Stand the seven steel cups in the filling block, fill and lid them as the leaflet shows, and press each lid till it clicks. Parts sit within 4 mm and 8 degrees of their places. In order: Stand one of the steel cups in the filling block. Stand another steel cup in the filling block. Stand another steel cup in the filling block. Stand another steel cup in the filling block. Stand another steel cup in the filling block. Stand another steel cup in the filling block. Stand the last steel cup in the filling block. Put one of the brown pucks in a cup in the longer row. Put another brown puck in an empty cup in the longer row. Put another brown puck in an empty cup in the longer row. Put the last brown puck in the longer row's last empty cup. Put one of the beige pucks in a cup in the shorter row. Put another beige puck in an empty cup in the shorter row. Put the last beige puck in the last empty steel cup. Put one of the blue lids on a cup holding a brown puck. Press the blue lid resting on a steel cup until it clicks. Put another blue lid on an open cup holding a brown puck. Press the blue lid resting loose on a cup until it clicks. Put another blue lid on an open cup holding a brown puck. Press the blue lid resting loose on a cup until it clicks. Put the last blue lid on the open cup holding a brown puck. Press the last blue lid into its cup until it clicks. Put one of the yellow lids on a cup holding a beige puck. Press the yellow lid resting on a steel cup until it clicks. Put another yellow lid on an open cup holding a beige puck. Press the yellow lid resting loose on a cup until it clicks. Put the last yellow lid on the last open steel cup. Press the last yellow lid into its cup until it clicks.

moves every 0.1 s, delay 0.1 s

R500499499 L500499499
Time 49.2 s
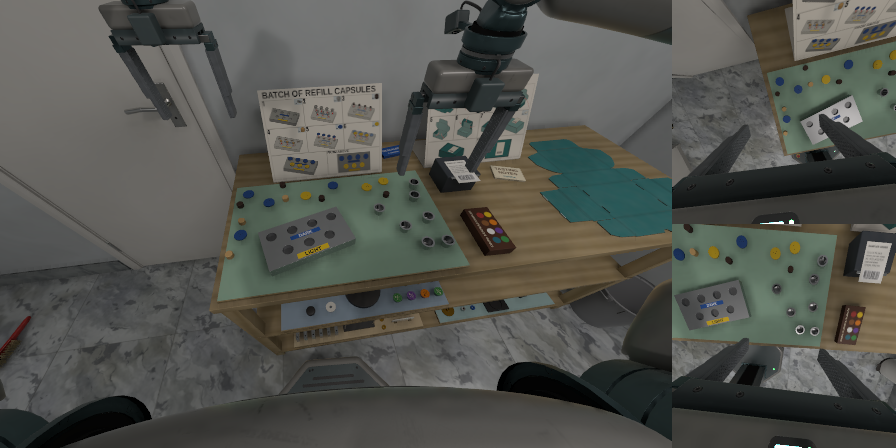C552 R550568342500600500600500507128e630514317 L428557374500600500600500507128e377505307

B500496500
B499487500
B498475500
B497462499
B496451499
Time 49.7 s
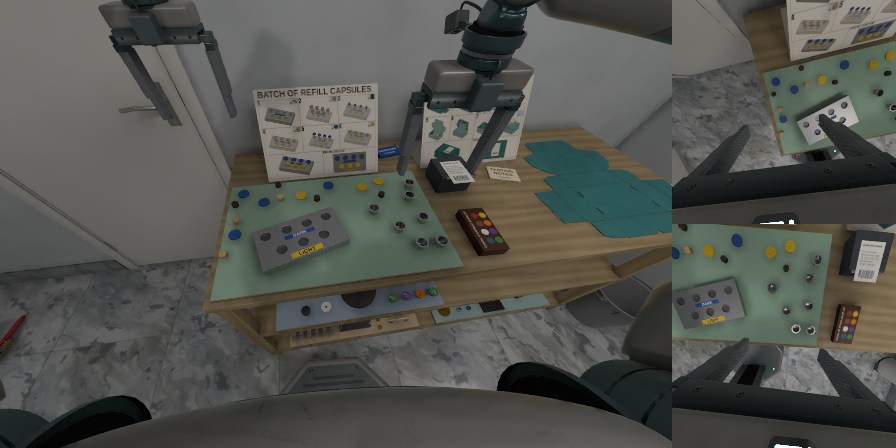C552 R551568342501600500600499507128e630514317 L428558374501600500600499507128e377505307

B496444499
B495439499
B495436498
B495436499
B496440499
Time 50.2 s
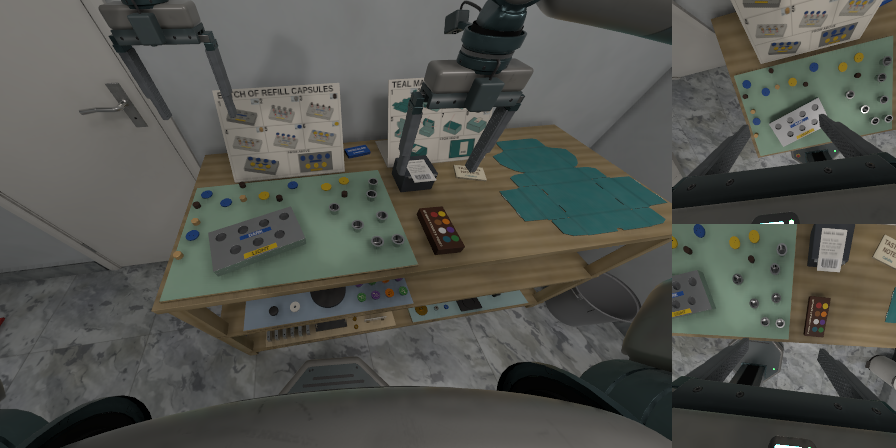C552 R550568342500600500600500507128e626514317 L428557374500600500600500507128e373505307

B496445499
B497453498
B497464499
B498476499
B499489500
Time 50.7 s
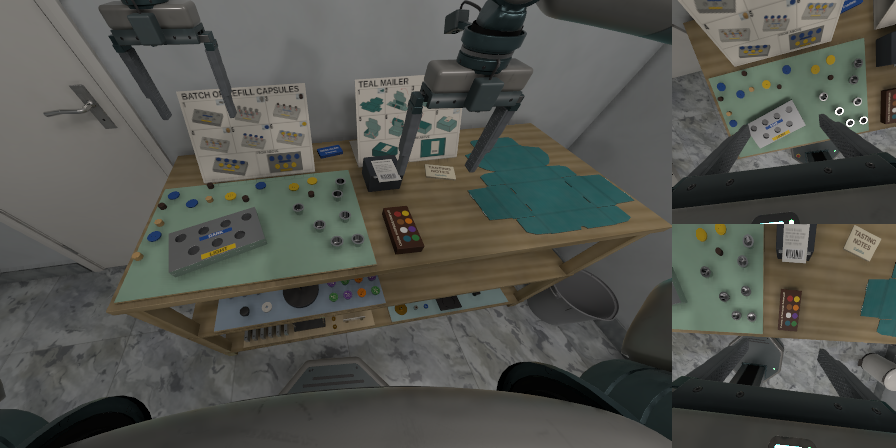C552 R549568342499600500600501507128e627514317 L427557374499600500600501507128e374505307

L496500498
hold
hold
hold
hold
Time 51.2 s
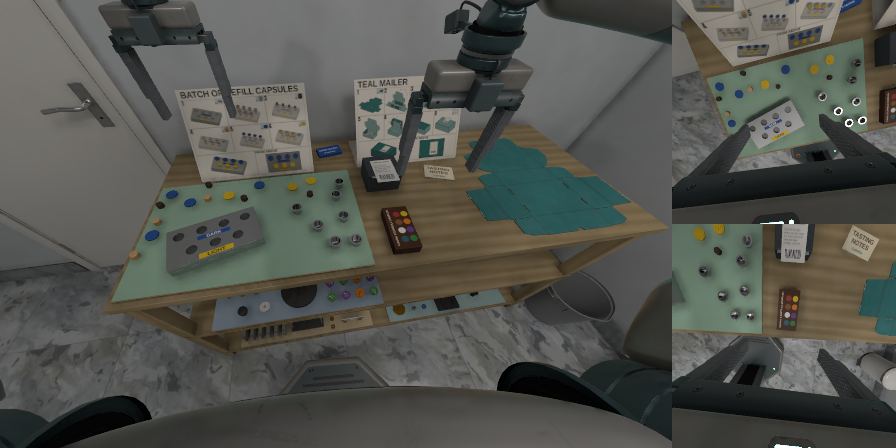C552 R550568342500600500600500507128e630514317 L428558374500600500600500507128e377505307

hold
hold
hold
R503499499 L503502500
R513499500 L511509503
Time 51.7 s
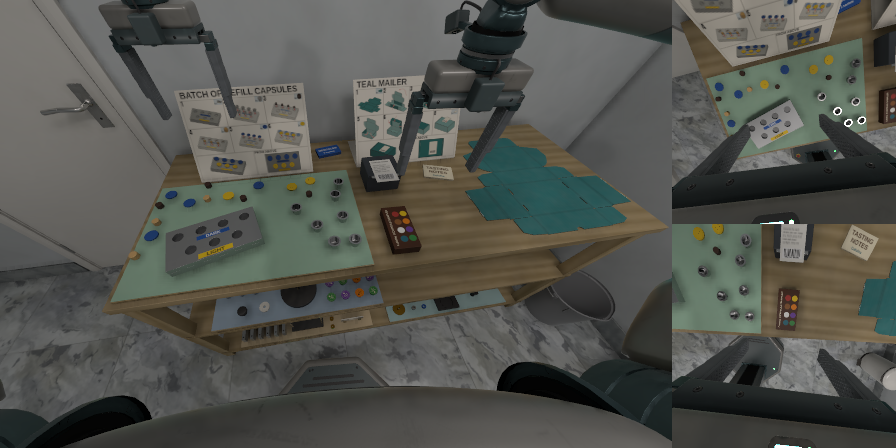C552 R550568342500600500600500507128e630514317 L428557374500600500600500507128e377505307

R526499501 L522517507
R539500502 L533527512
R550500503 L542535516
R556500503 L547540519
R557499503 L550543520
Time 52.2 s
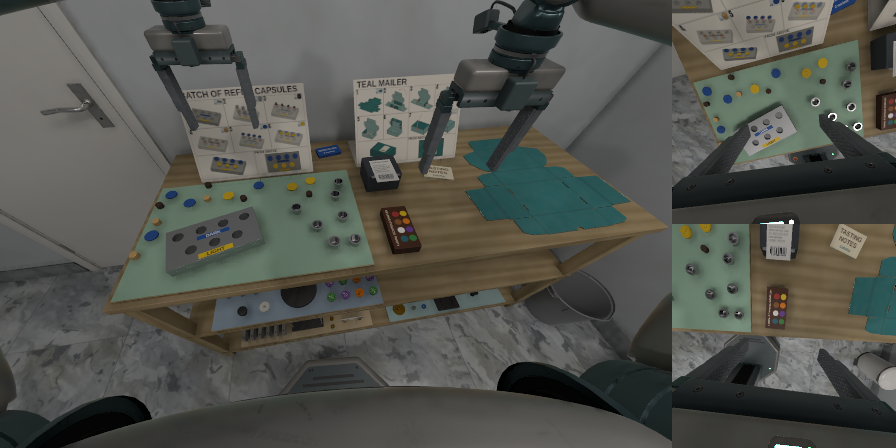C552 R563568343500600500600500507128e638518310 L439567379500600499600500507128e382508314

R552499502 L551544520
R544499502 L551544520501500500460
R533499501 L551544520501500499460
R523499501 L550544520501500499460
L550545519501500499460
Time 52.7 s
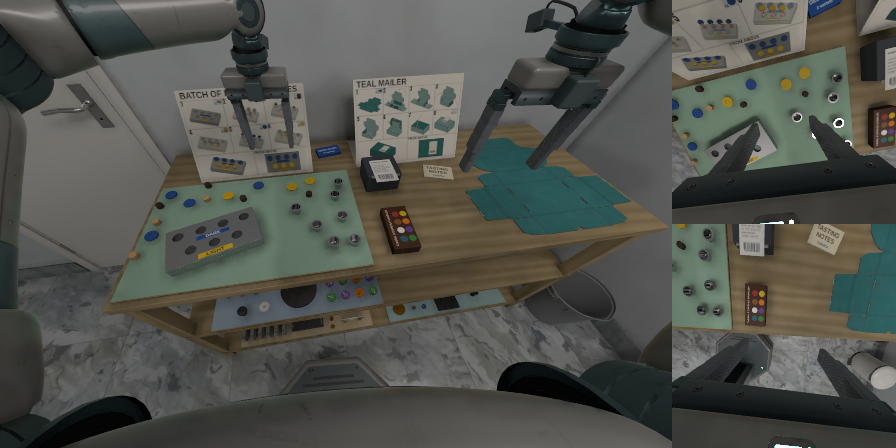C552 R583568344499600500600501507128e649525298 L461586388500600499600500507082e398517327

L550545520501500500468
L551544520
L551544520
L551544520
L549543519
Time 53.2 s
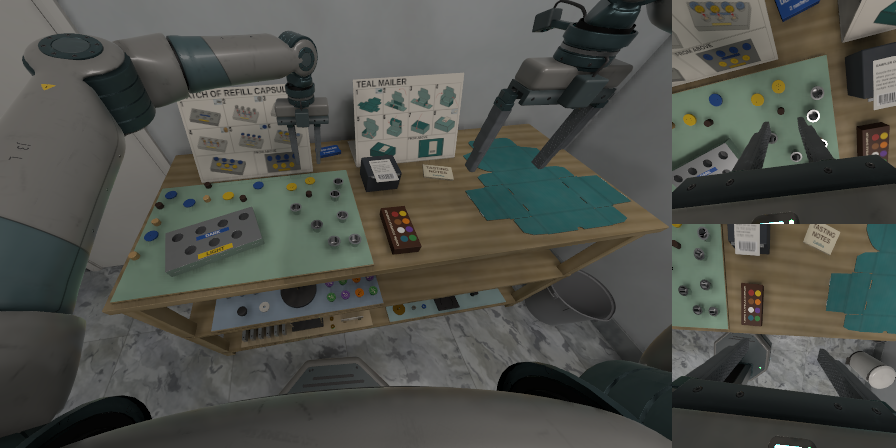C552 R585568345500600500600500507128e650526296 L482605396499600499600501507050e419529337

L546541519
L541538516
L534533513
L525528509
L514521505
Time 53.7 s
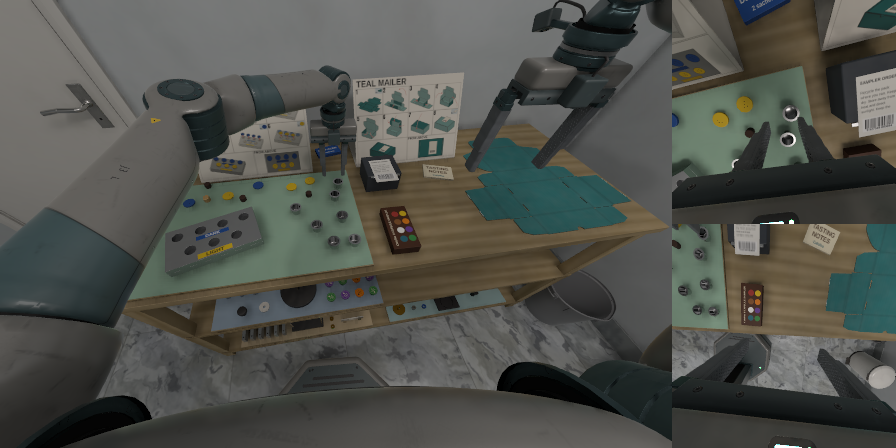C552 R585568345500600500600500507128e650526297 L500622404500600499600501507050e442543341

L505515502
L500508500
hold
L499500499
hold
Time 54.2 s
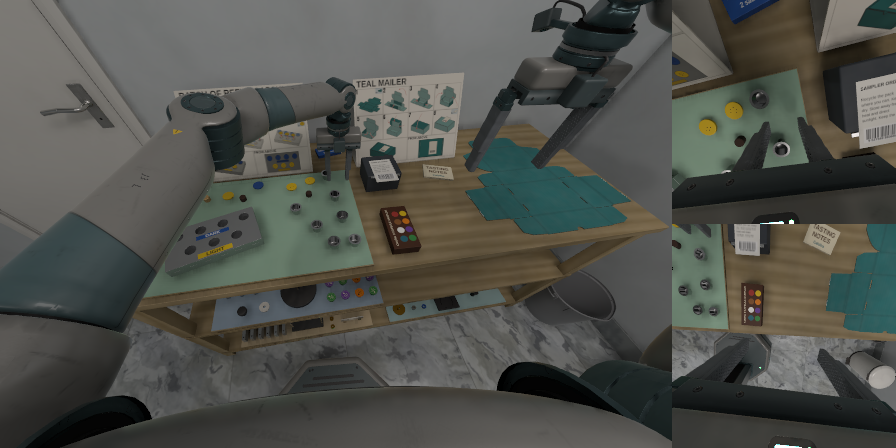C552 R585568345500600500600500507128e650526297 L503627405500600500600500507050e447548341

hold
hold
hold
L497496500
L494489504
L487485512
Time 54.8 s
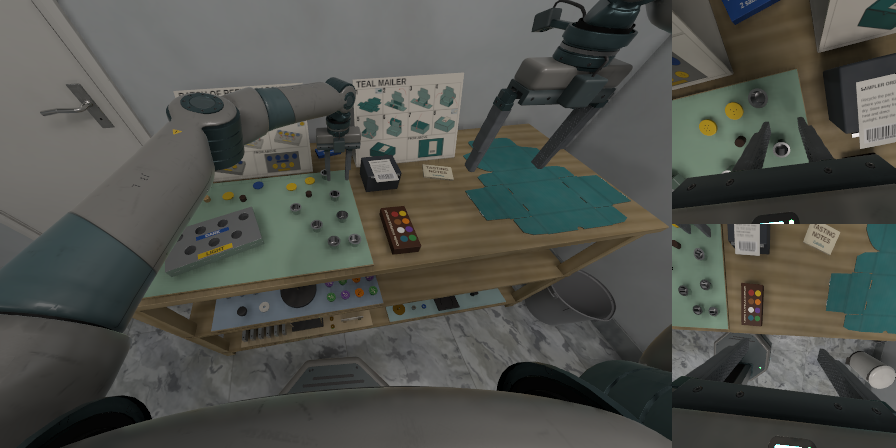C552 R585568345500600500600500507128e650526297 L502627405500600500600500507050e447548341

L478486522
L473492528
L473501527
L479507520
L487511510501500500500
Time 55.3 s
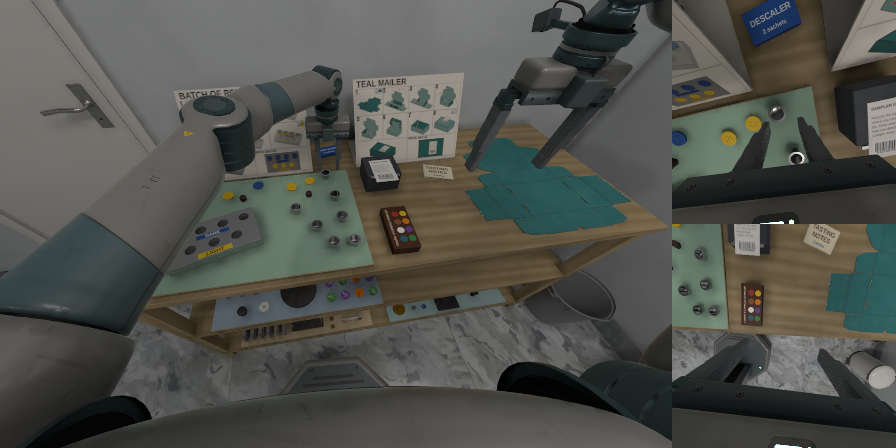C552 R585568345500600500600500507128e650526297 L493624416500600499600500507050e454550340

L494511503
hold
hold
hold
hold
L498503498
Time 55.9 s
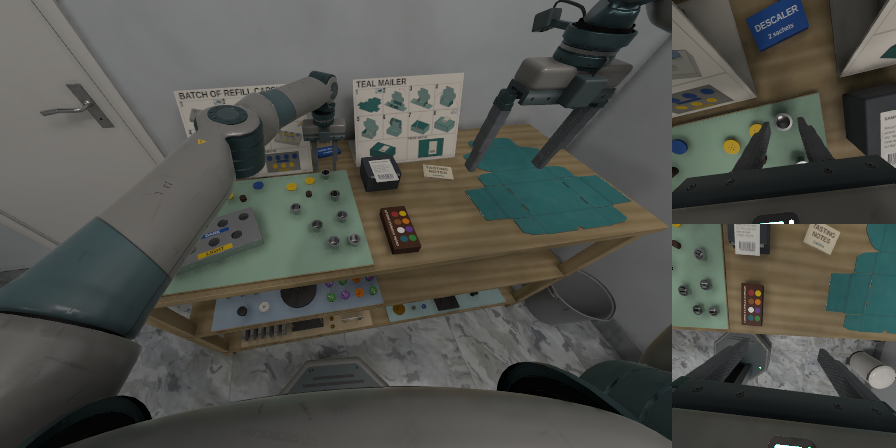C552 R585568345500600500600500507128e650526297 L492627417500600500600500507050e456552340

L497512498
L497517498
L498515498
L498509498
hold
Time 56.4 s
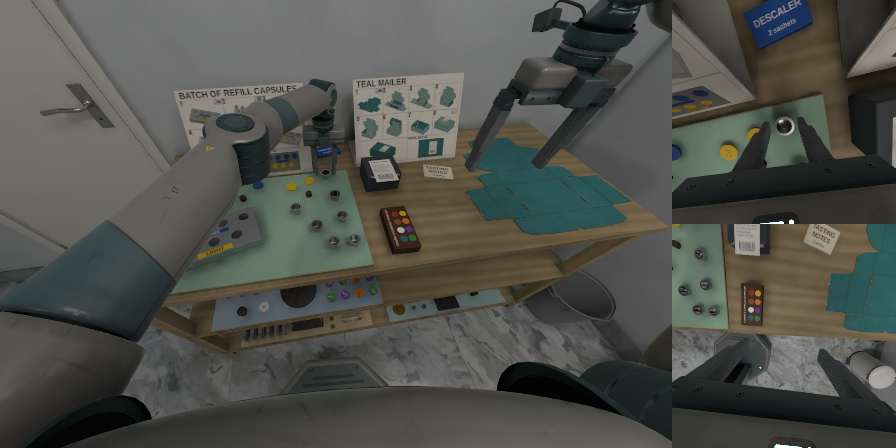C552 R585568345500600500600500507128e650526297 L491632418500600500600500507050e458555339

L499501496501500500482
L499498496
hold
hold
hold
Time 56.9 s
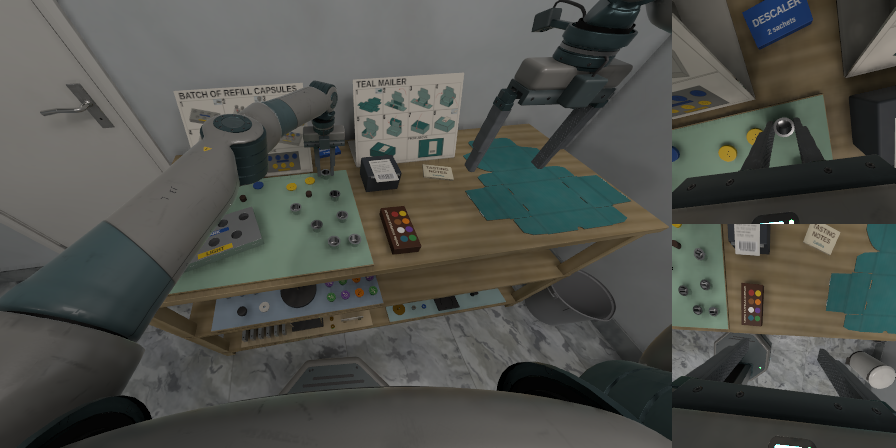C552 R585568345500600500600500507128e650526297 L492633418500600501600500507036e457555339

L498498497500500500496
hold
hold
L499499497
hold
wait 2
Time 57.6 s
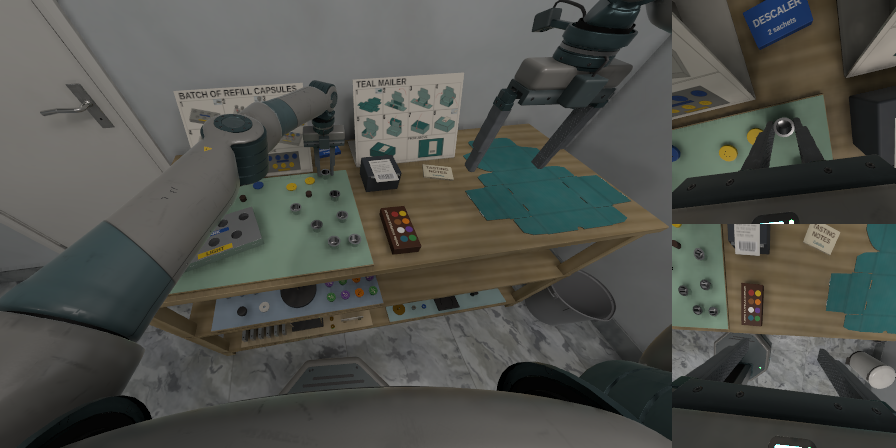C552 R585568345500600500600500507128e650526297 L491633418500600500600500507036e457555339

L498494496
L495485494
L488477488
L475475478
L463478467
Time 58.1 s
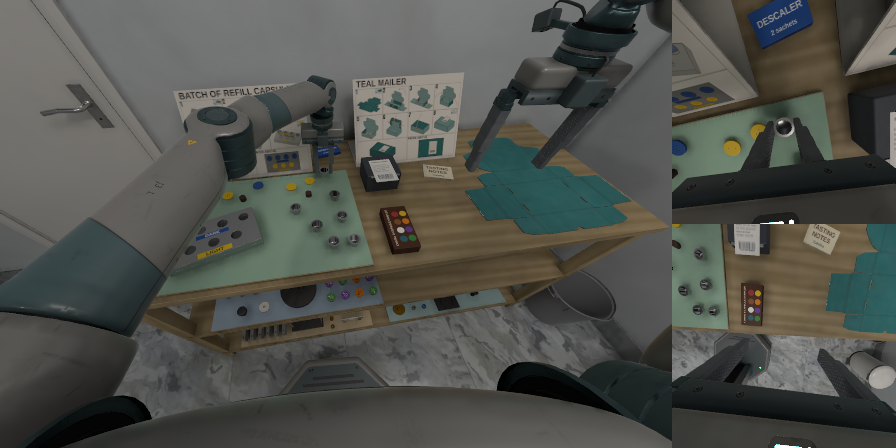C552 R584568345500600500600500507128e649526297 L489628416499600501600501507036e451553340

L454483459499500499500
L451487454
L450490453
L449492453
L449493453
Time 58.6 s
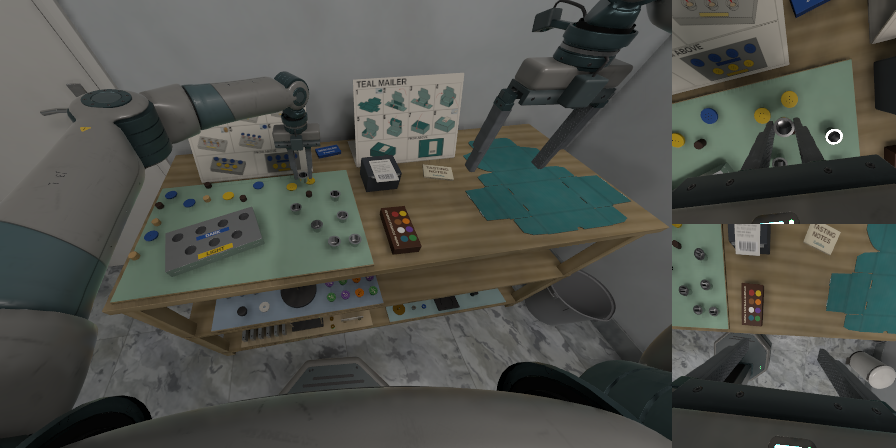C552 R585568345500600500600500507128e650526297 L471622400500600502600500507036e416545338

L448493453
L448492453
L448493454
L449493454
L450495455
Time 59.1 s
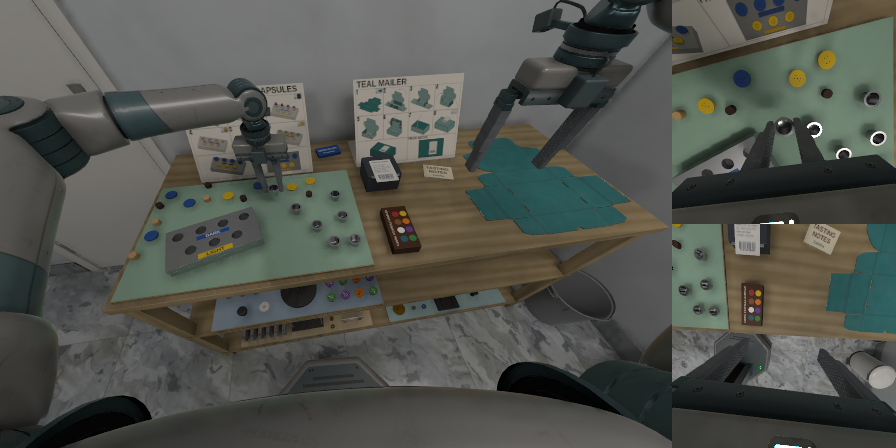C552 R585568345500600500600500507128e650526297 L448619379500600501600500507036e383543324

L453496457
L457500461
L464504468
L474509476
R500499499 L485512486
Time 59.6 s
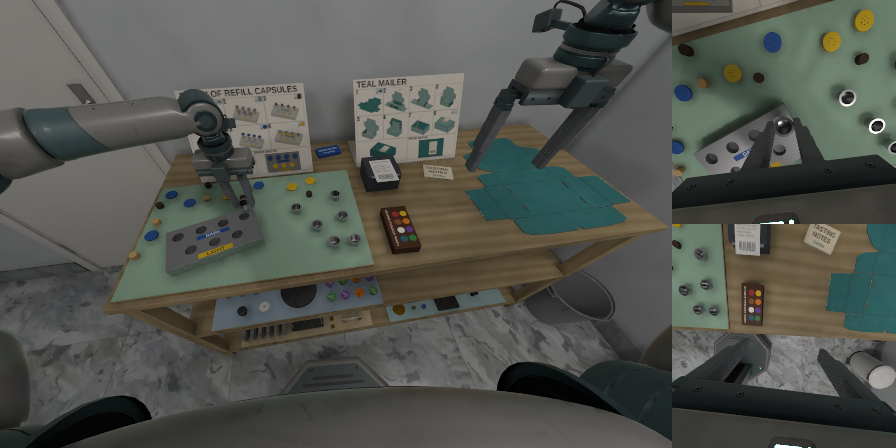C552 R585568345500600500600500507128e650526297 L433619365500600501600500507036e368543312

L493511493
L498507498
hold
L500500499
hold
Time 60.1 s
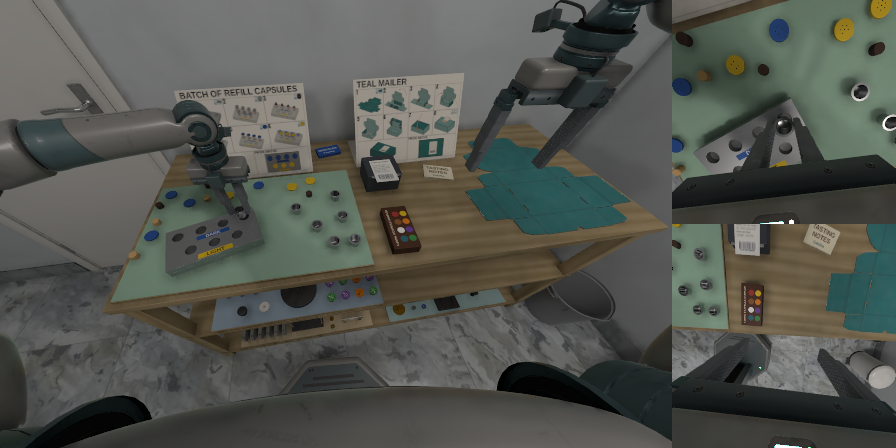C552 R585568345500600500600500507128e650526297 L430623363500600500600500507036e365546309

hold
L500500499
L500506500
L501513502
L500515502
L500513501
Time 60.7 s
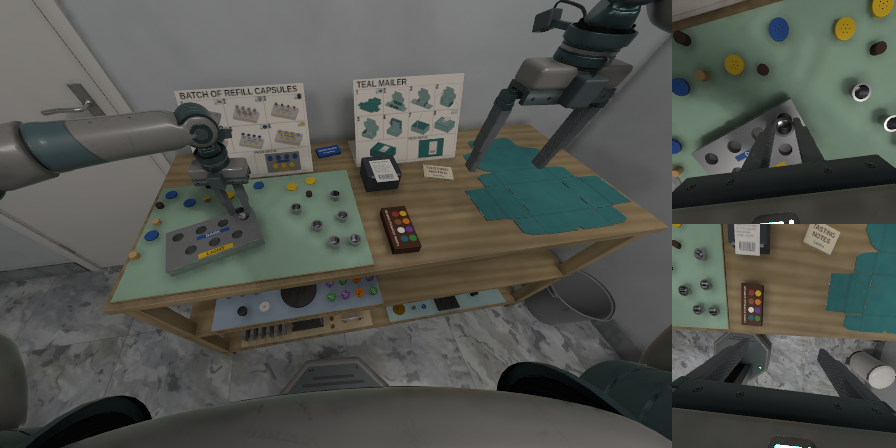C552 R585568345500600500600500507128e650526297 L430625363500600500600500507036e365547310

L500508499
L500506497499500500511
hold
L499500497
L500488499
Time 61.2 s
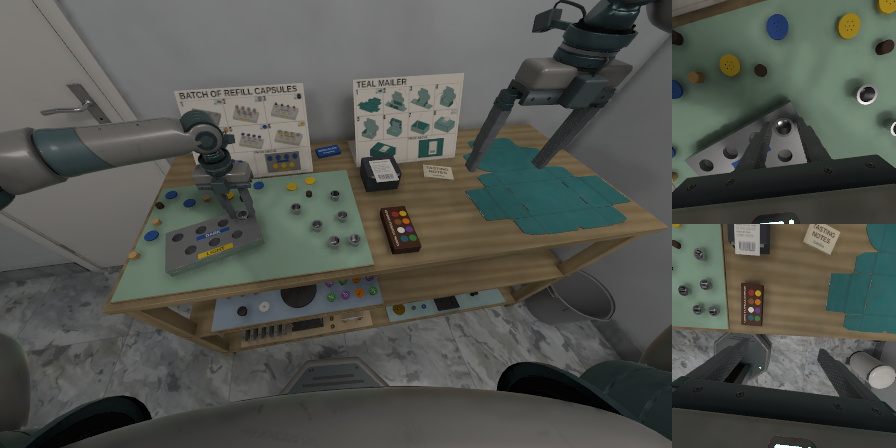C552 R585568345500600500600500507128e650526297 L431629364500600500600500507047e366548310

L503478500
L519476506
L537481513
L553490519
L562496522500500500504
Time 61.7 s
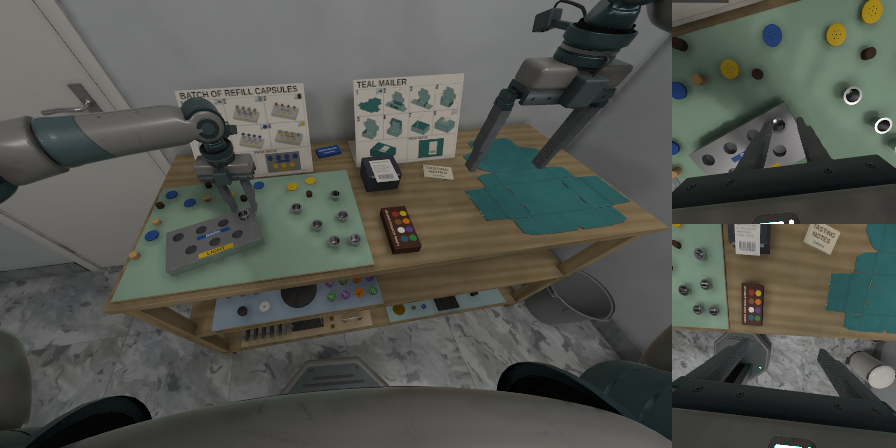C552 R585568345500600500600500507128e650526297 L436622366500600500600500507047e369546313

L566500523
L566501523
L566502523
L566502523
L566502524
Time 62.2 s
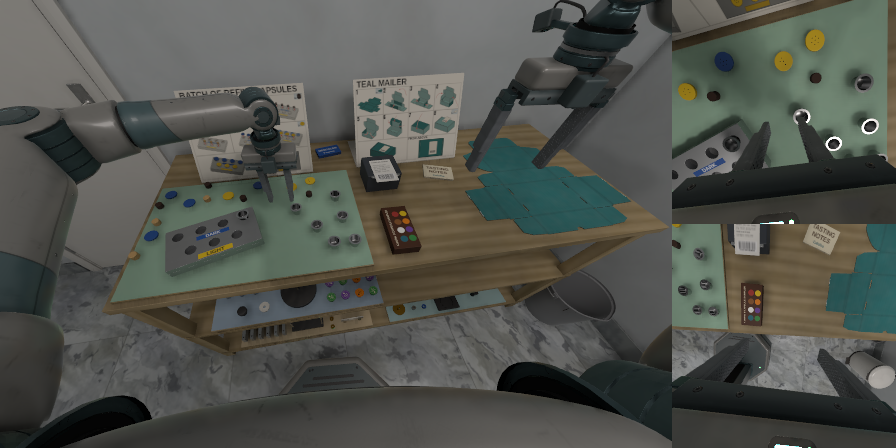C552 R585568345500600500600500507128e650526297 L462622375500600499600500507051e392547329

L566502524
L563502522
L558503520
L549504517
L539505514
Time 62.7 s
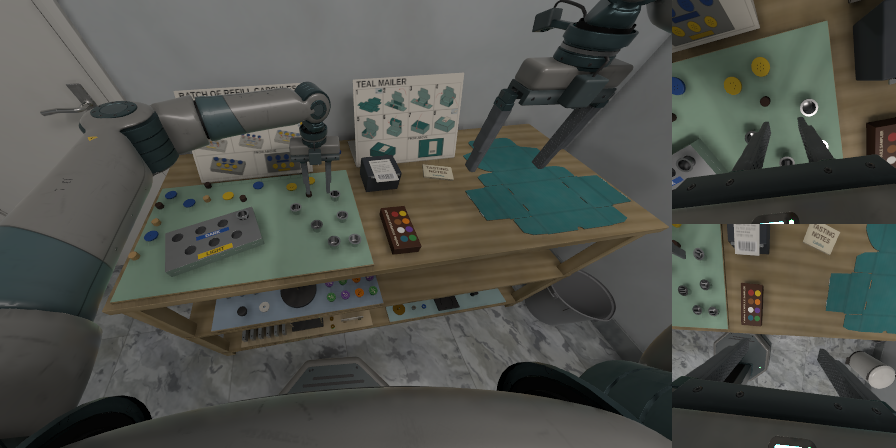C552 R585568345500600500600500507128e650526297 L489623385500600499600501507051e419550339

L525508509
L512511504
L503509501
hold
hold
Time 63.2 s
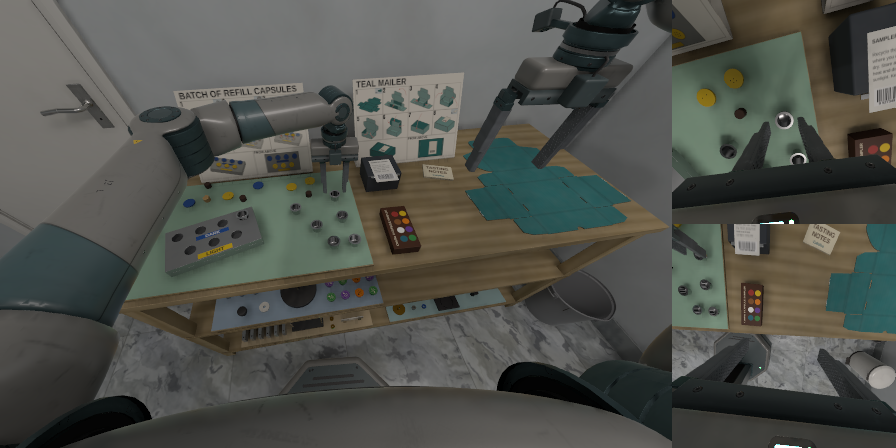C552 R585568345500600500600500507128e650526297 L500627389500600499600500507051e430553340

hold
L500500499
L499507500
L499515501
L499516501501500500500
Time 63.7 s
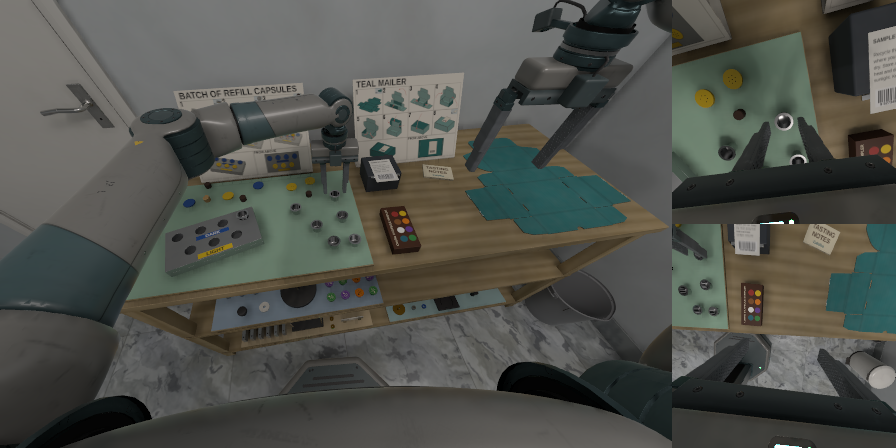C552 R585568345500600500600500507128e650526297 L500628390500600500600500507051e430553340

L499512500
L499506499
L499502499500500500482
hold
L499498499
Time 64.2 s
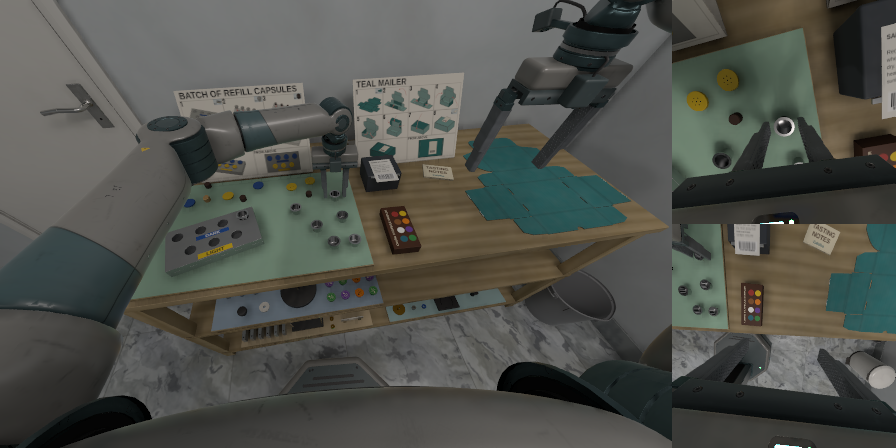C552 R585568345500600500600500507128e650526297 L500633390500600500600500507051e431556340

hold
hold
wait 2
L500499499500500499496
hold
hold
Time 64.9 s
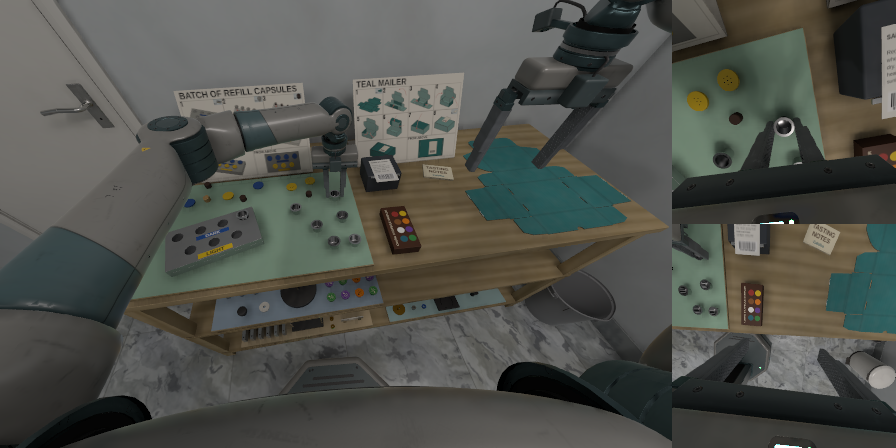C552 R585568345500600500600500507128e650526297 L500633390500600500600500507036e431556340

hold
L498498499
L496489498
L491480495
L476474490
L459476483
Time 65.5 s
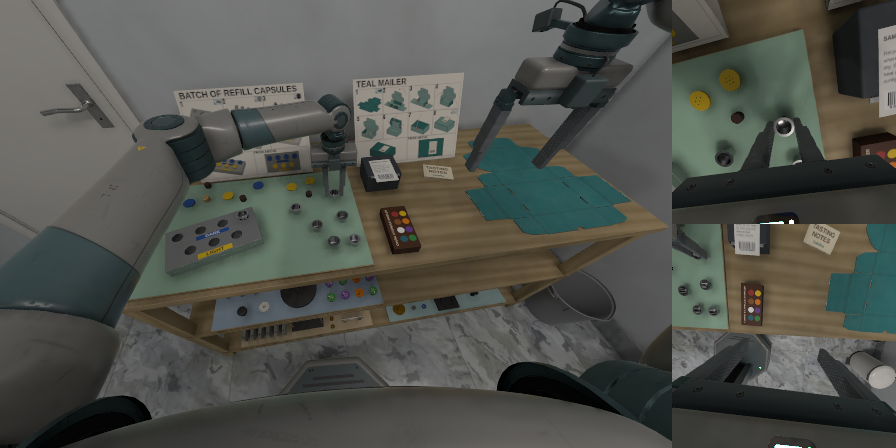C552 R585568345500600500600500507128e650526296 L499630390501600500600499507036e429555340

L443480477500500500500
L435484474
L432487472
L432489471
L431491471
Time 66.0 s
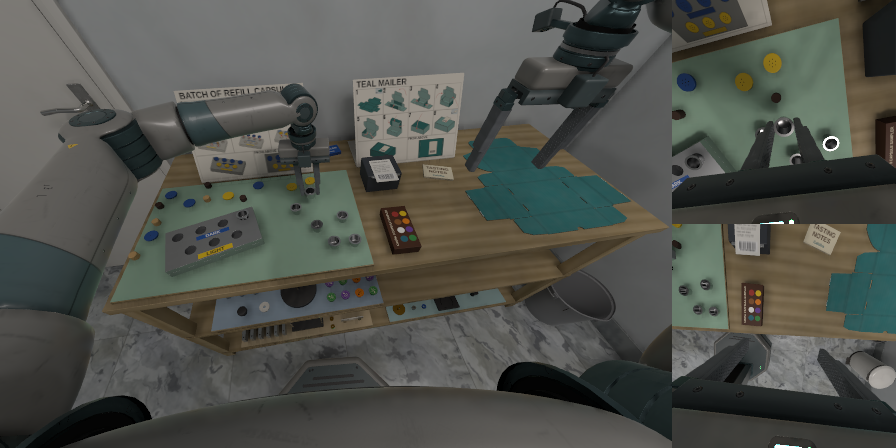C552 R585568345500600500600500507128e650526297 L478622382501600501600499507036e405551335

L431492471
L430493471
L430494471
L430495472
L431495472
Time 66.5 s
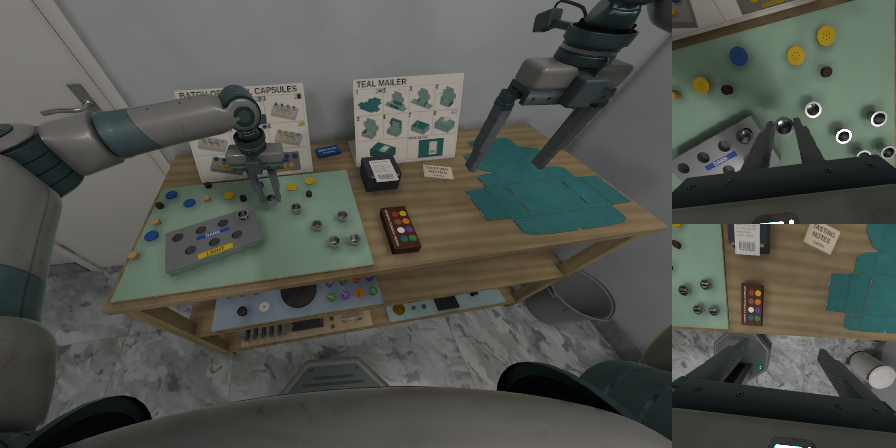C552 R585568345500600500600500507128e650526297 L450619370501600501600499507036e379551321

L435497473
L439499474
L449504478
L459507483
L474511489
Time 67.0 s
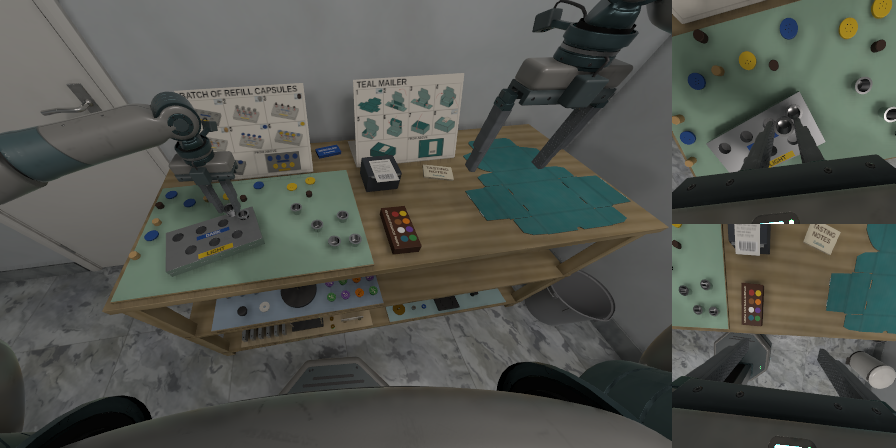C552 R585568345500600500600500507128e650526297 L423618360501600501600499507036e359551303

L486513494
L495511498
hold
hold
hold
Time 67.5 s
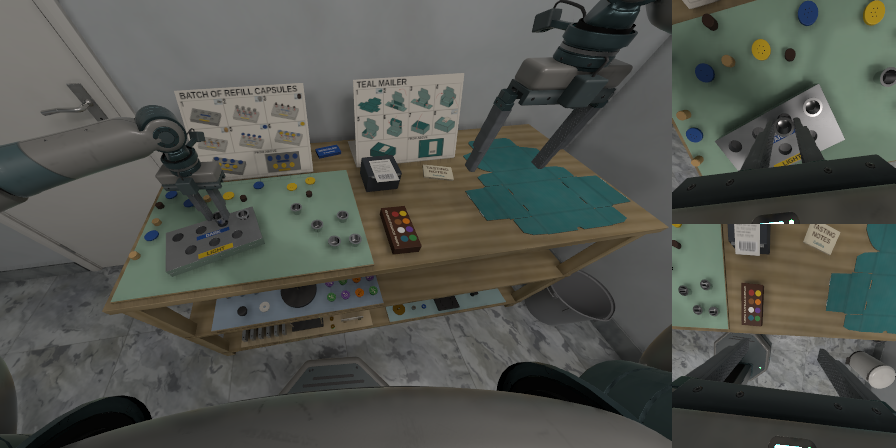C552 R585568345500600500600500507128e650526297 L416623357500600500600499507036e355554298

hold
L501506499
L501513499500500501500
L501515499
L500512500
L499507500
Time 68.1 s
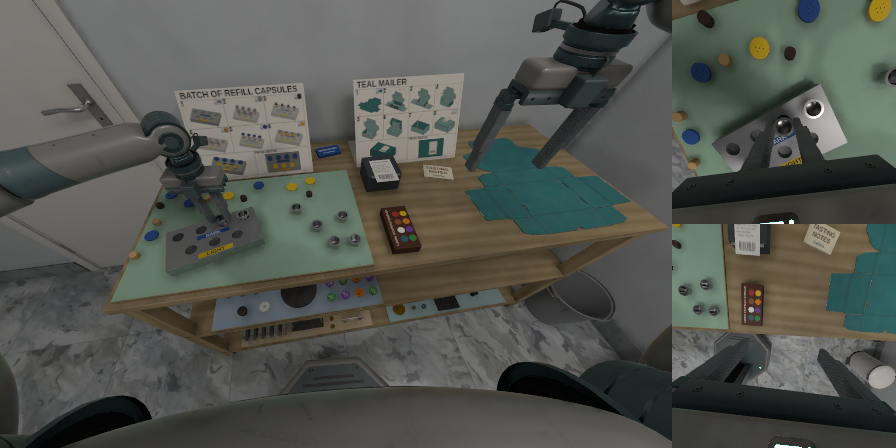C552 R585568345500600500600500507128e650526297 L417626357500600500600500507036e356555298

L499503499500500500510
L500500499
L500497499
L501489499
L503479500
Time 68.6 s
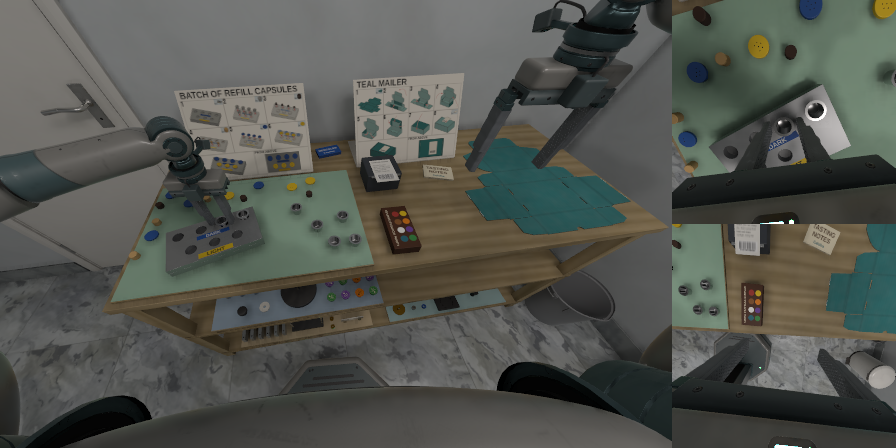C552 R585568345500600500600500507128e650526297 L417628357499600500600501507046e356556298

L516475504
L532476510
L547484515
L556490518500500500505
L559497519
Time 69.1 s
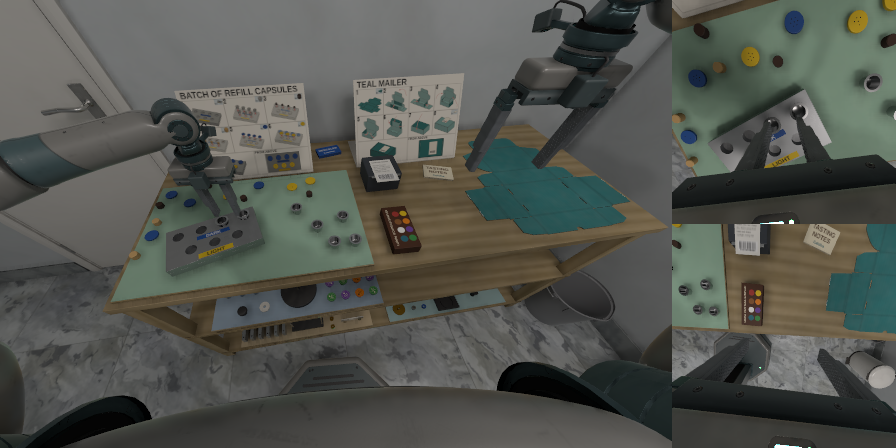C552 R585568345500600500600500507128e650526297 L425620360500600500600500507046e361553305

L560501519
L560503518
L560504518
L557506518
L553508516
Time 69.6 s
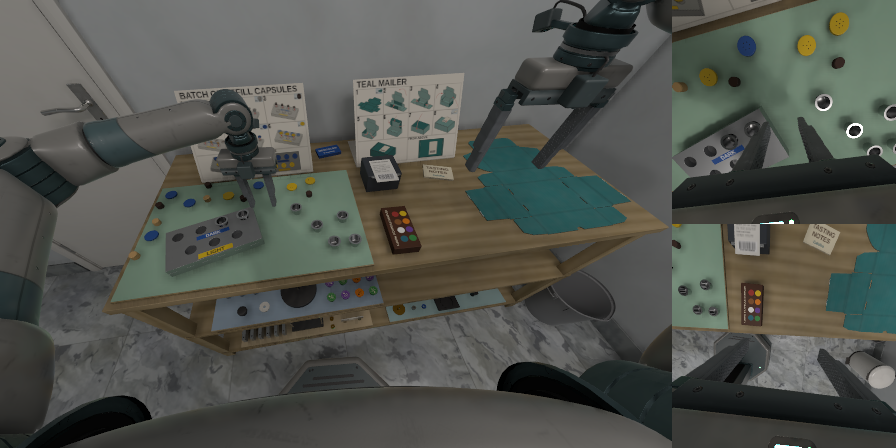C552 R585568345500600500600500507128e650526297 L450620368499600500600501507051e380555321

L544510513
L535511510
L522513507
L511513503
L503509501
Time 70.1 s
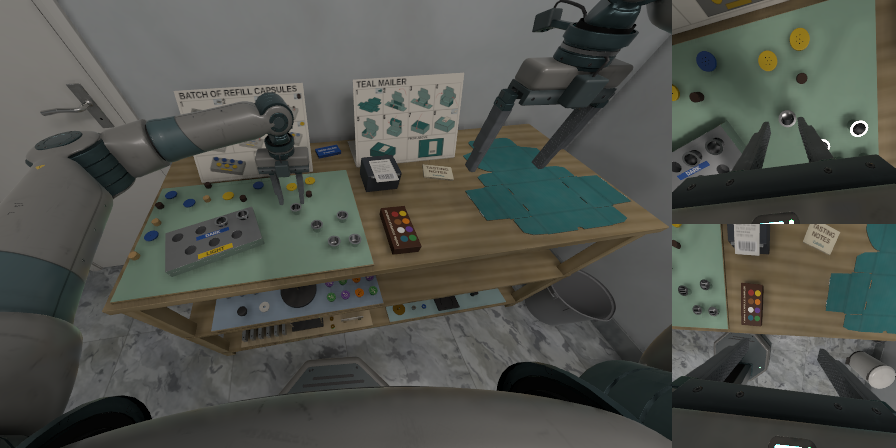C552 R585568345500600500600500507128e650526297 L468625374499600500600501507051e395558330

L500504499
hold
hold
hold
L499503499
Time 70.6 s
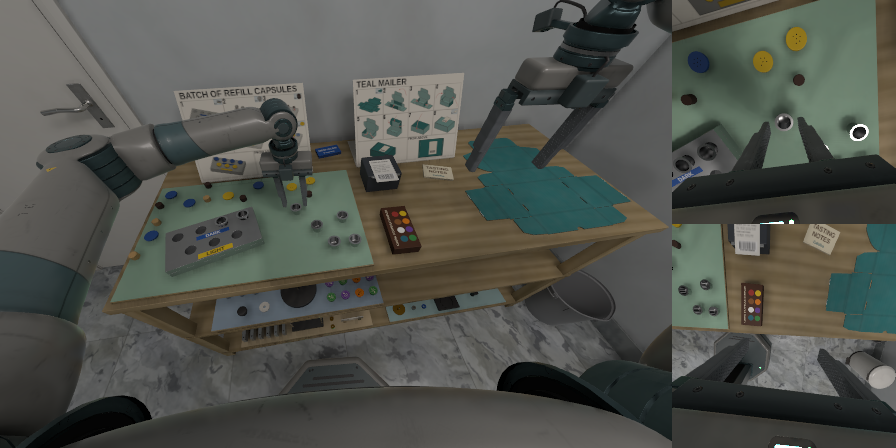C552 R585568345500600500600500507128e650526297 L469627375500600500600500507051e396560331

L499511499
L499516498
L499515498
L499509499
hold
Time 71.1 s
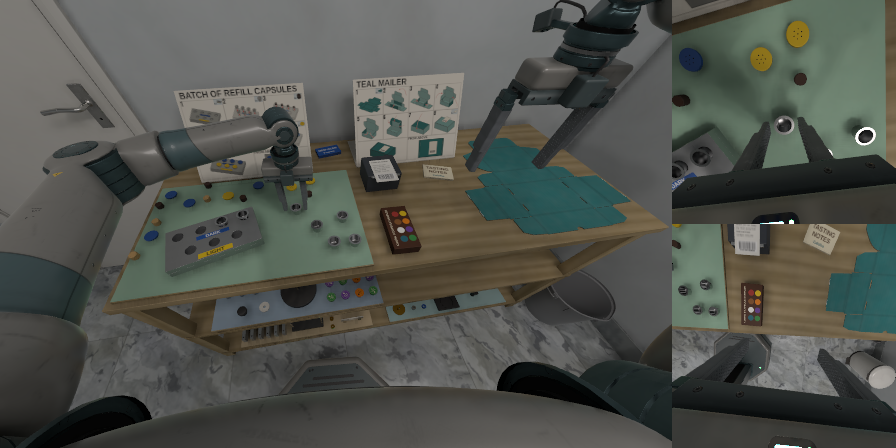C552 R585568345500600500600500507128e650526297 L469632374499600500600501507051e396562330

L499501499500500499482
L499499499
hold
hold
hold
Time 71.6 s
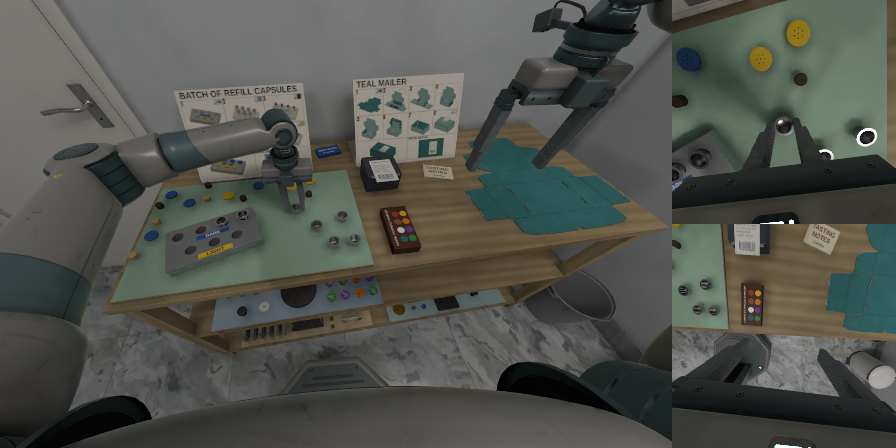C552 R585568345500600500600500507128e650526297 L469633375500600500600500507034e396563330

hold
L497494498
L493486496
L483477493
L469473488
L455473483
L445475480
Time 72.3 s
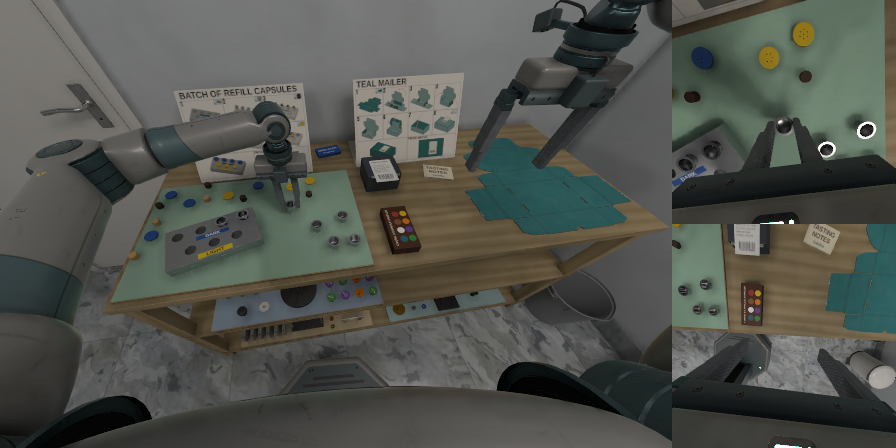C552 R585568345500600500600500507128e650526296 L464627373500600500600500507034e391560328

L440479478
L438482477
L437484476
L437486476
L437488476
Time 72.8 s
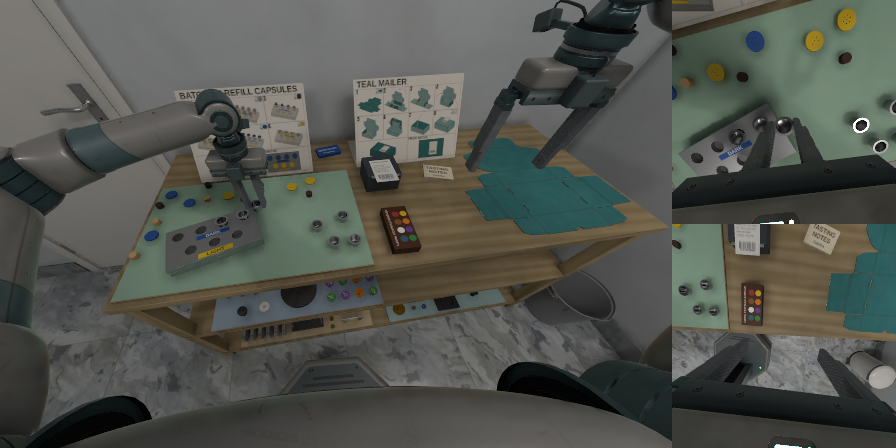C552 R585568345500600500600500507128e650526297 L440618364501600500600499507034e371556314

L437491476
L438495477
L441501478
L449508480
L460514484
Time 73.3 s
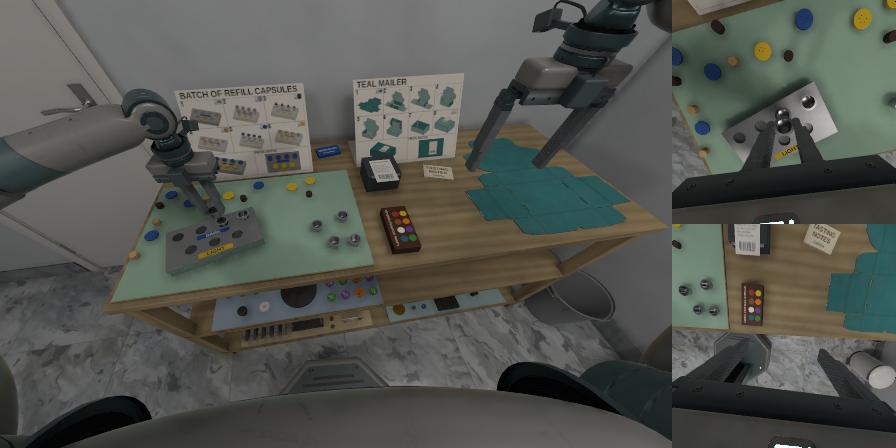C552 R585568345500600500600500507128e650526297 L414615355501600500600499507034e353555295

L472518489
L484518494
L492514497
hold
hold
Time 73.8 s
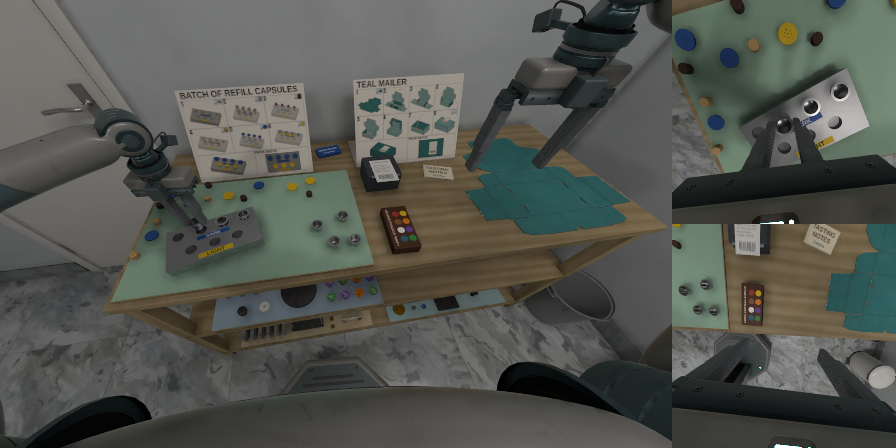C552 R585568345500600500600500507128e650526297 L403622351501600500600499507034e348557286

hold
hold
L501503499
L501509499501500501500
L501514499
L500513499
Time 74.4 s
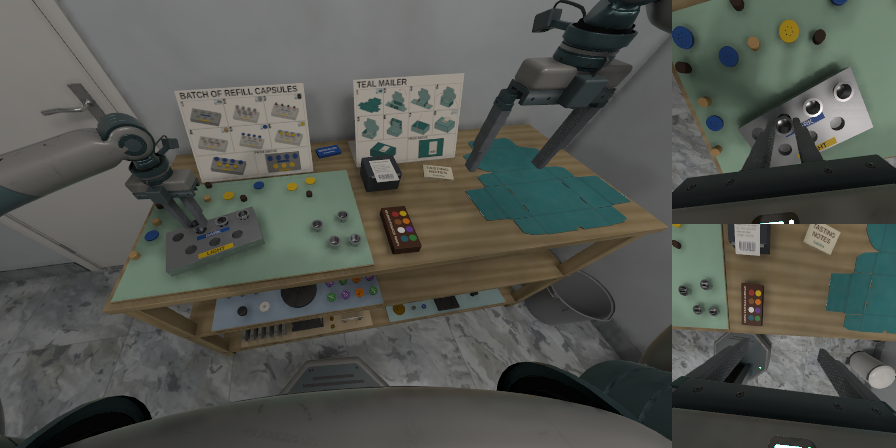C552 R585568345500600500600500507128e650526297 L403624351500600500600500507034e348558286

L500509499
L500504499
L500501499500500500512
hold
L501494499
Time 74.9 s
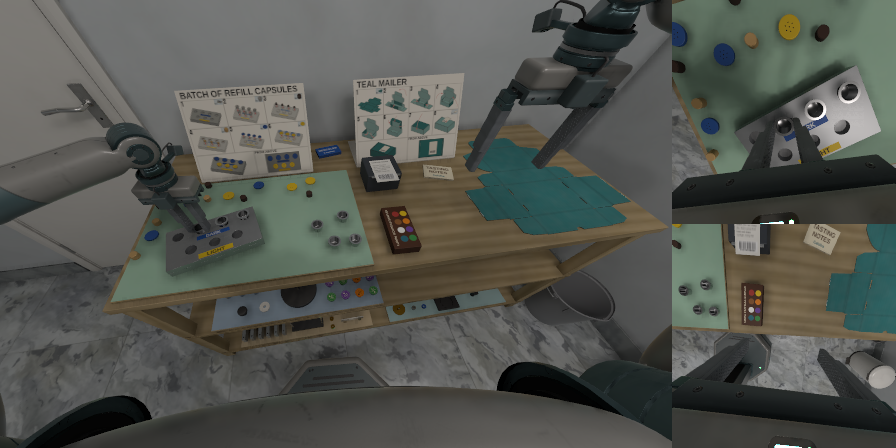C552 R585568345500600500600500507128e650526297 L403628351499600500600501507034e348559286

L502483499
L511475501
L527474503
L545479505
L558485508
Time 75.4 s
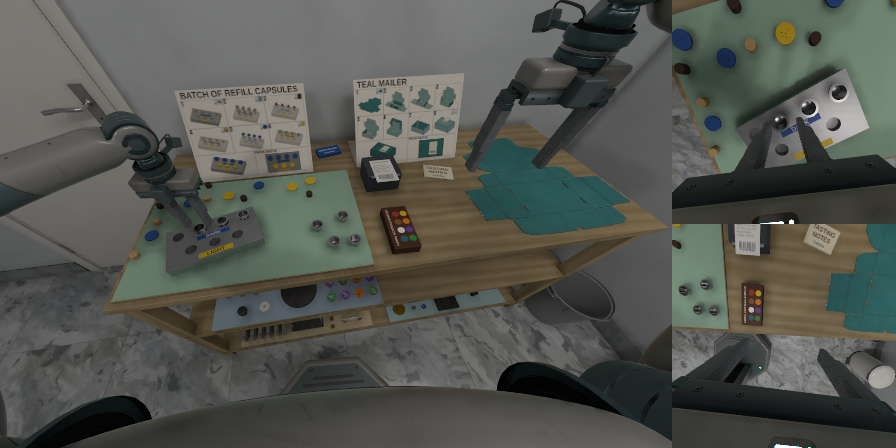C552 R585568345500600500600500507128e650526297 L406622351500600501600500507046e349558288

L564490509
L567494509
L568497508
L568499508
L567500508500500500505
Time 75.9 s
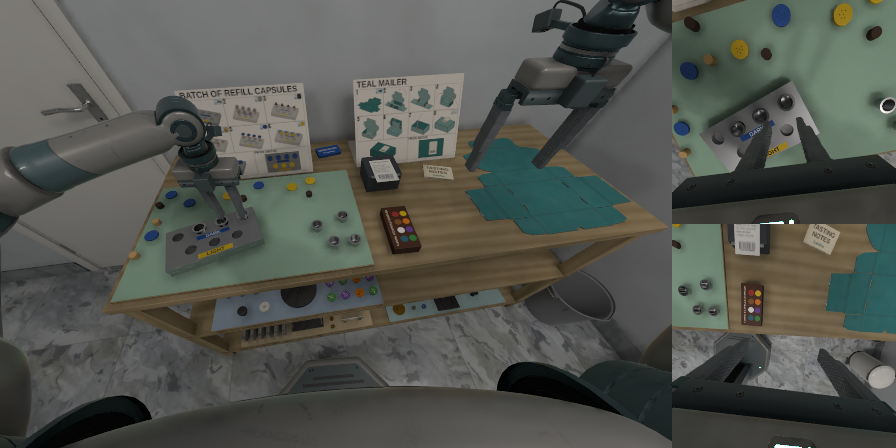C552 R585568345500600500600500507128e650526297 L432618355499600500600501507046e363558306

L567501509
L567501509
L567502509
L567502508
L567503508
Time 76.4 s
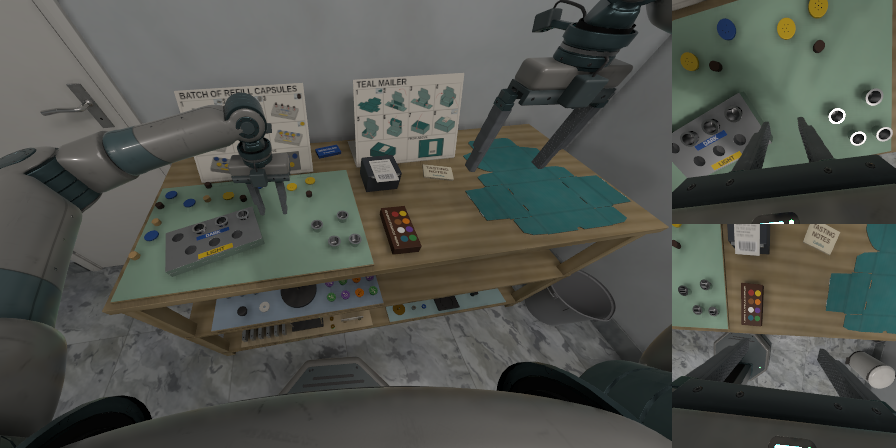C552 R585568345500600500600500507128e650526297 L460618359499600500600501507051e384561324

L567503508
L567504509
L565505509
L561507508
L554509506
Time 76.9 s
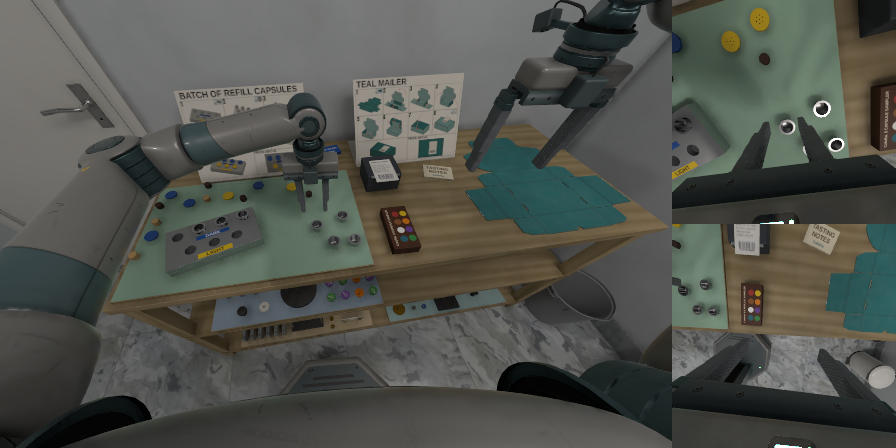C552 R585568345500600500600500507128e650526297 L488620363499600500600501507051e409562335

L544511505
L531513503
L517514501
L506512500
hold
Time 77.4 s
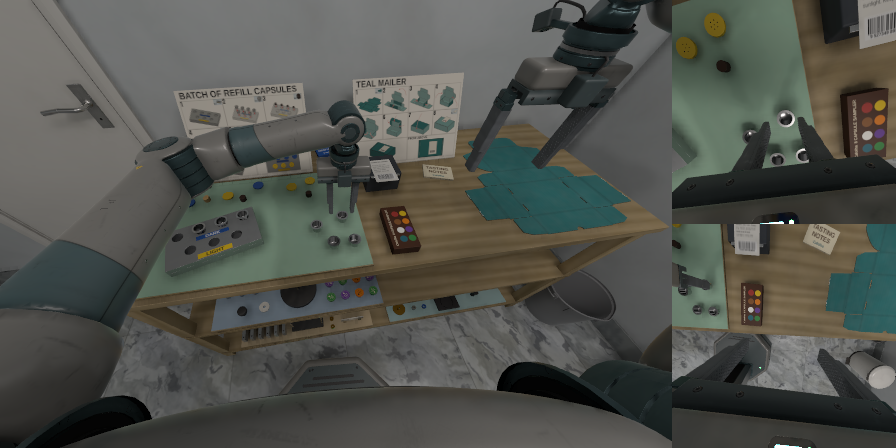C552 R585568345500600500600500507128e650526297 L506625365499600500600501507051e426565339

hold
hold
hold
L499503499500500499500
L499511501
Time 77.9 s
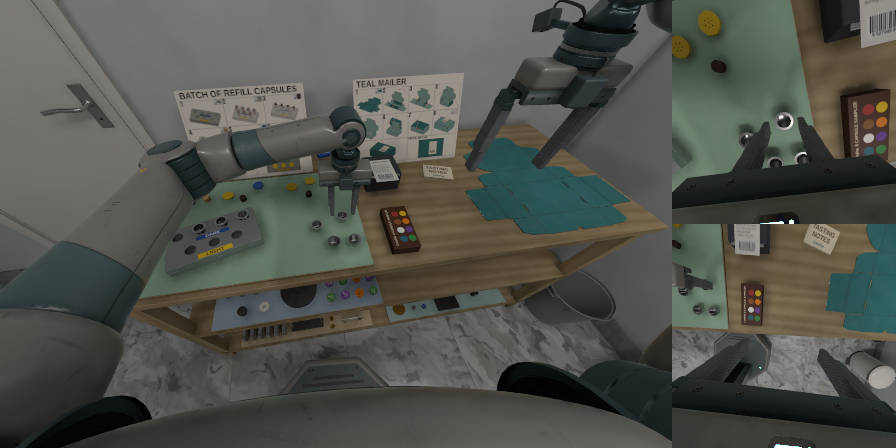C552 R585568345500600500600500507128e650526297 L506627366499600500600501507051e426567338

L499516502
L499515501500500499500
L499509500
hold
L499501499501500500482
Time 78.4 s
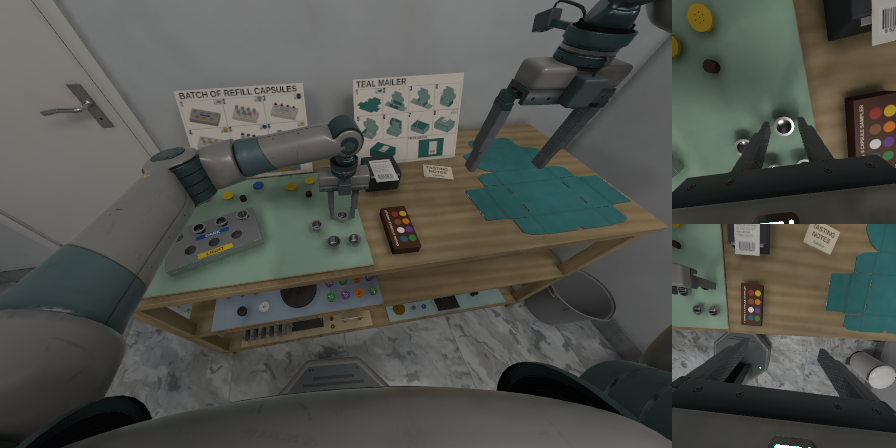C552 R585568345500600500600500507128e650526297 L506632366500600500600500507051e426570338

L499499499
L499499499500500500500
hold
L499499499500500500496
hold
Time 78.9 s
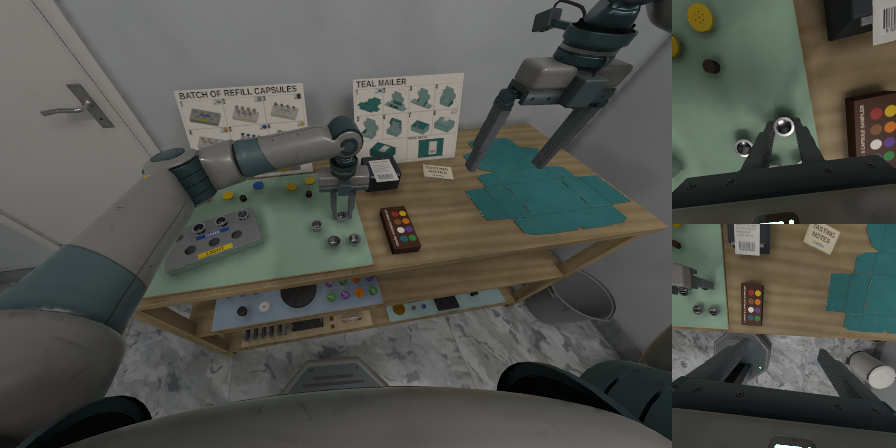C552 R585568345500600500600500507128e650526297 L506633366500600500600500507036e426570338

hold
hold
hold
L497494498
L493484497
L482475495
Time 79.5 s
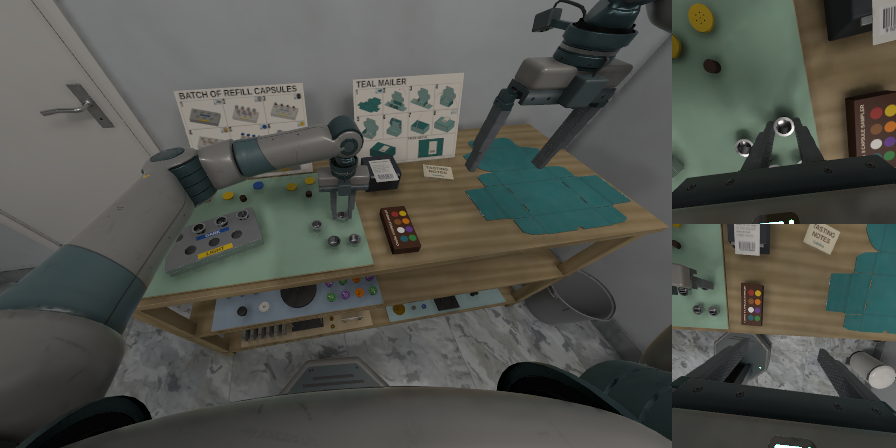C552 R585568345500600500600500507128e650526297 L506632366500600500600500507036e425570338

L466471491
L451473487
L438478483
L432485481
L429489481
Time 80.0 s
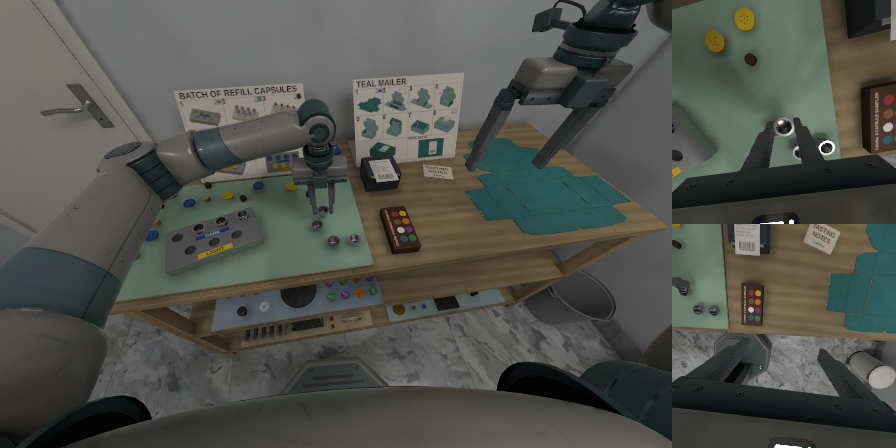C552 R585568345500600500600500507128e650526297 L489622362501600501600499507036e411566335

L428492480
L428493480
L428493480
L428494480
L430495481
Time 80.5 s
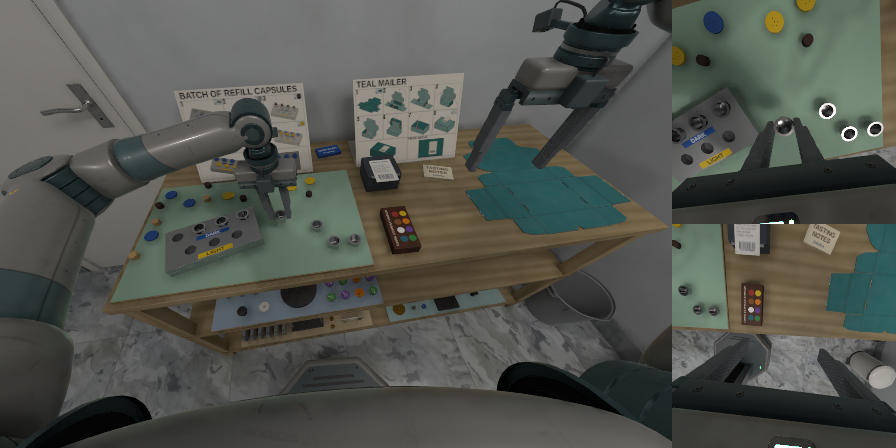C552 R585568345500600500600500507128e650526297 L459618354501600501600499507036e384565323

L434497482
L441501484
L451506486
L464511489
L477513493
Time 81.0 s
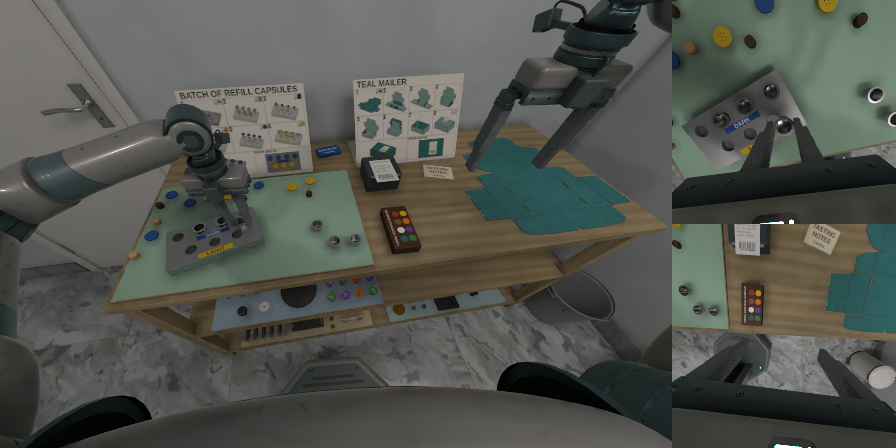C552 R585568345500600500600500507128e650526297 L433620348501600501600499507036e361564304

L488512496
hold
L498503499
hold
hold
L500502499
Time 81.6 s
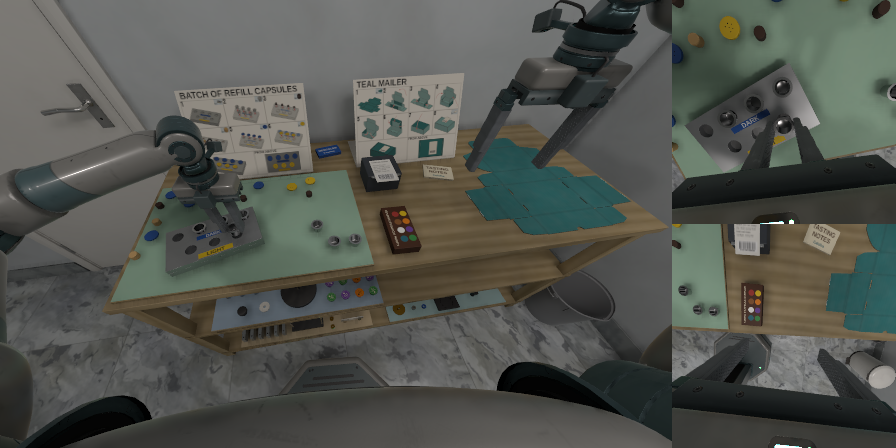C552 R585568345500600500600500507128e650526297 L430623347500600500600500507036e359565301

L500510499
L500514499
L500514499
L500509499500500500500
L500505499
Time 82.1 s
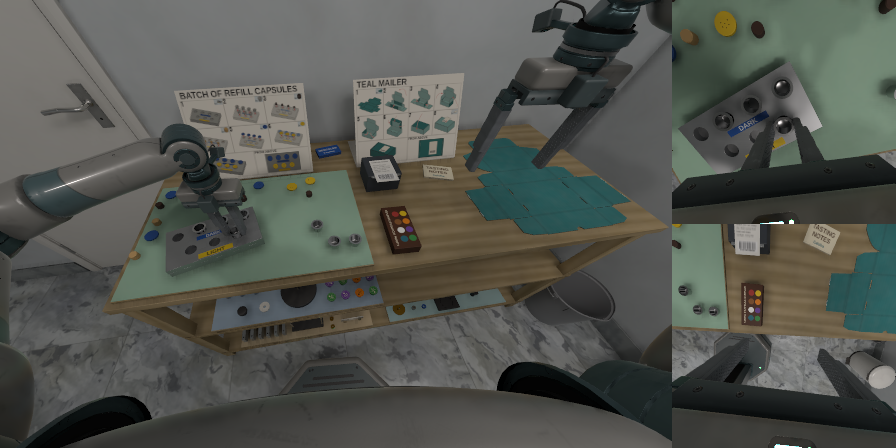C552 R585568345500600500600500507128e650526297 L430627347500600500600500507036e359567300

L500501499500500500511
hold
L500494499
L501484500
L510476501
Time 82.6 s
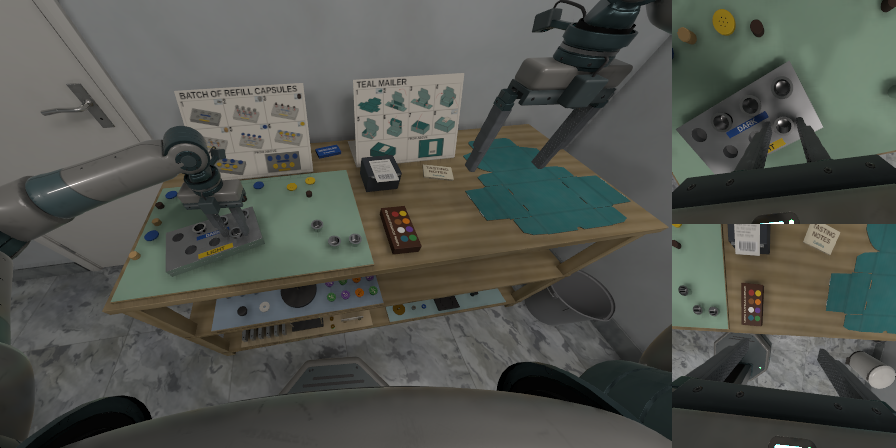C552 R585568345500600500600500507128e650526297 L430627347500600500600500507047e359568300

L527474504
L544479507
L556486510
L563493511499500500504
L565497511
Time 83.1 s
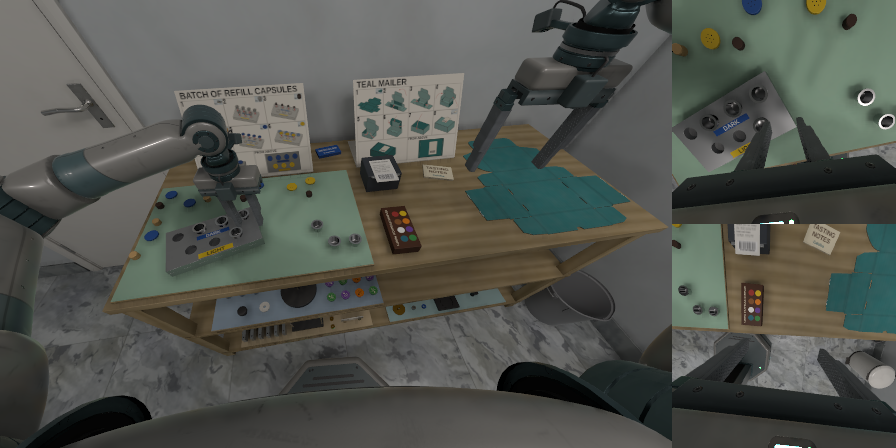C552 R585568345500600500600500507128e650526297 L445619350500600500600500507047e368565310

L566500510500500500500
L566502510
L564505510
L560507510
L552510508
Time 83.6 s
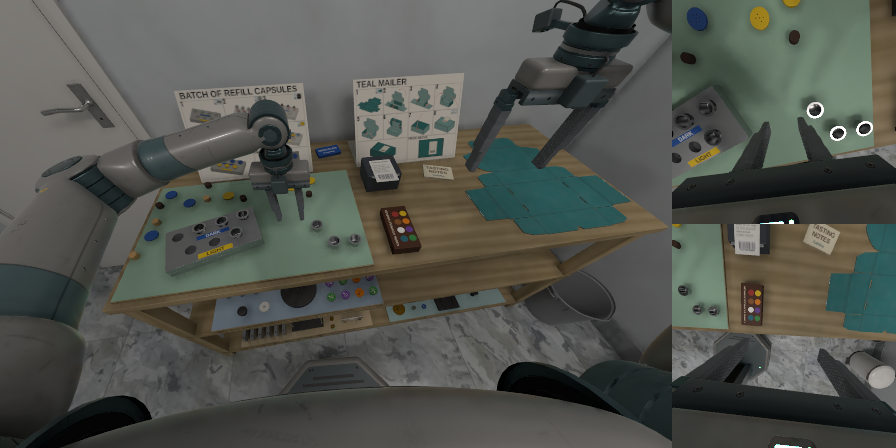C552 R585568345500600500600500507128e650526297 L472620355500600499600501507051e391567327

L541513506
L528515504
L515515502
L506513501
hold
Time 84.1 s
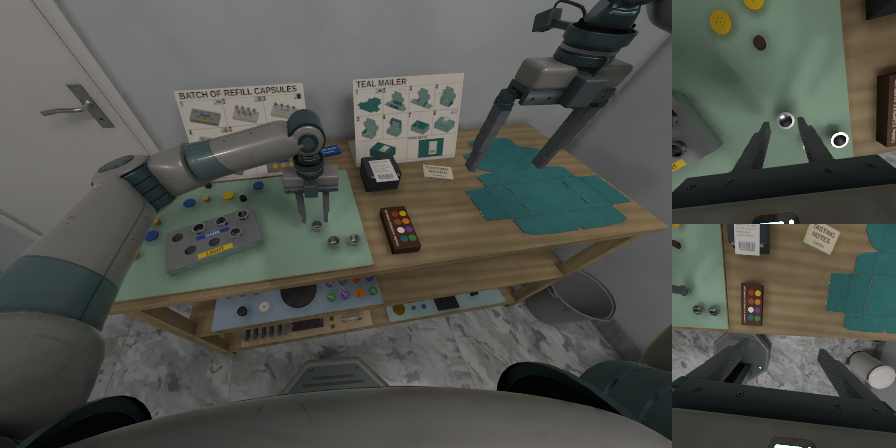C552 R585568345500600500600500507128e650526297 L486626357500600499600500507051e406571333

hold
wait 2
L499503499
L500511498
L500517498
L500515498
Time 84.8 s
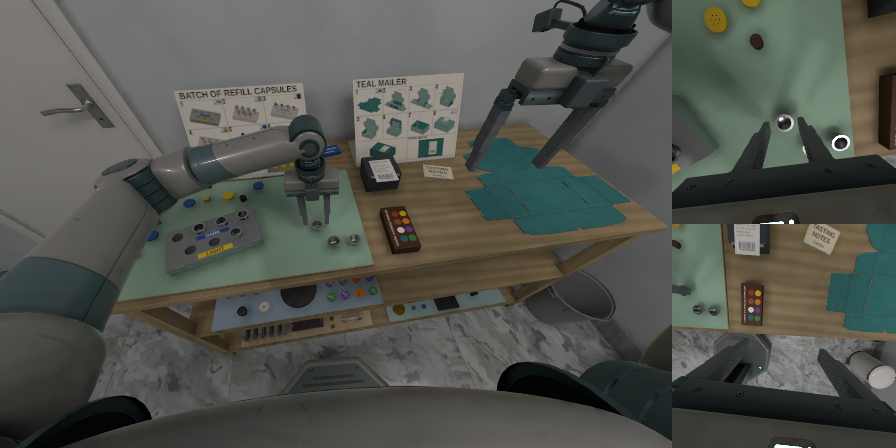C552 R585568345500600500600500507128e650526297 L487628357500600500600500507051e406573332

L499509499
hold
L499501499501500500482
L499499499
hold
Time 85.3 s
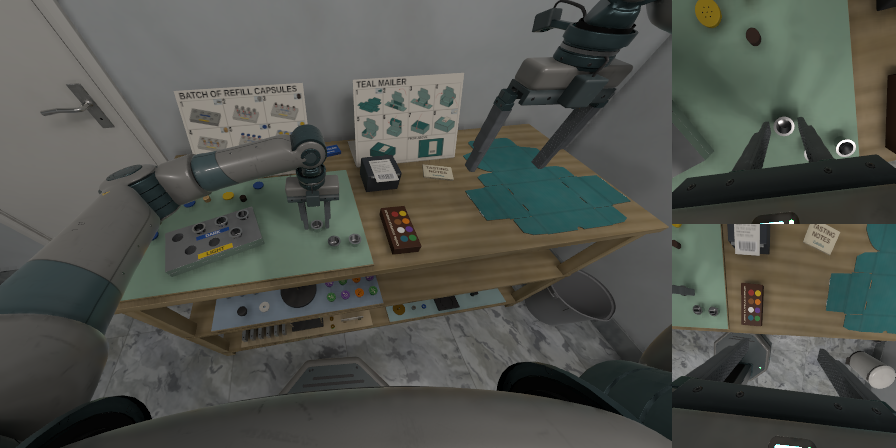C552 R585568345500600500600500507128e650526297 L487633357500600500600500507045e406575332

hold
hold
hold
L498494499
L496485498
L486477496
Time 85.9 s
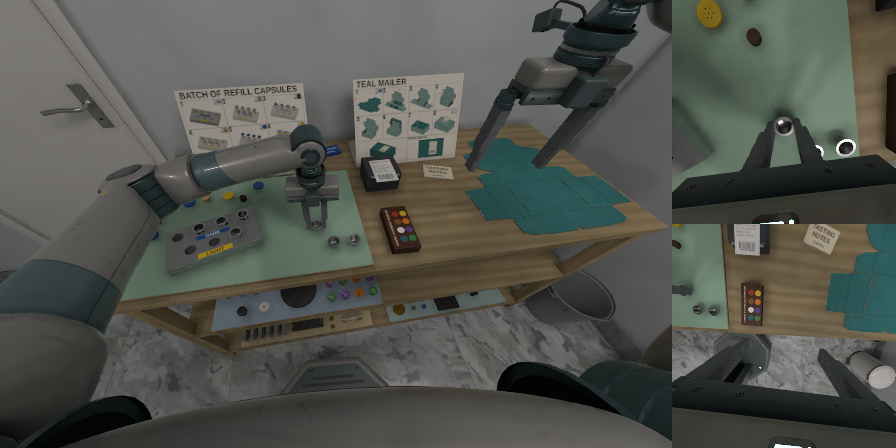C552 R585568345500600500600500507128e650526297 L486632357500600500600500507034e406575332

L469474492
L452476488
L440480485
L435485483
L433487483
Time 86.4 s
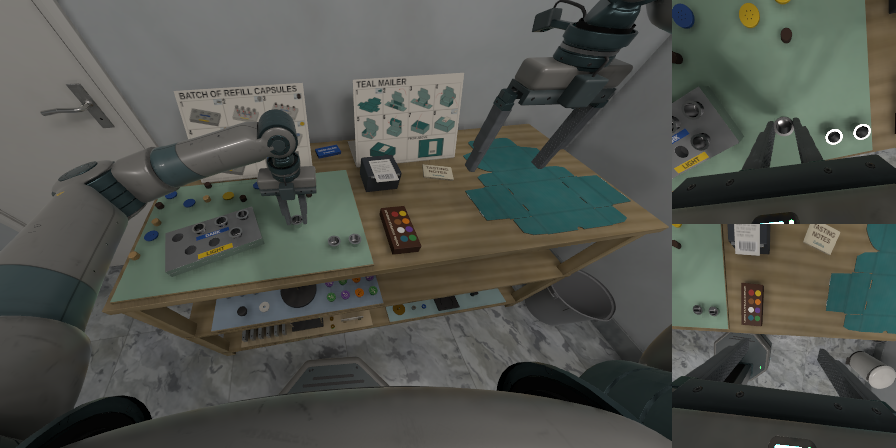C552 R585568345500600500600500507128e650526297 L471623353500600501600500507034e394570328

L433490483
L433491483
L432492483
L432493483
L433494484
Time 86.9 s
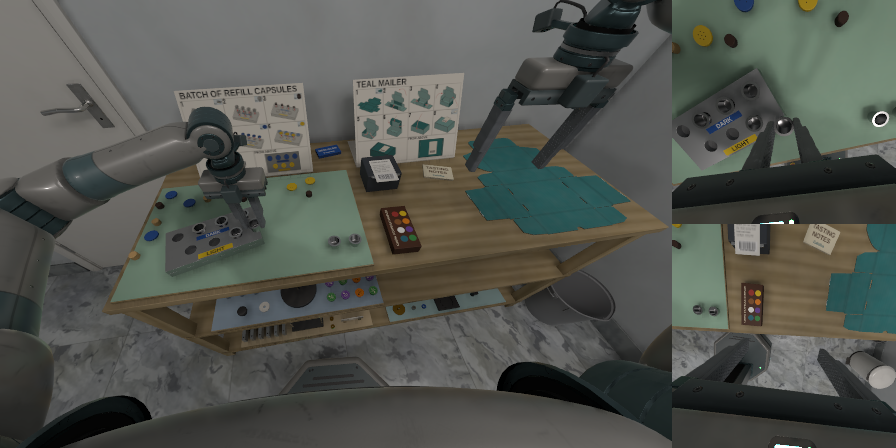C552 R585568345500600500600500507128e650526297 L440618346500600501600500507034e365567308

L436497484
L444500486
L454506488
L467510491
L482513495
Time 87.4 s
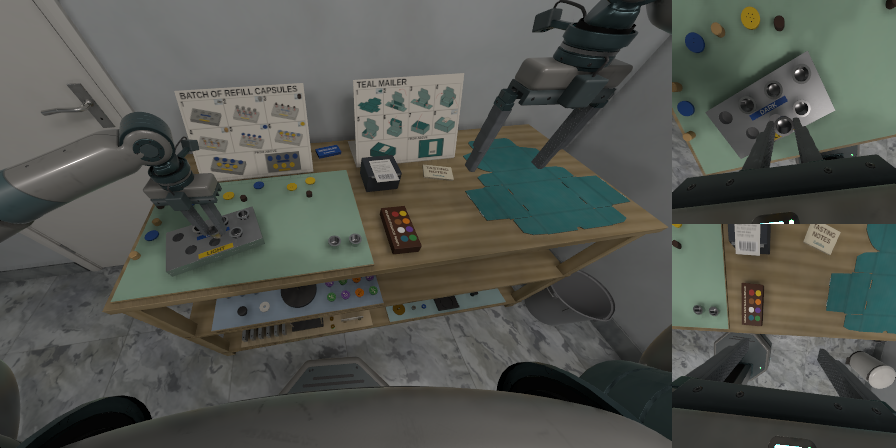C552 R585568345500600500600500507128e650526297 L419619341500600501600500507034e352565292

L493511497
L498507499
L499503499500500500500
hold
hold
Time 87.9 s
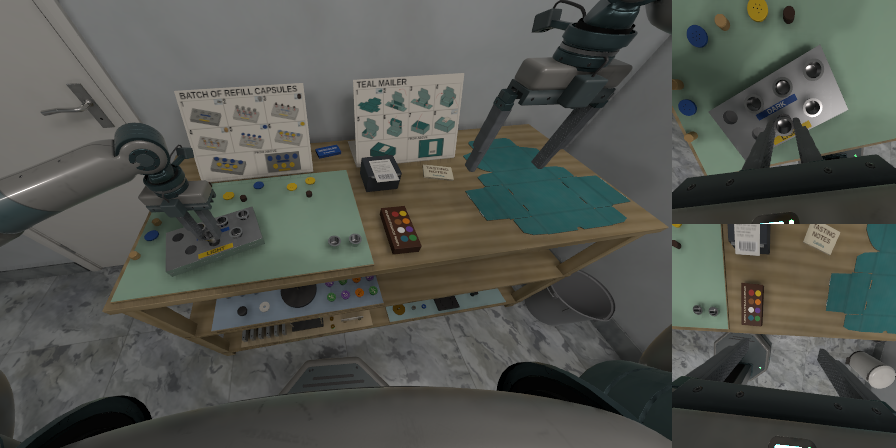C552 R585568345500600500600500507128e650526297 L416623340500600500600500507034e350566288

L500499499
L500500499
L500506499
L500513499
L500515498
L500512498
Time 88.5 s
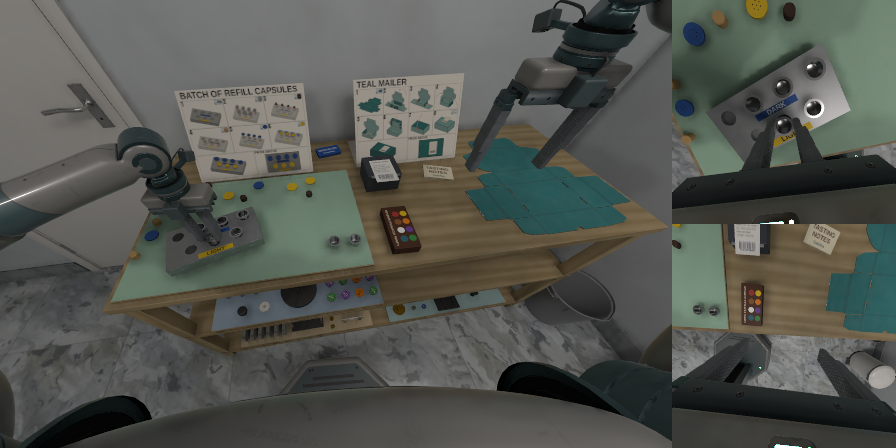C552 R585568345500600500600500507128e650526297 L416625340500600500600500507034e350567287

L500506499500500501500
L500502499500500501512
hold
L500497499
L501488499
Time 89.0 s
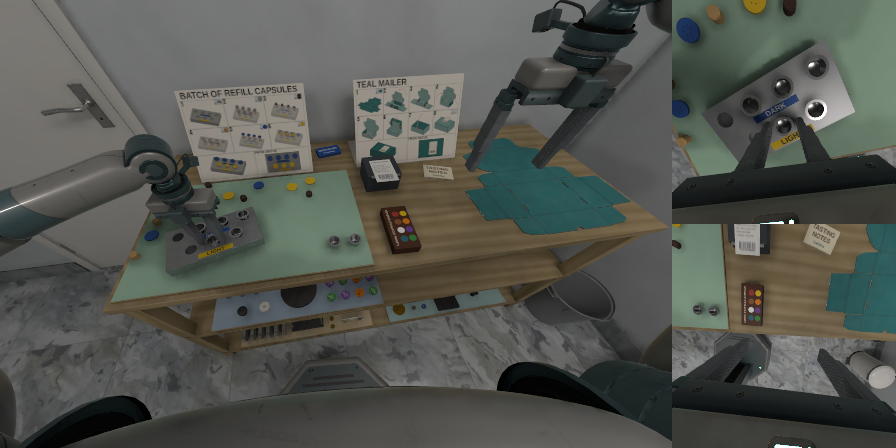C552 R585568345500600500600500507128e650526297 L416628340499600500600501507046e350568287

L504478500
L519473500
L538475500
L555481500
L564488501
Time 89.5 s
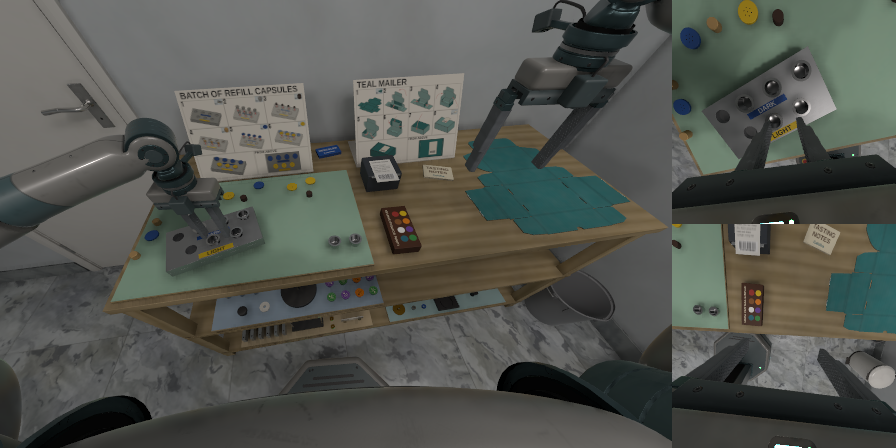C552 R585568345500600500600500507128e650526297 L423620341500600500600500507046e353566292

L569494501
L570497500500500500505
L570499500
L570501500
L570502500500500499500
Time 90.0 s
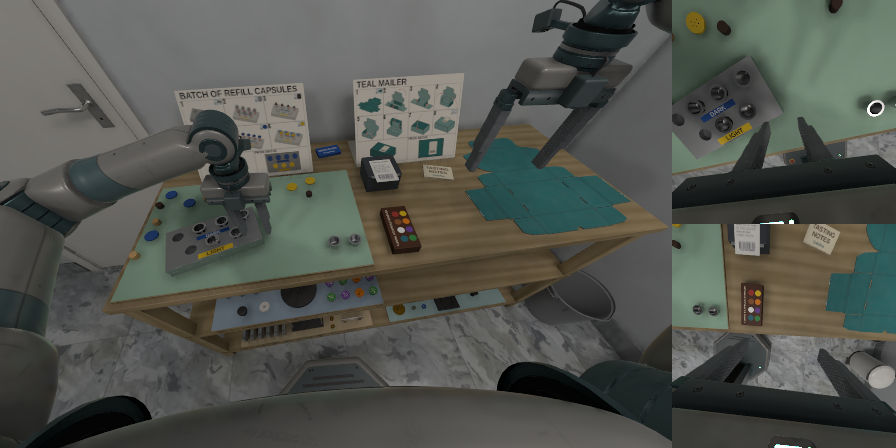C552 R585568345500600500600500507128e650526297 L452618341499600500600501507051e372569313

L570503500
L569504500
L569505501
L566506501
L561508500
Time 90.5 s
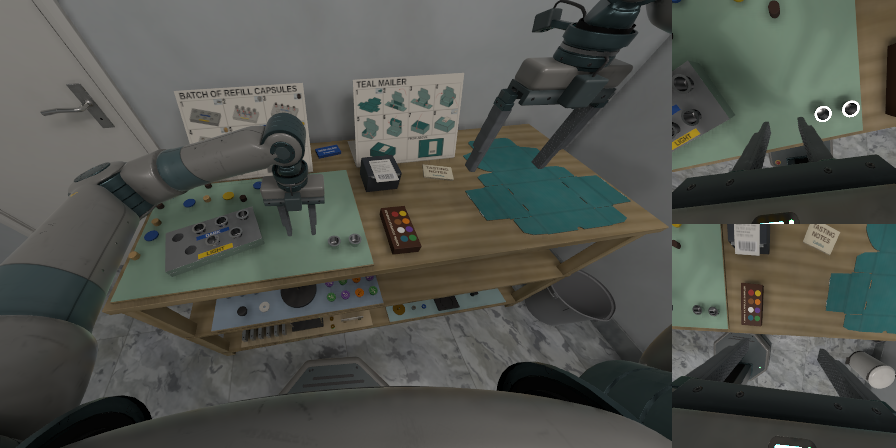C552 R585568345500600500600500507128e650526297 L481620342499600500600501507051e398572329

L550511500
L539513499
L524515499
L512514499
L503510499
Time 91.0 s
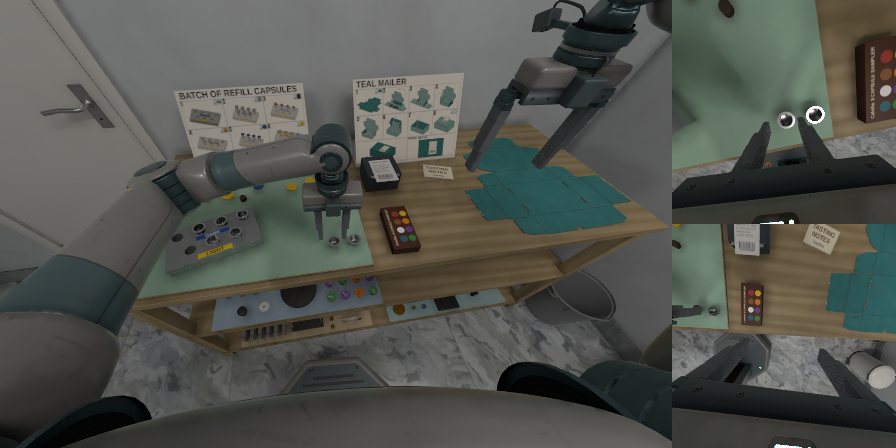C552 R585568345500600500600500507128e650526297 L499625342499600500600501507051e417575335

L500505499
hold
hold
hold
L499503499
L499511499
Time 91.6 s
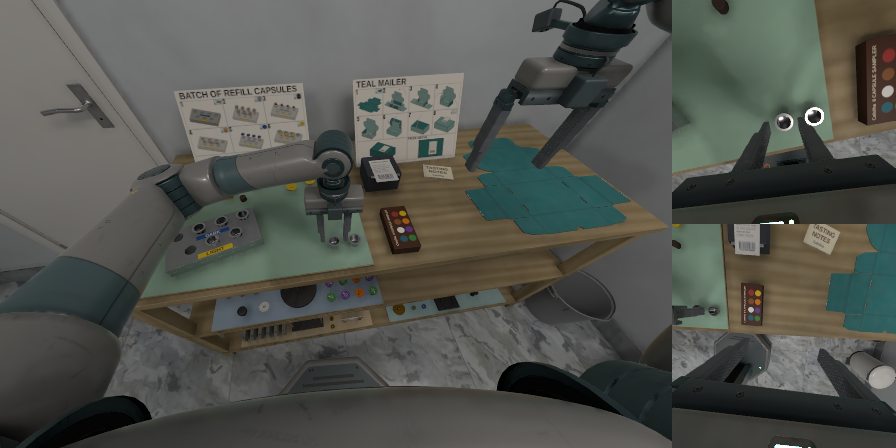C552 R585568345500600500600500507128e650526297 L500627342500600500600500507051e417577334

L499516499
L499515500
L499509500
L499504499
L499501499500500500482
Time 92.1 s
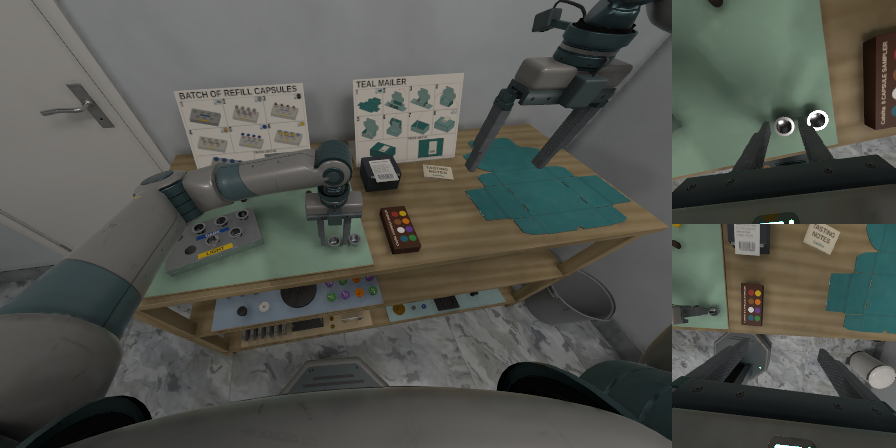C552 R585568345500600500600500507128e650526297 L500632342500600500600500507051e417580333

L499499499
L499498499
hold
L500498499501500499496
hold
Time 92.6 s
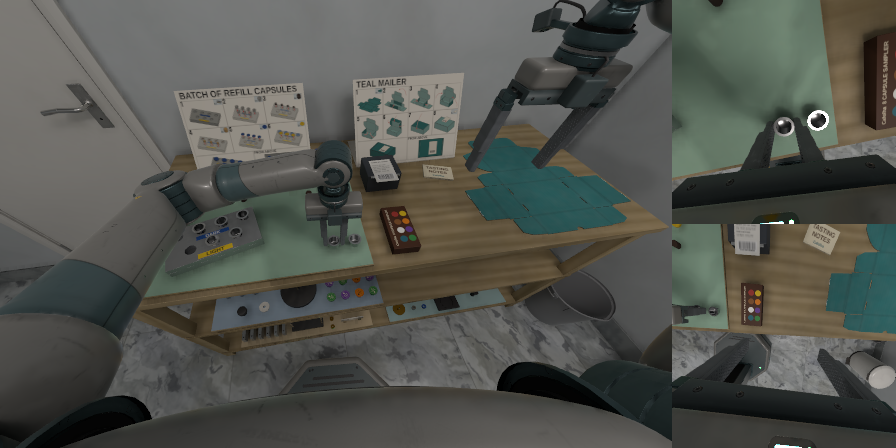C552 R585568345500600500600500507128e650526297 L500633342500600500600501507036e417580333

hold
L499499499500500500500
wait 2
L497495499
L494485499
L484477498
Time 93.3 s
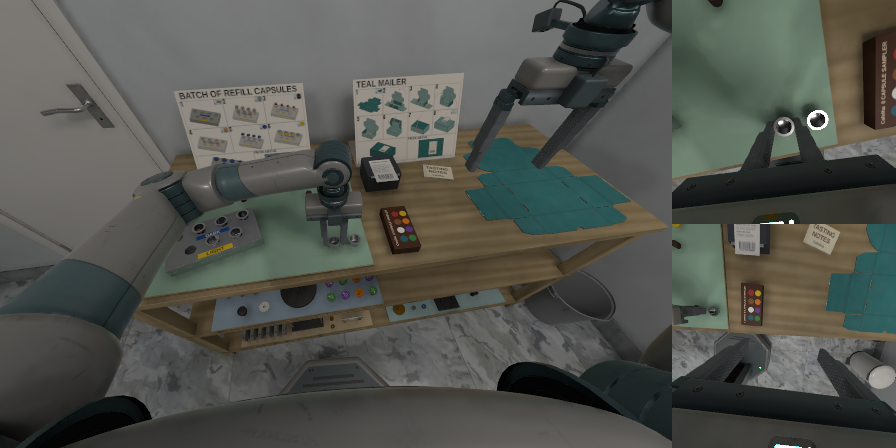C552 R585568345500600500600500507128e650526297 L500632342500600500600500507036e417580333

L467475496
L449479494
L437482493
L431485493
L429488493
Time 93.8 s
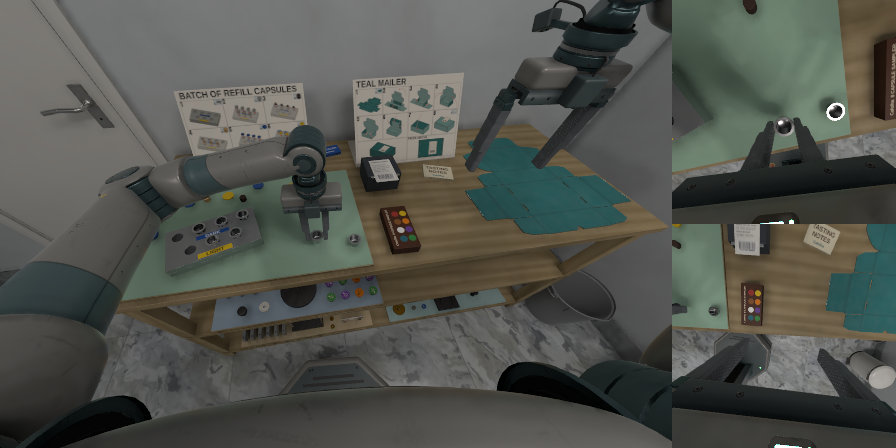C552 R585568345500600500600500507128e650526297 L485624341500600501600499507036e403576330

L429489493
L429491493
L429491493
L428492493
L428492492
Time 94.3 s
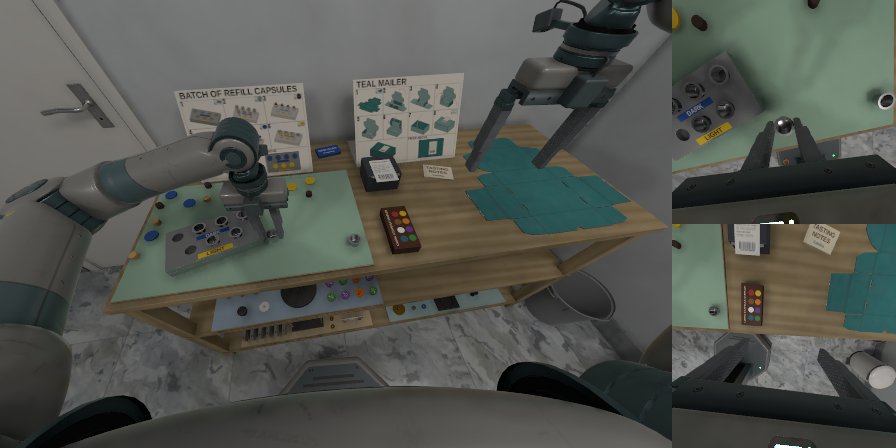C552 R585568345500600500600500507128e650526297 L456619339501600500600499507036e376572316

L428493492
L429494492
L429496493
L430497494
L434499494
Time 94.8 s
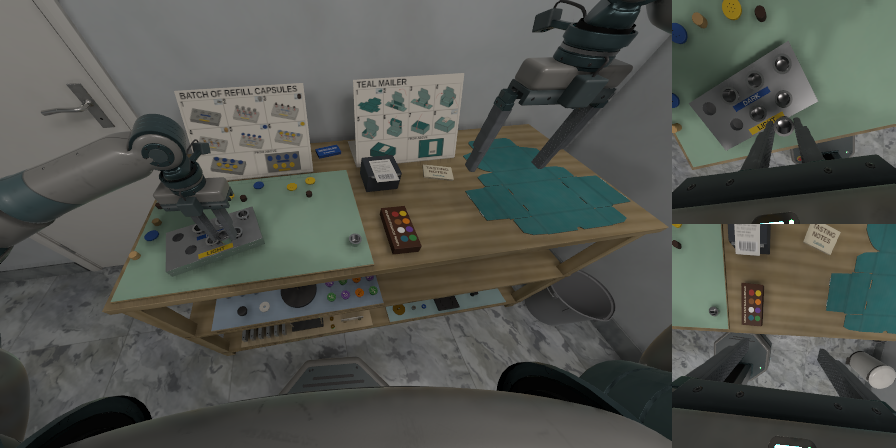C552 R585568345500600500600500507128e650526297 L426617336501600500600499507036e354567294

L442503494
L454509495
L468514496
L482515497
L493513498
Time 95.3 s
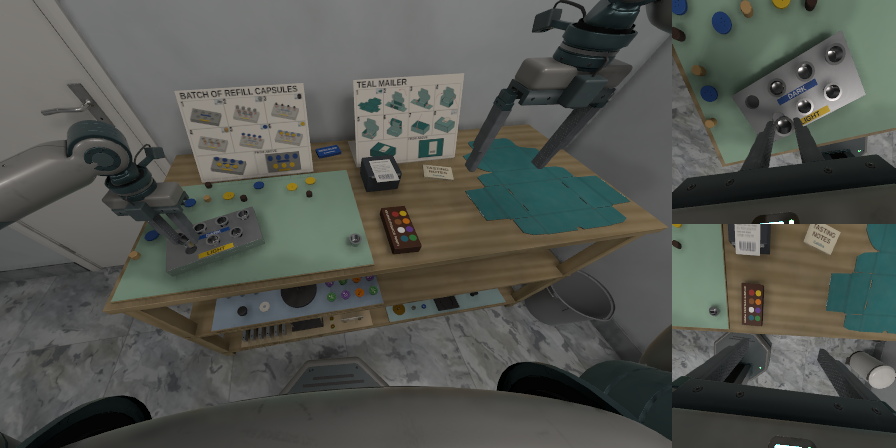C552 R585568345500600500600500507128e650526297 L403620334500600500600500507036e343564274

L498508499
hold
hold
hold
hold
L501506499
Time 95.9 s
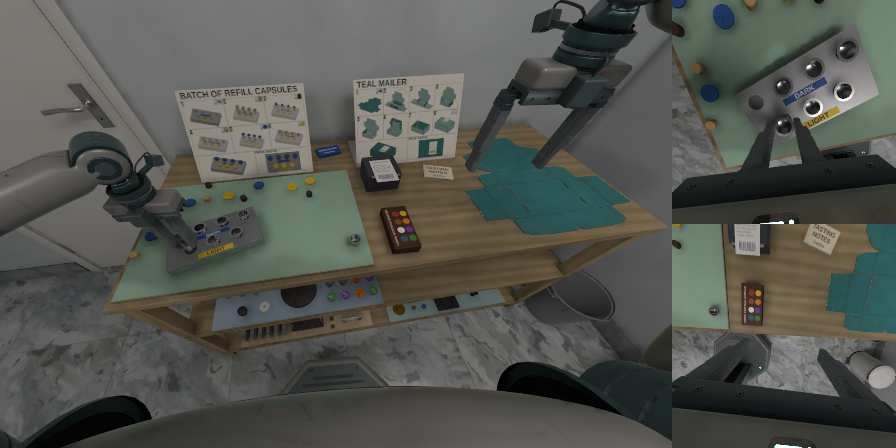C552 R585568345500600500600500507128e650526297 L402623334500600500600500507036e343565273

L501513499
L501515499
L500512499
hold
L500503499500500500510
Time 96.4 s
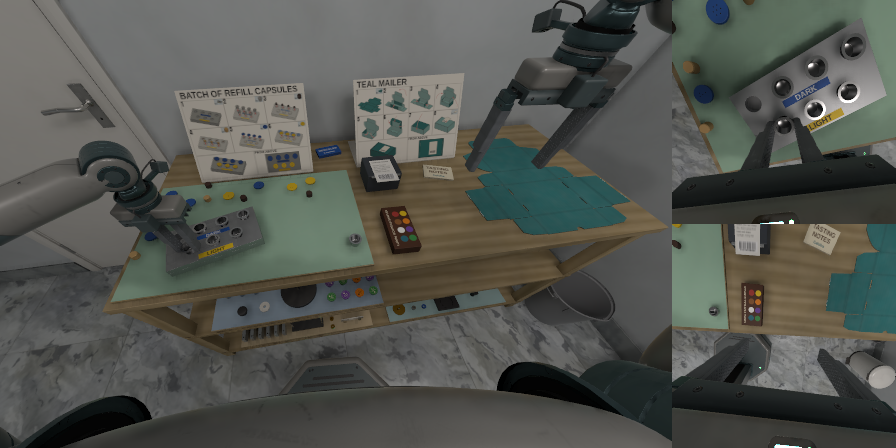C552 R585568345500600500600500507128e650526297 L402628334500600500600500507036e343566273

hold
L501497499
L502488500
L506477500
L522473501
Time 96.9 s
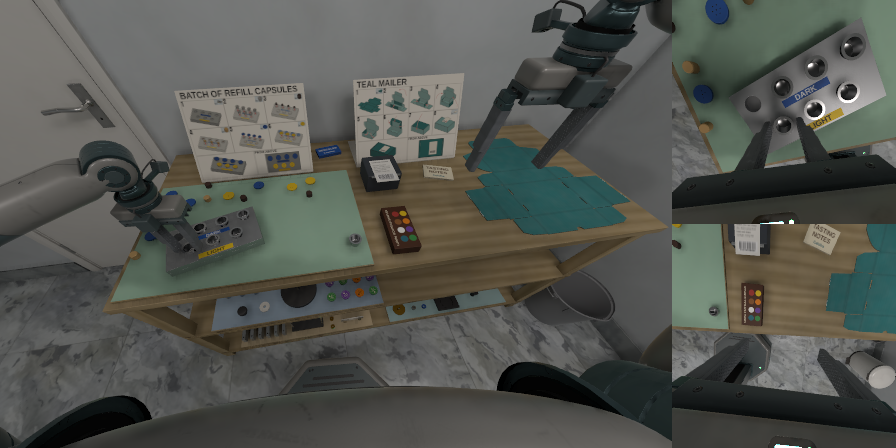C552 R585568345500600500600500507128e650526297 L402626334500600500600500507046e343566273

L541476502
L558483504
L568489505
L572494505
L573497505
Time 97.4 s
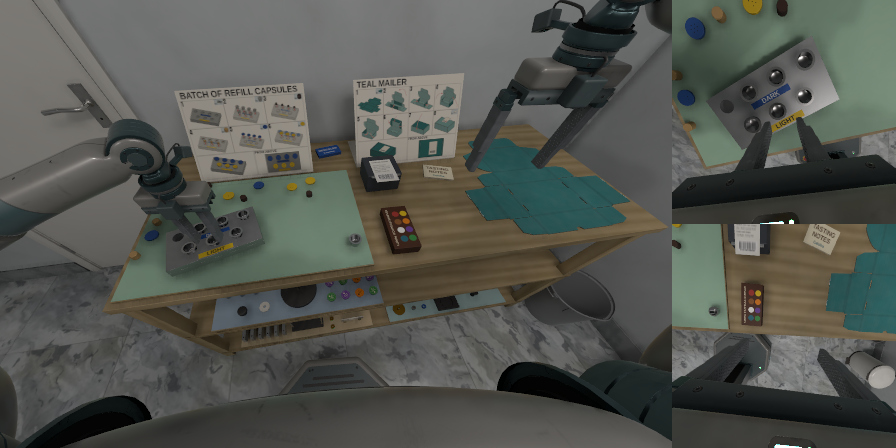C552 R585568345500600500600500507128e650526297 L422618336500600500600500507046e350568288

L573499505
L573500505500500500505
L573501504
L573501504
L573501505
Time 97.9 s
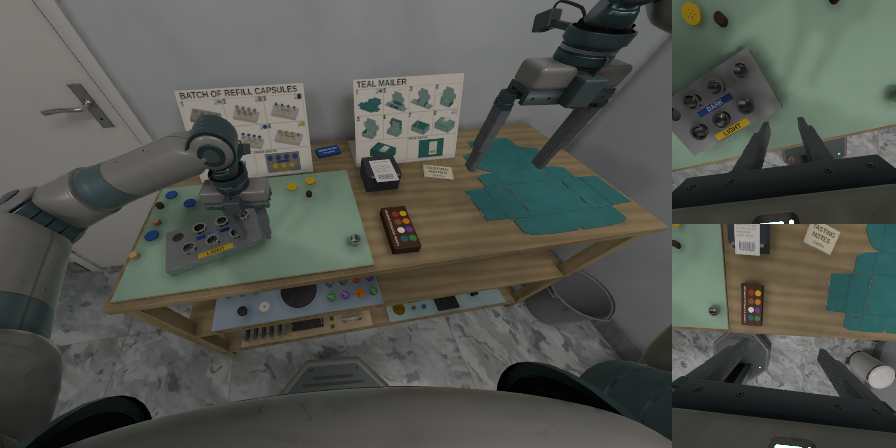C552 R585568345500600500600500507128e650526297 L452619338499600500600501507051e372573312

L573501505
L573501505
L573501504
L573501505
L572502505
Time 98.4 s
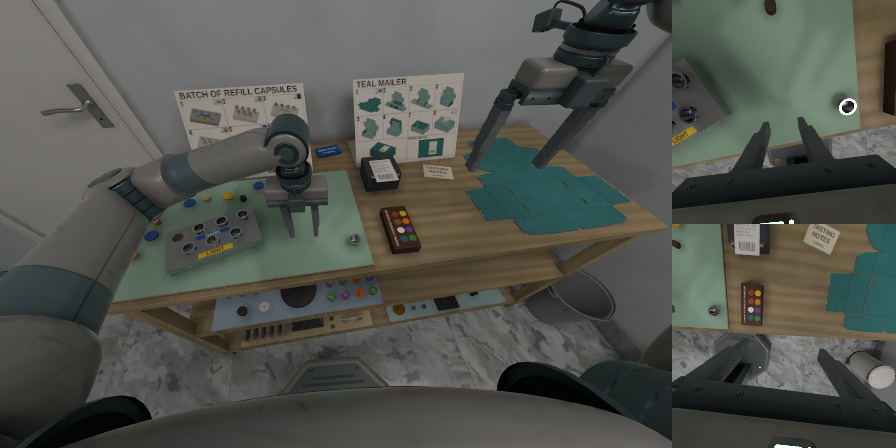C552 R585568345500600500600500507128e650526297 L483619341499600499600501507051e400575329

L569504504
L564506504
L553510503
L541513502
L525515501
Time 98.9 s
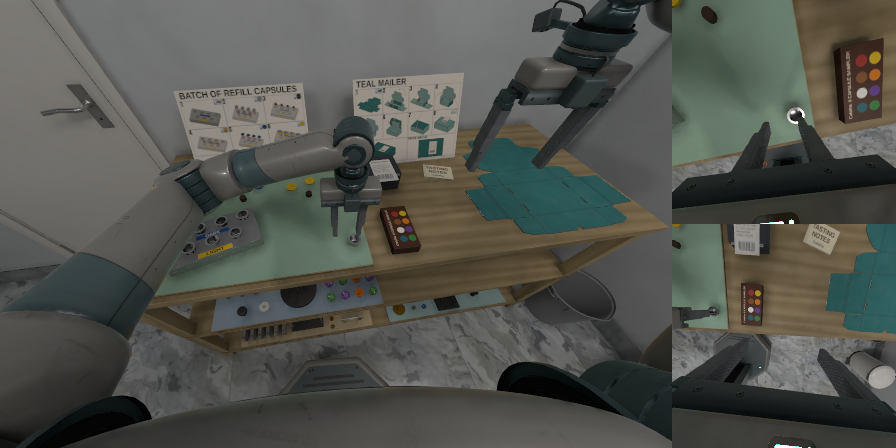C552 R585568345500600500600500507128e649526297 L510622343499600499600501507051e427576337

L511515501
L503511500
hold
hold
hold
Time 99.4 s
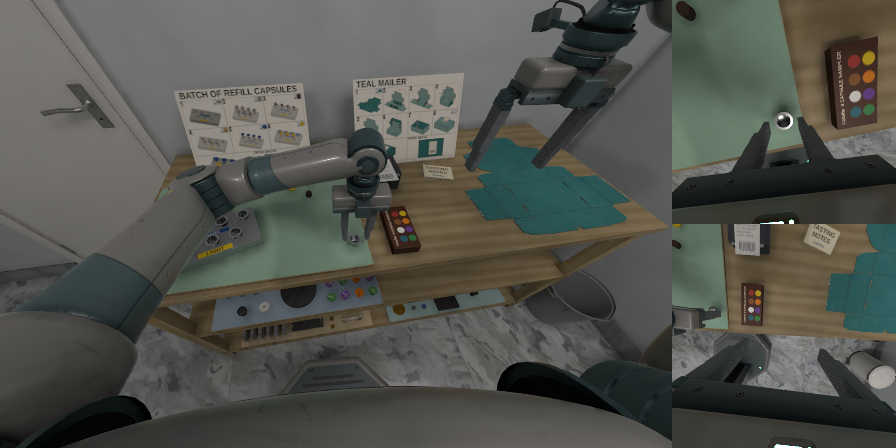C552 R585568345500600500600500507128e650526297 L515627343499600500600501507051e433579336

hold
L499503500
L498511501500500499500
L498516502
L498514501
L499509500
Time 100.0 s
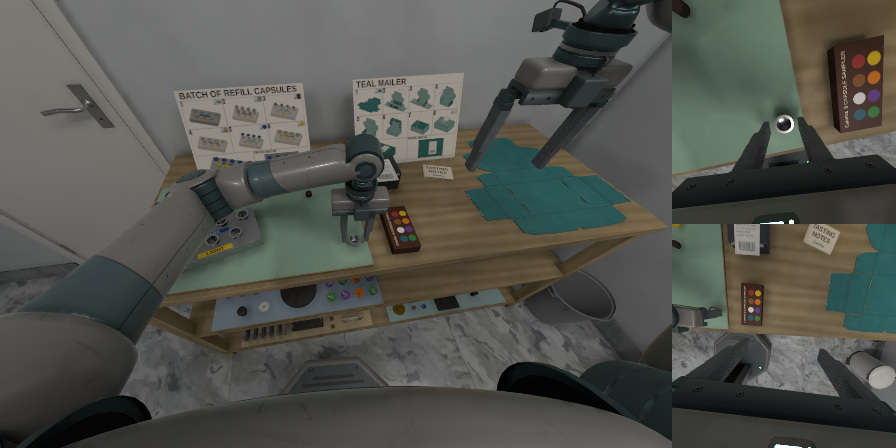C552 R585568345500600500600500507128e650526297 L515631344500600500600500507051e432581336

hold
L500501499501500500482
hold
L499498499
L499498499
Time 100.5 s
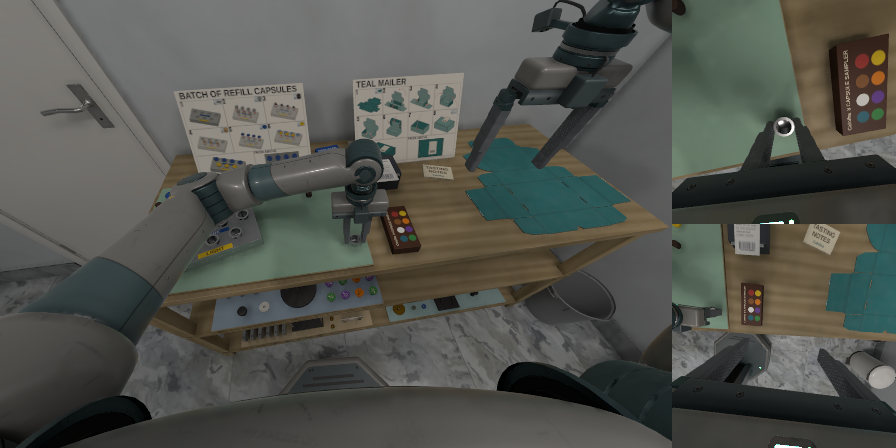C552 R585568345500600500600500507128e650526297 L515633344500600500600500507036e432582335

L499498499500500500496
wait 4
L498494499
L496484499
L486475499
L468473499
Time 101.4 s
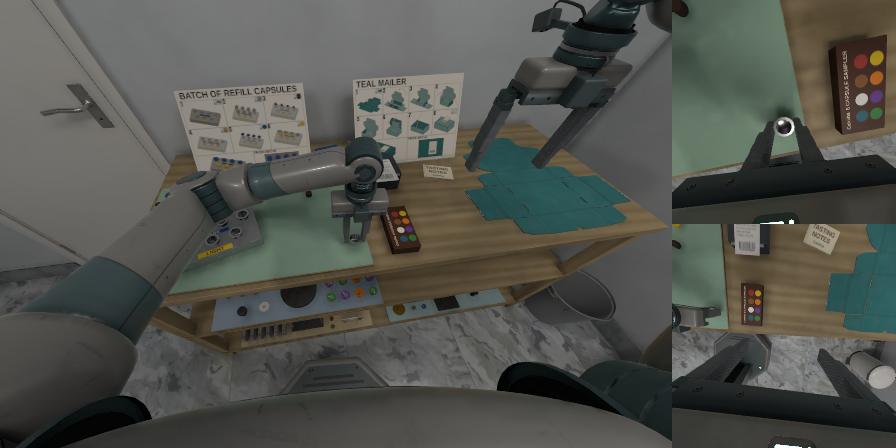C552 R585568345500600500600500507128e650526297 L514631344500600500600500507036e432581335

L449476499
L435482499
L429486499
L427489499
L426491499
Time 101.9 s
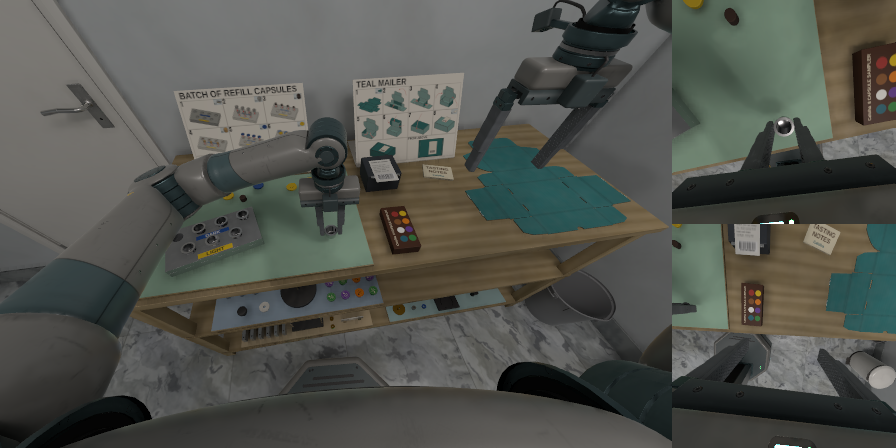C552 R585568345500600500600500507128e650526297 L495622344501600501600499507036e413577333

L426493499
L426494499
L426495499
L426495498
L426496498
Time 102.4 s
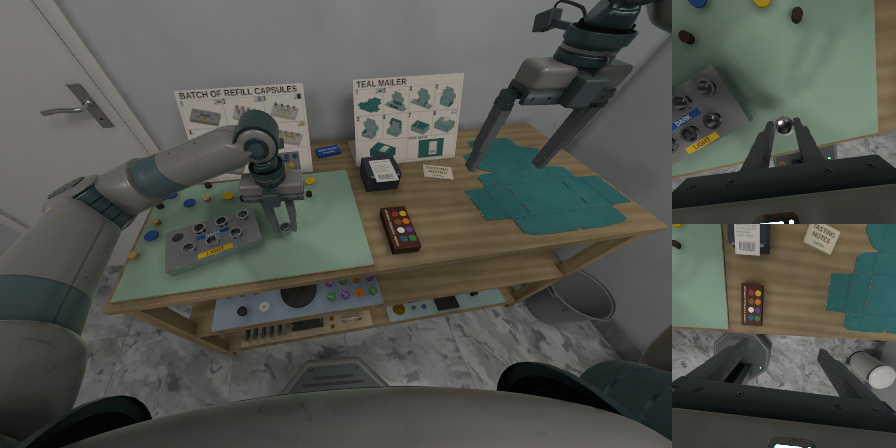C552 R585568345500600500600500507128e650526297 L464619344501600500600499507036e385575322

L426496499
L426496499
L426497499
L426497499
L426498499
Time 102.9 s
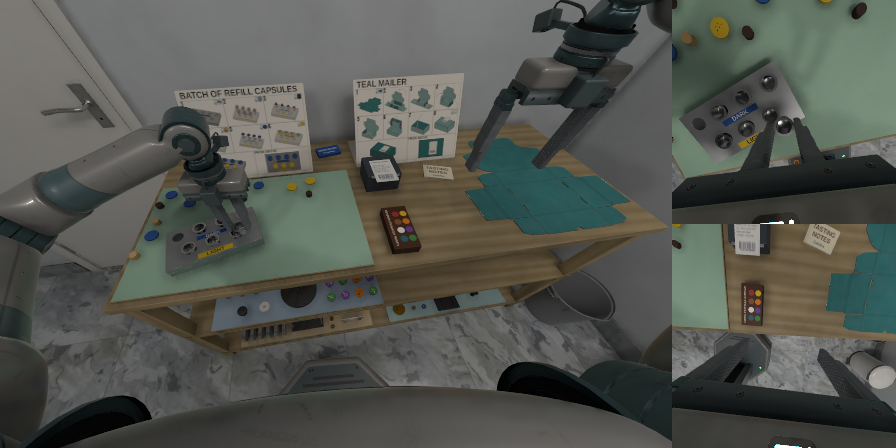C552 R585568345500600500600500507128e650526297 L434618344501600500600499507036e362571303

L426498499
L427499499
L431501499
L439504499
L450507499
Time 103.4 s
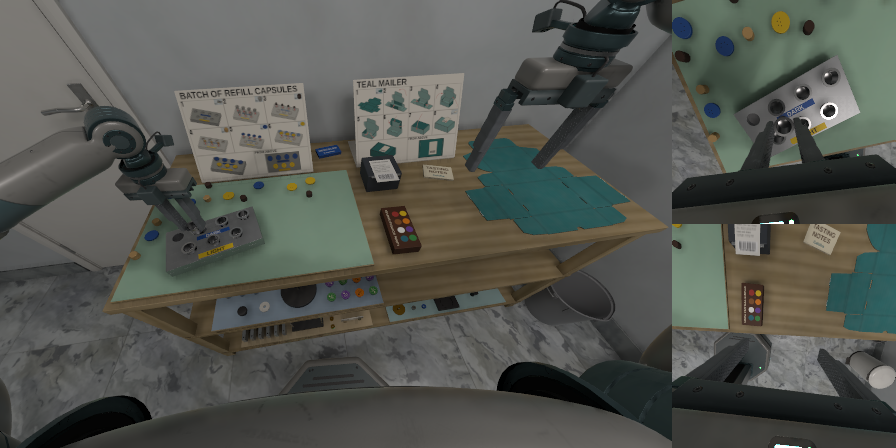C552 R585568345500600500600500507128e650526297 L403618344501600500600499507036e347567282

L464510499
L479512499
L491511499
L498507499
L500503499
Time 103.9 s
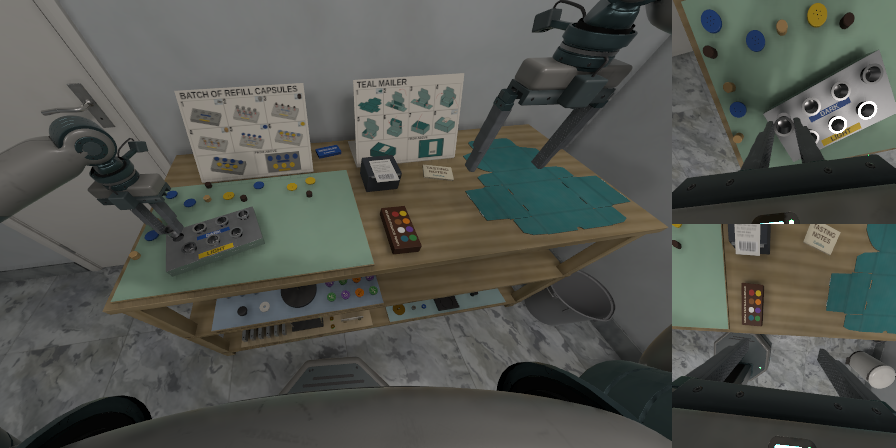C552 R585568345500600500600500507128e650526297 L389622344500600500600500507036e343566273

hold
hold
L501500499
L501506499
L501513499
L501515500
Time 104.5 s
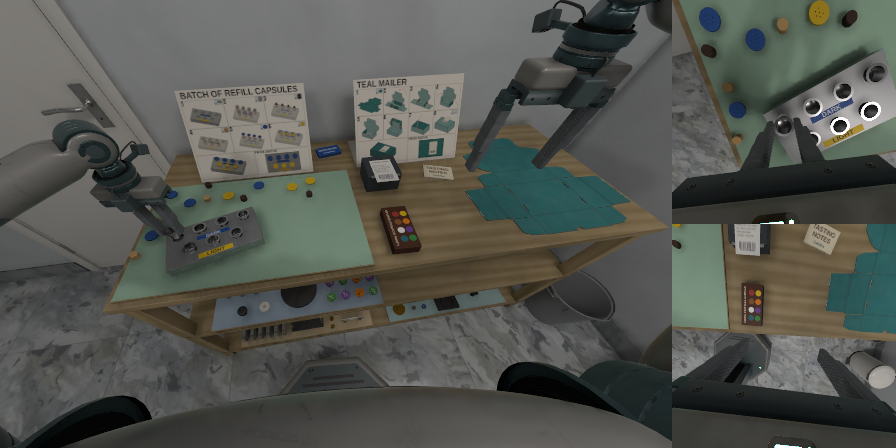C552 R585568345500600500600500507128e650526297 L389623344500600500600500507036e343566273

L500512500
hold
L500502499500500500510
hold
L500498500
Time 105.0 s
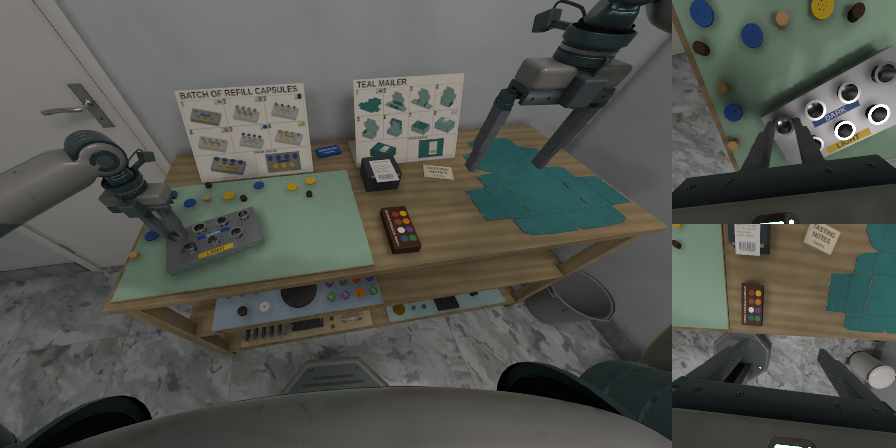C552 R585568345500600500600500507128e650526297 L389628344500600500600500507038e343568273

L500494506
L500489514
L499487529
L498489543
L498493555
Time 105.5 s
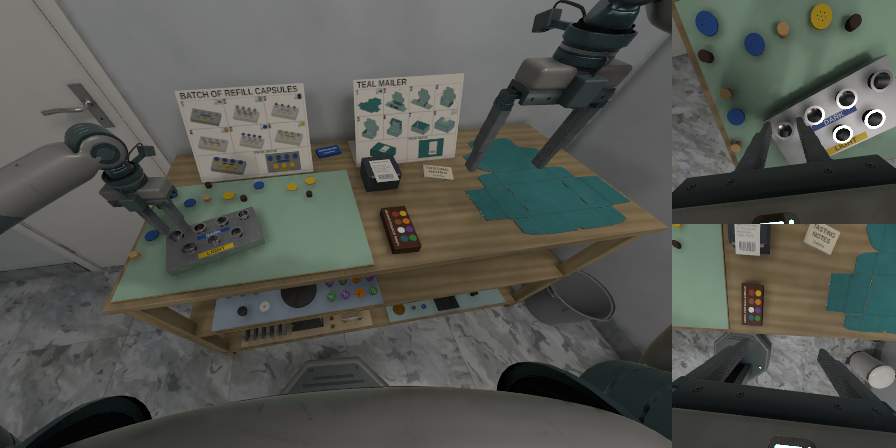C552 R585568345500600500600500507128e650526297 L388626349500600500600500507046e345568277

L498496561500500500490
L498497564
L497497564
L497498565
L497499565
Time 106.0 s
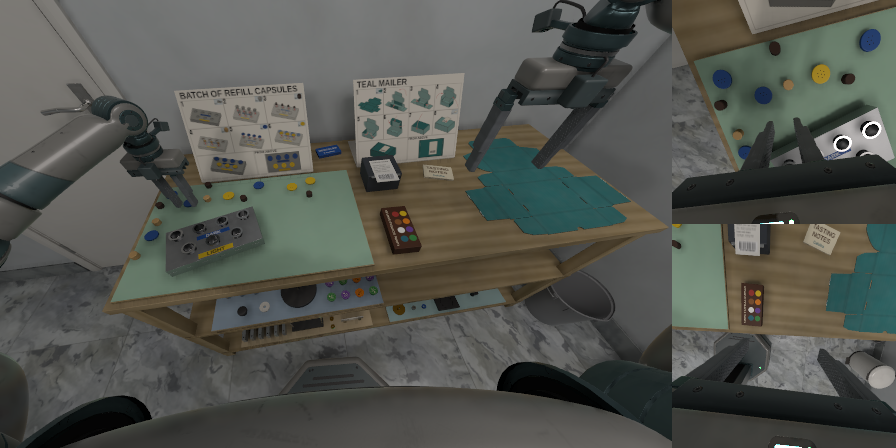C552 R585568345500600500600500507128e650526297 L387624374501600499600499507036e356570296

L497501562
L498503558
L498507548
L498510537
L498512523
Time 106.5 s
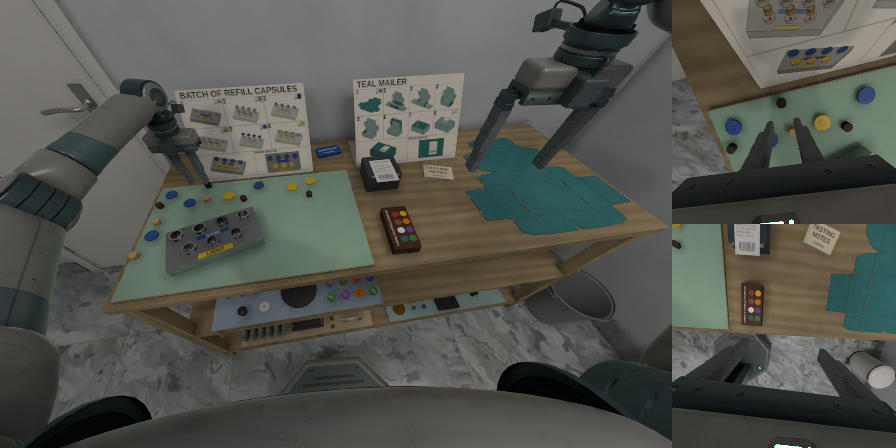C552 R585568345500600500600500507128e650526297 L386625399502600498600498507036e374567316

L498513511
L498510503
L499505500
hold
hold
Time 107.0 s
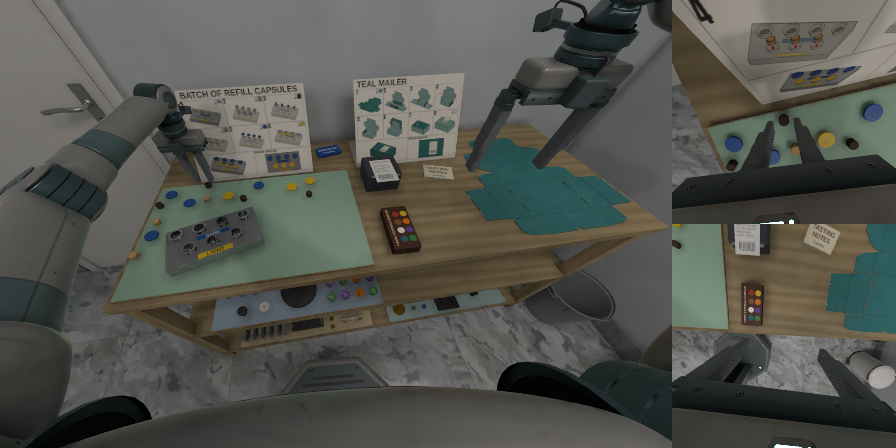C552 R585568345500600500600500507128e650526296 L386629405501600499600499507036e380567320

L500500499
L500506499501500501500
L499513499
L499514499
L499510500
L500505500
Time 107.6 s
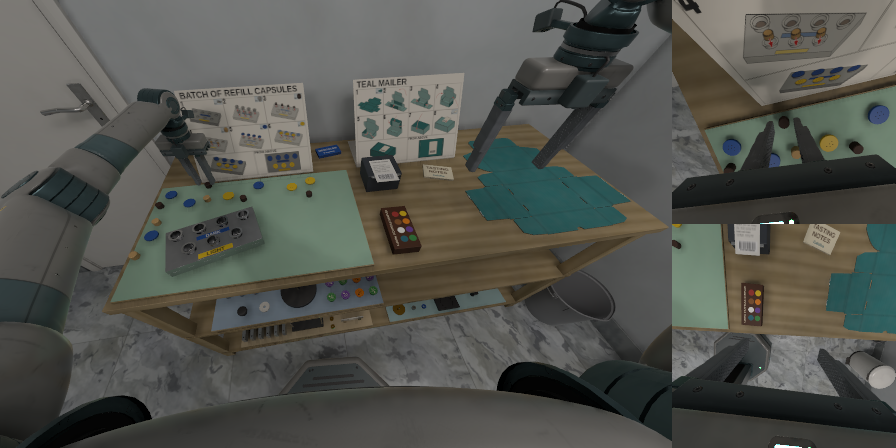C552 R585568345500600500600500507128e650526297 L386633405500600500600500507036e380569320

L501502499500500500482
hold
L500498498
hold
L500498499501500500497
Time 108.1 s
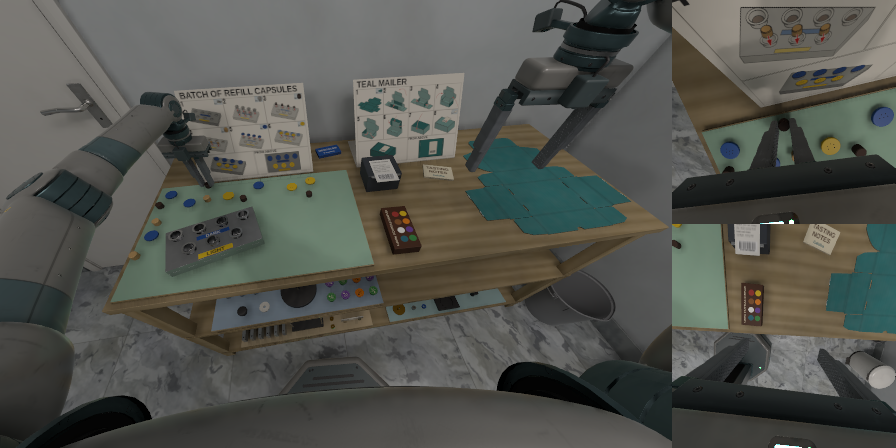C552 R585568345500600500600500507128e650526297 L386634405500600500600500507021e381570320

L500499499501500500506
hold
hold
L500498498
L502490496
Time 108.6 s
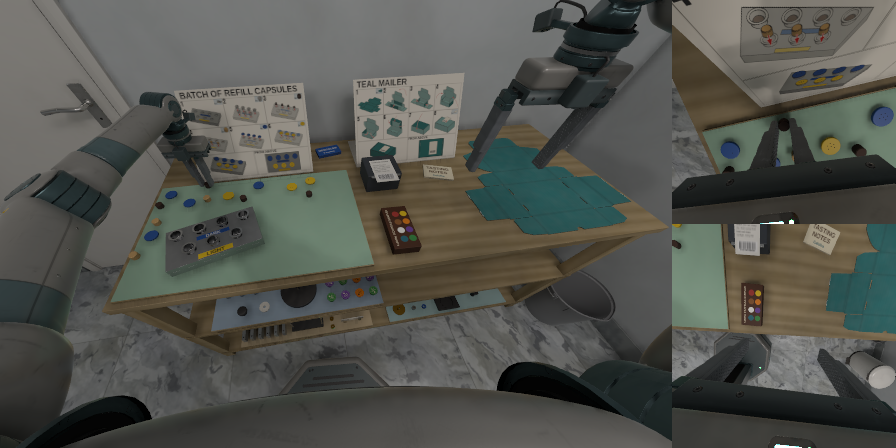C552 R585568345500600500600500507128e650526297 L386634405499600501600500507020e380570319

L504482492
L512476480
L520476467
L527479455
L531482449
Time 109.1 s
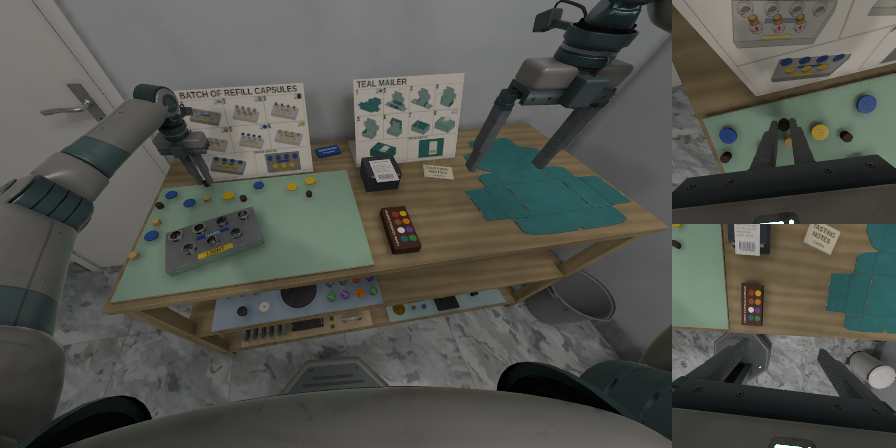C552 R585568345500600500600500507128e650526296 L390627399499600502600501507020e375570315

L534483446
L535485444
L535485444498500499500
L534486444
L533487447
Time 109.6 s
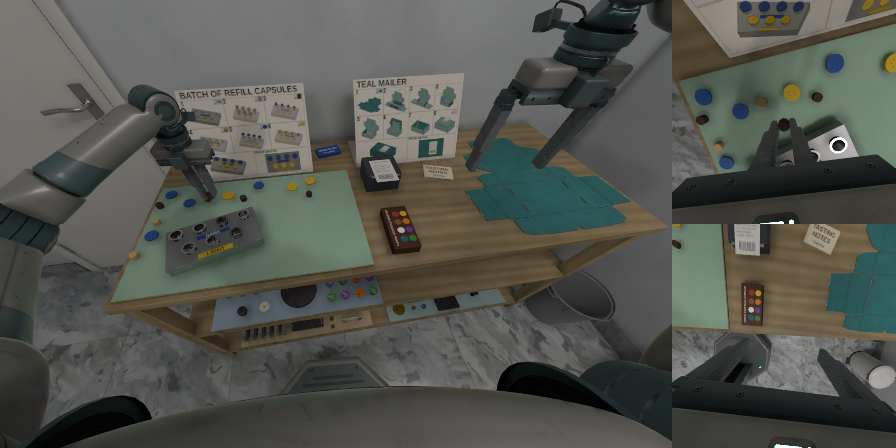C552 R585568345500600500600500507128e650526297 L404620377499600502600501507020e364573304

L531490450
L527496457
L521503466
L514509478
L507511488
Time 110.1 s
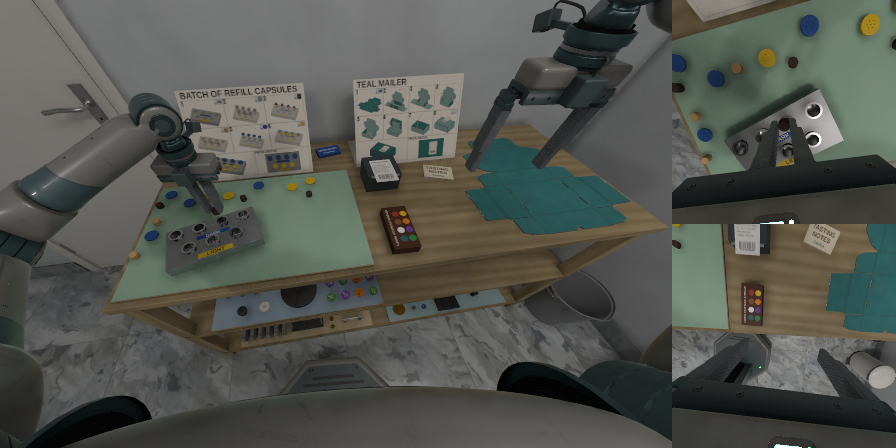C552 R585568345500600500600500507128e650526297 L416618359499600501600501507020e360575299

L502508495
L500505498
L500501499
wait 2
L500502499
L500508499
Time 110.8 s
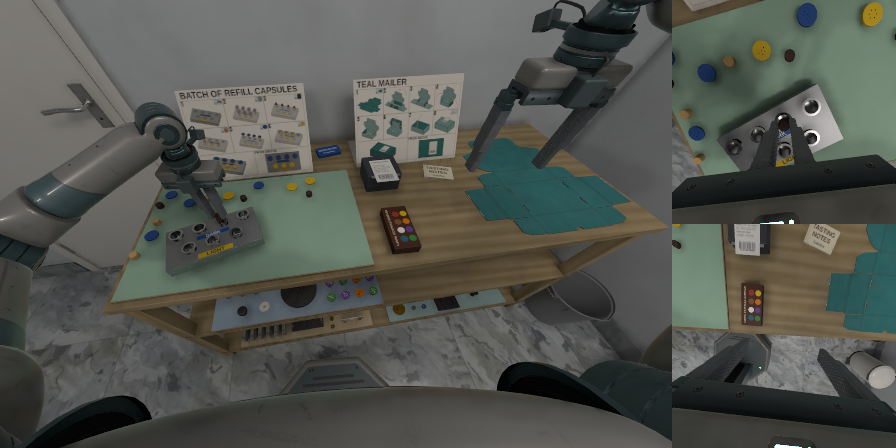C552 R585568345500600500600500507128e650526297 L417621357500600501600500507020e360577298

L500512499
L500512499
L500508499
hold
L499501499500500500511
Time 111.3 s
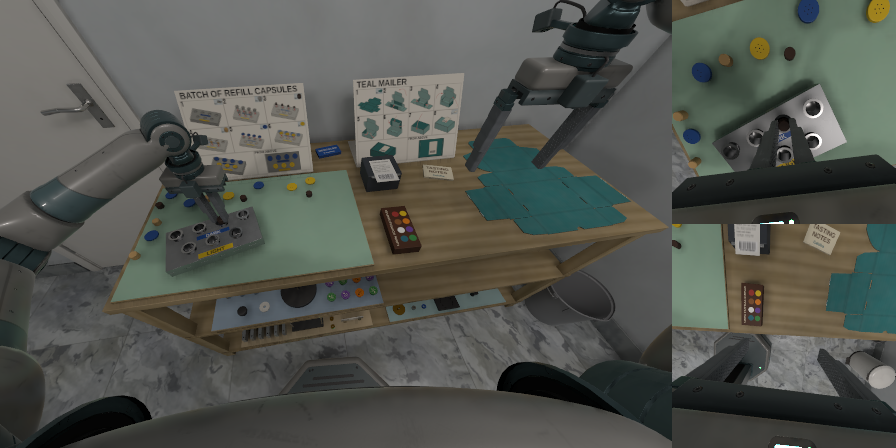C552 R585568345500600500600500507128e650526297 L417625357500600500600500507020e360579297

hold
L501494500
L503485501
L512479507
L527480515
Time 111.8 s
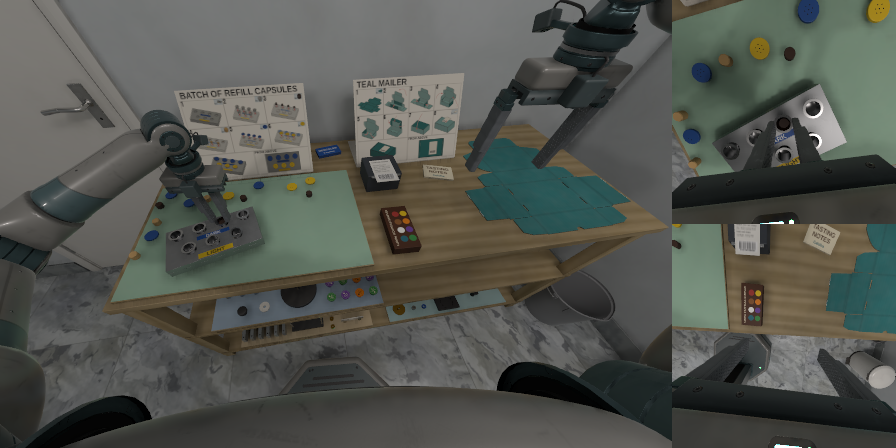C552 R585568345500600500600500507128e650526297 L417624357500600500600500507031e360578298

L542486524
L552493530
L556498533500500500504
L557501534
L557503534
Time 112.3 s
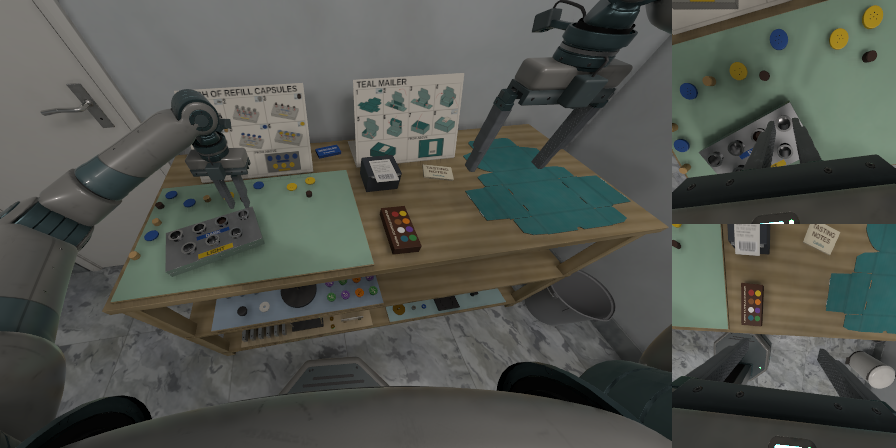C552 R585568345500600500600500507128e650526297 L433619367500600500600500507035e374577312

L557505533
L557506534
L557506534
L556508533
L553509531
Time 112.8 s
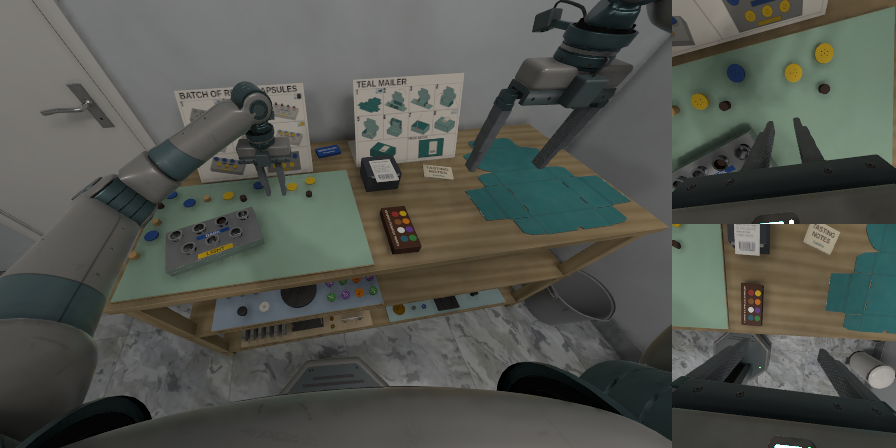C552 R585568345500600500600500507128e650526297 L457621382500600499600501507035e397577327

L546510527
L538512522
L526513516
L515514509
L505512504
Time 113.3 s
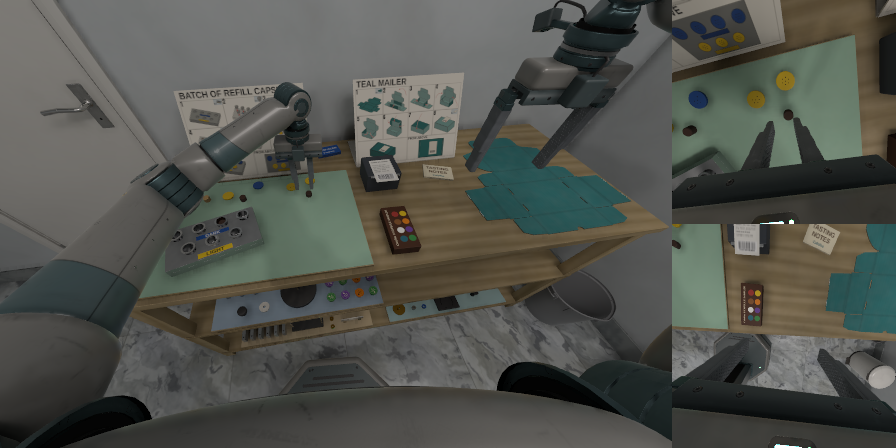C552 R585568345500600500600500507128e650526297 L477627393499600499600501507035e418577335

L501508500
hold
hold
hold
L499500499
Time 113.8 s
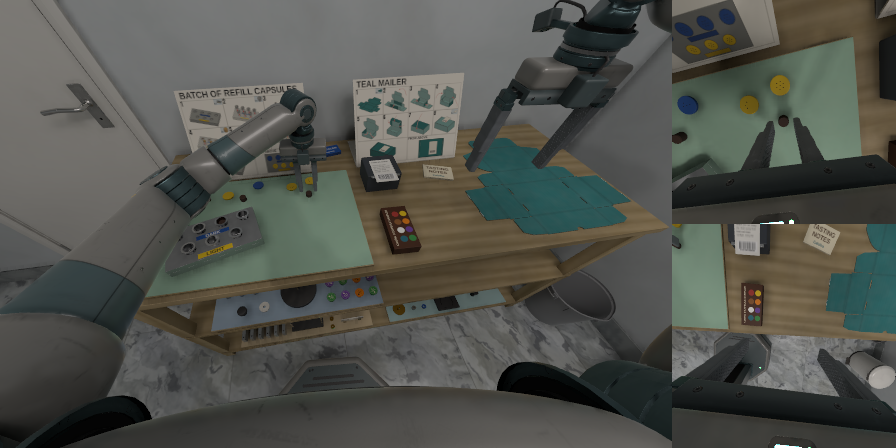C552 R585568345500600500600500507128e650526297 L478630394500600500600500507035e419578334

L499505499
L498512499
L498514499
L499511499
L499505499500500499500
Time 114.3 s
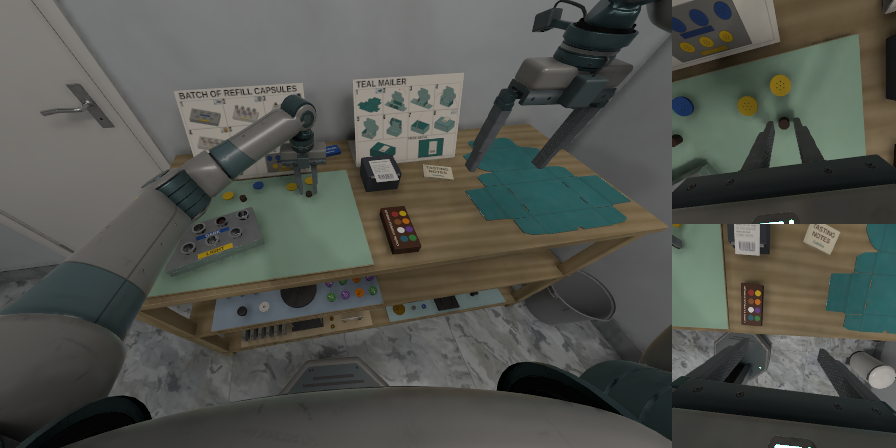C552 R585568345500600500600500507128e650526297 L477633394500600500600500507035e419580334

L500502498500500499483
L499499498
hold
L499498499500500500497
hold
L500498499500500500497
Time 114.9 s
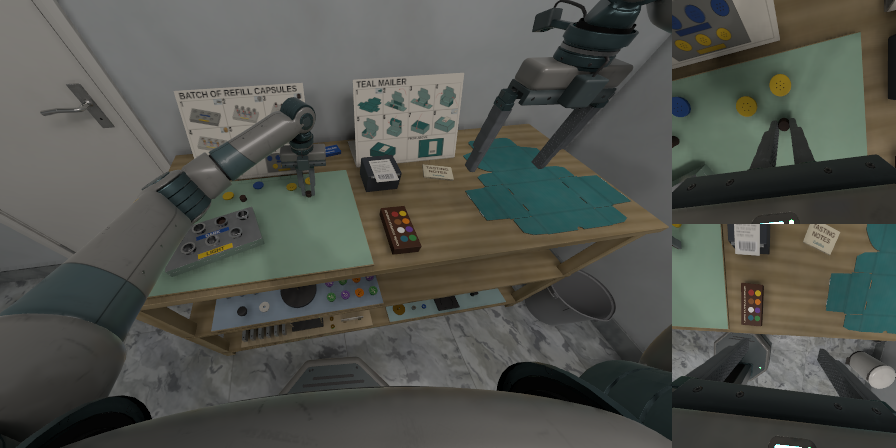C552 R585568345500600500600500507128e650526297 L477634394500600500600500507020e419581334

hold
L499499499
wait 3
L499498498
L495490496
L489480492
L476473484
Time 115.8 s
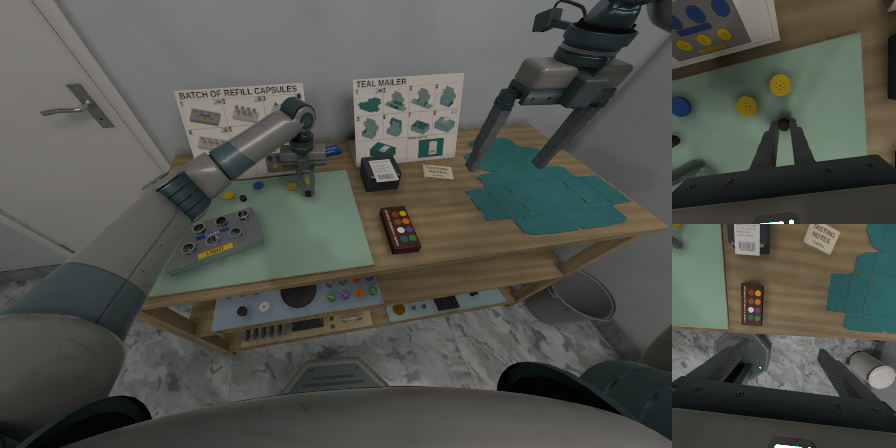C552 R585568345500600500600500507128e650526297 L477634394500600500600500507020e418581333

L463472475
L450475468
L443480463
L440484460
L439487459
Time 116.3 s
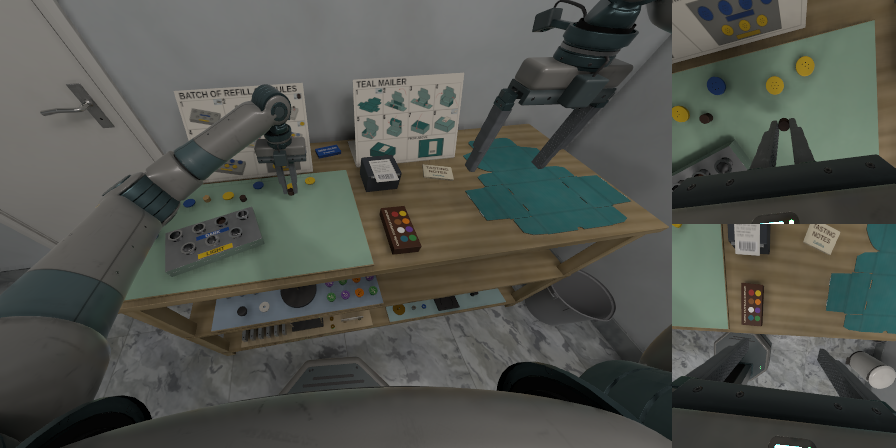C552 R585568345500600500600500507128e650526297 L462623384500600501600500507020e401579329

L441490461
L444493463
L452496468
L460499473
L471503480
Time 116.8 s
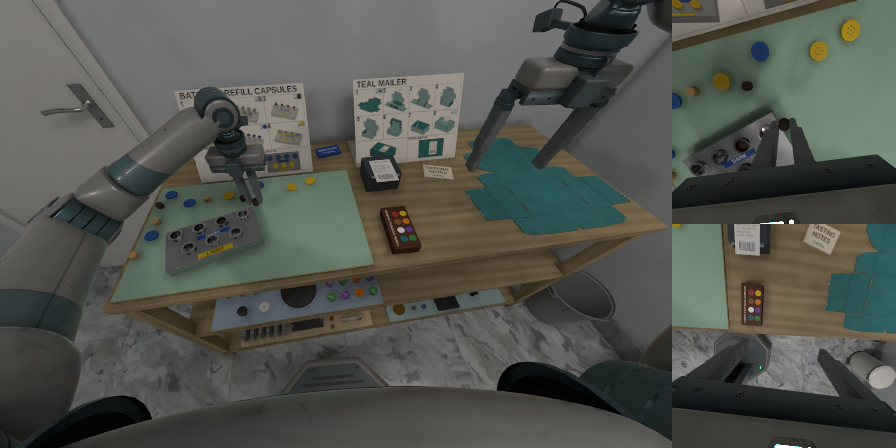C552 R585568345500600500600500507128e650526297 L439619369500600501600500507020e379581315

L480505487
L489505492
hold
hold
hold
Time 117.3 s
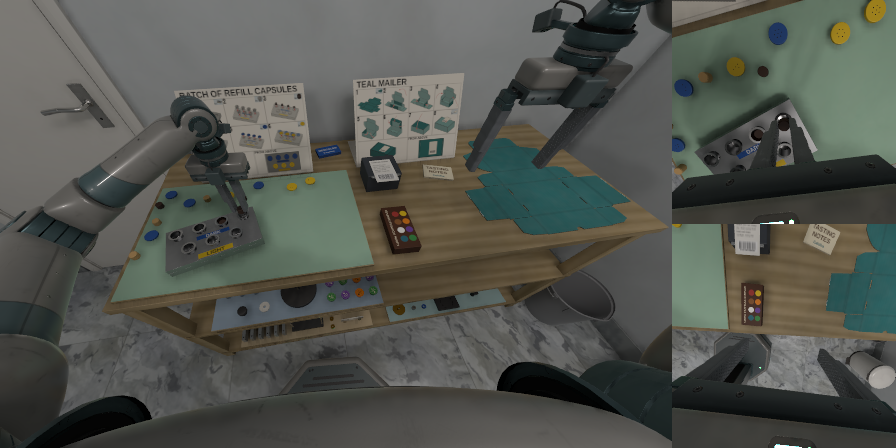C552 R585568345500600500600500507128e650526297 L431621364500600500600500507020e372581309

hold
L500504499
L500510499
L500513499500500501500
L499511499
hold
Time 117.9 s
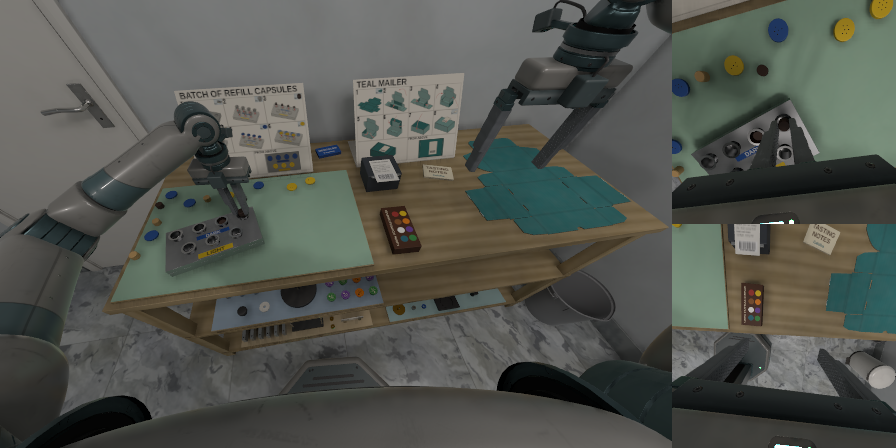C552 R585568345500600500600500507128e650526297 L431624364500600500600500507020e372583308

L500503499500500500511
L500500499
L500498499
L498492502
L496486508500500500505
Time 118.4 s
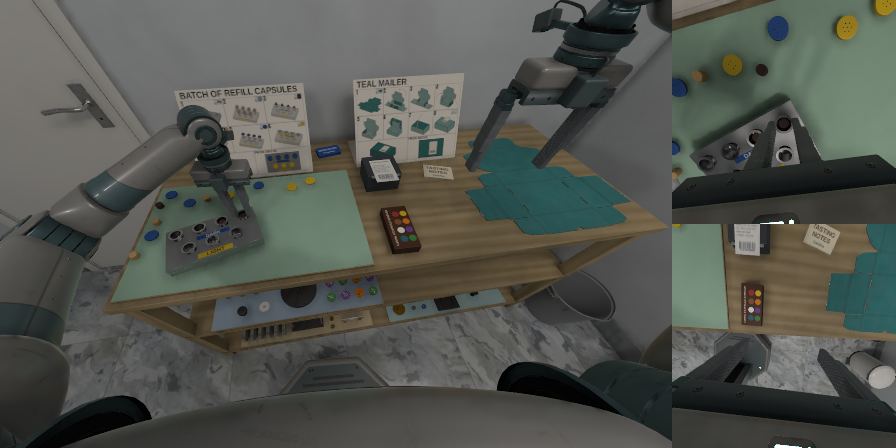C552 R585568345500600500600500507128e650526297 L431625364499600500600501507031e372583308

L491488523
L486495538
L483503548
L481508550
L483510544
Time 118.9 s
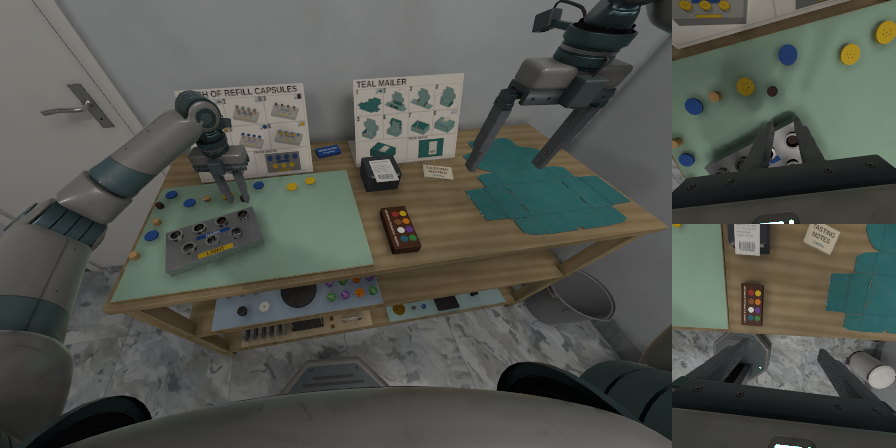C552 R585568345500600500600500507128e650526297 L426623377500600499600500507036e375580312

L486512535
L491512522502500500500
L495512511
L497509503
L499505500
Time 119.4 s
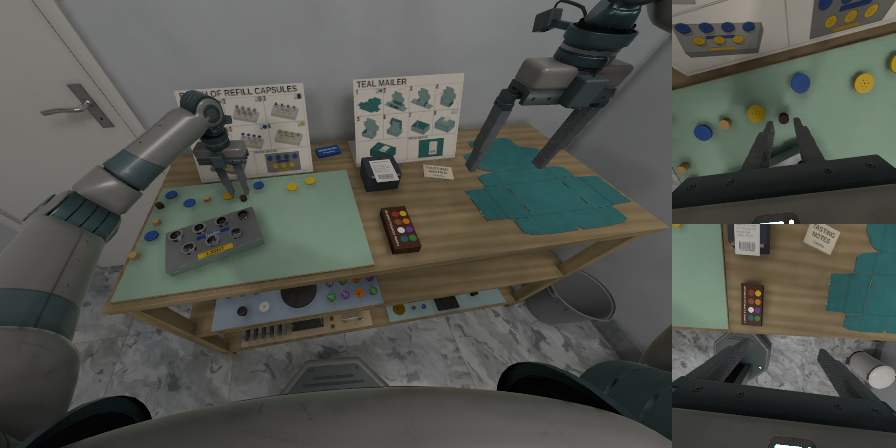C552 R585568345500600500600500507128e650526297 L422628388500600499600500507036e380579316

hold
hold
hold
L500503499
L500510500
L500514501
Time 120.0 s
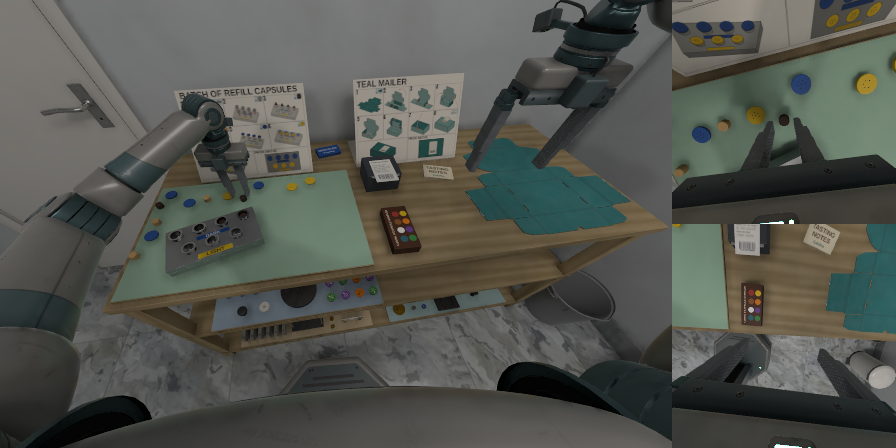C552 R585568345500600500600500507128e650526297 L422630388500600500600500507036e380580316

L500513501
L500508500
hold
L500500499500500500482
hold
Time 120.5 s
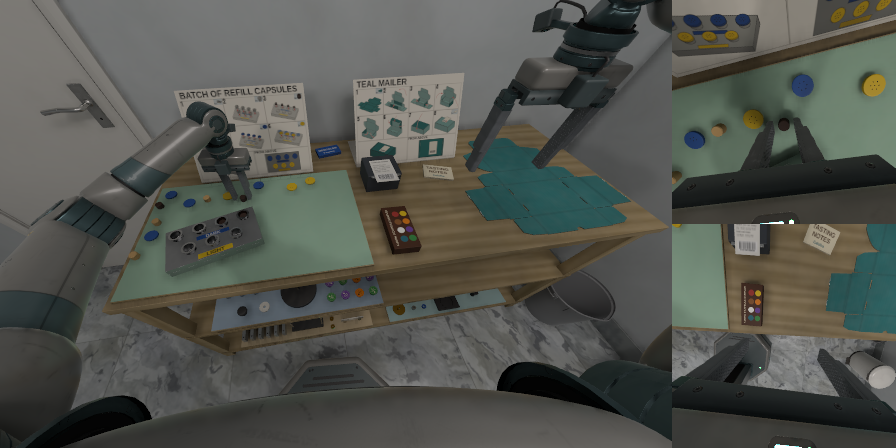C552 R585568345500600500600500507128e650526297 L422634389500600500600500507036e381582316

hold
L499499499500500500497
hold
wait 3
L499494496
L496485491
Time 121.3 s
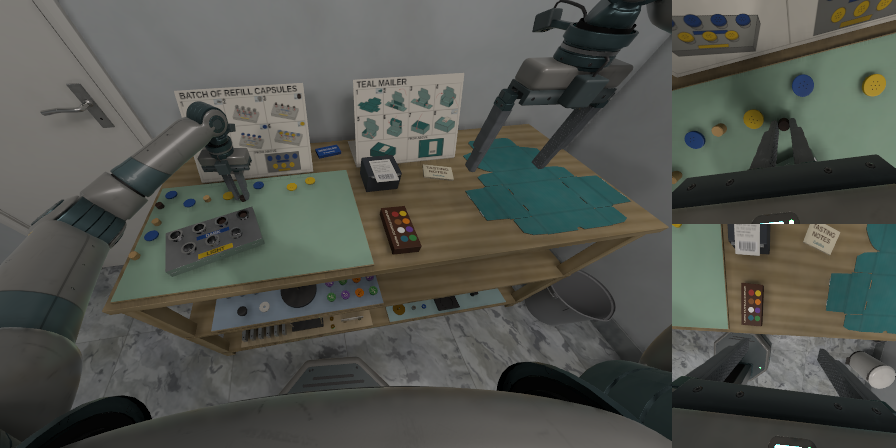C552 R585568345500600500600500507128e650526297 L422634389500600500600500507021e381582316

L490477480
L483472467
L476472453
L472473444
L469477440
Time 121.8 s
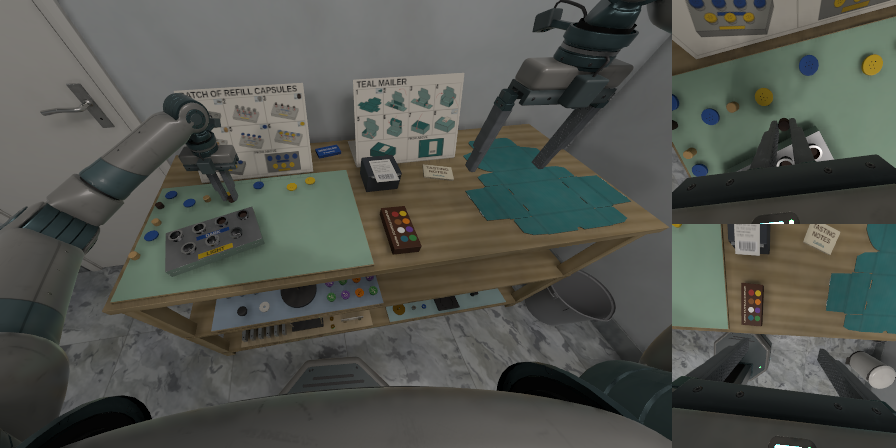C552 R585568345500600500600500507128e650526297 L416625377499600501600501507021e373580310

L470481441
L472487445
L477494453
L483501463
L489506476
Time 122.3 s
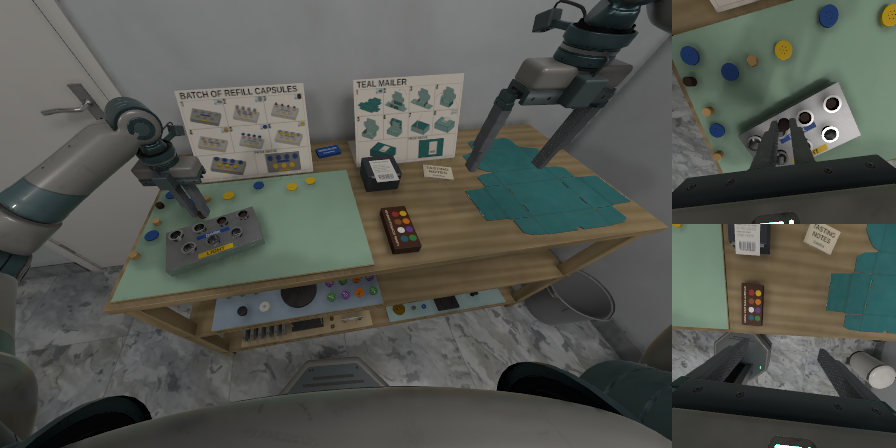C552 R585568345500600500600500507128e650526297 L405619356499600501600500507021e356578293

L493508486
hold
L498503497500500500500
hold
hold
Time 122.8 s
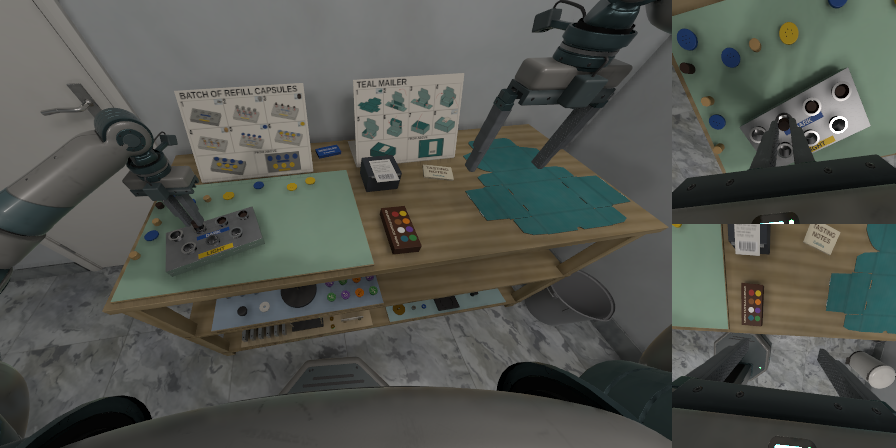C552 R585568345500600500600500507128e650526297 L402621351500600500600500507021e353578287

hold
L501502499
L501508499
L501512499
L500512499
L500508499
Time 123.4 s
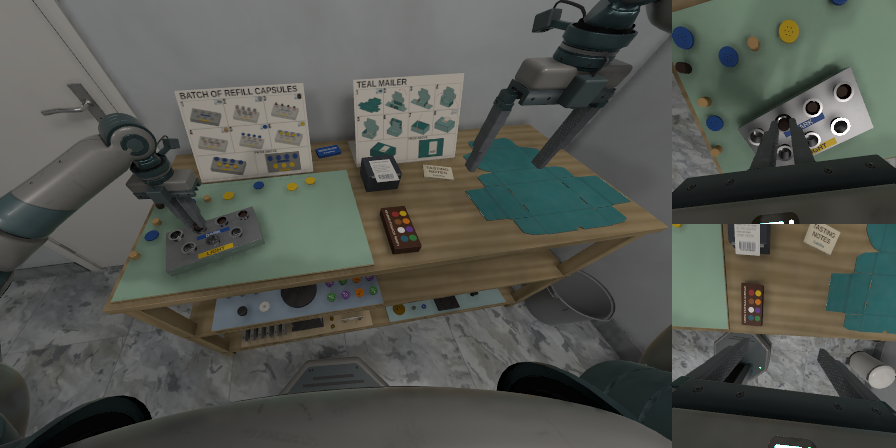C552 R585568345500600500600500507128e650526297 L403624351500600500600500507021e353579286

L500504499501500500500
L500501499501500500511
L500499499
L499494500
L497486501
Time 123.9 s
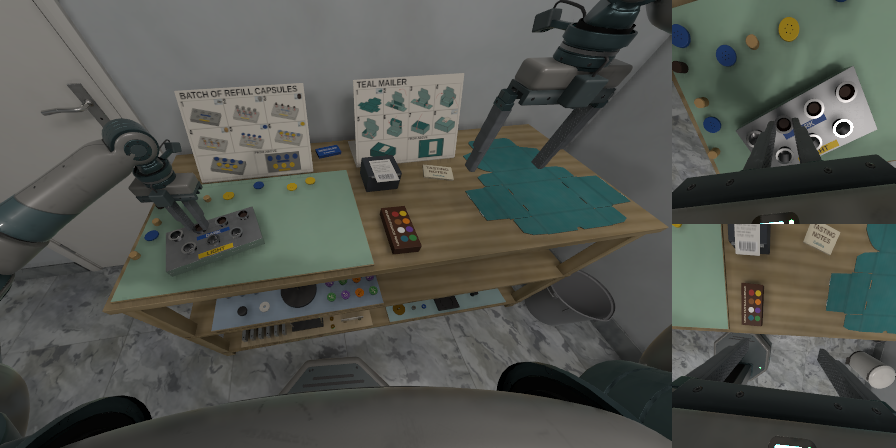C552 R585568345500600500600500507128e650526297 L403626351500600500600500507032e352580285

L489482506
L475486514
L461494522
L452500528
L447503531500500500504
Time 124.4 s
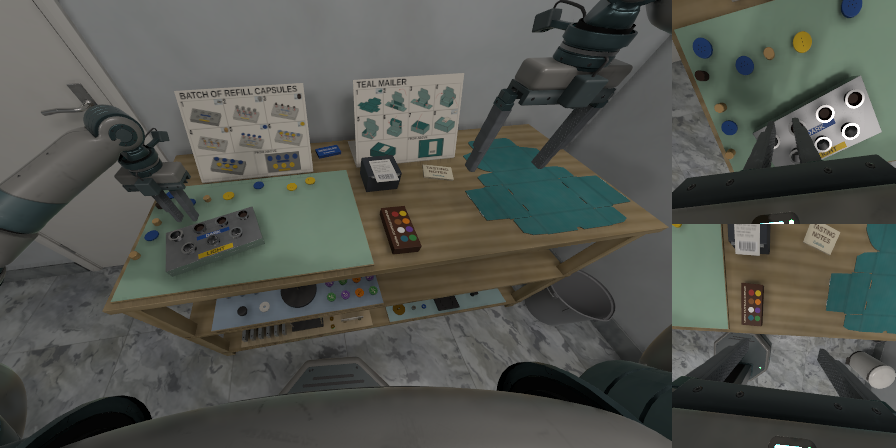C552 R585568345500600500600500507128e650526297 L392621358500600500600500507032e351576286

L446504532
L445505532
L446506532
L447506531
L450507530
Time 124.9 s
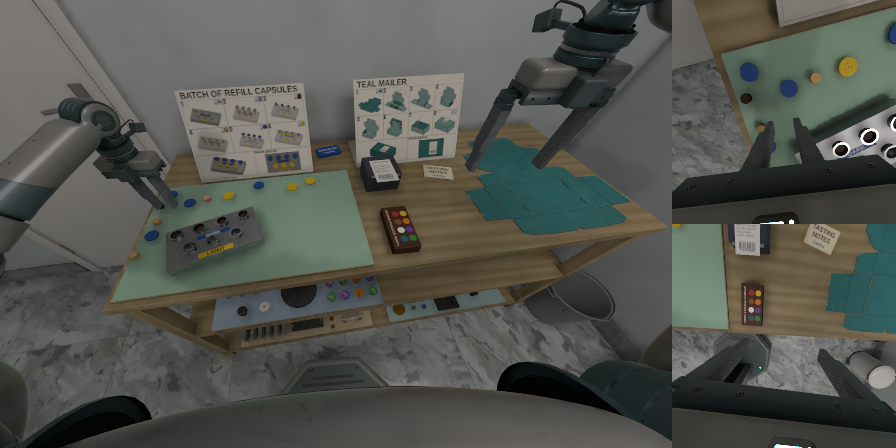C552 R585568345500600500600500507128e650526297 L371624370501600499600499507036e353574288

L455507527
L463508522
L473509515
L485510508
L493510503
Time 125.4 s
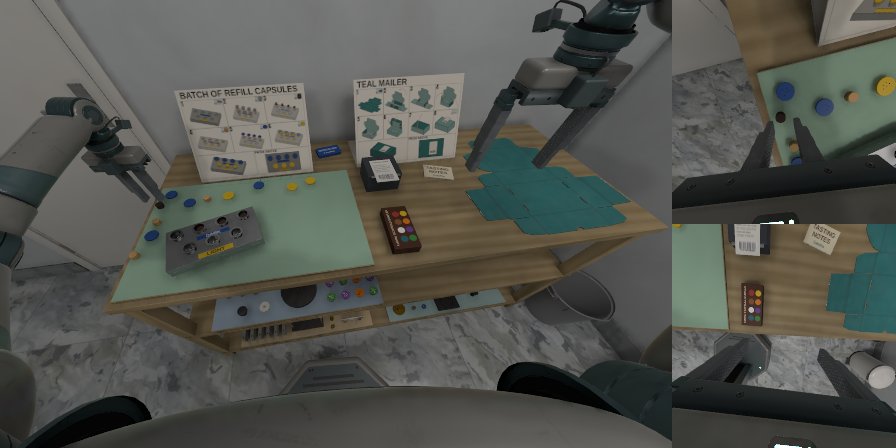C552 R585568345500600500600500507128e650526297 L355627380501600499600499507036e357573295

hold
hold
hold
L501499499
hold
L501500499
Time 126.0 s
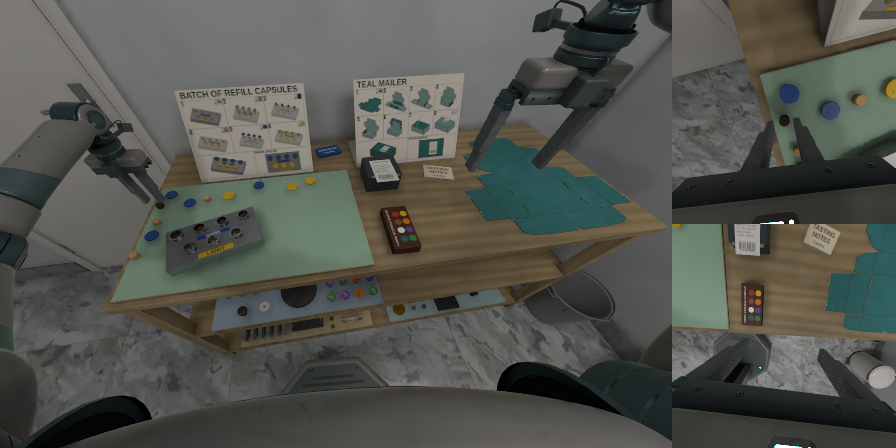C552 R585568345500600500600500507128e650526297 L354630380500600500600500507036e357573296

L501506499
L501512500
L501514500
L500510500
L500505499
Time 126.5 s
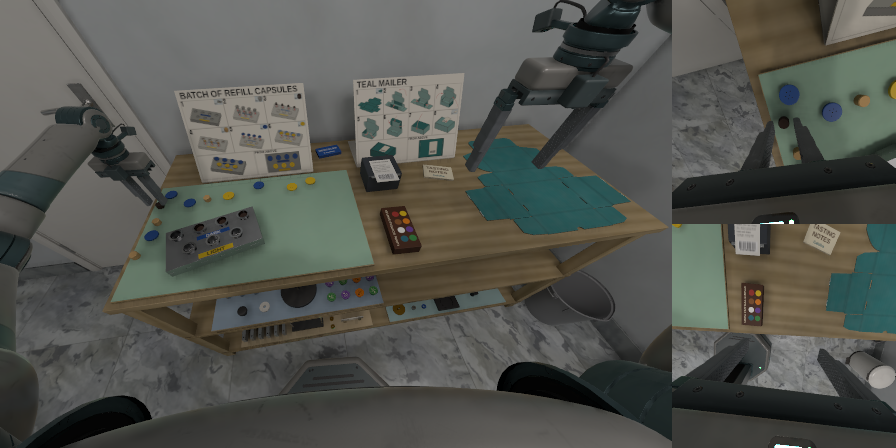C552 R585568345500600500600500507128e650526297 L355633380500600500600500507036e358575296

L500501499500500500482
hold
hold
L501498499
hold
L500498499501500500497
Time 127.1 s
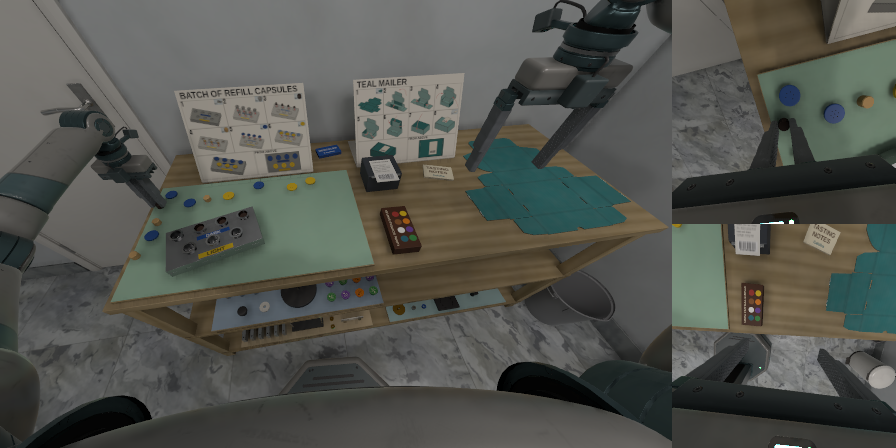C552 R585568345500600500600500507128e650526297 L354634380500600500600500507021e358576296

hold
L500499499
L501499499500500500500
hold
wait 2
L501495497
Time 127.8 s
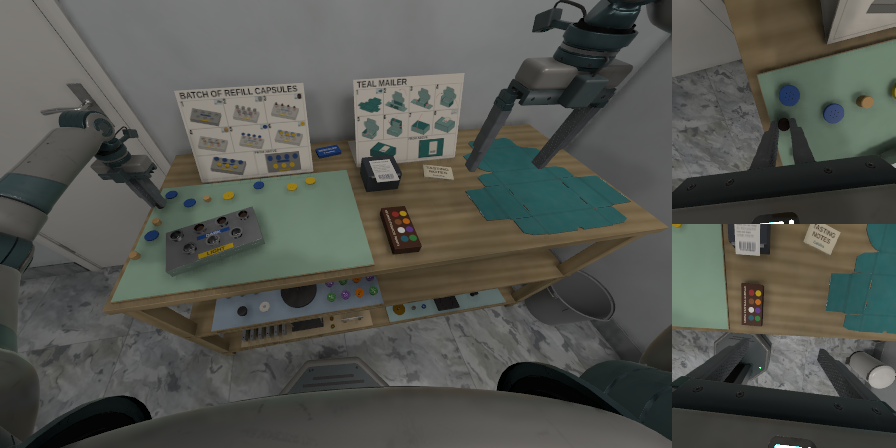C552 R585568345500600500600500507128e650526297 L355634380500600500600500507021e358576295

L504486494
L511478487
L523474476
L533475464
L541477456
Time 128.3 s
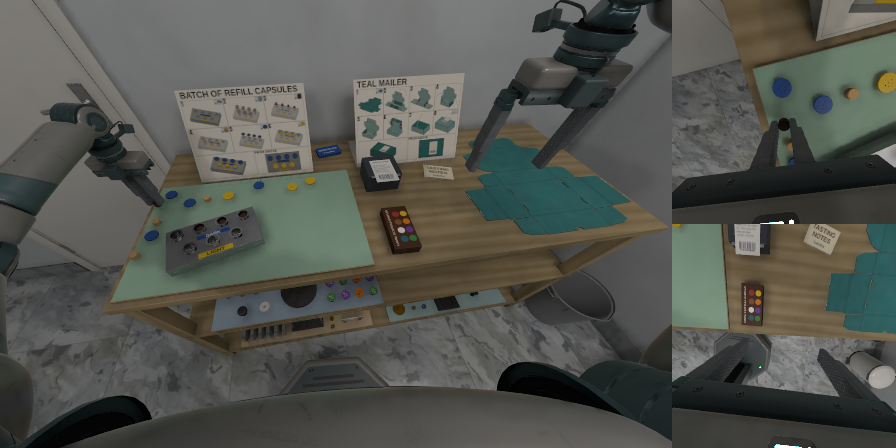C552 R585568345500600500600500507128e650526297 L359628376499600501600501507021e355574292

L544479452
L546481450
L546484451
L544487452
L539491457
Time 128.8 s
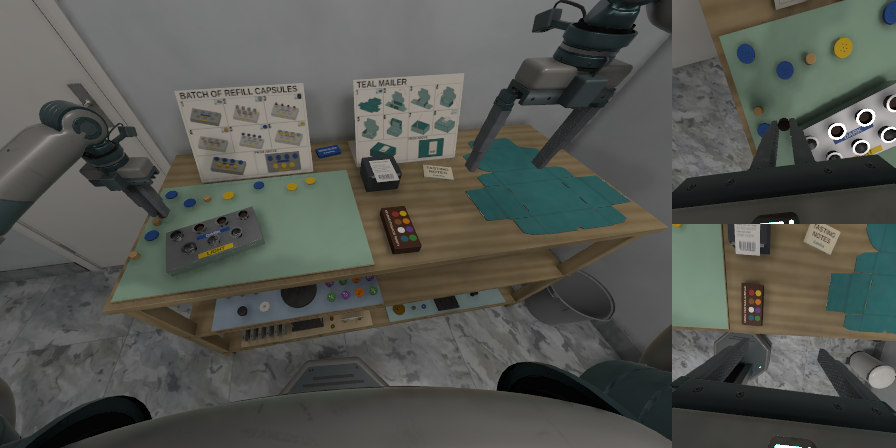C552 R585568345500600500600500507128e650526297 L377620357499600502600501507021e348574280

L533496464
L525502473
L515509483
L507510492
L502507497
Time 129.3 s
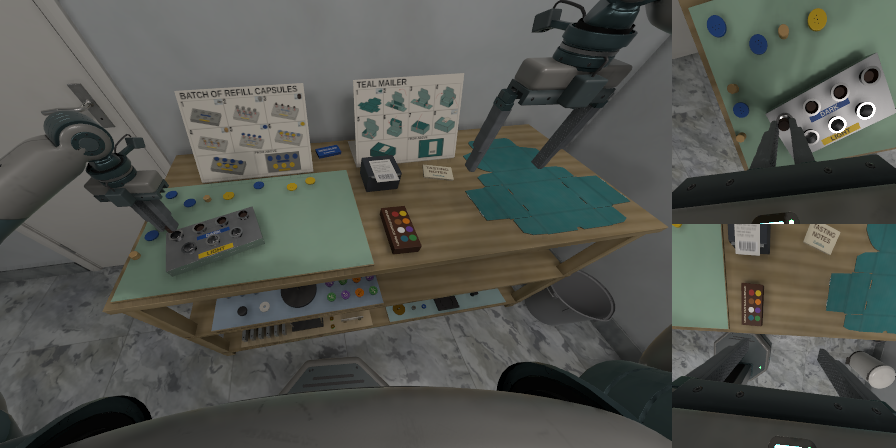C552 R585568345500600500600500507128e650526297 L388620345500600501600500507021e345575275

hold
hold
hold
L501500499
L501505499
L500511498
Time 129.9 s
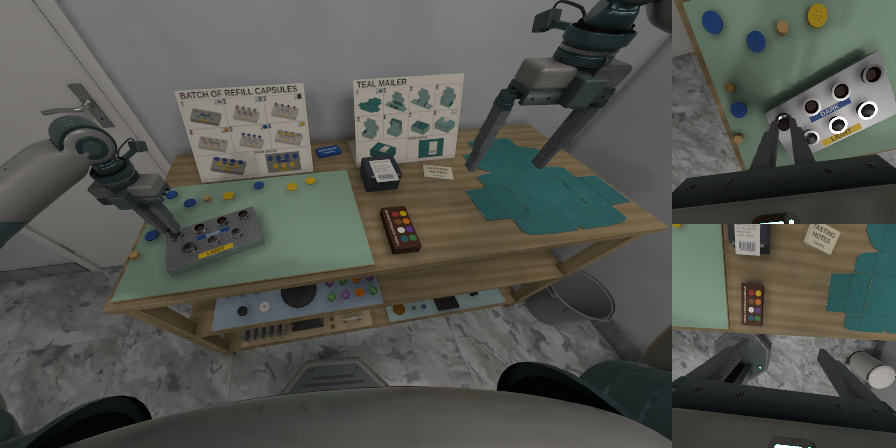C552 R585568345500600500600500507128e650526297 L389621345500600500600500507021e345576274

L500513498
L500510499
L500506499
L500502499500500500511
L500500499
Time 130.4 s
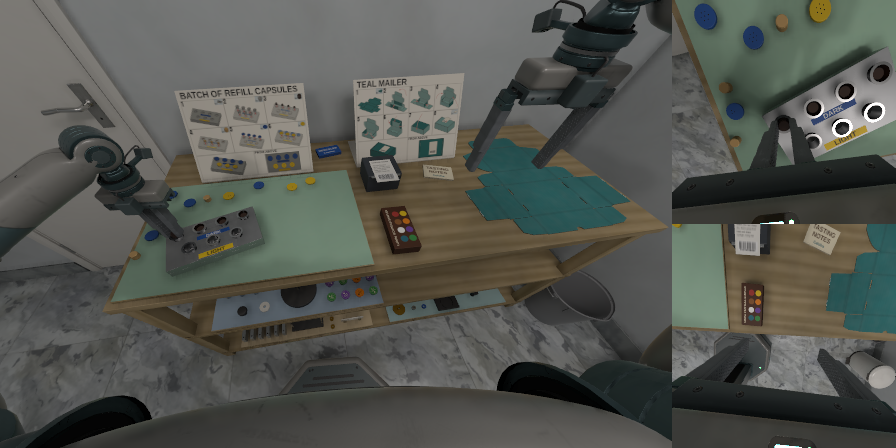C552 R585568345500600500600500507128e650526297 L389626344500600500600500507021e346577273

L500497500
L498491501
L495484503
L483486510
L470493519500500500504
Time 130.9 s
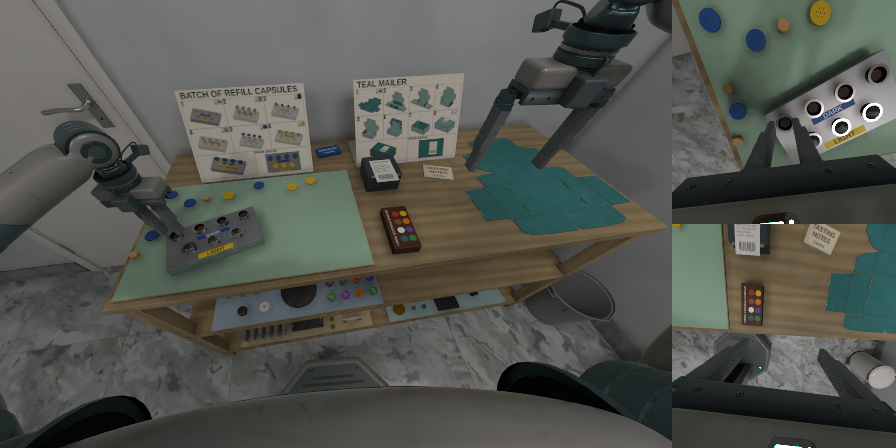C552 R585568345500600500600500507128e650526297 L388623345500600500600500507032e346576274

L458502527
L453506530
L452507530
L455507528
L462508524
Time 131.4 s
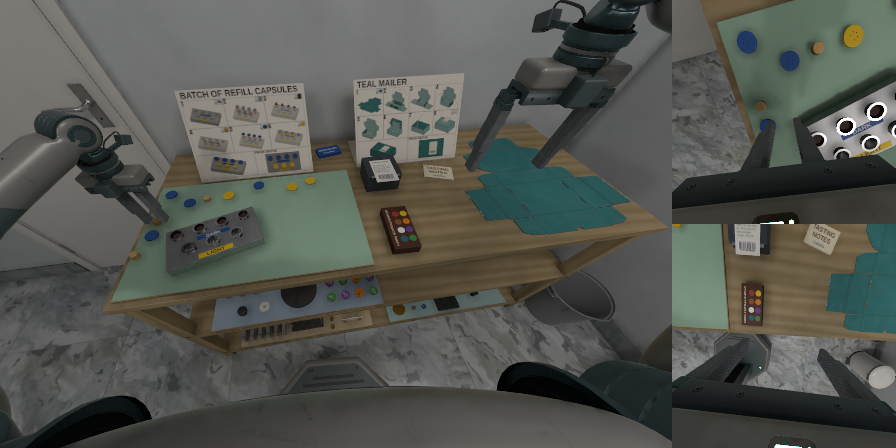C552 R585568345500600500600500507128e650526297 L370624356501600499600499507036e346575276

L471511518
L482512511
L491512505
L497508501
hold
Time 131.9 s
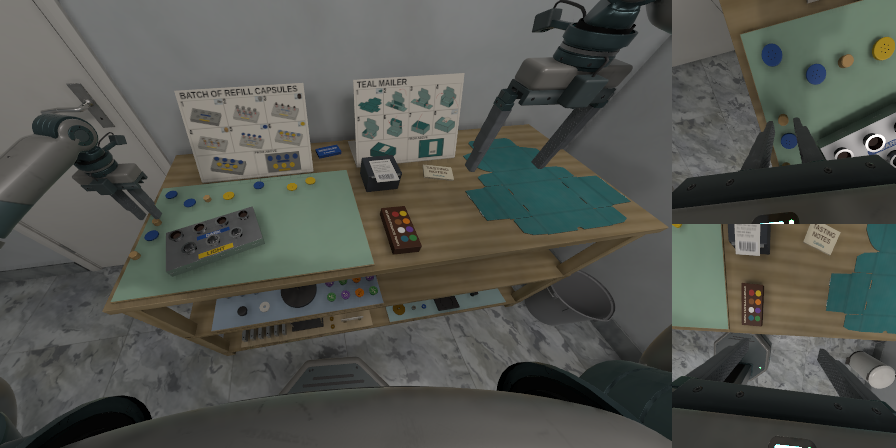C552 R585568345500600500600500507128e650526297 L361629363501600500600499507036e348576280

L500501499
hold
hold
hold
L500502499
L501509499
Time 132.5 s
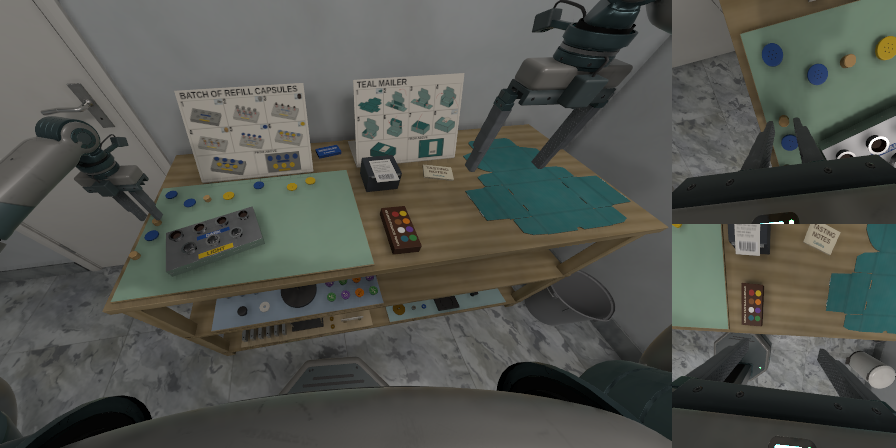C552 R585568345500600500600500507128e650526297 L361630363500600500600500507036e348576280

L501513499500500501500
L501513499
L500508499
hold
L500500499500500500482
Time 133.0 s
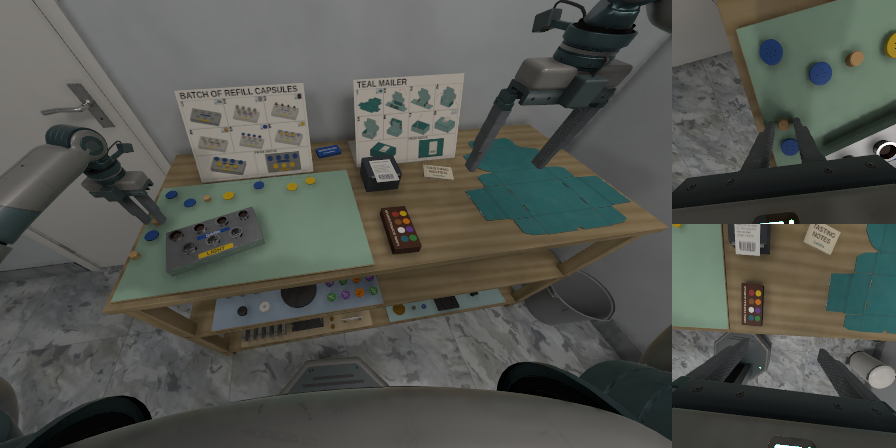C552 R585568345500600500600500507128e650526297 L361634363499600500600501507036e349578279

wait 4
L501498499500500500497
hold
hold
L500499499500500500506
hold
L500498499
L502489498
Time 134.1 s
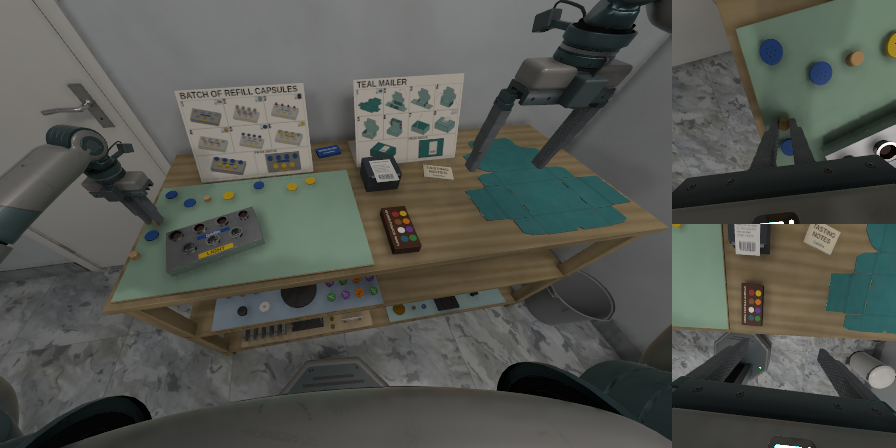C552 R585568345500600500600500507128e650526297 L361634363499600500600501507020e349578279

L506479496
L518471487
L532470477
L544473468
L552477462
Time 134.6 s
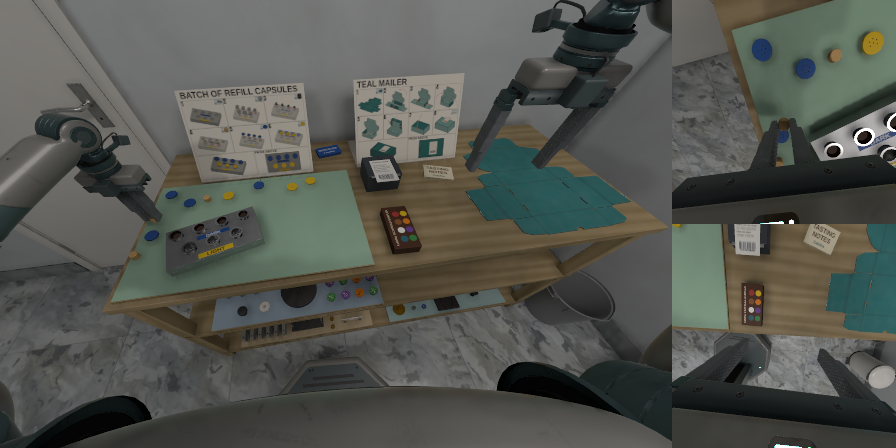C552 R585568345500600500600500507128e650526297 L369624357499600500600501507020e347576277

L556481460
L557484459
L555487460
L552490462
L545496467
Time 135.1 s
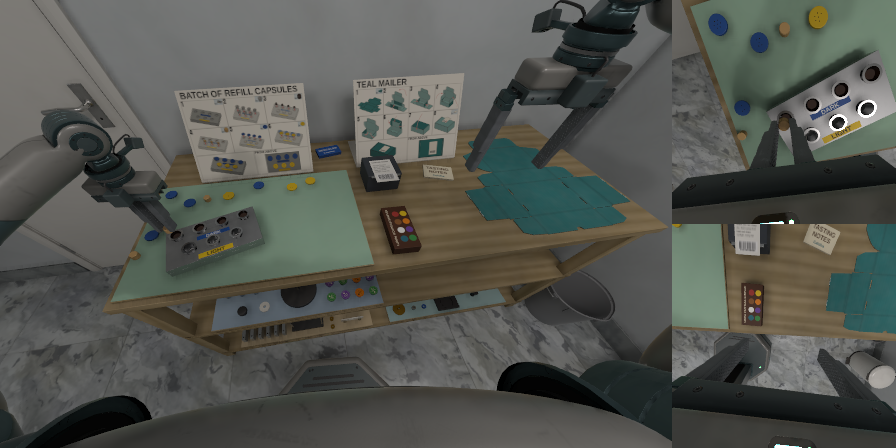C552 R585568345500600500600500507128e650526297 L390618343498600501600501507020e346576274

L537502473
L524508482
L513511490
L505510496
hold
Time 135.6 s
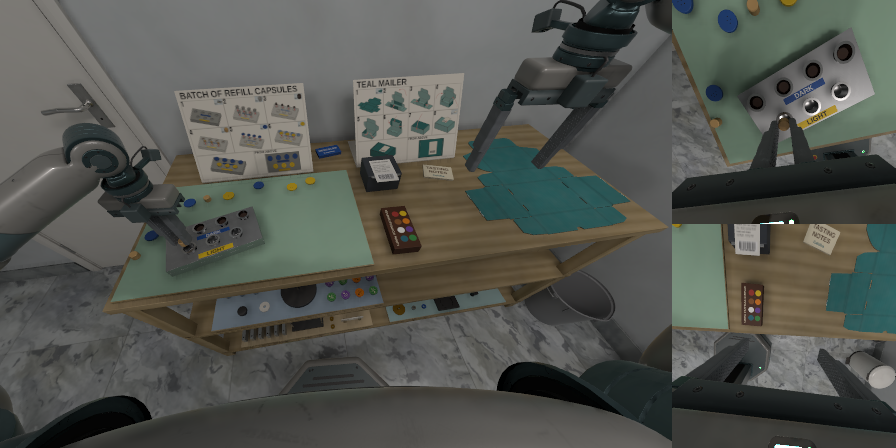C552 R585568345500600500600500507128e650526297 L402620334499600500600501507020e347578275

hold
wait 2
L500502499
L500508499501500500500
L500512498
L500511498
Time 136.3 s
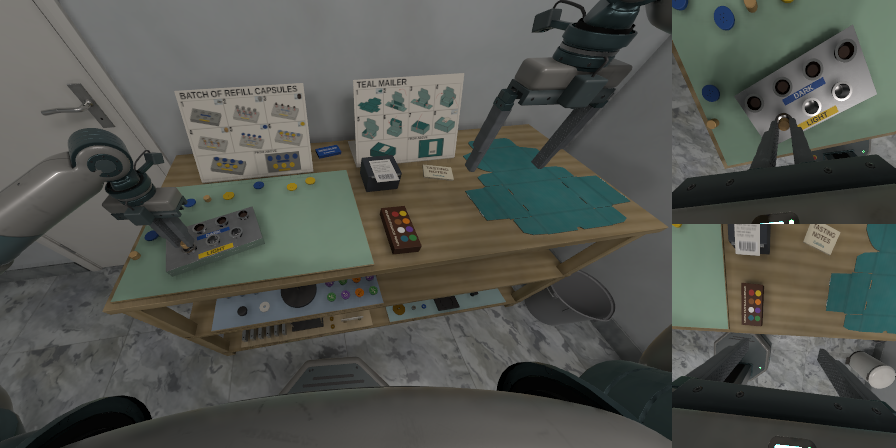C552 R585568345500600500600500507128e650526297 L402622334499600500600501507020e347579275

L500508499
hold
L500501499500500499511
hold
L499495499
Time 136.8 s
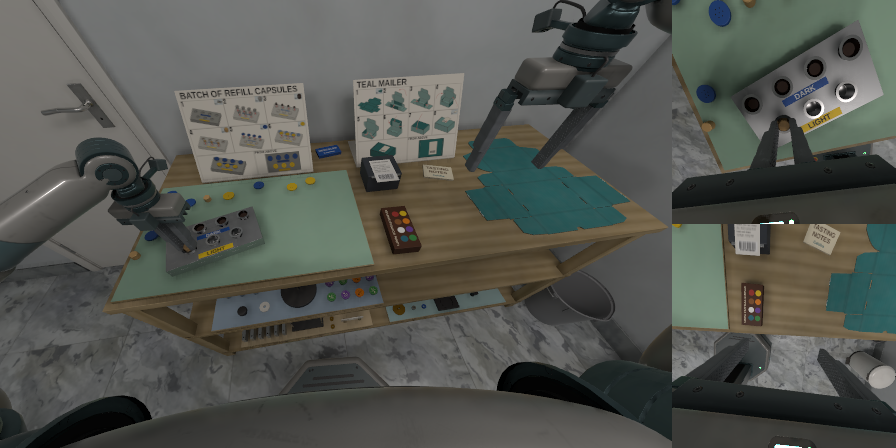C552 R585568345500600500600500507128e650526297 L402626334500600500600500507020e347580273

L497487499
L489483499
L473486499
L458494498500500501504
L448501497
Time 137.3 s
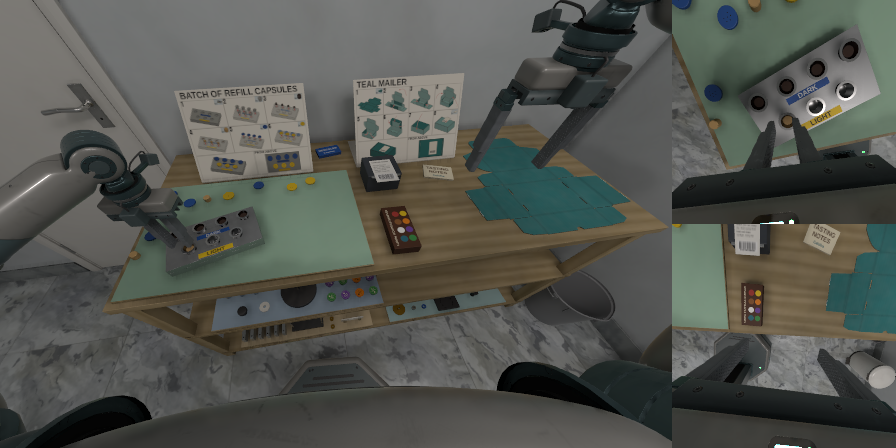C552 R585568345500600500600500507128e650526297 L398622334500600500600500507031e345578272

L443505497
L442506497
L443507497
L446507497
L452508497
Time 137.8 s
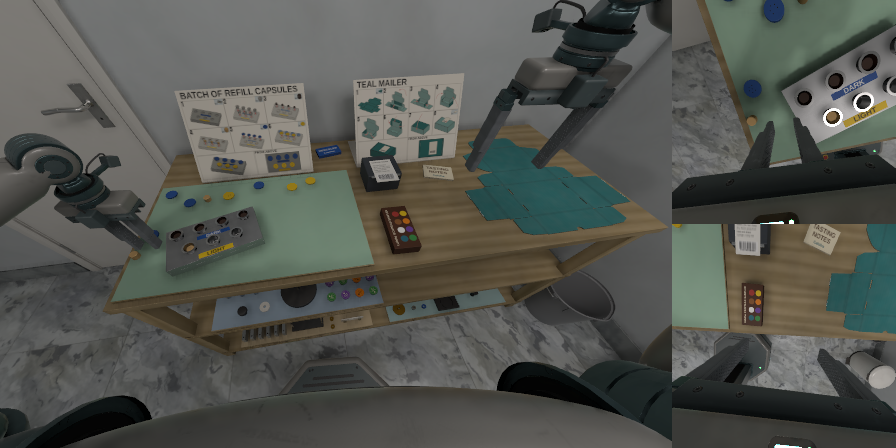C552 R585568345500600500600500507128e650526297 L376623333500600500600500507035e339570258

L461509498
L472510498
L485511499
L494510499
hold
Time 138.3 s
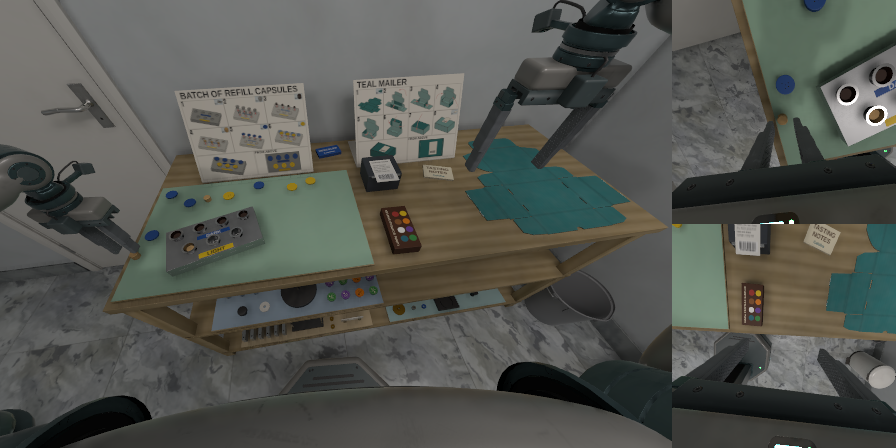C552 R585568345500600500600500507128e650526297 L360628333500600500600500507035e337566251

hold
hold
hold
L500502499
L501509499
L501514499500500499500
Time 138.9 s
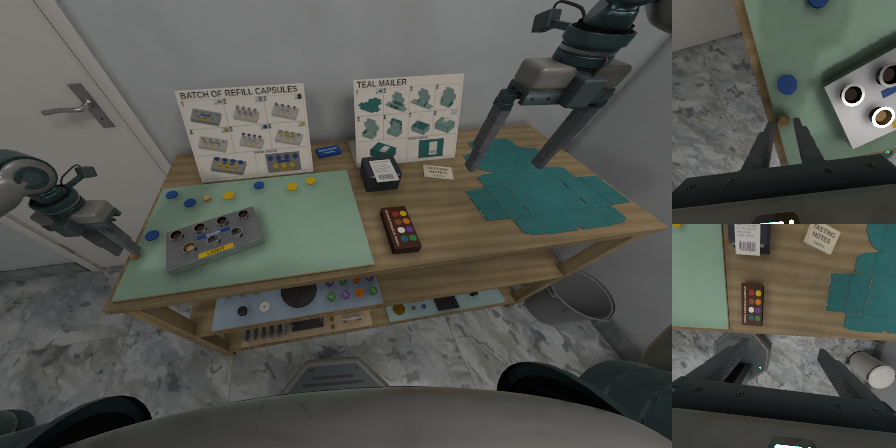C552 R585568345500600500600500507128e650526297 L360630333500600500600500507035e337566251

L501513500
L501508500
L501503499
L501500499500500500483
hold
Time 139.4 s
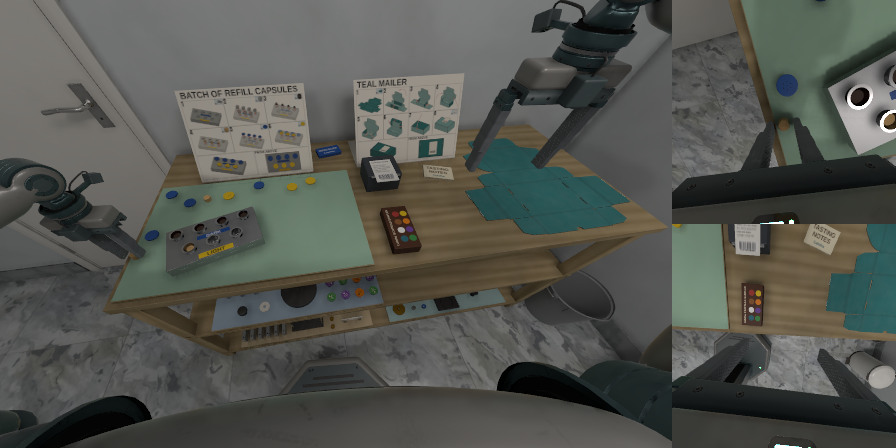C552 R585568345500600500600500507128e650526297 L360634333501600500600499507035e337568251

L500498499
L500498499500500500497
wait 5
L502495499
L503485500
L512476501
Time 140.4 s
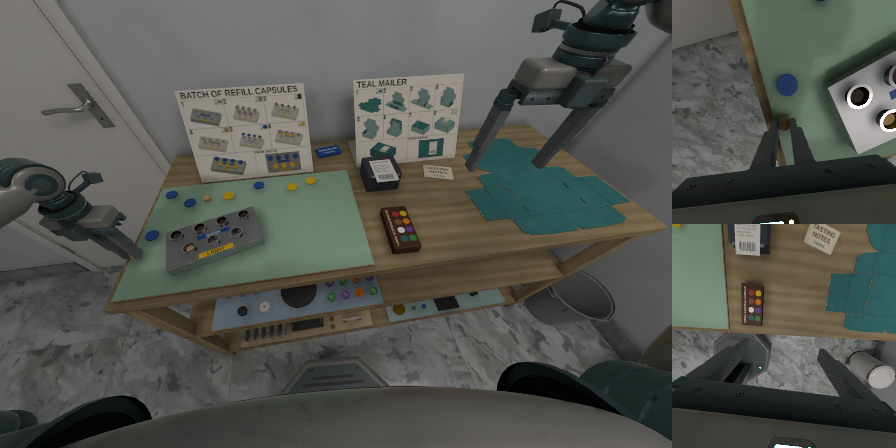C552 R585568345500600500600500507128e650526297 L360634333501600500600499507020e337567251

L527472503
L543473505
L555476507
L560479508
L563482508500500500500
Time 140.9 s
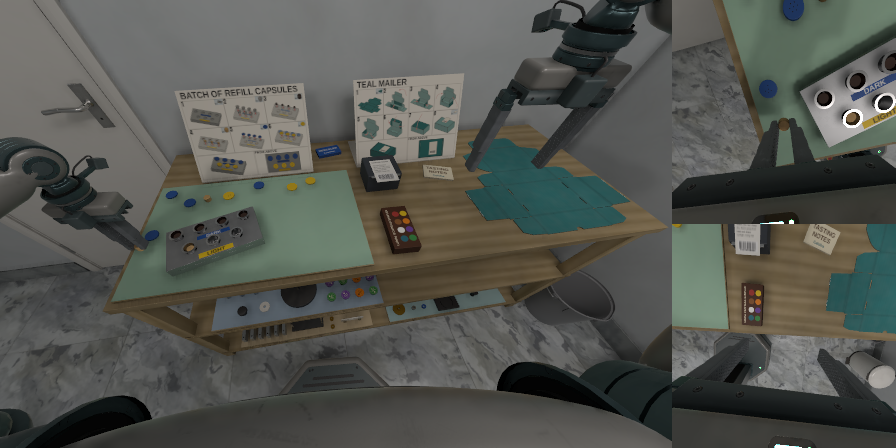C552 R585568345500600500600500507128e650526297 L375623335500600500600500507020e340571260

L564485508
L565486508
L563488508
L560491507
L553496506
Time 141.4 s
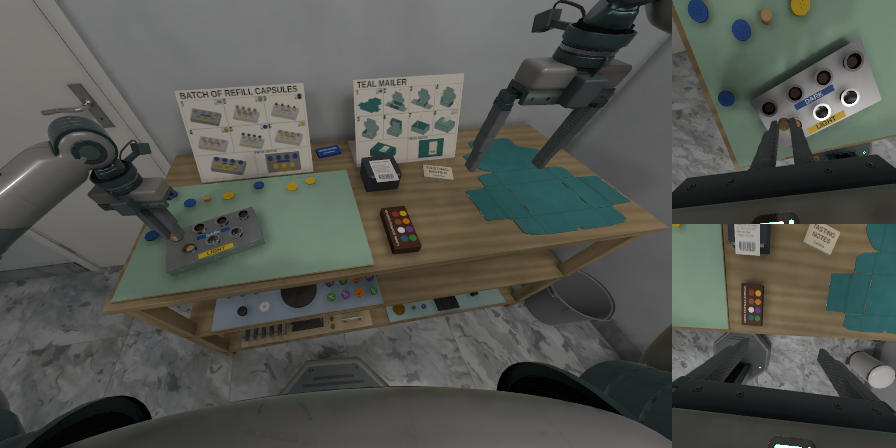C552 R585568345500600500600500507128e650526297 L399618338500600500600500507020e347578276

L544503505
L531509503
L517512502
L506511500
hold
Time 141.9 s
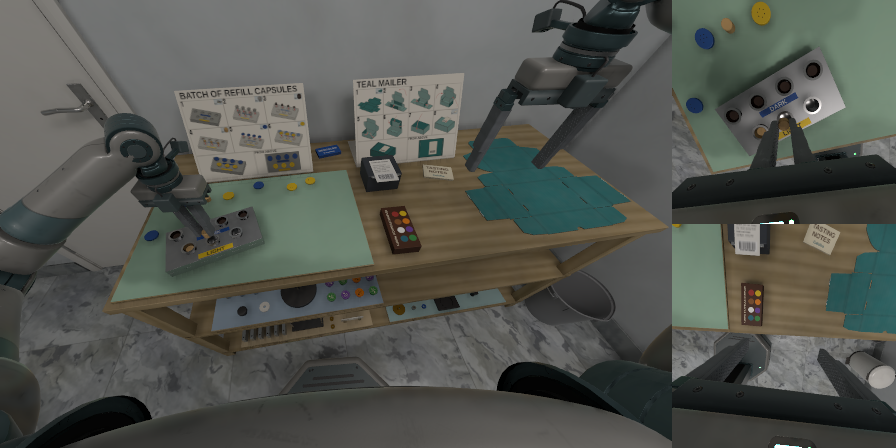C552 R585568345500600500600500507128e650526297 L415619340500600500600500507020e356584289

L500503499
hold
hold
hold
L500502499
L500508498500500501500
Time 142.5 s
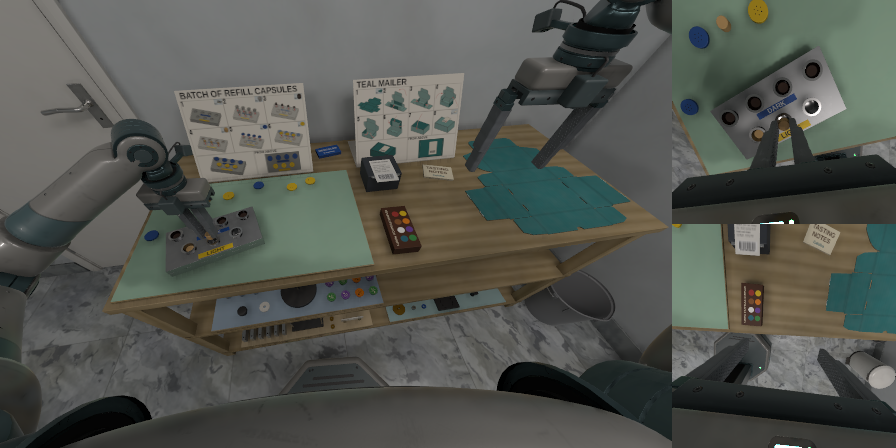C552 R585568345500600500600500507128e650526297 L416621341500600500600500507020e356585288

L500512498
L500512498
L500508499
L500504499
L500502499501500500511
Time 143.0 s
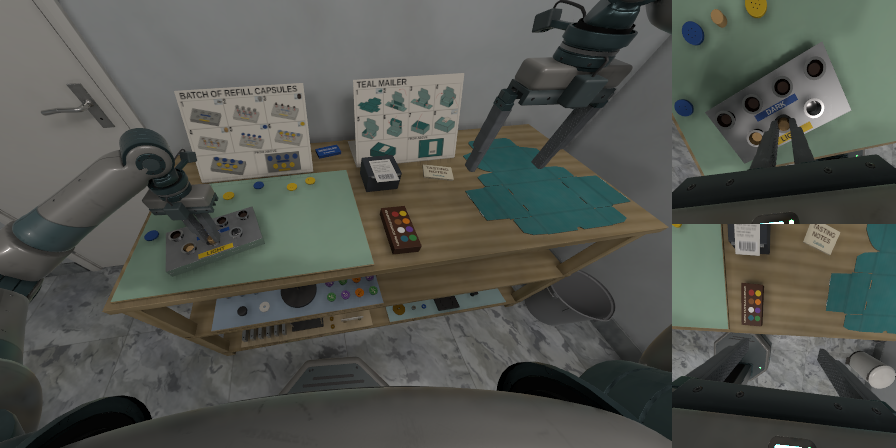C552 R585568345500600500600500507128e650526297 L416625340500600500600500507020e356587288

L500500499
L499495500
L497486504
L491482515
L483486532
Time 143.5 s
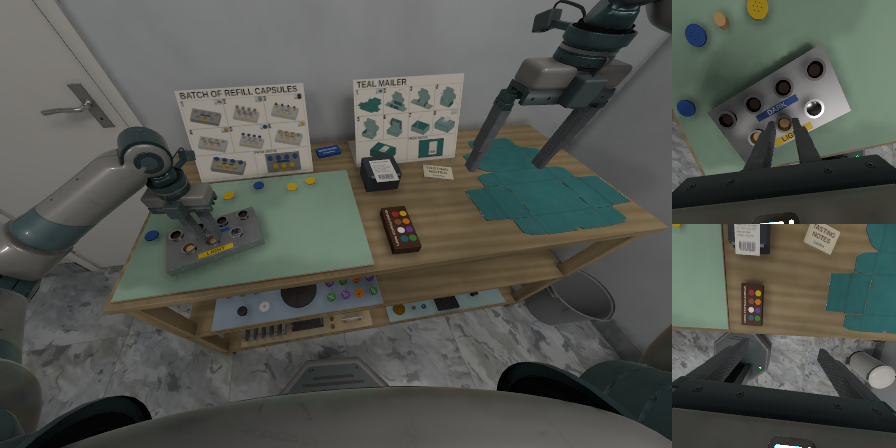C552 R585568345500600500600500507128e650526297 L415624341499600501600500507031e356586288

L475494547500500500505
L470502557
L467505562500500500500
L466506563
L466507562
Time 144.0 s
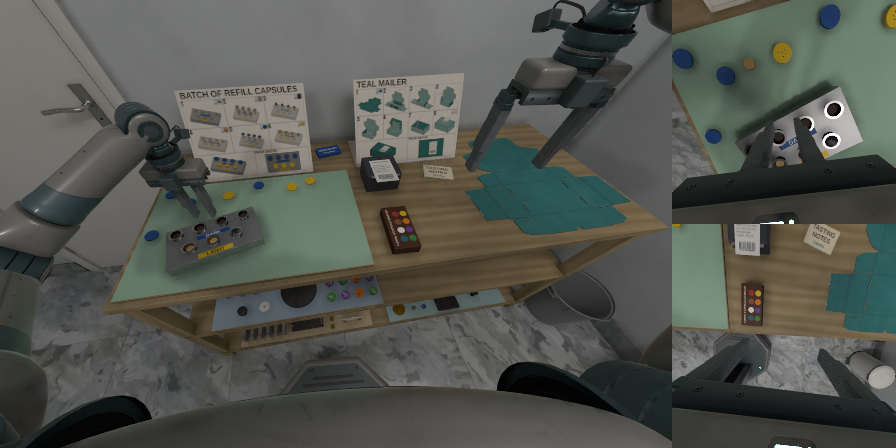C552 R585568345500600500600500507128e650526297 L405622362500600499600500507036e360583294

L468507559
L472508553
L476508545
L482509533
L489511519
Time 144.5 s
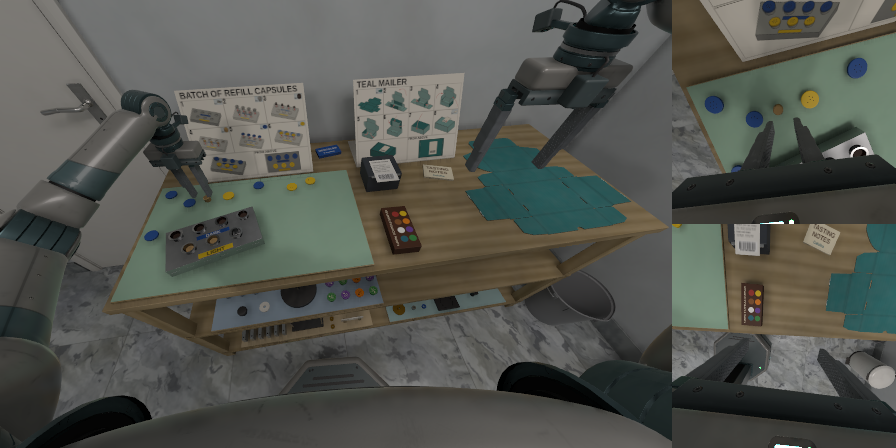C552 R585568345500600500600500507128e650526297 L393626385501600499600499507036e368580305

L495511508
L498508502
hold
hold
hold
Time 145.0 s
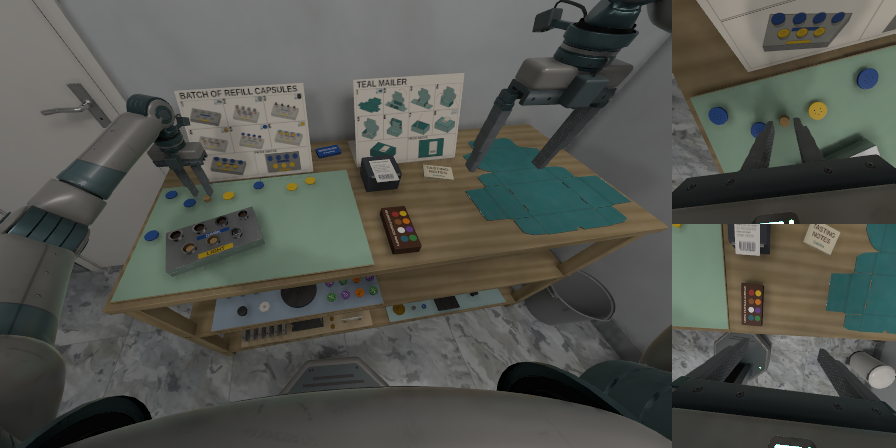C552 R585568345500600500600500507128e650526297 L391629388500600500600500507036e370580308

L500500499
L500506498
L501513498
L501514499
L501510499
L500505499
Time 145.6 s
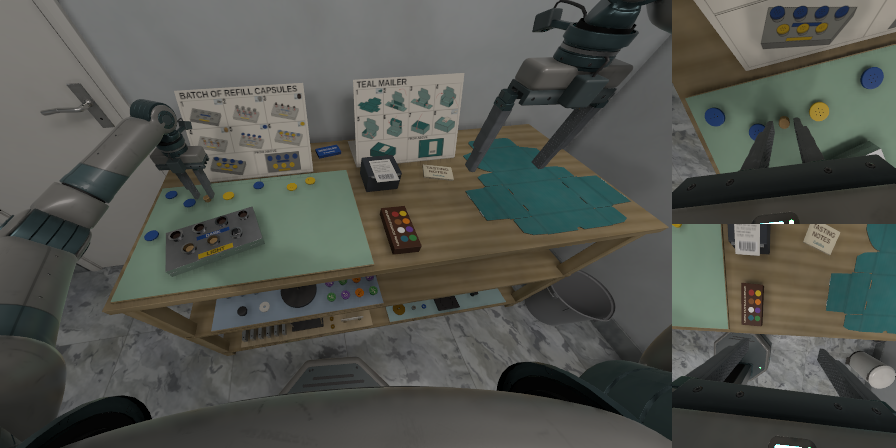C552 R585568345500600500600500507128e650526297 L391633388500600500600500507036e370582307

L500502499500500500482
hold
L500499499
L500498499501500500497
hold
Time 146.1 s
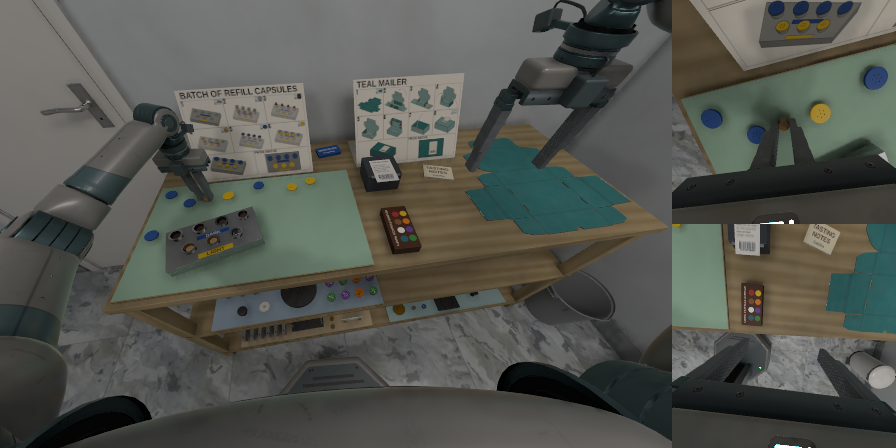C552 R585568345500600500600500507128e650526297 L391634388500600500600500506021e370582307

hold
L499499499500500500500
hold
L500499499
hold
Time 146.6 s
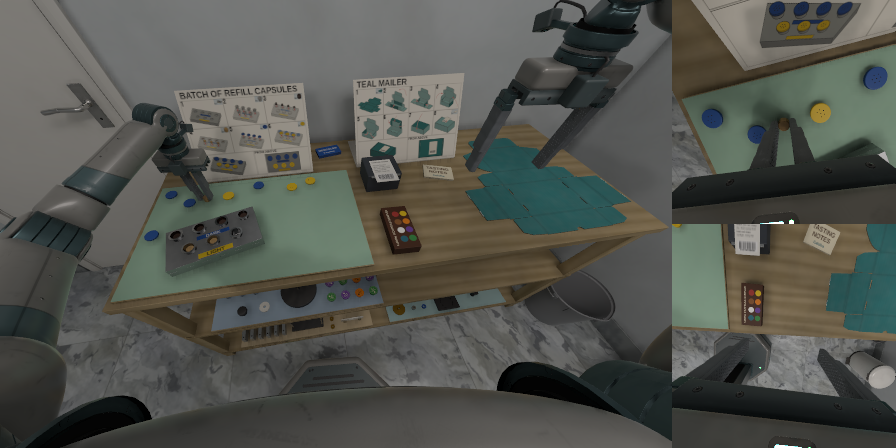C552 R585568345500600500600500507128e650526297 L391634388500600500600500507021e370582307

hold
L501495497
L504487495
L510479488
L521475477
L531476466
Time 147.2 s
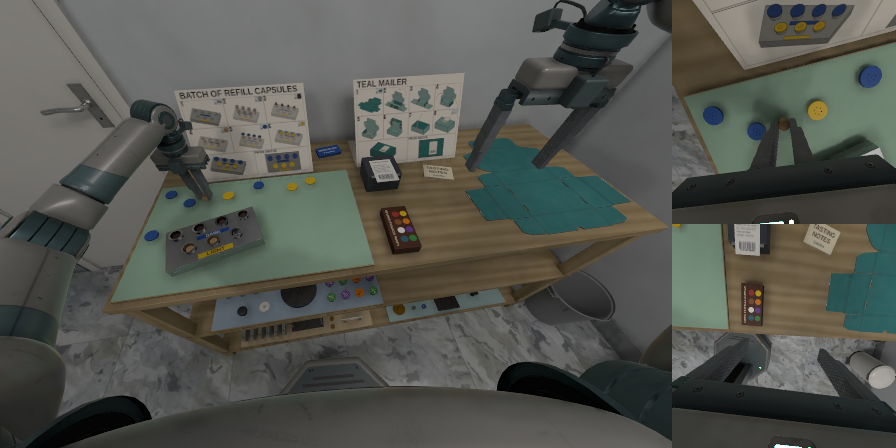C552 R585568345500600500600500507128e650526297 L392631387500600501600500506021e369581306

L537478458
L541480455
L543482453
L544484452
L543484452
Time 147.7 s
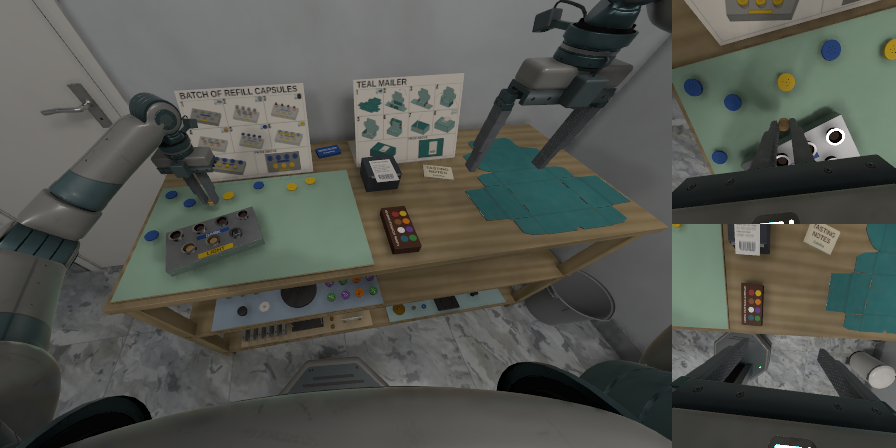C552 R585568345500600500600500507128e650526297 L407622371499600502600501506021e366583302

L542487453
L541489455
L536494460
L530501467
L521508476
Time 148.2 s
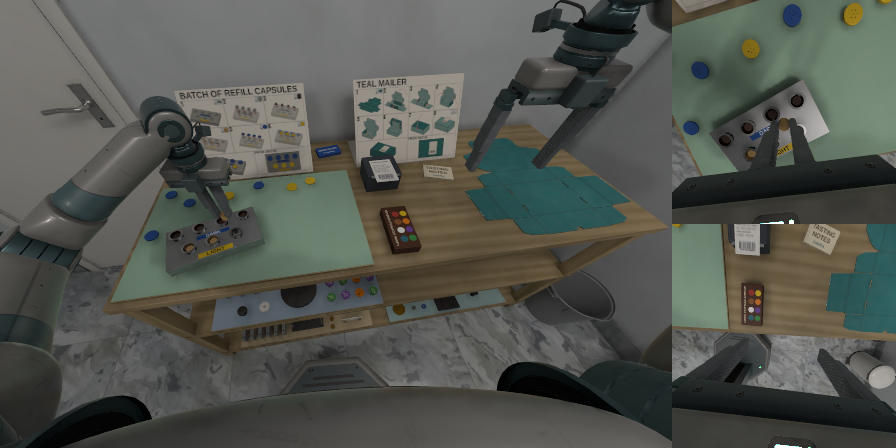C552 R585568345500600500600500507128e650526297 L424617353499600502600501507021e366585302

L512512486
L505511493
L501507497
hold
hold
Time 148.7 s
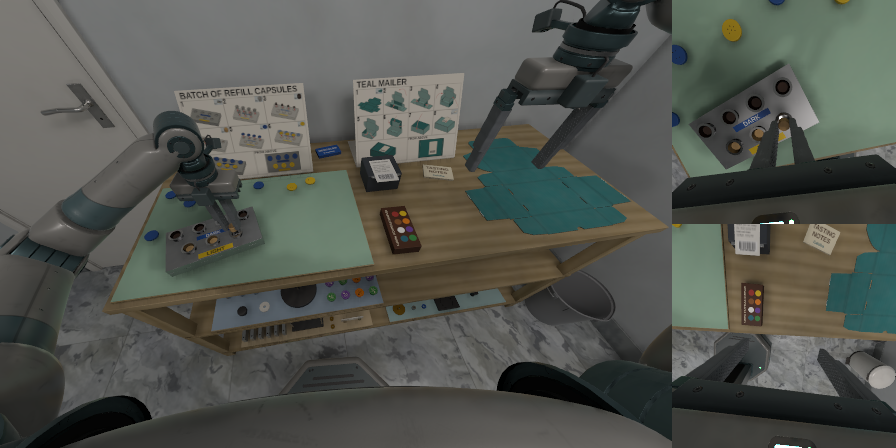C552 R585568345500600500600500507128e650526297 L430621347500600500600500507021e367588301

hold
L500500499
L500505499
L500510499
L500512499
L500510499
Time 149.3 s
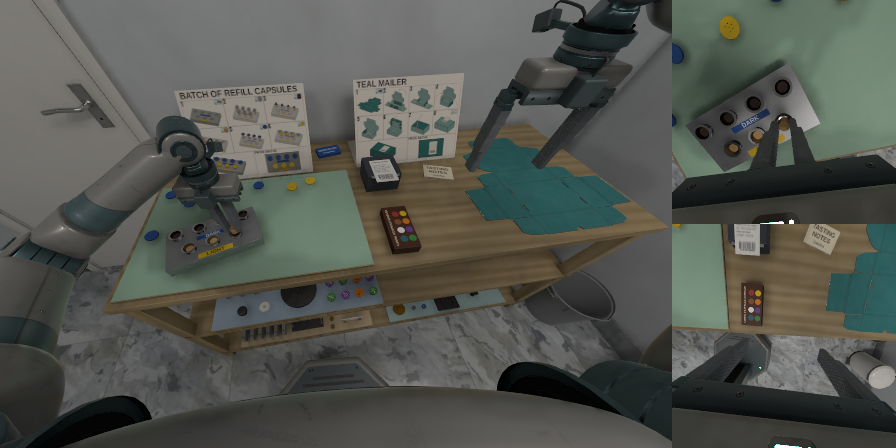C552 R585568345500600500600500507128e650526297 L430624347500600500600500507021e367589300

L500506499
L499503499500500500511
hold
L499498499
L497490501
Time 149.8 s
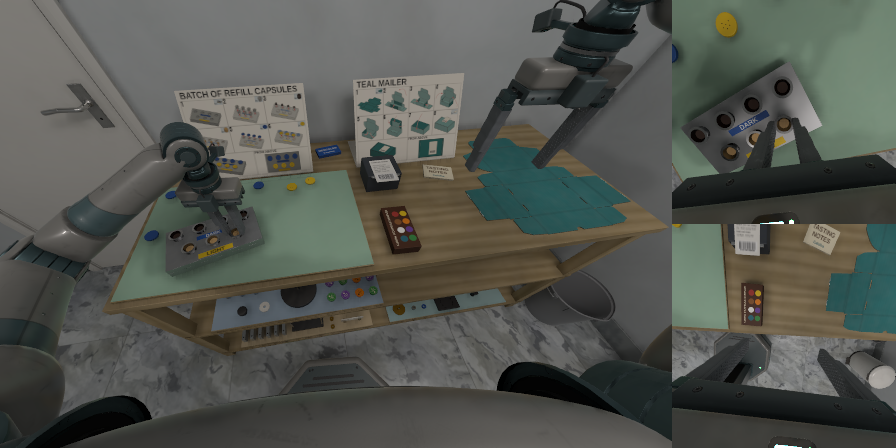C552 R585568345500600500600500507128e650526297 L430626347500600500600500507032e367590300

L492482504
L478481513
L464485522
L451492530
L445497534
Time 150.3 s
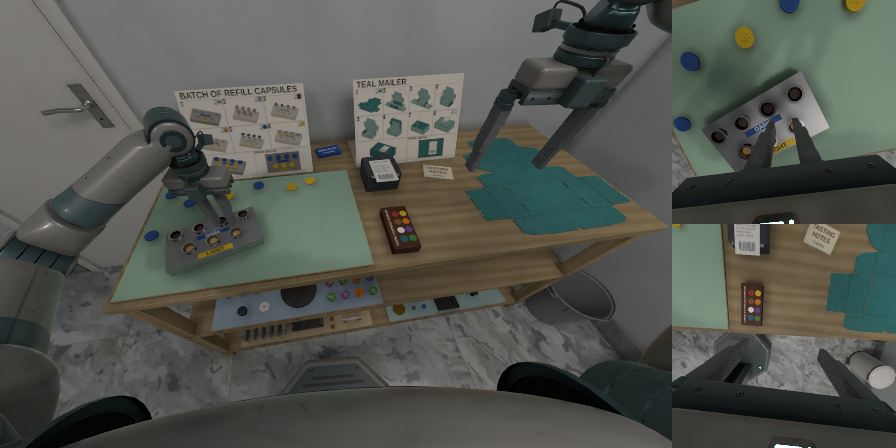C552 R585568345500600500600500507128e650526297 L422620352500600500600500506032e365586300

L442500536
L441502537501500500520
L441503537
L441504537
L441505537
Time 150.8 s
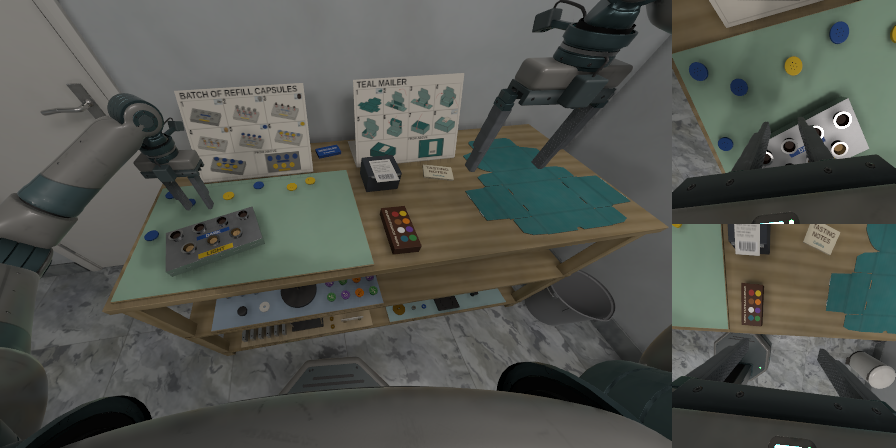C552 R585568345500600500600500507128e650526297 L398621367501600499600499506052e360581296

L441506537
L441507537
L442507537
L445509535
L449509532
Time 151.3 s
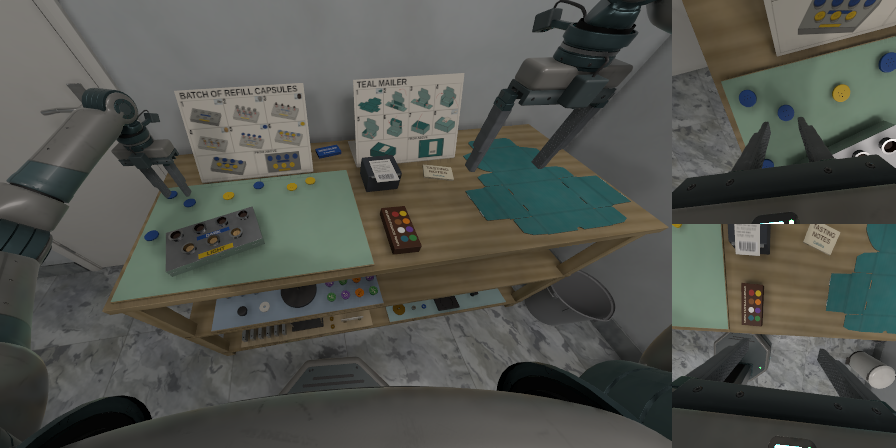C552 R585568345500600500600500507128e650526297 L374624383501600499600499507052e362576300

L457511527
L465512521
L478514513
L488513507
L496510502
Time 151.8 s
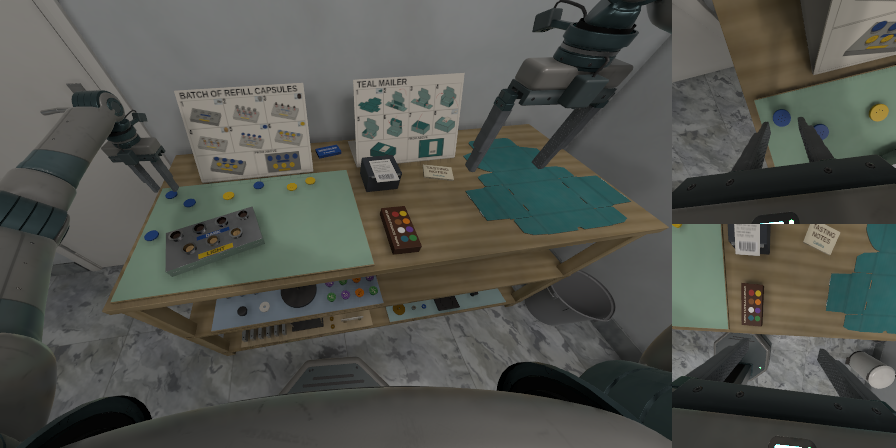C552 R585568345500600500600500507128e650526297 L358629393501600500600499507052e368572308

L499505500
hold
hold
hold
L501503499500500500497
L501510500
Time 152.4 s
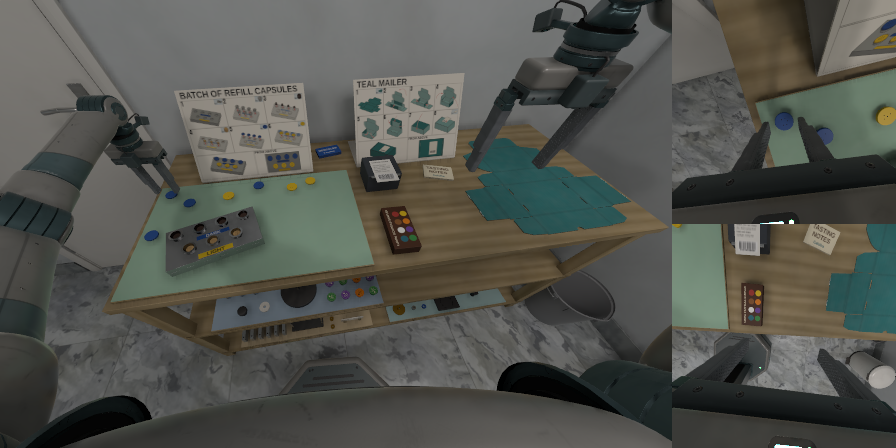C552 R585568345500600500600500507128e650526297 L358631393500600500600500506052e368573309

L501515500500500501496
L501513500
L501509499500500500497
L501504499500500500500
L500501499500500500497
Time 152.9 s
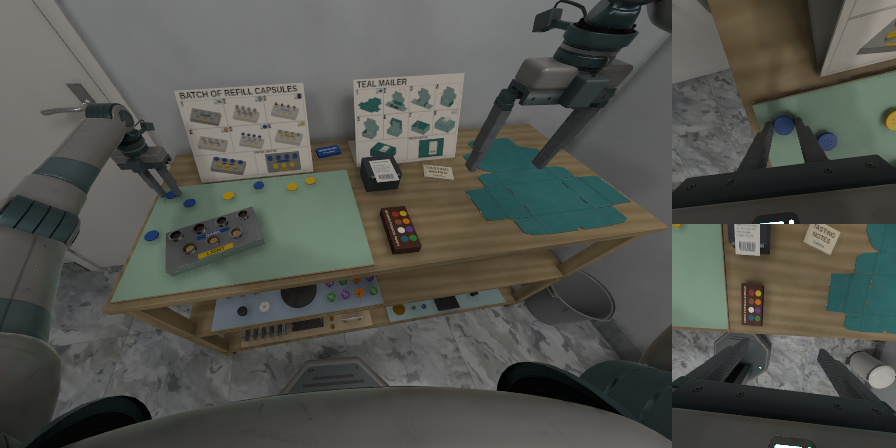C552 R585568345500600500600500507128e650526297 L358636393500600500600500506042e369575309

L500498499
L500498499500500500494
hold
hold
hold
L502495497500500500495
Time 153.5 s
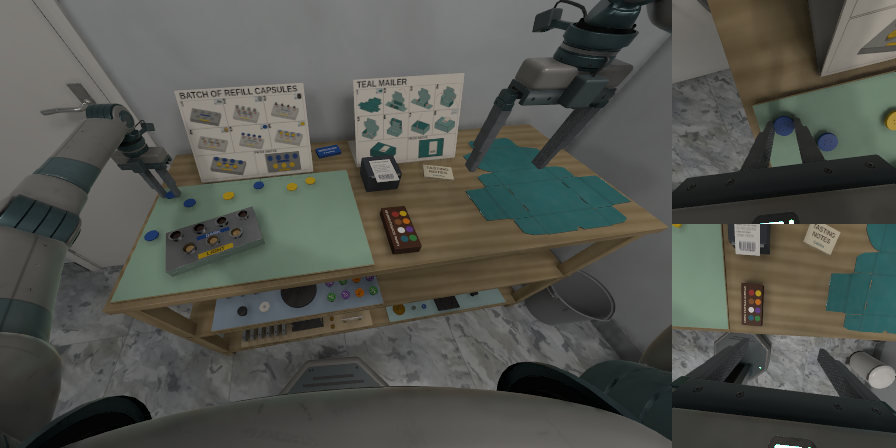C552 R585568345500600500600500507128e650526297 L358636394500600500600500506036e370575309

L503486494
L508479486
L516475473
L524477460
L529479451
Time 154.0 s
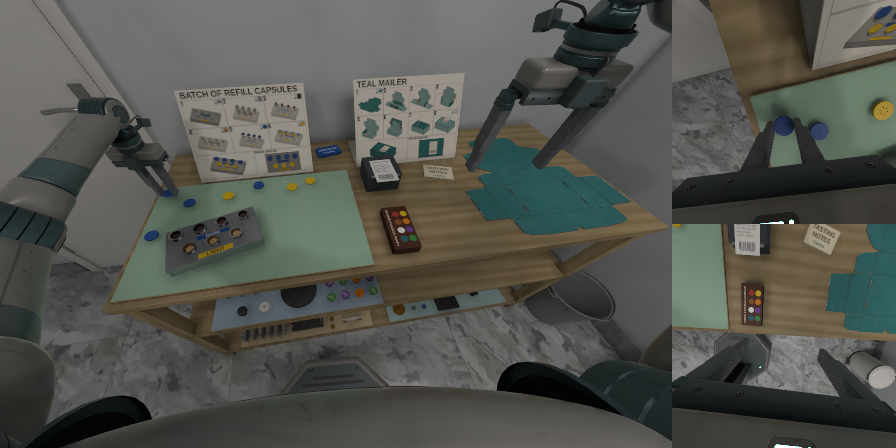C552 R585568345500600500600500507128e650526296 L361630388499600500600501507036e366575305

L532482446
L534484443
L535485443
L535485443
L533486444
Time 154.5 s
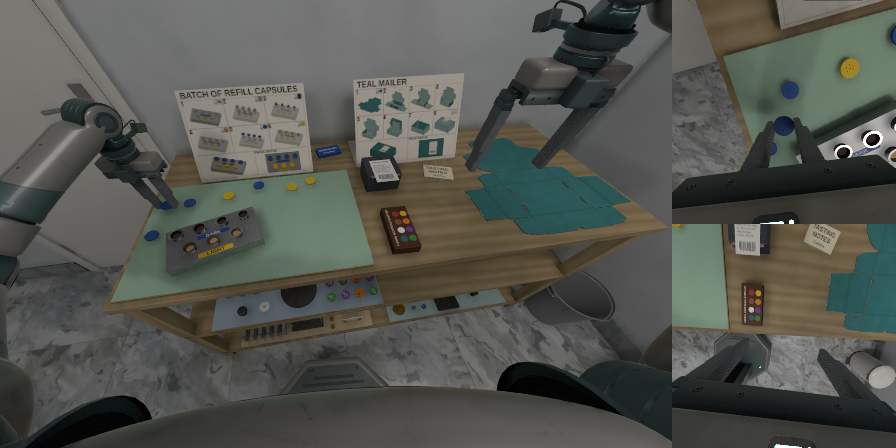C552 R585568345500600500600500507128e650526297 L375623367498600501600502507036e354578289

L532488446
L528492452
L524499460
L518505471
L511510483
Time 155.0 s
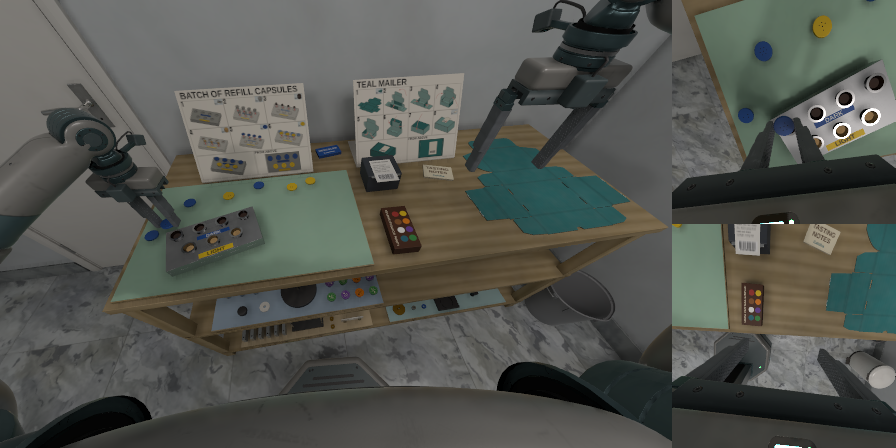C552 R585568345500600500600500507128e650526297 L387620347499600501600501506036e348579277

L505510492
hold
hold
L500500499
hold
hold
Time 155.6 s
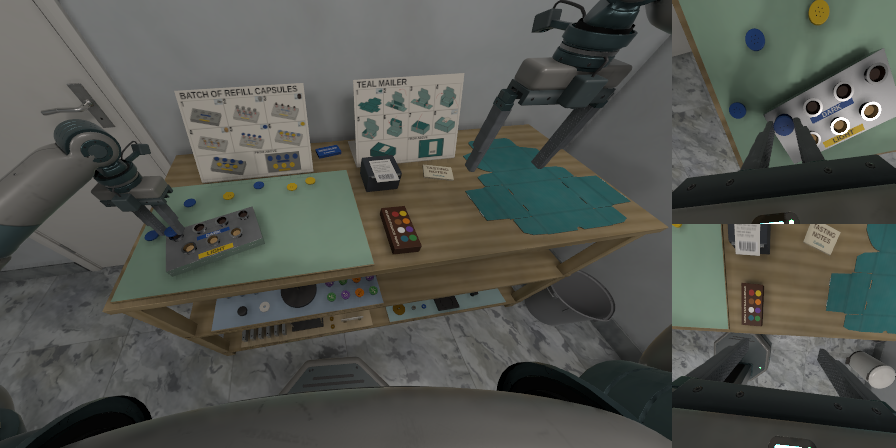C552 R585568345500600500600500507128e650526297 L388623344500600500600500506036e347580275

L500501499
L501504499
L501506499
L501507499
L500506499501500500500
L500504499
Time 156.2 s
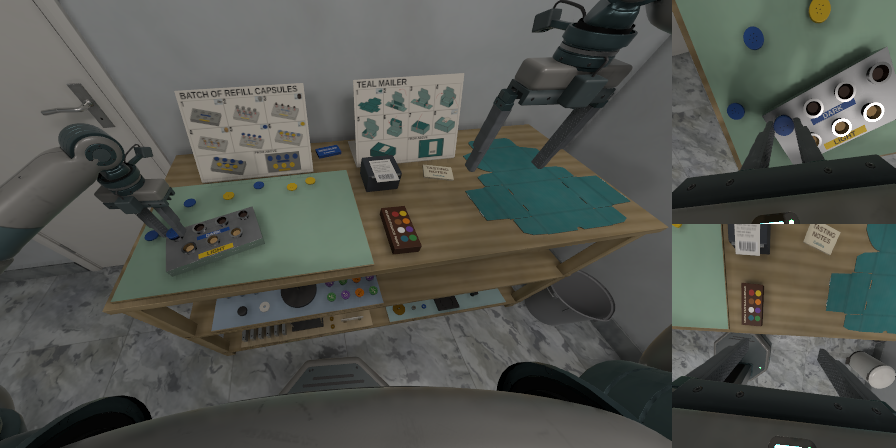C552 R585568345500600500600500507128e650526297 L389626344500600500600500507036e347581274

L500501499501500500511
L500499499
L500495499
L500488499
L500484499
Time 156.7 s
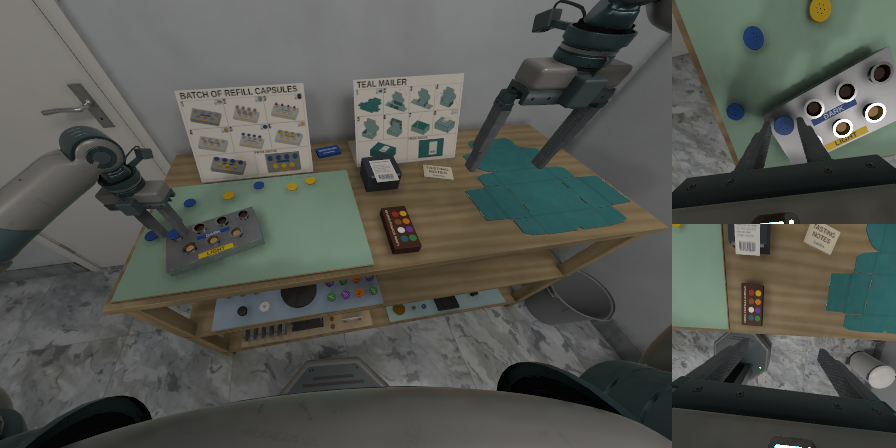C552 R585568345500600500600500507128e650526297 L389625344500600501600500506047e347580274

L500487499
L500492499500500500466
L500498499
L500502499
L500506499
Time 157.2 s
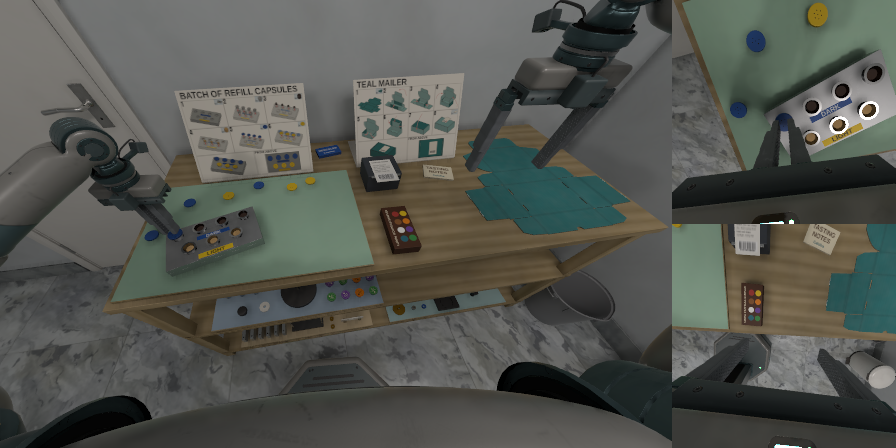C552 R585568345500600500600500507128e650526297 L388622344500600501600500506013e347579274

L501511499
L501517499
L500519499
L500516499
L500512499
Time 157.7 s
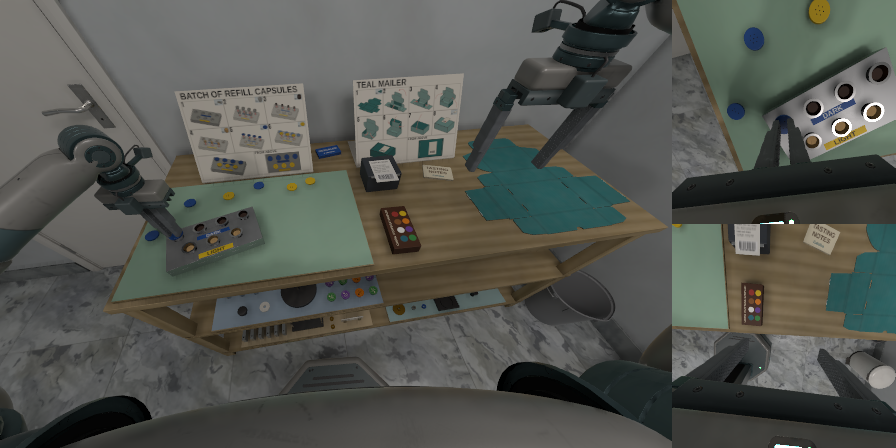C552 R585568345500600500600500507128e650526298 L388625345499600501600500507013e346581274

L500501499
L500494499
L500493499
hold
hold
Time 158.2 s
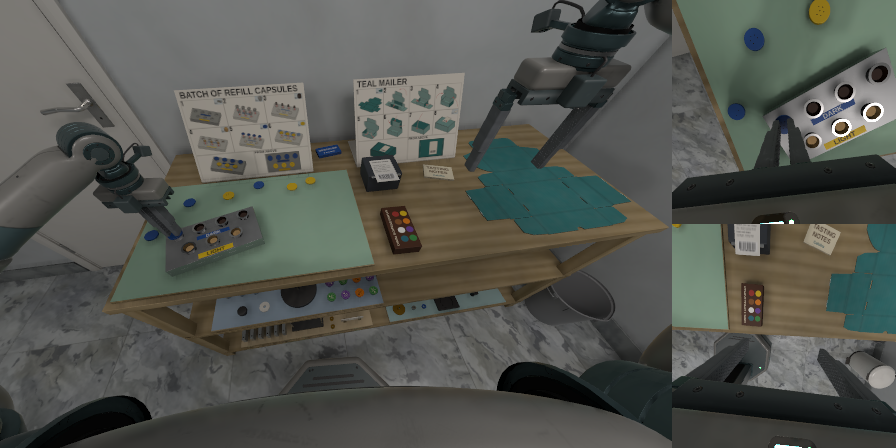C552 R585568345500600500600500507128e650526297 L389624344500600500600500506013e347580274

hold
hold
L499499500
L494495501
L486491502500500500539
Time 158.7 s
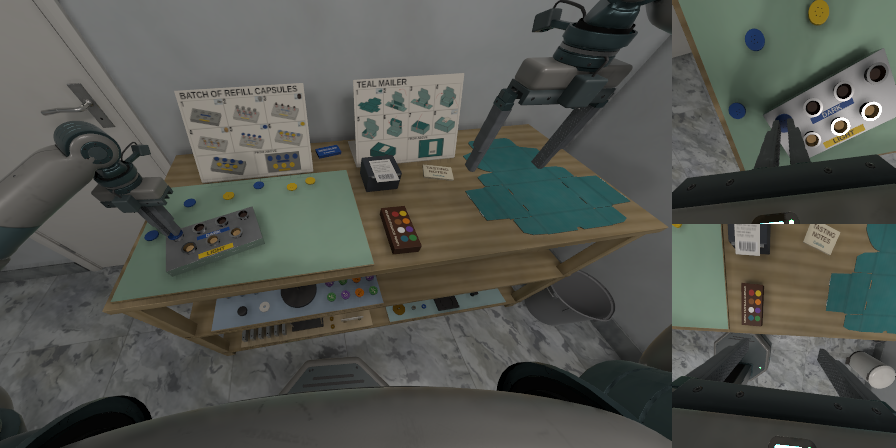C552 R585568345500600500600500507128e650526297 L388623344500600500600500506013e347580274

L471493505
L458499508
L450507510
L449512510
L456516508
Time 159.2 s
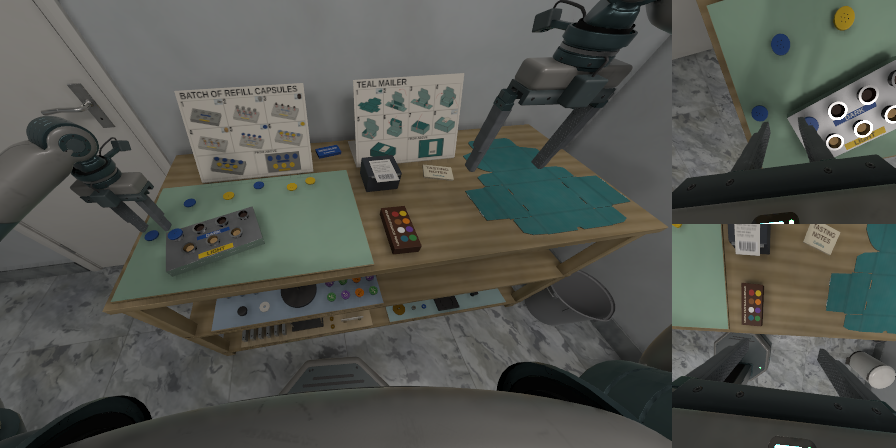C552 R585568345500600500600500507128e650526297 L374623348500600500600500506052e345577271

L466519506
L480519503
L491516501
L497510500
hold
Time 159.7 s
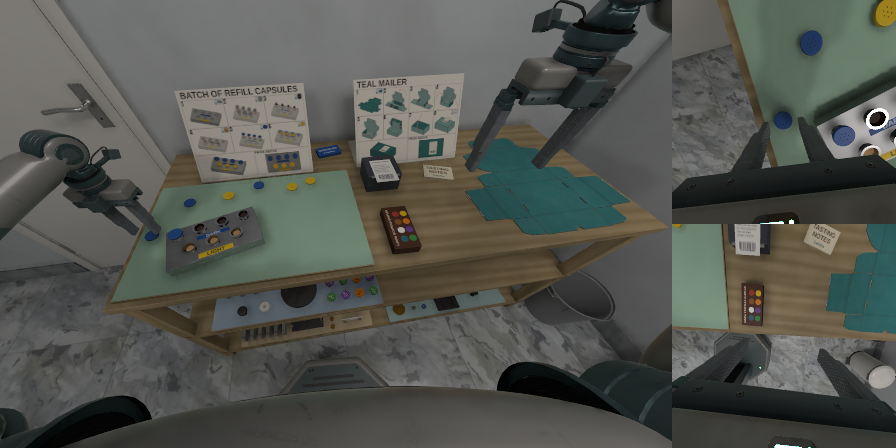C552 R585568345500600500600500507128e650526297 L363630350500600500600500506052e344577268

hold
hold
hold
L501503499500500500497
L500510500
L500515500
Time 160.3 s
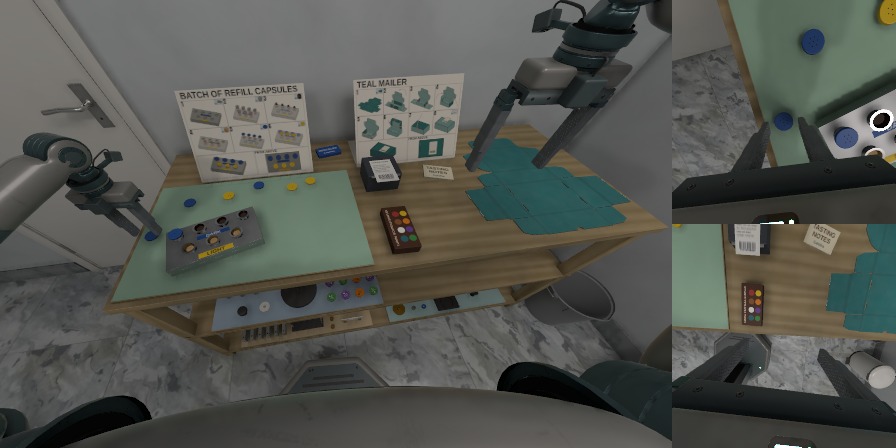C552 R585568345500600500600500507128e650526297 L363632350500600500600500506049e344578268

L500513500500500499496
L500508499500500500492
L501503499
L501501499500500500497
hold
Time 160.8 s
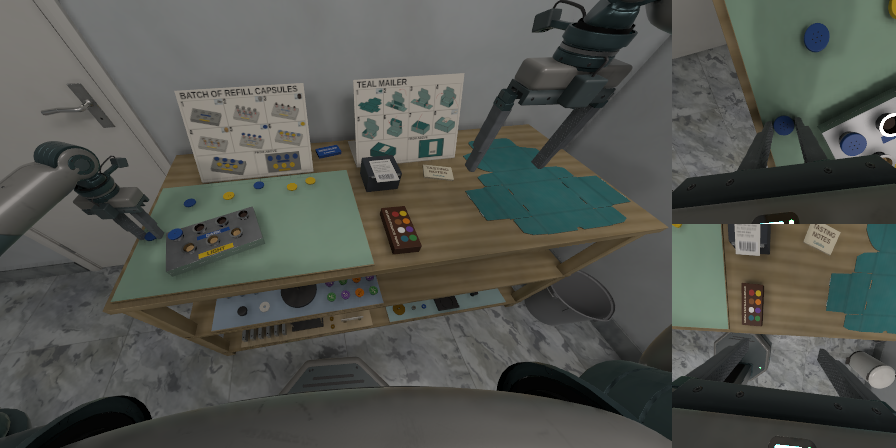C552 R585568345500600500600500507128e650526297 L363636350500600500600500506038e344580268

L500499499500500500494
hold
hold
hold
L500495499500500500495
L500485500
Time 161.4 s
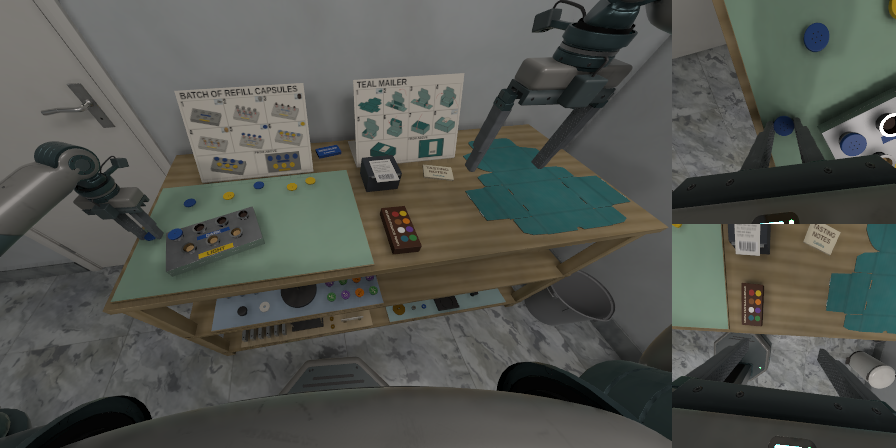C552 R585568345500600500600500507128e650526297 L363636350500600500600500506036e344580268

L505473500
L515463500
L528462499
L542468499
L553476500
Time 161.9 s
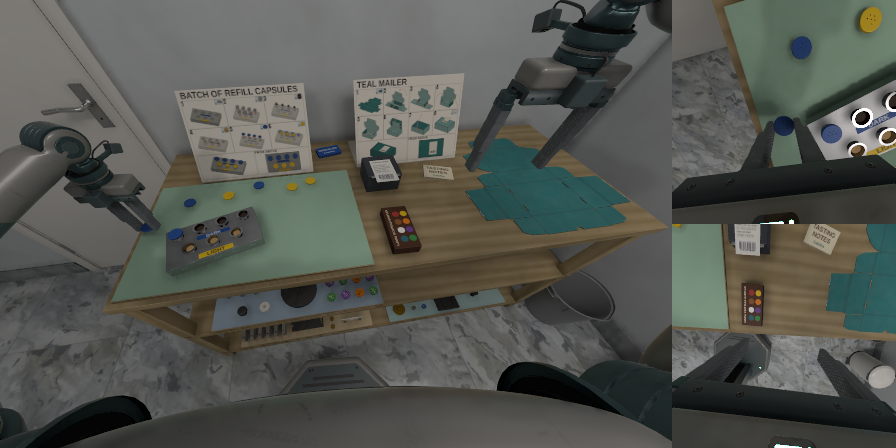C552 R585568345500600500600500507128e650526297 L369625350500600500600500507036e345577270

L559484500
L561490500
L558494500
L552498500
L543502500
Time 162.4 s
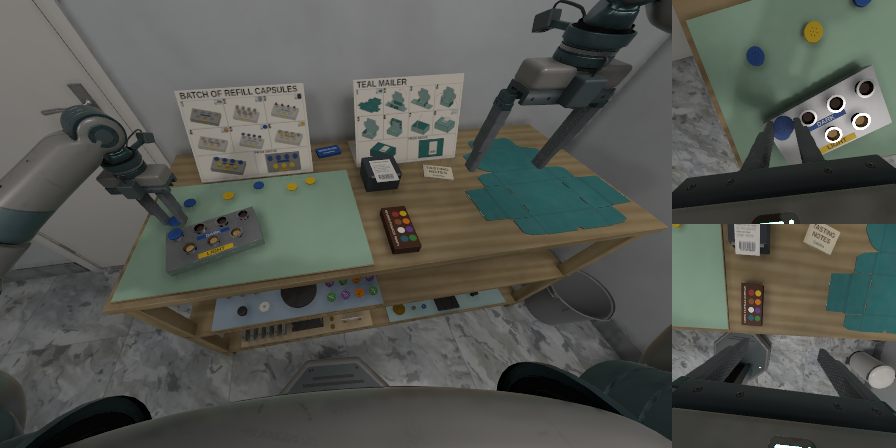C552 R585568345500600500600500507128e650526297 L392619351499600500600501507036e350581281

L531506499
L518510499
L508510499
L502507499
hold
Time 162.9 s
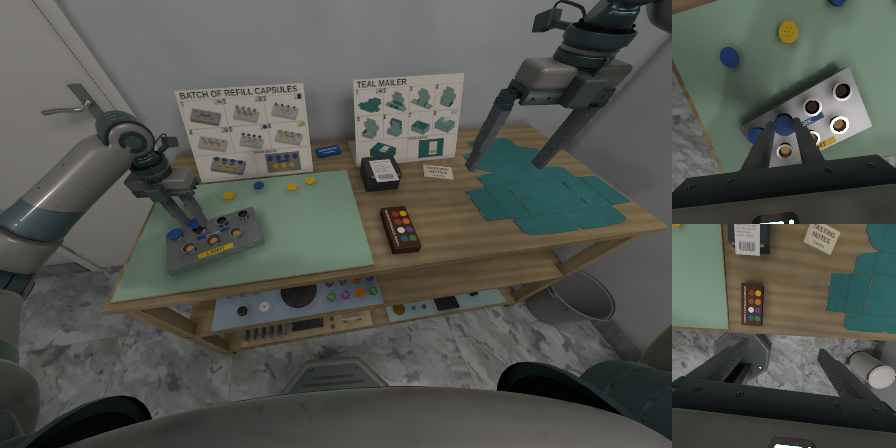C552 R585568345500600500600500507128e650526297 L403623351500600500600500506036e355585287

L500500499
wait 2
L500500499
L500503499
L500506499501500500500
L500508499
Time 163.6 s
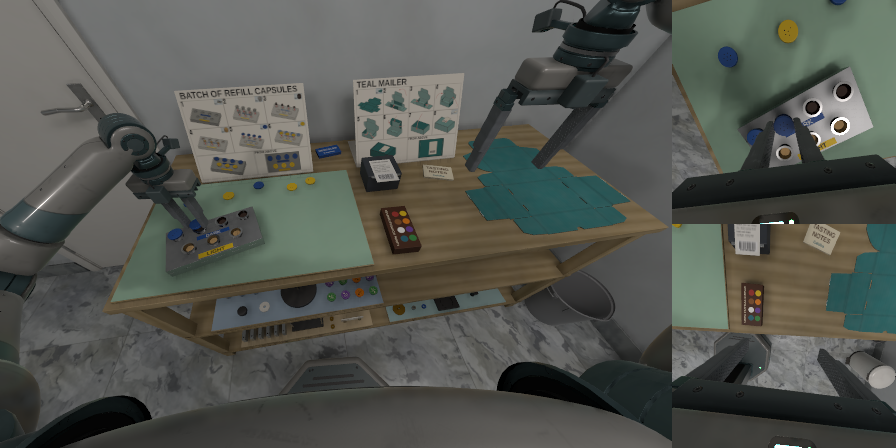C552 R585568345500600500600500507128e650526297 L403624351500600500600500506036e355585287

L500507499
hold
L500501499500500500511
L499499499
L499495499
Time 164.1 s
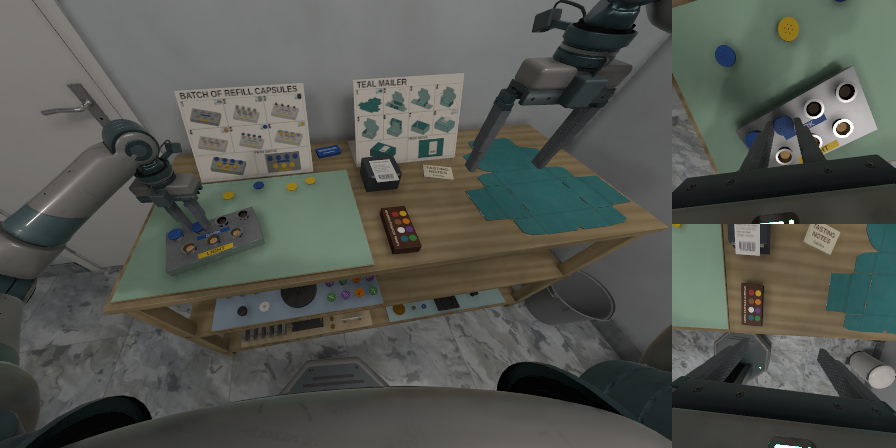C552 R585568345500600500600500507128e650526297 L403626351500600500600500507047e355587286

L500488499
L500484499
L501486499
L500492499500500500466
L500498499
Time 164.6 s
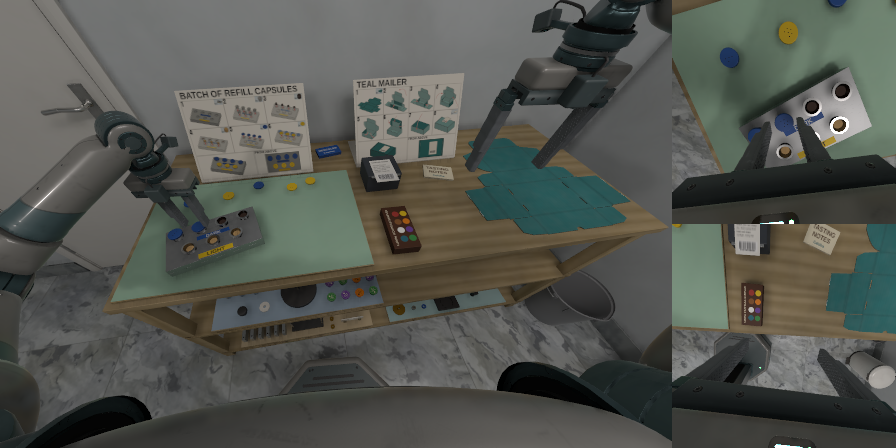C552 R585568345500600500600500507128e650526297 L403622351500600500600500506047e355585287

L500502499
L500506499
L500511499
L500518499
L500519499
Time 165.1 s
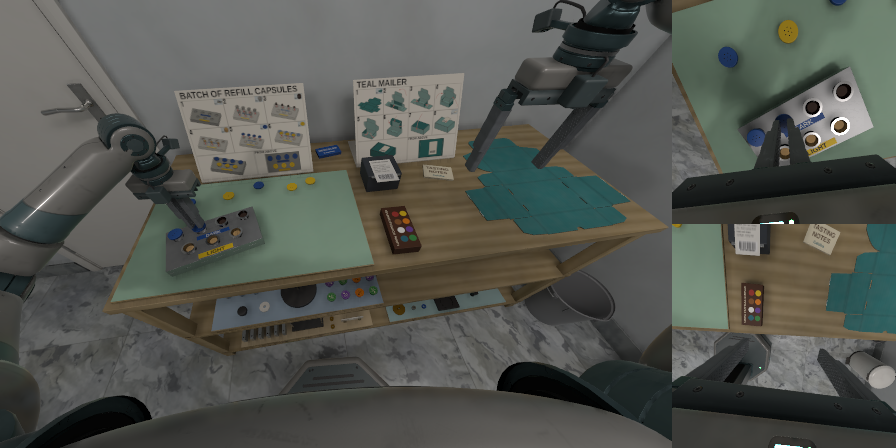C552 R585568345500600500600500507128e650526297 L403624351500600500600500506013e355586287

L500516499
L500512499
L500500499
L500494499
L500493499
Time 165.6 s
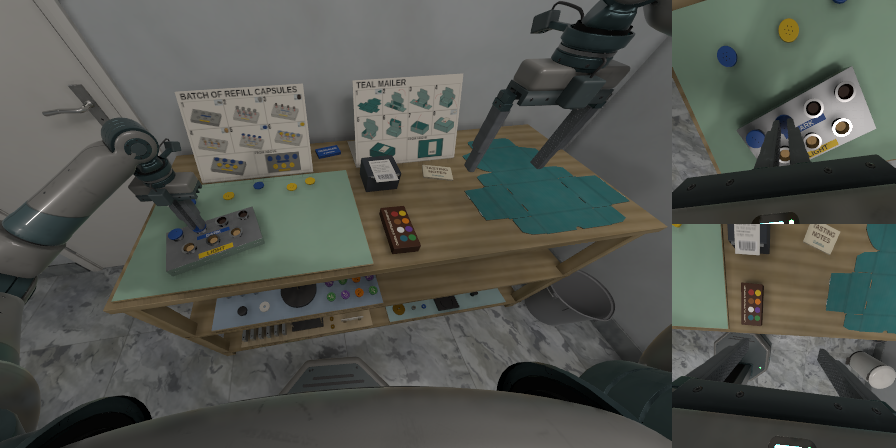C552 R585568345500600500600500507128e650526298 L402625351500600500600500507013e355586287

L500493499
hold
hold
hold
L499499500
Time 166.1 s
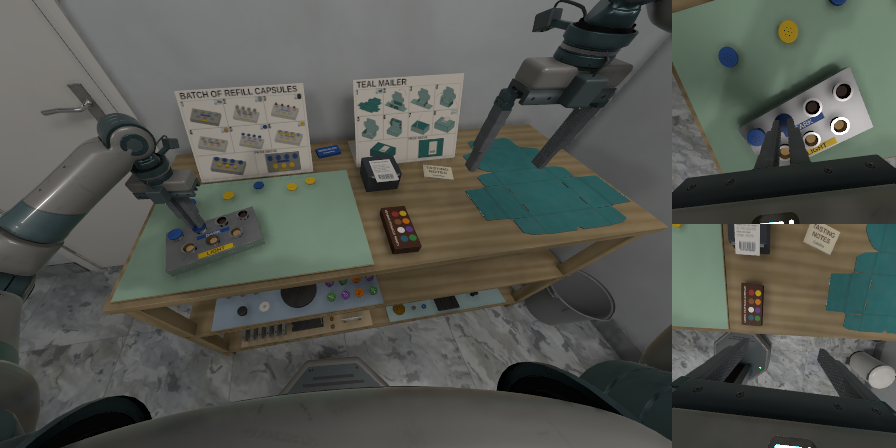C552 R585568345500600500600500507128e650526297 L403623351500600500600500506013e355586287

L495495505
L490491512
L480492525
L472496538500500500539
L464502547
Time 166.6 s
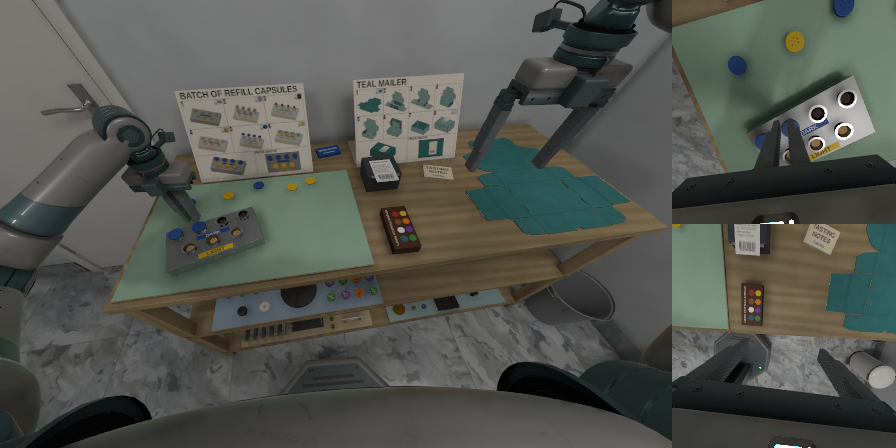C552 R585568345500600500600500507128e650526297 L398621356500600500600500507013e356584288

L461506552
L460509551
L463511548
L468513540
L475516531
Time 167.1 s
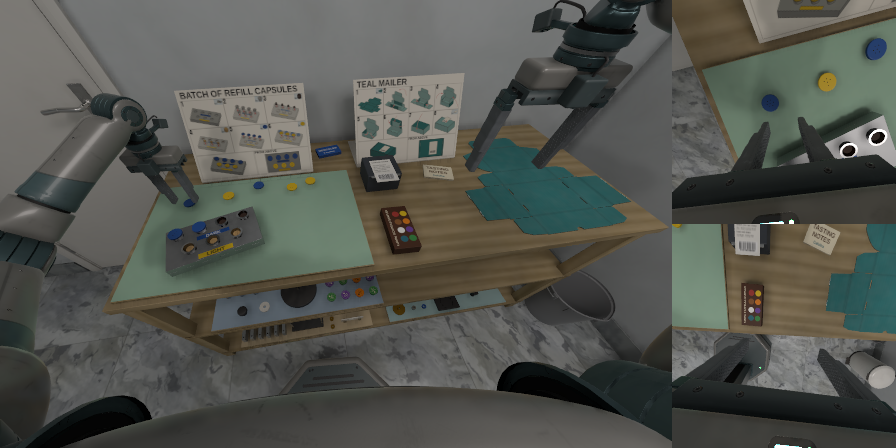C552 R585568345500600500600500507128e650526297 L383625377501600499600499507052e361581297

L484517519
L492516510
L497510503
L500505500
hold
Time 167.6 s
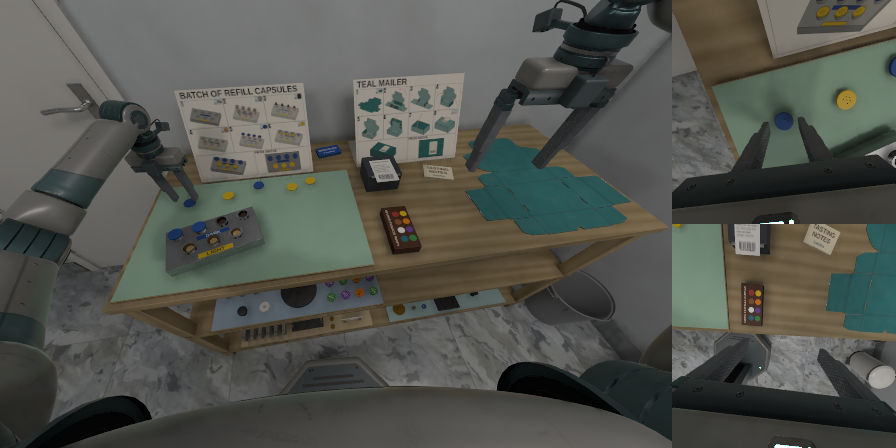C552 R585568345500600500600500507128e650526297 L378631384500600500600500506052e365581302

hold
hold
L500503499501500500497
L500511499
L501515499500500501496
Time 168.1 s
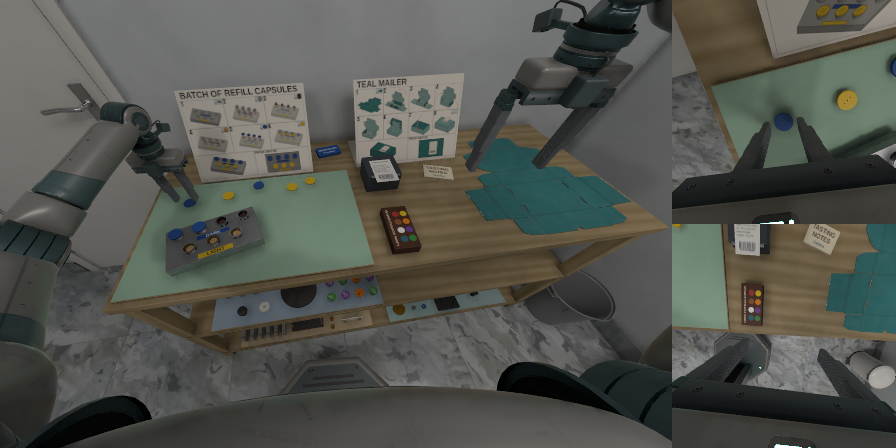C552 R585568345500600500600500507128e650526297 L378632384500600500600500507049e364581301

L501514499
L501508499500500500496
hold
L500501499501500500497
L500499499
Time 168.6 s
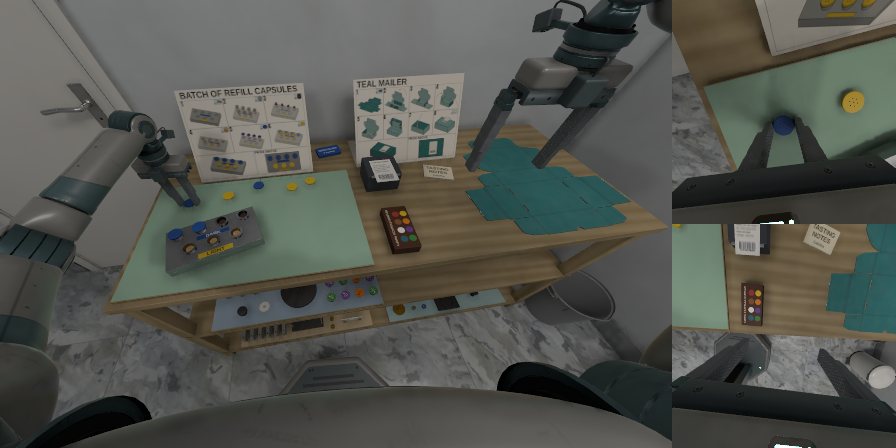C552 R585568345500600500600500507128e650526297 L378636384500600500600500507038e365584301

L500499499500500500494
hold
hold
hold
L502495498500500500495
L505486496
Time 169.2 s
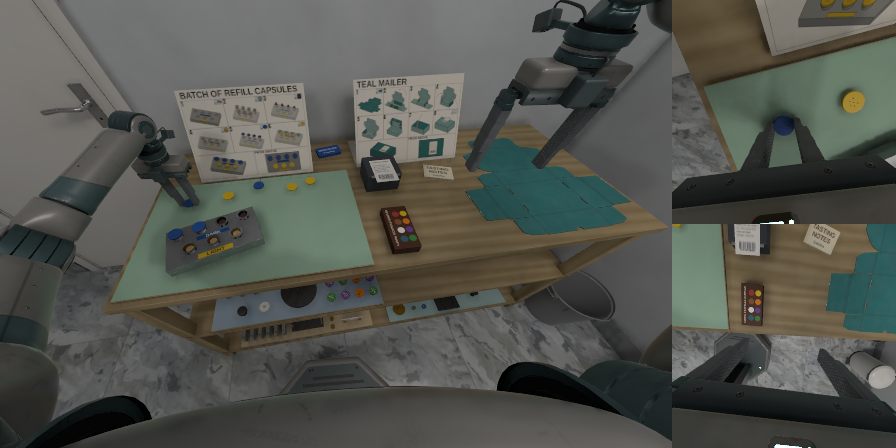C552 R585568345500600500600500507128e650526297 L378636384500600500600500507036e365584300

L512478491
L524474482
L537474474
L546476467
L550478464
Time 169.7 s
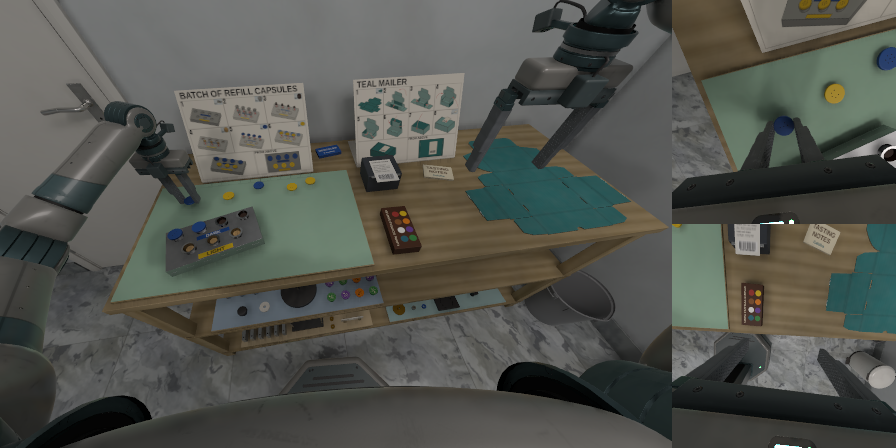C552 R585568345500600500600500507128e650526297 L385629379499600501600501507036e363583299

L552480463
L552482463
L550486464
L544491468
L537497473
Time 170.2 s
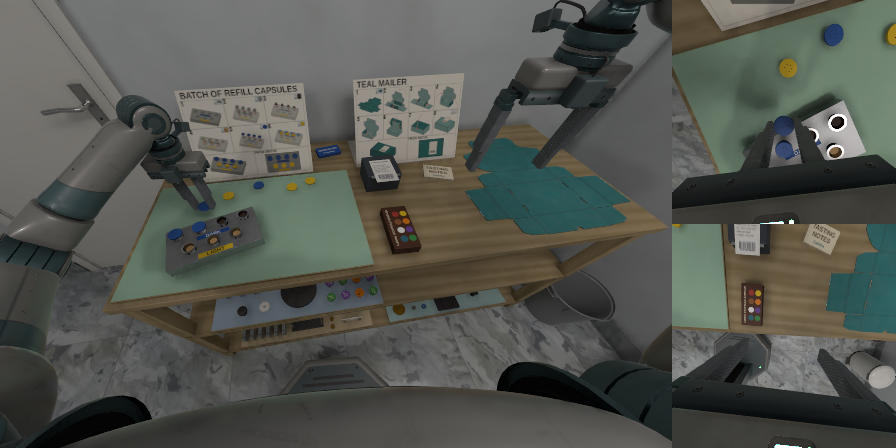C552 R585568345500600500600500507128e650526297 L406621365499600501600501507036e364586298

L527503480
L516509488
L507510494
hold
L500503499
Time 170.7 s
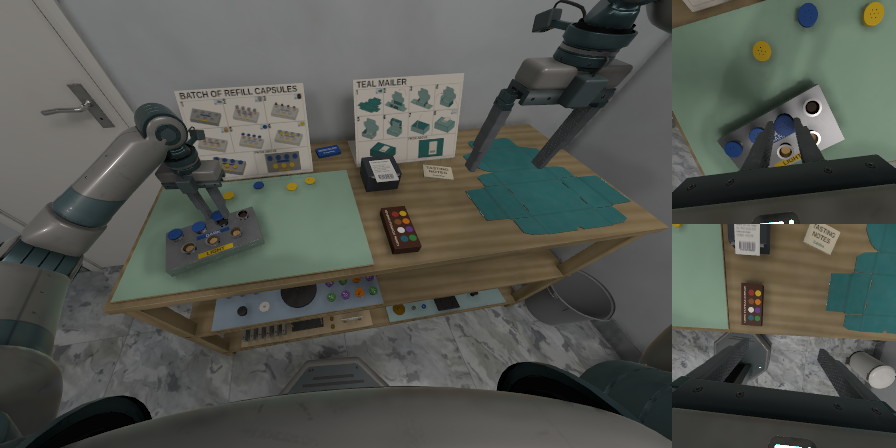C552 R585568345500600500600500507128e650526297 L416622357499600500600500507036e366589299

hold
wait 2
L500500499
L500503499
L500506498
L500507498
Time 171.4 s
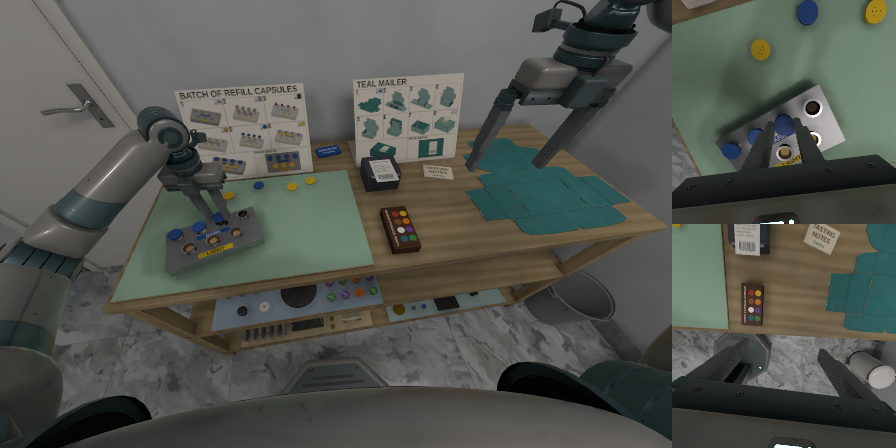C552 R585568345500600500600500507128e650526297 L417624357500600500600500507036e366589298

L499506499
hold
L499502499500500500511
L500500499
L500495499
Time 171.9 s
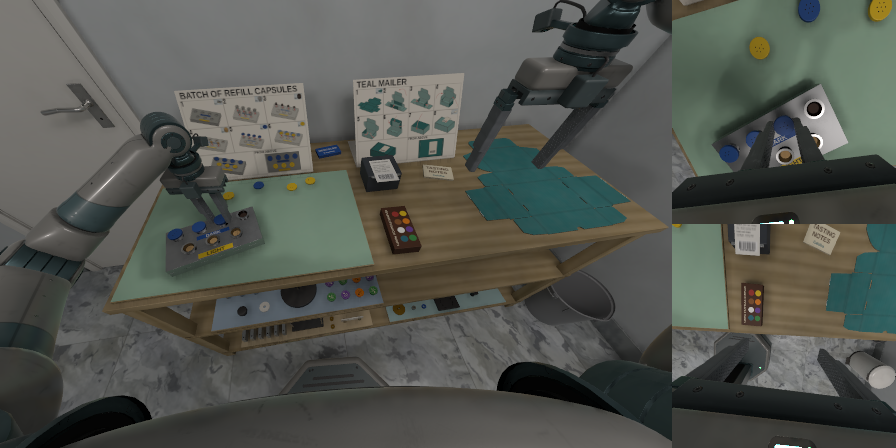C552 R585568345500600500600500507128e650526297 L416626357500600500600500507038e365590297

L500488499
L500484499
L500487499
L500492499500500500466
L500498499
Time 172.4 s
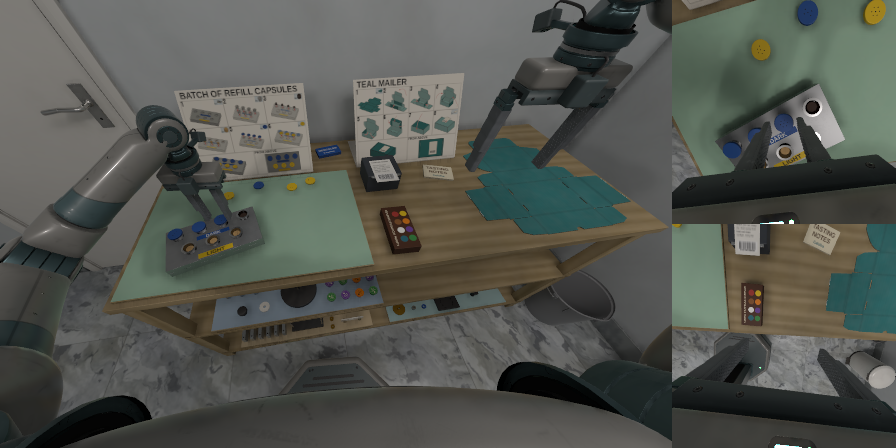C552 R585568345500600500600500507128e650526297 L417622357500600500600500507047e366589299

L500502499
L500507499
L499512499
L499517499
L499518499
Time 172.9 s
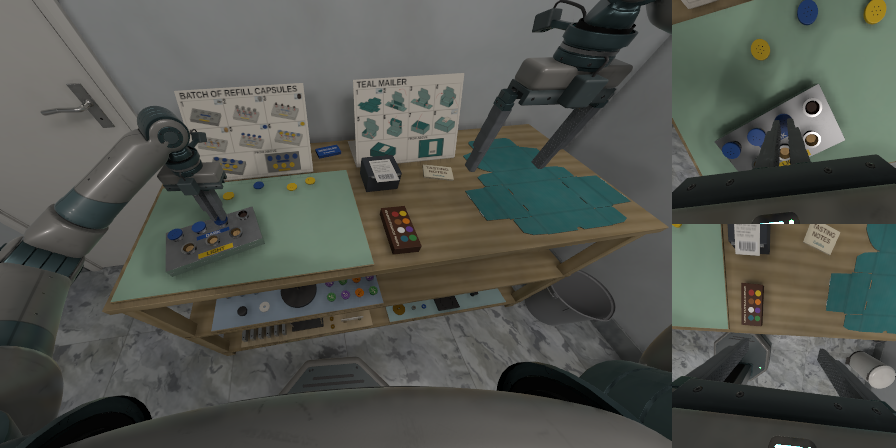C552 R585568345500600500600500507128e650526297 L417624357500600500600500507013e366590298

L500517499
L499512499
L499500500
L499494499
L499493499
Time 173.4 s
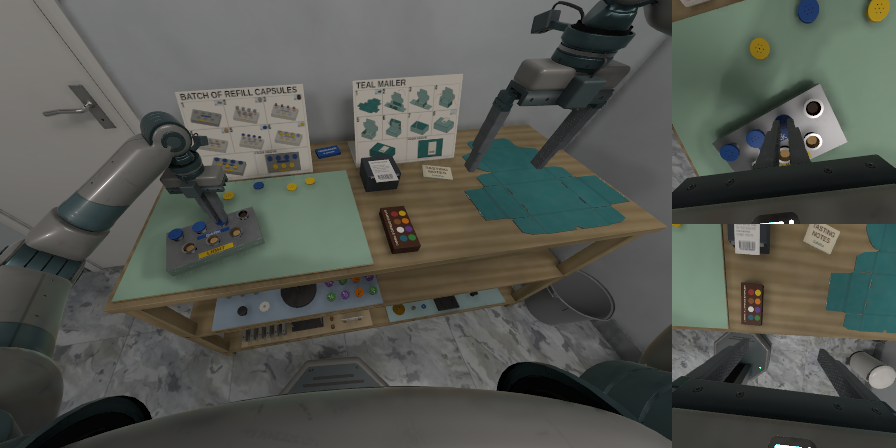C552 R585568345500600500600500507128e650526298 L416625358500600500600500507013e365590299

hold
hold
hold
hold
L500499501
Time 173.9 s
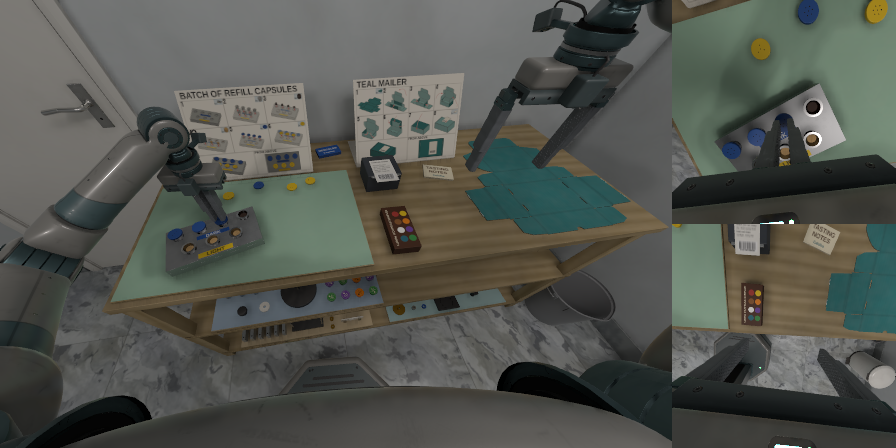C552 R585568345500600500600500507128e650526297 L416623357500600500600500507013e365589298

L502495506
L505490514
L509491528
L513495542500500500539
L516501554
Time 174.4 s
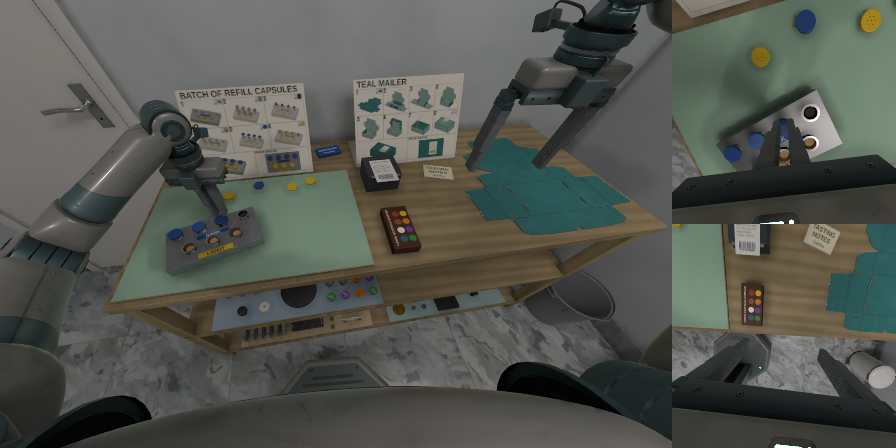C552 R585568345500600500600500507128e650526297 L418621363500600500600500507013e371588305

L519504559
L519505562
L519506562
L518508559
L517510555
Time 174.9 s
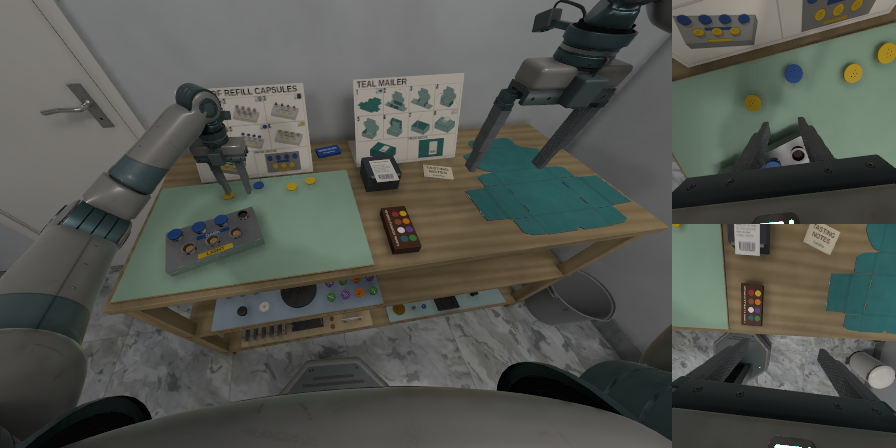C552 R585568345500600500600500507128e650526297 L425623386500600498600500507052e384584318

L514513546
L510515535
L506515522
L502514510
L500510503
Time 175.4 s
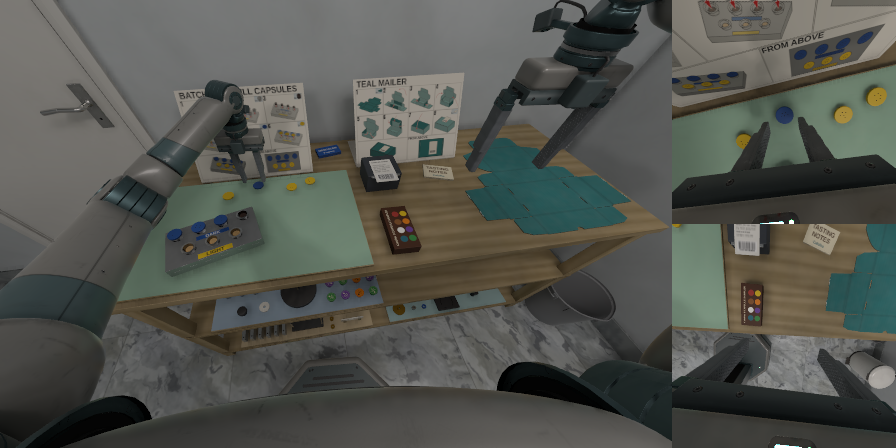C552 R585568345500600500600500507128e650526296 L431628404500600499600500507052e399579327

hold
hold
L499500499501500500500
hold
hold
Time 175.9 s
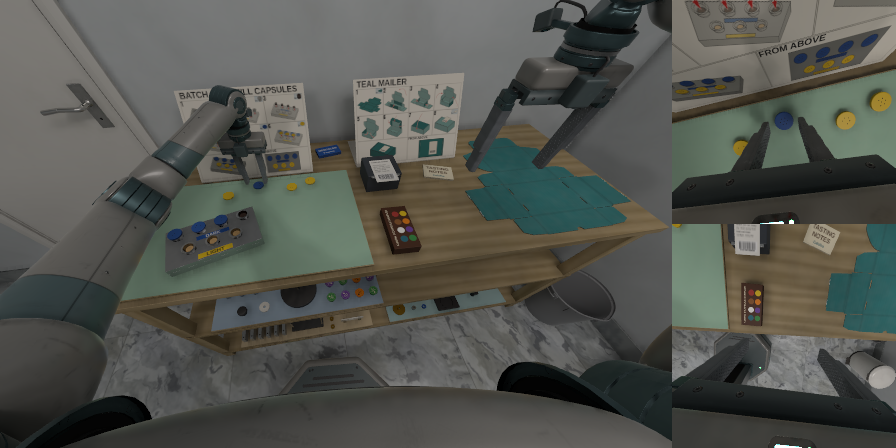C552 R585568345500600500600500507128e650526296 L431631405500600500600500507052e400581327

L500503499500500500497
L500510500
L500515501500500499496
L500514500
L500509500500500500496
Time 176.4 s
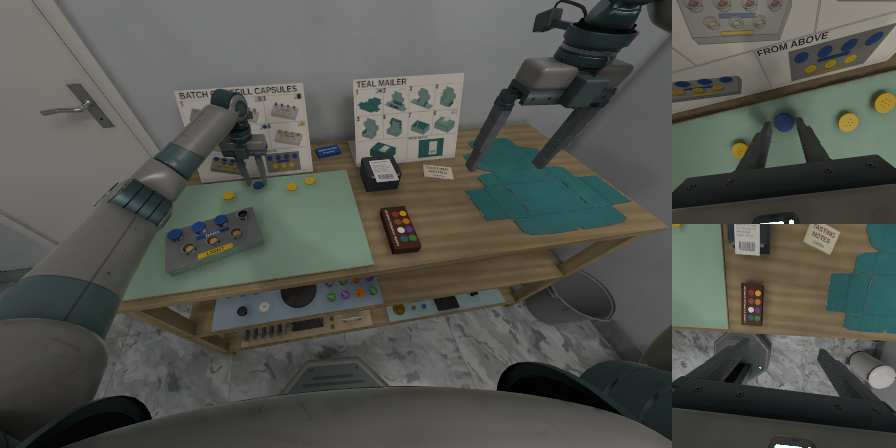C552 R585568345500600500600500507128e650526296 L431635406500600500600500507045e400583327

hold
L500500499500500500497
hold
L499498499501500500494
L499499499
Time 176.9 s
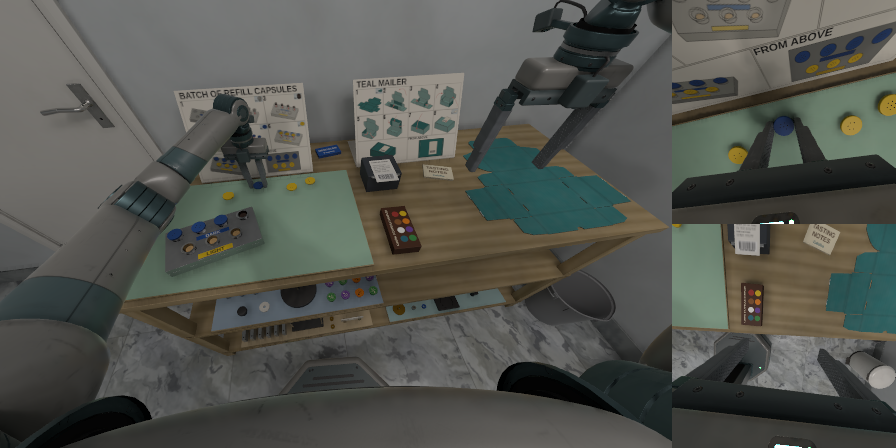C552 R585568345500600500600500507128e650526296 L431636406500600500600500507038e401583327

hold
hold
L499495496500500499495
L499486492
L499477481
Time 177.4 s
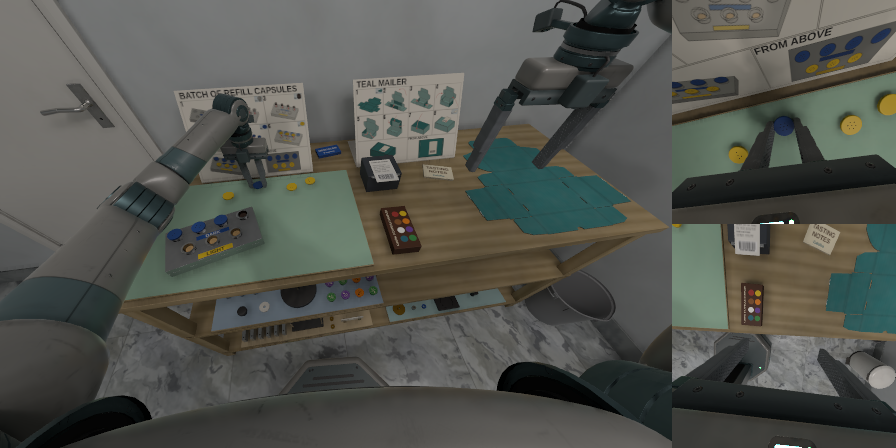C552 R585568345500600500600500507128e650526296 L431636405500600501600500507036e400583327

L499473464
L499474448
L498477436499500500500
L498479431
L498482432
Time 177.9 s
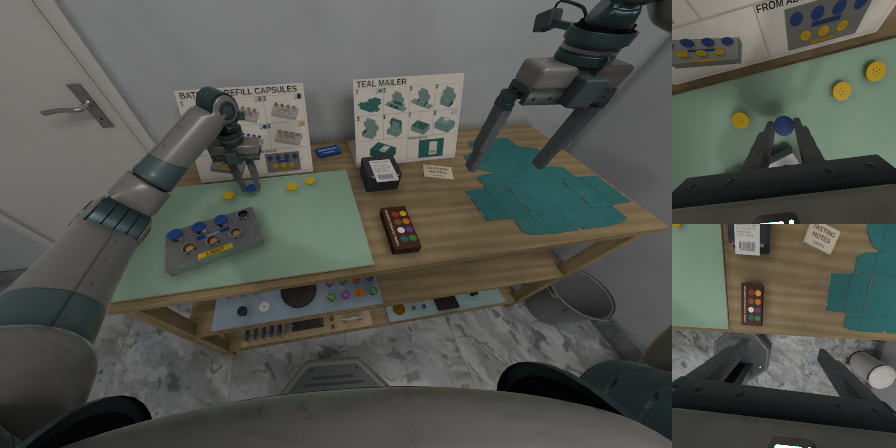C552 R585568345500600500600500507128e650526296 L431626388500600502600500507036e390586320

L498486438
L498491447
L499497459
L499503473
L500506485
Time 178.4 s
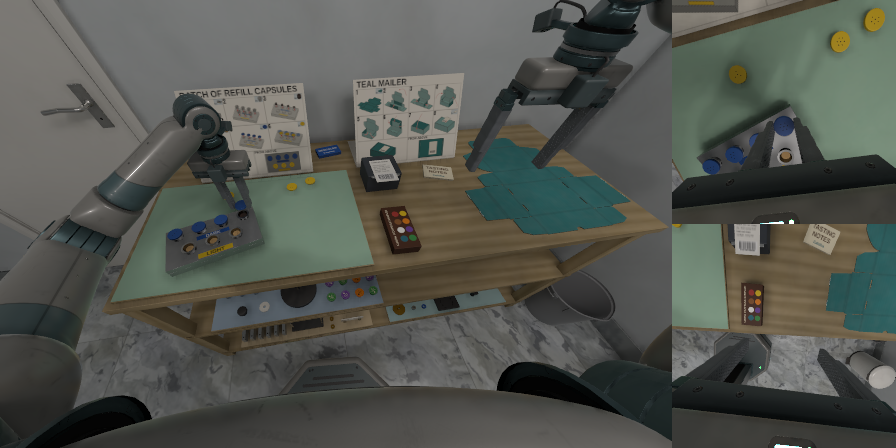C552 R585568345500600500600500507128e650526297 L431621366500600501600500507036e377589310

L499505493
hold
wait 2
L500500499
L500502499
L500505499
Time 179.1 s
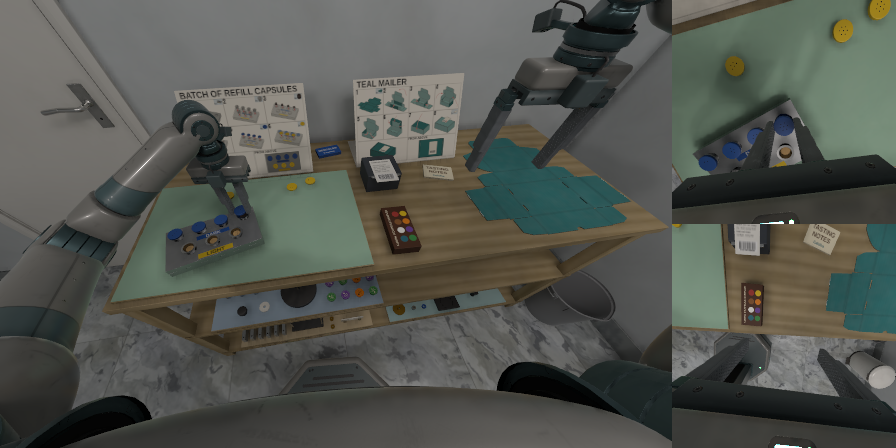C552 R585568345500600500600500507128e650526297 L430623364500600500600500507036e376590308

L500507499
L499507499
L499505499
L499503499500500500511
L500500499
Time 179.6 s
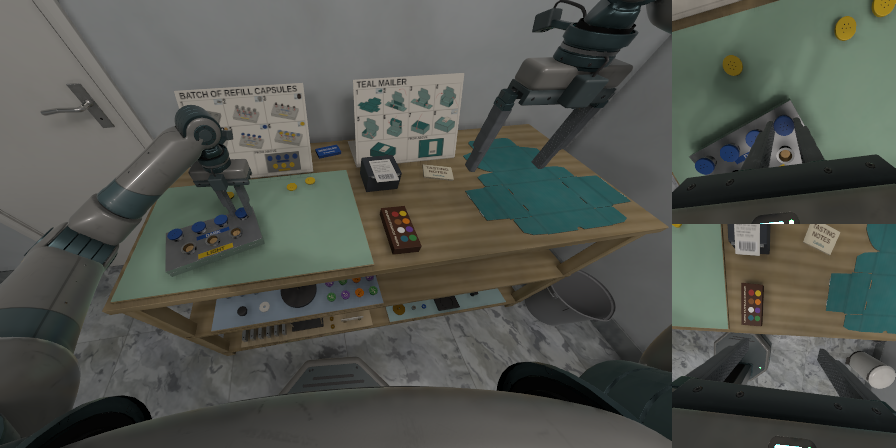C552 R585568345500600500600500507128e650526297 L430626364500600500600500507036e376591307

L500498499
L500491499
L500485499
L500485499
L500489499500500500466
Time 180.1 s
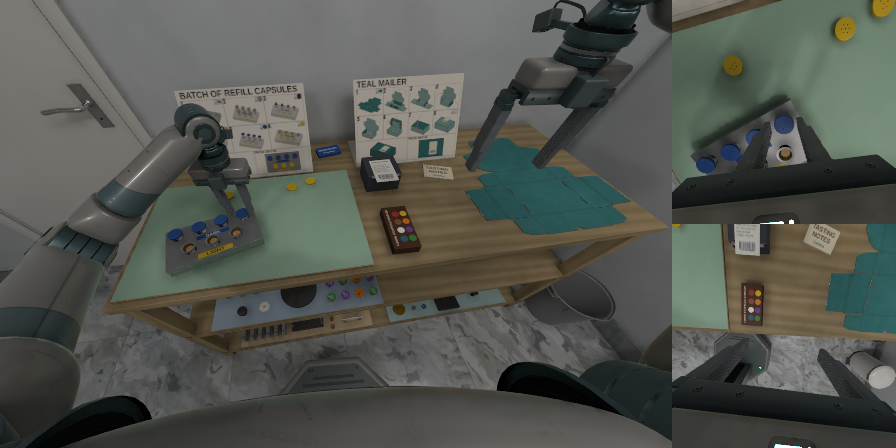C552 R585568345500600500600500507128e650526297 L431624364500600500600500507047e376590308

L499496499
L499500499
L499505499
L499508499
L500514499
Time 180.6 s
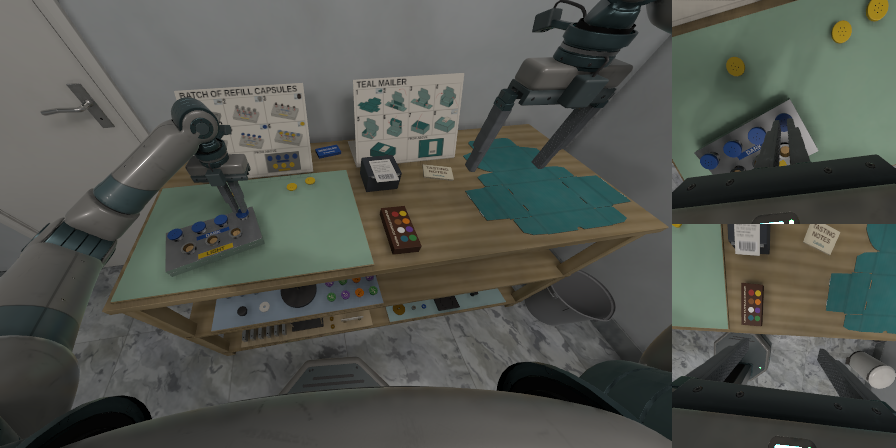C552 R585568345500600500600500507128e650526297 L431622364500600500600500507013e376589309

L500519499
L500518499
hold
L500506499
L500496499
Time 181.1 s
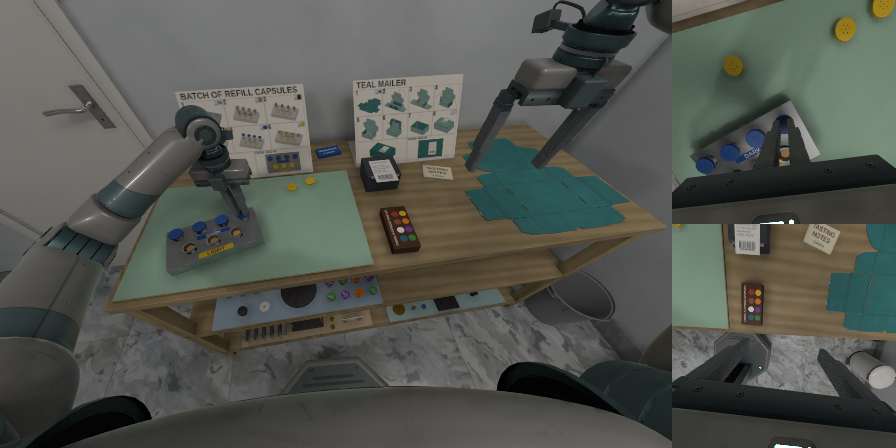C552 R585568345500600500600500507128e650526298 L430625365500600501600500507013e375591309

L500493499
hold
hold
hold
hold
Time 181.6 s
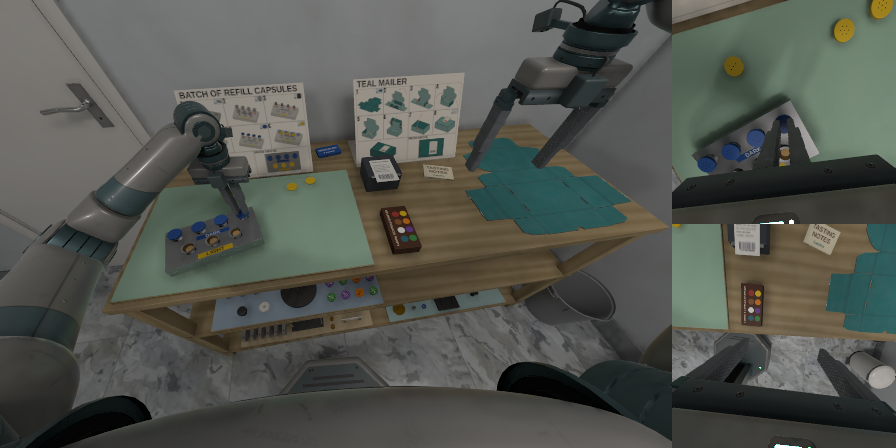C552 R585568345500600500600500507128e650526297 L431624364500600500600500507013e376590308

hold
L501497502
L506492508
L514490517
L524493530
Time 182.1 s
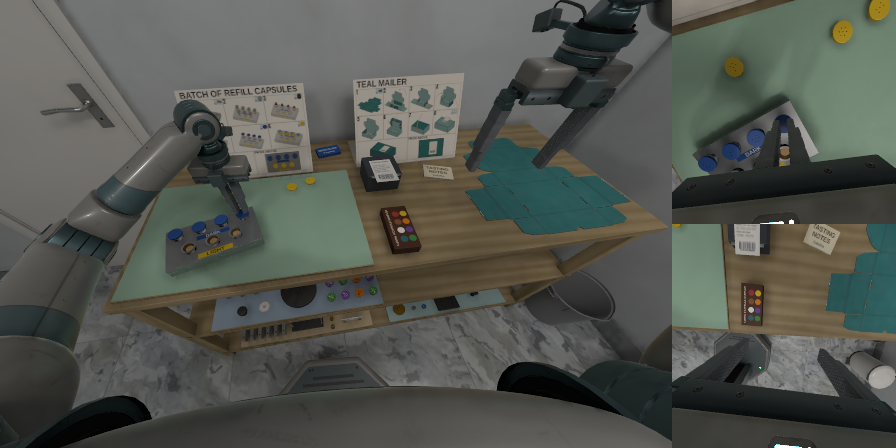C552 R585568345500600500600500507128e650526297 L431623365500600500600500507013e376589309

L532498540500500500539
L537502547
L539504550
L540506552
L540507551
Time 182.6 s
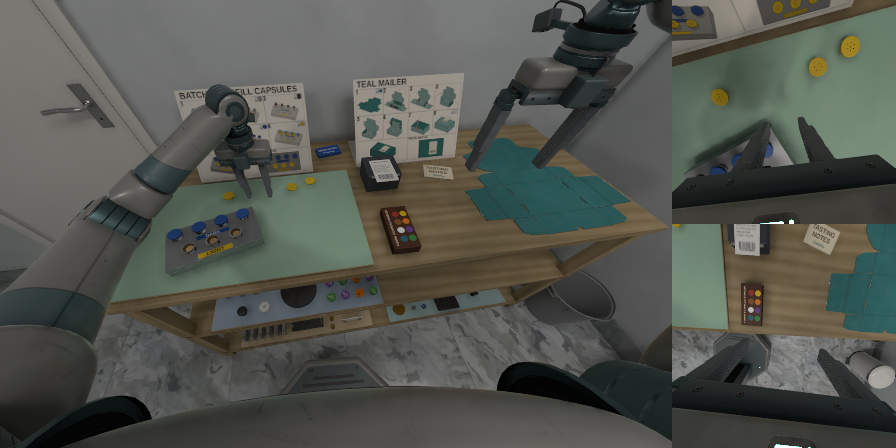C552 R585568345500600500600500507128e650526297 L444622381500600499600500507052e392586322

L538509548
L533511542
L526514534
L518515524
L509515513
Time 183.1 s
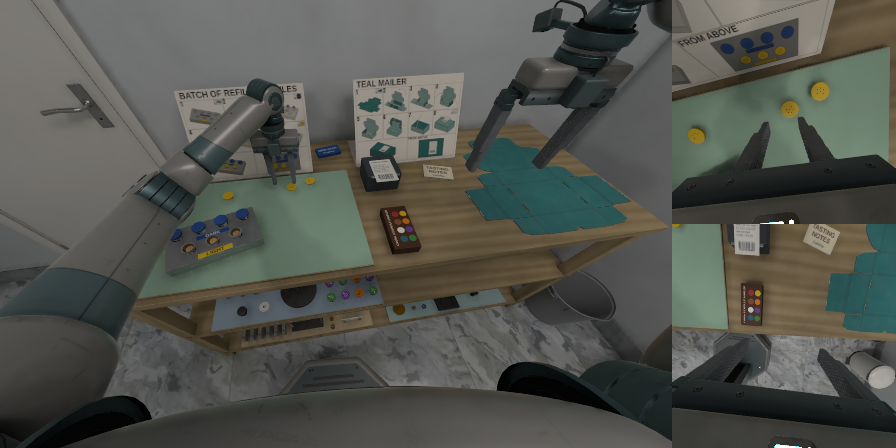C552 R585568345500600500600500507128e650526296 L459626400500600498600500507052e413580332

L503513505
hold
hold
hold
hold
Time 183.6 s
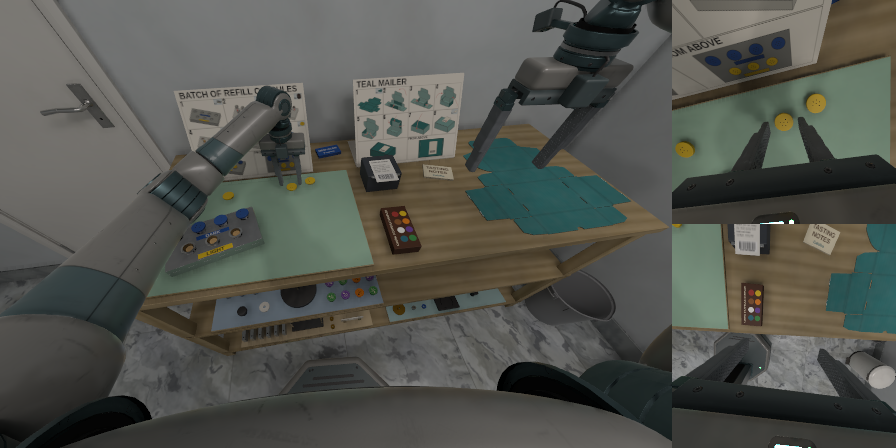C552 R585568345500600500600500507128e650526297 L461631404500600500600500507052e417581333

L499503499501500500497
L499510499
L499515498501500500496
L499514498500500500500
L499509499500500500496
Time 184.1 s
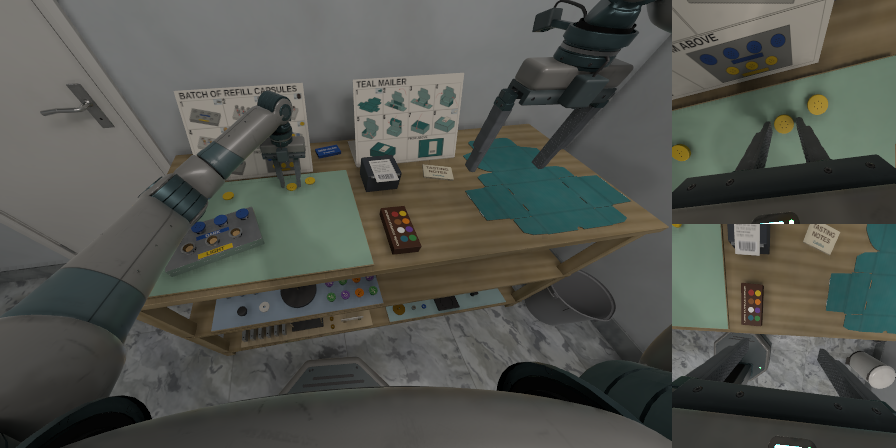C552 R585568345500600500600500507128e650526297 L461635404500600501600500507045e416583332

L499504499
L500501499500500500497
L500499499
L500498499500500500494
L499498499
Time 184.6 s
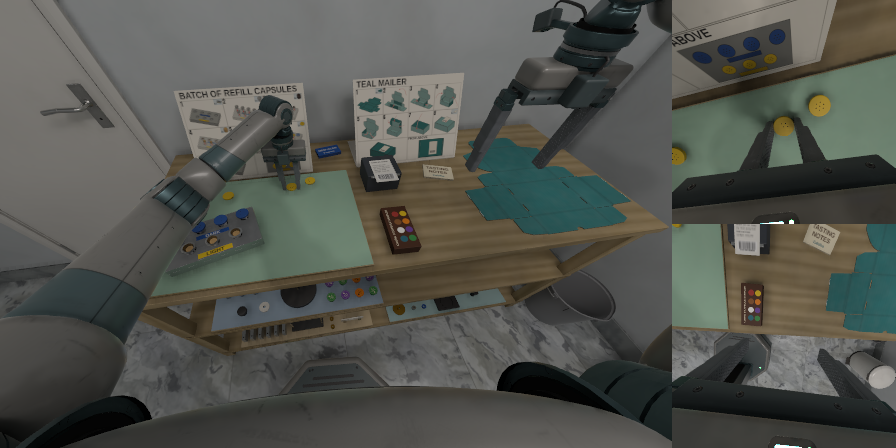C552 R585568345500600500600500507128e650526297 L461637404500600500600500507036e417584332

hold
hold
L498495496500500500495
L495486492
L490476482
L483470469
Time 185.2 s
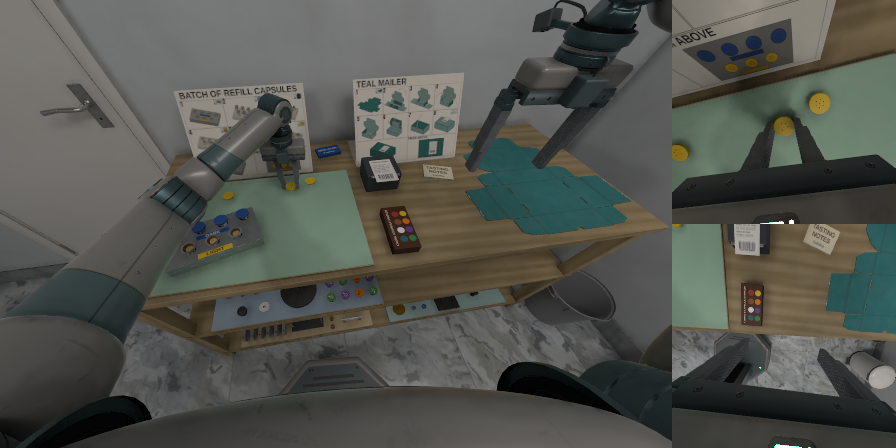C552 R585568345500600500600500507128e650526296 L461634402499600500600501507036e416584332

L475470456
L469473446
L466477440
L464480437
L464483436
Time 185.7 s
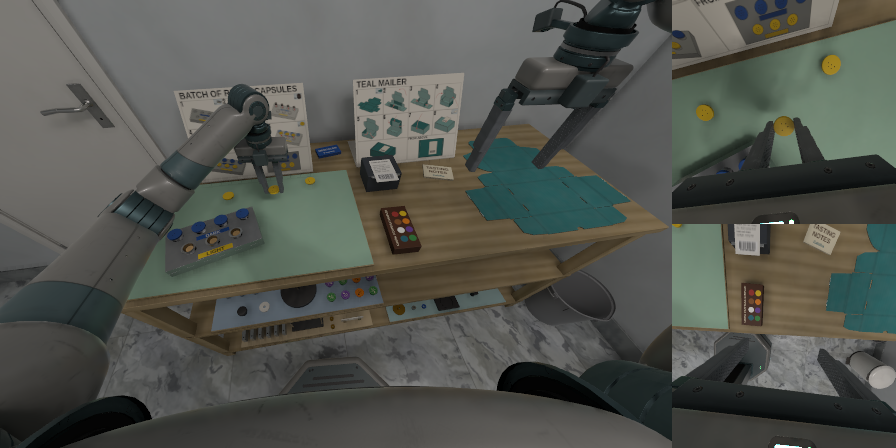C552 R585568345500600500600500507128e650526297 L450623383500600502600500507036e399587325

L464486436
L465490436
L466494438
L469499445
L475505455
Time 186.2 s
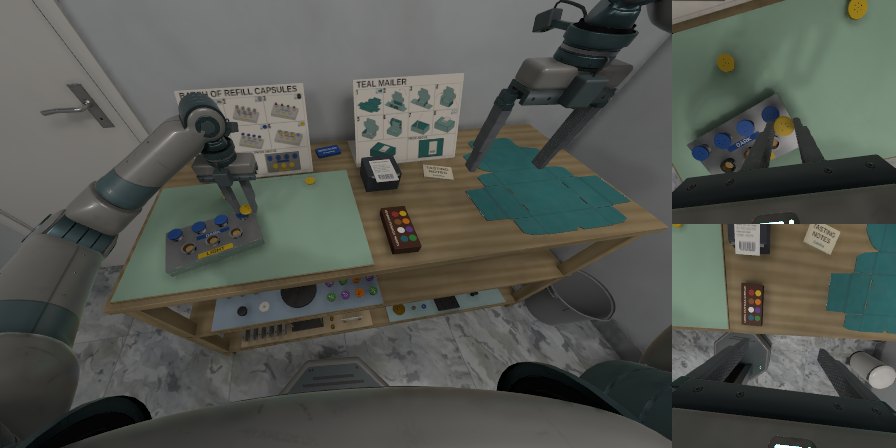C552 R585568345500600500600500507128e650526297 L436618358500600502600500507036e377586311

L482511466
L489514479
L494512488
L497507495
hold
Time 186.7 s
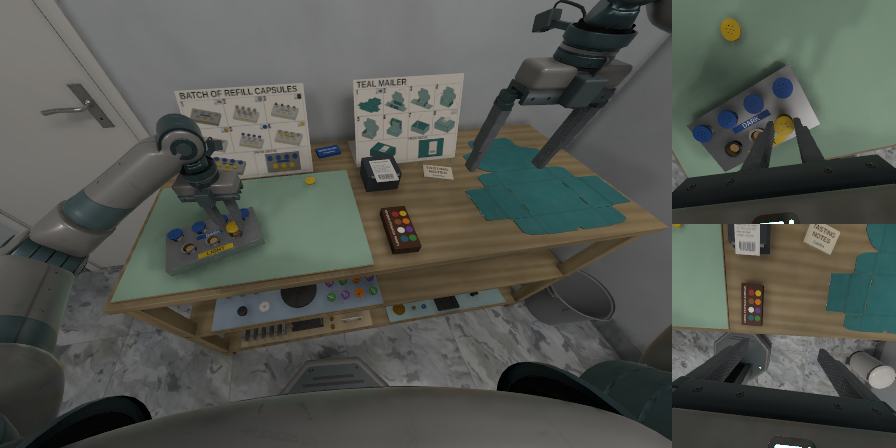C552 R585568345500600500600500507128e650526297 L430622347500600500600500507036e367588301

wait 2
L500500499
L500502499
L500505499
L500507499
L500508499
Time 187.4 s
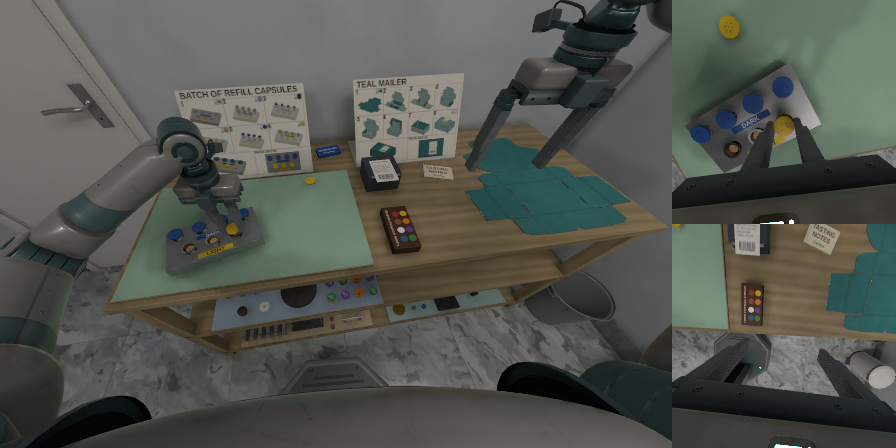C552 R585568345500600500600500507128e650526297 L430624347500600500600500507036e367589300

hold
L500503499500500500511
L499500499
L500498499
L500492499
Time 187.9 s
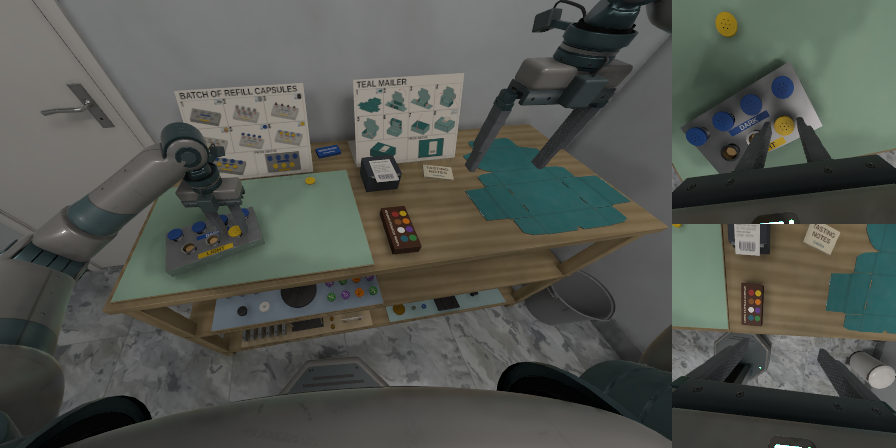C552 R585568345500600500600500507128e650526297 L430626347500600500600500507047e367590300

L500485499
L499485499
L499489499501500500466
L500496499
L500500499
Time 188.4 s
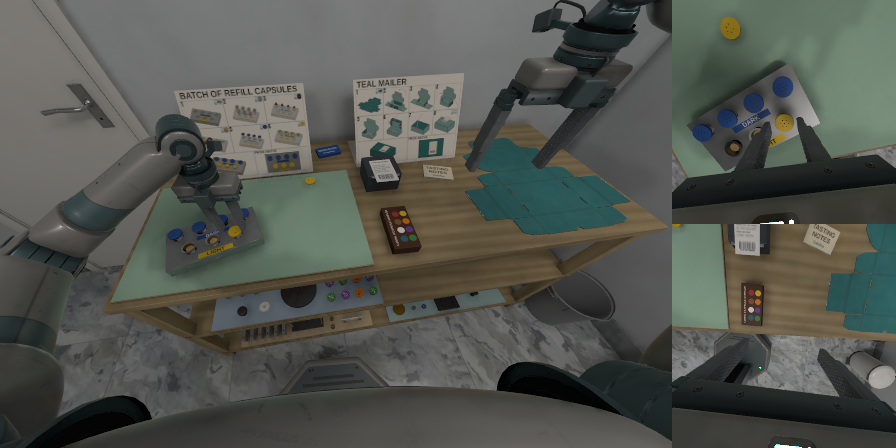C552 R585568345500600500600500507128e650526297 L430622347500600500600500507045e367588301

L500504499
L500508499
L499515499
L499519499
L499517499
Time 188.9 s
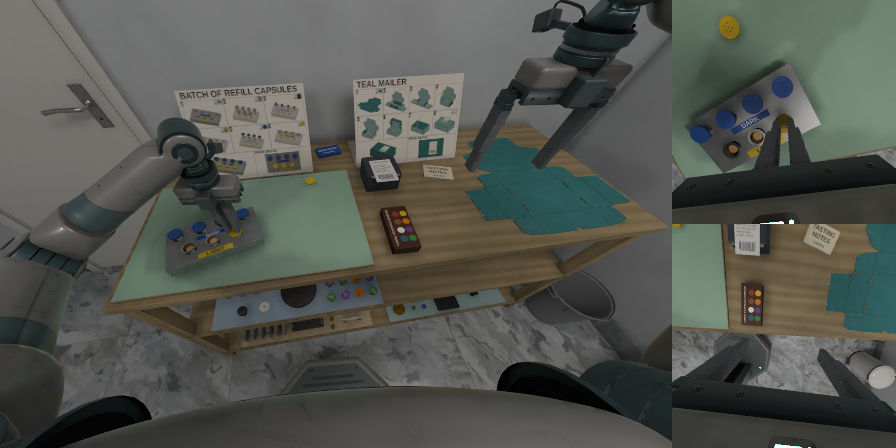C552 R585568345500600500600500507128e650526297 L430624347500600501600500507013e367589300

L499516499
L499506499
L499496499
L499493499
hold
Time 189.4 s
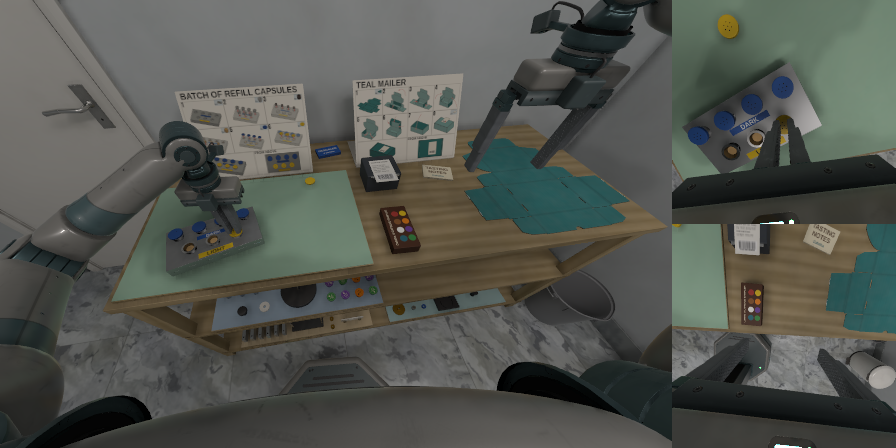C552 R585568345500600500600500507128e650526298 L430625347500600501600500507013e366589300

L500494498
L500496498500500500500
hold
hold
L502498502
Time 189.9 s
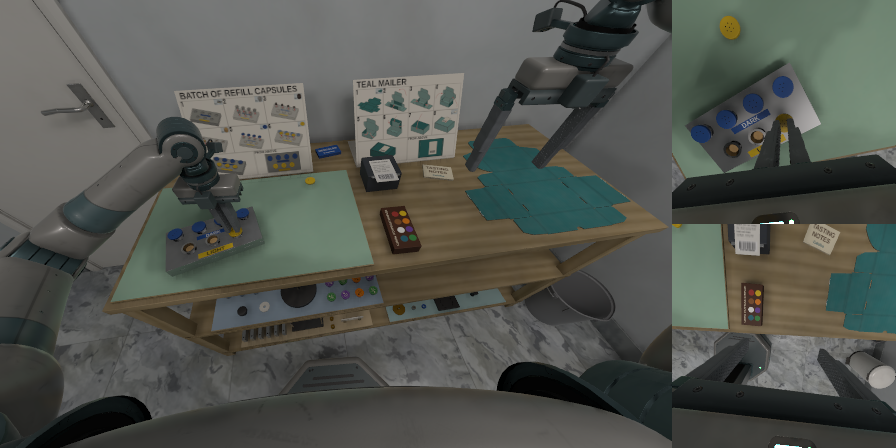C552 R585568345500600500600500507128e650526297 L430623347500600500600500507013e367588300

L507493509
L516491520
L526492534
L534497545
L539500552
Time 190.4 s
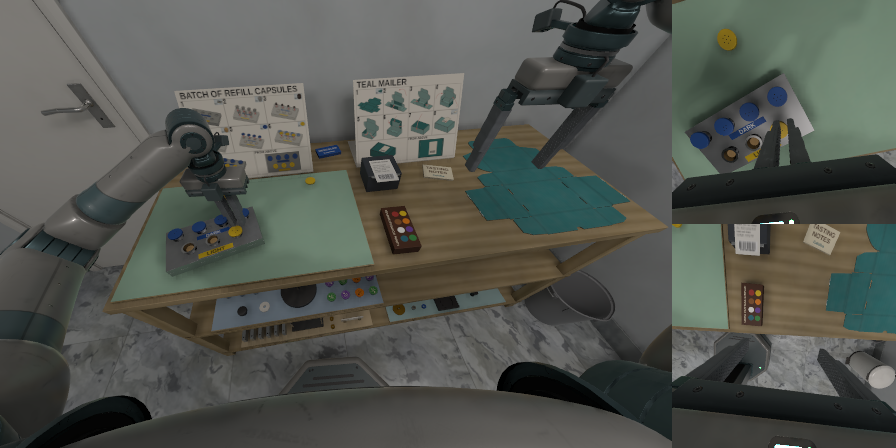C552 R585568345500600500600500507128e650526297 L434621353500600500600500507013e372588306

L542501556501500500539
L543502557
L543502558
L542504558
L542505558
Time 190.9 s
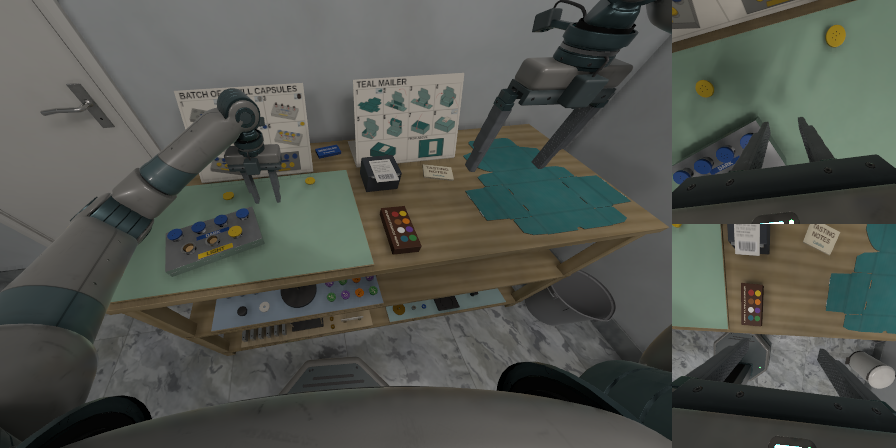C552 R585568345500600500600500507128e650526297 L451622376500600499600500507052e393585323

L542506558
L542506557
L539507553
L534509547
L528511539
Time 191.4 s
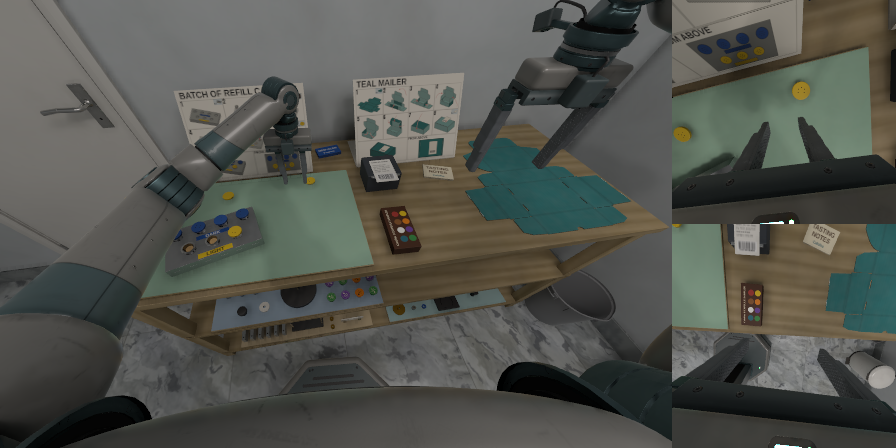C552 R585568345500600500600500507128e650526296 L469625400500600499600500507052e419577335

L520513528
L511514516
L504512507
L500508502
hold
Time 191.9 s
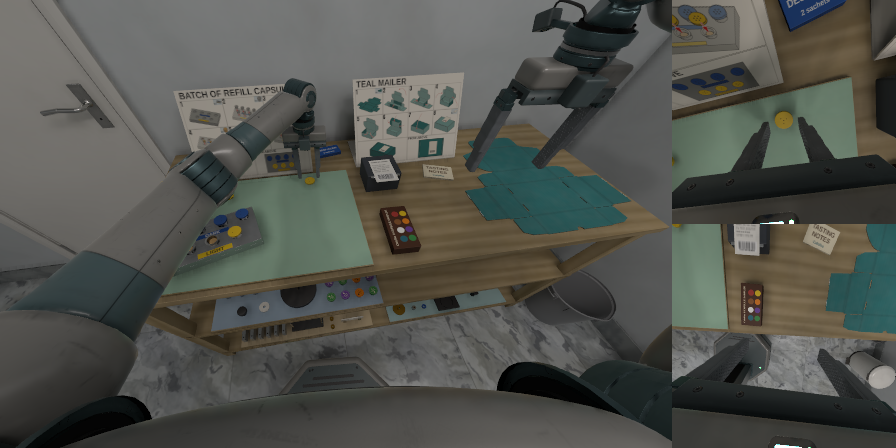C552 R585568345500600500600500507128e650526297 L477630411500600500600500507052e435572338

hold
hold
L499500498500500500497
L498506499
L498514499500500499496
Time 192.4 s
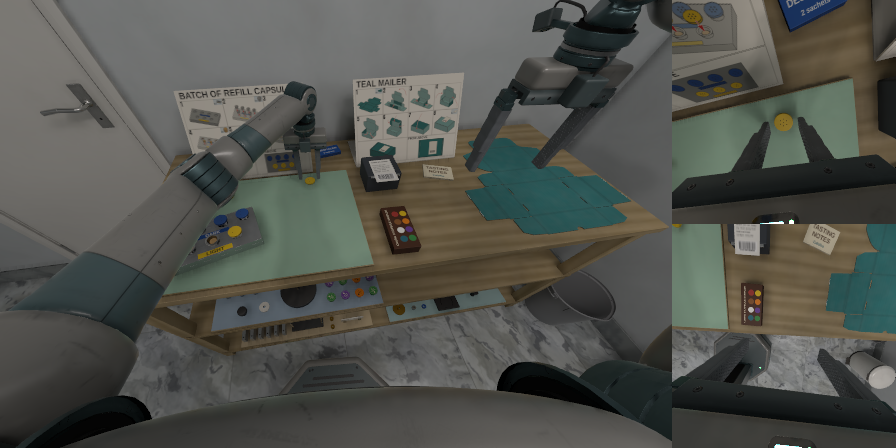C552 R585568345500600500600500507128e650526297 L477631412500600500600500507049e435573338

L499515499
L499512498500500499496
hold
L499502498500500500497
L499499499
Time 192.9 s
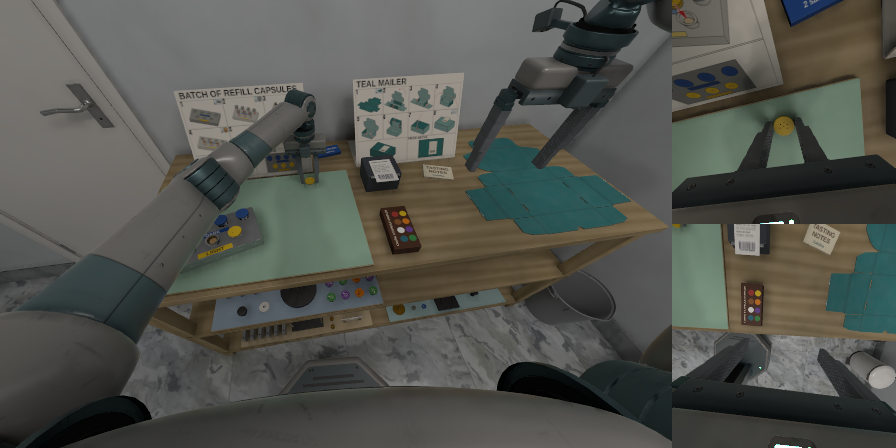C552 R585568345500600500600500507128e650526296 L477636412500600500600500507041e435576337

L499499499500500500494
hold
hold
hold
L498495498500500500495
L497485496
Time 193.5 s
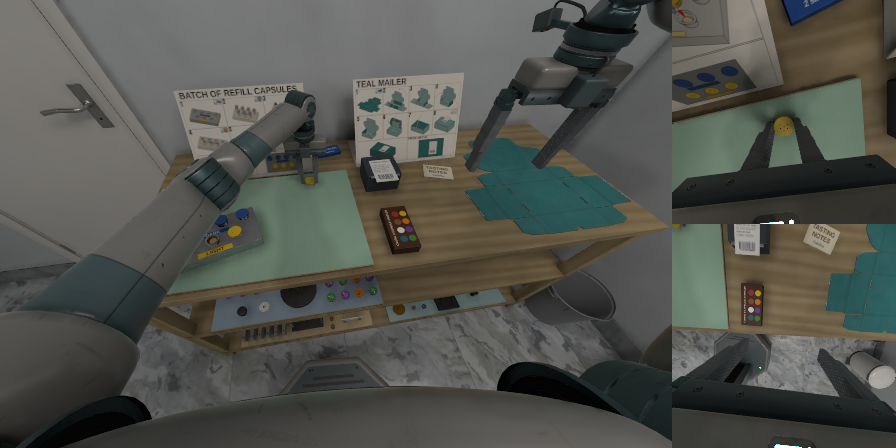C552 R585568345500600500600500507128e650526297 L477637412500600500600500507036e435576337

L491477488
L480474476
L469477463
L460481454
L456485449
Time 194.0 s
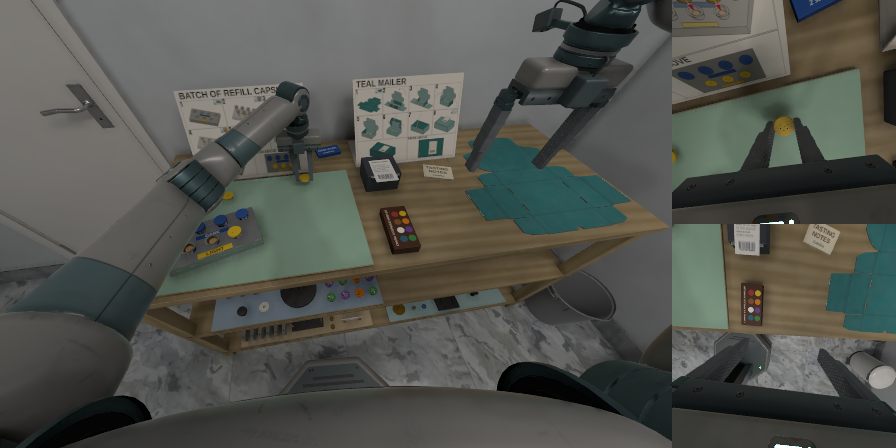C552 R585568345500600500600500507128e650526296 L472629406500600501600500507036e424577336

L455487447
L455489447
L455490447
L455491447
L455492446
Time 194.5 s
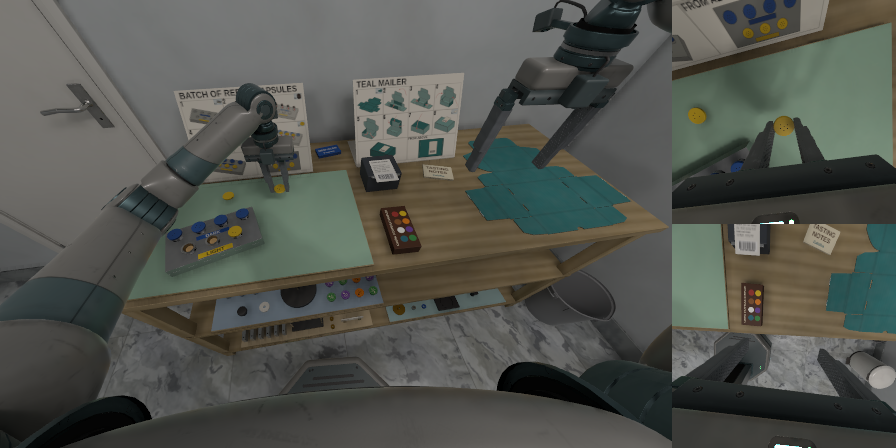C552 R585568345500600500600500507128e650526297 L454623385500600501600500507036e399585326

L454492446
L454492446
L454493447
L455494447
L456496448
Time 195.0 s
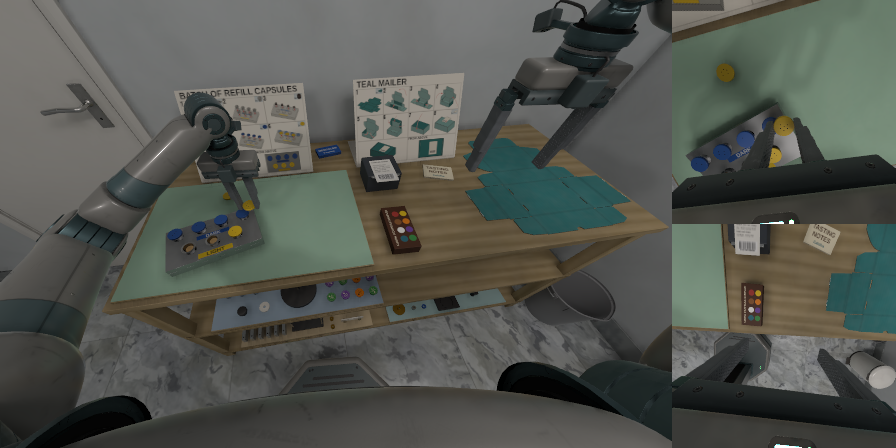C552 R585568345500600500600500507128e650526297 L435620364500600501600500507036e378588311

L458497450
L462500455
L469503462
L477507472
L487511484
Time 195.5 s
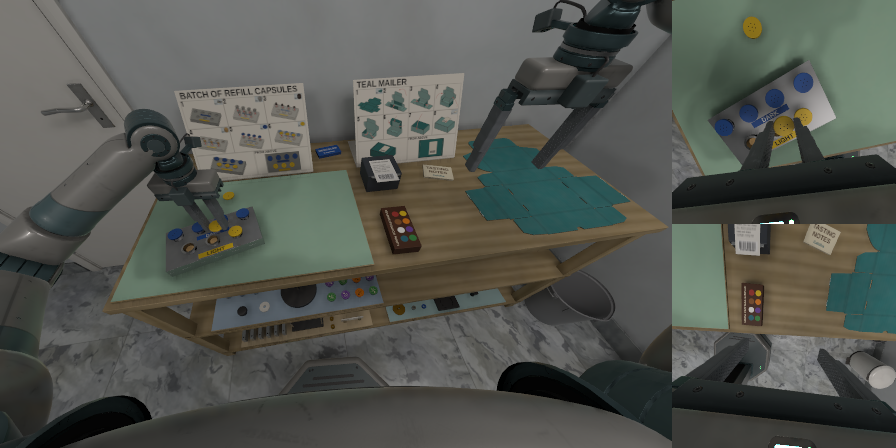C552 R585568345500600500600500507128e650526297 L419619344500600501600500507036e360586293

L494511492
hold
L500503499
hold
hold
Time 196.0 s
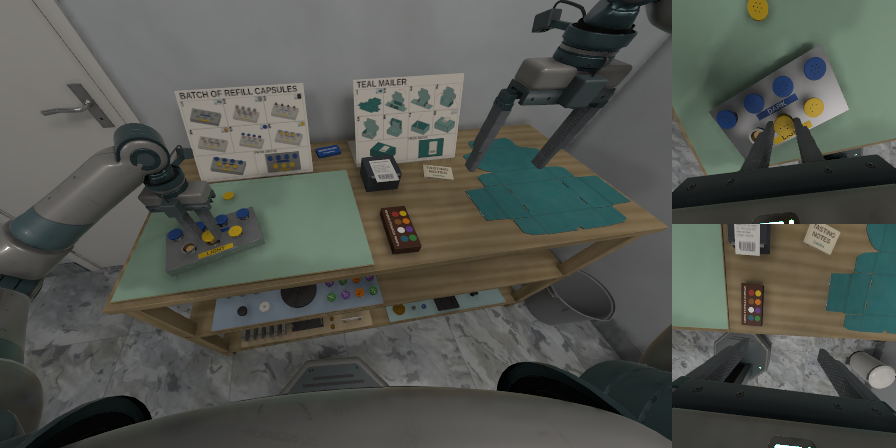C552 R585568345500600500600500507128e650526297 L416623340500600500600500507036e357587288

hold
L500500499
L500503499
L500506499
L500508499
L500506499
L500504499
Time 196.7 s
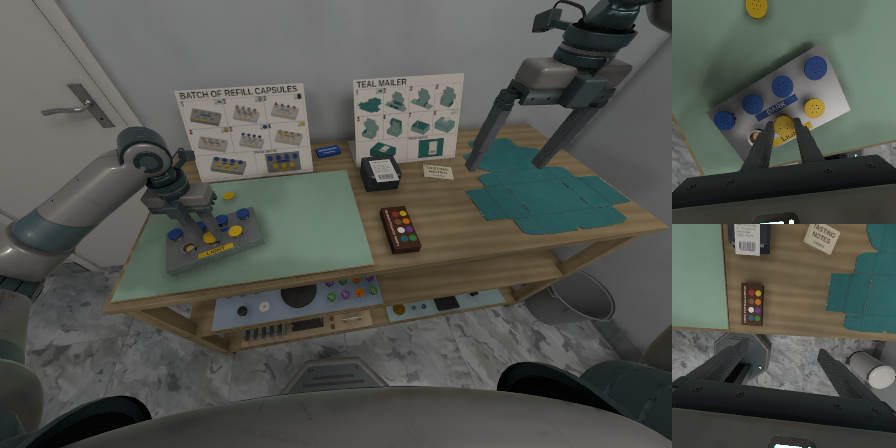C552 R585568345500600500600500507128e650526297 L416625340500600500600500507036e357588287

L500501499501500501511
L500499499
L500495499
L500488500500500500500
L500484500
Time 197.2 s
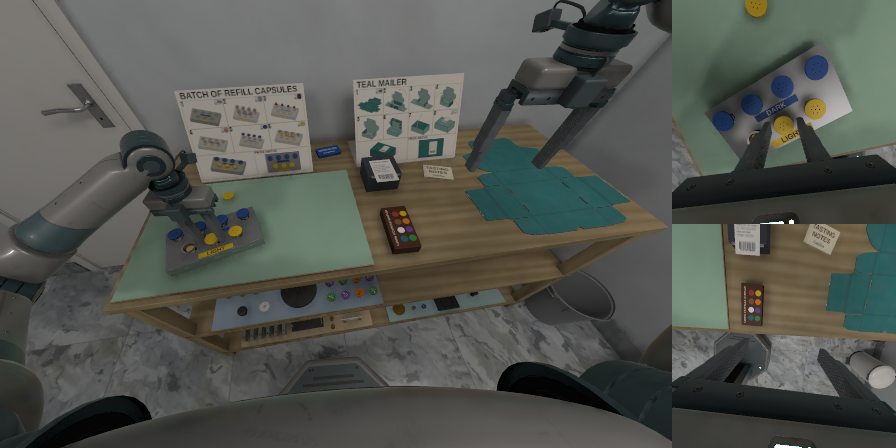C552 R585568345500600500600500507128e650526297 L416626340500600500600500507047e357588287

L500487500
L500493499500500500466
L500498499
L500502499
L500506499
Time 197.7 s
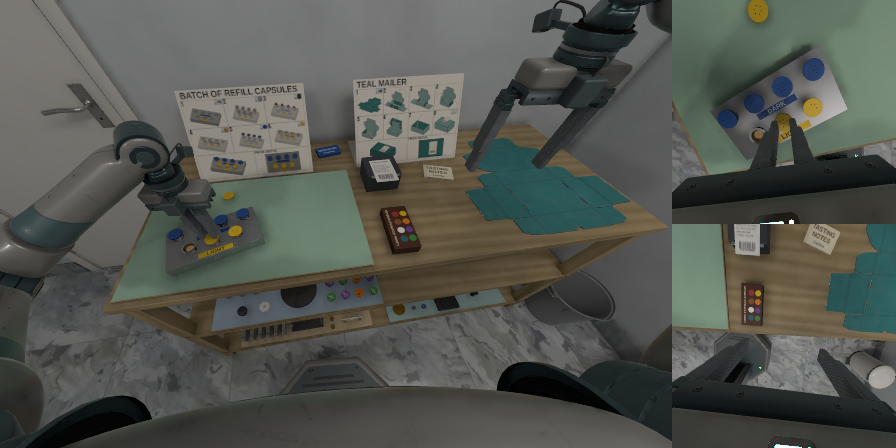C552 R585568345500600500600500507128e650526297 L416622341500600500600500506013e357586289

L500511499
L499517499
L499519499
L499516499
L499511499
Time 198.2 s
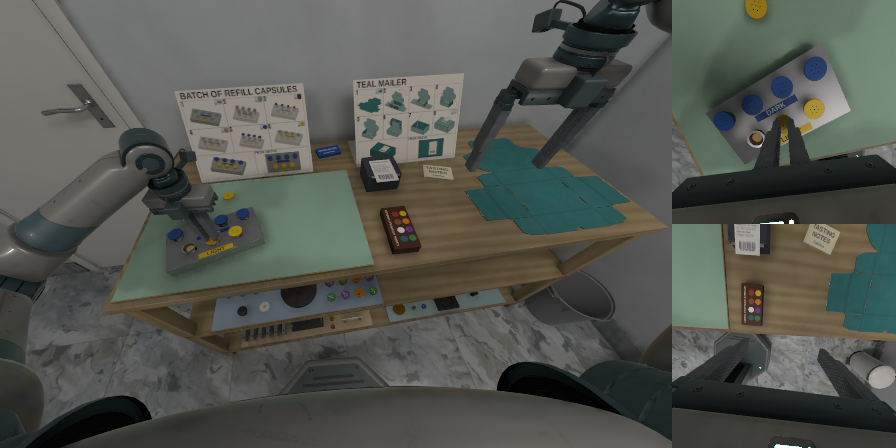C552 R585568345500600500600500507128e650526297 L416625341500600501600500507013e357588288

L499500499
L499494499
L499493499
hold
hold
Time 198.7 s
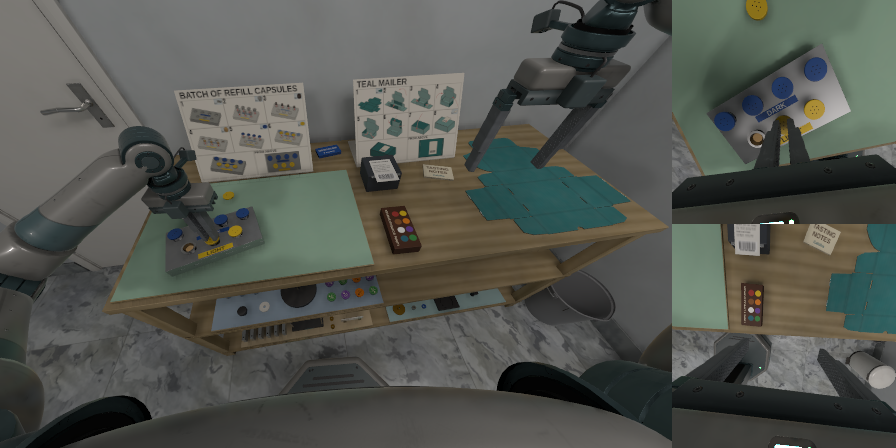C552 R585568345500600500600500507128e650526297 L416624341500600500600500507013e357587288

hold
hold
L500499500
L499494505
L498488513
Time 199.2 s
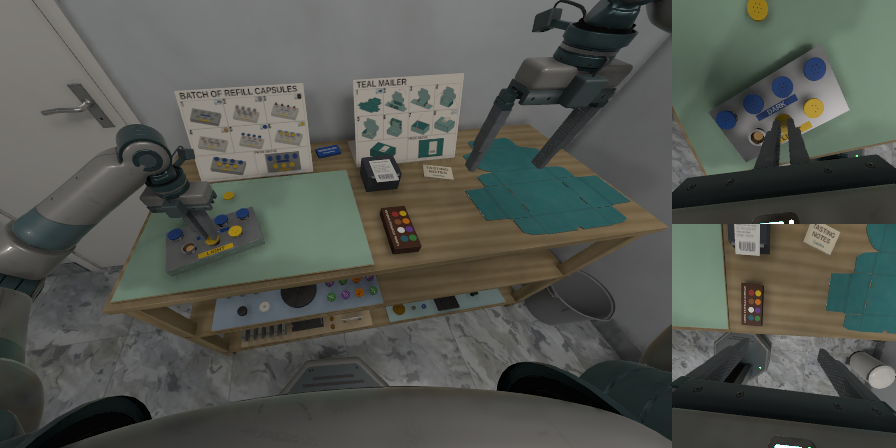C552 R585568345500600500600500507128e650526297 L416623341500600500600500506013e357587288

L495489530
L493493545500500500539
L491500558
L490503564
L490506566
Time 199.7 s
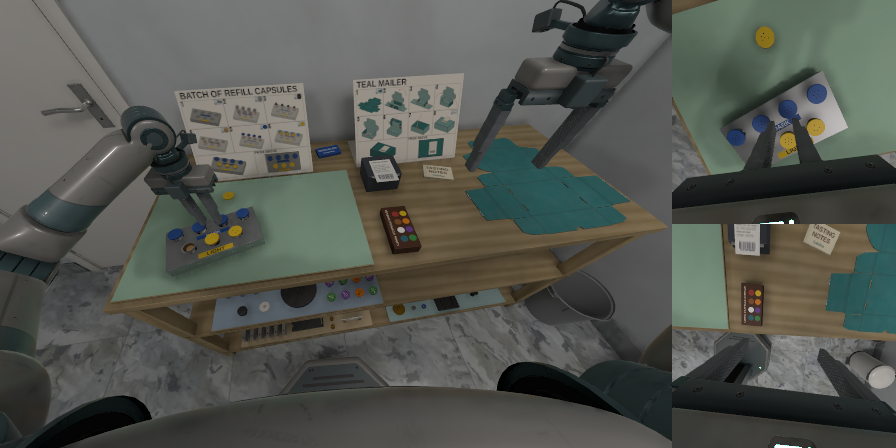C552 R585568345500600500600500507128e650526297 L414621354500600500600500507046e361585296

L489508567
L490510564
L490511560
L492513549
L493515538
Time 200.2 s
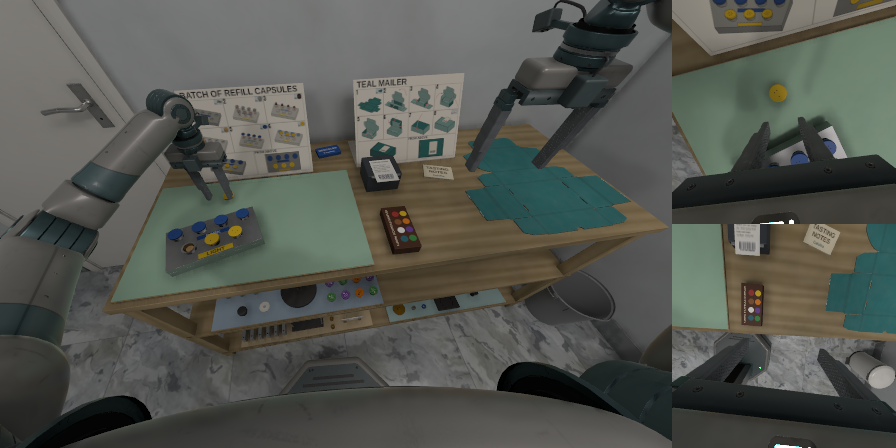C552 R585568345500600500600500507128e650526297 L410624381500600499600500507052e373582309

L496516524
L497516512
L499511504
hold
hold
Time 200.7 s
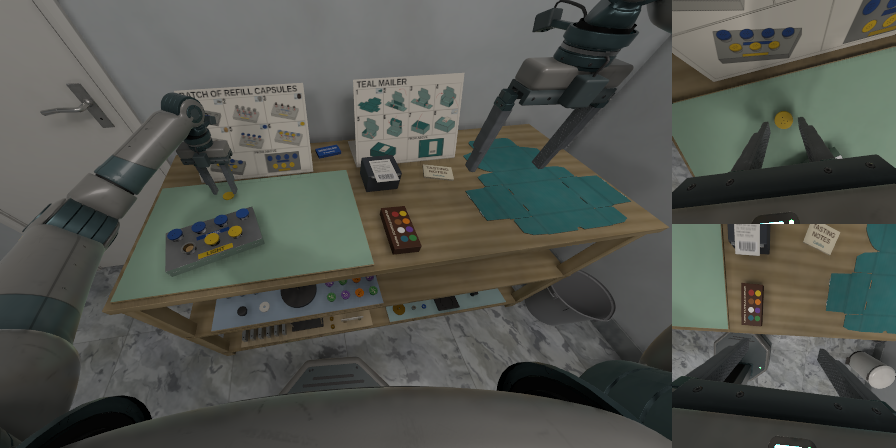C552 R585568345500600500600500507128e650526297 L408631392500600499600500507052e379582314

hold
hold
L500503499500500500497
L500510500
L500515500500500499496
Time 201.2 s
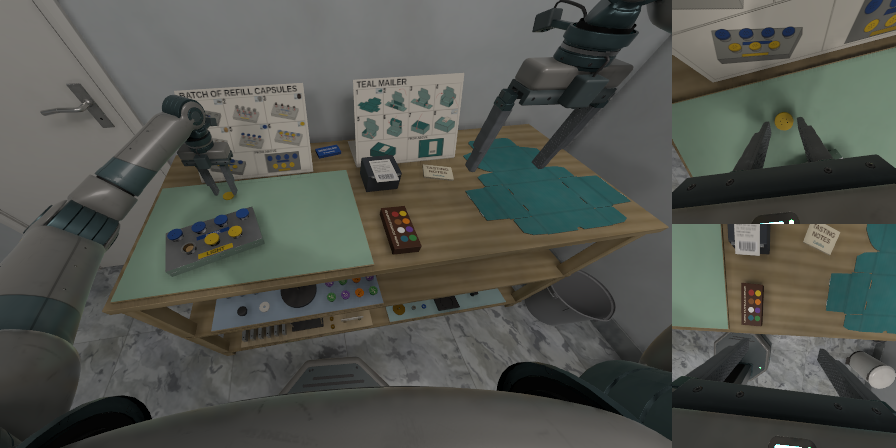C552 R585568345500600500600500507128e650526297 L408632392500600500600500507049e379583314

L500513500
L499508500501500499496
L500504499501500500500
L499501499500500500497
hold
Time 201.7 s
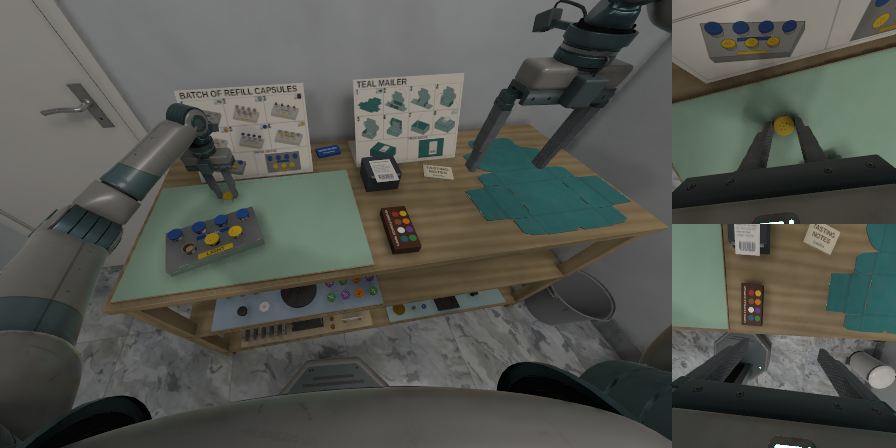C552 R585568345500600500600500507128e650526297 L408636392500600500600500507038e379585313

L500498499500500500494
L500499499
hold
hold
L499496496500500500495
L499488490
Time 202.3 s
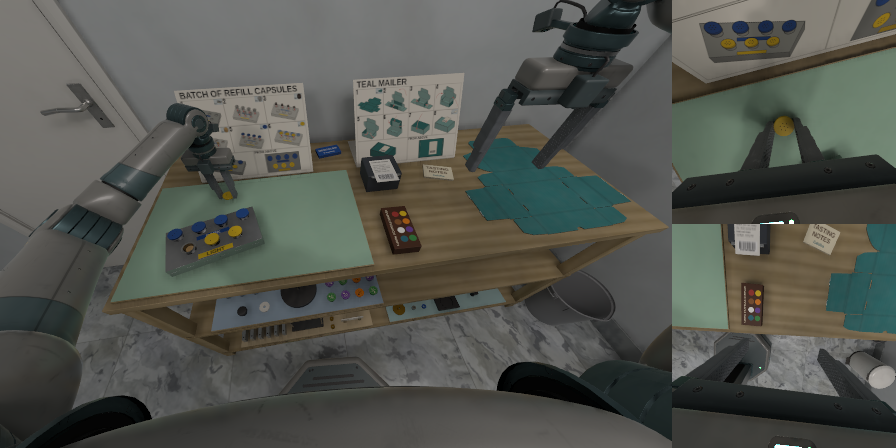C552 R585568345500600500600500507128e650526297 L408636392500600500600500507036e379585313

L498479480
L497473466
L495472454
L493474444
L493476439
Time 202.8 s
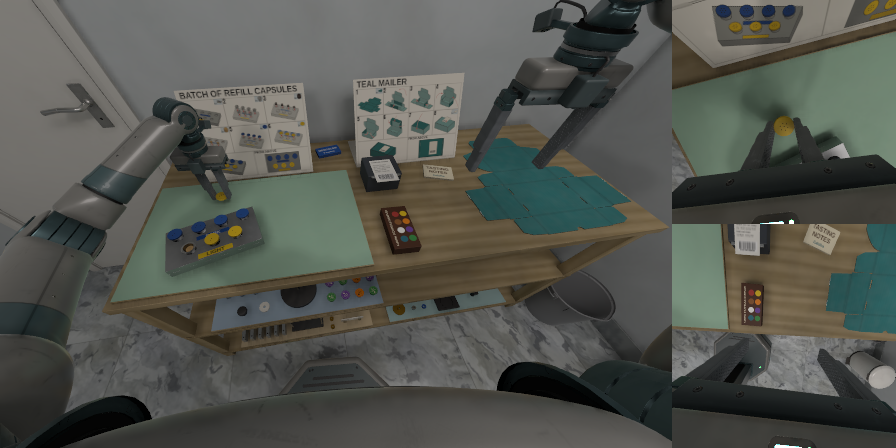C552 R585568345500600500600500507128e650526296 L407629383500600501600500507036e372584308

L493478436
L493480435
L493482435
L493486435
L493490438
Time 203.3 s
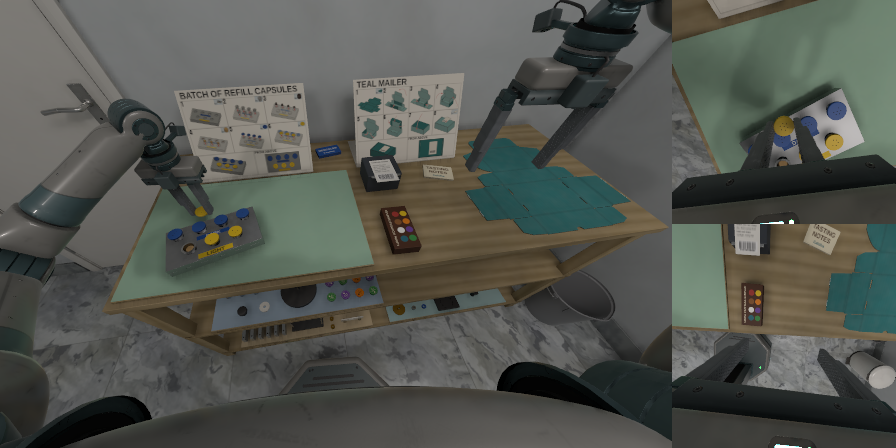C552 R585568345500600500600500507128e650526297 L404620358500600502600500507036e358584292

L494498445
L496506455
L497512467
L499515480
L499512490
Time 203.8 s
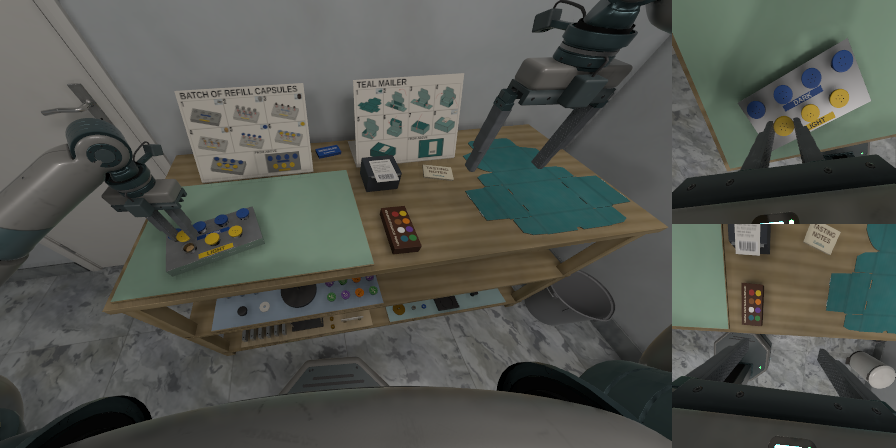C552 R585568345500600500600500507128e650526297 L402620337500600501600500506036e349582277

L500507496
hold
hold
hold
L500501499
L500504498
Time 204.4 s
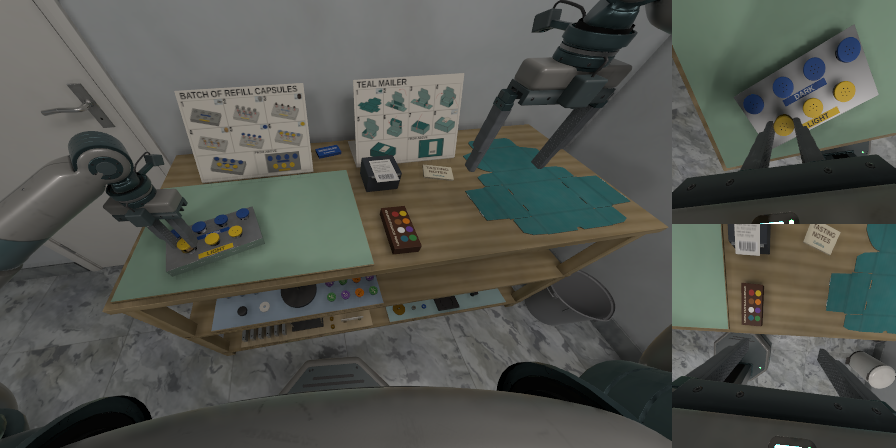C552 R585568345500600500600500507128e650526297 L402623334500600500600500507036e348583274

L501507498
L501508499
L500506499
L500504499
L500501499500500501511
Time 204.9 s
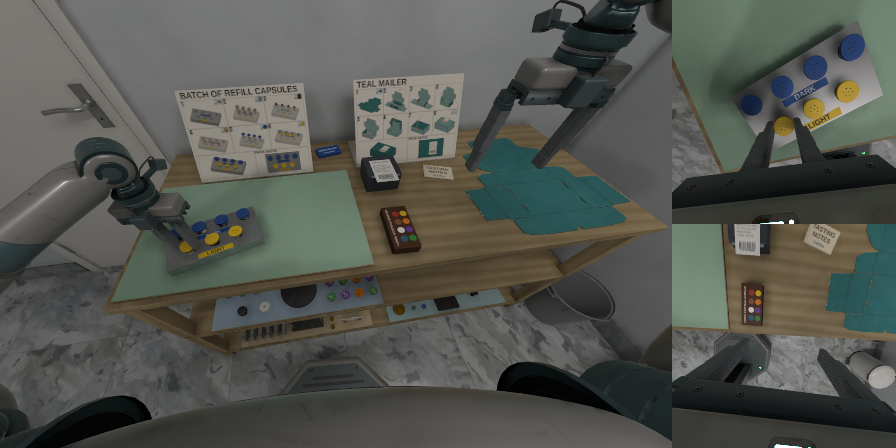C552 R585568345500600500600500507128e650526297 L402626334500600500600500507036e348584274

L500499499
L500495499
L500488499
L500484499
L500486499
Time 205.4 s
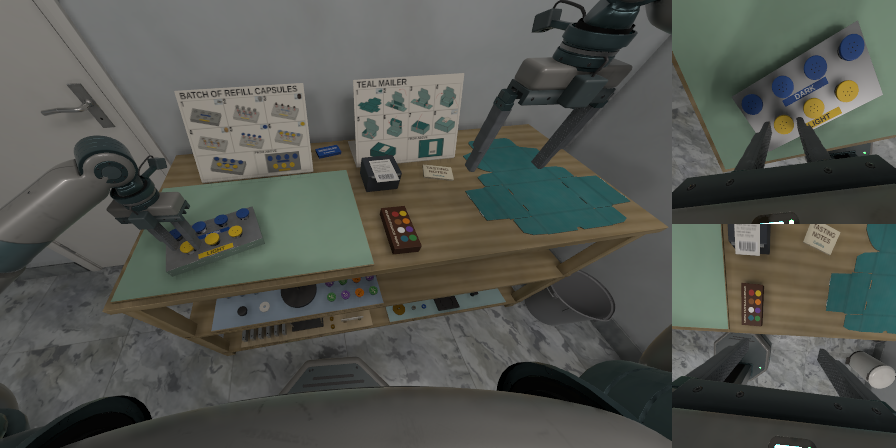C552 R585568345500600500600500507128e650526297 L402624334499600500600501507047e348584274

L500493499500500500466
L500498499
L500502500
L500506499
L500512499
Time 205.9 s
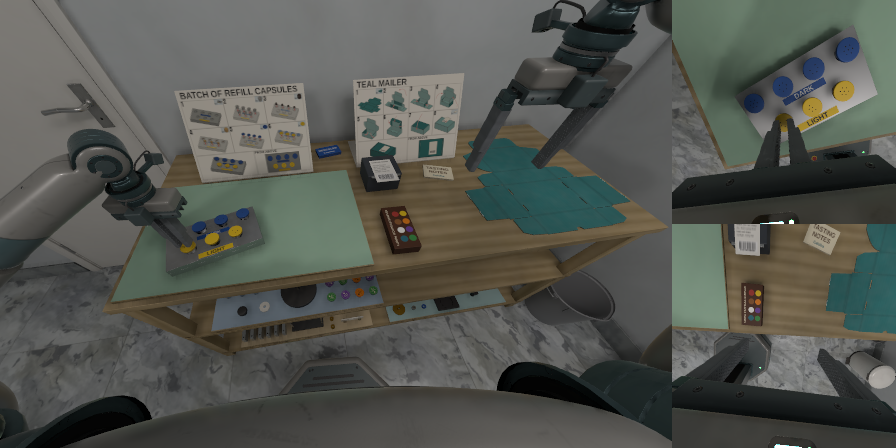C552 R585568345500600500600500507128e650526297 L402622334499600500600501507013e348583275

L500518499
L500519499
L500516499
L499511499
L499500499
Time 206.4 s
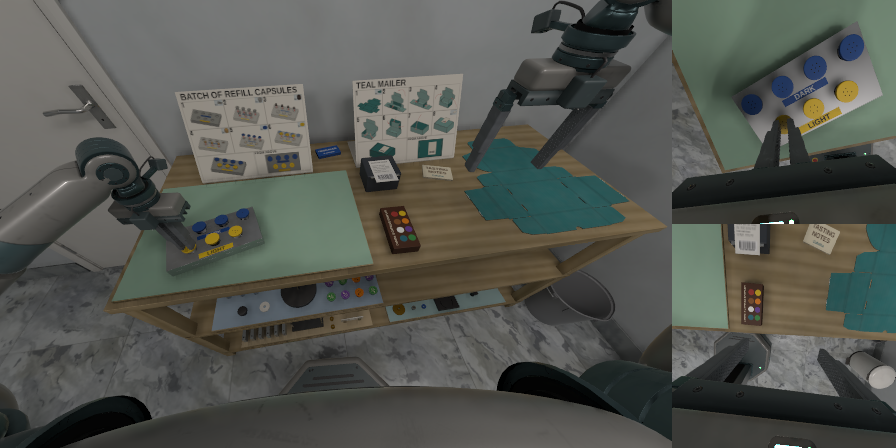C551 R585568345500600500600500507128e650526298 L401625335499600501600501507013e347584275

L499494499
L499493499
hold
hold
hold
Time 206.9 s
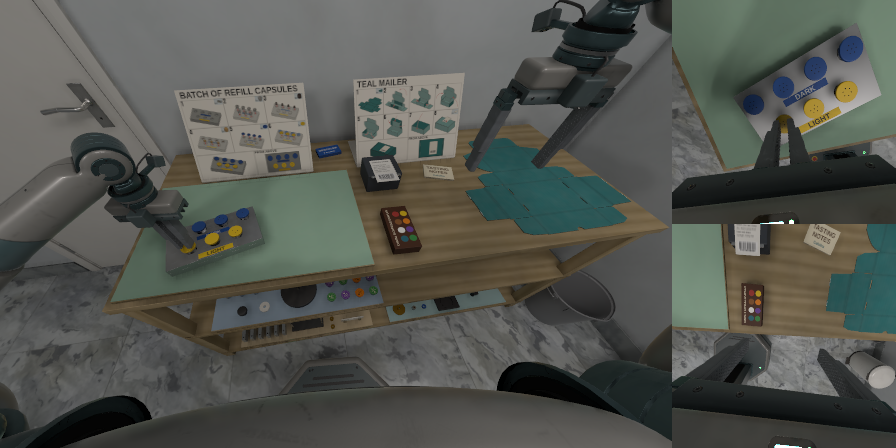C552 R585568345500600500600500507128e650526297 L402624334500600500600500507013e348583274

hold
L500498500
L501489499
L501476497500500500540
L504460491500500500540
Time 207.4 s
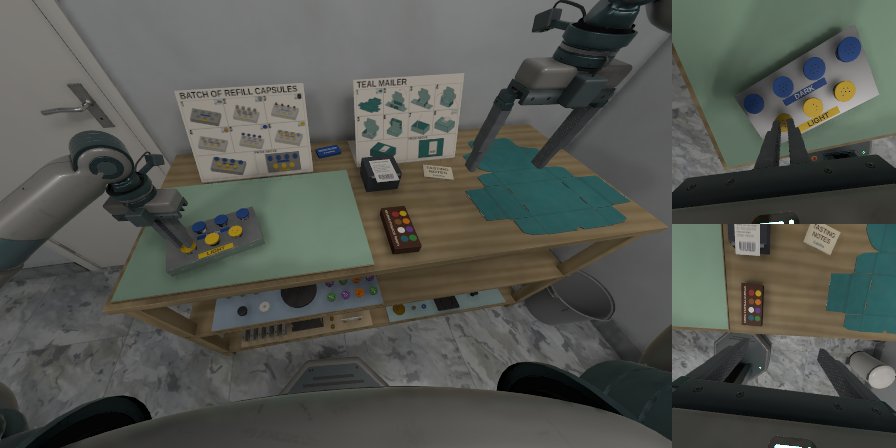C552 R585568345500600500600500507128e650526297 L402622334499600500600501507016e348583275

L506448484500500500540
L510444473500500500540
L513446464500500500540
L516454457500500500535
L516462456499500499500
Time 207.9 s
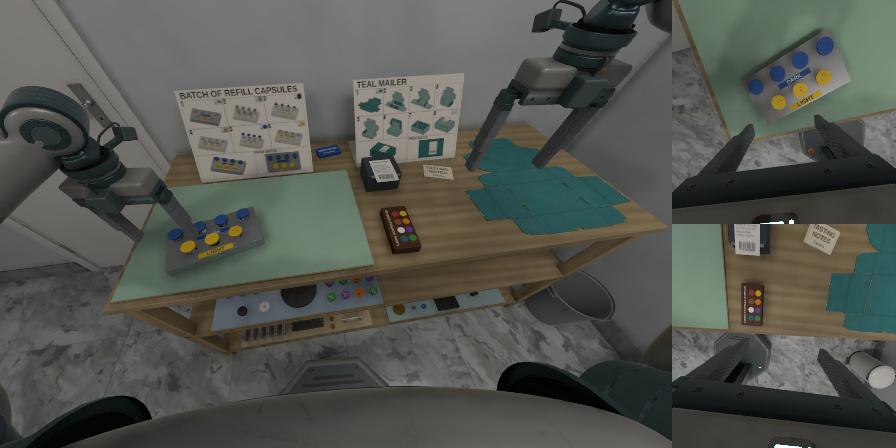C552 R585568345500600500600500507128e650526297 L405601325499600501600501507125e346573278

L513473463
L510482473
L506491484
L503496491
hold
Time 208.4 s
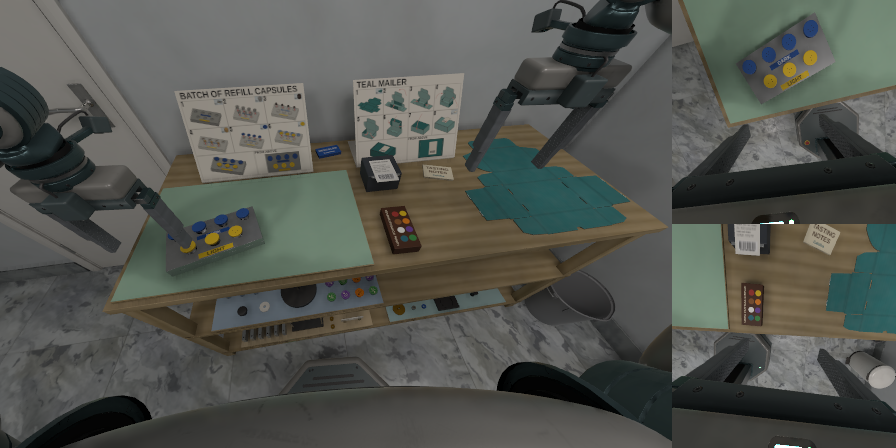C552 R585568345500600500600500507128e650526297 L410592313500600501600500507128e344563277

hold
hold
hold
Le499495499
hold
hold
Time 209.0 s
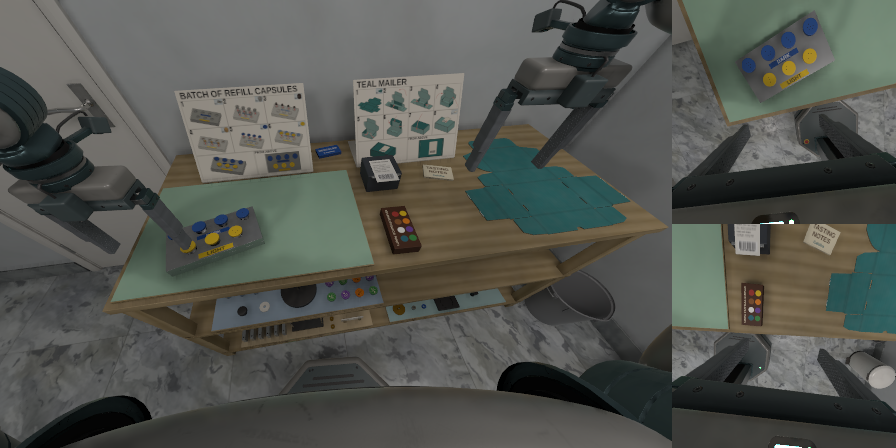C552 R585568345500600500600500507128e650526297 L410592313500600500600500507128e344563277

hold
hold
hold
hold
hold
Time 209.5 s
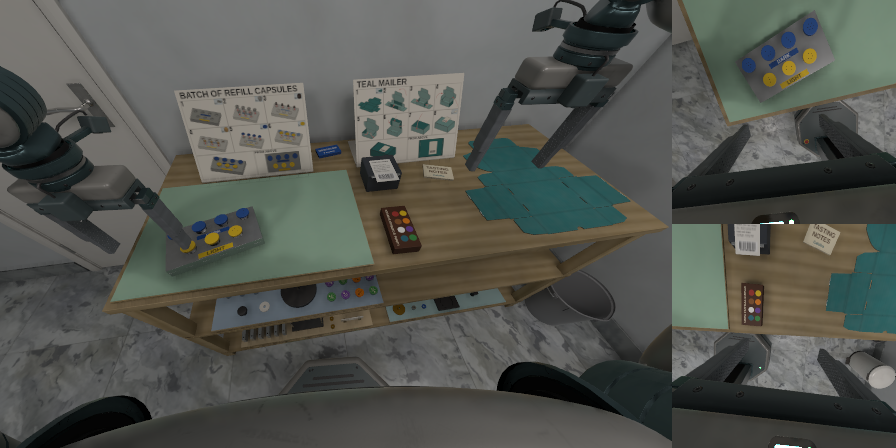C552 R585568345500600500600500507128e650526297 L410592313500600500600500507128e343561276

hold
hold
hold
hold
hold
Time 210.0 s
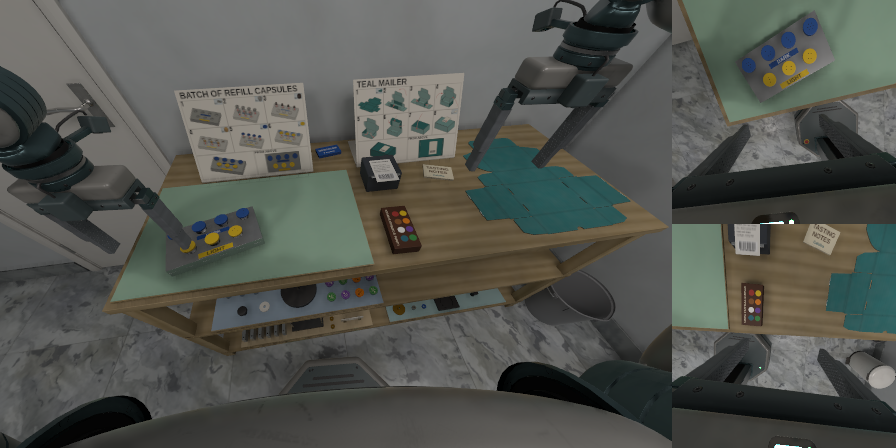C552 R585568345500600500600500507128e650526297 L410592313500600500600500507128e343561276

done
